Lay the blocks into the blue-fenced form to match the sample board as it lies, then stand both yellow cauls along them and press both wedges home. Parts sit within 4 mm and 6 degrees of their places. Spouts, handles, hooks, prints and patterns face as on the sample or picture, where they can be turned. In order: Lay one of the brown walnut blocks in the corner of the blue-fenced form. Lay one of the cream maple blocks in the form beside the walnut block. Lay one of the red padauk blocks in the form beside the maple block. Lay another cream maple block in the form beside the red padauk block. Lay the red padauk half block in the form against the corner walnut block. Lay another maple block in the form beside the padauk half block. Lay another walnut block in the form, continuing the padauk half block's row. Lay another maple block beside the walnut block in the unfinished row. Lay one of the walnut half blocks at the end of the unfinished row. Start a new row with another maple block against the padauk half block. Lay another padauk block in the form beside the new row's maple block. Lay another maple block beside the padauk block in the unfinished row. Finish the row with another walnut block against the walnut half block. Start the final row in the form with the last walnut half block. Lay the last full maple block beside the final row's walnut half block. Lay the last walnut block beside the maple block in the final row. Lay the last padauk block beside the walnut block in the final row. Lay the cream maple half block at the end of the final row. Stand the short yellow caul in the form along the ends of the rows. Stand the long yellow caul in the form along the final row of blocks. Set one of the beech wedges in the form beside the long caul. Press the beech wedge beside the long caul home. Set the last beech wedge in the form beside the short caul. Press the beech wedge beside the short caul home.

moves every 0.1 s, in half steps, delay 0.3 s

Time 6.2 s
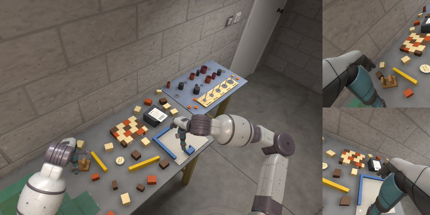C546 R536732422500600500465500594119t521486652i530630654m506630655e656713403 L410739390500600500535500406119t522514652i530370654m506370654e391752277

hold
R500496500 L500496500
R500488500e490512507 L500486500e503500508
R500476497e484516512 L500474497e507494512
R502466499e483506510 L502466499e507484512
R502458499e483496508 L500458500e508478514
R500450500e480490507 L499448498e508472517
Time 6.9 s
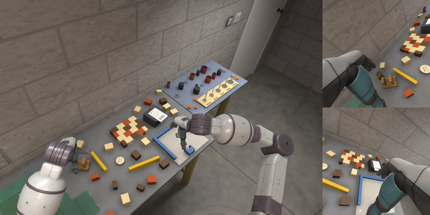C546 R536730422500600500465500594119t521486652i530630654m506630655e655714404 L410737390500600500535500406119t522514652i530370654m506370654e391751278

R500448500e482482506 L500448500501500502500e508468514
R500454500e487480502 L500454500e507468510
R500454500e488474501 L500454500e506464508
R500458500e490474500 L503458500e505466506
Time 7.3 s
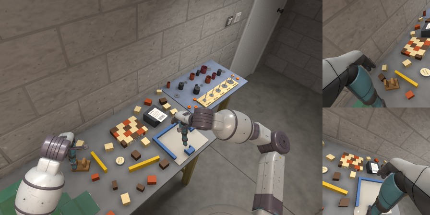C546 R537719422500600500465500594119t521486652i530630654m506630655e651714406 L410726389500600500535500406119t522514652i530370654m506370654e392747282

R500464500e493478500 L500462500e504468505
R500468500e493480500 L500466500e505472504
R499464498e493476500 L500464500e505468504
R500456500503500500500e492472499 L500458500e505464504
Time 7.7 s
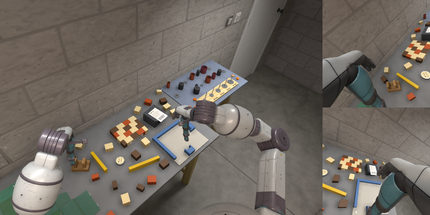C546 R537710422500600500465500594119t521486652i530630654m506630655e648709406 L410717389500600500535501406119t522514652i530370654m506370654e394739284

R500458500e493472498 L500458500e505464504
R500456500e492470499 L500454500e506462505
R500456500e492468499 L500456500e505460504
R500460500e493470498 L500460500e504464499
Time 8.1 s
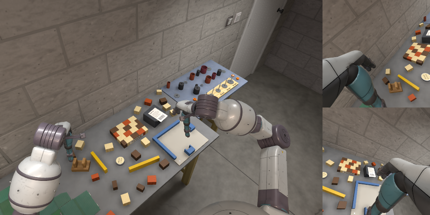C546 R537702422500600501465499594119t521486652i530630654m506630655e647703406 L410710389500600500535500406119t522514652i530370654m506370654e395732284

R500462500e493472498 L500462500e506466501
R500458500e492472496 L500458500e507464502
R500458500e492472496 L500458500e508462501
R500460500e491472494 L500458500e507460500
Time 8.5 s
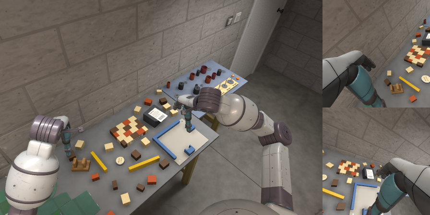C546 R537692422500600502465498594119t521486652i530630654m506630655e645697405 L410699389499600500535501406119t522514652i530370654m506370654e396724285

R500466500e491476494 L500464500e509464498
R498476501499500498500e492482493 L501474502e508470494
R500486503e491496494 L500488503e508482497
R500500503497500500500e490512500 L498502504499500498500e507500502
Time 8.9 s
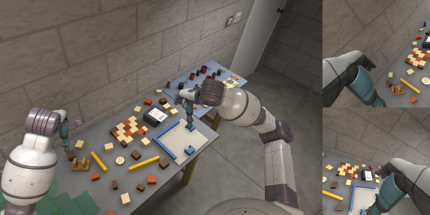C546 R537684422500600502465498594119t521486652i530630654m506630655e643691404 L410691389500600500535501406119t522514652i530370654m506370654e397715286

R500506503e491514502
hold
hold
R500496497
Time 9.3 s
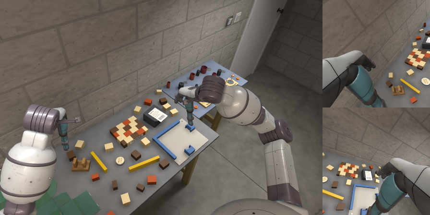C546 R537681422500600500465500594119t521486652i530630654m506630655e641690403 L410689390500600500535500406119t522514652i530370654m506370654e399712285

hold
B503497504
L500500500 B508492512
B514485521
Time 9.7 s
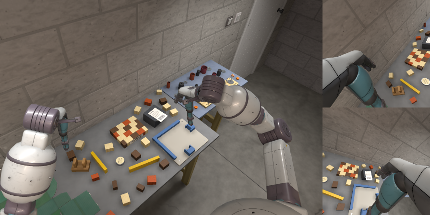C546 R537681422500600500465500594119t521486652i530630654m506630655e641691404 L410688390500600500535500406119t522514652i530370654m506370654e399712286

B519480530
B525475537
B529471543
B532468547
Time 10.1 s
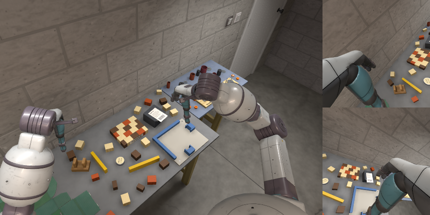C546 R531681426500600500461500592119t521486652i530630654m506630655e638690410 L407688387500600500539500408119t522514652i530370654m506370654e400712284

B533466550
B534466550
B533467549
B532469547
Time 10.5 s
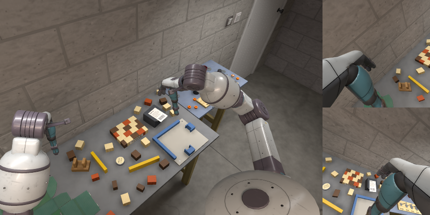C546 R519681435500600500451500587119t521486652i530630654m506630655e625690433 L399688383500600500549500413119t522514652i530370654m506370654e405712278

B528472542
B524476536
B519481529
B514486521
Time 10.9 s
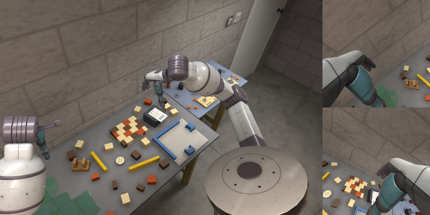C546 R499681446500600500437500578119t521486652i530630654m506630655e606690458 L389688375500600500563500422119t522514652i530370654m506370654e411712273

B507492511
hold
hold
hold
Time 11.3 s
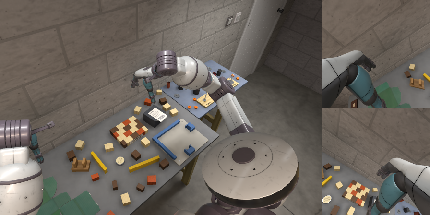C546 R488681450500600500431500573119t521486652i530630654m506630655e592690472 L384688371500600500569500427119t522514652i530370654m506370654e415712270

hold
hold
hold
hold
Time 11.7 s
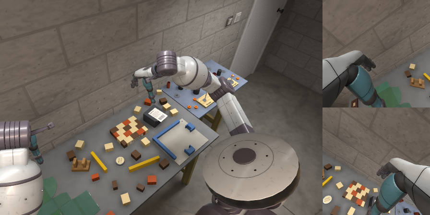C546 R488681449500600500431500573119t521486652i530630654m506630655e592690473 L385688369500600500569500428119t522514652i530370654m506370654e415712270

hold
hold
hold
R483514498500494500500t500503501i500497501m500497500e506492501
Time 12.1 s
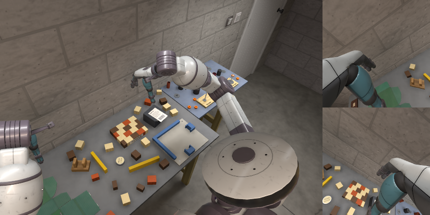C546 R488681450500600500431500573119t521486652i530630654m506630655e592690473 L385688370500600500569500428119t522514652i530370654m506370654e415712270

R465530493500488500500t500506501i500494501m500493500e508484501
R443548487500478500500t500509501i500491501m500490500e506482501
R424564482500470500500t500511501i500490500m500489500e486504498
R410578479500466503500t500511500i500490500m500489500e465532493
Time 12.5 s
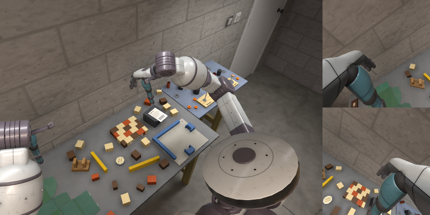C546 R486683449500600500429500571119t521488652i530628654m506629654e592690473 L385688370500600500569500428119t522514652i530370654m506370654e415712270

R402584478500464503500t500511500i500490500m500489500e450550490
R401588477500462503500t500510500i500489500m500489500e446554488
R401588477500462503500t500510500i500489500m500489500e446552485
R401588477500462503500t500511500i500489500m500489500
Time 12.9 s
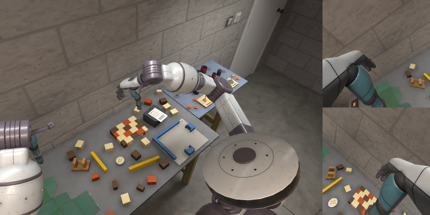C546 R469697445501600501415501553094t522501654i530615655m506615654e589690472 L385688370500600500569500428119t522514652i530370654m506370654e416712270

R401584477500462503500t500510500i500490500m500489500
R402588475500462503500t500509500i500496500m500495500
R401588477500462503500t500502500i500495500m500495500
R401588477500462503500t500502500e432540466
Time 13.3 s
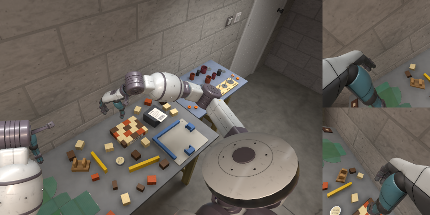C546 R448716440501600500404501528068t521513653i530602655m506602655e576701469 L385688370500600500569500428119t522514652i530370654m506370654e415712270

R399588475500464503500m500499500
R401586477500464503500t500512499i500492499m500496499
R402588475500462503500t500502500i500499500m500499500
R401588477501462504500i500501500
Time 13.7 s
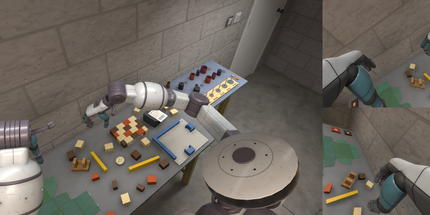C546 R430732436501600500400501503058t522518653i530596655m506596655e561710462 L385688370500600500569500428119t522514652i530370654m506370654e415712270

R401588474501462504500m500501500
R405588476501464502500m500501500
R411586477501468502500
R425582479501472502500e412494411
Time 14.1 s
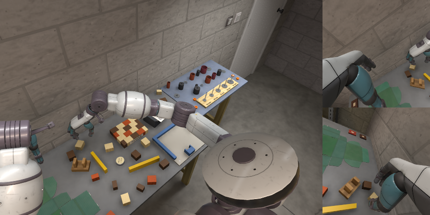C546 R406753431500600500404500472052t521522653i530594655m506594654e543718451 L385688370500600500569500428119t522514652i530370654m506370654e415712270

R439578481501476502500e420476415
R457562489501484504500e438474434
R475548493502492503500e463486453
R490528500501496502500e482496476
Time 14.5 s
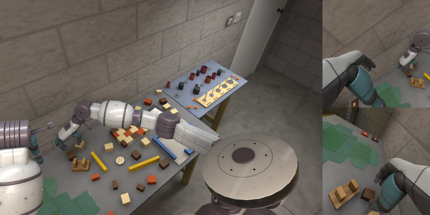C546 R388771426501600500413501451054t521521653i530595655m506595654e522720431 L384688370500600500569500428119t522514652i530370654m506370654e415712270

Re494500492
hold
hold
R500520500
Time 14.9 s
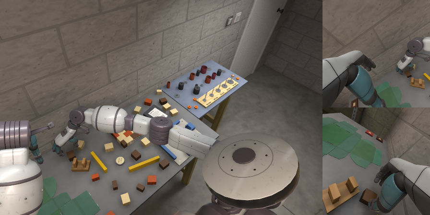C546 R384780425500600500416500445054t521521653i530595655m506595654e512716420 L385688370500600500569500428119t522514652i530370654m506370654e415712270

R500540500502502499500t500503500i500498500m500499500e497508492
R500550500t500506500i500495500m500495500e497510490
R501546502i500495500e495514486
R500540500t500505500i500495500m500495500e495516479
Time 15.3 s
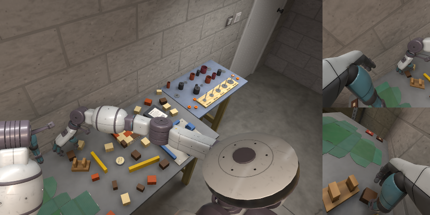C546 R384782425500600500416500445054t521521653i530595655m506595654e512716419 L385688370500600500569500428119t522514652i530370654m506370654e415712270

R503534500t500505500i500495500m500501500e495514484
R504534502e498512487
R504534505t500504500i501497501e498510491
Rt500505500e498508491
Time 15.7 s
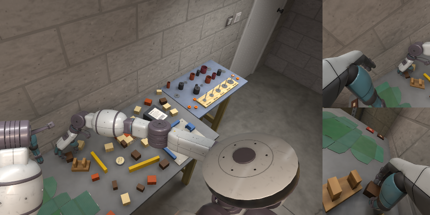C546 R383788425499600500416499446042t522527654i529589654m506590654e511718416 L385688370500600500569500428119t522514652i530370654m506370654e415712270

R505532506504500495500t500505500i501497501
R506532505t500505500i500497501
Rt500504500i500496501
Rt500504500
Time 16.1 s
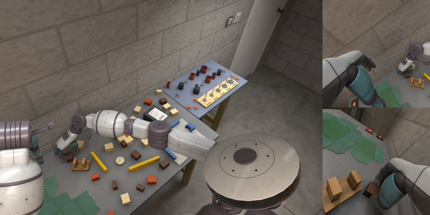C546 R383789425497600499416497446037t522532654i530587654m506592654e511719416 L385688370500600500569500428119t522514652i530370654m506370654e415712270

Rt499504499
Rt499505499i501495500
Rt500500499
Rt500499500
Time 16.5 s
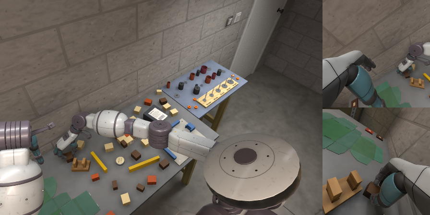C546 R383789425497600499416497446032t522537654i529586654m506592654e511719417 L385688370500600500569500428119t522514652i530370654m506370654e415712270

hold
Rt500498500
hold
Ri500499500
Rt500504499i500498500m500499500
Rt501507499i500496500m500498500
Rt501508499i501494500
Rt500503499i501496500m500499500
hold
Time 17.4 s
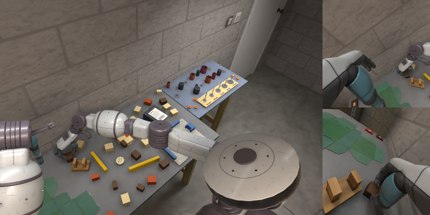C546 R383789425497600499416497446033t521536653i529586654m506592654e511719417 L385688370500600500569500428119t522514652i530370654m506370654e415712270

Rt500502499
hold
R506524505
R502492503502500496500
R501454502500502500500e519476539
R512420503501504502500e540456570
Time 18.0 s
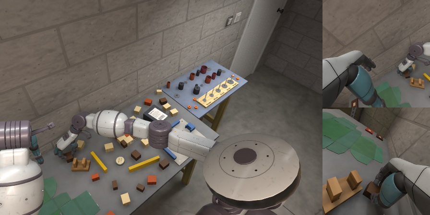C546 R383789425497600499416497446029t522539652i529587654m506591654e511719417 L385688370500600500569500428119t522514652i530370654m506370654e415712270

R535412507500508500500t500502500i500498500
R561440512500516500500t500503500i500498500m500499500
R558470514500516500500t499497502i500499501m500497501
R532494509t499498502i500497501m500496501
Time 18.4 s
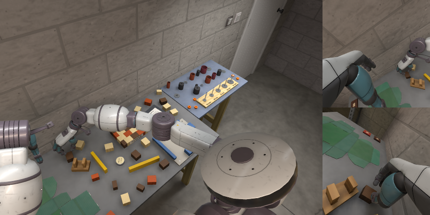C546 R383780425497600500415497448025t522541652i530583654m506591654e516715426 L384688370500600500569500427119t522514652i530370654m506370654e415712270

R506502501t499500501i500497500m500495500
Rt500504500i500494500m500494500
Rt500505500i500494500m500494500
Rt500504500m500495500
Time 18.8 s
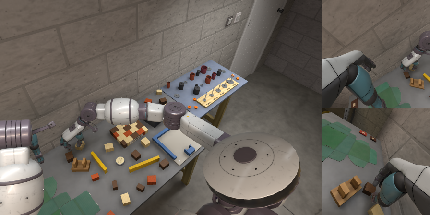C546 R394771427496600501410497456024t521540653i530581655m506588655e530711441 L385687370500600500569500428119t522514652i530370654m506370654e415712270

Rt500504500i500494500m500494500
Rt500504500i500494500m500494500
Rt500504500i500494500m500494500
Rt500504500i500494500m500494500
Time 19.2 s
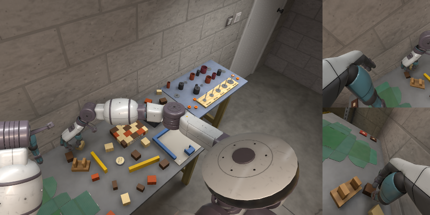C546 R393771427497600500410497456012t521545653i530574655m506581655e529711441 L385688370500600500569500428119t522514652i530370654m506370654e415712270

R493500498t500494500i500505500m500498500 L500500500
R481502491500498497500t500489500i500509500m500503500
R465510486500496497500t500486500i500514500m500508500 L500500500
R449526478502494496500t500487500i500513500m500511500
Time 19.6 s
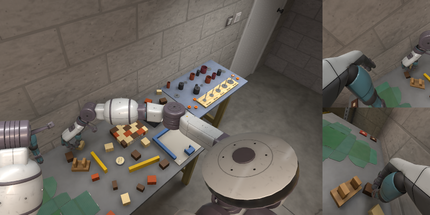C546 R394772427497600500410497456002t522549653i530568655m506574655e529711441 L385688370500600500569500428119t522514652i530370654m506370654e415712270

R450536480502494496500t500488500i500512500m500511500
R468538484500496497500t500488500i500511500m500511500
R486530495502498499500t500488500i500511500m500511500
R498516501
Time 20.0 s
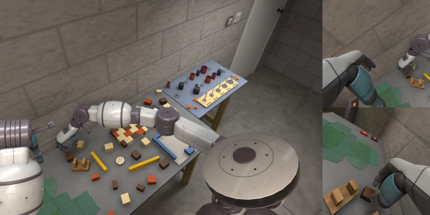C546 R387774425499600500412499453024t521536654i530580655m506580655e520712431 L385688370500600500569500428119t522514652i530370654m506370654e415712270

hold
hold
hold
hold
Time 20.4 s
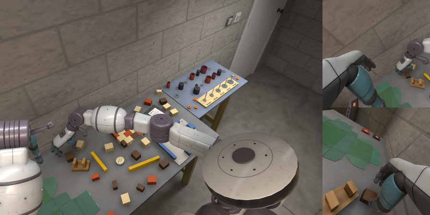C546 R382780423501600501413501451050t521523654i530593655m506593655e513714422 L384688370500600500569500428119t522514652i530370654m506370654e415712270

hold
R500502500
hold
hold
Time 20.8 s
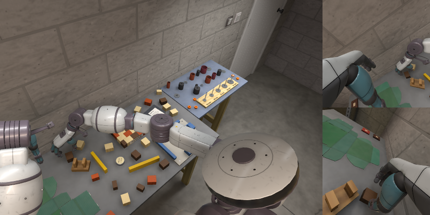C546 R382780423500600501413501451053t521521653i530595655m506595655e514714422 L385688370500600500569500428119t522514652i530370654m506370654e415712270

hold
R499520498
R499540498t500504500i500497500m500498500
R500552500500498500500t500507500i500494500m500494500
R500546503i500494500
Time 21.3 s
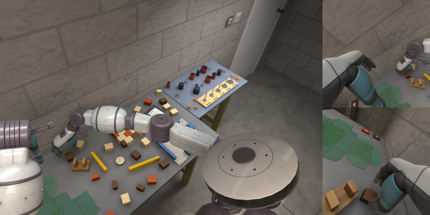C546 R382780423500600501413501451053t521521653i530595655m506595655e513714422 L385688370500600500569500428119t522514652i530370654m506370654e415712270

R500540500t500505500i500494500m500494500
R500532497t500505500i500493500m500494500
R500518500i500493500m500494500
Rt500499500i500499500m500494500
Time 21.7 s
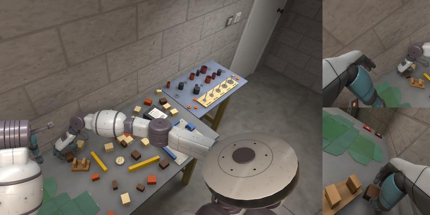C546 R382789423500600501413501450043t521527654i530590655m506590655e512718418 L385688370500600500569500428119t522514652i530370654m506370654e415712270

Rt500505499i500497499m500499499
Rt501510498i500494498m500499499
Rt501515497i500492498m500498498
Rt501513497
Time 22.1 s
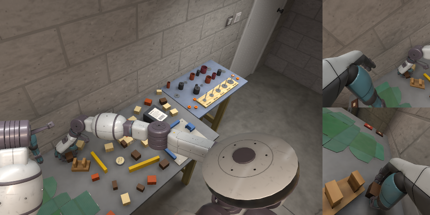C546 R382793423500600501413501450037t521527654i530585655m506585655e511720415 L385688370500600500569500428119t522514652i530370654m506370654e415712270

R500498500t501513497i500491498m500496499
R500480500
R500456500e508474524
R500424500e513458535
R507406502500502500500e520454547
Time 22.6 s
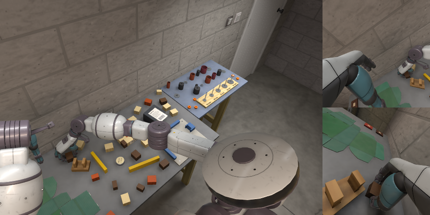C546 R382793423500600501413501450035t521529653i530585655m506585654e511720416 L385688370500600500569500428119t522514652i530370654m506370654e415712270

R528414507500508500500e547462577
R551430515500514500500e573468598
R573448521497518500500e593470605
R593464525497524500500
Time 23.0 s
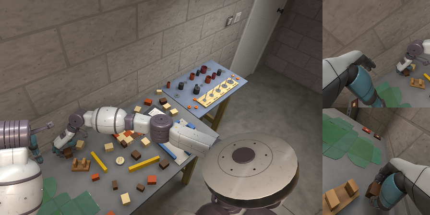C546 R383779423500600501413501451035t521529653i530585655m506585655e514713423 L385688370500600500569500428119t522514652i530370654m506370654e415712270

R609484529497528500500
R620492531498532501500
R627498533499534498500e629472584
R629500534499534498500e627472570
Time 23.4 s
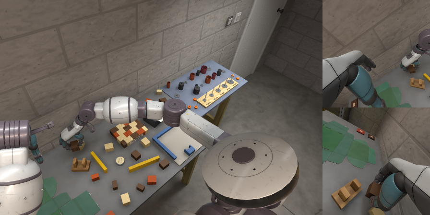C546 R397768427500600502407501463035t521529653i530584655m506585655e533706445 L385688370500600500569500428119t522514652i530370654m506370654e415712270

R629500534499534498500e626478559
R631502535499536498500e623486548
R631500535499536498500e624490540
R631500535499534498500e623494531
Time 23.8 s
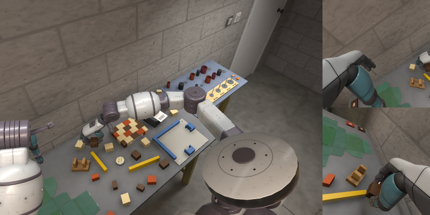C546 R420767432500600502401500484035t521529653i530584655m506585655e560700463 L385688370500600500569500428119t522514652i530370654m506370654e415712270

R629500534499534498500e622498524
R629502534499536498500e619500516
R631502535500536497500e619500509
R629500536500534497500e618498502
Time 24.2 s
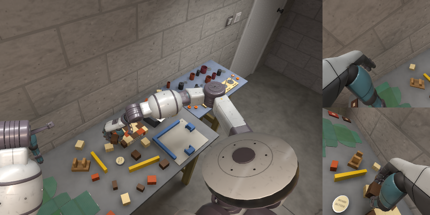C546 R452766440499600501401499513035t521529653i530584655m506585655e587698472 L385688370500600500569500428119t522514652i530370654m506370654e415712270

R629500536499534498500e618500495
R631502535499536498500e616500489
R631506535499536496500e615498484
R625512534499534496500e611500478
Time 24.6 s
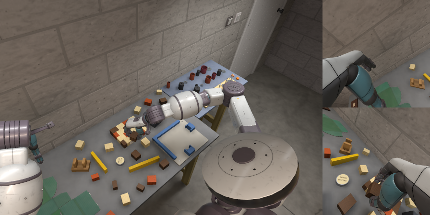C546 R480766447499600501408499538035t521529653i530584655m506585655e614698474 L385688370500600500569500428119t522514652i530370654m506370654e415712270

R614522533500530497500e603506474
R597538527500526497500e584508475
R575554521500522497500e560514480
R542554513e530516487
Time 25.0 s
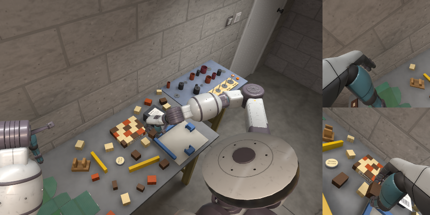C546 R507767453499600500421499561035t521529653i530584655m506585655e640698471 L385688370500600500569500428119t522514652i530370654m506370654e415712270

R515542506e506512495
R501524502
hold
R500500500500502500500
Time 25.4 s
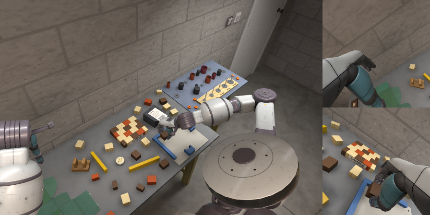C546 R524777458499600500431500572035t521529653i530584655m506585655e654701466 L385688370500600500569500428119t522514652i530370654m506370654e415712270

hold
hold
hold
hold
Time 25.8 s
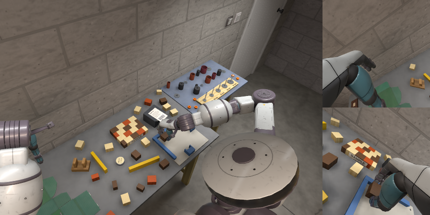C546 R524780458500600500431500572035t521529653i530584655m506585655e653702466 L385688370500600500569500428119t522514652i530370654m506370654e415712270

R500498500
hold
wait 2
R500518497
R500536493503500500500
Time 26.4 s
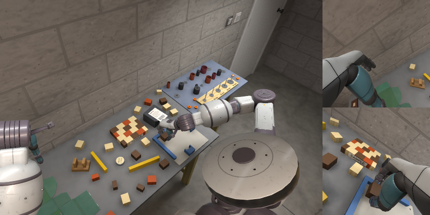C546 R524780458500600500431500573035t521529653i530584655m506585655e653702466 L385688370500600500569500428119t522514652i530370654m506370654e415712270

R501544494
R500540500t501509499i499493499
R501530502t500503500i500498500m500499500
R500518500t500499500i500501500m500501500
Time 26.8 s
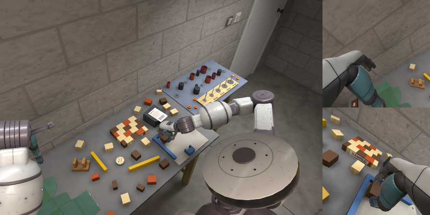C546 R524784457500600501431499572035t521529653i530584655m506585655e653704466 L385688370500600500569500428119t522514652i530370654m506370654e415712270

hold
Ri500501500m500501500
R500500500t500499500i500501500m500501500
R500500500501500502500m500501500
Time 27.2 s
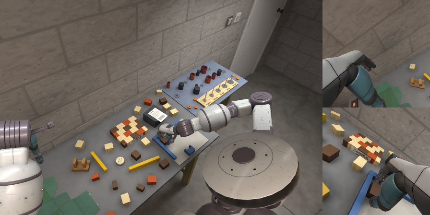C546 R524790457500600501431499572038t521528653i530586655m506586655e652707466 L385688370500600500569500428119t522514652i530370654m506370654e415712270

R504496499510500510500t500495500i500505500m500505500
R508492497520500520500t500499500i500502500m500502500
R510492497526500525500t500497500i500505500m500504500e534510485
R509490498526500525500t501500500i500501500m500501500
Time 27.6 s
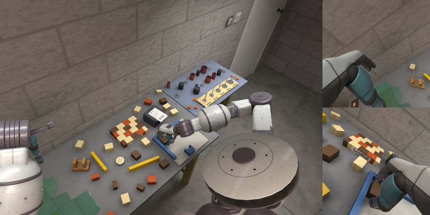C546 R524790457499600502431498572040t521527653i530587655m506587655e652707466 L385688370500600500569500428119t522514652i530370654m506370654e415712270

R504492502522498523500t500496500i500504500m500504500
R494496509519498519500i500503500m500504500
R484498519511500512500t500497500
R477500527
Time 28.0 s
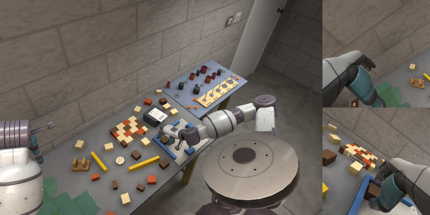C546 R525787457481596520434473570047t521524653i530591655m506591655e658709463 L385688370500600500569500428119t522514652i530370654m506370654e415712270

R476500525
R479500515
R483500508
R488500504
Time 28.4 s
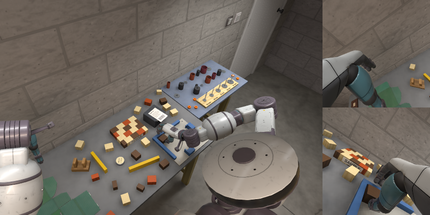C546 R521787462474593526436463567053t521521653i530594655m506595655e659711462 L385688370500600500569500428119t522514652i530370654m506370654e415712270

hold
R496500501t501503500
Rt501504500
Rt501505500
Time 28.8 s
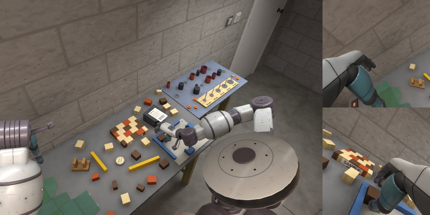C546 R518787463474593526436464567056t521518653i530594655m506595655e656712463 L385688370500600500569500428119t522514652i530370654m506370654e415712270

R500500500
R508498491t502506500
R517494483i499502499m500501499
R514474485t501503499e513484498
R500452493500498500500t500499500i500501500e507474502
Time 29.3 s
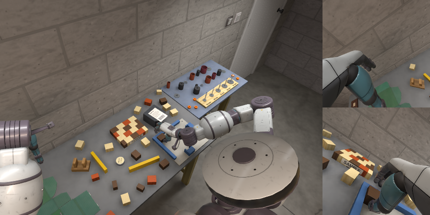C546 R518787463474593526436464567056t520518653i530594655m506595655e656712464 L385688370500600500569500428119t522514652i530370654m506370654e415712270

R467440492498486497500t499494500i500504500m500503500
R436444488494474492500t499492500i500504500m500504500
R407458482493464490500i500504500
R392476478492458489500t500497500e418476531
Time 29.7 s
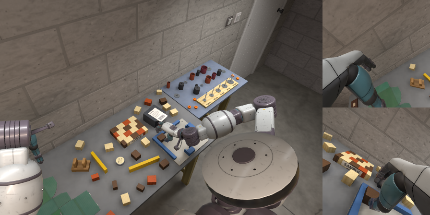C546 R520783461474593526436463567052t522524653i530596654m506596654e658709463 L385688370500600500569500428119t522514652i530370654m506370654e415712270

R382490475490454487500e401470534
R379494475493452488500e388466531
R378500473495450486500e377460526
R377498472495450486500e365446520
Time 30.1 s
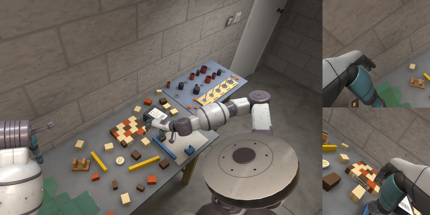C546 R502773456476596515418471550063t521516653i530600655m506600654e646705468 L385688370500600500569500428119t522514652i530370654m506370654e415712270

R380498472495452486500
R381500474496454485500
R382502475499454486500
R385506473502456486500
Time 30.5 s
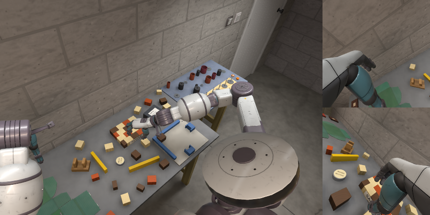C546 R480773451482598505404481522064t521516653i530600655m506600654e619695474 L385688370500600500569500428119t522514652i530370654m506370654e415712270

R395514473502460489500
R411522477502464489500e389534471
R439528485502474493500e419534475
R466526491502486499500e456526485
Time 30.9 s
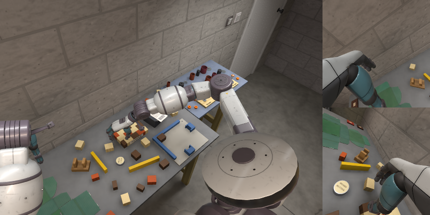C546 R455773446493600499401493489064t521516653i530600655m506600654e587686472 L385688370500600500569500428119t522514652i530370654m506370654e415712270

R489522496
hold
R501498502501500502500
hold
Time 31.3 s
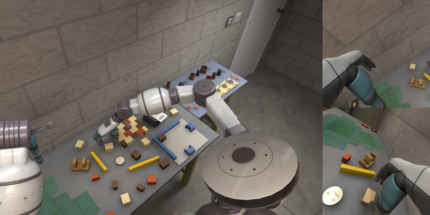C546 R438778442500600500406500466064t521516653i530600655m506600654e569693467 L384688370500600500569500428119t522514652i530370654m506370654e415712270

R500504500
R500518500
R501536502t500502500i500499500m500499500
R503548500500498500500t500506500i500495500m500496500
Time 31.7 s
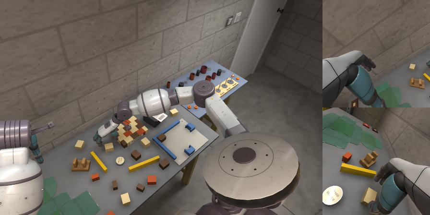C546 R438780441500600500406500465064t521516653i530600655m506600654e569694467 L385688370500600500569500428119t522514652i530370654m506370654e416712270

R503548500e493522498
R500542500t500505500i500495500m500496500e492516496
R499532498t500504500i500495500m500496500e495516496
R500518500t500504500i500495500m500496500
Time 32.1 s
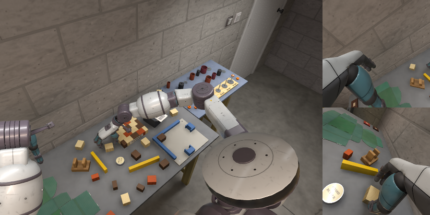C546 R438785442500600500406500465063t521517653i530600655m506600654e569698467 L385688370500600500569500428119t522514652i530370654m506370654e415712270

Ri500495500m500496500
Rt500504500i500499500m500496501
Rt500499500m500496501
Rt500501500i500498500m500501500
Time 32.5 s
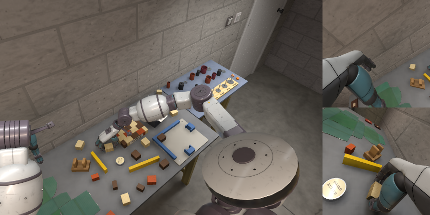C546 R438793441500600500407500464051t521523653i530593655m506594654e567702466 L385688370500600500569500428119t522514652i530370654m506370654e415712270

Rt500506499i500495499m500499499
R500498500t501512498i500492499m500498499
R500482500t501513498i500492499m500497499
R500462500m500497499
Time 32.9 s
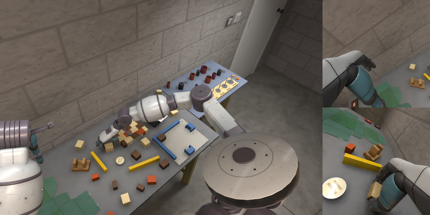C546 R438793442500600500407500464048t521523654i530592655m506591655e568701466 L385688370500600500569500428119t522514652i530370654m506370654e415712270

R510438503t501512498i500491498m500496499
R522422506500496500500e527456513
R547424517500494500500
R577440527499490498500
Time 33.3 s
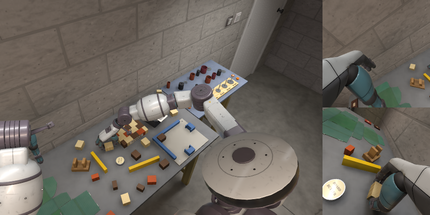C546 R438789442500600500407500464046t521525653i530590655m506591654e568700467 L385688370500600500569500428119t522514652i530370654m506370654e415712270

R602464537499488498500e601490525
R613482541499488498500e608496522
R618494542499488498500e610506518
R619502544499486498500e611512512
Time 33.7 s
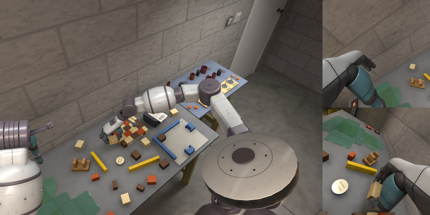C546 R445776444500600501408500462045t521525653i530590654m506591654e580692471 L384688370500600500569500428119t522514652i530370654m506370654e415712270

R619502544499486498500e609512506
R619500544499486498500e607510500
R620504541499486498500e608510495
R619500544499486498500e604508490
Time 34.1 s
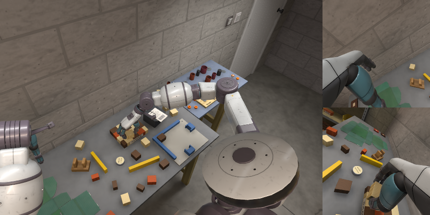C546 R473772454499600501412500452045t521525653i530590654m506591654e604692474 L385688370500600500569500427119t522514652i530370654m506370654e415712270

R619502544498486497500e596506486
R618504542498486497500e594504483
R615504541499486498500e589504479
R613510541500486497500e581506478
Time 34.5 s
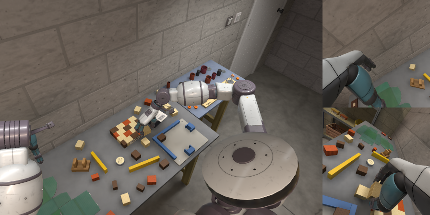C546 R495772461499600501417500445045t521525653i530590654m506591654e627694473 L385688370500600500569500428119t522514652i530370654m506370654e415712270

R603516538500488497500e571504478
R591526532499490498500e557506480
R562530524499492498500
R535532514
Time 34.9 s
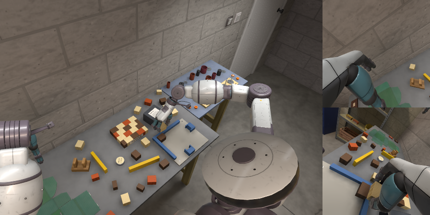C546 R522773471499600501424500435045t521525653i530590654m506591654e647695469 L385688370500600500569500428119t522514652i530370654m506370654e415712270

R515524506500498497500
hold
hold
hold
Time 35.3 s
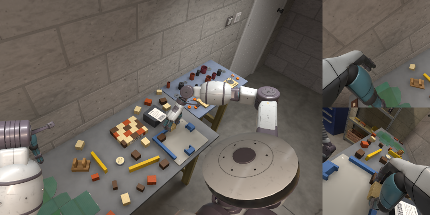C546 R537778476500600500427500431045t521525653i530590654m506591654e656697465 L385688370500600500569500428119t522514652i530370654m506370654e415712270

hold
hold
R499520498500502500500
R499538498
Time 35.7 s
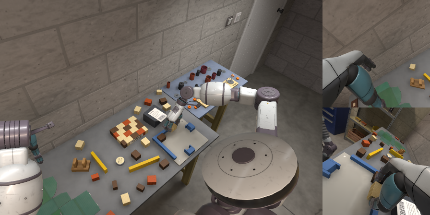C546 R537780476500600500428501431045t521525653i530590654m506591654e656697465 L385688370500600500569500428119t522514652i530370654m506370654e415712270

R500546500498502501500
R498542501t501509499i499494499m500497499
R500532500t500503500i500498500m500499500
R500518500t500499500i500501500m500501500
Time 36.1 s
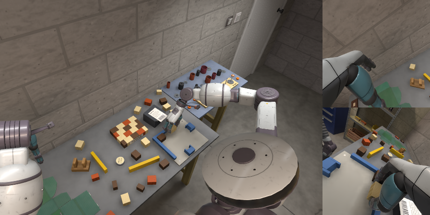C546 R537784476501600500427501432045t521525653i530590654m506591654e655699466 L385688370500600500569500428119t522514652i530370654m506370654e415712270

hold
R502502499t500499500i500501500m500501500
Ri500501500m500502500
R500500500498500501500t500499500i500501500
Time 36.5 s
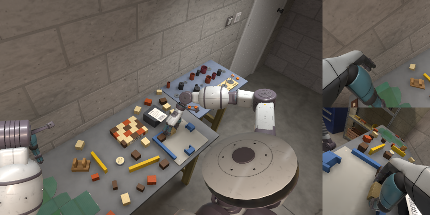C546 R537790476500600500427500432047t521523653i530590655m506591654e654701466 L385688370500600500569500428119t522514652i530370654m506370654e415712270

R502496503492500509500t500496500i500505500m500505500
R502492506483500517500t500499500i500502500m500501500e511506494
R503490508479498523500t500496500i500505500m500503500
R503490508478498524500t501499500i500501500m500501500
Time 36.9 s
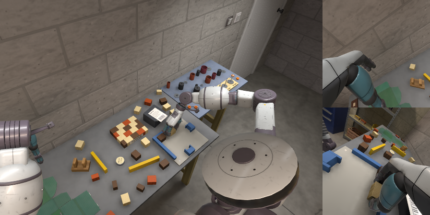C546 R537791476500600500427500432050t521522653i530592655m506593654e654701466 L385688370500600500569500428119t522514652i530370654m506370654e415712270

R501494504478500521500t501496500i500505500m500504500
R492494499483500517500
R482496486490500510500
R474500475t500499500
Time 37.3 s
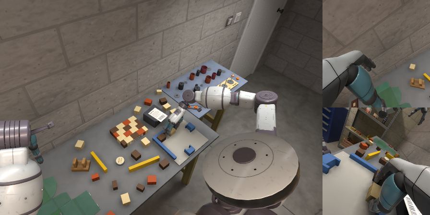C546 R537789477485598485429479433057t521519653i530596655m506596654e657704464 L385688370500600500569500428119t522514652i530370654m506370654e416712270

R471500471
R475500473e489498506
R480500483e489496506
R484500492
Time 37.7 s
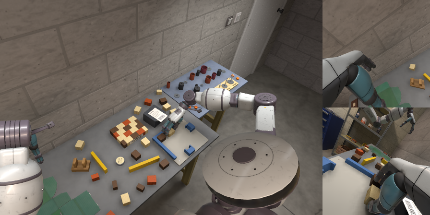C546 R533788474477595477431468435063t522516653i530600655m506599654e656707464 L385688370500600500569500428119t522514652i530370654m506370654e415712270

R488500497
R489502498
hold
hold
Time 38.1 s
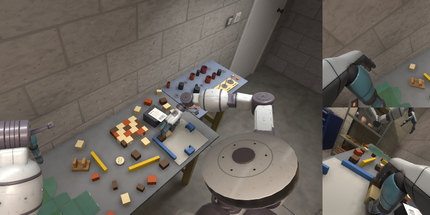C546 R529787470477595478431468435063t522516653i530600655m506599654e654707465 L385688370500600500569500428119t522514652i530370654m506370654e415712270

Rt499504500
R499500498
R500500500t499505500
R509498508t498506499
R519492516t499503500
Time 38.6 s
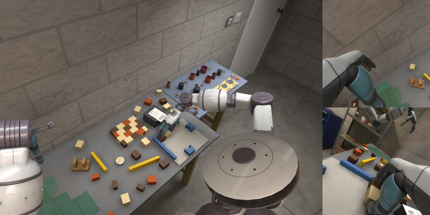C546 R527788470477595478431468435066t522513653i530600655m506599654e653707466 L385688370500600500569500428119t522514652i530370654m506370654e415712270

R517470512t500504500i500497500m500498500
R503448498t501506500i500493500m500496500
R481440464502498499500t500501500i500499500m500499500e506472501
R462444431505498496500t500502500i500498500m500498500
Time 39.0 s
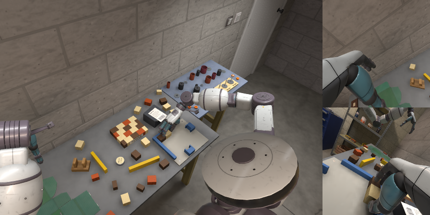C546 R529787471477595478431468435062t521518653i530600655m506599654e654707465 L385688370500600500569500428119t522514652i530370654m506370654e415712270

R447460405505498494500
R440480392505496494500
R438494386504496495500m500499500e453492517
R436498383505496496500e443488520
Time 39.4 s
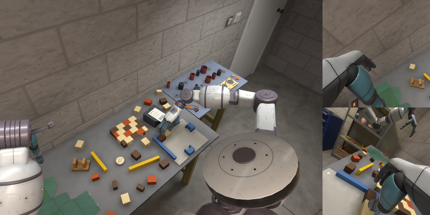C546 R526775465478595479431470434056t521520653i530596655m506597654e655702465 L385688370500600500569500428119t522514652i530370654m506370654e415712270

R436498383505498496500e433488520
R437500382505498496500e423490520
R437498382506496495500e408484521
R436500380505496494500e395478520
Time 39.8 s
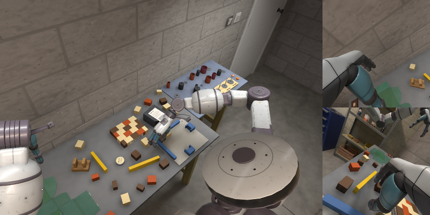C546 R513773441483597483432476431054t521521653i530595655m506596654e646700469 L385688370500600500569500428119t522514652i530370654m506370654e415712270

R433498383505498496500e386472515
R434498384505498496500e376470507
R436498383506496495500e367464502
R437500382506496495500e360462492
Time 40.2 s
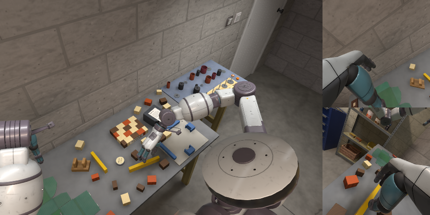C546 R498773413489598487432483429054t521521653i530595655m506595654e626696473 L385688370500600500569500428119t522514652i530370654m506370654e415712270

R436500380505498496500e357460482
R435498382505498496500e353462470
R436500383506498495500e353470460
R434500384506498495500e355478448
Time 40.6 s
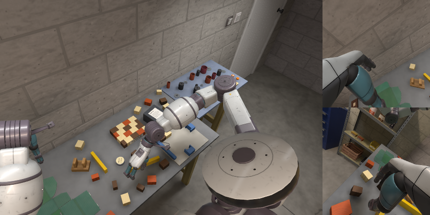C546 R484772388493599491433489426054t521521653i530595655m506595654e597688474 L385688370500600500569500428119t522514652i530370654m506370654e415712270

R437502385505496496500e364488441
R438504389505496496500e372496435
R444512397506498498500e387506435
R451522410506498498500e401516437
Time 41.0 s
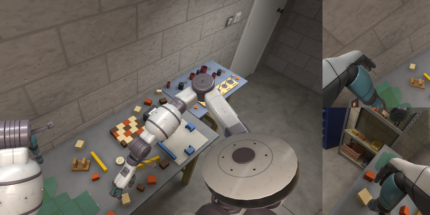C546 R471773363498600495434495425054t521521653i530595655m506595654e565681465 L385688370500600500569500428119t522514652i530370654m506370654e415712270

R463526440e434520454
R481532467500500500500e464524475
R493520490e487516490
Re499508498
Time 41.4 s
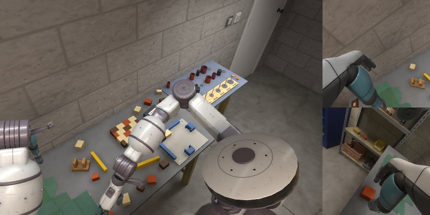C546 R461775344500600500436500423054t521521653i530595655m506595654e540681451 L385688370500600500569500428119t522514652i530370654m506370654e415712270

hold
hold
R498520501
R498540501t500501500i500498500m500498500
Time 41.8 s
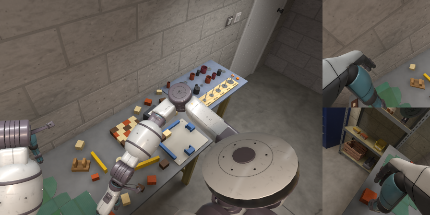C546 R458779340500600500436500423054t521521653i530595655m506595654e535684448 L385688370500600500569500428119t522514652i530370654m506370654e415712270

R501552502500502500500t500505500i500495500m500495500
R501548502i500495500
R501542502i500495500m500495500
R500532500t500504500i500495500m500495500
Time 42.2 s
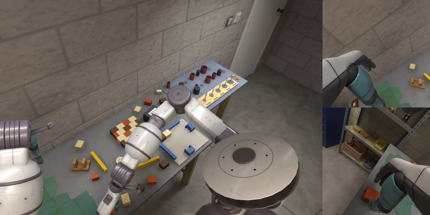C546 R458785340500600500436500423053t521521653i530594655m506594654e535688448 L385688370500600500569500428119t522514652i530370654m506370654e415712270

R500518500t500504500i500495500m500495500
Rt500504500i500495500m500495500e495494496
Rt500504500i500495500m500495500
Rt500502500i500499500m500499500
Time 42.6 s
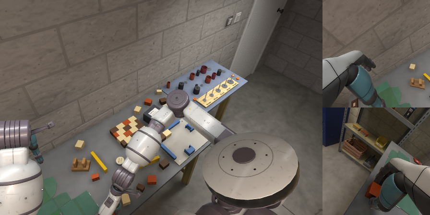C546 R458793340500600500435500424043t521526653i530589655m506589654e534695447 L385688370500600500569500428119t522514652i530370654m506370654e415712270

Rt500506499i500497499m500499499
R500500500t501511498i500495499m500498499
R500496500t501513497i500493498
R500480500t501513497i500492498m500495499
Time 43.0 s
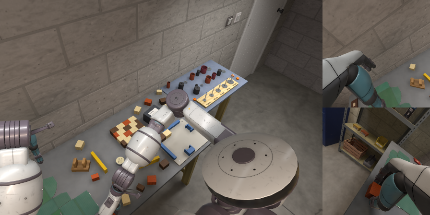C546 R458793340500600500435500424037t521527654i530585655m506585655e534694447 L385688370500600500569500428119t522514652i530370654m506370654e415712270

R501460502i500491498
R504436509500496500500
R514420522500492500500
R531426549500486500500
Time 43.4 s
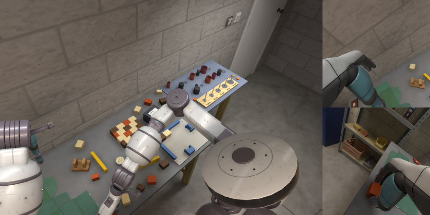C546 R458791340500600500435500424035t522530653i530585655m506585655e534693447 L385688370500600500569500428119t522514652i530370654m506370654e415712270

R548444574500478500500e577466550
R559466593499472498500e593496558
R565486604500468497500e601526559
R567498607500468497500e607546557
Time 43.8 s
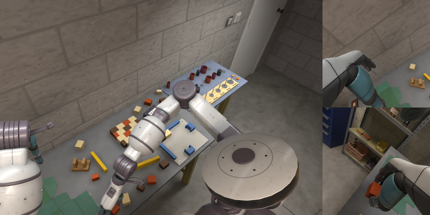C546 R463776347499600500442500419035t522529653i530584655m506585655e541683452 L384688370500600500569500428119t522514652i530370654m506370654e415712270

R567500607500466497500e602544547
R567502607500466497500e599538539
R567502607500466497500e593528531
R570502608500466497500e588520525
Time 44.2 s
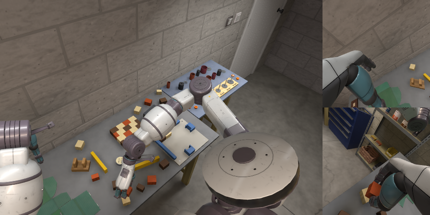C546 R475772366499600500459500409035t522529653i530584655m506585655e562686464 L385688370500600500569500428119t522514652i530370654m506370654e416712270

R568500609500468497500e580514518
R567502607500468497500e575510514
R567502607500466497500e567504510
R567502607502466496500e560502508
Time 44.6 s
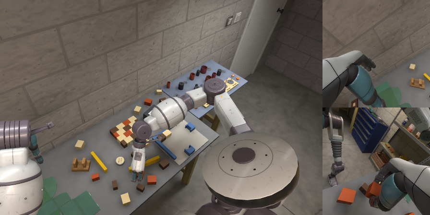C546 R489772389499600500483500402035t522529653i530584655m506585655e584693472 L385688370500600500569500428119t522514652i530370654m506370654e415712270

R567502610502466496500e556498506
R568502609502466496500e552496504
R568502609503468498500e551494502
R567502607503468498500e546492501
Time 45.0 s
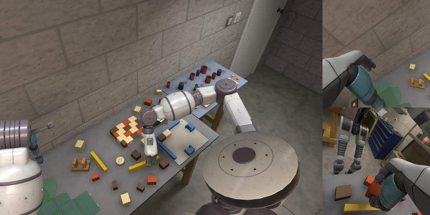C546 R505772414499600499510500401035t522529653i530584655m506585655e600694474 L385688370500600500569500428119t522514652i530370654m506370654e415712270

R568502609502466496500e543492501
R568500609500466497500e542492499
R567502607502466499500e536492498
R566504606503468498500e533494498
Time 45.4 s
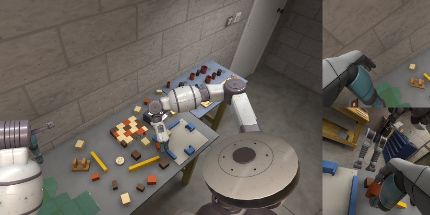C546 R520772437500600500534500406035t522529653i530584655m506585655e612694474 L385688370500600500569500428119t522514652i530370654m506370654e415712270

R565510601503470498500e526498498
R559516593503472498500e523500498
R552524584503474498500e516504498
R536530558503482498500e507506500
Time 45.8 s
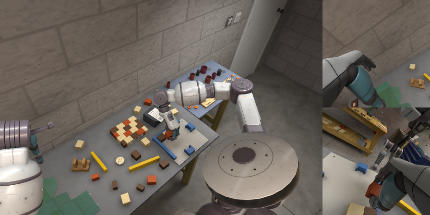C546 R534772460499600499555500417035t522529653i530584655m506585655e621692474 L385688370500600500569500428119t522514652i530370654m506370654e415712270

R520532530503490498500
R508522511
hold
hold
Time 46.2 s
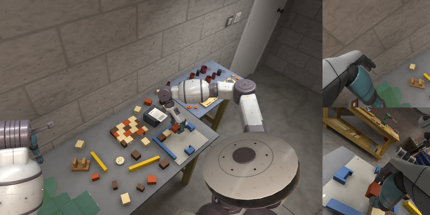C546 R543777474500600499567500426035t522529653i530584655m505585655e625693474 L385688370500600500569500428119t522514652i530370654m506370654e415712270

hold
hold
R501520502499500498500
R501540504496500498500
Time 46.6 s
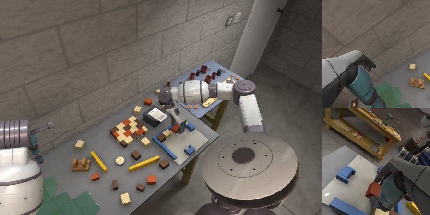C546 R544779475500600500569500427035t522529653i530584655m505585655e625694474 L385688370500600500569500428119t522514652i530370654m506370654e415712270

R500548503
R498542501498500501500t500509499i499494499
R500530500t500503500i500498500m500499500
R502518499t500499500i500501500m500501500e497502500
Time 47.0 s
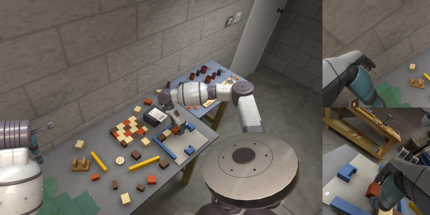C546 R544785476501600499569498427035t522529653i530584655m505585655e624696474 L385688370500600500569500428119t522514652i530370654m506370654e415712270

hold
Ri500501500m500501500
Rt500499500i500501500m500501500
R501500502501500502500m500501500
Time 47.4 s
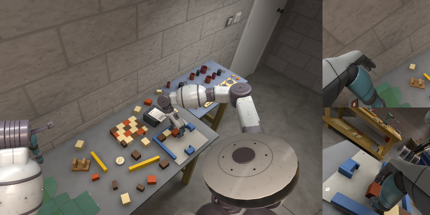C546 R544791476501600498569498427038t521528653i530585655m505586655e622699474 L385688370500600500569500428119t522514652i530370654m506370654e415712270

R503496500509500508500t500495500i500505500m500505500
R506492498519500516500t500499500i500502500m500502500
R508490497525500521500t500497500i500505500m500505500
R508490497525500524500t500499500i500501500m500501500
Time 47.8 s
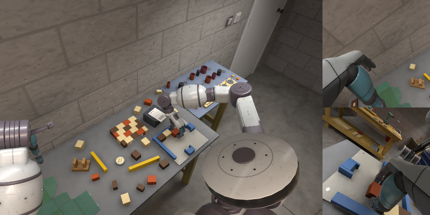C546 R544791476500600499569500427040t521527653i530587655m505587655e623699474 L384688370500600500569500428119t522514652i530370654m506370654e415712270

R504490499524500522500t500496500i500504500m500504500
R500490503520500517500t500497500i500504500m500503500e541486492
R486494511511500512500
R474498519
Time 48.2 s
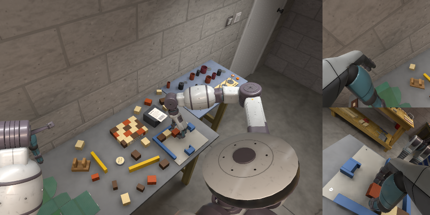C546 R545789476486598515567520429047t521524653i530591655m505591655e634697472 L385688370500600500569500428119t522514652i530370654m506370654e415712270

R470502520500500500500
R475502516
R482500513
R490500510
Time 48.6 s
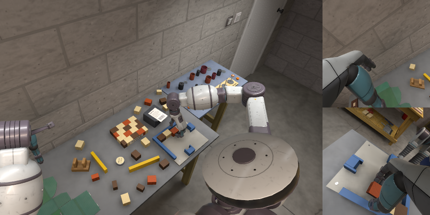C546 R541787479478594524565533432053t521521653i530595655m505594655e638695471 L385688370500600500569500428119t522514652i530370654m506370654e415712270

R496500505
hold
Ri499499499m501499499
hold
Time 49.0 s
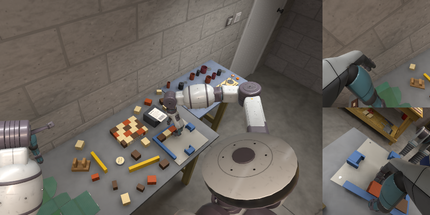C546 R538788482478595524565533432054t521521653i530596655m505595655e633696472 L385688370500600500569500428119t522514652i530370654m506370654e415712270

R500500500i499498500
R510498493i500498500
R518492487t500499500i500499500
R514474489m500501500
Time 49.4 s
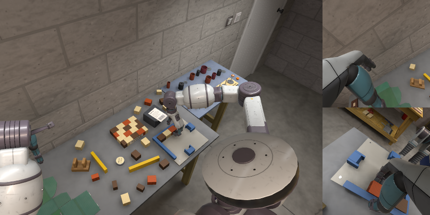C546 R538788482478595524565533432055t521521653i530596654m506596655e633696472 L385688370500600500569500428119t522514652i530370654m506370654e415712270

R505452496t500498500i500502500e513478498
R499434506499508498500t500495500i500506500m500505500e509472498
R499430516498518497500e504474499
R497450530495534496500e496484501
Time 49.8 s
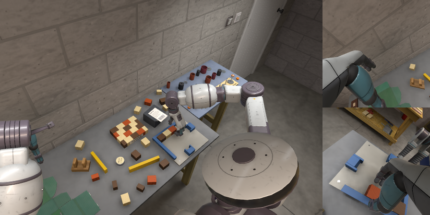C546 R540784480478594524565533432054t521520653i529595654m506595654e636695472 L385688370500600500569500428119t522514652i530370654m506370654e415712270

R498474541491548494500e491494502
R499488548489554496500e491500502
R500494550489556496500e490504503
R500496550490556497500e494504502
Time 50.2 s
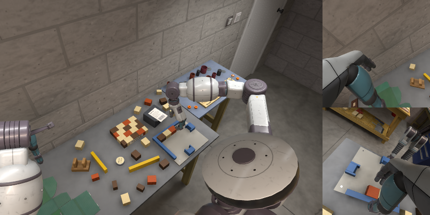C546 R540771484484595526552530420063t521516653i530600654m506600654e637690471 L385688370500600500569500428119t522514652i530370654m506370654e415712270

R499496548492554499500
R500496547492554499500
R501500549491554502500
R503502550491554502500
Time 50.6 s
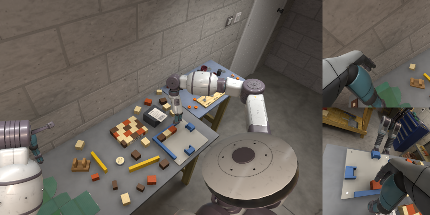C546 R541770494496597522520522405064t521516653i530600654m506600654e635690472 L385688370500600500569500428119t522514652i530370654m506370654e415712270

R503502550491554504500e510504497
R501504549491554504500e510502497
R504506549492554506500e519506496
R506510548492554506500e519512496
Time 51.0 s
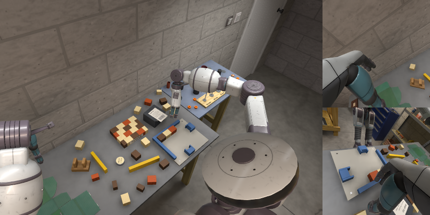C546 R541770505505599514475515404064t521516653i530600654m506600654e635693472 L385688370500600500569500428119t522514652i530370654m506370654e415712270

R504512549493554508500e525512494
R504520549494554509500e527512493
R507538542496552508500
R502534533498536507500
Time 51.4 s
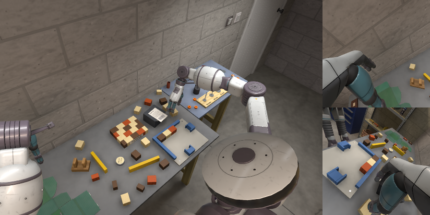C546 R542771515506600505438507422064t521516653i530600654m506600654e638694471 L385688370500600500569500428119t522514652i530370654m506370654e415712270

R503538518500520503500
R499522506
R500508500501502502500
hold
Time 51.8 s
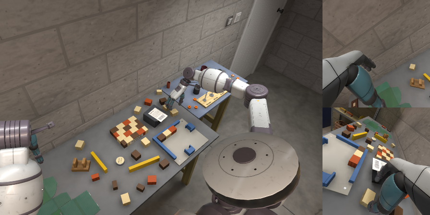C546 R542778523502600500416501445064t521516653i530600654m506600654e642697470 L385688370500600500569500428119t522514652i530370654m506370654e415712270

hold
hold
hold
R499520498
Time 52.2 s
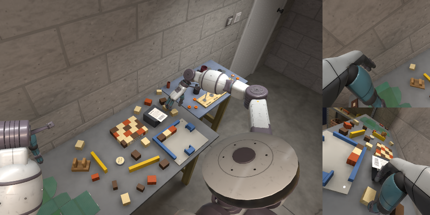C546 R542780524501600500415501447064t521516653i530600654m506600654e642699470 L385688370500600500569500428119t522514652i530370654m506370654e415712270

R499540498t500503500i500498500m500499500
R500550497t500507500i500495500m500495500e491514502
R500548500501498502500e493512500
R500540500i500495500m500495500
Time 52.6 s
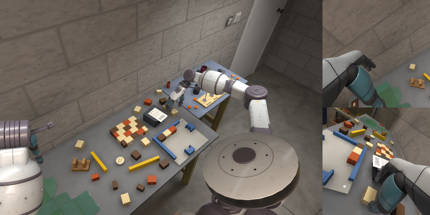C546 R542783523501600500415501447064t521516653i530600654m506600654e642699470 L385688370500600500569500428119t522514652i530370654m506370654e416712270

R502532499t500504500i500495500m500496500
R500516500m500496500
R500506500t500503500i500496500m499496500
Rt500499500i500501500m499496500
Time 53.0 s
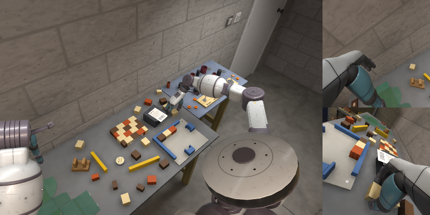C546 R542791523501600500416501446053t521522653i529595654m506595654e640703470 L385688370500600500569500428119t522514652i530370654m506370654e415712270

Rt500502500i500499500m499500500
Rt501507499i500497500m500499500
Rt501513498i500493499m501499499
R500496500m501497499
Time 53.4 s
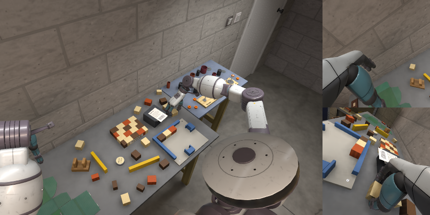C546 R542794523501600500416501446048t521523653i529592654m506591654e640704470 L385688370500600500569500428119t522514652i530370654m506370654e415712270

R500480500t501512498i500492499m500495499
R500458500500502500500m500495499
R502436496500514500500
R504426489500528500500t500511498e550462487
R505438484500542500500e566462481
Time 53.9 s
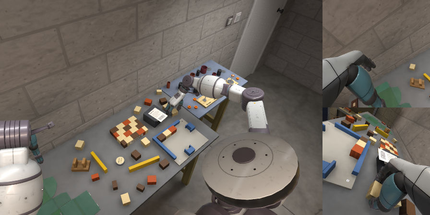C546 R542792523501600500416501446046t521526653i530591654m506591654e640703470 L385688370500600500569500428119t522514652i530370654m506370654e415712270

R509458481500554500500e572472476
R510480480500558500500e570482473
R507478482500560503500e564480472
R506488478500558503500
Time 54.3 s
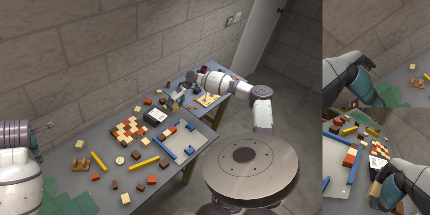C546 R543780522501600501409501459045t521525653i530591655m506591654e650696468 L385688370500600500569500428119t522514652i530370654m506370654e415712270

R508494477501556502500
R507492480501556502500
R509494481500556500500
R507498480500554500500
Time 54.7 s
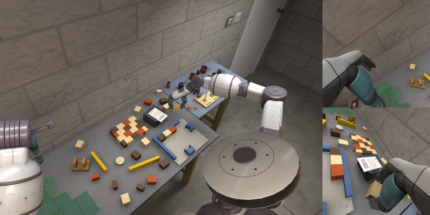C546 R545774517501600500400501507045t521525653i530591655m506591654e664692462 L385688370500600500569500428119t522514652i530370654m506370654e416712270

R506498481500554500500
R507500480500556500500
R509500481500560500500
R509500481500560500500
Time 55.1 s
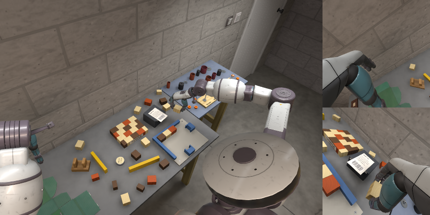C546 R546773512501600501411500546045t521525653i530591655m506591654e671691458 L385688370500600500569500428119t522514652i530370654m506370654e416712270

R507500480500560500500
R507502480500560500500
R507502480502562499500
R507502480500562497500
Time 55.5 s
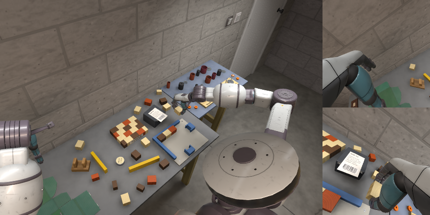C546 R548772508500600500439500579045t521525653i530591655m506591654e673692457 L385688370500600500569500428119t522514652i530370654m506370654e416712270

R507504480499560498500
R507506480499560498500
R507506480499560496500e441498528
R507508480499560496500
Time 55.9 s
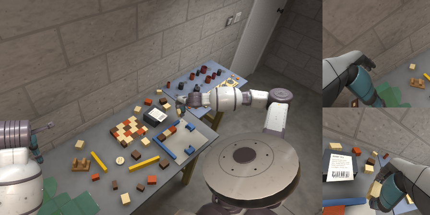C546 R549772504499600500479499598045t521525653i530591655m506591654e668693460 L385688370500600500569500428119t522514652i530370654m506370654e416712270

R507508480498560497500e439496525
R506510478498562497500e438498524
R506514478498562497500e437504522
R507524480498554497500e446510518
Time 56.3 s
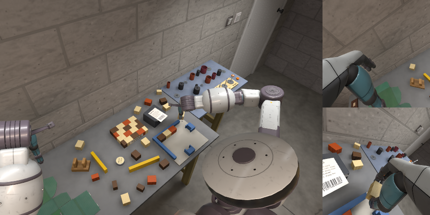C546 R551773500499600501524499597045t521525653i530591655m506591654e658694465 L385688370500600500569500428119t522514652i530370654m506370654e415712270

R506530485498542497500
R504524489498528497500
hold
R502502499
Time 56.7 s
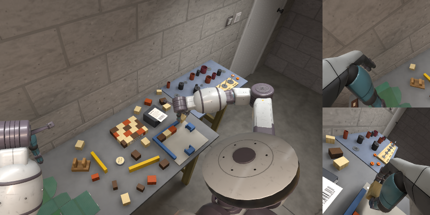C546 R552776495499600501562500578045t521525653i530591655m506591654e647694469 L385688370500600500569500428119t522514652i530370654m506370654e415712270

hold
hold
hold
R496520501500500497500
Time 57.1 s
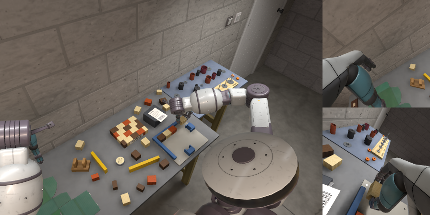C546 R553779494500600500572500570045t521525653i530591655m506591654e643696470 L385688370500600500569500428119t522514652i530370654m506370654e415712270

R496538501
R497546500500500497500
R498540501t501509499i500494499m500497499
R500530500t500503500i500498500m500499500
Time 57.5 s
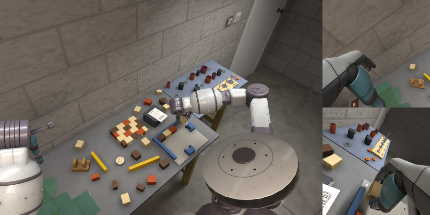C546 R553781494501600500572499570045t521525653i530591655m506591654e642696470 L385688370500600500569500428119t522514652i530370654m506370654e415712270

R502518499t500499500i500501500m500501500e496500501
R502508499
R500502500t500499500i500501500m500501500
Ri500501500m500501500
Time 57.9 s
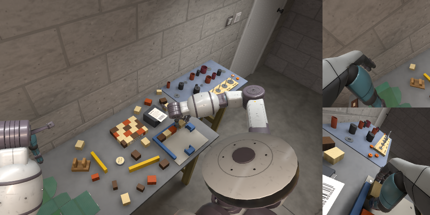C546 R553790494502600500572498570046t521525653i530591655m506591654e640700470 L385688370500600500569500428119t522514652i530370654m506370654e415712270

R500498500500500503500t500499500i500501500
R503496500493502510500t500495500i500505500m500505500
R507492500483502517500t500499500i500501500m500501500
R510490500479500523500t500496500i500504500m500504500
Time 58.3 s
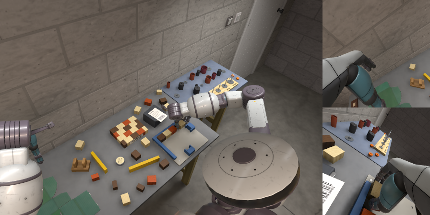C546 R553791494502600500572498570049t521523653i530592655m506593654e640700471 L385688370500600500569500428119t522514652i530370654m506370654e416712270

R507488500478500524500t501499500i500501500m500501500
R501490494481500521500t501496500i500504500m500505500
R491492492486502515500m500503500
R480496487493502508500t500497500
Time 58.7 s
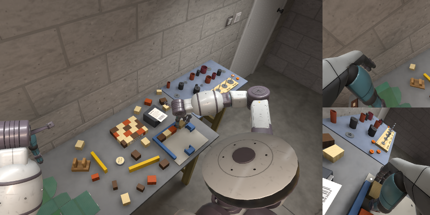C546 R553790494493599493572510569054t521521653i530595655m506595654e647699468 L384688370500600500569500428119t522514652i530370654m506370654e415712270

R470498483
R471502481e477496509
R476502485
R483498488
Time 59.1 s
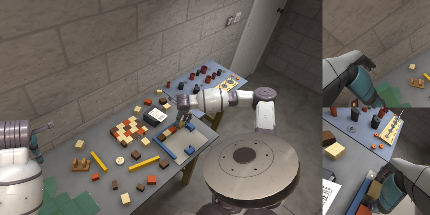C546 R551787491480596481570528566062t521517653i530599655m506600654e652699467 L385688370500600500569500428119t522514652i530370654m506370654e415712270

R488498491
hold
R498502497
hold
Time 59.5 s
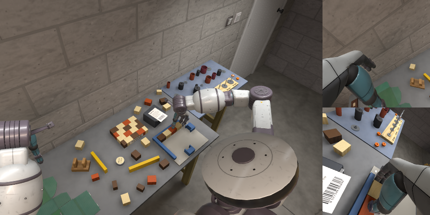C546 R546787488480596481570528566063t521517653i530599655m506600654e648698468 L385688370500600500569500428119t522514652i530370654m506370654e415712270

hold
R509498506
R518494514t500503500i500500499
R514472512t500505500i500498500m500499500
R501450502498498501500t500508500i500496500m500498500
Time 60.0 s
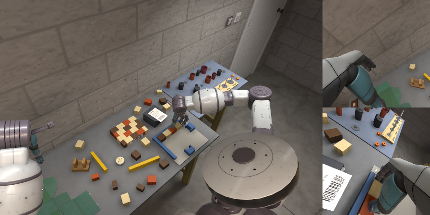C546 R546787488480596481570528566064t521516653i530601655m506601654e647699468 L385688370500600500569500428119t522514652i530370654m506370654e415712270

R472440479502492499500t500501500i500499500
R445444456503484498500t500502500i500497500m500496500e458482514
R418460439505478496500t500503500i500495500m500493500e431484521
R405480429504474495500i500493500m500494500e411490524
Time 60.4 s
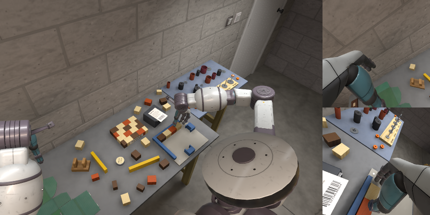C546 R548783490479596481570528566060t521520653i530599654m506600655e650697467 L385688370500600500569500428119t522514652i530370654m506370654e415712270

R401494424504472495500t500504500i500495500m500495500e399498522
R400498422505472496500t500504500i500495500m500495500e393500517
R402500421505472496500t500501500i500499500m500499500e390502512
R400500419505472496500t500505499i500496499m500498499e386502507
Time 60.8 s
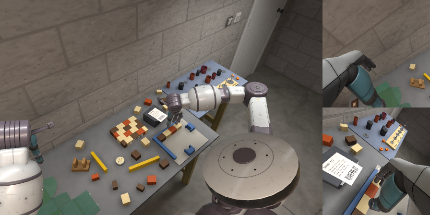C546 R532773477485597481559525577049t522524653i530593655m506593655e637694471 L385688370500600500569500428119t522514652i530370654m506370654e415712270

R399500421506472498500t500501500i500498500m500498500e384502501
R397498422506472498500t500503500m500498500e385500496
R400500422506472498500t500499501i500501501m500500501e382498488
R400500419507472500500i500500501m500499500e385498483
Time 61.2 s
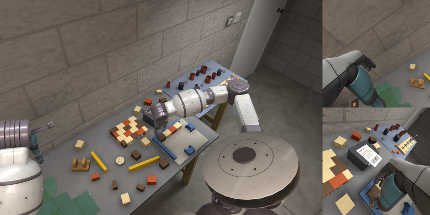C546 R511773461492598482542520588042t522527653i530589654m506590654e613694474 L385688370500600500569500428119t522514652i530370654m506370654e415712270

R400498419506470501500t500499500e388500476
R402498421506470501500i500499500m500499500e391498471
R402500421506472501500e392498465
R400500419506472501500e393498460
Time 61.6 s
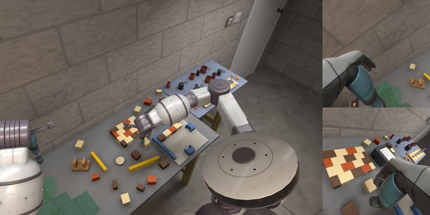C546 R490773444497599486523514596040t522528654i530588655m506588655e587694472 L385688370500600500569500428119t522514652i530370654m506370654e415712270

R402500421507472502500e397498455
R402500421507472502500e400498449
R402498421507472502500e405496446
R402500421507472502500e410498442
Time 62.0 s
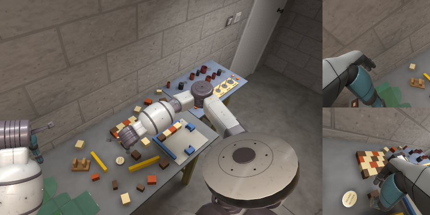C546 R468773427500599490502510599039t522528653i530587655m506588655e563694465 L385688370500600500569500428119t522514652i530370654m506370654e415712270

R404502424507472502500e416500440
R408506426505474504500e423502440
R416514433505476504500e436508443
R427524442504478505500e445512449
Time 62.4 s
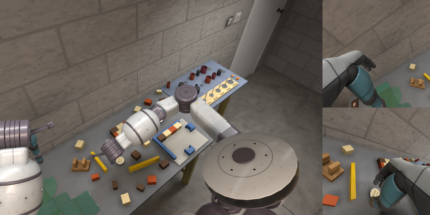C546 R447773410502600495481505598039t522528653i530587655m506588655e541693453 L385688370500600500569500428119t522514652i530370654m506370654e415712270

R451530461504484505500
R476532481502492503500
R489518496
hold
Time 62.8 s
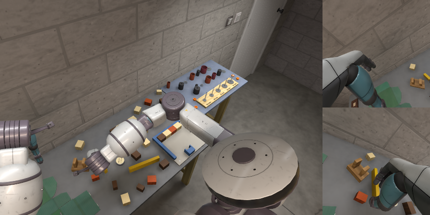C546 R428775396501600500463501593039t522528653i530587655m506588655e526694440 L385688370500600500569500428119t522514652i530370654m506370654e415712270

hold
hold
R502520499
R504540499t500502500i500497500m500498500
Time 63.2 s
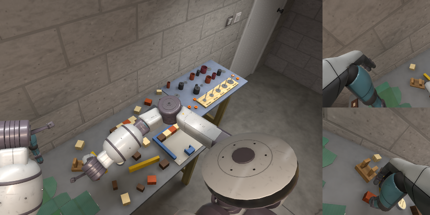C546 R424780393500600501460499591039t522528653i530587655m506587655e523697437 L385688370500600500569500428119t522514652i530370654m506370654e415712270

R504550499500502500500t500505500i500494500m500495500
R501546502i500494500m500495500e498522494
R500542500t500505500i500494500m500495500e498518494
R500530500t500505500i500494500m500495500e499516496
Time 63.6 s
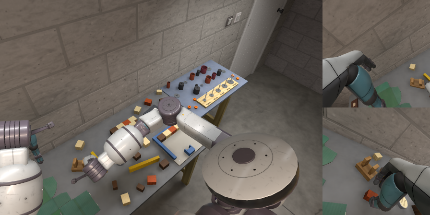C546 R425784393500600500460500592039t522528653i530587655m506587655e523699437 L385688370500600500569500428119t522514652i530370654m506370654e415712270

R502518499i500494500m500495500e502510499
Rt499504500i500493500m500495500
Rt499500500i500499500m500495500
Rt500503499i500496499m500499499
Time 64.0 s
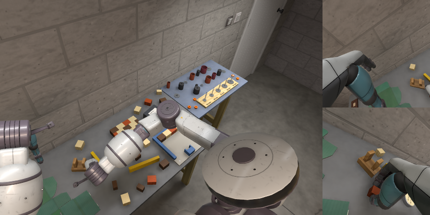C546 R425793393500600501460500592026t522534653i530579655m506581655e523704436 L385688370500600500569500428119t522514652i530370654m506370654e415712270

Rt501508498i500494498m500499499
R500502500t501513496i500491497m500498498
R500498500t501514497m500497499
R500480500i500491497m500496499
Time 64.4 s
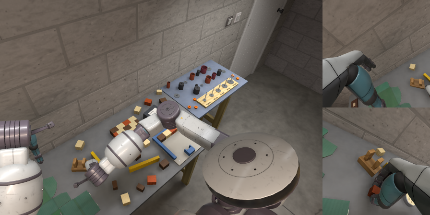C546 R425793393500600501460499592022t521534654i530577655m506577655e523704436 L385688370500600500569500428119t522514652i530370654m506370654e416712270

R500456500
R505426504500498500500e509454516
R514410509500494500500e520440527
R542416526500478500500e553438555
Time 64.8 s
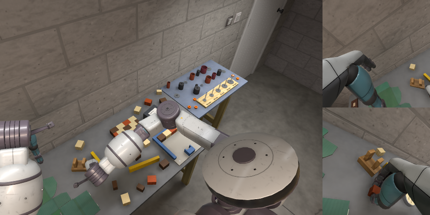C546 R425792393500600501460499592020t521536653i530576655m506578655e523704436 L385688370500600500569500428119t522514652i530370654m506370654e415712270

R572436544499462498500e591446582
R595460561499450498500e625456599
R607480570497444500500e648468599
R614494573497442500500e666476593
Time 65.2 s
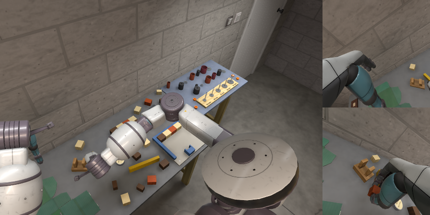C546 R429775395500600501454499589020t521536653i530576655m506577655e529693443 L384688370500600500569500428119t522514652i530370654m506370654e415712270

R615500571499440498500e677482581
R616502569499440498500e683484566
R617500570497440500500e685482547
R618504572497440500500e687480534
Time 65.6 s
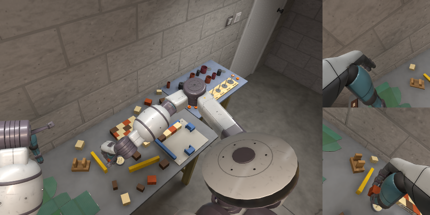C546 R451769409500600501423499564020t521536653i530576655m506577655e559685463 L385688370500600500569500427119t522514652i530370654m506370654e415712270

R612502571497440500500e675474517
R601502562499446498500e638472502
R585500554499454498500t503513497e614470495
R577502550499458498500e596476491
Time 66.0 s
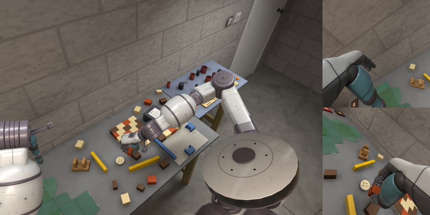C546 R476770423500600501403500524020t521536653i530576655m506577655e597681473 L385688370500600500569500428119t522514652i530370654m506370654e415712270

R573502548497462500500e583484488
R569500546499464498500e579502489
R569498546499464498500e579534489
R577508547499460498500e588568487
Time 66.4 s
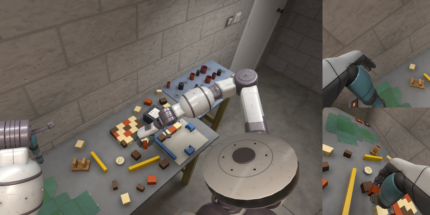C546 R496770435500600501401500488020t522536653i530576655m506577655e623675473 L385688370500600500569500428119t522514652i530370654m506370654e415712270

R582510551499456498500e582580484
R586516556499456498500e573562481
R585528554499456498500e554542482
R572540546499462498500e532526489
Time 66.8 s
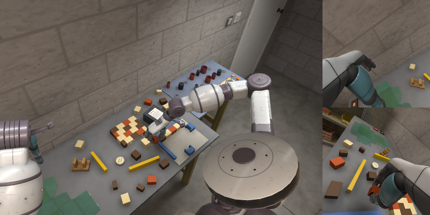C546 R509770443499600501406500465020t522536653i530576655m506577655e641682470 L385688370500600500569500428119t522514652i530370654m506370654e415712270

R544544529499476498500e508514497
R520540513498488497500e498512501
R506520505500496497500
hold
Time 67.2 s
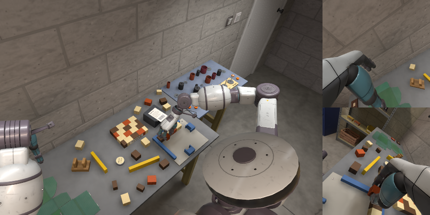C546 R528775455499600500424499435020t522536653i530576655m506577655e654692466 L385688370500600500569500428119t522514652i530370654m506370654e415712270

hold
hold
hold
R498520501500502500500
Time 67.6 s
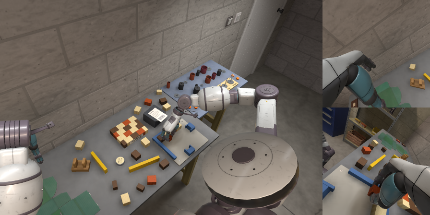C546 R531780456500600500427500431020t522536653i530576655m506577655e654694466 L384688370500600500569500428119t522514652i530370654m506370654e415712270

R498538501
R500544500498502501500
R500538500t501510498i499493498m500497499
R500528500t500503499i500498499m500499499
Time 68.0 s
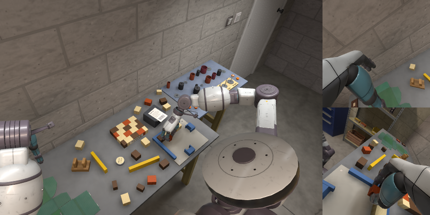C546 R531781457500600500427500432020t522536653i530576655m506577655e654694466 L385688370500600500569500428119t522514652i530370654m506370654e415712270

R499516498t500499500i500501500m500501500
R499508498
Rt500499500i500501500m500501500
Ri500501500m500502500
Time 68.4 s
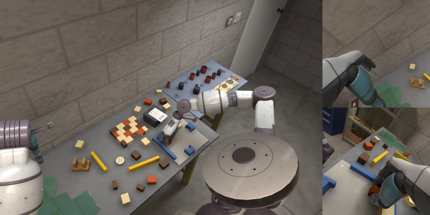C546 R531789456499600499426499432021t522536654i530576655m506577655e652697467 L385688370500600500569500428119t522514652i530370654m506370654e415712270

R501500502500500503500t500499500i500501500
R502496503492500509500t500496500i500505500m500505500
R504494502483498517500t500499500i500503500m500502500e523512491
R505494504478498524500t500497500i500506500m500504500
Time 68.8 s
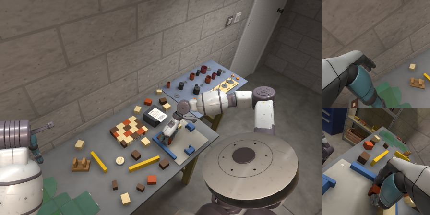C546 R531791456499600499426499432024t522534654i530578655m506579655e652698467 L385688370500600500569500428119t522514652i530370654m506370654e415712270

R504494505476500525500t500500499i500502500m500501500
R504496505475500523500t500496500i500504500m500504500
R500496503477498522500t500499500i500501500m500501500
R492496496483498517500t500496500i500504500m500504500
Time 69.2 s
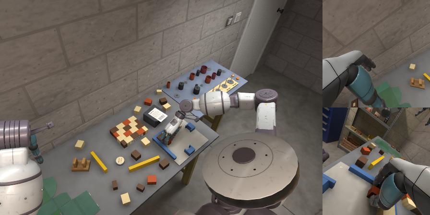C546 R531789456486598487428481433031t522531654i530583655m506583655e656700465 L385688370500600500569500428119t522514652i530370654m506370654e415712270

R482498486490500510500t500494500i500506500m500506500
R475498479e485502506
R475500476498500501500e483498508
R477500482
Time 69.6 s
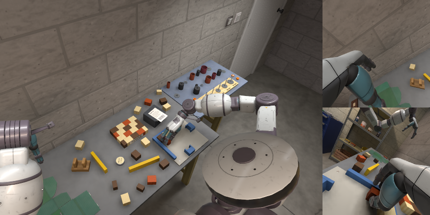C546 R529788455472592473433461437038t522528653i530586655m506586655e659706463 L385688370500600500569500428119t522514652i530370654m506370654e415712270

R484502492
R488500497
R489500498
hold
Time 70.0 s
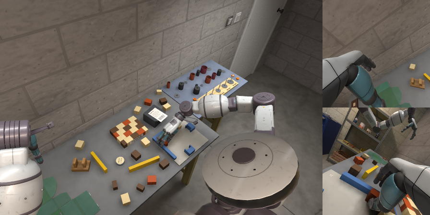C546 R525788451472592472433460437047t522524653i530591655m506591655e655706465 L385688370500600500569500428119t522514652i530370654m506370654e415712270

hold
Rt499502500
Rt499503500
R500500500
R509498508
R519494516t499503499i500501499m500501500
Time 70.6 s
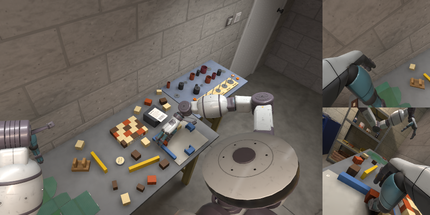C546 R523788451472592472433460437049t522521654i530591655m505591655e654707465 L385688370500600500569500428119t522514652i530370654m506370654e415712270

R517474512
R502452506t500499500m500501500
R471438501507500492500t500498500i500502500m500502500e483470510
R440438497515502484500e452456523
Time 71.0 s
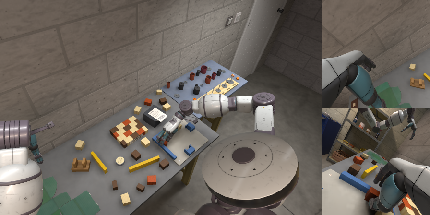C546 R525787453472592472433460437047t521524653i530591655m505591655e655707465 L385688370500600500569500428119t522514652i530370654m506370654e415712270

R406454495524502475500e409452535
R386482495527504470500e368448540
R388504496527504470500
R406518497525504474500
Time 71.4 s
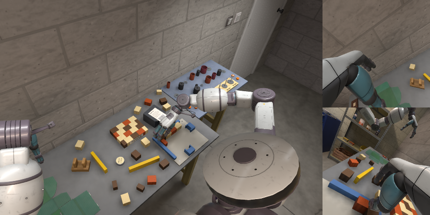C546 R520776454476594477431467436050t521523653i530593654m505593655e652701467 L385687370500600500569500428119t522514652i530370654m506370654e415712270

R440526500518502484500
R472528499510500493500
R493520500
hold
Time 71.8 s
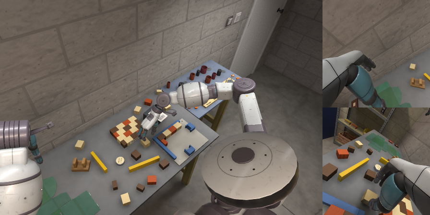C546 R496776454499600497425497434050t521523653i530593654m505593655e624691474 L384688370500600500569500428119t522514652i530370654m506370654e415712270

hold
hold
R499522498t500499500i500501500m500501500e496502501
R502542499500502500500t500502500i500499500m500498500
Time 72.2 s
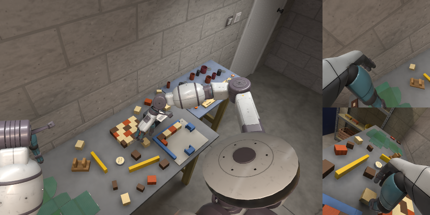C546 R494779454501600500425500434050t521523653i530593654m505593655e618691474 L385688370500600500569500428119t522514652i530370654m506370654e415712270

R502550499t500505500i500496500m500495500
R500546500
R500540500t500504500i500496500m500495500
R502532499t500504500i500496500m500495500e494512499
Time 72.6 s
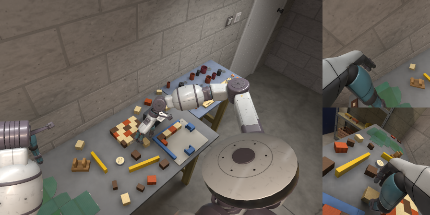C546 R494785454501600500425500434050t521523653i530593654m505593655e617692474 L385688370500600500569500428119t522514652i530370654m506370654e415712270

R500516500i500496500m500495500e497502500
R500506500t500503500i500496500m500494500
Rt500498500i500499500m500500499
Rt501504499i500499500m500499499
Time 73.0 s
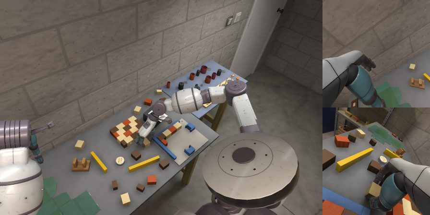C546 R494793454501600500425500434039t521528653i530587654m505586655e616696474 L385688370500600500569500428119t522514652i530370654m506370654e415712270

Rt501509498i500497499m500498498
R500500500t501513498i500494499m501496499
R500496500
R499482498m500495499
R500462500i499493499
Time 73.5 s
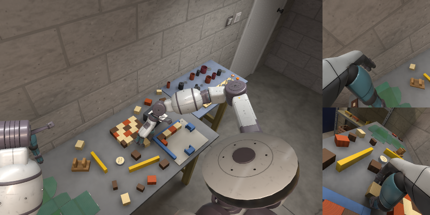C546 R495793454500600500425500434036t521529653i530586654m505585654e615696474 L385688370500600500569500428119t522514652i530370654m506370654e415712270

R507438500500492500500e510472500
R519424499500480500500e517470500
R534432499500464500500e514482499
R547452503499452498500e512494499
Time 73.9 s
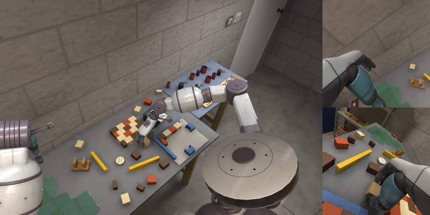C546 R495788454500600500425500434035t522530653i530586655m505585654e616695474 L385688370500600500569500428119t522514652i530370654m506370654e415712270

R551470502499446498500e504500499
R553482501499444498500
R553492501499444498500
R553494501500444497500e488498501
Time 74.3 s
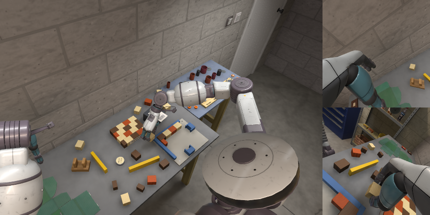C546 R501776454500600500442500418035t522530653i529586655m505585654e620691474 L385688370500600500569500428119t522514652i530370654m506370654e415712270

R553498501500442497500e488492501
R553500501500442497500e488494501
R554504500500444497500e493498500
R554504500500444497500e493498500
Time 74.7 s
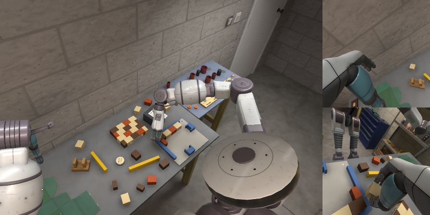C546 R514773454500600501485500401035t522530653i529586655m505585654e621691474 L385688370500600500569500428119t522514652i530370654m506370654e415712270

R553506501500442497500e493496500
R553510501500442497500e496498501
R553512501500444497500
R552518499500446497500
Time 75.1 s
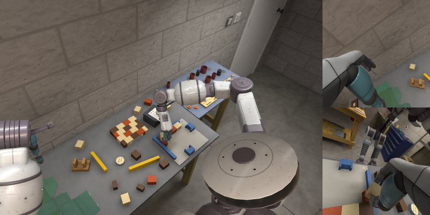C546 R526773454500600500527501404035t522530653i529586655m505585654e620690474 L385688370500600500569500428119t522514652i530370654m506370654e415712270

R540526500502458499500
R524530499502474499500t499511498m501496499e497504500
R513520500500488497500e493500500
hold
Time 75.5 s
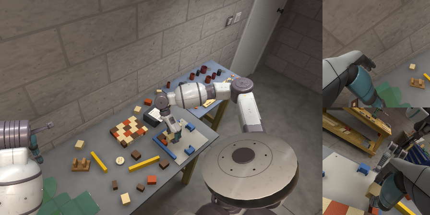C546 R536776454500600500562501422035t522530653i529586655m505585654e621691474 L385688370500600500569500428119t522514652i530370654m506370654e415712270

hold
hold
R498520501499496498500
R498538501498494497500
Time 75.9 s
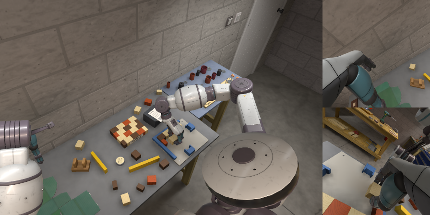C546 R539779455500600501568500427035t520530653i529585655m506585655e621691474 L385688370500600500569500428119t522514652i530370654m506370654e415712270

R497546500
R497540502t501508498i500495498m500497499
R500530500t500503500i500498500m500499500e493506500
R500516500t500499500i500501500m500501500
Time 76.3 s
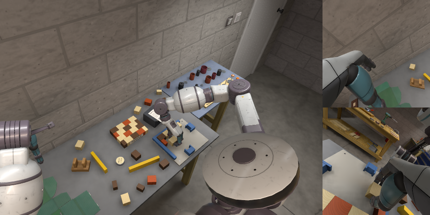C546 R538784455502600500570498429035t520530653i529585655m506585655e619694474 L385688370500600500569500428119t522514652i530370654m506370654e415712270

hold
R500502500t500499500i500501500m500501500
Rt500499500i500501500m500501500
R500500500501500502500i500502500m500502500
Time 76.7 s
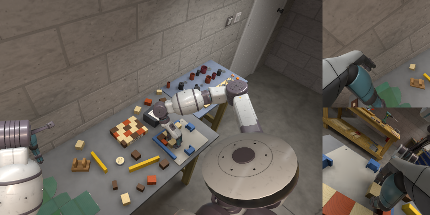C546 R538790455502600500570498429037t520529653i530586655m506586655e617696474 L385688370500600500569500428119t522514652i530370654m506370654e415712270

R504496499510500510500t500495500i500505500m500505500
R506494498519500519500t500499500i500501500m500502500
R508490497524502522500t501496500i500504500m500504500
R506490498523502525500t501499500i500501500m500501500
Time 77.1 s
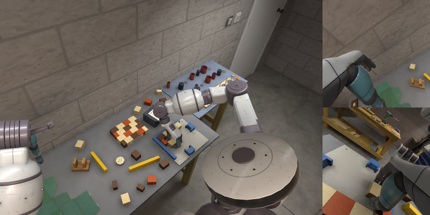C546 R538790455501600500570499429040t520527653i530588655m506587655e617696474 L385688370500600500569500428119t522514652i530370654m506370654e415712270

R501492502522502523500t501496500i500505500m500504500
R496494505517502520500i500503500
R484496515510500510500e504490499
R474500522502500503500
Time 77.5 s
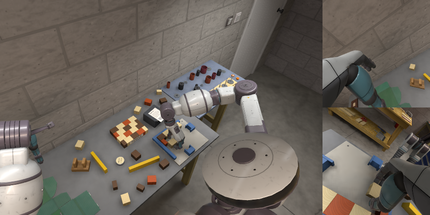C546 R539788455484597518567524430047t521524653i530592655m506592655e627694473 L385688370500600500569500428119t522514652i530370654m506370654e415712270

R469500523
R473502517
R481500514
R490498510
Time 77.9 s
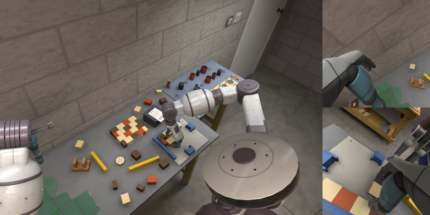C546 R534787459478594524565533432053t521521653i530595655m506594655e630692473 L385688370500600500569500428119t522514652i530370654m506370654e415712270

R496498505
hold
Rm500499499
hold
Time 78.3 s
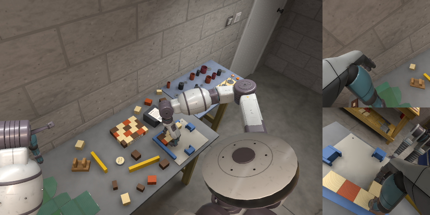C546 R531787461478595524565532431054t521521653i530596655m506596655e626693473 L385688370500600500569500428119t522514652i530370654m506370654e415712270

R500500500
R510498493i500498499m500498499
R518492487t500499500i500499499m500499499
R514474489m500501500
R501452492t500498500i500503501m500502501e504476499
R470440483496498498500t500496500i500505501m500504501e472470503
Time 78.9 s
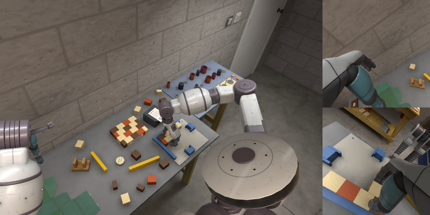C546 R531787461478594524565533432054t521521653i530595655m506595654e627693473 L385688370500600500569500428119t522514652i530370654m506370654e415712270

R440442470492498493500e430476507
R413460460489498488500m500503500e392486508
R399482451486496485500e369498505
R391492447486496485500e360506496
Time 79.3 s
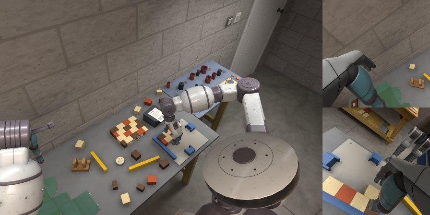C546 R531778458478595523565532432057t521519653i530597655m506597655e627689473 L385688370500600500569500427119t522514652i530370654m506370654e415712270

R390496445486496485500e359510488
R394504444485496486500e362514478
R398510446486496488500e370520472
R405514453490496490500e383522467
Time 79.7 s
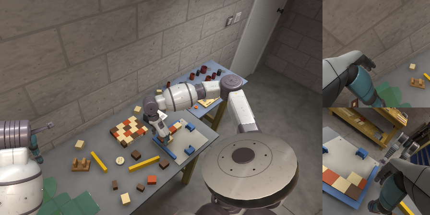C546 R511773448487598514570519431062t521517653i530599655m506599655e601687474 L384688370500600500569500428119t522514652i530370654m506370654e415712270

R420526460491496492500e401530467
R444526474494498495500e434524474
R474530485
R492518496500500500500
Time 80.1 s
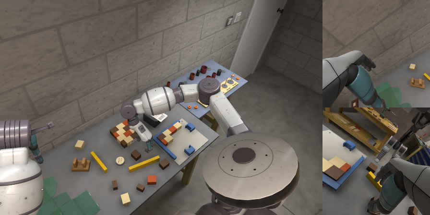C546 R490775436497600504573504432062t521517653i530599655m506599655e572692468 L385688370500600500569500428119t522514652i530370654m506370654e415712270

R500504500
hold
R500502500
R498504501
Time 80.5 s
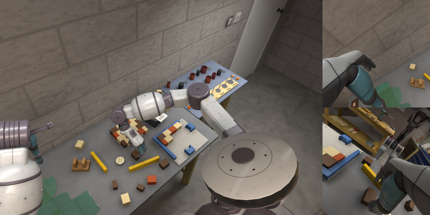C546 R482780432501600501574500432062t521517653i530599655m506599655e562696464 L384688370500600500569500428119t522514652i530370654m506370654e415712270

R500520500
R502538499t500503500i500498500m500498500
R504546499t500506500i500495500m500495500e498522497
R503544500m500495500e498518497
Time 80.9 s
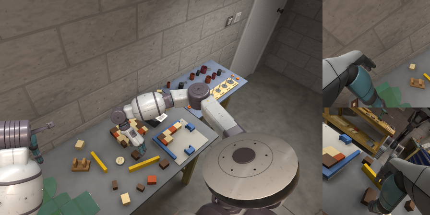C546 R482780432500600501574500432062t521517653i530599655m506599655e562696464 L385688370500600500569500428119t522514652i530370654m506370654e415712270

R500540500500502500500t500505500i500494500m500495500e498518497
R500534497t500504500i500494500m500495500e498518497
R500516500t500499500i500494500m500495500e500508500
R500504500i500498500m500495500e500502500
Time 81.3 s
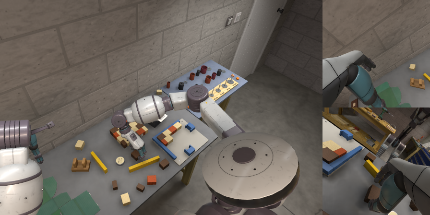C546 R482788432500600501574500432054t521521653i530595655m506596655e562701464 L385688370500600500569500428119t522514652i530370654m506370654e415712270

Rt500502500i500498500m500499500e500500500
Rt501509499i500496499
R500502500t501514498i500493498m500499499
Ri500492498
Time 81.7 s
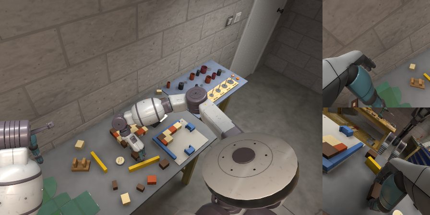C546 R482793432501600501573500432049t521521653i530590655m506590655e561703463 L385688370500600500569500428119t522514652i530370654m506370654e415712270

R500496500t501512498i500490498m500495499
R500478500
R500456500
R504428502500502500500t501512498m500496499e517460510
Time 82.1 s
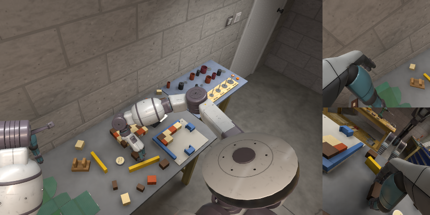C546 R482793432501600501573500432046t521524653i530590655m506591655e561703463 L385688370500600500569500428119t522514652i530370654m506370654e415712270

R513412508500510500500e529450516
R539418526500528500500e571456529
R569440543497546500500e610472538
R586464556497558500500e636484539
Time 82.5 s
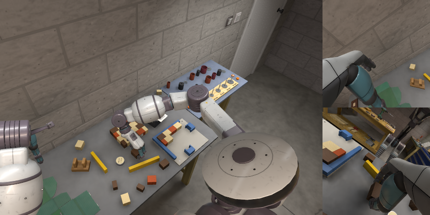C546 R482784432500600501573500431045t521524653i530589654m506590655e563699465 L385688370500600500569500428119t522514652i530370654m506370654e415712270

R590482558497562500500e643492531
R589496556497562500500e644500523
R586498556500560500500e647500513
R588502555500560500500e647502503
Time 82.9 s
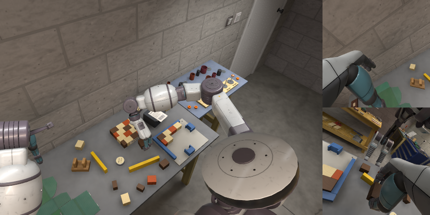C546 R494770440500600501549501413045t521524653i530589654m506590655e584691471 L384688370500600500569500428119t522514652i530370654m506370654e415712270

R588500555498560501500e642500494
R589500556497562500500e638500485
R589502556497562500500e637502476
R586504556500560500500e633502468
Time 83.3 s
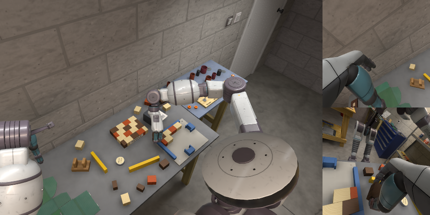C546 R513770452500600501505501400045t521524653i530589654m506590655e615691474 L384688370500600500569500428119t522514652i530370654m506370654e415712270

R586510553500560500500e630506461
R582522551500558500500e618508457
R575532547500552500500e601508458
R551540532500534500500
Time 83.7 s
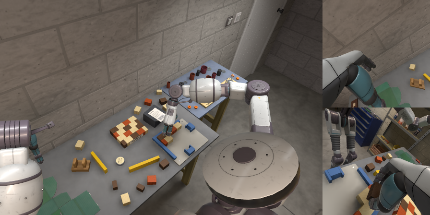C546 R532770464501600500460500409045t521524653i530589654m506590655e644691469 L385688370500600500569500428119t522514652i530370654m506370654e416712270

R526538518501518502500
R508524507
hold
hold
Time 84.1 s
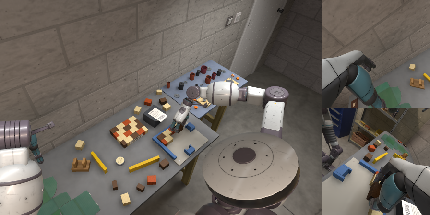C546 R548777472500600499429500429045t521524653i530589654m506590655e665693461 L385688370500600500569500427119t522514652i530370654m506370654e415712270

R500500500
R500504500
R499518498502502499500
R496534495504504499500
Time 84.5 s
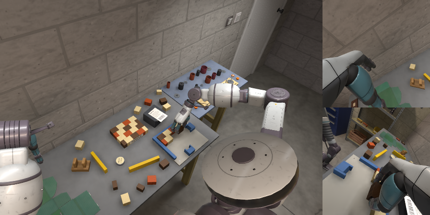C546 R549780473500600500427500431045t521524653i530589654m506590655e666694461 L384688370500600500569500428119t522514652i530370654m506370654e415712270

R498542497504502499500
R499538498t501509499i500494499m500497499
R500528500t500503500i500498500m500499500
R500516500t500499500i500501500m500501500
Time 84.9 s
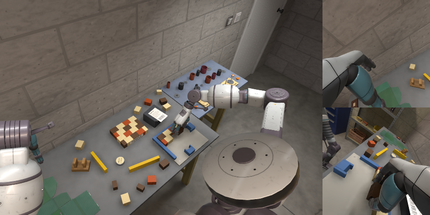C546 R549782473501600501427501432045t521524653i530589654m506590655e666695461 L385688370500600500569500428119t522514652i530370654m506370654e415712270

R500508500
Rt500499500i500501500m500501500
Ri500501500m500501500
R500498500498500501500i500501500m500502500
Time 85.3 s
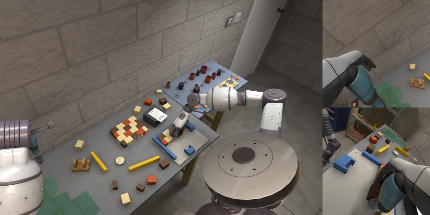C546 R548790473501600502426502432047t521523653i530590655m506590655e664696461 L385688370500600500569500428119t522514652i530370654m506370654e415712270

R502496503490500510500t500496500i500505500m500505500
R505494506480498517500t500499500i500502500m500502500e511504494
R504492509475498523500t500496500i500505500m500504500
R503492510476498525500t500499500i500501500m500501500
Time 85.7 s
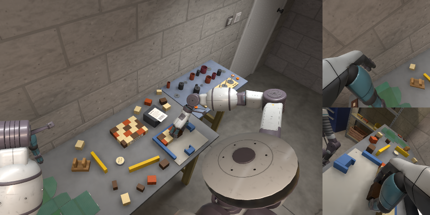C546 R548790473500600502426502432050t521521653i530591655m506592655e664697461 L385688370500600500569500428119t522514652i530370654m506370654e415712270

R499496506478498521500t500496500i500505500m500504500
R492496499481498519500m500504500
R481498484488500511500t500498500
R474500475
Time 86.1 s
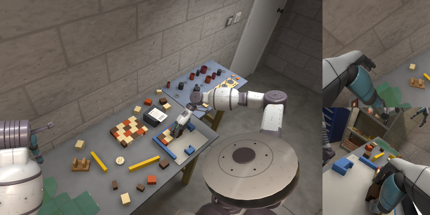C546 R548788474485598486429480433057t521519653i530596655m505596655e666699460 L385688370500600500569500428119t522514652i530370654m506370654e415712270

R472500469
R474498472e489496506
R480498483
R485498494
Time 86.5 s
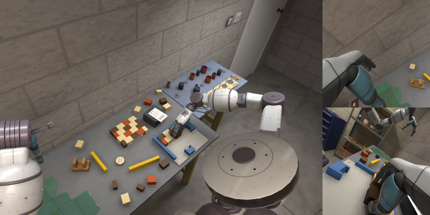C546 R545788471477595477431467435063t521516653i530599655m505600655e665701461 L385688370500600500569500428119t522514652i530370654m506370654e415712270

R489502498
R488500501t501501500
hold
hold
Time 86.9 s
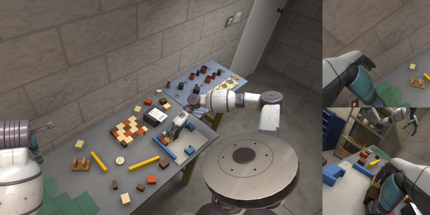C546 R540787467477595477431468435064t521516653i530599655m505600655e663701462 L385688370500600500569500428119t522514652i530370654m506370654e415712270

Rt499504500
hold
R500502500t499505500
R509500508
R519494516t499503500m500499500
R517470512t500504500i500497500m500498500
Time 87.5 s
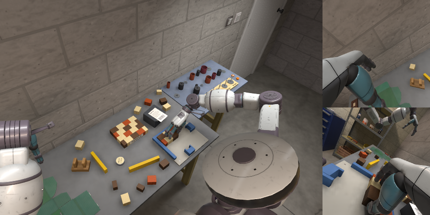C546 R539787467477595477431468435066t522513653i530599655m505600655e662701462 L385688370500600500569500428119t522514652i530370654m506370654e415712270

R501448504500502500500t500506499i500494499m500496499
R461438491502506499500t500501500i500499500m500498500e492478506
R423444483504512495500i499500500
R391462481505518494500t500503500i500498500m500498500
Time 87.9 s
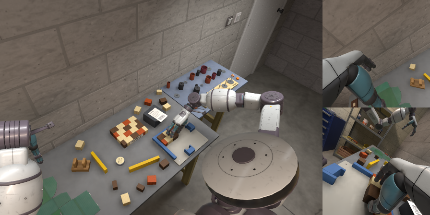C546 R541785469477595477431468435061t522517653i530599655m505599655e664701461 L385688370500600500569500428119t522514652i530370654m506370654e415712270

R377480479504522495500t500501500i500499500m500498500
R372494475504524495500t500503500i500498500e412484533
R369498475505524494500t500499500i500501500e404476531
R369498475506524495500e390472529
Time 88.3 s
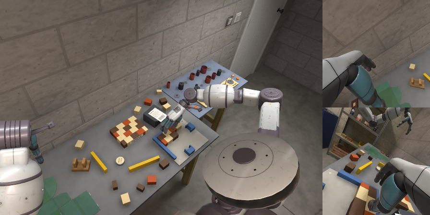C546 R527774467478596482425471440057t522519653i529596654m505597655e658697464 L385688370500600500569500428119t522514652i530370654m506370654e415712270

R368500473505522494500e382466525
R367500474505524494500e377454519
R366500477505524494500e366442510
R368500476505524494500e356434500
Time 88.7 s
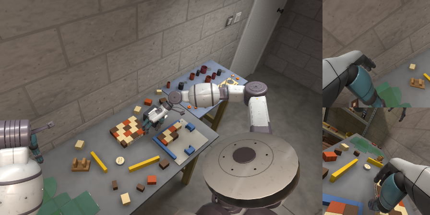C546 R503773463480597487416476452053t522521653i530595654m505595655e637692471 L385688370500600500569500428119t522514652i530370654m506370654e415712270

R368500476505524494500e343424487
R368502476505524494500e339414470
R366498477505524494500e343430459
R366498477505524494500e346450450
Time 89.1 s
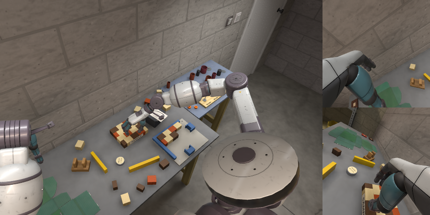C546 R471773457485599493407484468055t522521653i530595654m505595655e608681474 L385688370500600500569500428119t522514652i530370654m506370654e415712270

R369504478502524493500e360480449
R367498479502524493500e369504448
R369504480502524493500e378524446
R369502480504522495500e380530439
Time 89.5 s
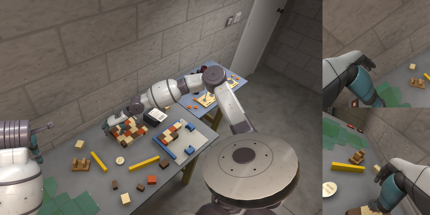C546 R444773453490599497402490485055t522521653i530596654m505595655e574669467 L385688370500600500569500428119t522514652i530370654m506370654e415712270

R373508480502522493500e390556439
R381514481502522493500e398568436
R398528483504520495500
R427532489503514498500
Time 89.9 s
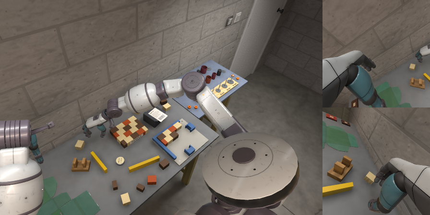C546 R419773449495600499400495499055t522521653i530596654m505595655e548674456 L385688370500600500569500428119t522514652i530370654m506370654e415712270

R459532495
R486522501
R498510501501502502500
hold
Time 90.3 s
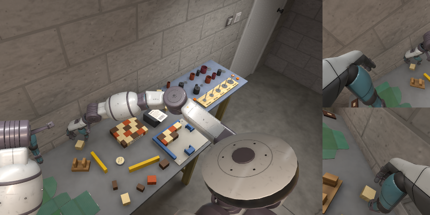C546 R394777445501600500401501514055t522521653i530596654m505595655e528687442 L384688370500600500569500428119t522514652i530370654m506370654e415712270

hold
hold
hold
R498520501500498500500
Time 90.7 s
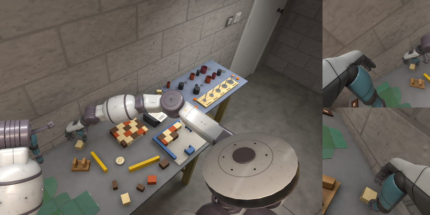C546 R392780445501600500401501516055t522521653i530596654m505595655e526689440 L385688370500600500569500428119t522514652i530370654m506370654e415712270

R497538500t500502500i500499500m500498500
R498552497t500505500i500496500m500495500e490530490
R496548498m500495500e490526490
R499542498t500504500i500496500m500495500e494526492
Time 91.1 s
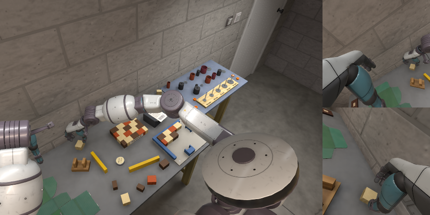C546 R392781445500600500401500515055t522521653i530596654m505595655e526690440 L385688370500600500569500428119t522514652i530370654m506370654e415712270

R502534499t500504500i500496500m500495500e496522495
R501514502i500496500m500495500e498510497
Rt500504500i500496500m500495500e499504498
R500500500t500504500i500496500m500495500
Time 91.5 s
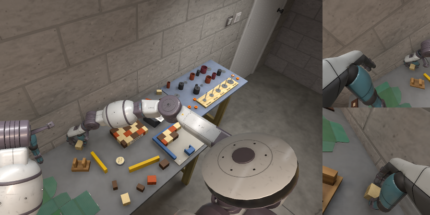C546 R392792444501600500401501515046t522525653i530592654m506590655e524697438 L385688370500600500569500428119t522514652i530370654m506370654e415712270

Rt499500500i500496500m500499500
Ri500496501
Rt500504499i500499500m500498499
R500498500t501510498i500497499m500496499
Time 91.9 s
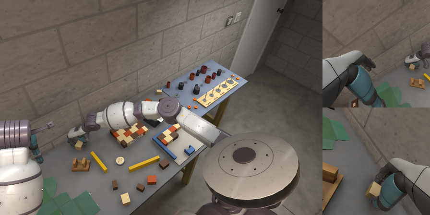C546 R392794444500600500401500515038t522528653i530587654m506585655e524698438 L385688370500600500569500428119t522514652i530370654m506370654e416712270

R500480500t501514497i500495498m500495498
R501456502500498500500
R512430503500494500500i500494499m501495499e519454523
R531418505500486500500e539446539
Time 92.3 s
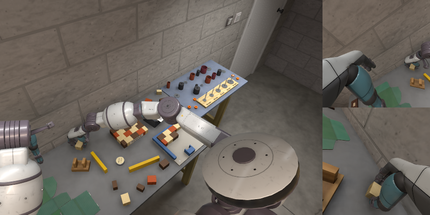C546 R392794444501600500401500515037t522528653i530586655m505585655e524698438 L385688370500600500569500428119t522514652i530370654m506370654e416712270

R563424511500474500500e568458562
R595446517497460500500i500493498m500494498e596484579
R615470524497452500500e611512582
R623488526497446500500e616532576
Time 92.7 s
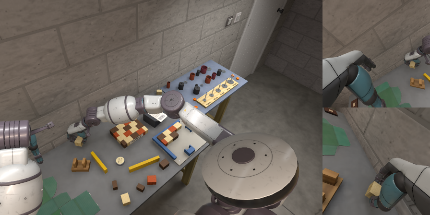C546 R393783445500600501401500512035t522530653i530586654m506585655e529690443 L384688370500600500569500428119t522514652i530370654m506370654e415712270

R627496523497444500500e612542564
R628500522498444497500e605546551
R628498522498444497500e600540541
R630502521498444497500e591536532
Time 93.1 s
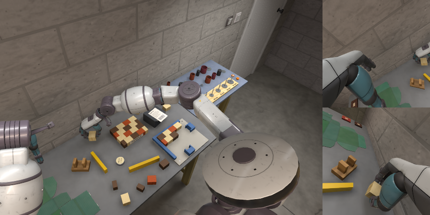C546 R417773449500600502403500477035t522530653i530585654m506584655e551689459 L385688370500600500569500428119t522514652i530370654m506370654e415712270

R629502524498444497500e586528526
R629500524498444497500e578520522
R629504524498444497500e572516516
R628500522498442497500e567510513
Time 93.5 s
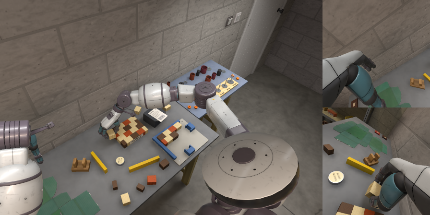C546 R445773453500600502420501440035t522530653i530585654m506584655e574697469 L385688370500600500569500428119t522514652i530370654m506370654e415712270

R628498522498442497500e564504510
R631504522498444497500e562502509
R629502524499444496500e562496506
R629502524499444496500e561496505
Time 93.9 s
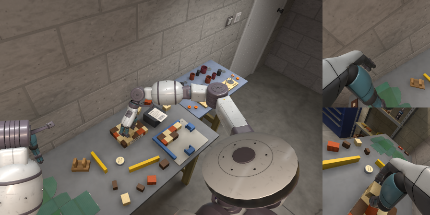C546 R469773457499600502447501415035t522530653i530585654m506584655e591700473 L385688370500600500569500428119t522514652i530370654m506370654e415712270

R628500522499444496500e560494503
R628502522499444496500e563492501
R628500522499444496500e566490498
R629500524499444496500e568490497
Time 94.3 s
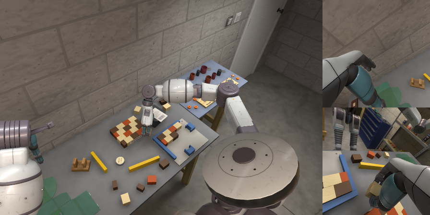C546 R496773462499600501486501401035t522530653i530585654m506584655e606700474 L385688370500600500569500428119t522514652i530370654m506370654e415712270

R627504523499444496500e568492494
R623508521499446496500e568494492
R611514519500452497500e567494490
R599524516500458497500e557500490
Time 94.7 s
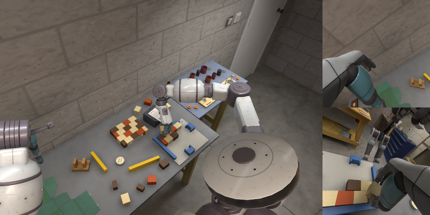C546 R527772467499600501532501405035t522530653i530585654m506584655e621698474 L385688370500600500569500428119t522514652i530370654m506370654e415712270

R568528512500470497500
R538528507500484497500
R514522502500492497500
hold
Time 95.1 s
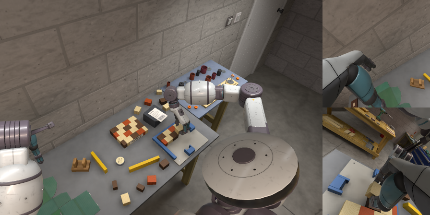C546 R551776471499600501563501422035t522530653i530585654m506584655e636697472 L385688370500600500569500428119t522514652i530370654m506370654e415712270

hold
hold
Rt502511498
hold
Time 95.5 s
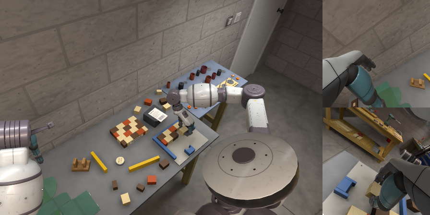C546 R556780472500600501569501428035t522530653i530585654m506584655e638698471 L385688370500600500569500428119t522514652i530370654m506370654e415712270

R503500500
hold
hold
hold
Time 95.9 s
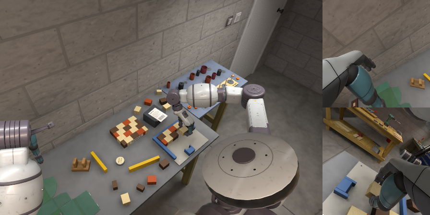C546 R556780472500600501569500428035t522529653i530585654m506584655e638698471 L385688370500600500569500428119t522514652i530370654m506370654e415712270

R500518500497492502500
R500538500495486504500
R500546500497490502500
R500540500498496501500t500509499i500495499m500496499
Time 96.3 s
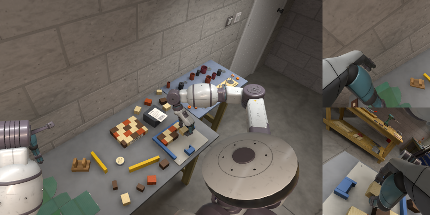C546 R556780472500600501569500428035t523529653i530585654m506584654e639698471 L385688370500600500569500428119t522514652i530370654m506370654e415712270

R500530500t500503500i500498500m500499500
R500516500t500499500i500501500m500501500
R500506500
Ri500501500m500501500
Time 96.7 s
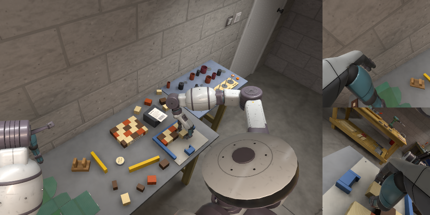C546 R556788472499600498574500433035t523529653i530585654m506584654e637702471 L385688370500600500569500428119t522514652i530370654m506370654e415712270

Rt500499500i500501500m500501500
R500500500501500502500i500501500m500501500
R502496499510502510500t500495500i500505500m500505500e524486495
R505492496520506517500t500499500i500501500m500503500
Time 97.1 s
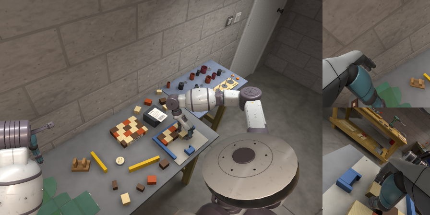C546 R556790472499600498574500433039t523527653i530587654m506585655e637703471 L385688370500600500569500428119t522514652i530370654m506370654e415712270

R508488497524508519500t499496500i500504500m500506500
R508490497524508522500t499499500i500501500m500502500
R501490502523506521500t499496500i500505500m500505500
R495492506519506516500t499498500i500503500
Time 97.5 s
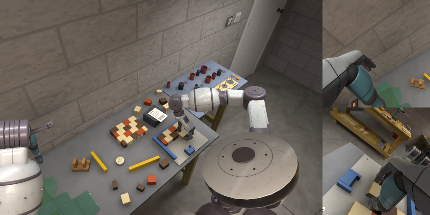C546 R556790472492600506572510432045t523524653i530590654m506589655e642701470 L384688370500600500569500428119t522514652i530370654m506370654e415712270

R484496515510504510500
R475498521
R471500521500500500500
R473500517
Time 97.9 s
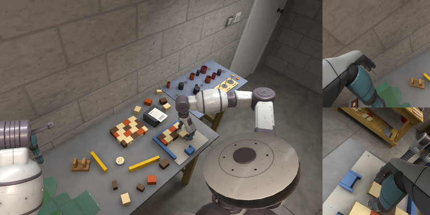C546 R556787473478595524565532432052t522522653i530594654m506594655e652700467 L385688370500600500569500428119t522514652i530370654m506370654e416712270

R480500513
R488500511
Re492494503
hold
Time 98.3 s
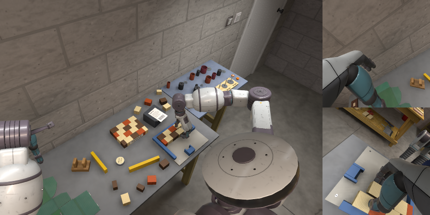C546 R550787477478595524565533432053t522522653i530594654m506595655e647700468 L385688370500600500569500428119t522514652i530370654m506370654e416712270

R498500501
Rm500499499
R500500500
R510498493
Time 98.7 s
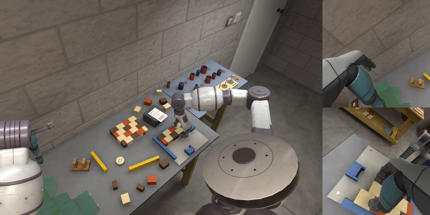C546 R549787479478595524565533432054t522522653i530595654m506596655e645699469 L385688370500600500569500428119t522514652i530370654m506370654e415712270

R516494485m501498499
R513472488m500499500
R506448495
R502440499m500500501
R500452500
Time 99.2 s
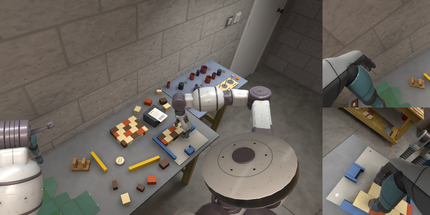C546 R550787478478594524565533432053t521521653i530595654m506595654e648699468 L385688370500600500569500428119t522514652i530370654m506370654e415712270

R498472501
hold
hold
hold
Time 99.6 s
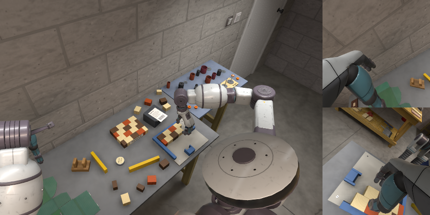C546 R552776476478594524565533432053t521521653i530595654m506594655e650696468 L385688370500600500569500428119t522514652i530370654m506370654e415712270

Re498490501
Re498480501
Re498474501
Re494472502
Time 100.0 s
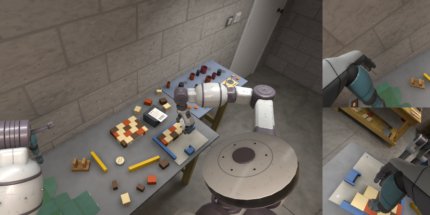C546 R551775477478594524565533432053t521521653i530595654m506594655e650696468 L385688370500600500569500428119t522514652i530370654m506370654e415712270

R499500498e494472502
Re494470502
Re491468502
Re496470501
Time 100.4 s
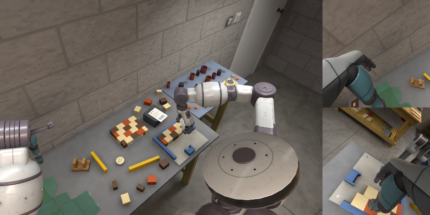C546 R551775477478594524565533432053t521521653i530595654m506594655e649691468 L385688370500600500569500428119t522514652i530370654m506370654e415712270

Re493472500
hold
hold
hold
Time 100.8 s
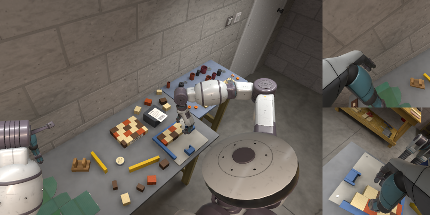C546 R551774477478594524565533432053t521521653i530595654m506594655e648685468 L385688370500600500569500428119t522514652i530370654m506370654e415712270

hold
R492492489500498500500
R480486470499496498500t500499500i500501500m500501500
R463488440496494495500e454488512
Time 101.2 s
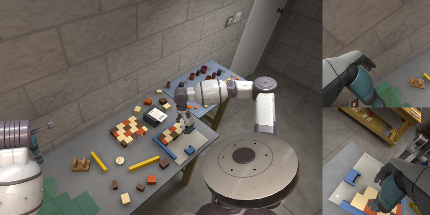C546 R551775476478595524565533431053t521521653i530595654m506594655e647683468 L385688370500600500569500428119t522514652i530370654m506370654e415712270

R446496418494492495500e435488516
R436498403492490493500e419490518
R431500394491488492500e401494518
R429500391491488492500e391492514
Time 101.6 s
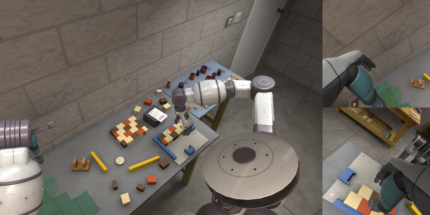C546 R548773470479595522567531433054t521521653i530595654m506595655e643682470 L385688370500600500569500428119t522514652i530370654m506370654e415712270

R429500388491488492500e388496511
R428496389492488493500e380496502
R432504388491488492500e376506497
R428496389492488493500e372502488
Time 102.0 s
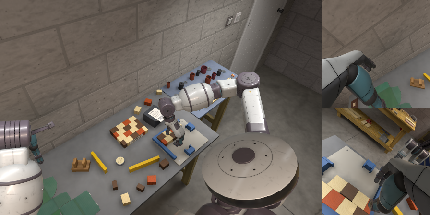C546 R535773450482597517573524437054t521521653i530595654m506595655e622680473 L385688370500600500569500428119t522514652i530370654m506370654e415712270

R429502388491488492500e370510482
R428498389491488492500e372508475
R428500389491488492500e371512466
R430504392494488492500e376516460
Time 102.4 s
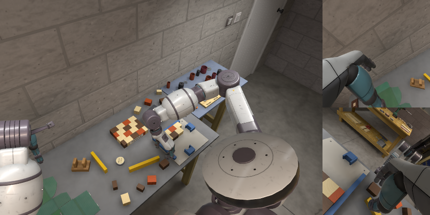C546 R519772423488599510581515443054t521521653i530595654m506595655e595680473 L385688370500600500569500428119t522514652i530370654m506370654e415712270

R433506396494490492500e380518452
R437514402494490492500e390524449
R446522413495490494500e403530450
R464528442496494498500e437528465
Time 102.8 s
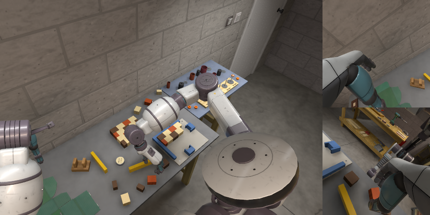C546 R505772402494600505586508449054t521521653i530595654m506595655e566682466 L385688370500600500569500428119t522514652i530370654m506370654e415712270

R480530470497498500500
R493520490
hold
hold
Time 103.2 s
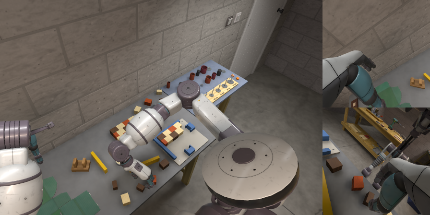C546 R492777381500600501590500456054t521521653i530595654m506595655e546687456 L384688370500600500569500428119t522514652i530370654m506370654e415712270

hold
R500520500
R501540502t500502500i500499500m500498500
R501552502t500505500i500495500m500494500e495528496
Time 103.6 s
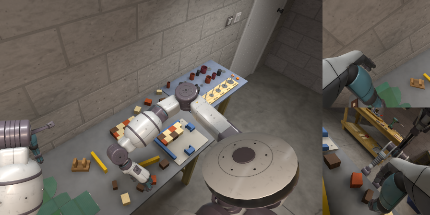C546 R491779380500600501590501456054t521521653i530595654m506595655e544689455 L385688370500600500569500428119t522514652i530370654m506370654e415712270

R501548502t500509500i500492500m500491500e495522496
R500540500t500505500i500490500m500495500e494520495
R500532500t500504500i500496500m500495500e498518497
R500516500t500503500i500496500m500497500
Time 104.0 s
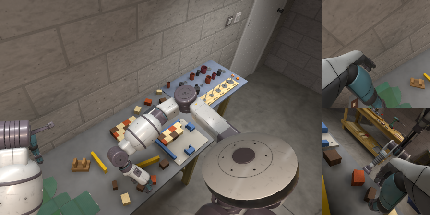C546 R492786380500600501590500456051t521522653i530594654m506593655e544694454 L385688370500600500569500428119t522514652i530370654m506370654e415712270

Rt500504500i500501500m500497500
Rt500501500i500499500m500499500
R500500500t500506499i500496499m500499499
Rt501510498i500492499m500497499
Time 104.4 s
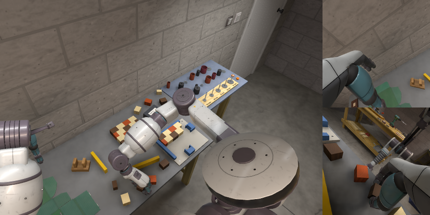C546 R492793380500600501590500456039t522528653i530586654m506587655e543697454 L385688370500600500569500428119t522514652i530370654m506370654e415712270

hold
R500496500t501512498i500492499m500495499
R500480500i499491498m500495499
R501458502500502500500
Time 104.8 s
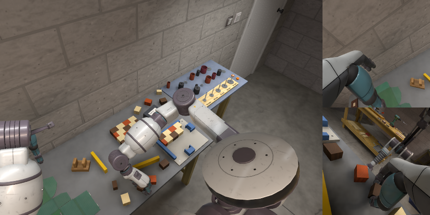C546 R492793380500600501590501456035t521530653i530585655m506585654e543697454 L385688370500600500569500428119t522514652i530370654m506370654e415712270

R506432508500508500500t501511498i499492498e521458515
R513418518500518500500t501509498i500493498m500497499e539448526
R526430535500536500500t501508499i500494499e571458542
R538454551499552498500t501507499i500495499m500498500e598474552
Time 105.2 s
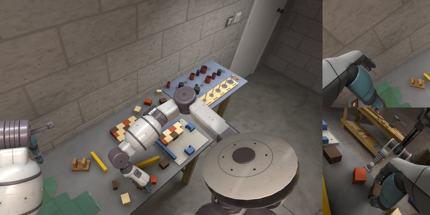C546 R492787380500600501589501454034t521530653i530585655m506584654e544695454 L385688370500600500569500428119t522514652i530370654m506370654e415712270

R544474562497558500500e614484553
R544486562498558501500t501507499e621492550
R544496559499560498500t501506499i500496499e624498543
R543496558499560498500t500505499i500497499m500499499e625496534
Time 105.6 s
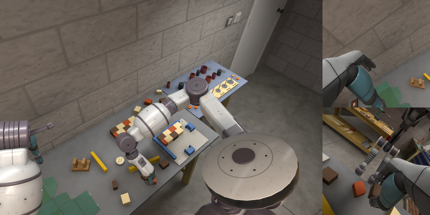C546 R498774388500600501572501430035t521529654i530585655m506584655e558686462 L385688370500600500569500428119t522514652i530370654m506370654e415712270

R543496558500558500500t500504499e627496528
R546500558500558500500e627500520
R546500558500560500500t501506499i500496500e626498512
R544500559498560501500t501510498i499494499m501497499e628498505
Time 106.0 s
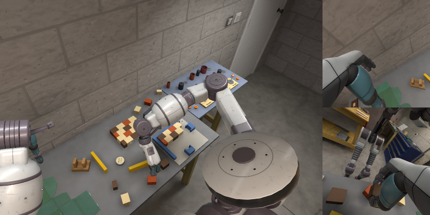C546 R506773400500600501540501408035t521529654i530585655m505584655e584684471 L385688370500600500569500428119t522514652i530370654m506370654e415712270

R541500559498558501500t501513497i499492498m501496499e626498499
R544502557500558500500t501512498e623500491
R543498558500558500500m500496499e618498485
R543498558500558500500e615498480
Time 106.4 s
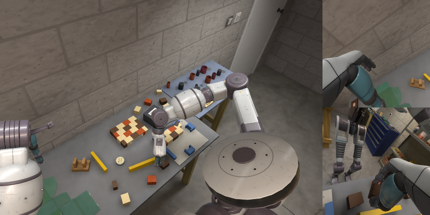C546 R517773414500600500490501400035t521529653i530585655m506584654e612684474 L385688370500600500569500428119t522514652i530370654m506370654e416712270

R544502557500560500500e610504473
R541498559500560500500e613504468
R543500558500558500500e601506465
R544502557500558500500t501510498i500493499m500497499e599506462
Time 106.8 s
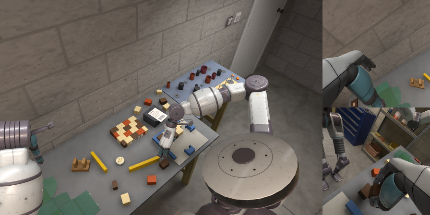C546 R526773426501600500449501414034t521530653i530584654m506584654e637684471 L385688370500600500569500427119t522514652i530370654m506370654e415712270

R543500558501558502500
R543498558503558500500t501509498i500494499
R544500557502558499500
R543500558500560500500t501508499m500498500
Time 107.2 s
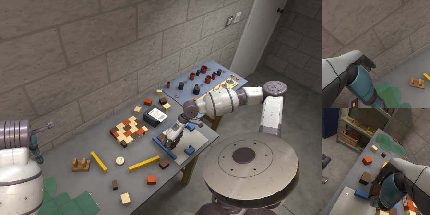C546 R534773437501600499420500440034t521529653i530584654m506584654e660685464 L385688370500600500569500428119t522514652i530370654m506370654e415712270

R543500558500560500500t501507499
R543500558502558499500t501508499
R541500559502558499500t501508499i500495499
R543502558502560499500t501507499
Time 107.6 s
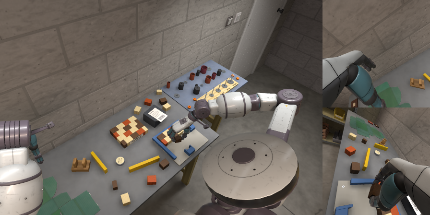C546 R543772449500600499402500481035t521529653i530585655m505584654e678689454 L385688370500600500569500428119t522514652i530370654m506370654e415712270

R543504558502560499500t501506499i500496499
R543508558502560499500t501505499m501499499
R544514559502560499500t500504499i500497499
R540520557502556499500
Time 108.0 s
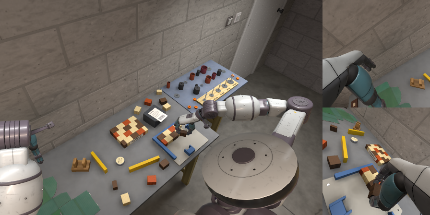C546 R554773463500600499405501530035t521529653i530585655m505584655e689693445 L385688370500600500569500428119t522514652i530370654m506370654e415712270

R529528543502542499500t500507499i500496499
R519532526503526498500t501511498i499493499m500497500
R508522511t501513497i499492498m500496499
R501508502502502499500i499491498
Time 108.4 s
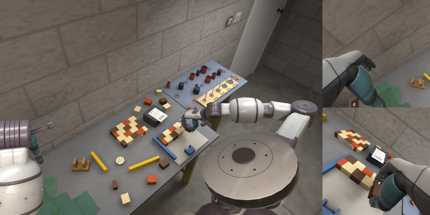C546 R562776475499600498425501566036t521529653i530585654m506584654e694695440 L385688370500600500569500428119t522514652i530370654m506370654e415712270

Rt501511498i500492498
hold
R500502500502502499500
R496518498503508500500t502510498m500497499
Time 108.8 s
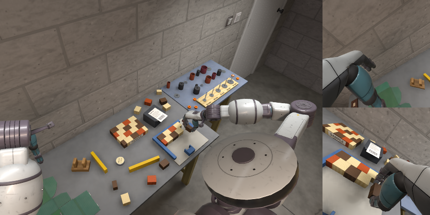C546 R564780477500600499431500572034t521530653i530584655m506584655e693695441 L385688370500600500569500428119t522514652i530370654m506370654e415712270

R494536495504514502500
R495542494504512502500i499493498
R498540497t501508499i500495499m500498500
R500530500t500503500i500498500m500499500
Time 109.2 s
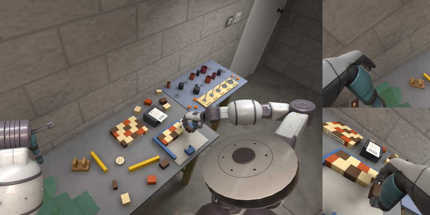C546 R564781477500600500432500574034t521529653i530584655m506584654e692695442 L385688370500600500569500428119t522514652i530370654m506370654e415712270

R503518500t500499500i501500500m500501500
R500508500i500501500
Rt500499500m500501500
Rt500499500i500501500m500501500
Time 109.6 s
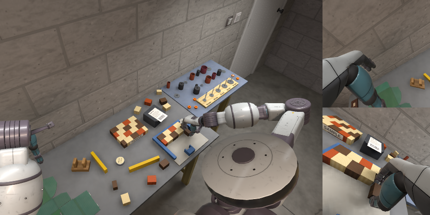C546 R563790476499600502436498577036t521529653i530585655m506584655e689695445 L385688370500600500569500428119t522514652i530370654m506370654e415712270

R502500499501500502500i500501500m500502500
R504496499509498508500t500495500i500505500m500505500
R508492497517494517500t500499500i500502500m500503500
R512490496524494522500t500497500i500504500m500505500
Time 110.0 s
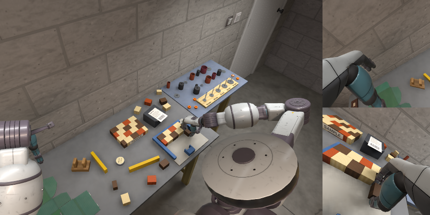C546 R563790476499600502436498577038t521527653i530586655m506585655e689695445 L385688370500600500569500428119t522514652i530370654m506370654e415712270

R512490496525494524500t501500500i500501500m500502500
R509492496524494522500t500496500i500504500m500505500
R504494499521494519500i500504500m500504500e522498479
R490498510512494513500t500497500
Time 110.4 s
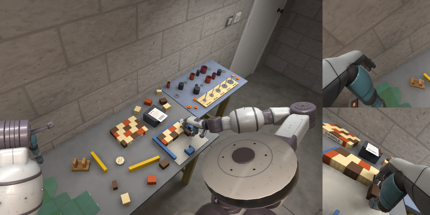C546 R564789476488598513435483574044t521525653i530589655m506589655e695696439 L385688370500600500569500428119t522514652i530370654m506370654e415712270

R474500522
R466502525
R468500524
R471500519
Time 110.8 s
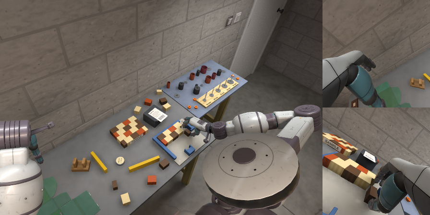C546 R563787477474593526435463567053t521521653i530594655m505594655e699697435 L385688370500600500569500428119t522514652i530370654m506370654e415712270

R475500516
R483500510
R488498507
hold
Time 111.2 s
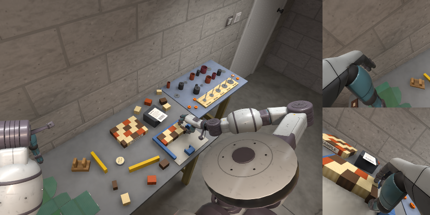C546 R556787482474593525436464567053t521521653i530594655m505595655e693697442 L385688370500600500569500428119t522514652i530370654m506370654e415712270

hold
Rt501503500
R498502501
R500502500t501504500
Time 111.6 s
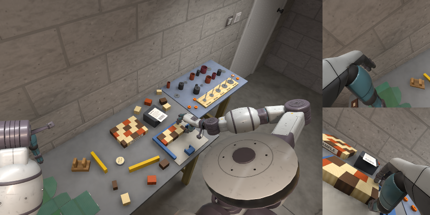C546 R554787483474593526435464567055t521519653i530594655m505595655e690697444 L385688370500600500569500428119t522514652i530370654m506370654e415712270

R510498493
R519492486i499501500m500501500
R516472488t500501500
R504450495500502500500t500499500
R488432507499506498500t500495500i500504500m500504500
R466428515498512497500t500494500i500505500m500505500
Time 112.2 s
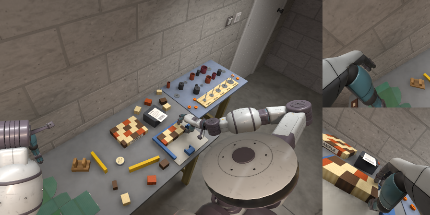C546 R556786482474593526435464567052t522522653i530594655m505595655e692696442 L384688370500600500569500428119t522514652i530370654m506370654e415712270

R432446533494522495500
R406472547491532492500t500497500
R388488558488538491500
R384496559488540491500
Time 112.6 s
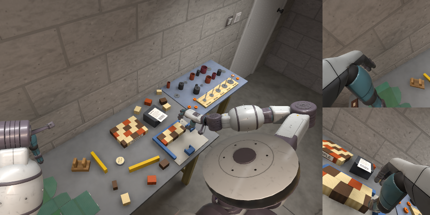C546 R554773483476593526439464570059t521519653i530598655m505598655e693695441 L385688370500600500569500428119t522514652i530370654m506370654e415712270

R383498557490542493500
R383498557488542494500e323490567
R384498559486542495500e328490550
R384498561488542497500e332494535
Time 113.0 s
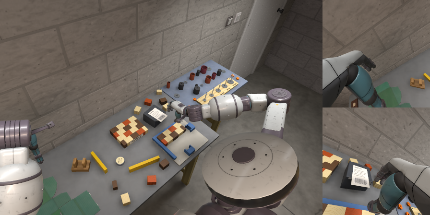C546 R536770493486596523454473585064t521516653i529600655m505600655e664694462 L385688370500600500569500428119t522514652i530370654m506370654e415712270

R385502560488542497500e332502522
R385500560489542498500e336504510
R390506559490540500500e342510498
R396512557490538500500e346516487
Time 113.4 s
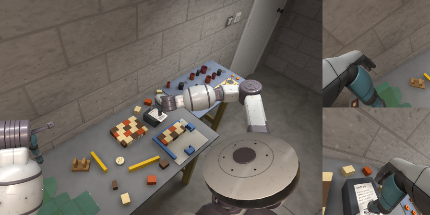C546 R512769506496599515481484597064t521516653i529600655m505600655e628692473 L385688370500600500569500428119t522514652i530370654m506370654e415712270

R407526549491534502500e360526479
R422538543494530502500e381532474
R451542529497520502500e419530478
R476536515e459522488
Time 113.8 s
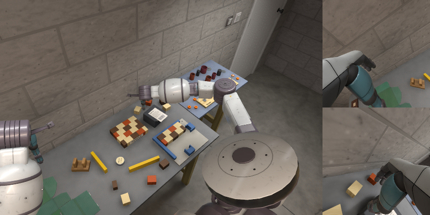C546 R489770518501600506511494599064t521516653i529600655m505600655e594694473 L385688370500600500569500428119t522514652i530370654m506370654e415712270

R495522506
R501510502503502500500
R500498503
hold
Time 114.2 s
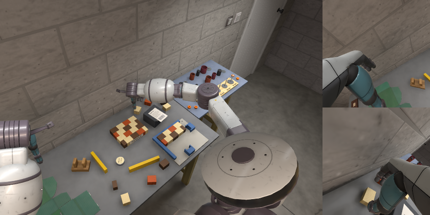C546 R474778526501600500529500596064t521516653i529600655m505600655e576700469 L384688370500600500569500428119t522514652i530370654m506370654e415712270

R500506500
R498520501
R500538503t500503500i500498500m500498500
R500548503500502500500t500506500i500495500m500495500
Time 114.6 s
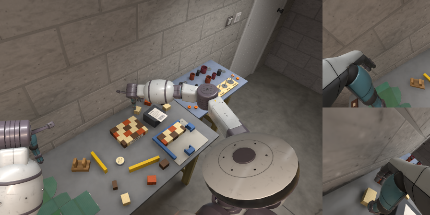C546 R475779526500600501530499595064t521516653i529600655m505600655e575701469 L385688370500600500569500428119t522514652i530370654m506370654e415712270

R500548503m500495500
R498540501t500505500i500495500m500494500
R500532500t500504500i500495500m500494500e495510496
R502516499t500504500i500495500m500494500
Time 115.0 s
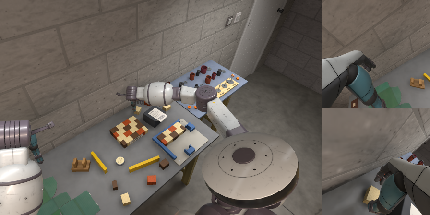C546 R474786526501600501530499595060t522518653i529598655m505599655e574704468 L385688370500600500569500428119t522514652i530370654m506370654e415712270

Rt500504500i500494500m500494500
R500500500t500500499i500499500m500499500
Rt500505499i500497499m500499499
Rt500510499i500495499m500498499
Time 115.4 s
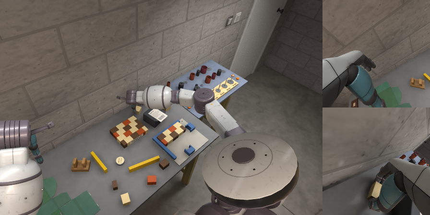C546 R474793526501600501531499595049t522523654i529593655m506592655e572707467 L385688370500600500569500428119t522514652i530370654m506370654e415712270

Rt501513498i500493498m500496498
Ri500493499
Rt501512498i500492499m500495499
R500488500
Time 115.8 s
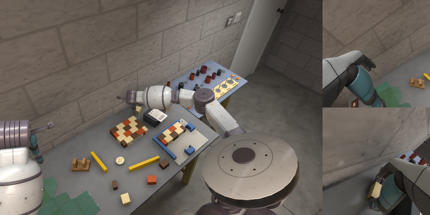C546 R474793526500600501531499595047t522523653i529590655m505590655e572707467 L385688370500600500569500428119t522514652i530370654m506370654e415712270

R500470500
R500442500
R502418499500498500500e516458508
R510408487500488500500e544448515
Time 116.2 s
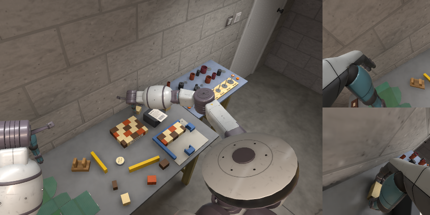C546 R474792526501600501531499595045t522525653i529590655m505590654e573707468 L385688370500600500569500428119t522514652i530370654m506370654e415712270

R529412469500470500500e578448524
R544438452499454498500e609460526
R551458448499444498500e623468521
R554480442497440500500e621482515
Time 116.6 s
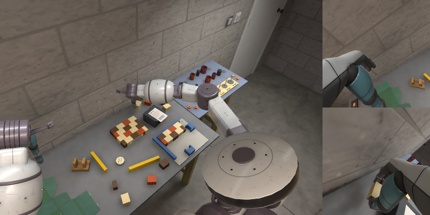C546 R475776526500600501527499596045t522525653i529590655m505590655e577699470 L384688370500600500569500428119t522514652i530370654m506370654e415712270

R553488441498438501500e619488509
R553498441497438500500e614494503
R553502441497440500500e605498497
R552500442497440500500e601498492
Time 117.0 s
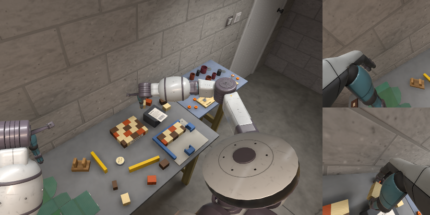C546 R485766514501600502489498599045t522525653i529590655m505590655e601692474 L385688370500600500569500428119t522514652i530370654m506370654e416712270

R553502441497440500500e600500488
R553502441497438500500e595500484
R553502441497438500500e589498482
R553502441496440501500e580496480
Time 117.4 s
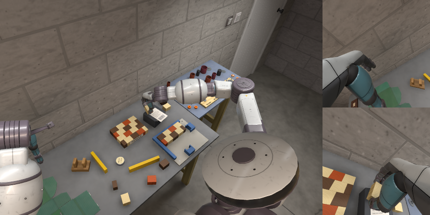C546 R496766501501600502447499585045t522525653i529590655m505590655e624691474 L385688370500600500569500428119t522514652i530370654m506370654e415712270

R553502441496440501500e575498480
R552502442497440500500e565500480
R552502442497438500500e557498480
R553500444497438500500
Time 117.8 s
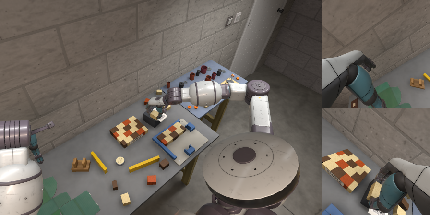C546 R507766488501600502415500553045t522525653i529590655m505590655e643690470 L385688370500600500569500428119t522514652i530370654m506370654e416712270

R554504442497440500500
R552504442497440500500
R552506442497440500500
R552508442497438500500
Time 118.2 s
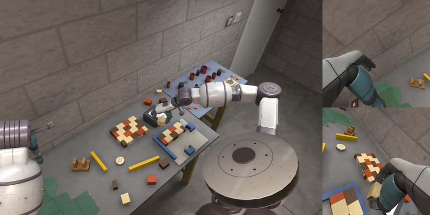C546 R517766477500600502401500516045t522525653i529590655m505590655e656690465 L385688370500600500569500428119t522514652i530370654m506370654e415712270

R552516442496438498500e517508492
R550528443498442497500e503506498
R546546448499446498500e502512499
R535554459497458500500e494516502
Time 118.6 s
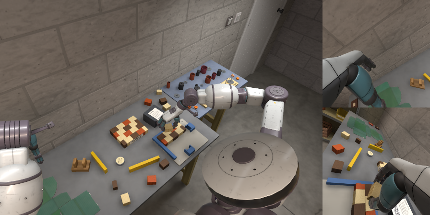C546 R530767463499600502406500466045t522525653i529590655m505590655e664692462 L385688370500600500569500428119t522514652i530370654m506370654e415712270

R519552481496478498500e489510506
R506538495e489506506
R500518500e492506503
hold
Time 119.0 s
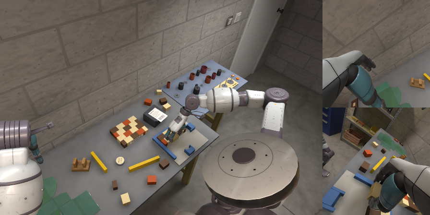C546 R539775452499600501425500433045t522525653i529590655m505590655e665695461 L385688370500600500569500428119t522514652i530370654m506370654e415712270

hold
hold
R500518500498498501500
R498538501497496502500
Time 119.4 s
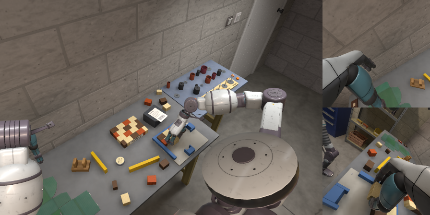C546 R540780451500600500427500431045t522525653i529590655m505590655e663696462 L385688370500600500569500428119t522514652i530370654m506370654e415712270

R498546501
R500538503t500509499i500494499m501496499
R503528500t500503500i500498500m500499500
R502516499t500499500i500501500m500501500
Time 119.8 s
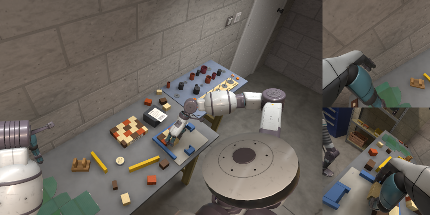C546 R540784451499600499428499430045t522525653i529590655m505590655e662697462 L385688370500600500569500428119t522514652i530370654m506370654e415712270

R499508498
Rt500499500i500501500m500501500
R500502500i500501500m500501500
R500500500498500501500t500499500i500502500m500502500
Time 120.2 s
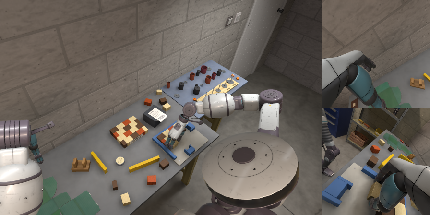C546 R540790451499600499429498430047t522523653i530591655m505591655e661699463 L385688370500600500569500428119t522514652i530370654m506370654e415712270

R502494503490500510500t500496500i500505500m500506500
R505490506481500519500t500499500i500502500m500502500
R506490508478502524500t500497500i500504500m500504500
R503490508476502525500t500496500i500504500m500504500
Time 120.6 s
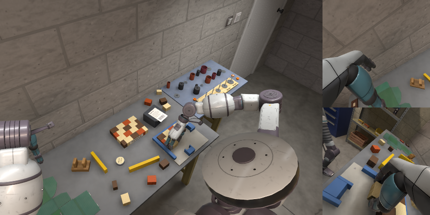C546 R540791451499600498429498430050t521522653i530592655m505592655e661699463 L385688370500600500569500428119t522514652i530370654m506370654e415712270

R496492498480502520500
R486496491488502514500e500504500
R477498479493500508500t500499500
R473498477
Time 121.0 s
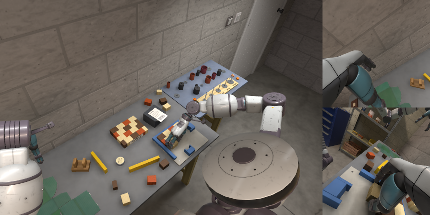C546 R540788452483597483430476433058t521519653i530597655m505597655e666702460 L385688370500600500569500428119t522514652i530370654m506370654e415712270

R479500481500500500500
R482500489
R485500494
R488500497
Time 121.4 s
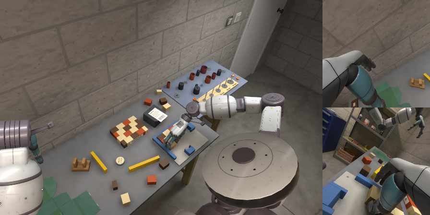C546 R536787449477595477432468435063t521516653i530599655m505599655e665703461 L385688370500600500569500428119t522514652i530370654m506370654e415712270

Rt500502500
hold
Rt499505500
hold
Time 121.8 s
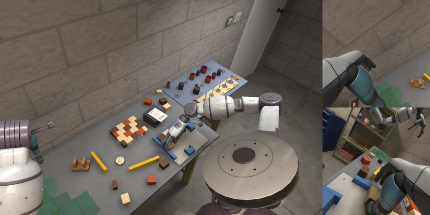C546 R532787446477595478431468435065t522514653i530599655m505600655e663704462 L385688370500600500569500428119t522514652i530370654m506370654e415712270

R500500500t498506500
R512498509t498507500
R520494517i500501500
R517474512
R505450506t500498500m500501500
R495430514502504499500t501497500e512474496
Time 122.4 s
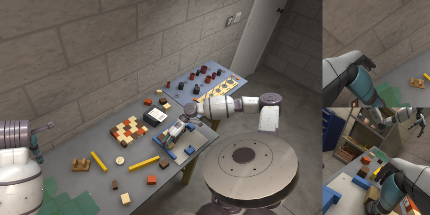C546 R533787447477595478431468435065t522514654i530599655m505600655e663704462 L385688370500600500569500428119t522514652i530370654m506370654e415712270

R487428532502510496500e509472498
R474446562504520495500t501498500e494480505
R460472587505528494500e477490512
R453488605504534492500e468490517
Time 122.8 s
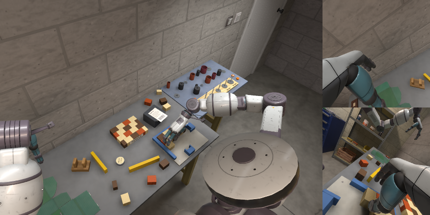C546 R535778450477595478431468435062t521518654i530600655m505600655e667701460 L385688370500600500569500428119t522514652i530370654m506370654e415712270

R451494611506536491500e460490520
R449498612507536490500e455490521
R449500612507536490500e451490521
R447498614506536491500e444486522
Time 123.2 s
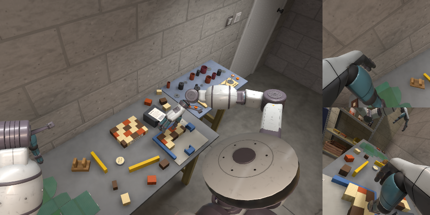C546 R527770467478597485418474449063t521516654i530600655m505600655e663697462 L385688370500600500569500428119t522514652i530370654m506370654e415712270

R449502612506536491500e435484523
R449498615506538491500e434480522
R450502614504538489500e424480522
R449500615504536489500
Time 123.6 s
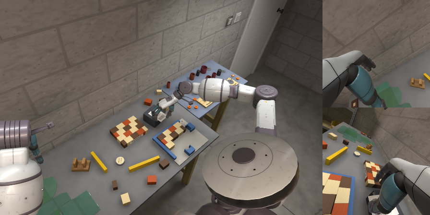C546 R517770492483598494406482471064t521516654i530600655m505600655e651695467 L385688370500600500569500428119t522514652i530370654m506370654e415712270

R447500614504536489500
R452510610502536489500e406488515
R453514607502534489500e398490511
R457524597503530490500e400502507
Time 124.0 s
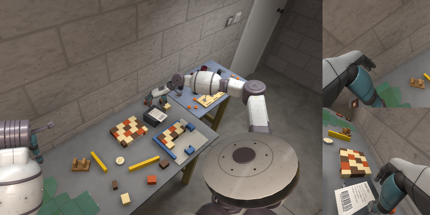C546 R508770514489599498401489494064t521516654i530600655m505600655e635691472 L385688370500600500569500428119t522514652i530370654m506370654e415712270

R464536579502526493500e408512503
R480546550501516494500e437520499
R489540526503508498500
R497526510
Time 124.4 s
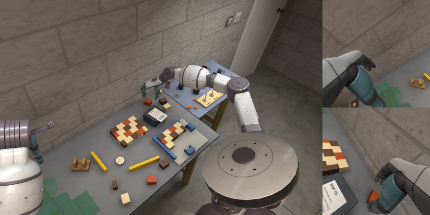C546 R498771537497600499402497519064t521516654i530600655m505600655e613691474 L385688370500600500569500428119t522514652i530370654m506370654e415712270

hold
hold
hold
hold
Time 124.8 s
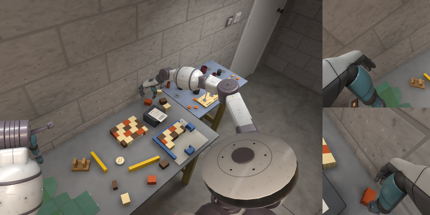C546 R494780547500600500404500529064t522516654i530600655m505600655e604695474 L384688370500600500569500428119t522514652i530370654m506370654e415712270

hold
hold
R500500500
hold
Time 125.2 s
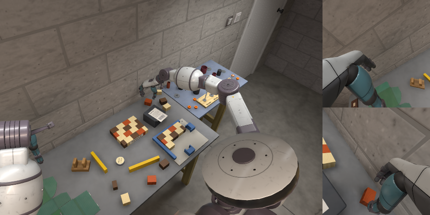C546 R494780547500600501404500529064t522516654i530600655m505600655e604695474 L385688370500600500569500428119t522514652i530370654m506370654e415712270

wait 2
R500520500
R500540500499502498500t500502500i500498500m500498500
R500552500t500505500i500495500m500494500
R498550501
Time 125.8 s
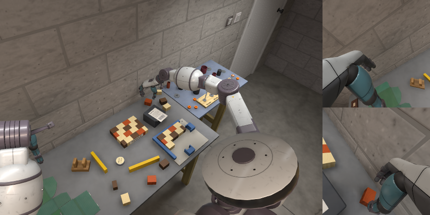C546 R494780547500600501404500529064t522516654i530600655m505600655e604695474 L385688370500600500569500428119t522514652i530370654m506370654e415712270

R500542500t500505500i500495500m500494500
R500532500t500504500i500494500m500494500
R500516500t500504500i500494500m500494500
Rt500504500i500494500m500494500
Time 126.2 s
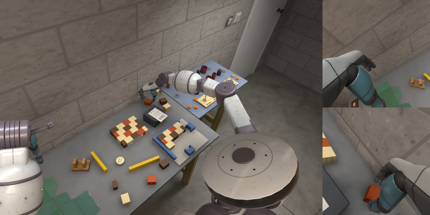C546 R494788547501600500405501530058t522519654i530597655m505597655e602700474 L385688370500600500569500428119t522514652i530370654m506370654e415712270

Rt500501500i500499500m500499500
Rt500505499i500497499m501499499
Rt500510498i500495499m501498499
Rt500513498i500492499m500496499
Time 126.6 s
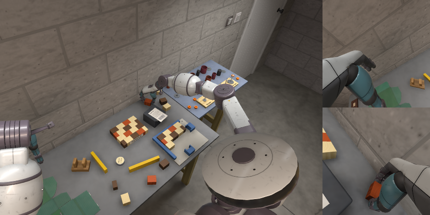C546 R493794547501600500405501530048t522522654i530591655m505590655e601703474 L385688370500600500569500428119t522514652i530370654m506370654e415712270

R500496500i500493499m500496499
R500478500t501512498i500491498m500494498e501482502
R500456500e507468502
R497424500m500495499e512456503
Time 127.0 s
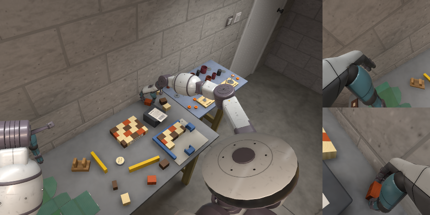C546 R494794547501600500405501530046t522524653i530590655m506590655e601703474 L385688370500600500569500428119t522514652i530370654m506370654e415712270

R501408494500502500500t501513498e521446505
R511398482500514500500e542422503
R525408464499526498500
R535434449500534500500
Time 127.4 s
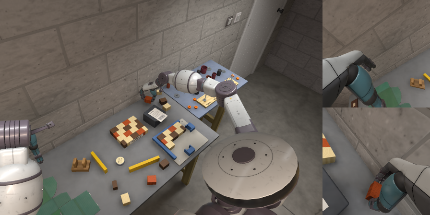C546 R493785547501600500405501530045t521523653i530589654m506589654e603697474 L385688370500600500569500428119t522514652i530370654m506370654e415712270

R538464444500538500500
R539482441497540500500
R538490440497542500500e557470490
R539496439499544498500e562508494
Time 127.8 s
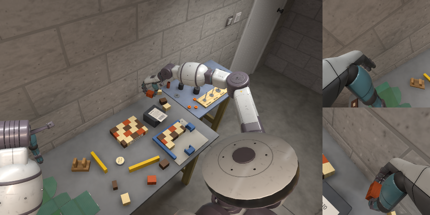C546 R497767542501600501409501542045t521523653i530589654m506589655e615679474 L385688370500600500569500428119t522514652i530370654m506370654e415712270

R542500436499546498500e559530496
R549498429500552500500e555524494
R555498420500560500500e542512493
R556498414499562498500e528502494
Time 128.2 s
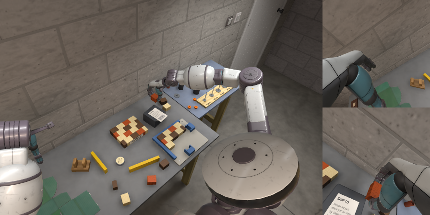C546 R506764527501600500429501570045t521523653i530589654m506589655e628673472 L384688370500600500569500428119t522514652i530370654m506370654e416712270

R556500414499562498500e512494496
R554498415499562498500
R556504414498562497500
R556502414498562497500e485496504
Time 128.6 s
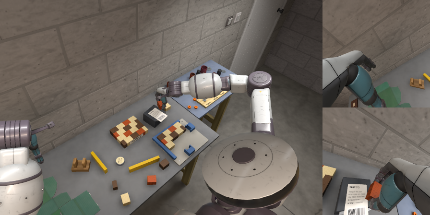C546 R518763510500600500464500593045t521523653i530589654m506589655e639676470 L385688370500600500569500427119t522514652i530370654m506370654e415712270

R557502416498562497500e481494504
R557504413496562495500e475500506
R557508413496562495500e469494505
R557518413496562495500t502513498i500493499e465494506
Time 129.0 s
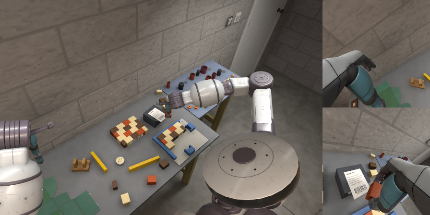C546 R530763492498600501509499600045t521523653i530589654m506589655e639676470 L385688370500600500569500428119t522514652i530370654m506370654e416712270

R552530419496558495500e463502507
R544560432495548494500
R527564455498534497500
R513564478498518497500
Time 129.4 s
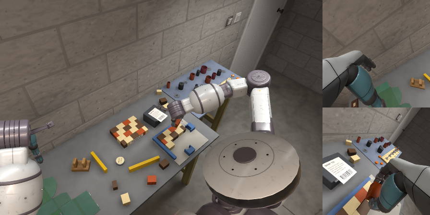C546 R542764473497600501552500585045t522523653i530589654m506589655e635674471 L385687370500600500569500428119t522514652i530370654m506370654e416711270

R505548494
R500524500
hold
hold
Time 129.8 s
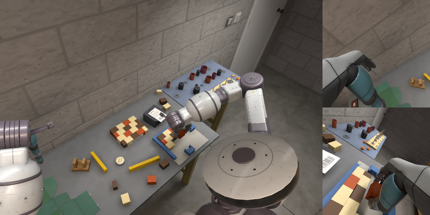C546 R549776463499600501572500569045t522524653i530589655m506589655e630681472 L385688370500600500569500428119t522514652i530370654m506370654e415712270

hold
hold
R500518500500500497500
R500536500499498496500e477512502
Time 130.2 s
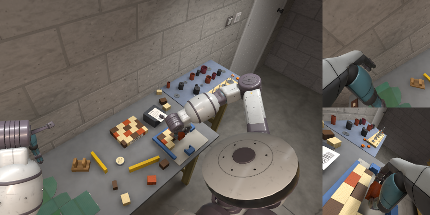C546 R549779463500600500572500569045t522524653i530589655m506589655e629683473 L385688370500600500569500428119t522514652i530370654m506370654e415712270

R500546500e477514502
R498540501t501510499i500494499m500496499
R499530498t500503500i500498500m500499500
R502518499t500499500i500501500m500501500
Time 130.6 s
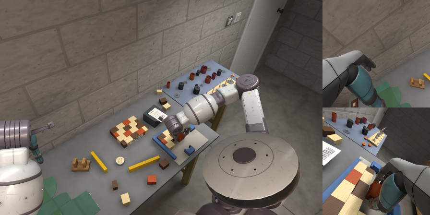C546 R549783463502600500572499569045t522524653i530589655m506589655e627684473 L385688370500600500569500428119t522514652i530370654m506370654e416712270

hold
Rt500499500i500501500m500501500
Ri500501500m500501500
Rt500499500i500501500m500502500
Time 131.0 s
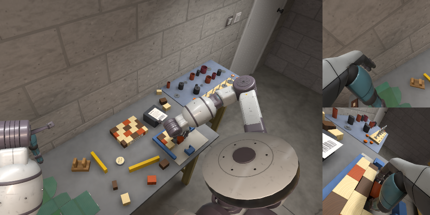C546 R549790463502600500572499570048t522522653i530590655m506590655e624687473 L385688370500600500569500428119t522514652i530370654m506370654e416712270

R503496500493500510500t500496500i500505500m500505500
R504492499484500519500t500499500i500502500m500502500
R507488500479502523500t500497500i500505500m500505500
R507488500478502524500t499500500i500501500m500501500
R501490494481500521500t499496500i500505500m500505500e565500484
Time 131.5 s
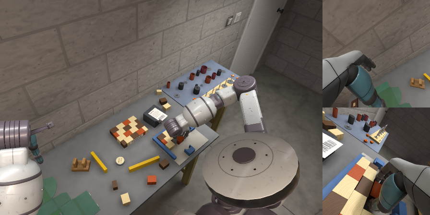C546 R549790462499600498572502570052t522521653i530592655m506593655e627687473 L384688370500600500569500428119t522514652i530370654m506370654e416712270

R490494490488500517500e536496491
R479496485494500509500t500498500
R471500481497500502500
R470500483
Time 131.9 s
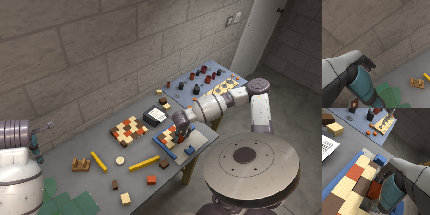C546 R549788461483597483570524567058t522518653i530596655m506596655e643687470 L385688370500600500569500428119t522514652i530370654m506370654e416712270

R476500485
R484500489
R488500491
hold
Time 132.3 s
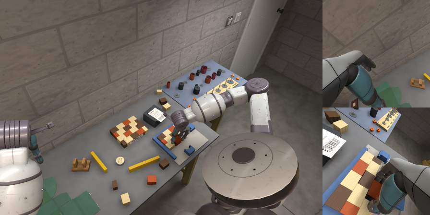C546 R544787458479596480569529566063t521516653i530599655m506600655e640687471 L385688370500600500569500428119t522514652i530370654m506370654e415712270

hold
hold
R509498506m500498499
R518494514
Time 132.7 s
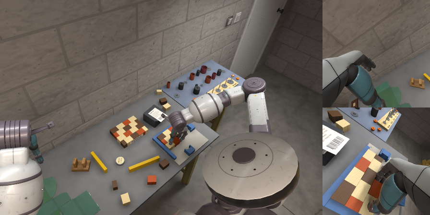C546 R541787456479596480569528566064t521516653i530601655m506601655e636687472 L385688370500600500569500428119t522514652i530370654m506370654e415712270

R517472512e527486493
R506448508t500499500m500501500e518476494
R498430517502500499500e514470495
R492430533502502496500i500501500e508472497
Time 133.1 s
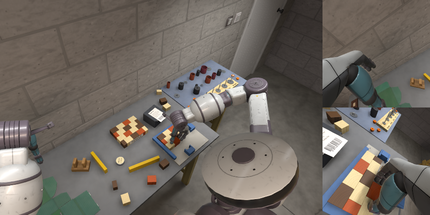C546 R544786458479596480569529566063t521516653i530600655m506599654e639687471 L384688370500600500569500428119t522514652i530370654m506370654e415712270

R484446569505502494500e493476500
R478472598507502492500e476484505
R476490615508502491500e466488508
R475498621510502490500e457492509
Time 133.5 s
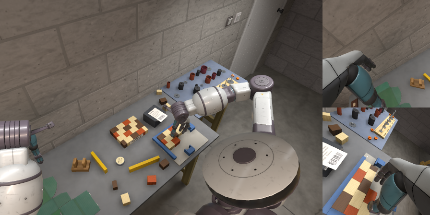C546 R543773462480596481570527566064t521516653i530600655m506600654e642682470 L385688370500600500569500428119t522514652i530370654m506370654e416712270

R474498623510502490500e454492509
R475500621510502490500e447496509
R475500621512502489500e442494508
R475502621513502490500e436496508
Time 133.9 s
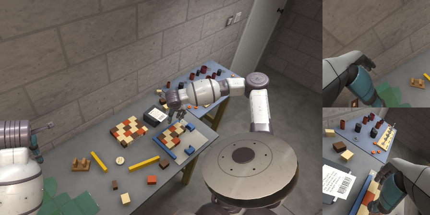C546 R538770489487598487573518566064t521516653i530600655m506600654e636679471 L385688370500600500569500428119t522514652i530370654m506370654e415712270

R474506619511502492500e433504507
R477516614511502492500e432508506
R479528603511502492500
R481536586510500493500
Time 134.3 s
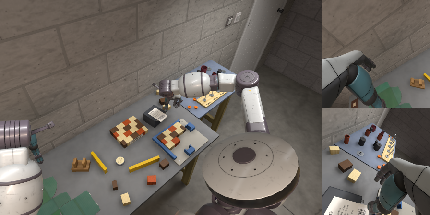C546 R534769512494600493574510566064t521516653i530600655m506600654e623678473 L385688370500600500569500428119t522514652i530370654m506370654e415712270

R488544554
R495540526504500499500
R499524508
hold
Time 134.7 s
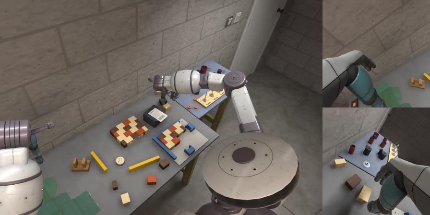C546 R529776535501600498575501566064t521516653i530600655m506600654e609681474 L385688370500600500569500428119t522514652i530370654m506370654e415712270

R499500498503500500500
R500500500
R500504500
R500520500
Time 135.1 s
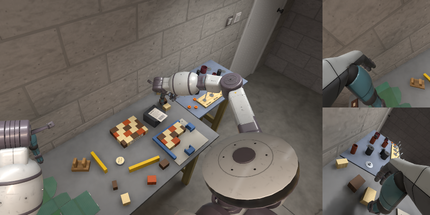C546 R529780537501600500575500566064t521516653i530600655m506600654e606685474 L385688370500600500569500428119t522514652i530370654m506370654e415712270

R500538500t500502500i500498500m500499500e494512499
R500548500t500505500i500495500m500495500e492516499
R500548500e490520500
R500540500501500502500t500505500i500495500m500495500e493518500
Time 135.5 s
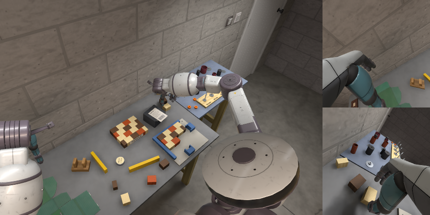C546 R529783537501600500576499566064t521516653i530600655m506600654e605685474 L385688370500600500569500428119t522514652i530370654m506370654e415712270

R500532500t500504500i500494500m500495501
R500516500t500504500i500494500
Rt500504500i500494500m500495500
Rt500504500i500494500m500494500
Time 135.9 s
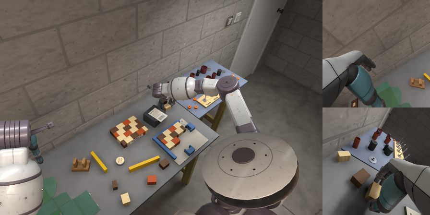C546 R529792537500600500575500566054t522521653i530595655m506595654e603689474 L385688370500600500569500428119t522514652i530370654m506370654e415712270

Rt500499500i500499500m500494500
Rt500504499i500497499m500499499
Rt500509499i500495499m500499499
Rt500515497i500493498m500498498
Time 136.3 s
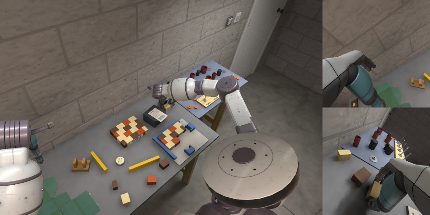C546 R529793537500600501575500566047t522522654i530589655m506590655e603691474 L385688370500600500569500428119t522514652i530370654m506370654e415712270

Rt501514498
R500498500i500491499m500495499
hold
R500498500
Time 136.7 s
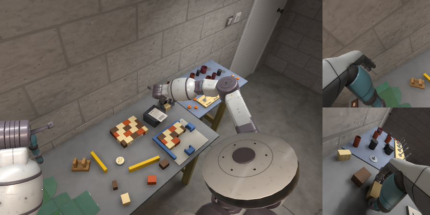C546 R529793537500600501575500566046t521524653i530589655m505590655e603691474 L385688370500600500569500428119t522514652i530370654m506370654e415712270

hold
hold
R500480500
R500458500
R502432499
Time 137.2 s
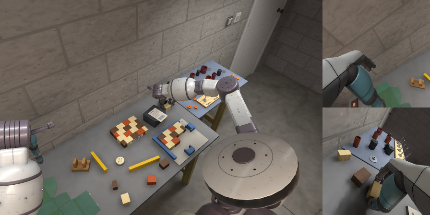C546 R529793537500600501575500566045t522524653i530589655m505590655e603690474 L385688370500600500569500428119t522514652i530370654m506370654e415712270

R507420490e524458499
R517418465e539454499
R527432435500498500500e558460497
R539456411e571468495
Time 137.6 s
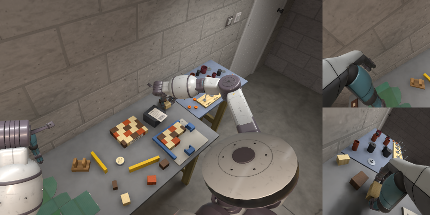C546 R529785537500600501575500566045t522524653i530589655m505590655e605687474 L385688370500600500569500428119t522514652i530370654m506370654e415712270

R547476398499498498500
R549490391
R551500388497498500500e566496491
R551504385
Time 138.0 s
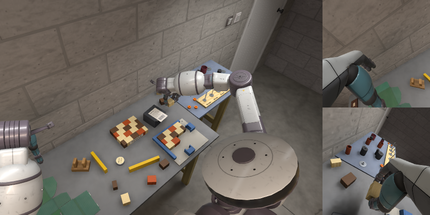C546 R534770525499600502575499566045t522524653i530589655m505590655e617678473 L385688370500600500569500428119t522514652i530370654m506370654e415712270

R550502386496498498500
R549510389496498498500e546508491
R546516394e537508493
R541528405e526512495
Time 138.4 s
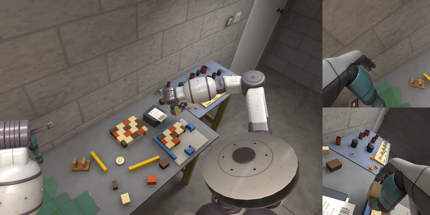C546 R545769501499600502574499567045t522524653i530589655m505590655e632677472 L385688370500600500569500428119t522514652i530370654m506370654e415712270

R536540421496498498500e513518498
R522542449
R511540474
R504524492
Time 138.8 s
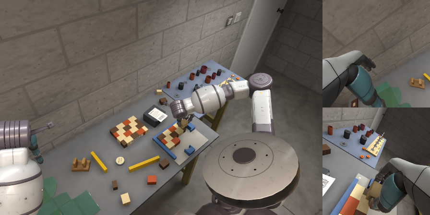C546 R555772478499600502573500568045t522524653i530589655m505590655e641679470 L385688370500600500569500428119t522514652i530370654m506370654e415712270

hold
hold
hold
R502520499503502500500
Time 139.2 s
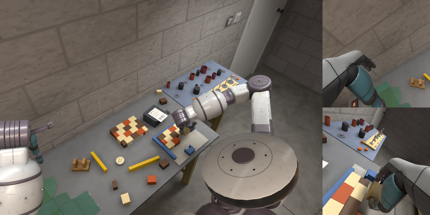C546 R558779471499600501572500569045t522524653i530589655m505590655e641682470 L385688370500600500569500428119t522514652i530370654m506370654e415712270

R500540500506504501500
R501548502506504501500
R498542501t501510499i499493498m501497499e484512505
R500530500t500503500i500498500m500499500
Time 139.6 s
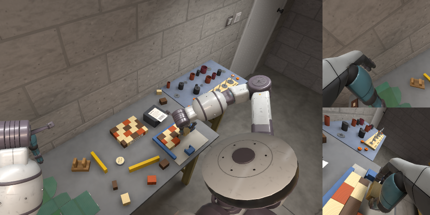C546 R558780471499600501573500568045t522524653i530589655m505590655e641683470 L385688370500600500569500428119t522514652i530370654m506370654e415712270

R502518499t500499500i500501500m500501500
R502508499
Ri500501500m500501500
Rt500499500i500501500m500501500
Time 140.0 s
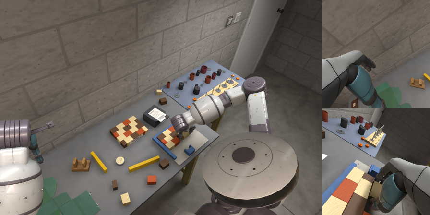C546 R558789472499600503574499567046t521523653i530589655m506590655e637686471 L385688370500600500569500428119t522514652i530370654m506370654e415712270

R500500500498500501500i500502500m500502500
R503496500490498507500t500495500i500505500m500505500
R506490501482498516500t500499500i500503500m500502500
R507488500477498522500t500497500i500505500m500504500
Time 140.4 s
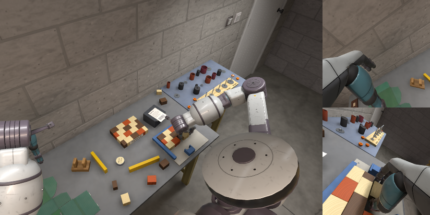C546 R558790471499600503574499567049t521521653i530591655m506591655e637687471 L385688370500600500569500428119t522514652i530370654m506370654e415712270

R506490498477496522500t500500499i500501500m500501500
R501492494479496518500t500496500i500504500m500504500
R490492490485498514500i500504499m500504499e532496489
R479496485492500509500t500498500e497492500
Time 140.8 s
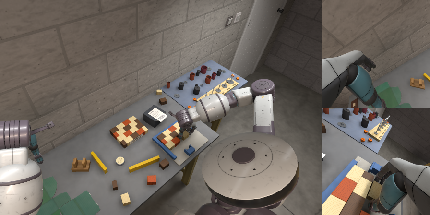C546 R558789471489599492573513567055t521519653i530595655m505595655e648687468 L385688370500600500569500428119t522514652i530370654m506370654e415712270

R471500481497500502500
R471500484
R476500485
R483500488
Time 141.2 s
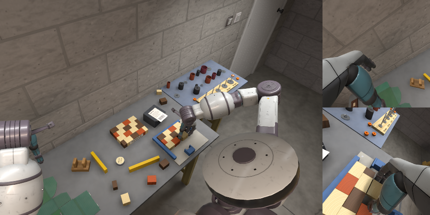C546 R556787468479596481569529566063t521516653i530599655m505599654e654687466 L385688370500600500569500428119t522514652i530370654m506370654e415712270

R490500490
R495500494
hold
Ri499499500
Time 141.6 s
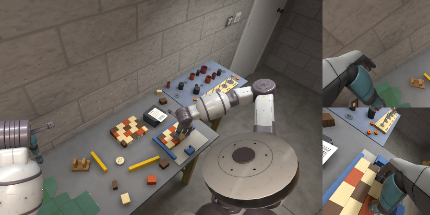C546 R551787465479596480569528566064t521516653i530600654m505600654e648686468 L385688370500600500569500428119t522514652i530370654m506370654e415712270

hold
R501500502i499498500
R509498508m501498500
R517492512t500501500i500499500m501500500
R516470511t500505500i500498500m500499500
R506448511500498500500t501509500i500496500m500498500
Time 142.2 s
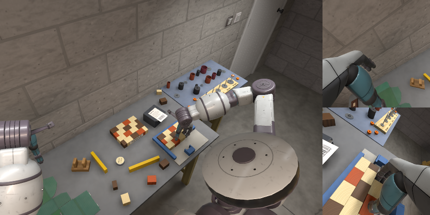C546 R551787465479596480569528566064t521516653i529600654m505601654e648686468 L385688370500600500569500428119t522514652i530370654m506370654e415712270

R486440535503484498500t500502500i501497500m500497500e503474498
R473444567506470495500t500500501i501499500m500499500e491470502
R460460594508460494500t500504500i500496500m500498500e479478505
R455480611508454494500t499500500i500499500m500498500e469486508
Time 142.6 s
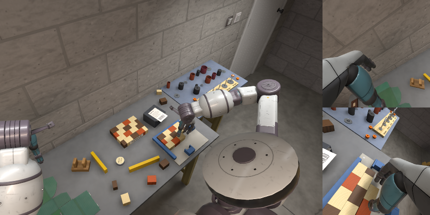C546 R553780468480596480568528568056t522522653i529597654m506599654e653685467 L385688370500600500569500428119t522514652i530370654m506370654e415712270

R454494619511452494500t500503499i500497500m500499500e467488509
R455500621512450496500t500497500i500501500m500499500e467494509
R455502618513448498500t500498500e472500509
R454498619514448499500e473500507
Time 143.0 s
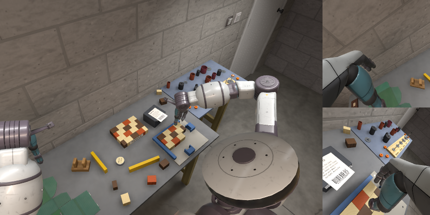C546 R545772489490598481545522587052t521523653i530594654m506596654e649680468 L385688370500600500569500428119t522514652i530370654m506370654e416712270

R454498619516450501500e475498506
R455500621514450502500e475502506
R457508617514450502500e469508508
R459510613514452505500e469514508
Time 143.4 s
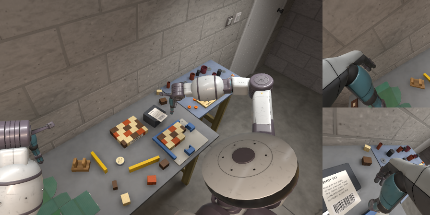C546 R535772515500599487509513599054t521521653i530595654m506596654e642679470 L385688370500600500569500428119t522514652i530370654m506370654e415712270

R460514604512456506500e470520507
R468524591512462506500e466522508
R478532561509474506500
R488530534505486504500
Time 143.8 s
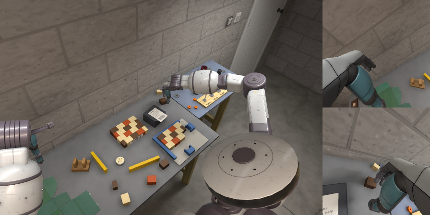C546 R527773537503600494477507597054t521521653i530595654m506596654e634680472 L385688370500600500569500428119t522514652i530370654m506370654e415712270

R495522514504494502500
hold
hold
hold
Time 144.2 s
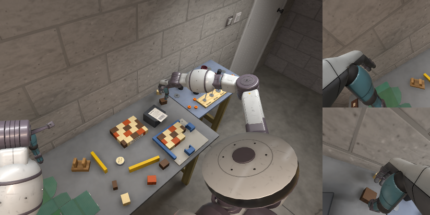C546 R522780551501600499457501590054t521521653i530595654m506596654e627684473 L385688370500600500569500428119t522514652i530370654m506370654e415712270

hold
hold
R500502500
R499502498
hold
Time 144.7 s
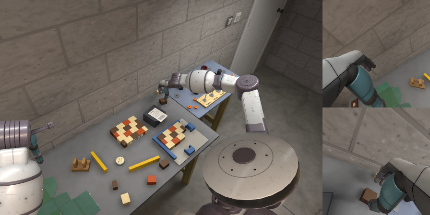C546 R522780552501600501457500590054t521521653i530595654m506596654e627685473 L385688370500600500569500428119t522514652i530370654m506370654e415712270

hold
hold
R500520500
R501540502t500502500i500499500m500499500
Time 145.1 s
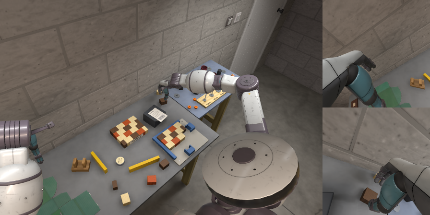C546 R522780551501600501457500590054t521521653i530595654m506596654e627685473 L385688370500600500569500428119t522514652i530370654m506370654e415712270

R501552502498500501500t500505500i500495500m500496500
R500548503e487516502
R500542500t500504500i500495500m500496500
R499530498t500504500i500496500m500496500
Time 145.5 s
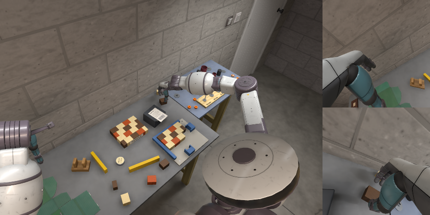C546 R522786551501600500457500590053t521522653i530595654m506595654e626687473 L385688370500600500569500428119t522514652i530370654m506370654e415712270

R500516500i500496500m500496500
Rt500503500i500496500m500496500
R500500500t500504500i500496500m500496500
Ri500496500m500496500
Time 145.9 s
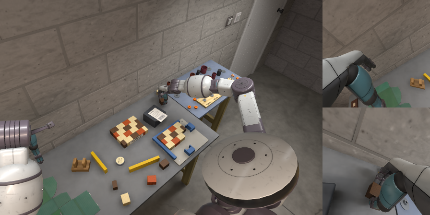C546 R522794551500600500457500590042t522527653i530589654m506590654e624691474 L385688370500600500569500428119t522514652i530370654m506370654e415712270

Rt500499500i500501500m500496500
Rt500502499i500499499m500501500
R500496500t500508499i500496499m500500499
R500480500t501513497i500493498m500499499
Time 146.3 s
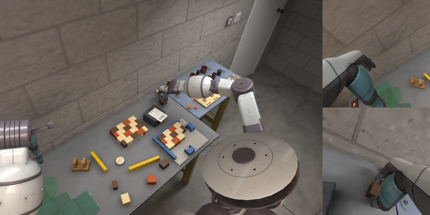C546 R522794551500600500457500590037t521528653i530586655m506586654e623691474 L385688370500600500569500428119t522514652i530370654m506370654e415712270

R502460499500498500500i500492499m500497499
R506434491500490500500t501511498m500496499e531470495
R509420481500478500500e546464491
R519428469500462500500e557472490
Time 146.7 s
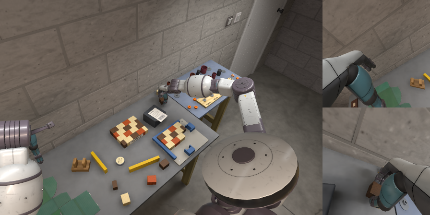C546 R522791552500600500457500590036t521530653i530586654m506587654e624690474 L385688370500600500569500428119t522514652i530370654m506370654e415712270

R525454457500448500500e565484487
R527472453498442501500e562498486
R527482453497440500500
R527490453497440500500
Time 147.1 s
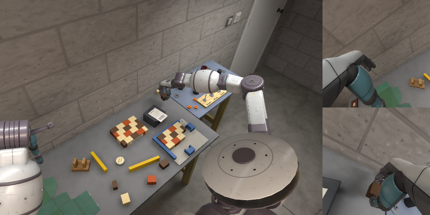C546 R524778547500600500443500582036t521530653i530585655m506586654e633684472 L385688370500600500569500428119t522514652i530370654m506370654e415712270

R527496453498442501500
R527498453498442501500
R527498450497440500500
R527500450497440500500e518518494
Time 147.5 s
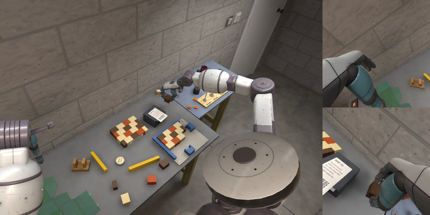C546 R530773536501600501411501546036t521530653i530585655m506586654e646685469 L385688370500600500569500428119t522514652i530370654m506370654e416712270

R526502451497440500500e514516495
R527502453497440500500e508514497
R527500453497440500500e500510500
R526498451497442500500e496504501
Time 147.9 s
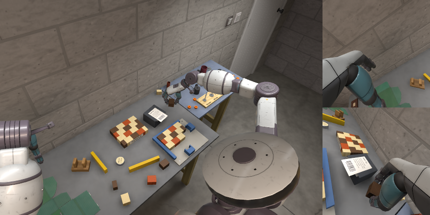C546 R536773525501600501400501504036t521530653i530585655m506586654e652690467 L385688370500600500569500428119t522514652i530370654m506370654e416712270

R527502450497442500500
R527502450497440500500
R527504453498440497500
R526502451498440497500e483500508
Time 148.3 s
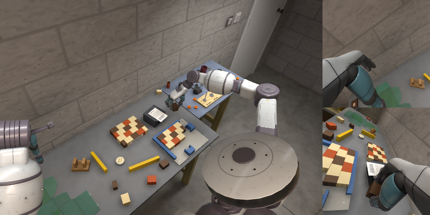C546 R541772516500600501406501467036t521530653i530585655m506586654e654692466 L385688370500600500569500428119t522514652i530370654m506370654e415712270

R526502451498440497500e482496506
R526502451499442498500e486500505
R526498451499442498500e488498504
R529506449498440497500e488502504
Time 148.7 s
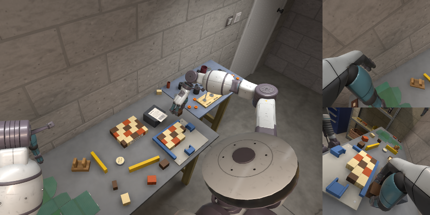C546 R548773504500600501433501426036t521530653i530585655m506586654e652693467 L385688370500600500569500428119t522514652i530370654m506370654e415712270

R527500453499440498500e488496504
R527502453498440497500e490496503
R527502453499442496500e488498504
R526502451500442497500e488498504
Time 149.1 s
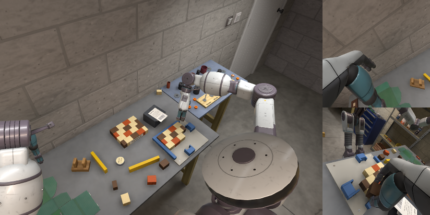C546 R554772494500600501471501404036t521530653i530585655m506586654e650693468 L385688370500600500569500428119t522514652i530370654m506370654e415712270

R527506450499440498500e494498502
R527508450499440498500e494500502
R527510450500440497500e494500502
R526512451500442497500e494500502
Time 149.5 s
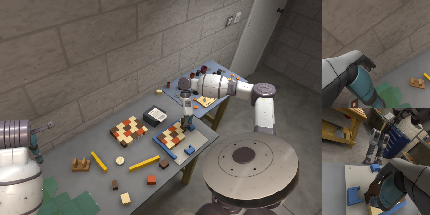C546 R559773484500600501514501401036t521530653i530585655m506586654e649692468 L385688370500600500569500428119t522514652i530370654m506370654e415712270

R524520452499444498500e494504502
R520528463499456498500
R513528478499472498500
R507520490499486498500
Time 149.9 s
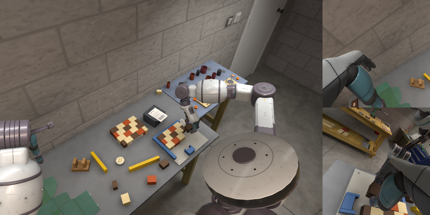C546 R565774475500600501550501413036t521530653i530585655m506586654e649692468 L385688370500600500569500428119t522514652i530370654m506370654e416712270

R502508496
hold
hold
hold
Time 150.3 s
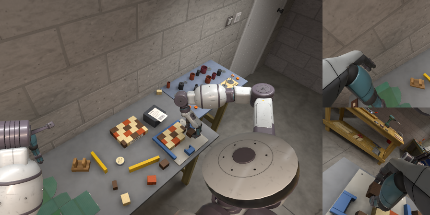C546 R568780469500600500569500428036t521530653i530585655m506586654e649694468 L385688370500600500569500428119t522514652i530370654m506370654e415712270

hold
hold
hold
R500498500
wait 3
R498520501499502498500
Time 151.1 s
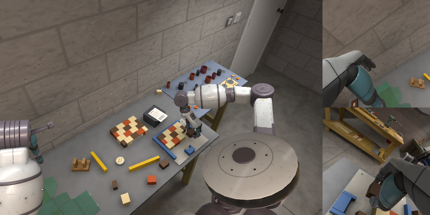C546 R568780469501600500569500428036t521530653i530585655m506586654e649694468 L385688370500600500569500428119t522514652i530370654m506370654e415712270

R498538504499504496500
R500544503
R500540500t501508499i500494499m500498500
R500530500t500503500i500498500m500499500
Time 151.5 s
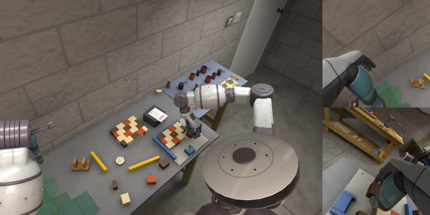C546 R568782469502600500569499427036t521530653i530585655m506586654e648694468 L385688370500600500569500428119t522514652i530370654m506370654e415712270

R500518500t500499500i500501500m500501500
Re498496501
R499502498t500499500i500501500m500501500
Ri500501500m500501500
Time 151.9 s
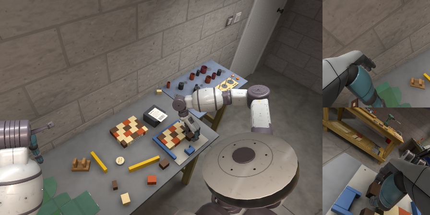C546 R568790469503600500568498427036t521529653i530586655m506587654e645698469 L385688370500600500569500428119t522514652i530370654m506370654e415712270

R502500499501500502500m500501500
R504496499510500510500t500496500i500505500m500505500
R506492498519500519500t500499500i500502500m500501500
R508488497522498523500t500496500i500504500m500504500
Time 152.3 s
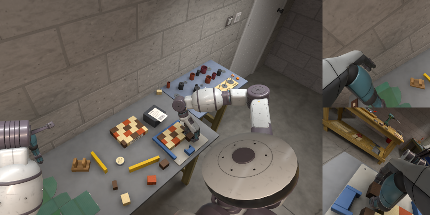C546 R567790469502600500568498427040t521528653i530587655m506588654e645697469 L385688370500600500569500428119t522514652i530370654m506370654e415712270

R508488497523498525500t500499500i500501500m500501500
R503490500522498523500t500496500i500504500m500505500
R495492506519500519500m500503500
R484494515511500512500
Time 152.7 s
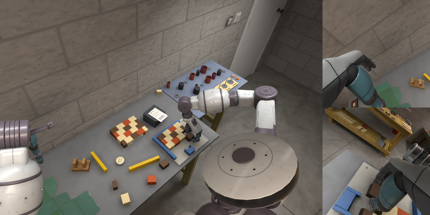C546 R568789469489598513568517428046t521525653i530591655m506591654e654696466 L385688370500600500569500428119t522514652i530370654m506370654e415712270

R474498522e483492508
R471502521
R473500517
R482502513
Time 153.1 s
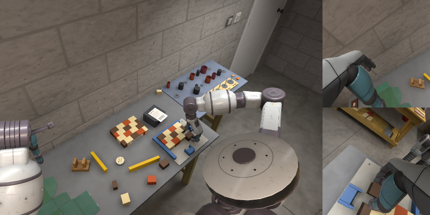C546 R566787471478594524565533431052t521522653i530594655m506595654e662696463 L385688370500600500569500428119t522514652i530370654m506370654e415712270

R488498511
R495500506
hold
hold
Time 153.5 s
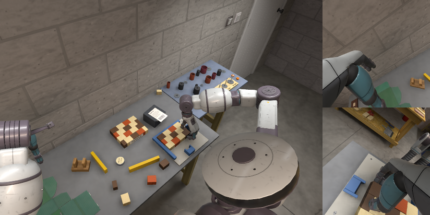C546 R561787475478594524565533432053t521522653i530595655m506595654e656695465 L384688370500600500569500428119t522514652i530370654m506370654e416712270

Rm500498500
R500500500
R510500493i499498499
R516494485i499497499
R515476486i500499500
R506458495
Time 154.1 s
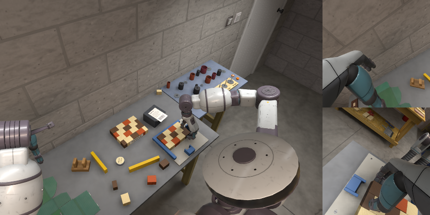C546 R560787476478594524565533432054t521522653i530596655m506596655e656695465 L385688370500600500569500428119t522514652i530370654m506370654e416712270

R502450499
R500452500i500501500
R498470501
hold
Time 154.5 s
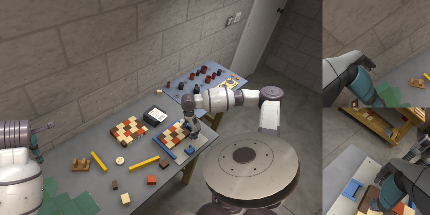C546 R563782474477594525565533432052t521522653i530594655m506594654e660694464 L385688370500600500569500428119t522514652i530370654m506370654e416712270

R500500500m500501500
hold
R500498500 L502496499
R494474505502500503500e505510496 L503482498501500502500e502494509
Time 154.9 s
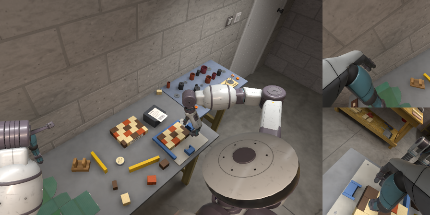C546 R563776473477594524565533432053t521522653i530595655m506594654e661693463 L385688370500600500569500428119t522514652i530370654m506370654e416712270

R483428517508500507500e508514491 L503460498e506482515
R482402523509500508500e506508488 L503442498501500502500e510466517
R488416517506500505500e500508487 L503446498501500502500e514462515
R498460501e496518485 L500466500e516470511
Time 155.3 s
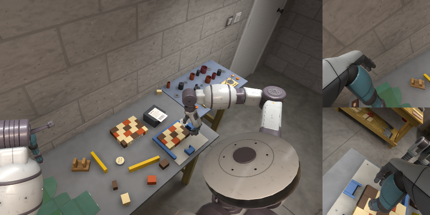C546 R562773474477594525565534432053t521522653i530595655m506595655e661694463 L385686370500600500569500428119t522514652i530370654m506370654e416712271

R512516486495500494500e499536481 L495490504499500498500e517484510
R524560475489500488500e501554482 L493512508496500498500e513502510
R517556480e502546489 L495518506e503510508
R507524492 L500508503
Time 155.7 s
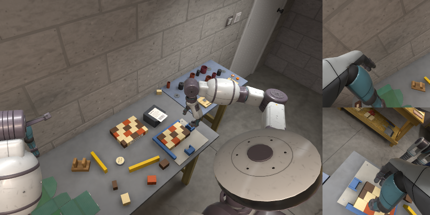C546 R560756477473592529563539433053t521522653i530595655m506595655e662696460 L385674369499600502569502428119t522514652i530370654m506370654e418704274

hold
R502494499500500500500
B498499502
B491494510
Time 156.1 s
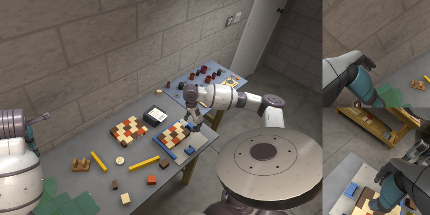C546 R563765474477594524565533432053t521522653i530595655m506595655e662703458 L384677371500600500569500428119t522514652i530370654m506370654e420705275

R498500501 B480485523
B469476535
B463472541
B463473540
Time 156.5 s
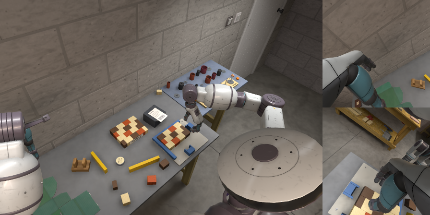C546 R562764473478594524566533432053t521522653i530595655m506595655e662703458 L385677368500600500570500428119t522514652i530370654m506370654e422705273

B469477533
B480485522
hold
hold
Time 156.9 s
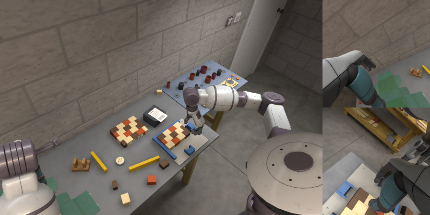C546 R563764466474594521574534441053t521522653i530595655m506595655e662703464 L401675339499600500578501438119t522514652i530370654m506370654e444704253

hold
hold
hold
hold
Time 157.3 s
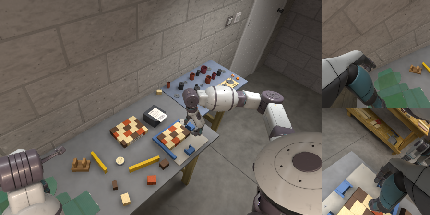C546 R562765465474594520575533443053t521522653i530595655m506595655e662703466 L403677335500600500580500440119t522514652i530370654m506370654e453705246

hold
hold
hold
hold
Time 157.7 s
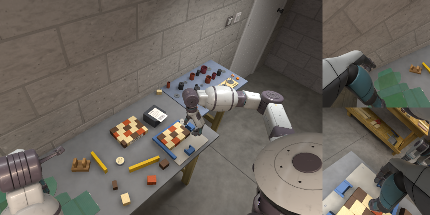C546 R562764465474594520575533443053t521522653i530595655m506595655e662703466 L403676334500600500580500440119t522514652i530370654m506370654e452704246

hold
Re500484503
Re499472506
Re499468506
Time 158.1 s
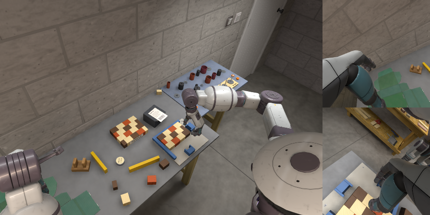C546 R562764465474594520575533443053t521522653i530595655m506595655e662703466 L402677334500600500580500440119t522514652i530370654m506370654e453705246

Re499470506
Re499468506
Re496468505
Re498472504
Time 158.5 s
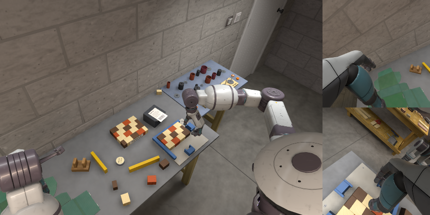C546 R562764465474594520575533443053t521522653i530595655m506595655e662699466 L403677334500600500580500440119t522514652i530370654m506370654e453704246

Re500476503
Re495472504
Re495470504
Re495472504
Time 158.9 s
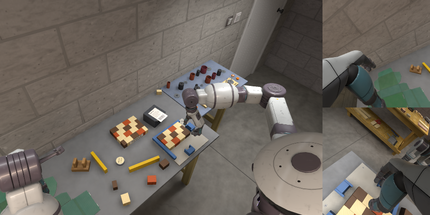C546 R562764465474594520575533443053t521522653i530595655m506595655e662692467 L403676334500600500580500440119t522514652i530370654m506370654e453704246

R500500500e497476502
Re494472502
Re494470502
Re494472502
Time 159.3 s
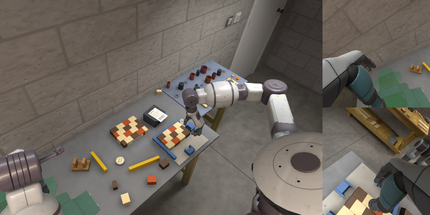C546 R562765465474594520575533443053t521522653i530595655m506595655e661686468 L403677334500600500580500440119t522514652i530370654m506370654e453705246

R499500498e494472502
Re494470502
Re491470502
Re496472501
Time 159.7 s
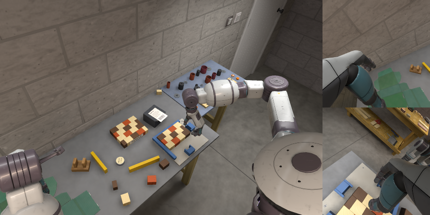C546 R562765465474594520575533443053t521522653i530595655m506595655e660680469 L403677334500600500580500440119t522514652i530370654m506370654e453705246

Re493470500 L500498500
Re490468500
Re490468500
hold
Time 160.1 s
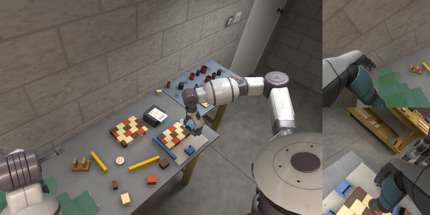C546 R562764465474594520575533443053t521522653i530595655m506595655e658674469 L403676334500600500580500440119t522514652i530370654m506370654e453704246

hold
hold
hold
hold
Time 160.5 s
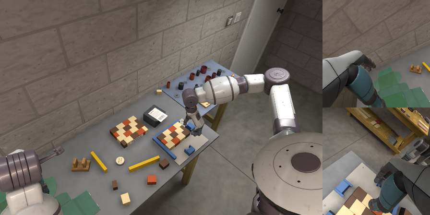C546 R562765465474594520575533443053t521522653i530595655m506595655e657668469 L403677334500600500580500440119t522514652i530370654m506370654e453705246

hold
R483500488502510499500t501503500i500497500m500497500
R463502473500520497500t501505500i500495500m500495500e453488507
R438504454498534494500i500495500m500495500e423486510
R419506438497544492500t500504500i500495500m500495500e400488509
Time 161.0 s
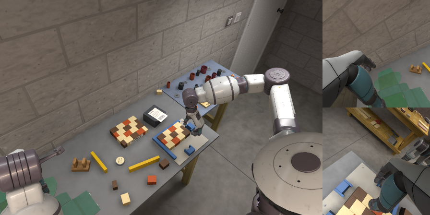C546 R562764465474594520575533443053t521522653i530595655m506595655e657668469 L403677334500600500580500440119t522514652i530370654m506370654e453705246

R406508427496552491500t500503500i500498500m500499500e388494506
R398508423496558491500t499500500m500499500e387498502
R396506423494560492500t500501500i500499500m500499500e390502497
R397508422492558493500t500505499i500496499m500497499e397508492
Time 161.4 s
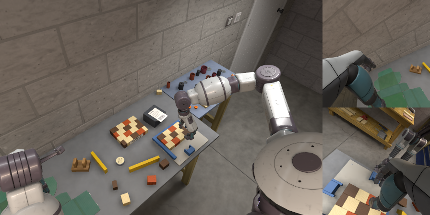C546 R553765458481595524564531430044t522526653i530590655m506590654e642666471 L403676334500600500580500440119t522514652i530370654m506370654e453704246

R398506423492558493500t500501500i500499500m500499500e406510487
R398506423491558494500e415514486
R398508423489558496500e421514484
R398510426489560498500e428514484
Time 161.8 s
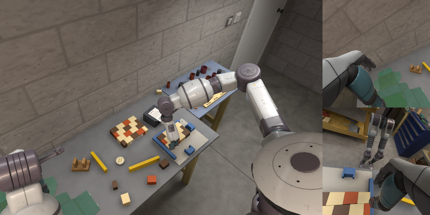C546 R530767440502597526526524407039t521528653i530587654m506588654e617666470 L403677334500600500580500440119t522514652i530370654m506370654e452705246

R399506428489560498500e437512482
R402508425489558498500e441514481
R401506427488558501500e443510480
R401508427487558502500e446506478
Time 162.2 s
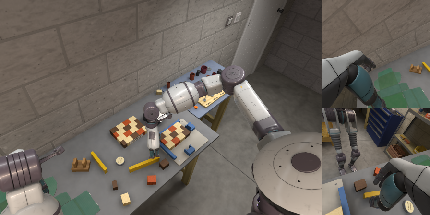C546 R508769423516597516485518403039t521529653i530587655m506588654e599668467 L403677334500600500580500440119t522514652i530370654m506370654e453704246

R402510428488558504500e448500476
R402508428489558506500e445492473
R406514427489558506500e442486468
R408512429489556506500e436472460
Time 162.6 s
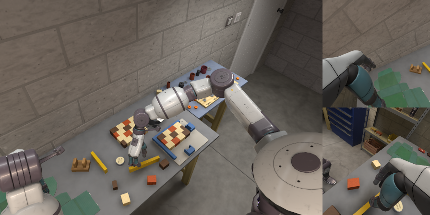C546 R487771407522598499445512417039t521528653i530587655m506588654e585670462 L403677334500600500580500440119t522514652i530370654m506370654e453705246

R417520435490552507500e430464452
R428530444493544508500e427460445
R453532463495530506500
R473528483499516506500
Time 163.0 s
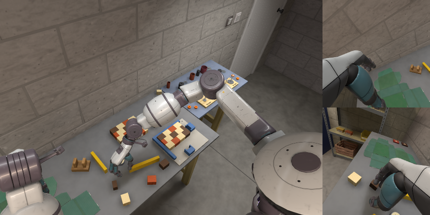C546 R469773393518597485418506443039t521528653i530587655m506588654e570666454 L403676334500600500580500440119t522514652i530370654m506370654e453704246

R492522496501508504500
hold
hold
R500500500
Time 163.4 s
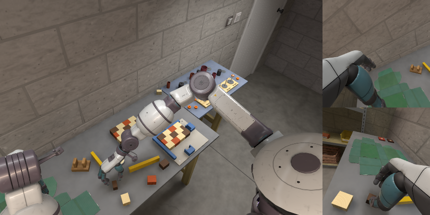C546 R455779382510597476405501467039t521528653i530587655m506588654e558662445 L402677334500600500580500440119t522514652i530370654m506370654e453705246

hold
hold
hold
R500502500
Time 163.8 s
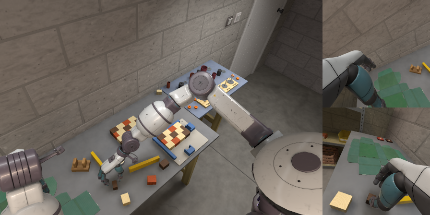C546 R455780382508597476405500469039t521528653i530587655m506588654e557661444 L403676334500600500580500440119t522514652i530370654m506370654e453705246

hold
hold
hold
R503518500
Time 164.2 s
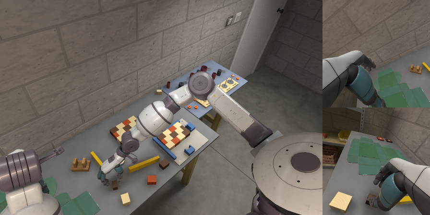C546 R455780382508597476405500469039t521528653i530587655m506588654e557661444 L403677334500600500580500440119t522514652i530370654m506370654e453705246

R507538500t500502500i500498500m500498500
R507550500499498498500t500505500i500495500m500495500
R504546502
R504540502t500505500i500495500m500495500
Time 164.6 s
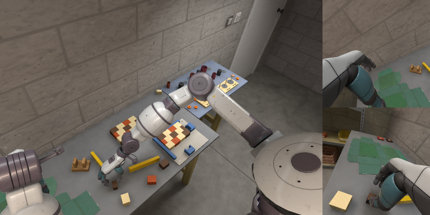C546 R455783381508597476405500469039t521528653i530587655m506588654e557662444 L403676334500600500580500440119t522514652i530370654m506370654e453704246

R502530499t500505500i500495500m500495500e490512493
R499518498i500495500m500495500e491504492
Rt500505500i500495500m500495500e496500495
Rt500500499i500499500m500495500
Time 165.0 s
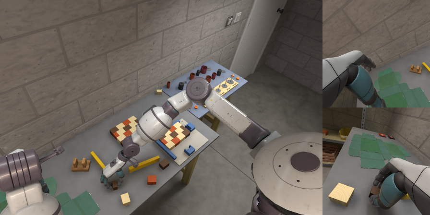C546 R456792382509597476405501468028t522534653i530582655m506582654e556670445 L403677334500600500580500440119t522514652i530370654m506370654e453705246

Rt500503499i500498499m500499499
Rt500507498i500496499m500499499
Rt501513497i500493498m500498498
R500496500t501513497i500493498
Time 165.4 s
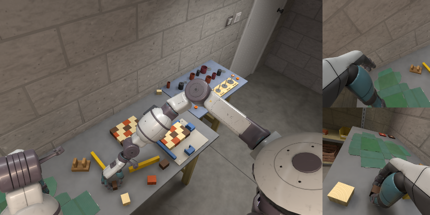C546 R456794381509597476405500468022t522535653i530578655m506578655e555671444 L403677334500600500580500440119t522514652i530370654m506370654e453704246

R500480500m500496499
R501458502i500492498
R509434506500498500500
R524420515
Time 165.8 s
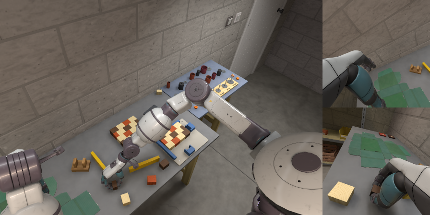C546 R456794381509597476405500468021t522537653i530578655m506578654e555671444 L403677334500600500580500440119t522514652i530370654m506370654e453704246

R549426533500494500500
R574446552500488500500
R592472567499486498500e610516571
R600488575499486498500e614526567
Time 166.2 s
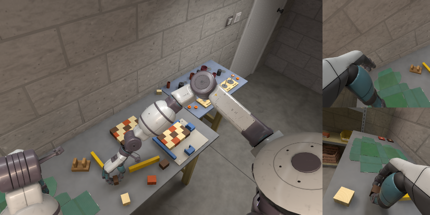C546 R458781383509597476406500467020t522537653i530578655m506578655e560662446 L403677334500600500580500440119t522514652i530370654m506370654e453704246

R603496575499486498500e620534561
R605500574499484498500e621538552
R604498573499484498500e621534542
R605502571498484497500e618536535
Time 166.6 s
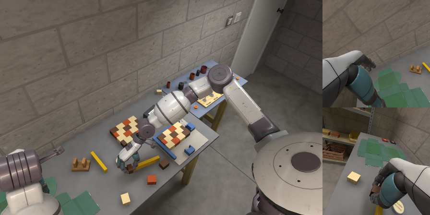C546 R479773398510597478409500458020t522537653i530578655m506578655e582661460 L403677335500600500580500440119t522514652i530370654m506370654e453705246

R605504574499484498500e613530525
R603504575499484498500e611526519
R602502574500486497500e607522513
R604506573499486496500e602520507
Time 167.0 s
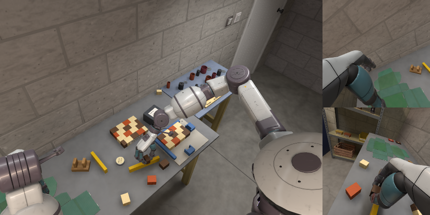C546 R501772413513597479415500448020t522537653i530578655m506578655e608668469 L403677334500600500580500440119t522514652i530370654m506370654e453705246

R600502571499484498500e593516501
R596506569499484498500e585514497
R591520562500486497500e574516495
R577524557500488497500e558514494
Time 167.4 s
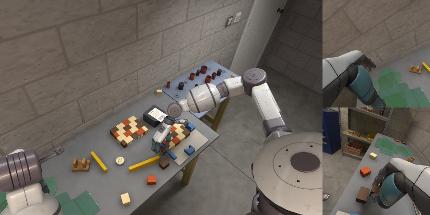C546 R523773428515597480421500439020t522537653i530578655m506578655e632673472 L403676334500600500580500440119t522514652i530370654m506370654e453705246

R554532540e532514496
R529532523499496498500e512512499
R512522509
hold
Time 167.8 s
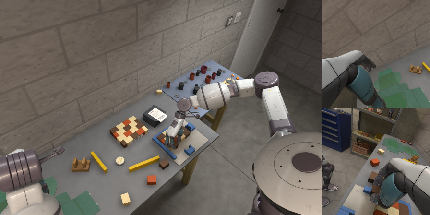C546 R541776441517597481427500432020t522537653i530578655m506578655e648676471 L403676334500600500580500440119t522514652i530370654m506370654e453704246

hold
R500500500502500499500
hold
hold
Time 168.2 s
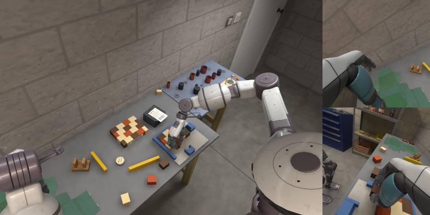C546 R543780442518597481428500431020t522537653i530578655m506578655e650678471 L403677334500600500580500440119t522514652i530370654m506370654e453705246

R503520500496492495500
R506538501494488492500
R503548500495492494500
R500544503t501508498i500494498m500497498
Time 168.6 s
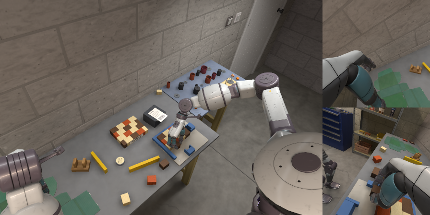C546 R544780443518597482428501431020t522537653i530578655m506578655e650678471 L403676334500600500580500440119t522514652i530370654m506370654e453704246

R500530500t500503499i500498499m500499499
R502516499t500499500i500501500m500501500e488502501
R502510499500500500500
R500510500i500501500m500502501
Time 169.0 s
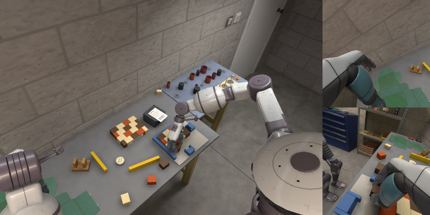C546 R544789443523595480432501427020t522537653i530578655m506578654e644682471 L402677334500600500580500440119t522514652i530370654m506370654e453705246

Rt500500499i500501500m500503501
R502508499500498500500i500502500m500504501
R504506499498500511500t500496500i500506500m499510501
R506500501496504525500t500498500i500503500m499509502
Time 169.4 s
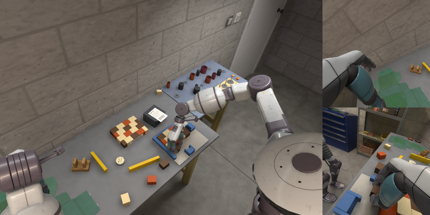C546 R544790443522595479432500427023t522535653i530579655m506577654e643683471 L403677334500600500580500440119t522514652i530370654m506370654e453705246

R506494501495508534500t500495500i500505500m499514502
R507492500495508536500t500498500i500502500m500507501
R508492501495510536500t500495500i500505500
R506494501495510536500t500498500i500502500m500499499
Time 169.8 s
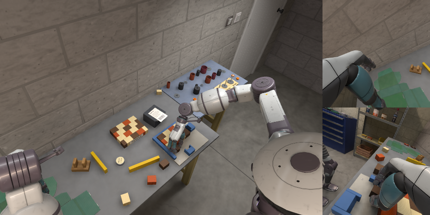C546 R544790443512597477431492428030t522532653i530583655m506583654e649685471 L403677334500600500580500440119t522514652i530370654m506370654e453705246

R500494497495510534500t500495500i500505500m500501499
R494496492493510528500i500504500m500502500
R484498482496506515500
R477500475499502506500e496522498
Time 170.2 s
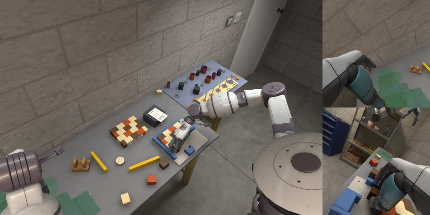C546 R544788442485595474432471433040t521528653i530587655m506589655e664690467 L403676334500600500580500440119t522514652i530370654m506370654e453705246

R473500477e490522500
R478502484e488518501
R481500491e488514501
R488500497e493510500
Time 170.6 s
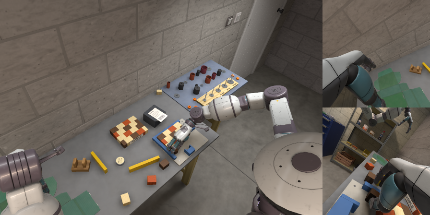C546 R540788438472592472433460437046t521525653i530591655m506591655e668694466 L403676334500600500580500440119t522514652i530370654m506370654e453704246

R493500500
hold
hold
R510498507t499503501
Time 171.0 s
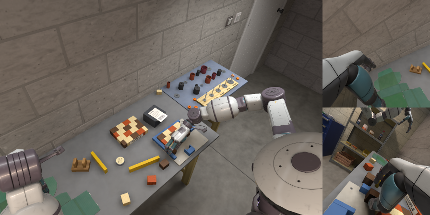C546 R537788437472592472433460437048t522523653i530591655m506591655e666697466 L403676334500600500580500440119t522514652i530370654m506370654e453704246

R520492513498500501500t499501501i500502500m500502500
R516472511t499500500
R503450500500498500500i500501500m500501500
R478440477503488498500t500496500i500503500m500503500
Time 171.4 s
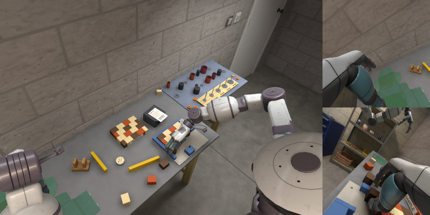C546 R538787438472592472433460437046t521524653i530591655m506591655e666697466 L403677334500600500580500440119t522514652i530370654m506370654e453705246

R454444447505476494500t500493500i500507500m500507500e444484519
R431460427508466491500t500492500m500507500e405490526
R420478415511460492500e375496526
R417490408511458492500e355498520
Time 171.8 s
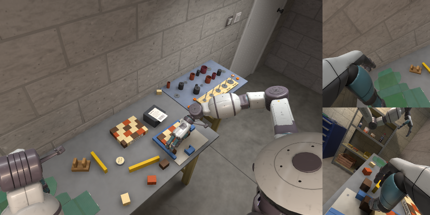C546 R538779437472592472435461435049t521523653i530593655m506593655e668694465 L403676334500600500580500440119t522514652i530370654m506370654e453704246

R417496405514458492500e345498513
R416496403515458494500e340496502
R417500402514458495500e334494488
R416498400515456496500e335490475
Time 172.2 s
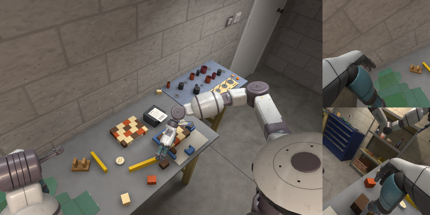C546 R520773417488596474458471414064t521516653i530599655m506600655e643693471 L403677334500600500580500440119t522514652i530370654m506370654e453704246

R417498402514456499500e335490463
R419502401514458499500e340492452
R417500402514458499500e343490439
R421502404516458501500e350492429
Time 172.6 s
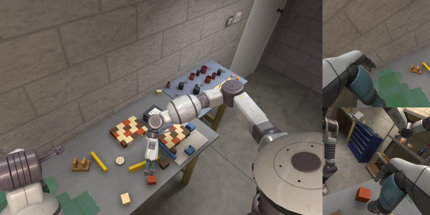C546 R503773397498598482487482402064t521516653i530599655m506600655e608691469 L403676334500600500580500440119t522514652i530370654m506370654e453704246

R427506408514460502500e364494421
R433514416512464503500e380498419
R441522427511470504500e401504424
R461530451508480504500
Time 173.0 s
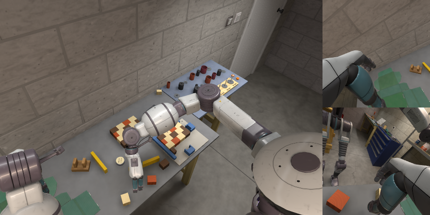C546 R485773377502600493518493402064t521515653i530599655m506600655e573690456 L403677334500600500580500440119t522514652i530370654m506370654e453705246

R479528475505488504500
R492518493
hold
hold
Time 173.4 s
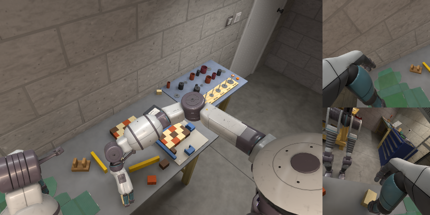C546 R474779364501600500538500407064t521515653i530599655m506600655e552691440 L402677334500600500580500440119t522514652i530370654m506370654e453705246

hold
R501520502
R502540503500502500500t501505500i500498500m500498500
R502550503t501508500i500495500m500494500e499524496
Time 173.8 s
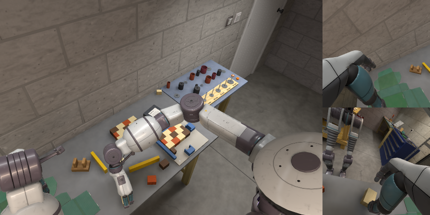C546 R474780363501600501539500408064t521515653i530599655m506600655e550692439 L403676334500600500580500440119t522514652i530370654m506370654e453705246

R500546503500502500500e498518494
R500540500t500505500i500495500m500494500e500518493
R500532500t500504500i500495500m500494500
R500516500i500495500m500494500
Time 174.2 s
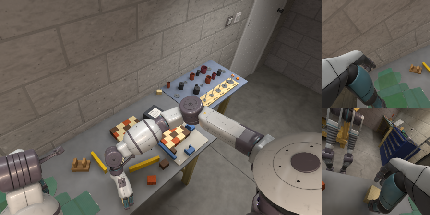C546 R474788364501600501538500407056t522521653i530597655m506596655e550696438 L403677334500600500580500440119t522514652i530370654m506370654e453705246

Rt500499500i500495500m500499500
Rt500503499i500499499m500499499
Rt500508499i500497499m500498499
Rt501513498i499495499m500496499
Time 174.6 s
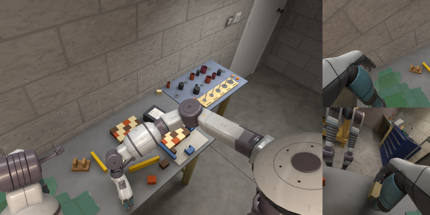C546 R474794364501600501537500407048t522524653i530592655m506591655e550700437 L403676334500600500580500440119t522514652i530370654m506370654e453704246

hold
R500496500t501512498i500493499m500495499
R500480500i500492499
R500458500
R501432502e506458515
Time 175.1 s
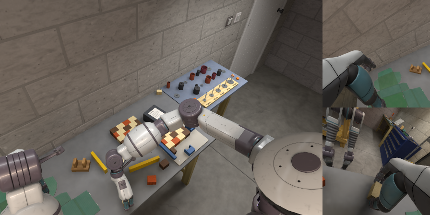C546 R474794364501600501537500407046t522525653i530591654m505591655e550700437 L403677334500600500580500440119t522514652i530370654m506370654e453704246

R509414508500504500500e515446524
R529416533500514500500e545446547
R553432558500522500500e577454567
R571460579499530498500e604466580
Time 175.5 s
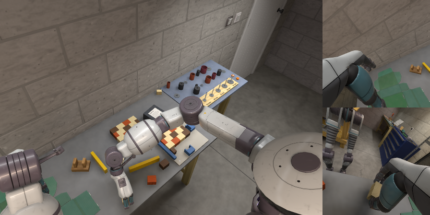C546 R474785364501600501537500407045t522525653i530591655m505590655e551695439 L403677334500600500580500440119t522514652i530370654m506370654e453705246

R579478590499534498500e620476581
R584492597499536498500e632482577
R586498596499536498500e639486566
R586498596500538500500e643486556
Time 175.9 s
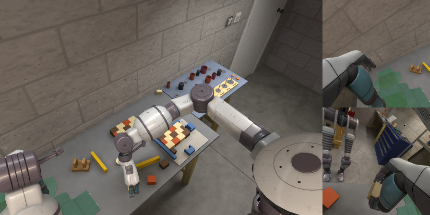C546 R484771375500600501523501403045t522525653i530591655m505590655e566685452 L403677334500600500580500440119t522514652i530370654m506370654e453704246

R587500595500538500500e643488546
R589504593499536498500e643492536
R587502595499536498500e643492526
R584498597500536500500e645490514
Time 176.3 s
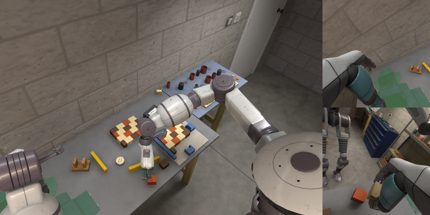C546 R502769395500600501495501400045t522525653i530591655m505590655e596681466 L403676334500600500580500440119t522514652i530370654m506370654e453704246

R586502596499538498500e641496505
R586500593499538498500e639496496
R586502593502536499500e633500488
R582504591502534499500e626502482
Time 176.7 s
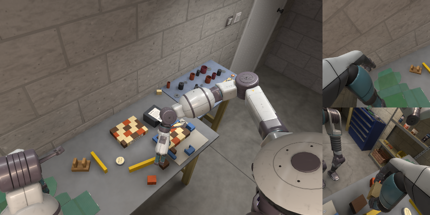C546 R522770415500600500468500405045t522525653i530591655m505590655e627679472 L403677334500600500580500440119t522514652i530370654m506370654e453705246

R578512589500534500500e615504477
R571526579500532500500e597508476
R559536566502526499500e572510479
R537540543502516499500e536506488
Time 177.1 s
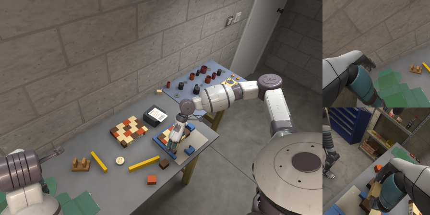C546 R538770433500600500446500416045t522525653i530591655m505590655e656679469 L403676334500600500580500440119t522514652i530370654m506370654e453704246

R518540521502508499500t499511498
R505524506
hold
R499498498500500500500
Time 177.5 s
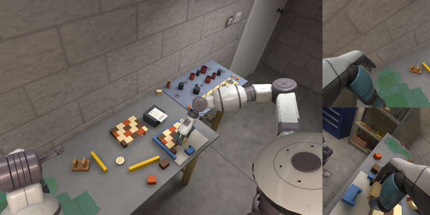C546 R552776448500600500429500429045t522525653i530591655m505590655e672681465 L403676334500600500580500440119t522514652i530370654m506370654e453705246

hold
R500502500
R501518502498498501500
R500534503496496501500
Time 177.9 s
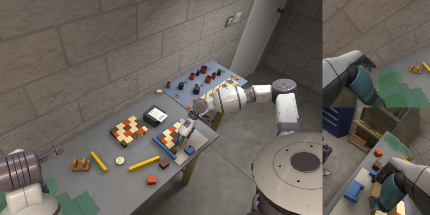C546 R553780450501600500428500431045t521525653i530590655m505590655e672682465 L403677334500600500580500440119t522514652i530370654m506370654e453704246

R500542503
R498540501498498501500t501509499i500495499m500496499
R500528500t500503500i500498500m500499500
R502516499t500499500i500501500m500501500
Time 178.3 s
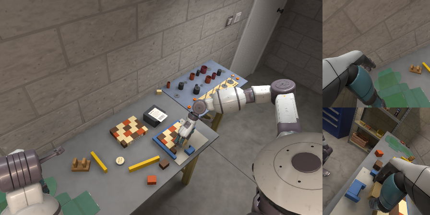C546 R554784450500600498429499430045t521525653i530590655m505590655e671683465 L403677334500600500580500440119t522514652i530370654m506370654e453705246

hold
Rt500499500i500501500m500501500
Ri500501500m500501500
R500500500498500501500t500499500i500501500m500501500
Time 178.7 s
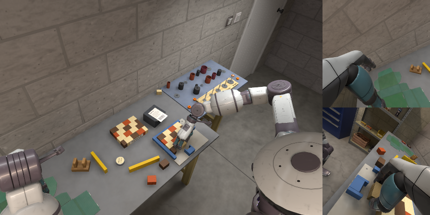C546 R553790450500600497429498429047t521524653i530591655m505591655e669685466 L403677334500600500580500440119t522514652i530370654m506370654e453704246

R500496503492500509500t500496500i500505500m500505500
R502492506483502517500t500499500i500501500m500502500
R503490508478504524500t500496500i500504500m500504500
R502490506477504527500t501499500i500501500m500501500
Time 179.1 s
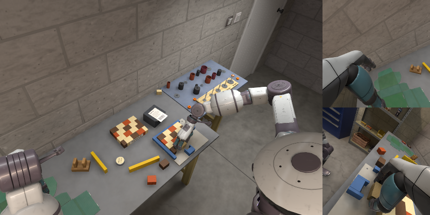C546 R554790450499600497429498429050t521522653i530593655m505592655e669685466 L403677334500600500580500440119t522514652i530370654m506370654e453705246

R494492502481502521500t501496500i500504500m501504500
R488494494486502515500i500504500
R477498482492502509500i500503500e488504504
R474500475
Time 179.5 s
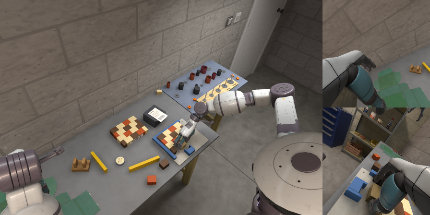C546 R553788450484597483430477433057t521519653i530596655m505596655e674688464 L403676334500600500580500440119t522514652i530370654m506370654e453705246

R474500472
R478500474
R483500483
R485498494
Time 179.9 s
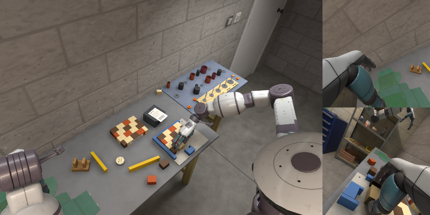C546 R549787448477594477431467435062t521516653i530599655m506599655e673690464 L403677334500600500580500440119t522514652i530370654m506370654e453704246

R487500500
R488500501
R492500499
R494500499t499504500
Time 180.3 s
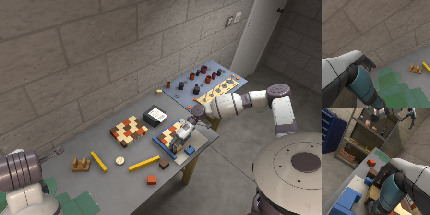C546 R545787443477595477431467435064t521515653i530599655m506599655e670691465 L403677334500600500580500440119t522514652i530370654m506370654e453704246

hold
Rt498506500
R500500500t498507500
R510498510
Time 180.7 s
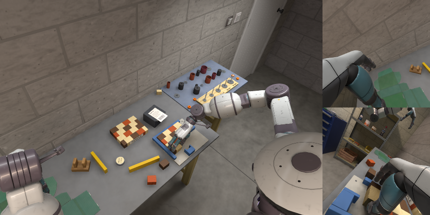C546 R543787444477595477431467435066t522513653i530599655m506599655e669691466 L403676334500600500580500440119t522514652i530370654m506370654e453705246

R520492517t498507500
R517470512t499505500
R504448499502500499500t500499500i500501500m500501500e519476496
R477436469510500493500t501497500e500468503
R454440437514500485500t501496500e470466513
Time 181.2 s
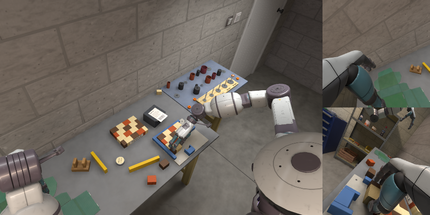C546 R545786446477595477431467435061t521518653i530599655m506599655e671691465 L403677334500600500580500440119t522514652i530370654m506370654e453705246

R432460411517502480500e432468523
R422486398521502477500e393458530
R425506402521502477500
R435518416519504481500
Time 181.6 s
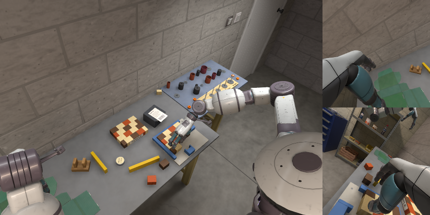C546 R542774440482597482429475434063t521517653i530600655m506600655e670685466 L403676334500600500580500440119t522514652i530370654m506370654e453704246

R457530442513504488500
R480532470505502494500
R496522491502500499500
R502508499
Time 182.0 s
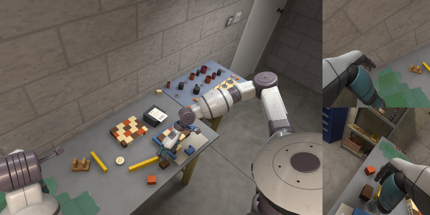C546 R527775420497600497426496433064t521516653i530600655m506600655e645676471 L402677334500600500580500440119t522514652i530370654m506370654e453705246

hold
hold
R499520498e490504500
R498540501t500502500i500498500m500498500e486512501
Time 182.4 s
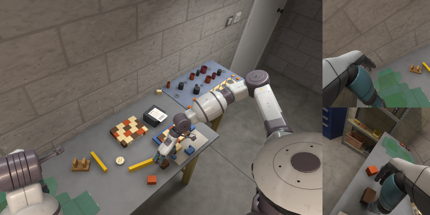C546 R524779417500600500426501433064t521516653i530600655m506600655e637676472 L403677334500600500580500440119t522514652i530370654m506370654e453705246

R500550500499502498500t500505500i500495500m500494500e483520500
R500548500e486520501
R500542500t500505500i500495500m500494500e487518500
R501532502t500504500i500495500m500494500e493514500
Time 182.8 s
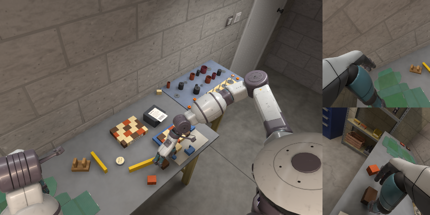C546 R524782416500600500426500433064t521516653i530600655m506600655e635677472 L403677334500600500580500440119t522514652i530370654m506370654e453705246

R500516500t500504500i500495500m500494500e496506501
Rt500504500i500495500m500494500e498502501
Rt500499500i500495500m500500499
Ri500498500
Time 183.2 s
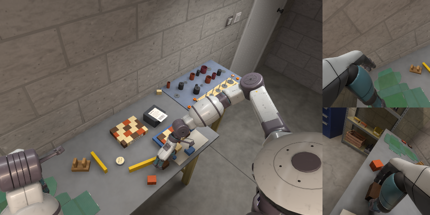C546 R525792416501600500425501434053t521521653i530595655m506593655e632681472 L403677334500600500580500440119t522514652i530370654m506370654e453704246

Rt500505499i500498499m500497499
Rt501512498i500496499m500495499
R500498500t501515498i500494499m500494499
R500480500t501513498i500493499
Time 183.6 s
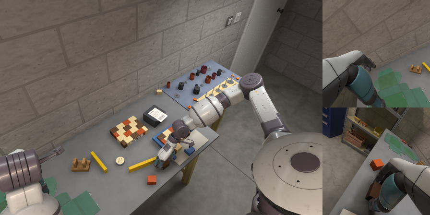C546 R524793416501600500425500434048t521521654i530590655m506590655e632681472 L403677334500600500580500440119t522514652i530370654m506370654e452705246

R500458500500502500500
R505436506500512500500
R512426513500526500500t500512498e558478497
R519438519500542500500e575502494
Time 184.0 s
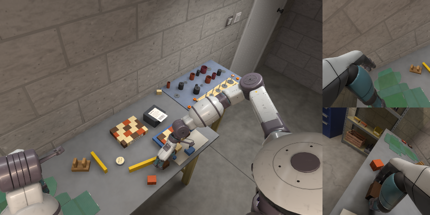C546 R524792416501600500425500434045t522524653i530590655m506589654e633680472 L403677334500600500580500440119t522514652i530370654m506370654e452705246

R523460525500554500500e581518492
R524476529500558500500
R524482529500558500500
R523488528500560500500
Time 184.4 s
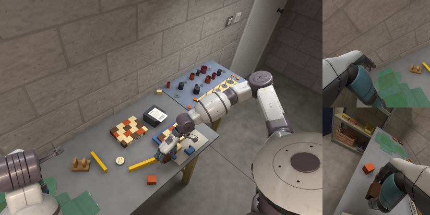C546 R526778419501600500414501449045t522524653i530589655m506589654e644677471 L403676334500600500580500440119t522514652i530370654m506370654e453704246

R523490528500560500500
R525494527500560500500
R526496528500560500500
R524498529501558502500e514510495
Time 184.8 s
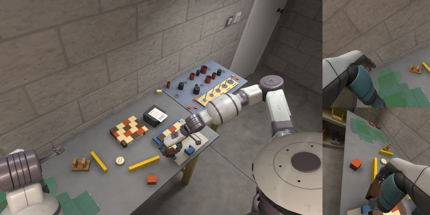C546 R531774424501600499401501484045t522524653i530589655m506589654e658681469 L403677334500600500580500440119t522514652i530370654m506370654e453705246

R523500528502558499500e500504500
R523502528502560499500
R523502525502560499500
R525502527500558497500
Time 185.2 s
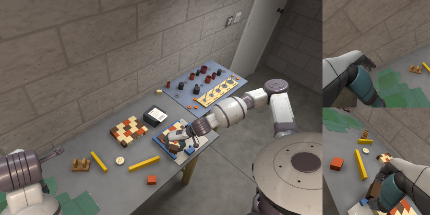C546 R536772430500600498404500529045t522524653i530589655m506589654e664684467 L403677334500600500580500440119t522514652i530370654m506370654e453705246

R525502527500558497500
R525502527500560497500e466504508
R525502527500560497500
R523502528500558497500
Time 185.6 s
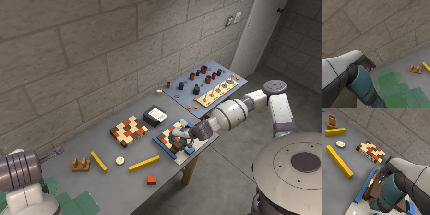C546 R541772437499600499426500567045t522524653i530589655m506589654e663687468 L403677334500600500580500440119t522514652i530370654m506370654e453705246

R525504527500558497500
R523504525500560497500e456500508
R523506525502560496500e454496509
R523506528501560494500e460500507
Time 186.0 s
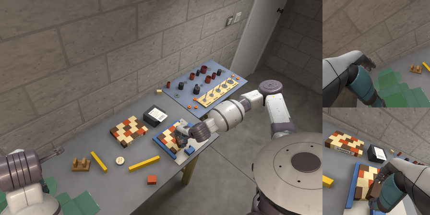C546 R546772443498600499462501592045t522524653i530589655m506589654e658688469 L403677334500600500580500440119t522514652i530370654m506370654e453705246

R525508527499558496500e468508504
R525508527499558496500e472510503
R525510527499560496500e472512503
R525514527499560498500e478512501
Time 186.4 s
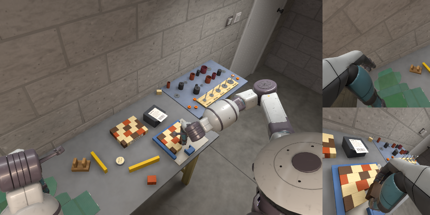C546 R552772450498600500511500599045t522524653i530589655m506589654e650688470 L403676334500600500580500440119t522514652i530370654m506370654e453704246

R523520525499556498500
R517524520499546496500
R512528513499534496500
R508520507499518498500
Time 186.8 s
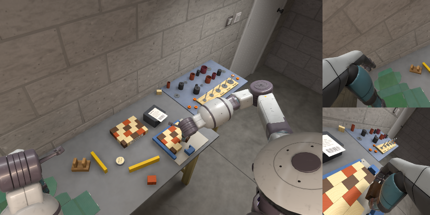C546 R558774456498600500552501585045t522524653i530589655m506589654e647691470 L403677334500600500580500440119t522514652i530370654m506370654e453705246

hold
hold
hold
hold
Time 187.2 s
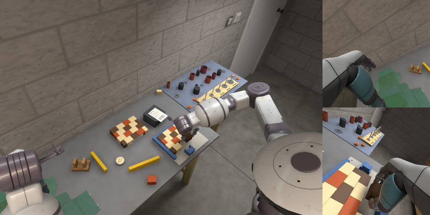C546 R560779460500600500573500569045t522524653i530589655m506589654e644694470 L403677334500600500580500440119t522514652i530370654m506370654e453705246

Rm500494498
R497510500500498497500
R496528501499496496500
R496542501498496494500
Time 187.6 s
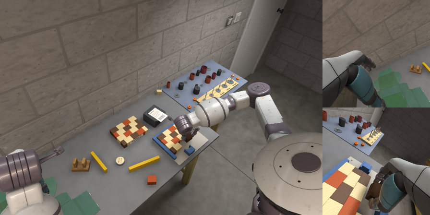C546 R561779460500600500573500569045t522524653i530589655m506589654e644694470 L403677334500600500580500440119t522514652i530370654m506370654e453705246

R497544500
R500536500t500506499i500496499m500497499e490508500
R503524500t500501500i500500501m500499500
R500510500t500499500i500501500m500501500
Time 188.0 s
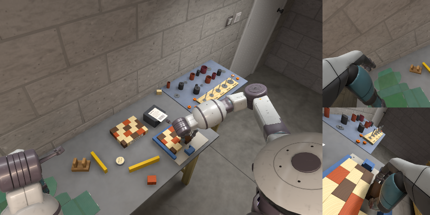C546 R560786460503600499571498570045t522524653i530589655m506589654e642696470 L403677334500600500580500440119t522514652i530370654m506370654e453705246

Ri500501500
Rt500499500i500501500m500501500
Rt500499500i500501500m500501500
R500498500496500505500t500497500i500503500m500503500
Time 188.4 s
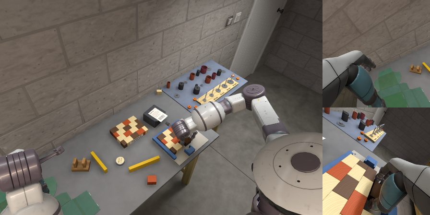C546 R560790460503600499571498570047t521522653i530590655m506590655e640698470 L403677334500600500580500440119t522514652i530370654m506370654e453705246

R504494499489502516500t500494500i500507500m500508500
R510490500482502523500t500498500i500503500m500504500
R510488500479502525500t500496500i500505500m500505500
R505490496479502523500t500499500i500502500m500501500
R494492492484502519500t500498500i500503500m500503500
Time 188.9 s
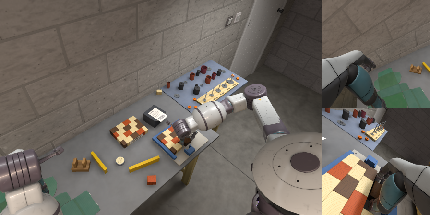C546 R560790459498600496571504570054t521519653i530594655m506594655e644697470 L402677334500600500580500440119t522514652i530370654m506370654e453705246

R483496488490500513500
R474498485
R471500481
R474500485e469500505
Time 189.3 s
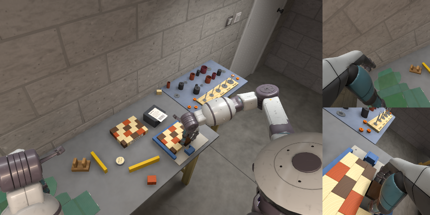C546 R560788458482597482570526567061t521516653i530598655m506598655e657695468 L403676334500600500580500440119t522514652i530370654m506370654e453705246

R480500487
R486500491
R491500492
hold
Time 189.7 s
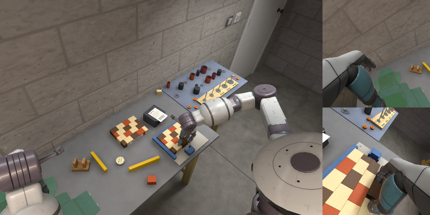C546 R554787454480596480569528566063t521516653i530599655m506599655e653695469 L403677334500600500580500440119t522514652i530370654m506370654e453705246

hold
hold
R509498508i499498499
R518492514
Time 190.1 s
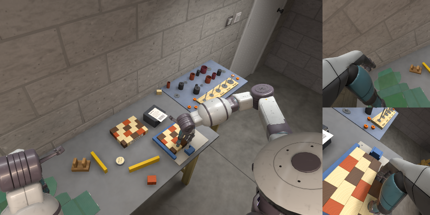C546 R553787453480596480569528566065t521516653i530601655m506601655e650696469 L403677334500600500580500440119t522514652i530370654m506370654e453705246

R516470511
R504450502500494500500i500501500
R491448492502474499500
R483458483502454499500
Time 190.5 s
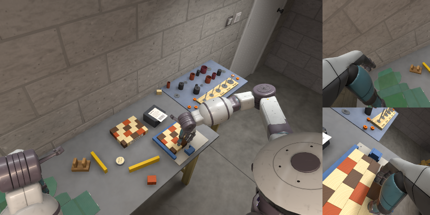C546 R555786454480596480569528566063t521516653i529599654m506600655e652695469 L403677334500600500580500440119t522514652i530370654m506370654e453705246

R479472478502444499500m500501500e497480502
R479480478502440499500
R479488478504440499500
R481492477503440500500
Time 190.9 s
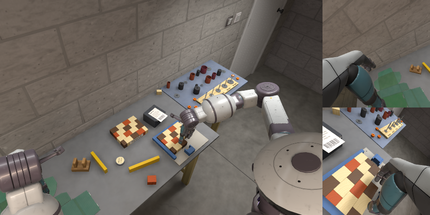C546 R553776452485596477552527581064t521516653i529600654m506600655e655692469 L403677334500600500580500440119t522514652i530370654m506370654e453705246

R479494475503440500500
R479494475503440500500
R479496475503440500500e507490500
R479498475501440502500e507488500
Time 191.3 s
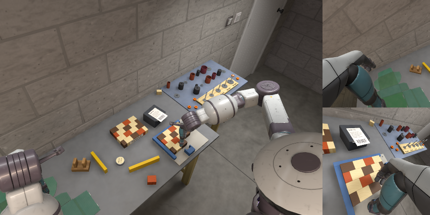C546 R549773447497597475511525596064t521516653i529600654m506601655e654690469 L403677334500600500580500440119t522514652i530370654m506370654e453705246

R479498475502440503500
R482502476502440503500
R481498477502440503500
R479498475501440502500
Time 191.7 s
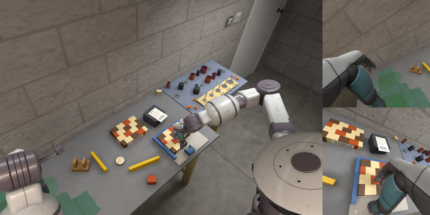C546 R545773442508597479467523592064t521516653i529600654m506601655e655688469 L403677334500600500580500440119t522514652i530370654m506370654e453704246

R481500474500440503500e506494498
R481500474501440504500e506492498
R481500474501440504500e504492499
R483502473498440504500e500494500
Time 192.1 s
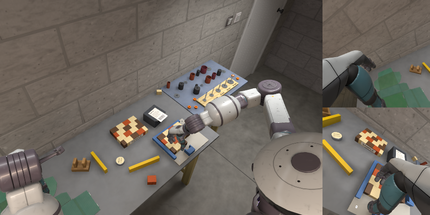C546 R541772438515598485434521572064t521516653i529600654m506601655e656688469 L403676334500600500580500440119t522514652i530370654m506370654e453705246

R482500476498440504500e498494501
R482500476498442504500e494494502
R482500476498442504500
R481500474498440504500
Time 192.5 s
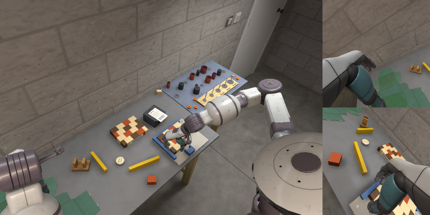C546 R537772432518598494408519535064t521516653i529600654m506601655e656686469 L403676334500600500580500440119t522514652i530370654m506370654e453704246

R482500476498440504500
R482500476497440502500
R482500476497440502500e464492505
R482500476497440502500
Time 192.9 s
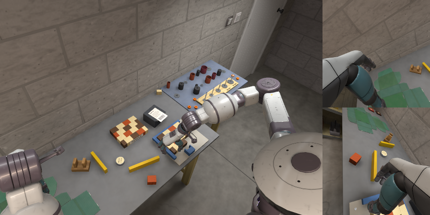C546 R533773426516599503402516486064t521516653i529600654m506601655e653685470 L403677334500600500580500440119t522514652i530370654m506370654e453705246

R482498476497440502500
R484502475497440502500
R482500476498440501500
R481500477498438501500e440506502
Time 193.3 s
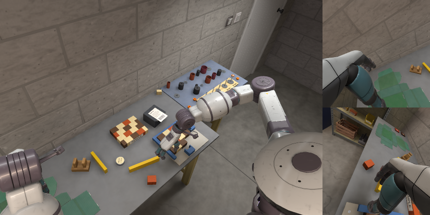C546 R529772422512599508415514449064t521516653i529600654m506601655e646684471 L403676334500600500580500440119t522514652i530370654m506370654e453704246

R482500476497438500500e437504502
R482500476496440501500e434510499
R482500476496440501500e433512497
R483500478497440500500e428510494
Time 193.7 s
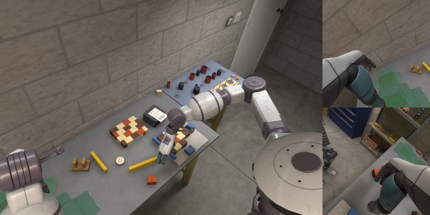C546 R525773417505599510451512414064t521516653i529600654m506601655e635686472 L403677334500600500580500440119t522514652i530370654m506370654e453704246

R483500478497440500500e426510490
R481500477497440500500e423508487
R482502476499440498500e419508485
R482502476499440498500e420506482
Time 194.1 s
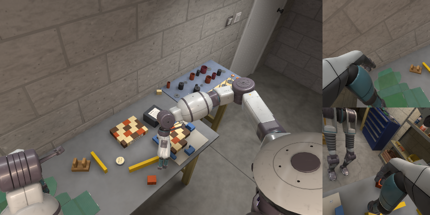C546 R521773412501600509494509401064t521516653i529600654m506601655e621688471 L403676334500600500580500440119t522514652i530370654m506370654e453705246

R481502477498440497500e420504480
R480500480499440498500e421502477
R483502478499440498500e421502474
R482504476500440497500e423500473
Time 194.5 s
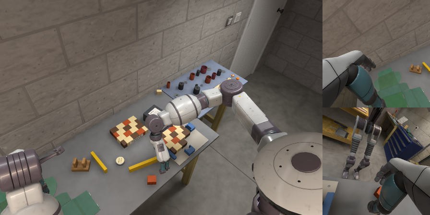C546 R517773406497600506538506408064t521516653i529600654m506601655e605690468 L403677334500600500580500440119t522514652i530370654m506370654e453705246

R481504477500440497500e422498468
R481506477500438497500e426498468
R481506477500440497500e428498466
R482508476500440497500e431498464
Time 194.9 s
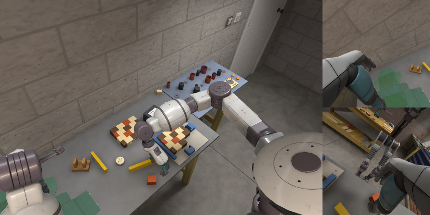C546 R514773402497600503571504430064t521516653i529600654m506601655e589691463 L403677334500600500580500440119t522514652i530370654m506370654e453704246

R482512476500440497500e434498462
R481514477502442496500e440498462
R486524481503452498500e449502465
R488528487502464499500e460492473
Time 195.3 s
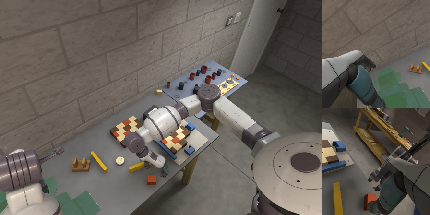C546 R509775397498600500597502474064t521516653i529600654m506601655e574691456 L403677334500600500580500440119t522514652i530370654m506370654e453705246

R492518493500480500500e476486485
hold
hold
hold
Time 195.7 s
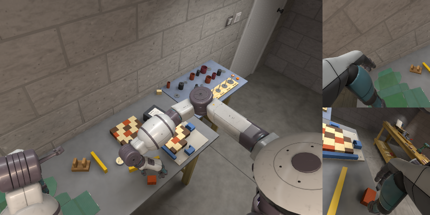C546 R506779393500600500600500506064t521516653i529600654m506601655e563690449 L403676334500600500580500440119t522514652i530370654m506370654e453704246

hold
hold
R501520502
R501540504t500502500i500499500m500498500
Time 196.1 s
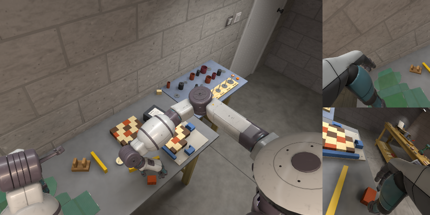C546 R506780393500600500600500507064t521516653i529600654m506601655e562689448 L403676334500600500580500440119t522514652i530370654m506370654e453704246

R504550505t500505500i500495500m500495500
R501546504503500500500m500495500
R501540502t500505500i500495500m500495500e494516492
R499532498t500504500i500496500m500495500e495510494
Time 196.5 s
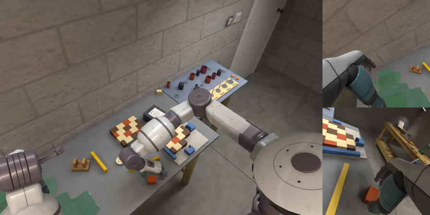C546 R506784393500600500600500507064t521516653i529600654m506600655e562692448 L403677334500600500580500440119t522514652i530370654m506370654e453705246

R499518498t500504500i500496500m500495500
Rt500504500i500496500m500495500
Rt500504500i500496500m500495500
R501498502t500499500i500501500m500499500
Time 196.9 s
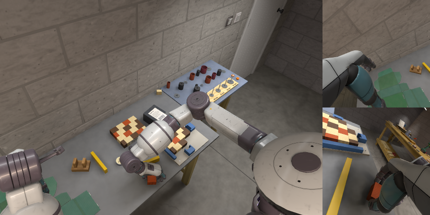C546 R507793394500600501600500507051t522522653i529593654m506593655e561696447 L403676334500600500580500440119t522514652i530370654m506370654e453704246

Rt500504499i500499500m500499499
Rt500509499i500496500m500498499
R500496500t501513498i500493499m500496499
R500480500t500511498
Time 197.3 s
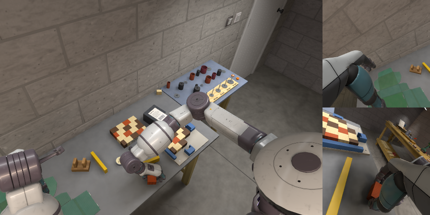C546 R507793394500600501600500507048t522522653i529591654m506590655e561696447 L403677334500600500580500440119t522514652i530370654m506370654e453704246

R501456502500502500500t500512498i500492499m500494499
R510430510500510500500e521460522
R522416523500522500500e539454533
R537428543500540500500e569464549
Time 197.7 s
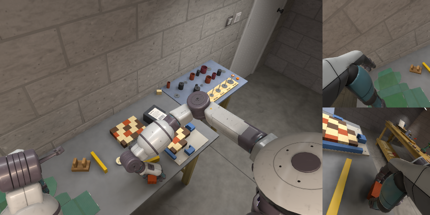C546 R507790394500600501600500507045t522525653i529591654m506591655e561696447 L403677334500600500580500440119t522514652i530370654m506370654e453705246

R550452557499554498500e590480558
R559476566499560498500e604492557
R556486568497562500500e611496552
R554492567497562500500e613498545
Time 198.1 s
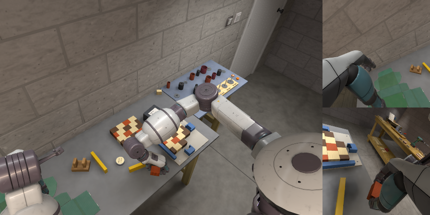C546 R512775400500600502599501485045t521525653i529590655m506590655e570687454 L403676334500600500580500440119t522514652i530370654m506370654e453704246

R558502564499562498500e614504540
R558500564500562500500e618500535
R556500566500560500500e622498527
R558500564500560500500e621500520
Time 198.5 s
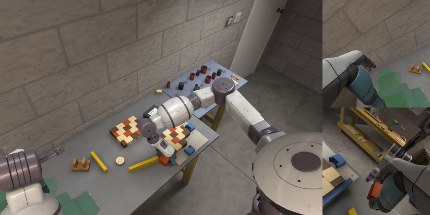C546 R523772412500600501585500448045t521525653i529590655m506590655e593686465 L403677334500600500580500440119t522514652i530370654m506370654e453704246

R556500566498560501500e622498514
R558502564497562500500e623498508
R556500566500562500500e620496501
R556498566500560500500e620494494
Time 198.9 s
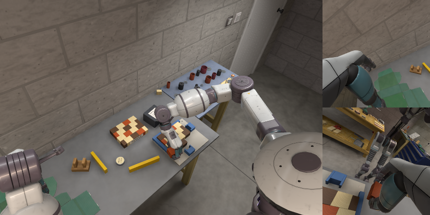C546 R537772428501600501548501412045t521525653i529590655m506590655e619686471 L403676334500600500580500440119t522514652i530370654m506370654e453704246

R558500564500560500500e618496487
R556500563500560500500e616496481
R555500564500560503500e609494476
R556502566500560503500
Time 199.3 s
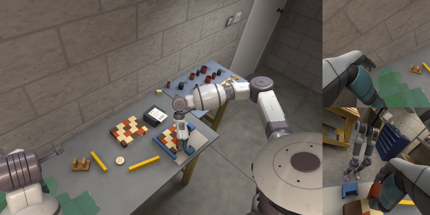C546 R549773442501600500504500400045t521525653i529590655m506590655e645685471 L403676334500600500580500440119t522514652i530370654m506370654e453705246

R558508564500560500500
R556514563500560500500
R551520559501556502500
R539528543501542502500
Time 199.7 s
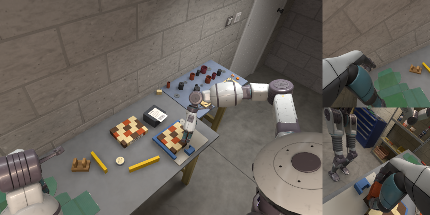C546 R561773455501600500459500409045t521525653i529590655m506590655e669684466 L403677334500600500580500440119t522514652i530370654m506370654e453705246

R522530526501524502500
R508522511500510500500
hold
hold
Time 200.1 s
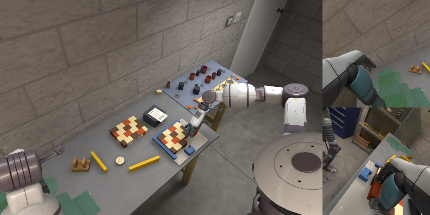C546 R571778466500600499429500429045t521525653i529590655m506590655e685684459 L403676334500600500580500440119t522514652i530370654m506370654e453705246

R500498500
hold
hold
hold
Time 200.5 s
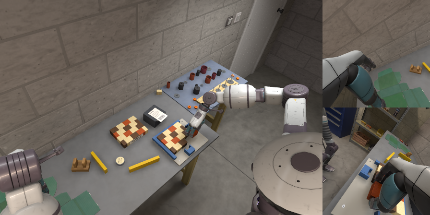C546 R571780467501600499428500431045t521525653i529590655m506590655e686684459 L403677334500600500580500440119t522514652i530370654m506370654e453705246

R501500502
hold
hold
hold
R498518501497498500500
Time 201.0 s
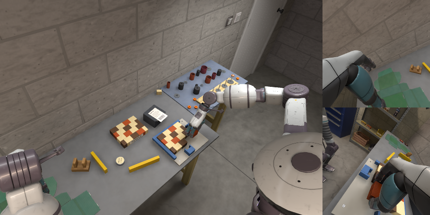C546 R572780467501600499428500431045t521525653i529590655m506590655e686684459 L403677334500600500580500440119t522514652i530370654m506370654e453705246

R498538504493498500500
R500546503
R500542503t501509499i500494499m500496499
R500530500t500503500i500498500m500499500
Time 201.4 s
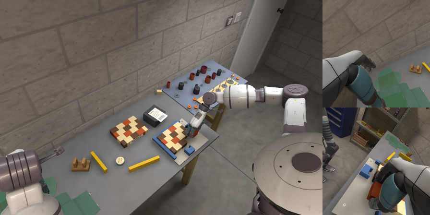C546 R572782467501600498428499430045t521525653i529590655m506590655e686684459 L403676334500600500580500440119t522514652i530370654m506370654e453704246

R502516499t500499500i500501500m500501500
R500506497
Ri500501500m500501500
Rt500499500i500501500m500501500
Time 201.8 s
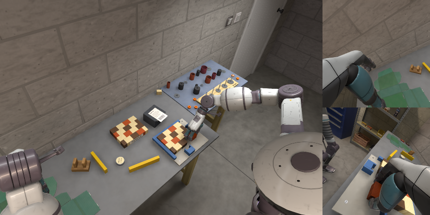C546 R572790468500600496428497430047t521524653i529590655m506590655e682687461 L403677334500600500580500440119t522514652i530370654m506370654e453705246

R501500502498500501500i500501500m500502500
R501496504492500509500t500495500i500506500m500505500
R502492506484500519500t500499500i500502500m500502500
R502488506481502524500t500496500i500504500m500504500
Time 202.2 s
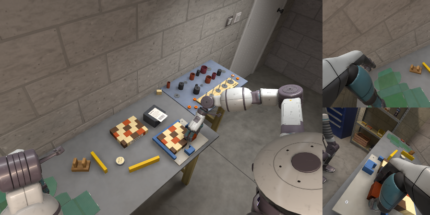C546 R572791467500600496428497430049t521522653i529592655m506592655e682687461 L403677334500600500580500440119t522514652i530370654m506370654e453705246

R504490505479502525500t500499500i500501500m500501500e509500496
R497492500484502522500t500496500i500504500m500504500
R487494492489502516500
R479498481493502508500
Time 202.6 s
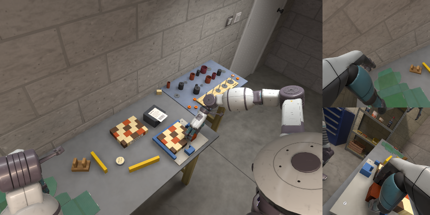C546 R571789468487598485429480432056t521519653i529596655m505596655e684688460 L403677334500600500580500440119t522514652i530370654m506370654e453705246

R474500475
R476500471m500501499
R478500474
R481500484
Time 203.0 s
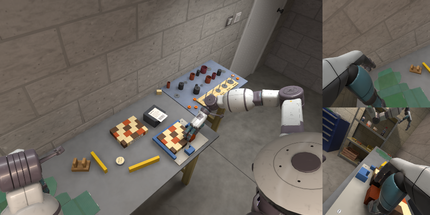C546 R568787465477595478431468435063t521516653i530599655m505599655e684688460 L403677334500600500580500440119t522514652i530370654m506370654e453705246

R485500496
R488500501
R488500501
Rt500501500
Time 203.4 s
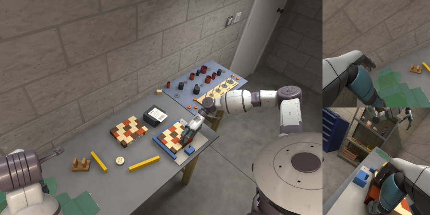C546 R563787461477595478431468435064t521516653i530599655m505600654e682689461 L403677334500600500580500440119t522514652i530370654m506370654e453705246

hold
Rt499504500
hold
R501500502t499505500
R510498507
R518492514t499505500
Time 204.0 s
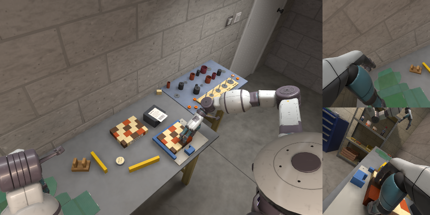C546 R562787461477595478431468435066t522514653i530599655m505600654e680689461 L403676334500600500580500440119t522514652i530370654m506370654e453705246

R517470512
R508448504t500499500
R500440500
R500450500
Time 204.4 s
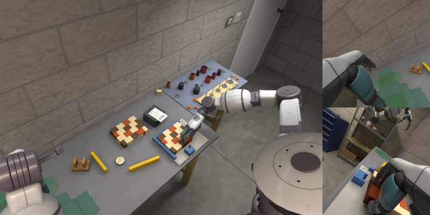C546 R563787463477595478431468435062t521518653i530599655m505600654e682689461 L403677334500600500580500440119t522514652i530370654m506370654e453705246

R500472500
hold
R500500500
hold
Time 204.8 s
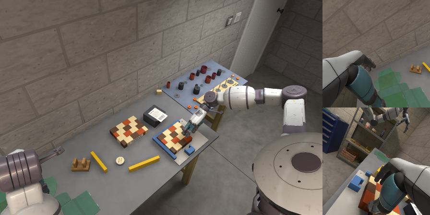C546 R565777463477595478431468435062t521517653i530599655m505600654e686686459 L403676334500600500580500440119t522514652i530370654m506370654e453705246

hold
hold
hold
hold
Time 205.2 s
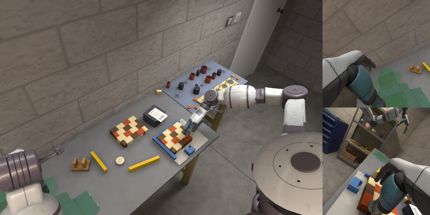C546 R564774463477595478431468435062t521517653i530599655m505600654e687686459 L403677334500600500580500440119t522514652i530370654m506370654e453705246

Re503508498
hold
hold
Re503510498
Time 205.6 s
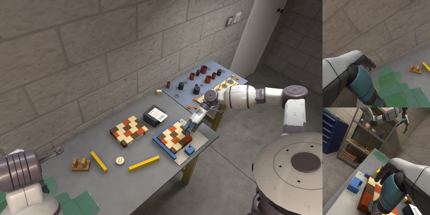C546 R564774463477595478431468435062t521517653i530599655m505600654e687686459 L403677334500600500580500440119t522514652i530370654m506370654e453705246

hold
Re505512496
hold
hold
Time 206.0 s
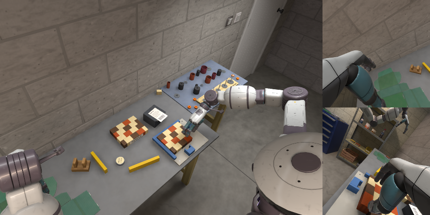C546 R564774463477595478431468435062t521517653i530599655m505600654e687688458 L403677334500600500580500440119t522514652i530370654m506370654e453705246

Re503508498
hold
hold
hold
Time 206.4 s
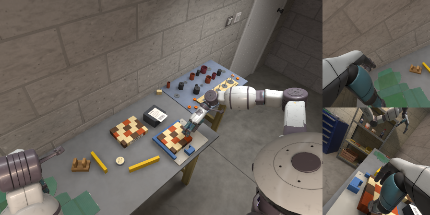C546 R564774463477595478431468435062t521517653i530599655m505600654e688689458 L403677334500600500580500440119t522514652i530370654m506370654e453705246

hold
R500500503i500499500
R492500516500508500500t500504500i500496500m500496500
R483500535500520497500t500507500i500493500m500493500
R472500560501534494500t500510500i500490500m500490500
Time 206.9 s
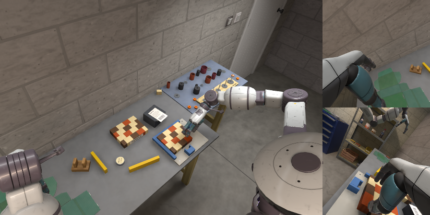C546 R564774463477595478431468435062t521517653i530599655m505600654e688690457 L403677334500600500580500440119t522514652i530370654m506370654e453705246

R462498580501546492500t500504500i500494500m500495501
R456498592501552492500t500503500i500495500m500496501
R454498599501556492500t500503500m500497500
R454496599500556493500t501503499i500496499m500498499
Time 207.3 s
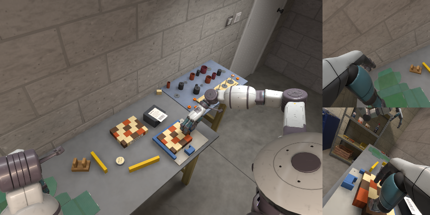C546 R561774471476595481422470446050t521523653i529593655m505594654e687691458 L403677334500600500580500440119t522514652i530370654m506370654e453705246

R454496599498558491500t500501500i500499500m500498500
R452498600498558491500t500501500i500499500m500499500e465498516
R452496600500558493500t500504500i500498500m500498500
R451496601498558494500t500501500i500501500m500499500
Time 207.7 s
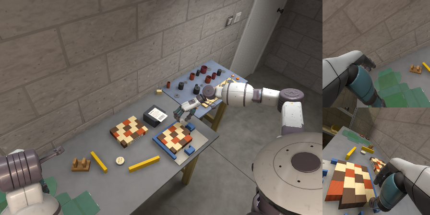C546 R551774492478597489405476480041t521527653i529588655m505589654e683692460 L403677334500600500580500440119t522514652i530370654m506370654e453705246

R453496602495558494500
R453496602495556494500
R452496603495556494500
R452498603495558494500e417498519
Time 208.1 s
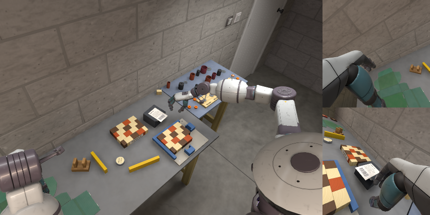C546 R541774513481598495404482522037t521530653i529586655m505588654e674693464 L403677334500600500580500440119t522514652i530370654m506370654e452705246

R452498603496560495500e409498518
R453496605495558496500e402502515
R455502603495558496500
R455500603493558498500
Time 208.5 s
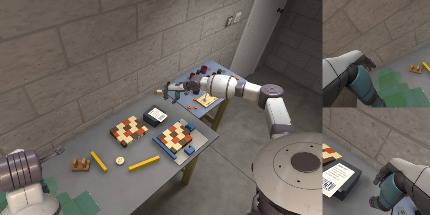C546 R533773533483599496418488556039t521528653i529588655m505588655e658694468 L403677334500600500580500440119t522514652i530370654m506370654e453705246

R453500602494558499500
R459508590496552498500
R464516576497544500500
R471520559500534500500
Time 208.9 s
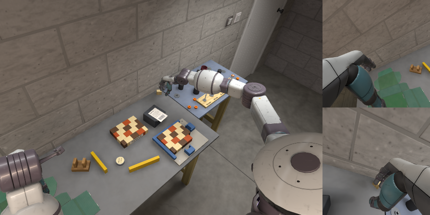C546 R523773555484599497448495585039t521528653i529588655m505588655e635696471 L403677334500600500580500440119t522514652i530370654m506370654e452705246

R481528539502524499500
R491524522502514499500
R499512508
hold
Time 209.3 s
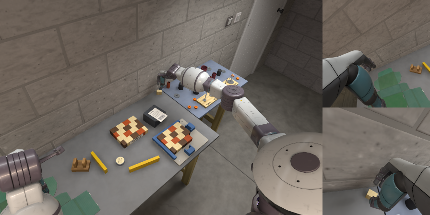C546 R515775573482598497480500598039t521528653i529588655m505588655e606700467 L403677334500600500580500440119t522514652i530370654m506370654e452705246

hold
hold
hold
hold
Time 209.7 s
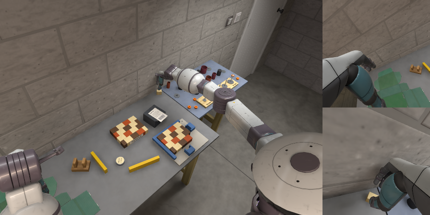C546 R513778577482598498489500599039t521528653i529588655m505588655e598702465 L403677334500600500580500440119t522514652i530370654m506370654e452705246

R498502501
hold
hold
hold
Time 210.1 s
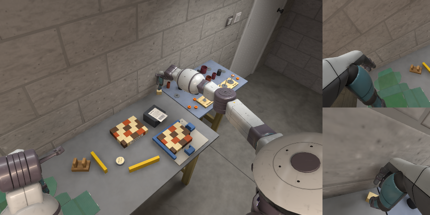C546 R513779577483598499489499599039t521528653i529588655m505588655e598702465 L403677334500600500580500440119t522514652i530370654m506370654e453705246

R500520500
R500540500t500501500i500498500m500498500
R499552498t500504500i500494500m500495500
R498548501m500495500
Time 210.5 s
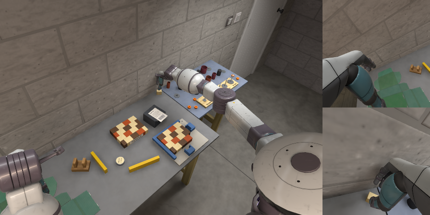C546 R513779577483598499489499599039t521528653i529588655m505588655e598702465 L403677334500600500580500440119t522514652i530370654m506370654e452705246

R500540500t500504500i500494500m500495500e449520475
R500532500t500504500i500494500m500495500e447516472
R498514501t500504500i500494500m500495500e464508482
Rt500504500i500494500m500494500e485506494
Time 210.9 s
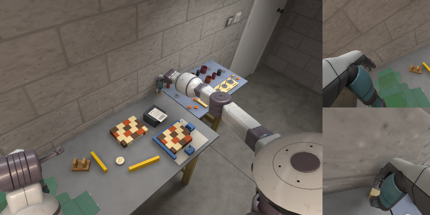C546 R513788577483598499488499599032t521531653i529583655m506584655e592707461 L403677334500600500580500440119t522514652i530370654m506370654e452705246

Rt500504500i500494500m500494500
R501498502t500502499i500498499m500499499
Rt500507498i500496498m500499498
Rt501512497i500494497m500499498
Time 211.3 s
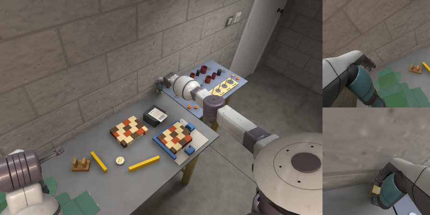C546 R512793577483598499488499599023t522535653i529577655m506578655e584710457 L403677334500600500580500440119t522514652i530370654m506370654e453705246

Rt501512497i500493498m501497499
Rt501512497
R500498500
Ri500492498m500496499
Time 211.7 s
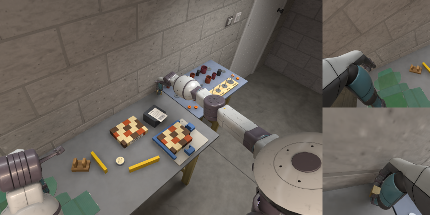C546 R513792577483598499489499599021t521535653i529576654m505577654e585709458 L403677334500600500580500440119t522514652i530370654m506370654e453704246

hold
hold
hold
R500480500
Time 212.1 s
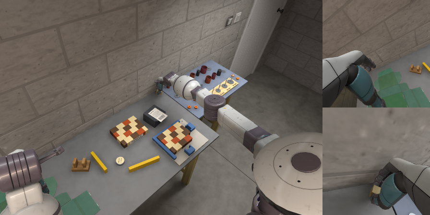C546 R513792577483598499489499599021t522536653i530576655m506578655e586709458 L403677334500600500580500440119t522514652i530370654m506370654e453704246

R502458499
R508434491500494500500
R515426479498488501500
R527432463498476501500
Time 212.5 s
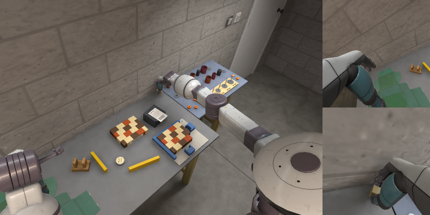C546 R512790577483599499489499599020t522536653i530576655m506578655e588708459 L402677334500600500580500440119t522514652i530370654m506370654e453705246

R539448441498462501500
R548466427498452501500
R555478417497446500500
R559490412497442500500e626488502
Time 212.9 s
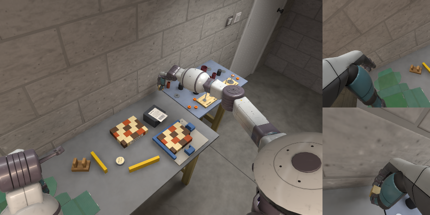C546 R516776571483599497476499597020t522536653i530576655m506578655e610699468 L403677334500600500580500440119t522514652i530370654m506370654e453704246

R559498409496440501500e612492494
R558498407496440501500e599496489
R557498408497440502500e588498487
R558500407496442501500e576498486
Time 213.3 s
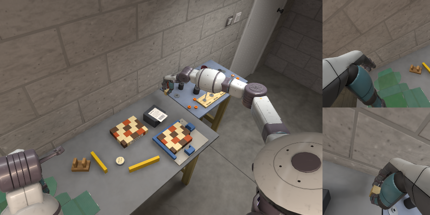C546 R527772555486599492445499583020t522536653i530576655m506578655e639696471 L403677334500600500580500440119t522514652i530370654m506370654e453705246

R558502407496442501500e566500486
R557498408496440501500e558498484
R558502407496440501500e552496486
R557500408496440501500
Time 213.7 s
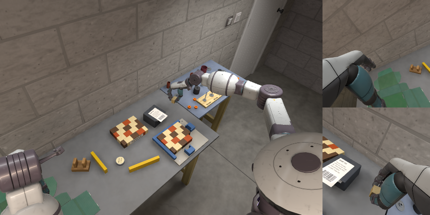C546 R541772532492599486413500548020t522536653i530576655m506578655e659695468 L403677334500600500580500440119t522514652i530370654m506370654e453705246

R557500408497440500500
R557498408497440500500t502511497m500496498
R557500408497442500500
R558502407496442498500
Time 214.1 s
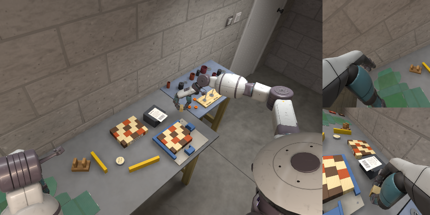C546 R554773512499599484400500507020t522536653i530576655m506578655e672693464 L403677334500600500580500440119t522514652i530370654m506370654e452705246

R558504407496440498500
R555510410496442498500
R551518415497446500500
R542524429497456500500e508496497
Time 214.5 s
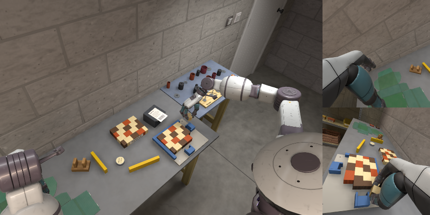C546 R567772492507599485406501465020t522536653i530576655m506577654e680692461 L403677334500600500580500440119t522514652i530370654m506370654e452705246

R527530455497470500500e500498500
R512526479497484500500
hold
R500504500
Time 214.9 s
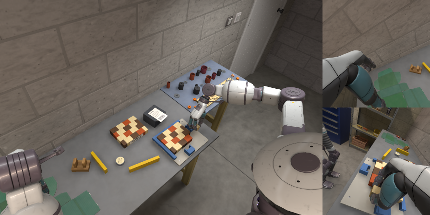C546 R577776475512599488425501434020t522536653i530576655m506577654e684690459 L403676334500600500580500440119t522514652i530370654m506370654e452705246

R500500500499500498500
hold
hold
R500520500499498498500
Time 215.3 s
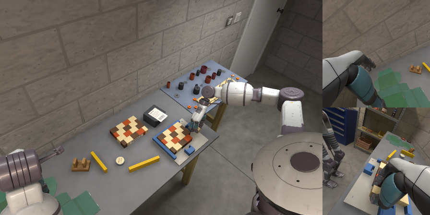C546 R578779474513598487428500431020t522536653i530576655m506577654e684691460 L403677334500600500580500440119t522514652i530370654m506370654e452705246

R500538500
R500548500499498498500
R500542500t501508498i500494498m500497499
R500532500t500503500i500498500m500499500
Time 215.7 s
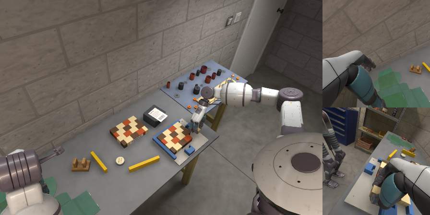C546 R578782474514598486428500430020t522536653i530576655m506577654e683692460 L403676334500600500580500440119t522514652i530370654m506370654e453705246

R500518500t500499500i500501500m500501500
hold
Ri500501500m500501500
R500500500t500499500i500501500m500501500
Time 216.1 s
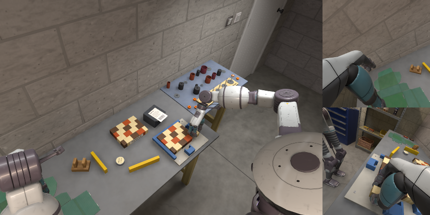C546 R578790474514598486429500430022t522535653i530577655m506577654e680695461 L403677334500600500580500440119t522514652i530370654m506370654e452705246

R500500500500500503500m500501500
R501498502495502514500t500495500i500505500m500506500
R504494502491502524500t500499500i500503500m500505500
R505494504490502530500t500496500i500506500m500507500
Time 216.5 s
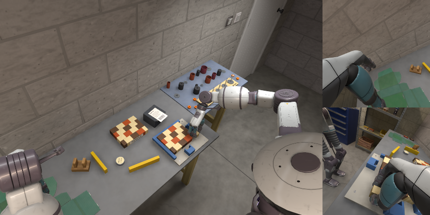C546 R578790474514598486429500430024t522534653i530578655m506578654e680695461 L403677334500600500580500440119t522514652i530370654m506370654e452705246

R502494503488504531500t500499500i500503500m500502500
R504494505487504532500t500495500i500505499m500504500
R502496503488504531500t500498500i500502499m500501500
R496498498490506527500t500495500i500505500m500504500
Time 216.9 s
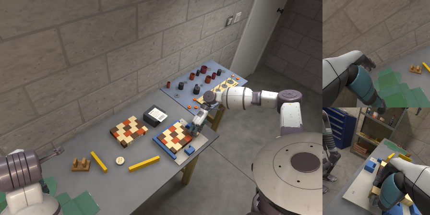C546 R578789474496598480429483431033t522531653i530583655m506585654e684694459 L403677334500600500580500440119t522514652i530370654m506370654e452705246

R488496491493506520500t500495500i500505500m500505500
R481498481497502512500t500496500
R475500473
R475500469i500501500
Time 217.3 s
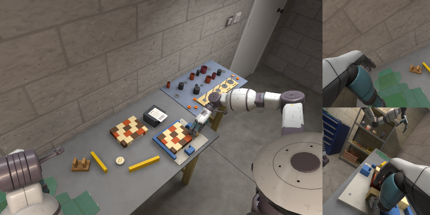C546 R576788473475593473432463436041t522527653i530587654m506588654e687694457 L403677334500600500580500440119t522514652i530370654m506370654e452705246

R477500472
R481500484
R486500495
R487500500
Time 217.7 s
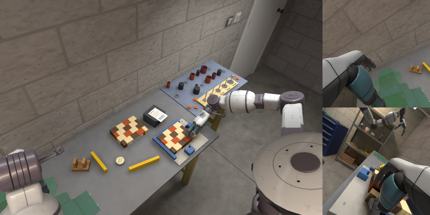C546 R571788468472592472433460437047t522524653i530591654m506591654e687695457 L403677334500600500580500440119t522514652i530370654m506370654e453705246

R488500501
R493500500
hold
R497500500t499502500
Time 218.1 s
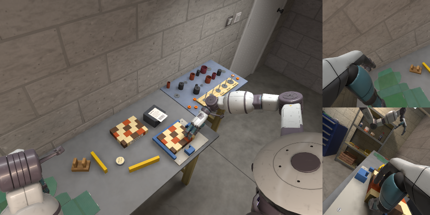C546 R569788467472592472433460437048t522523653i530591654m506591654e686696458 L403677334500600500580500440119t522514652i530370654m506370654e452705246

Rt499503500
R500500500
R510498510t499504500
R517492517498500501500t499502500i500499500m500498500
R515470514t500503500m500499500
R502448503t500506499i500496499m500497499
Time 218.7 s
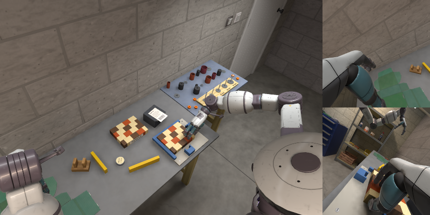C546 R568788467472592472433460437049t522522653i530591654m506591654e685696458 L403677334500600500580500440119t522514652i530370654m506370654e452705246

R472438486502500499500t500501500i500499500m500499500
R441442471505500496500t500503500i500497500m500496500e486490508
R411460457505500494500t500503501i500497501m500496501e463504517
R392480448507500492500t500504500m500496500
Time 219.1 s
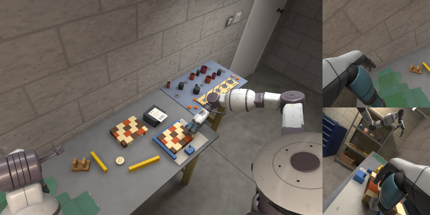C546 R570781469471591471433460437044t521526653i530589654m506590654e688694457 L403676334500600500580500440119t522514652i530370654m506370654e452705246

R383498443507500492500t500501500i500501500m500499500
R378496443508500494500t500506499i500497499m500498499
R380496442508500494500t500501500i500499500m500499500e409528525
R382498441508502494500t500502500i500498500e401522524
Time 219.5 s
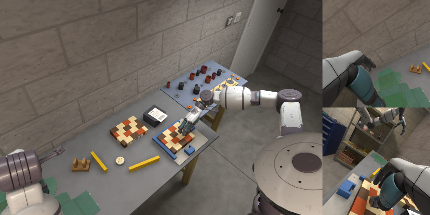C546 R553773461476594475432465436036t522530653i530586655m506586655e681695461 L403677334500600500580500440119t522514652i530370654m506370654e453705246

R380498442508502494500t500505499i500496500m500498500e394518521
R380500439507500492500t500499500i500499500m500500501e387518519
R379498440508500494500m500501500e381512514
R380500442508500494500i500502500m500501500e378506506
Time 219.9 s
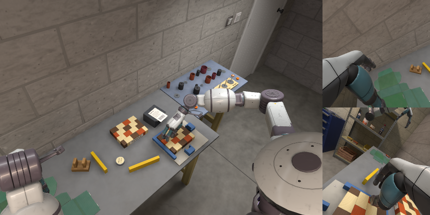C546 R527772449481596481430473434032t522532653i530584654m506584654e661701466 L403676334500600500580500440119t522514652i530370654m506370654e453704246

R380498442508500494500e373502500
R380500442508502494500e371500494
R380502442508502494500e368498486
R380498442508500494500e366492477
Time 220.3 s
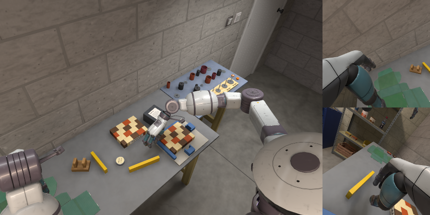C546 R505773438486598485429479433031t521533653i530583654m506584655e635704469 L403677334500600500580500440119t522514652i530370654m506370654e453704246

R380498442510500493500e365490468
R382502441510500493500e366492460
R383504443508500494500e370492452
R387508445508502494500e376492443
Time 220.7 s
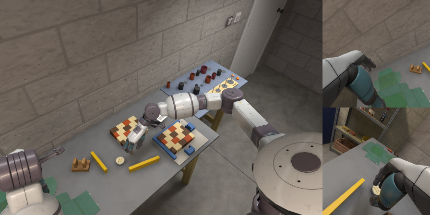C546 R476772425492599491428488432032t521532653i530584654m506584654e606703466 L403676334500600500580500440119t522514652i530370654m506370654e453704246

R394514451508502494500e386498437
R411526457506500495500e402506438
R441536471
R468534487503500500500
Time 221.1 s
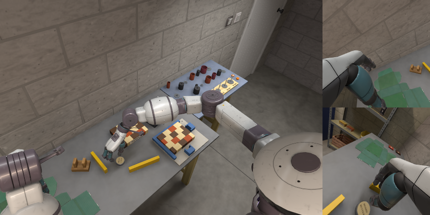C546 R451773413498600497427496431032t521532653i530584654m506584654e577702456 L403677334500600500580500440119t522514652i530370654m506370654e453704246

R489522498
hold
hold
hold
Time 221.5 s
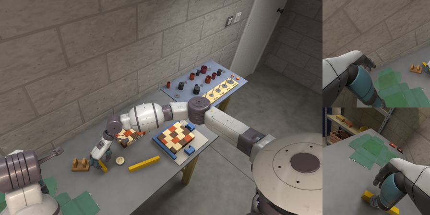C546 R437778406501600500427500431032t521532653i530584654m506584654e562704446 L402677334500600500580500440119t522514652i530370654m506370654e453705246

hold
hold
hold
R500502503
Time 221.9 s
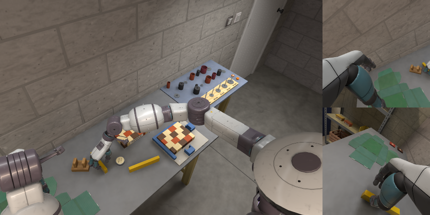C546 R436780406500600500427500431032t521532653i530584654m506584654e561705445 L403676334500600500580500440119t522514652i530370654m506370654e453705246

hold
R500500500
hold
hold
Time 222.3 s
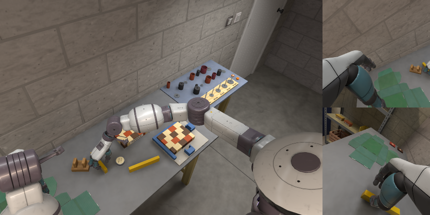C546 R436780406500600500427500431032t521532653i530584654m506584654e561705445 L403677334500600500580500440119t522514652i530370654m506370654e453705246

R500520500
R500542500t500502500m500498500
R502552499t500505500i500496500m500495500
R499548498t500508500i500492500m500492500e496518491
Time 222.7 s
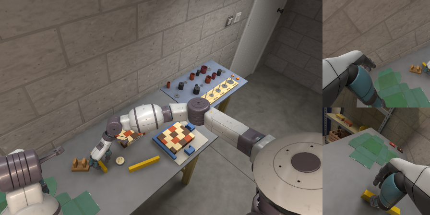C546 R436780406500600500427500431032t521532653i530584654m506584654e561705445 L403677334500600500580500440119t522514652i530370654m506370654e453705246

R499540498t500511500i500490500m500490500
R500532500i500494500m500495500
R502518499t500503500i500496500m500495500
R500508500t500503498i500498499m500498499
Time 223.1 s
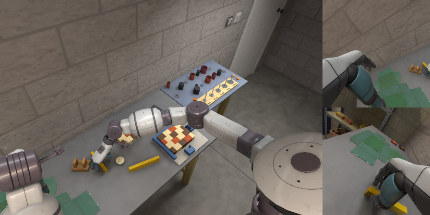C546 R436790406500600500427500431024t522536653i530581654m506580654e561710443 L403677334500600500580500440119t522514652i530370654m506370654e453705246

Rt502513496i499491497m500495498
Rt503524491i499486494m501492496
Rt503526490i499485494
Rt503526491i500484495m501491497
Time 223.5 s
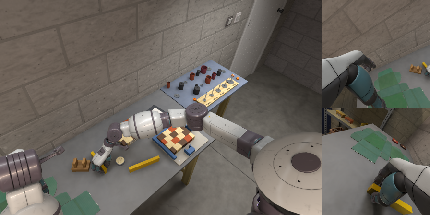C546 R436794406500600500427500431015t521540654i530576655m506575655e560712442 L403676334500600500580500440119t522514652i530370654m506370654e453705246

Rt503525491m500491496
R500500500
R500498500i499484494
R500482500
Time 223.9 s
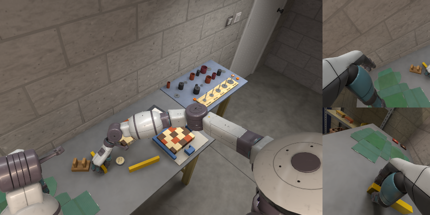C546 R436794406500600500427500431012t522542652i529574654m506574654e560712442 L403677334500600500580500440119t522514652i530370654m506370654e453705246

R500460500
R501430502
R508412501e512448523
R534412512e534444539
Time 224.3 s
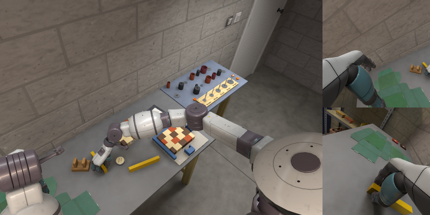C546 R436794406500600500427500431012t522542653i530574654m506574654e560712442 L403677334500600500580500440119t522514652i530370654m506370654e453705246

R563426525e561454552
R590454538e585472561
R605472544e601480562
R615492547e610490558
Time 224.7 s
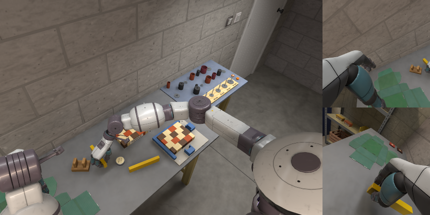C546 R439776407500600501427500431012t521542653i529574654m506574654e564702448 L403676334500600500580500440119t522514652i530370654m506370654e453704246

R617496547e614492550
R619500546e617494543
R620500548e616494536
R620502548e619494529
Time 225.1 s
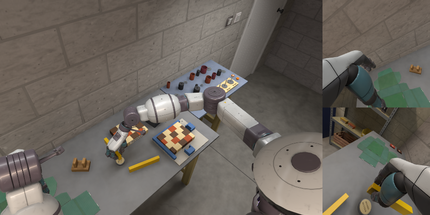C546 R457769414500600501427500431012t521542653i529574654m506574654e585697461 L403677334500600500580500440119t522514652i530370654m506370654e453705246

R620502548e618494522
R620504548e619492516
R620504548e619492509
R620502548e620490504
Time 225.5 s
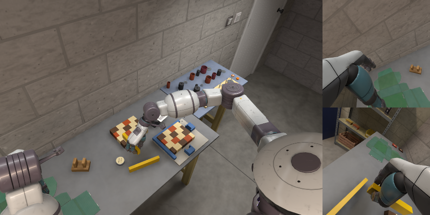C546 R482769424499600500427500432012t521542653i529574654m506574654e611695469 L403677334500600500580500440119t522514652i530370654m506370654e453705246

R620500548e619488496
R620502548e617488490
R619500549t502524491e617484483
R620504548e613484478
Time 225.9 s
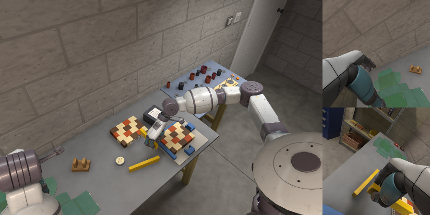C546 R508769434499600500427500431012t521542653i529574654m506574654e637693471 L403677334500600500580500440119t522514652i530370654m506370654e453704246

R620502548
R620502548
R619500549
R617504547
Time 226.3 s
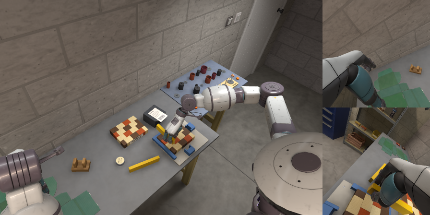C546 R536768445500600500427500432012t521542653i529574654m506574654e662690468 L403676334500600500580500440119t522514652i530370654m506370654e453704246

R612506547
R604512543
R590518538
R563524525
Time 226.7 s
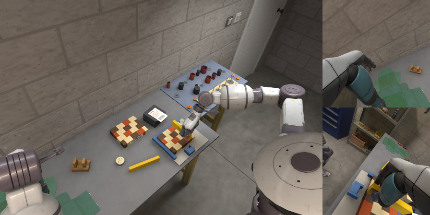C546 R559769454500600500427500431012t521542653i529574654m506574654e685686459 L403677334500600500580500440119t522514652i530370654m506370654e453705246

R536524515
R515516506
hold
hold
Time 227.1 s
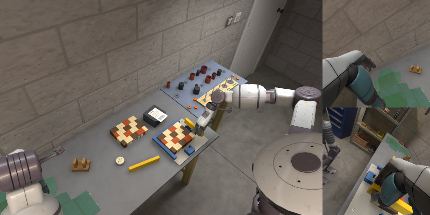C546 R580771462500600500427500432012t521542653i529574654m506574654e698682452 L403676334500600500580500440119t522514652i530370654m506370654e453705246

R500500500
R500502500500498500500
R501512502500496503500
R501524504498496504500
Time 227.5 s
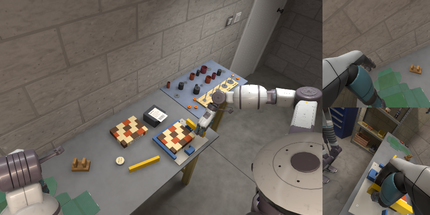C546 R583774463501600499427500431012t521542653i529574654m506574654e698682452 L403677334500600500580500440119t522514652i530370654m506370654e453705246

R502530503
R500528500500498500500
R500522500
R499518498
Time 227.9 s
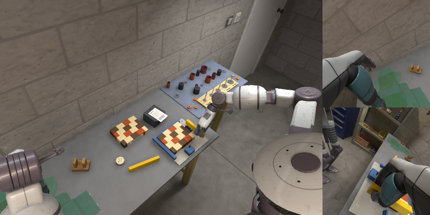C546 R583777464499600499429498430012t521542653i529574654m506574654e697683453 L403677334500600500580500440119t522514652i530370654m506370654e453705246

R498514497
R496512495500498500500
R498514497
R499518498
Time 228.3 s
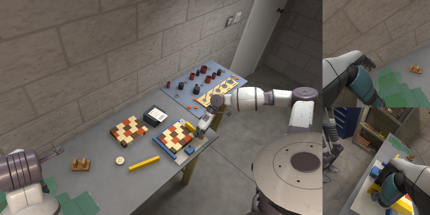C546 R583782464499600499429498429012t521542653i529574654m506574654e696684454 L403677334500600500580500440119t522514652i530370654m506370654e453705246

R500526500
R500532500
R500526500
R500516500501500502500
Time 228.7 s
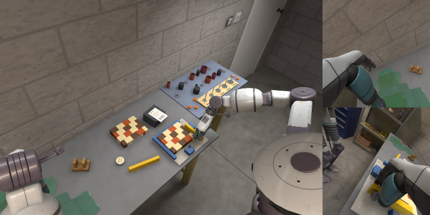C546 R582785463499600498430498429012t521542653i529574654m506574654e694685454 L403677334500600500580500440119t522514652i530370654m506370654e453705246

hold
hold
R500502500t501518494i500488495m500493497
Rt500506498i500496499m500498499
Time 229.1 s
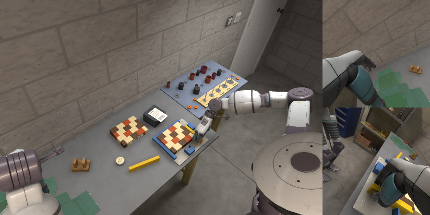C546 R582791463499600499430498429012t521542653i529574654m506574654e693686455 L403677334500600500580500440119t522514652i530370654m506370654e453705246

R501502502t500499500i500501500m500501500
hold
Ri500501500m500501500
R502502499t500499500m500501500
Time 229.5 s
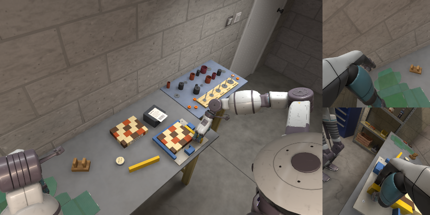C546 R582791463499600499430498429013t521541653i529574654m505574654e693686455 L403677334500600500580500440119t522514652i530370654m506370654e453705246

R512498486500502500500t500497500i500503500m500503500
R524496475t500493500i500507500m500508500
R532494469502504499500t500491500i500509500m500509500
R532494469t500494500
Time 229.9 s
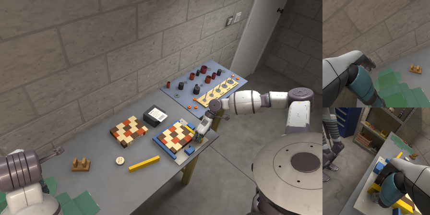C546 R583791463499600499430498429017t521539653i529576654m505576654e693686455 L403677334500600500580500440119t522514652i530370654m506370654e453705246

R532494469502502499500i501503500
R530494473500502497500
R535496497
R537498520
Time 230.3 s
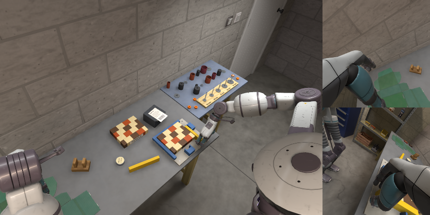C546 R589790457499600500428499430033t521531653i529585654m505585654e699683451 L403676334500600500580500440119t522514652i530370654m506370654e453705246

R526500528
R505502526498500501500
R486504528493500508500
R477504532487500512500
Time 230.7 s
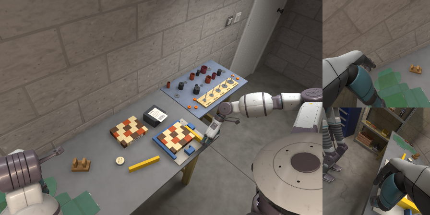C546 R596789456500600500428500431034t521531653i530585654m505586654e704680448 L403677334500600500580500440119t522514652i530370654m506370654e453705246

R475506533486500515500
R473506535486500515500
R472506533488500514500
R474504532492500509500
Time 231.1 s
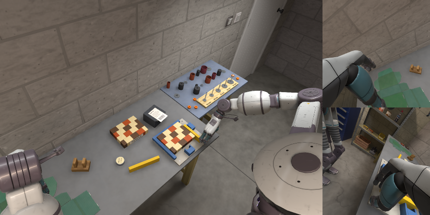C546 R593790462494600494428491431034t521531653i530585654m505586654e702681449 L403677334500600500580500440119t522514652i530370654m506370654e453705246

R481502521
R488500511
R495500504501502502500m501499500
hold
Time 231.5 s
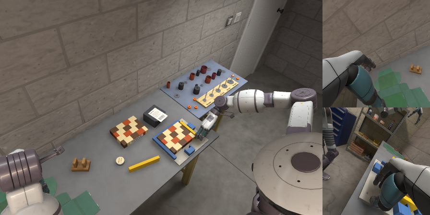C546 R588791468486598486429480432034t521531653i530585654m505586654e696685453 L403676334500600500580500440119t522514652i530370654m506370654e453705246

R503500500500500500500
hold
Rm499500500
hold
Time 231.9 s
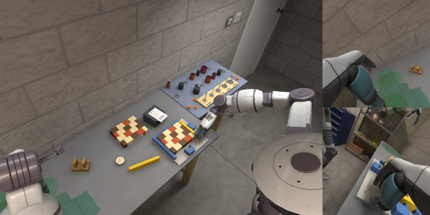C546 R587791470485598486429479433034t521531653i530585654m506585654e695686454 L403676334500600500580500440119t522514652i530370654m506370654e453705246

R507496492
R515488486
R513466490
R500444493499502498500i500499500
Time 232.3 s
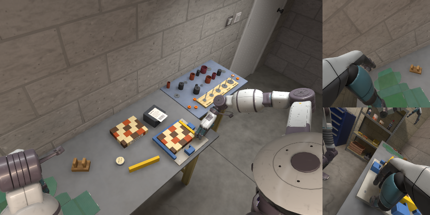C546 R587791470485598486429480432034t521531653i530585654m506585654e695686454 L403677334500600500580500440119t522514652i530370654m506370654e453705246

R473432483500514497500t501502500m500499500
R442432466502528496500t501507499i500496499m500497499
R421452454502540496500t501500500i499500500m501500500
R409472448503546498500i500501500
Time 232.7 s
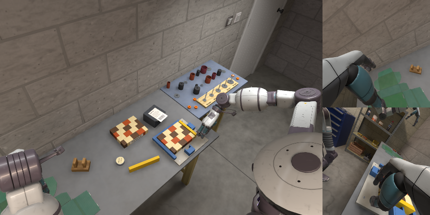C546 R589784468486598486429480433034t521531653i530585654m505585654e699683452 L403676334500600500580500440119t522514652i530370654m506370654e453705246

R416488450503542498500t500497501i500502501m500501501
R430496460502536499500
R439500465502532499500
R441500467502530499500
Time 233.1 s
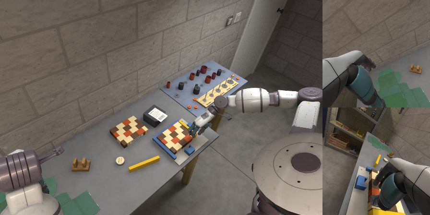C546 R571773458486599493411484458032t522532653i530584654m506584654e701681450 L403677334500600500580500440119t522514652i530370654m506370654e453705246

R439500465502528499500
R442502466502528499500
R442500466502528499500
R443500467502528499500
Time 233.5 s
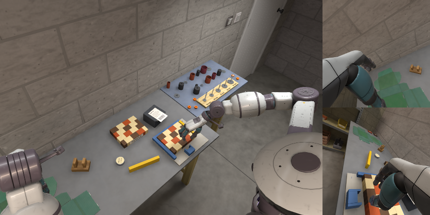C546 R558773451487599497403487479032t522532653i530585655m506584655e696684453 L403676334500600500580500440119t522514652i530370654m506370654e453705246

R438502466500532497500
R426502460500538497500e426558528
R417502455502542496500e409576528
R409502451501544494500
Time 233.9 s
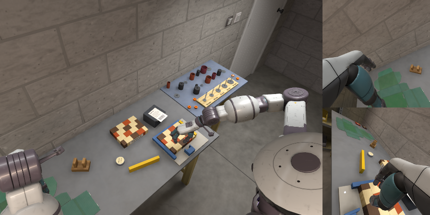C546 R547772444488599499401488497032t522532653i530585655m506584655e688689458 L403677334500600500580500440119t522514652i530370654m506370654e453705246

R402498448499548496500
R401500444499550496500
R400502442501550494500e327564509
R399502441501550494500e309522507
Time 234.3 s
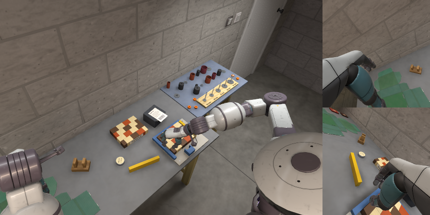C546 R530772435492600502404491526032t522532653i530585655m506584655e669703464 L403676334500600500580500440119t522514652i530370654m506370654e452705246

R396502443499550496500e303504496
R397506442498550494500e304500481
R401514444498548494500e313492466
R406520447498546494500e335506453
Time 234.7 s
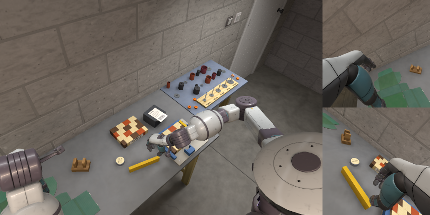C546 R506772423495600502423495563032t522532653i530585655m506584655e633716466 L403676334500600500580500440119t522514652i530370654m506370654e453704246

R431530461499536496500e384524451
R462538476500520497500e437528465
R484526492500508500500
R496512498
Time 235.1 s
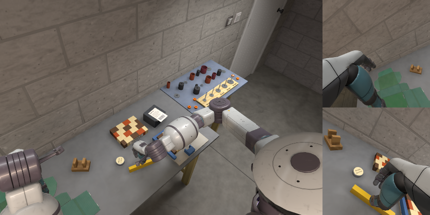C546 R485775411499600500449499586032t522532653i530585655m506584655e595716460 L403677334500600500580500440119t522514652i530370654m506370654e452704246

R502502499500500500500
R502502499
hold
hold
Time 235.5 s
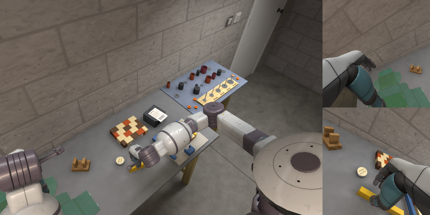C546 R482780410499600500455499589032t522532653i530585655m506584655e587720455 L403676334500600500580500440119t522514652i530370654m506370654e453705246

R500520500
R500540503t500502500i500497500m500497500
R500550503t500506500i500494500m500494500
R500546503t500509500i500491500m500491500e502516493
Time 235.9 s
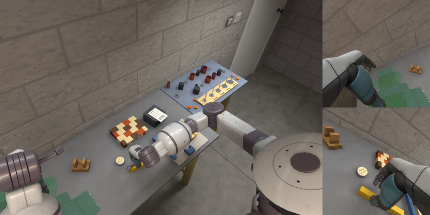C546 R482780410500600500454500589032t522532653i530585655m506584655e587720455 L403677334500600500580500440119t522514652i530370654m506370654e453705246

R500542500t500511500i500494500m500494500e501514494
R500532500t500504500i500493500m500494500e501512494
R500518500t500500499i500498499m500499499
Rt501508497i500492497m500495498
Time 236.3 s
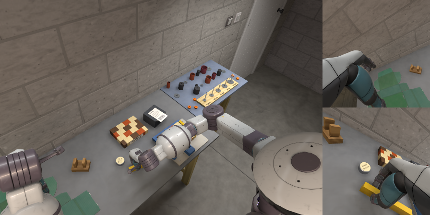C546 R482791410500600500454500589019t522538653i530578655m506577655e588724454 L403676334500600500580500440119t522514652i530370654m506370654e453705246

Rt502519493i500488495m501493496
Rt503527490i499484494m501491496
Rt502526491 L500500500
Rt502524492
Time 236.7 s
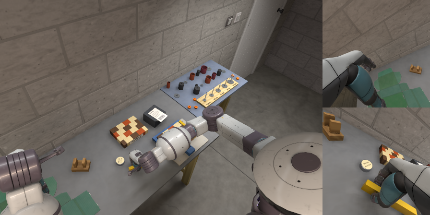C546 R482794410500600500454500589014t522540653i530574654m506575654e588726453 L403677334500600500580500440119t522514652i530370654m506370654e453705246

hold
hold
hold
hold
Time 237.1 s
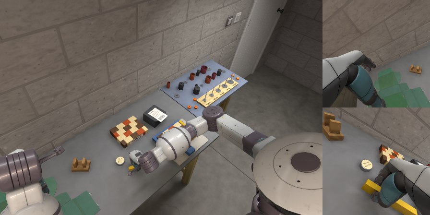C546 R482794410500600500454500589012t522542652i529574654m506574654e588726453 L403677334500600500580500440119t522514652i530370654m506370654e453705246

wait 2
R502478499
R502456499
R501428502500498500500e495466514
R506412505500492500500e504454522
R526414515500474500500e543444538
R547432527500456497500e584442550
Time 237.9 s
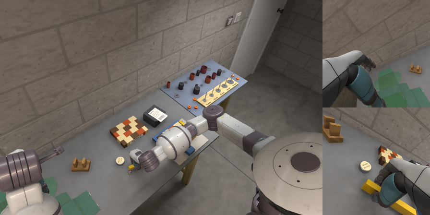C546 R482789410499600500454500589012t522542652i529574654m506574654e588725454 L403677334500600500580500440119t522514652i530370654m506370654e453705246

R560454538499446498500e612446551
R564474540499440498500e626454546
R564488540500440500500e632458537
R562494536498440501500e629458526
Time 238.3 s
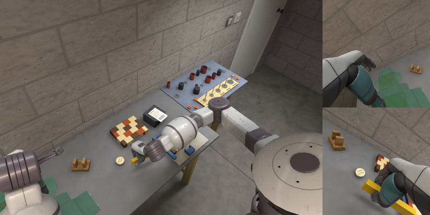C546 R487772413500600501439499579012t522542652i529574654m506574654e597714461 L402677334500600500580500440119t522514652i530370654m506370654e453705246

R560496538497440500500
R561500539497440500500
R563500538497440500500
R563500538497440500500
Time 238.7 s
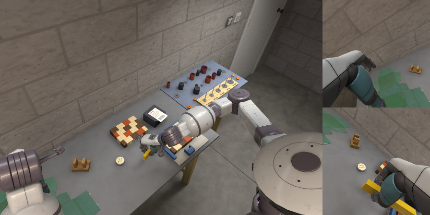C546 R501769421500600501411499546012t522542652i529574654m506574654e623704469 L403676334500600500580500440119t522514652i530370654m506370654e453705246

R559500539499442498500e578458497
R555502537499446498500e560456498
R552500534497448500500e549462496
R553502535497448500500
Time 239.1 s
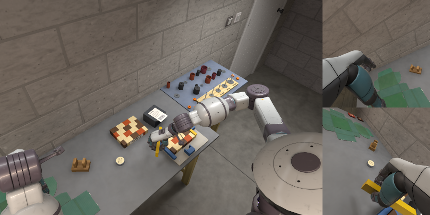C546 R514768428500600501400500503012t522542652i529574654m506574654e646696470 L403676334500600500580500440119t522514652i530370654m506370654e453705246

R553498535500448500500
R556502536499446498500
R560502538499444498500
R560500538499440498500
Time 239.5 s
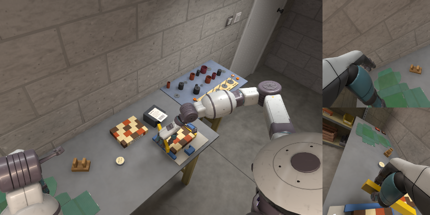C546 R524769434500600501405500469012t522542652i529574654m506574654e658689469 L403677334500600500580500440119t522514652i530370654m506370654e453705246

R560500538499440498500
R560502538499440498500
R560502538500440497500e494498502
R561502539500440497500e490494503
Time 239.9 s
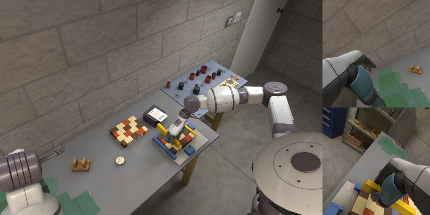C546 R538768443500600501429500429012t522542652i529574654m506574654e664689467 L403677334500600500580500440119t522514652i530370654m506370654e453705246

R561500539500440497500
R562500536500440497500
R562502536500440497500
R560502538500440497500
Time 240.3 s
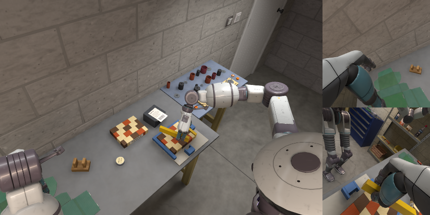C546 R551768451499600501466500406012t522542652i529574654m506574654e664689467 L403677334500600500580500440119t522514652i530370654m506370654e453705246

R560504538502440496500e488496504
R561506539502438496500e491486504
R563508538500440497500e497488502
R562510536500440497500
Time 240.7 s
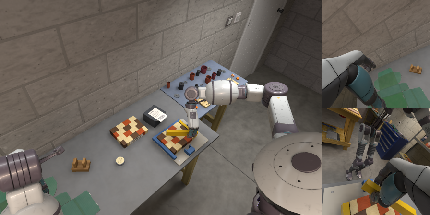C546 R565768459499600500510500401012t522542652i529574654m506574654e664689467 L403677334500600500580500440119t522514652i530370654m506370654e453705246

R557518533502446496500
R542524526502460496500
R525526517500474497500
R512516509
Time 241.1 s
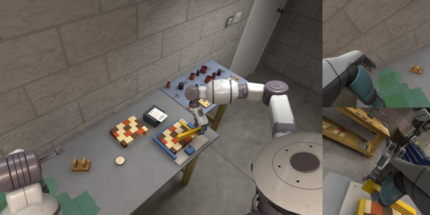C546 R576770466499600500547500412012t522542652i529574654m506574654e664687467 L403677334500600500580500440119t522514652i530370654m506370654e452705246

R504504502502496499500
hold
hold
hold
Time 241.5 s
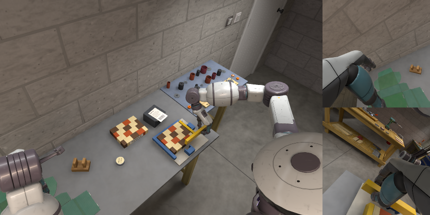C546 R584774470500600500569500427012t522542652i529574654m506574654e665688467 L403677334500600500580500440119t522514652i530370654m506370654e452705246

R500516503496500501500
R499528506493498500500
R499532506
R498526504498500501500
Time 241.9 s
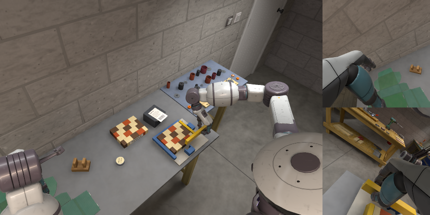C546 R584774470500600501569500428012t522542652i529574654m506574654e665688467 L403677334500600500580500440119t522514652i530370654m506370654e452705246

R501524502
R500518500
R498512501
R495510504
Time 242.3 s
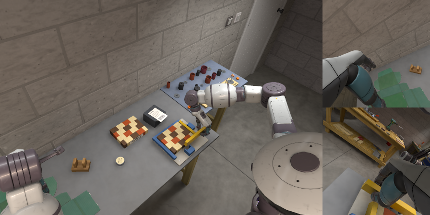C546 R584780471500600497570498428012t522542652i529574654m506574654e663691468 L403677334500600500580500440119t522514652i530370654m506370654e452705246

R497514502500502500500e494498502
R498518501e494498502
R500526500
R500532500
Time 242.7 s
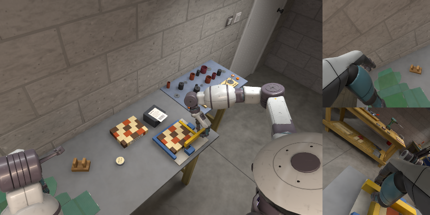C546 R584784472500600497570498428012t522542652i529574654m506574654e662692468 L403676334500600500580500440119t522514652i530370654m506370654e452705246

R500526500
R500514500
R500506500
hold
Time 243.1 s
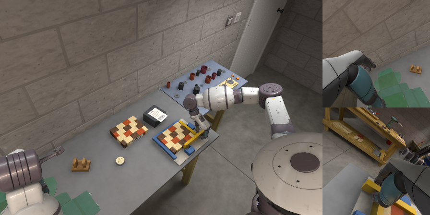C546 R584789472500600497569498428012t522542652i529574654m506574654e660693468 L403677334500600500580500440119t522514652i530370654m506370654e452705246

hold
hold
Rt502518494i500488496m500494497
Rt500506498i500496499m500498499
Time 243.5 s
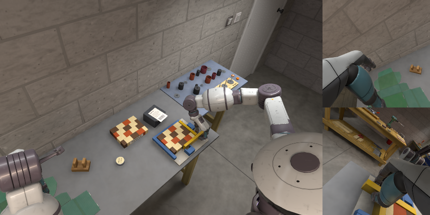C546 R583791472500600497569498428012t522542652i529574654m506574654e659693468 L403677334500600500580500440119t522514652i530370654m506370654e452705246

Rt500499500i500501500m500501500
hold
Rt500499500i500501500m500501500
R502500503i500501500m500501500
R515498514t500497500i500503500m500503500
R529496526503500500500t500493500i500507500m500507500
R535494531t500491500i500508500m500508500
R535494531503500500500t500494500
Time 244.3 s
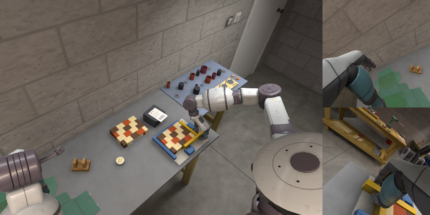C546 R584791472500600497569498428017t521539653i529576654m506576654e659693468 L403677334500600500580500440119t522514652i530370654m506370654e452705246

R535494531504500499500
R535496527
R535498504t500500501i501500500
R536498481
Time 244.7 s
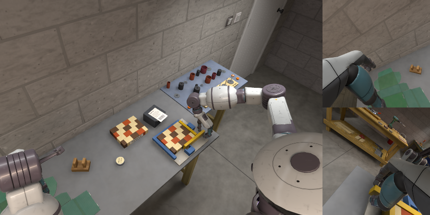C546 R590790478500600499569499428032t521531653i529584654m506584654e665692467 L403676334500600500580500440119t522514652i530370654m506370654e452705246

R521498472
R504500475e506492498
R483502473
R469500471
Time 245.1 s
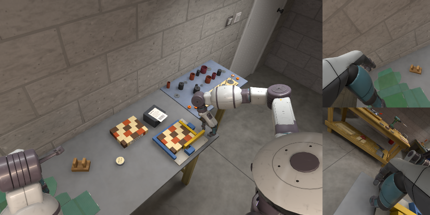C546 R598789479500600500569500428034t521531653i530585654m506585654e671691465 L403677334500600500580500440119t522514652i530370654m506370654e452705246

R466502468
R466500471
R467498469
R466500468500500500500t500499499
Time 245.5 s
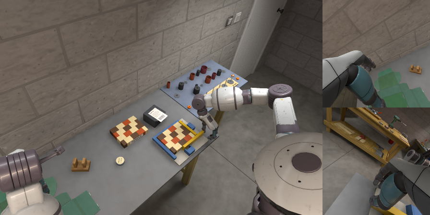C546 R596789473500600500569500428033t521531654i530585654m506585654e670690465 L403677334500600500580500440119t522514652i530370654m506370654e453705246

R466500468
R469500471
R477500479e482498506
R489502488
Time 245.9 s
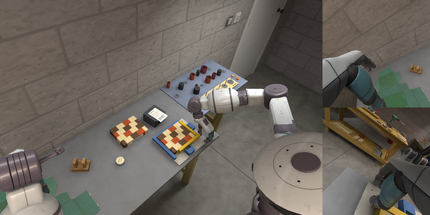C546 R589789467501600501569500428033t521531653i530585654m506585654e666692466 L403676334500600500580500440119t522514652i530370654m506370654e453705246

R495500496t499499501
R499500498
hold
hold
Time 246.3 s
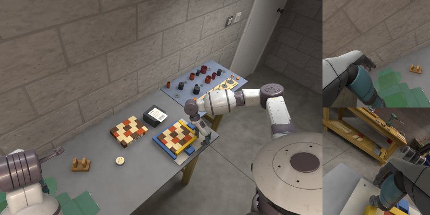C546 R584789462501600501569500428033t522531653i530585654m506585654e662693468 L403677334500600500580500440119t522514652i530370654m506370654e452705246

R508498507
R516490511t499500500
R513468508t500501500
R504444502500502500500t500503500i500499500m500498500
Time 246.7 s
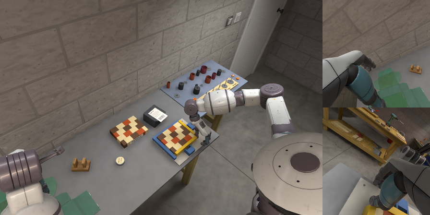C546 R584789462500600500569500428034t521530653i530585654m506585654e662693468 L403677334500600500580500440119t522514652i530370654m506370654e452705246

R490420497500504500500t501503499m500499500
R474410492500508500500t501511498i499494499m500497499
R444422484500518500500t500501500i500498500m500498500e472482509
R412444475499530498500t500505499i500497499m500498499e444488514
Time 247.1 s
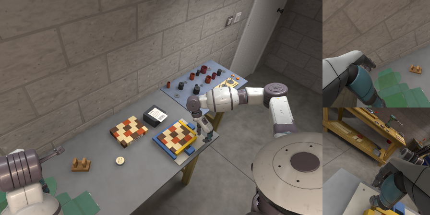C546 R585781463500600501568500427032t521532653i530584654m506584654e665690467 L403676334500600500580500440119t522514652i530370654m506370654e452705246

R387468469499538498500t499496501i500501501m500500501e423500517
R378488466500542500500e419508515
R375498466500542500500e417512512
R374498464498544501500e417512509
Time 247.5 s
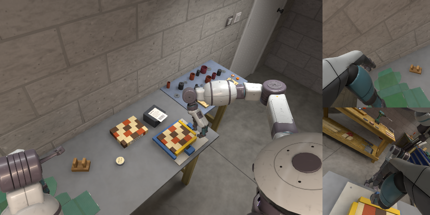C546 R571765459501600501555500417024t522537652i530581654m506582654e660687468 L403676334500600500580500440119t522514652i530370654m506370654e453705246

R373500462500544503500t500499500e419512505
R373502462500544503500e421512501
R371498464500544503500e424510499
R373502462500544503500e425510496
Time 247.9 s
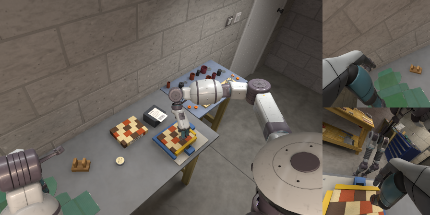C546 R545765452502600501526500403028t521534653i530582655m506583655e642689471 L403677334500600500580500440119t522514652i530370654m506370654e452705246

R373504462501544504500e425510493
R372500465501544504500e426506490
R374502464501544502500e426506488
R374504461501544502500e424506484
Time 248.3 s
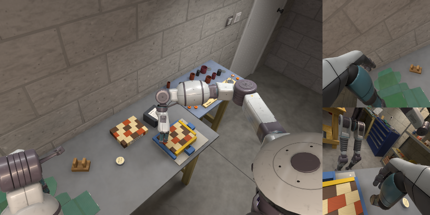C546 R517765444502600500494500400028t521534653i530582655m506583655e624691471 L403677334500600500580500440119t522514652i530370654m506370654e452705246

R373500462501544504500e424502482
R371500464501544504500e423500480
R374504464502544503500e421498477
R373504462502544503500e419494471
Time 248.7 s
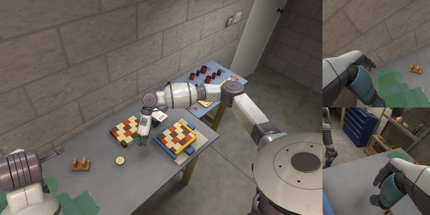C546 R494765437503600500466501406028t521534653i530582655m506583655e606692468 L403677334500600500580500440119t522514652i530370654m506370654e453705246

R371498464501544504500e417488465
R373500462501544504500e413488460
R374504464502546503500e409486455
R371502464502546503500e408482449
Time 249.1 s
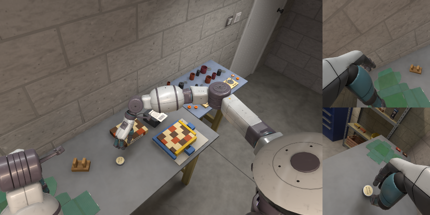C546 R463765429502600500435502424028t521534653i530582655m506583655e588691463 L403676334500600500580500440119t522514652i530370654m506370654e452705246

R371502464502544503500e405480439
R373502462502544503500e402480428
R374500464504544505500e402480418
R379504465505542504500e403488410
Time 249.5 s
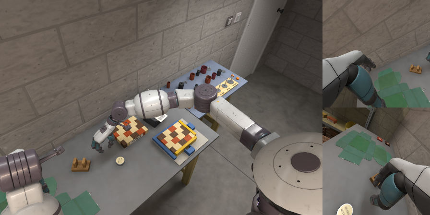C546 R436765421502600500414502449028t521534653i530582655m506583655e568688453 L403677334500600500580500440119t522514652i530370654m506370654e453705246

R388510466504538502500e407498402
R399516471502534503500e416508400
R426520480504526505500
R456524491505516504500
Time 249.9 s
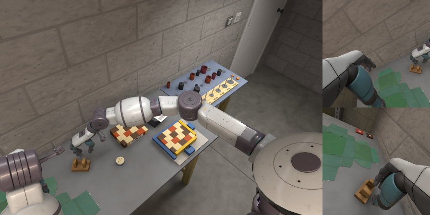C546 R410765413502600500402502478028t521534653i530582655m506583655e546685435 L403677334500600500580500440119t522514652i530370654m506370654e453704246

R482518499
R496506501501502502500
hold
hold
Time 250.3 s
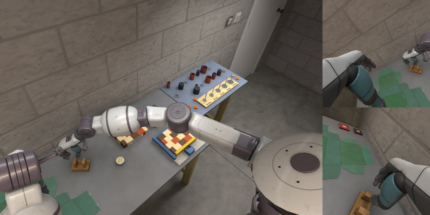C546 R396769409501600500400501494028t521534653i530582655m506583655e532688418 L402677334500600500580500440119t522514652i530370654m506370654e452705246

hold
hold
R498502501
hold
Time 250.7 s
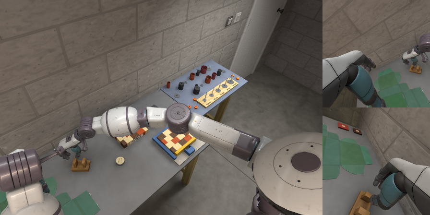C546 R396769409501600501400501494028t521534653i530582655m506583655e532689417 L403677334500600500580500440119t522514652i530370654m506370654e453705246

R500502500
hold
hold
R499520498
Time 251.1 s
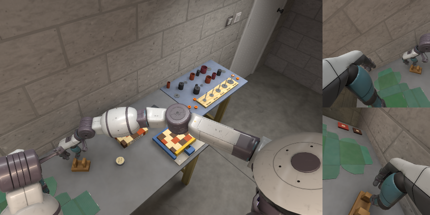C546 R395770410501600501400501495028t521534653i530582655m506583655e531689417 L403677334500600500580500440119t522514652i530370654m506370654e453705246

R500540497501502502500t500502500i500497500m500497500
R500552497t500505500i500494500m500494500
R500546500t500509500i500494500m500491500
R500540500t500510500i500494500m500494500e499538488
R500530500t500504500i500494500m500494500e501538492
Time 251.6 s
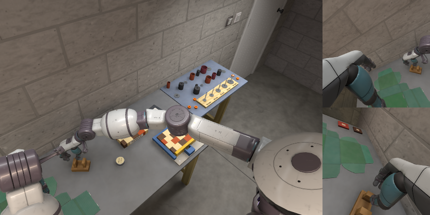C546 R395774409500600501400500495028t521534653i530581655m506582655e531692416 L403677334500600500580500440119t522514652i530370654m506370654e453705246

R500518500500500500500t500499500i500498500m500498500
Rt501507498i500495498m500496498
Rt502516495i500491496m500495497
Rt503522492i500488495m500494496
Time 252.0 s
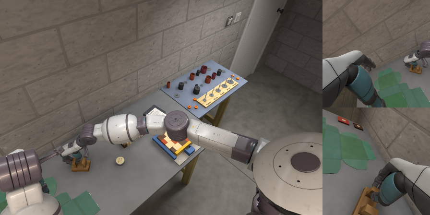C546 R395782409500600501400500495013t521542654i530575655m506575655e531699414 L403677334500600500580500440119t522514652i530370654m506370654e453705246

Rm500494497
Ri499487495m500493497
hold
Rt502520494
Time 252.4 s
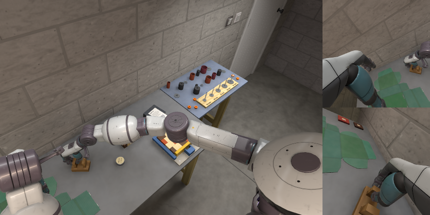C546 R395783409500600501400500495010t521542653i530573654m506573654e531700413 L403677334500600500580500440119t522514652i530370654m506370654e453705246

Ri500487496
hold
R502498499
hold
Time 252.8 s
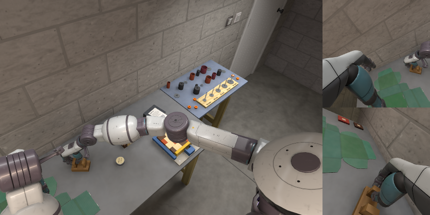C546 R395783409500600501400500495010t521543652i529573654m505573654e531700413 L403677334500600500580500440119t522514652i530370654m506370654e453705246

hold
hold
R500486500
R500472500
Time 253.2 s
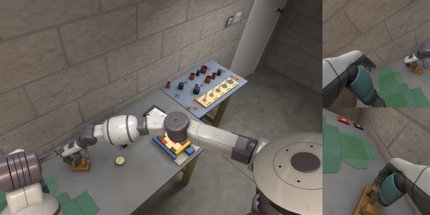C546 R395783409500600501400500495010t521543653i530573655m505573654e531700414 L403677334500600500580500440119t522514652i530370654m506370654e453705246

R501460502
R503458500
R500448503
R504444502500498500500
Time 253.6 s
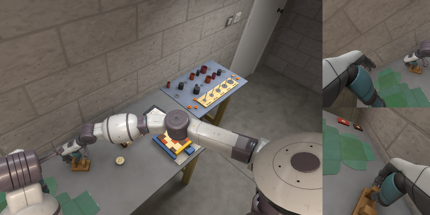C546 R395780409500600501400500495010t521543653i530573655m505573654e532698415 L403677334500600500580500440119t522514652i530370654m506370654e453705246

R532452506500488500500e529464549
R562462514500476500500e554470580
R592478524499464498500e577488597
R615494527498456497500e591508599
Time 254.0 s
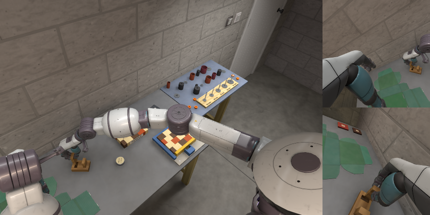C546 R396768409500600502400500494010t521543653i530573655m505573654e533692418 L403677334500600500580500440119t522514652i530370654m506370654e453705246

R621498530497452500500e599518593
R623498528497450500500e600522581
R626502526498450497500e594528570
R626504526498450497500e592528561
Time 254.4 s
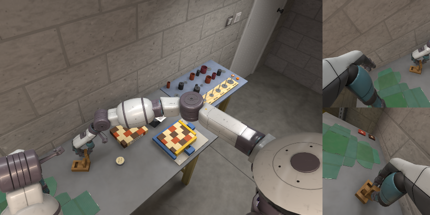C546 R417765414499600502406500467010t521543653i530573655m505573654e548689437 L403677334500600500580500440119t522514652i530370654m506370654e452705246

R626502529498450497500e588524552
R626500529498450497500e585518544
R627502528498450497500e580516538
R626502529498450497500e577514533
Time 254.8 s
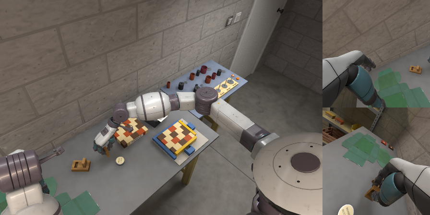C546 R444765419498600502423500436010t521543653i530573655m505573654e570693454 L403677334500600500580500440119t522514652i530370654m506370654e453705246

R626502529499450496500e573510528
R625502527499450496500e571506525
R625502527499450496500e570502520
R625502527498450497500e569498519
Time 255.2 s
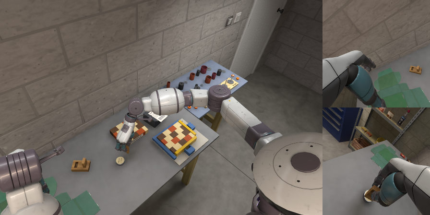C546 R471764425498600501452500413010t521543653i530573655m505573654e588696462 L403677334500600500580500440119t522514652i530370654m506370654e452705246

R626502529498450497500e569496516
R627504528499452496500e568496514
R625500527499452496500e567492513
R625502527499450496500e567490510
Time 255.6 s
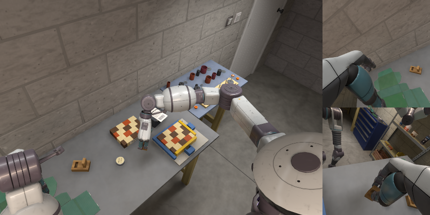C546 R497764431498600501486501401010t521543653i530573655m505573654e605696467 L403676334500600500580500440119t522514652i530370654m506370654e453705246

R625502527499450496500e569490509
R625500527499450496500e572488506
R625504527499450496500e572490504
R619504526500452497500e573490501
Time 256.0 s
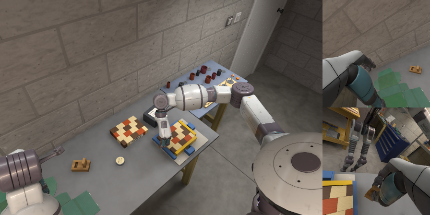C546 R524765436499600501522501402010t521543653i530573655m505573654e621695470 L403677334500600500580500440119t522514652i530370654m506370654e453705246

R611510525500456497500e570494498
R598516522500462497500e559494496
R569520516499474496500t501520493i500486495
R542524509499484496500
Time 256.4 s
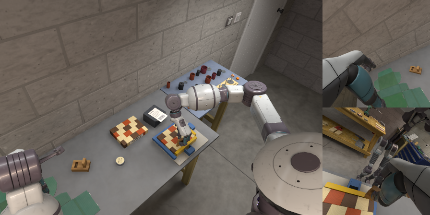C546 R550765442499600500555501416010t521543653i530573655m505573654e638693471 L403677334500600500580500440119t522514652i530370654m506370654e453705246

R516518505500492497500
hold
hold
R502500499
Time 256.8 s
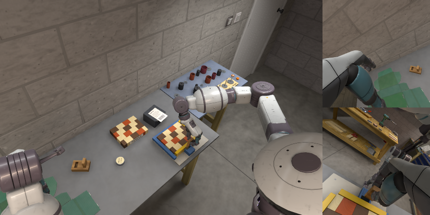C546 R563769445500600500568500427010t521543653i530573655m505573654e648692470 L403677334500600500580500440119t522514652i530370654m506370654e453705246

hold
R498506501500498497500
R497514502500496497500
R497522502500496497500
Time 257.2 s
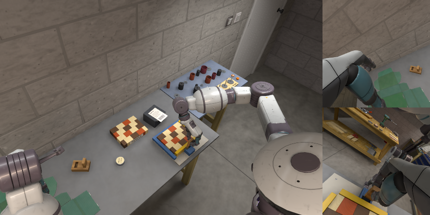C546 R563769445501600500568500427010t521543653i530573655m505573654e648692470 L403677334500600500580500440119t522514652i530370654m506370654e452705246

R498522501
R500518500
R500514500
R500512500
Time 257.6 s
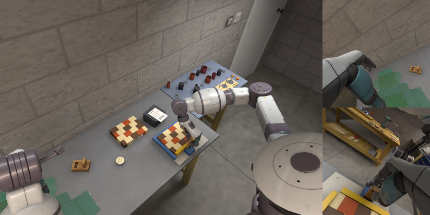C546 R563773445502600500570498429010t521543653i530573655m505573654e646694470 L403677334500600500580500440119t522514652i530370654m506370654e453705246

R498510501
hold
R501510502
R501510502
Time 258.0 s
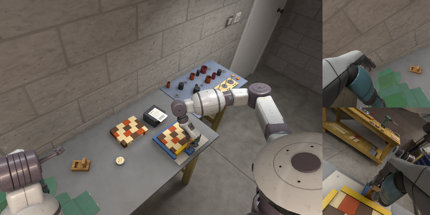C546 R563775445502600500570499429010t521543653i530573655m505573654e645695470 L403676334500600500580500440119t522514652i530370654m506370654e453705246

hold
Rt501515495i499490496m501495498
R500504500t500505499i500496499m500498500
R502502499t500499500i500501500m500501500
R502500499
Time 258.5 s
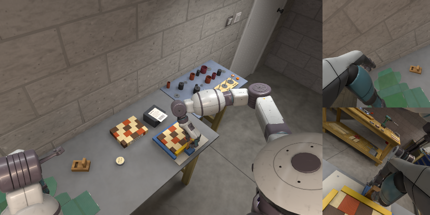C546 R563775445502600500570499429010t521543653i530573655m505573654e645695470 L403677334500600500580500440119t522514652i530370654m506370654e453705246

R500498500i500501500m500501500
R500482500t500500499i500501500m500501500
R500464500t500498500i500503500m500503500
R498464504t500493500i500508500m500508500
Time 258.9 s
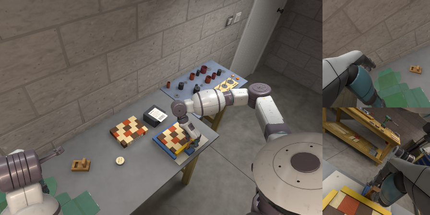C546 R563775445502600500570499429013t521540653i530574655m505574655e645695470 L403677334500600500580500440119t522514652i530370654m506370654e452705246

R492476509i500508500
R481492521500502503500t501495500i500505500m500505500e487490502
R474500532501504504500
R481502524
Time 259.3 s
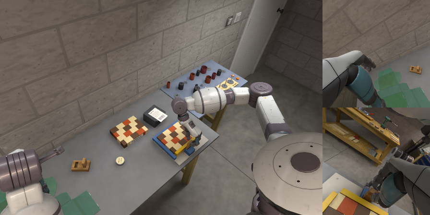C546 R563769445502600501570499429019t521539653i530577655m505578655e646693470 L403676334500600500580500440119t522514652i530370654m506370654e452705246

hold
hold
Ri499500500
hold
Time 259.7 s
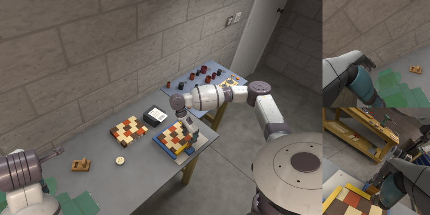C546 R559768450500600500569500427028t521534653i530583655m505583655e644692471 L403677334500600500580500440119t522514652i530370654m506370654e453705246

hold
R498508501
R498518501
R500526500
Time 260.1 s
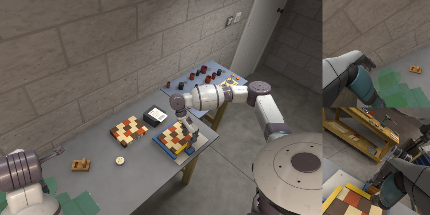C546 R559768450500600501569500427029t521534653i530583655m505583655e644692471 L403676334500600500580500440119t522514652i530370654m506370654e453705246

R500534500
R500542500i500503501
R497542500i500506502
R499538498i500509502m500506503
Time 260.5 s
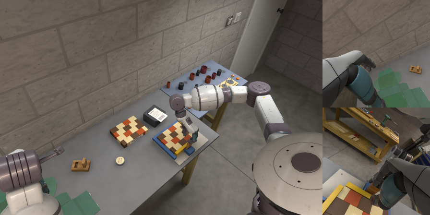C546 R559770451501600501569500427026t521534653i530579654m506580653e643693471 L403676334500600500580500440119t522514652i530370654m506370654e453704246

R500538497i500511503m500508504
R500542497i500512503m500509504
R500540497i500512504m500510505
R500538500i500512504m500511505
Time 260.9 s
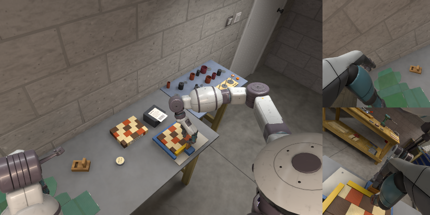C546 R559773451501600500569500427022t521534653i530575652m506577652e642695470 L403677334500600500580500440119t522514652i530370654m506370654e453705246

R500542500i500512504m500511505
R500546500i500513504m500511505
R501546502m500512505
Ri500514504
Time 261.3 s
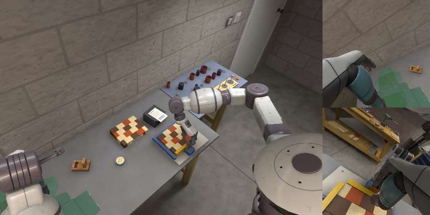C546 R559776450501600500569499427025t521534653i530579653m506579653e642696470 L403677334500600500580500440119t522514652i530370654m506370654e453705246

Ri500515504m500513505
Ri500515504m500513505
R503526500501500504500i500516503m500514504
R502492499501500502500m500514504
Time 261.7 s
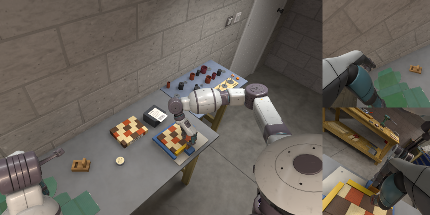C546 R558776450502600500569498427025t521534653i530579654m506579653e641696470 L403677333500600500580500440119t522514652i530370654m506370654e453705246

R498464497501502502500i500517502m499513504
R490444497502504503500i500501500m499505502
R466454488500516503500t500499500i500491498m500493498e484480502
R425480476498534504500i500489498m500490497e457494502
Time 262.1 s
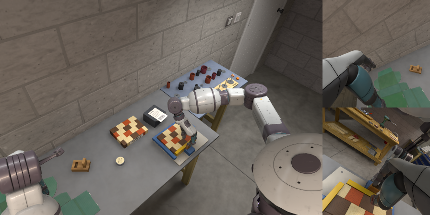C546 R558776450503600499569497427030t521534653i530583656m506584655e641696471 L403677334500600500580500440119t522514652i530370654m506370654e452705246

R391496471496546505500i500492498e441508501
R377504469496552505500m500496498e439516498
R376504467498556507500m500498499e442516496
R377502464499556508500e446514495
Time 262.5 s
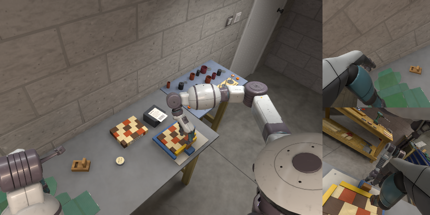C546 R553766449502600499562498421036t521533653i530589656m506590657e637693471 L403676334499600500580500440119t522514652i530370654m506370654e452704246

R377500462500556510500e448514494
R377502462500556510500e450514493
R374502464500556510500e451512491
R374504464500556510500e450510490
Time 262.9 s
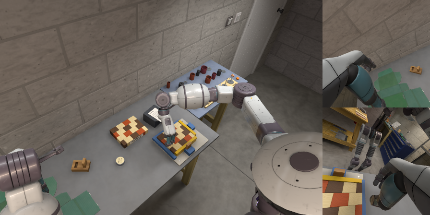C546 R523766441497600499522499403030t521533653i530584655m506584655e623696470 L403676335500600500580500440119t522514652i530370654m506370654e452704247

R373504462503556510500e447506489
R373500462503558510500e443500487
R376502460503556510500e436498485
R374500461504556509500e429490481
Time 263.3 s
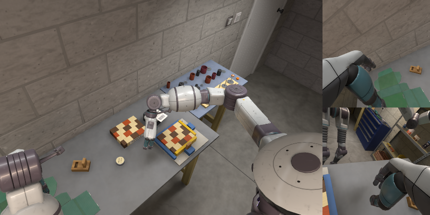C546 R496767433492600502481500402030t521533653i530584655m506583655e611699468 L403676334500600500580500440119t522514652i530370654m506370654e452705246

R374502461506556508500e419484475
R371504461506556508500e412476468
R371502461507556510500
R371502461509556508500
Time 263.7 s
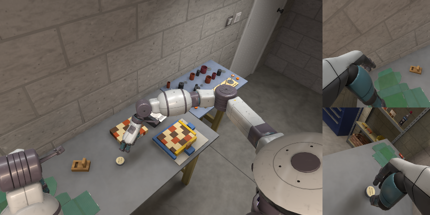C546 R473766427489599507447501415030t521533653i530584655m506583655e596697465 L403676334500600500580500440119t522514652i530370654m506370654e452705246

R373502460508556507500
R374502461509554506500
R379506465509552506500
R389512468508548504500e392502408
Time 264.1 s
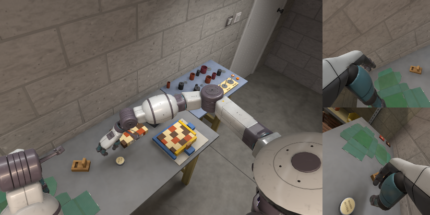C546 R442767418491598517414501448030t521533653i530584655m506583655e575692456 L403676334500600500580500440119t522514652i530370654m506370654e453704246

R411518474507538502500
R441522484507526502500
R471522491505514504500
R492512499
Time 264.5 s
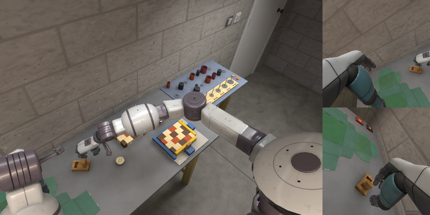C546 R417768411498597523401501484030t521533653i530584655m506583655e550692439 L403677334500600500580500440119t522514652i530370654m506370654e453704246

hold
hold
hold
hold
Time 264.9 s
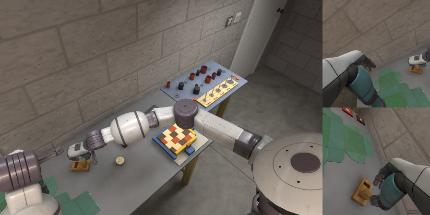C546 R408771409499597526400500496030t521533653i530584655m506583655e542694430 L403677334500600500580500440119t522514652i530370654m506370654e453705246

hold
R498502501
R498502501
R499502498
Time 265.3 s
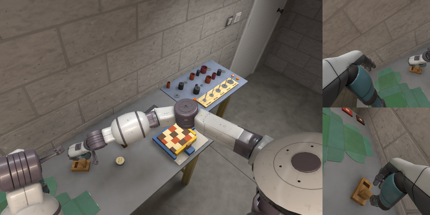C546 R409771409499596526400500496030t521533653i530584655m506583655e542694430 L403676334500600500580500440119t522514652i530370654m506370654e453705246

hold
hold
R500522500500502500500
R502542499i500499500m500498500
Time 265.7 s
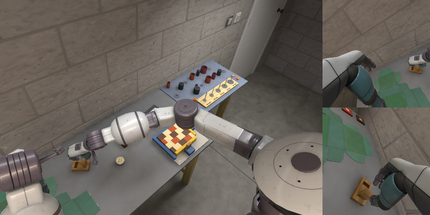C546 R408772409499596526400500496030t521533653i530584655m506583655e542694430 L403676334500600500580500440119t522514652i530370654m506370654e453705246

R502556499500502500500t500504500i500495500m500495500
R499550498t500507500i500492500m500491500e494522489
R499544498t500510500i500489500m500489500
R500534500t500509500i500495500m500495500
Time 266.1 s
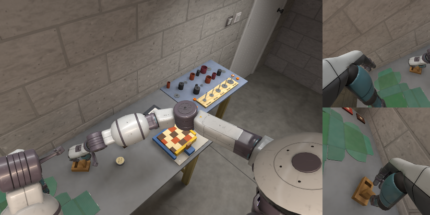C546 R409776409499596526400500497030t521533653i530583655m506583655e542697429 L403677334500600500580500440119t522514652i530370654m506370654e453705246

R500518500t500503500i500495500m500496500
Rt501502499i500498499m500498499
R501502502t501509497i500492498m500495498
Rt502518494i499489496m501494497
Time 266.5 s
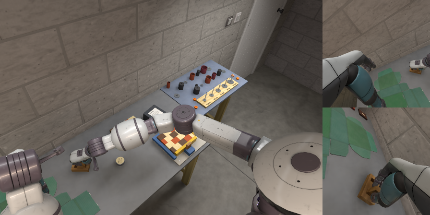C546 R408785409499596526400500498014t521540653i530575655m506574655e541702427 L403677334500600500580500440119t522514652i530370654m506370654e453705246

Rt502520493i499488495m501493497
Rt502520493i499487495m501492497
hold
Rt502519494
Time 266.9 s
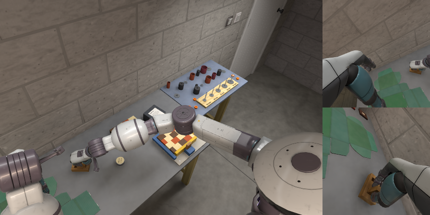C546 R408786409499596526400500497011t521541653i530572654m505573654e541702426 L403677334500600500580500440119t522514652i530370654m506370654e453705246

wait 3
R501500502
hold
hold
R500500500
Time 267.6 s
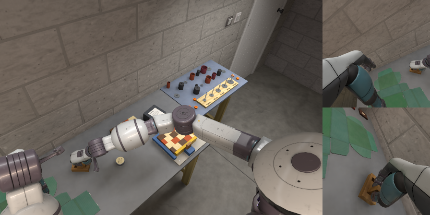C546 R408786409499596526400500497010t521542653i529572654m506572654e541702427 L403677334500600500580500440119t522514652i530370654m506370654e453705246

hold
R500492500
R500480500
R500466500
R502460499
R500450500
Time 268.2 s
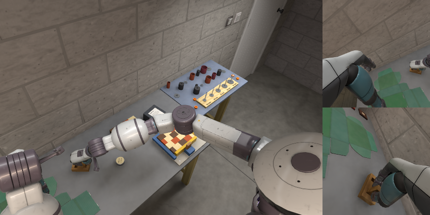C546 R409785409499596526400500498010t521542653i529572654m506572655e541702427 L403677334500600500580500440119t522514652i530370654m506370654e453705246

R500442500e500462510
R519444509500498500500
R555456527500494500500
R588476545499490498500
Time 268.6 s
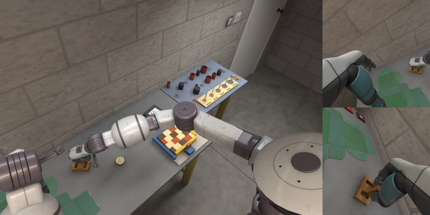C546 R409776409499596527400500498010t521542653i529572654m506572655e542698429 L403677334500600500580500440119t522514652i530370654m506370654e453705246

R605488554499486498500e595482589
R614496557499484498500e606482586
R617500557499484498500e612486581
R617502557499486498500e616490573
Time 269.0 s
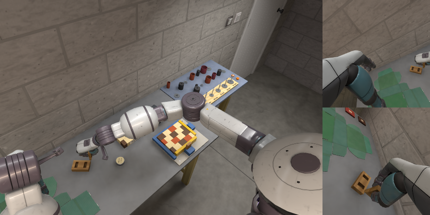C546 R421767415497596527400500492010t521542653i529572654m506572655e552691440 L403677334500600500580500440119t522514652i530370654m506370654e453705246

R620504558498486497500e618490565
R620500558498484497500e622486557
R621500560499484498500e623486548
R621502560499484498500e624486540
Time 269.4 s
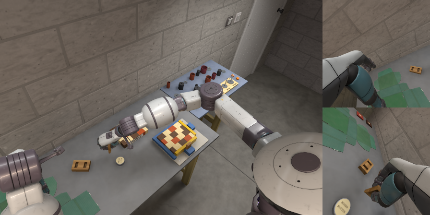C546 R446767427494596526402500481010t521542653i529572654m506572655e575688457 L403677334500600500580500440119t522514652i530370654m506370654e453705246

R618502559499484498500e624486533
R617502557498484497500e623486526
R620504558498484497500e625486517
R618502559499486498500e624486510
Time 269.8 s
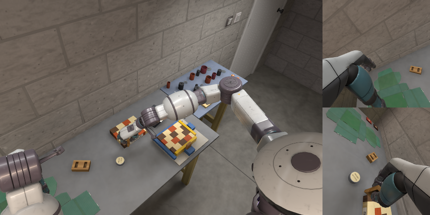C546 R472767439491596525405500469010t521542653i529572654m506572655e602685468 L403676334500600500580500440119t522514652i530370654m506370654e453705246

R618500559499486498500
R622504557498484497500
R618500559499484498500
R618500559499484498500e617496483
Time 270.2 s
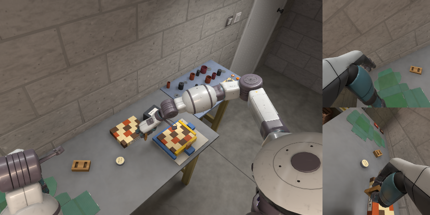C546 R497767451489596524409500459010t521542653i529572654m506572655e629682472 L403676334500600500580500440119t522514652i530370654m506370654e453704246

R620502561500484497500e611496478
R618502559500484497500e607500473
R620504558499486498500e602502469
R618504559499486498500e595500467
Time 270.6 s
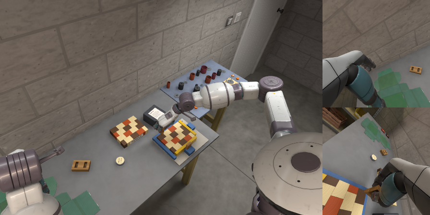C546 R519767461487597522414500450010t521542653i529572654m506572655e655682470 L403677334500600500580500440119t522514652i530370654m506370654e453705246

R614502557499484498500
R608504555499486498500
R601514549499488498500
R581520542500490497500
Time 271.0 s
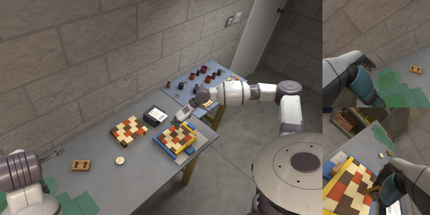C546 R547767475484596521421500439010t521542653i529572654m506572655e678682463 L403677334500600500580500440119t522514652i530370654m506370654e453705246

R553524528500492497500
R528522514
R509512506
hold
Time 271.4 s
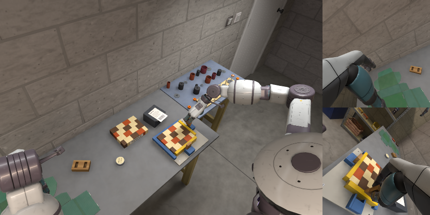C546 R566770484483597519426500432010t521542653i529572654m506572655e691682457 L403676334500600500580500440119t522514652i530370654m506370654e453705246

hold
hold
R500508500501494502500
R497518500501488502500
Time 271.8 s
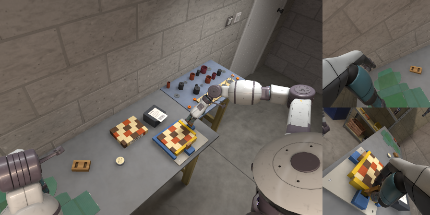C546 R568772485483597519427501432010t521542653i529572654m506572655e692683456 L403677334500600500580500440119t522514652i530370654m506370654e452705246

R498524501
R498524501
R500518500
R499514498
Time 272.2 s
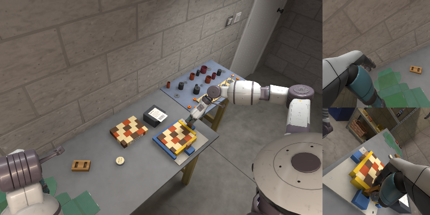C546 R568774485482597519430501428010t521542653i529572654m506572655e691683457 L403676334500600500580500440119t522514652i530370654m506370654e453705246

R500510500
R500512500
hold
hold
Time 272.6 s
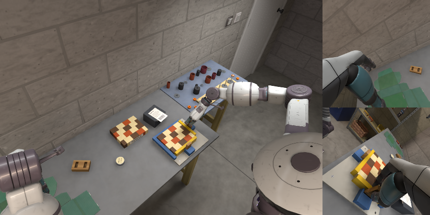C546 R568778485482597519431501428010t521542653i529572654m506572654e689684457 L403676334500600500580500440119t522514652i530370654m506370654e452705246

hold
Ri500488496
Rt501515495i500491497m500494497
R500506500t500505499i500497499m500498499
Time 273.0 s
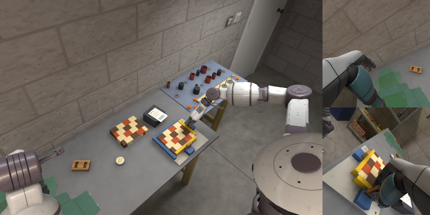C546 R568778485481596519431501428010t521542653i529572654m506572654e689684457 L403677334500600500580500440119t522514652i530370654m506370654e453705246

R500502500t500499500i499500500m500501500
R500500500i500501500
Ri500501500m500501500
Rt500500499i500501500m500501500
R500498500t500498500i500503500m500503500
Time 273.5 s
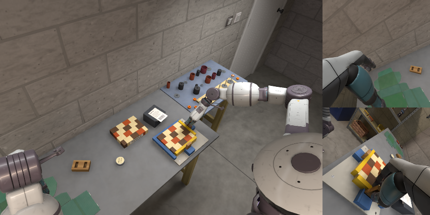C546 R568778485482596519431501428011t521541653i530573654m506572654e689684457 L403677334500600500580500440119t522514652i530370654m506370654e453705246

R500484500t500493500i500508500m500509500
R500466500t501492501m500508500
R500452500t501495500
R500448500t500499500
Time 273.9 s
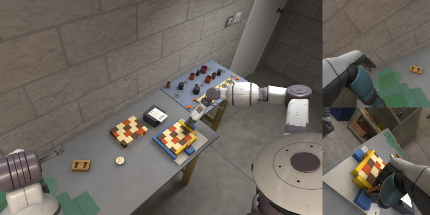C546 R568778485482597519431501428016t521539652i529575654m506575655e689684457 L403677334500600500580500440119t522514652i530370654m506370654e452705246

R503450508492502493500t500501500
R506462515485504486500
R508484524476506478500e461492521
R511506529473506473500e446498528
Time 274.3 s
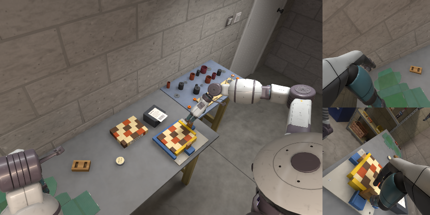C546 R568768485482597518431501428029t521533653i529582654m506582655e692682456 L403676334500600500580500440119t522514652i530370654m506370654e452705246

R507520522480504480500e454502522
R504530509490502490500
R501518502
R503508498
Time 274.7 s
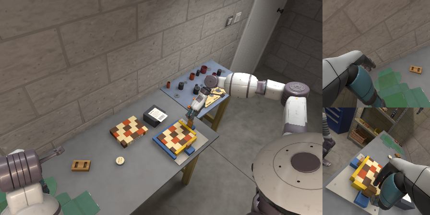C546 R571765489498600502428500431028t521533653i529582654m506582655e685682460 L403677334500600500580500440119t522514652i530370654m506370654e452705246

R502500499502500499500
hold
hold
hold
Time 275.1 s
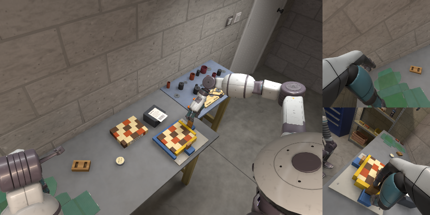C546 R572769490500600500427500431028t521533653i529582654m506582655e681682461 L403676334500600500580500440119t522514652i530370654m506370654e453705246

hold
R500506500
R500518500
R498526501
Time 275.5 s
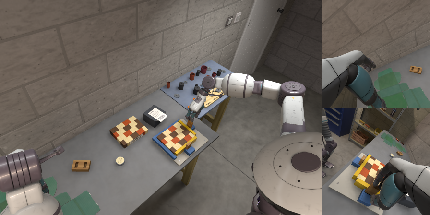C546 R571769490501600500428501431028t521533653i529582654m506582655e681682461 L403677334500600500580500440119t522514652i530370654m506370654e453705246

R501534502
R502544503i500502501
R504548505i500504502
R502546506i501505502m499504502
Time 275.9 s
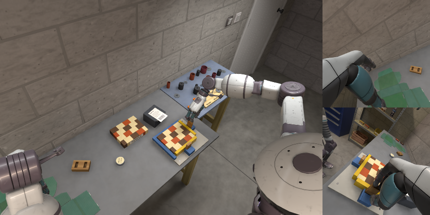C546 R571770489500600500428500431026t521533653i530580653m506580653e681683462 L403676334500600500580500440119t522514652i530370654m506370654e453704246

R502544506m499505503
R502542506i500506502
R504544505m500505503
R504544505
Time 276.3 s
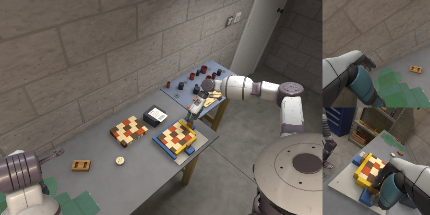C546 R571774489500600499428499431026t521533653i530579654m506580653e680684462 L403677334500600500580500440119t522514652i530370654m506370654e453705246

R504552505i500506502
R504554505m500506503
hold
Ri499509503m500508504
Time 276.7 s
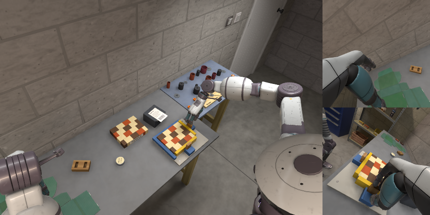C546 R571776489499600499427498431027t521533653i530580654m506580653e679685462 L403677333500600500580500440119t522514652i530370654m506370654e453705246

Rm500509504
Ri499510503m500510504
R505528504504500495500t500497500i499514503m500514504
R503482500502500499500i499516503m500515504
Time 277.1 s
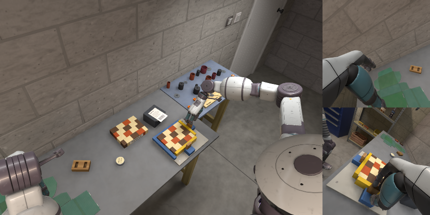C546 R570776489498600498427497431025t521533653i530579653m506579653e678685462 L403677333500600500580500440119t522514652i530370654m506370654e453705246

R500440497500500500500i500515502m500513503
R498406494t500495500i500505499m500507500
R508402474t500498500i501495498m500496498
R519416451t500495500i501496498m500496497
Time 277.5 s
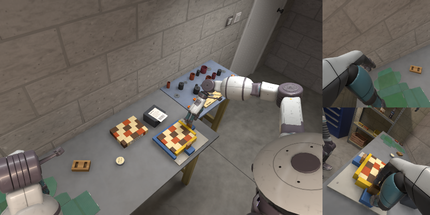C546 R571774489498600496427496431041t521531653i529592656m506592657e680685462 L403677335500600500580500440119t522514652i530370654m506370654e453705246

R526430434m500496498
R530444420t500494500i500503500m500503499
R535452412t500496500i500502500m500502500
R537454408t500494500i500505500m500505500
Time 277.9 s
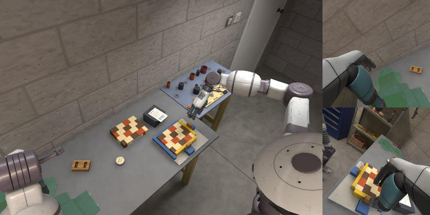C546 R573754482498600498427497432043t521527653i530590654m506591655e687681458 L403676334500600500580500440119t522514652i530370654m506370654e453704246

R532458416t500497500i500503500m500502500
R524468435t500495500i500505500m500505500e537502473
R513482460t500493500i500507500m500507500e522504486
R504496485t500492500i500508500m500508500e509504496
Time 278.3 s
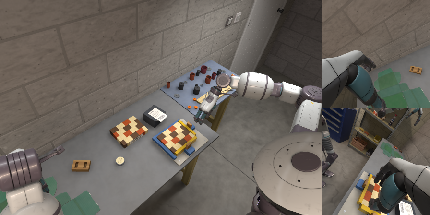C546 R580743464498600498427497432052t521522653i530594654m506595654e701679450 L403676334500600500580500440119t522514652i530370654m506370654e453704246

R500498500m500505500e503500500
hold
hold
hold
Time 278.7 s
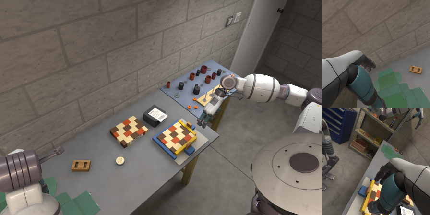C546 R582738456497600498427497432067t521514653i530602654m506602654e706679446 L403676334500600500580500440119t522514652i530370654m506370654e452705247

hold
hold
hold
hold
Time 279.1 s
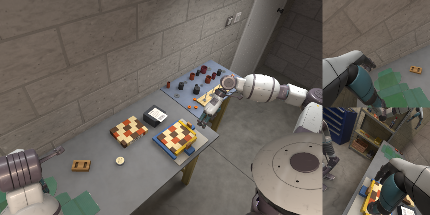C546 R583739456498600497427496431070t521513653i530603654m506603654e706680446 L403676334500600500580500440119t522514652i530370654m506370654e452705247

hold
hold
hold
hold
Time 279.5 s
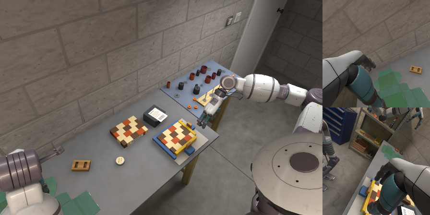C546 R583739456498600497427496431070t521513653i530603654m506603654e706680446 L403676334500600500580500440119t522514652i530370654m506370654e452705247

hold
hold
hold
hold
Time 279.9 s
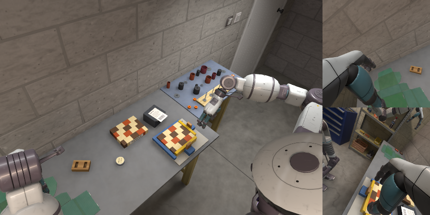C546 R583739456498600497427496431070t521513653i530603654m506603654e706680446 L403676334500600500580500440119t522514652i530370654m506370654e452705247

done
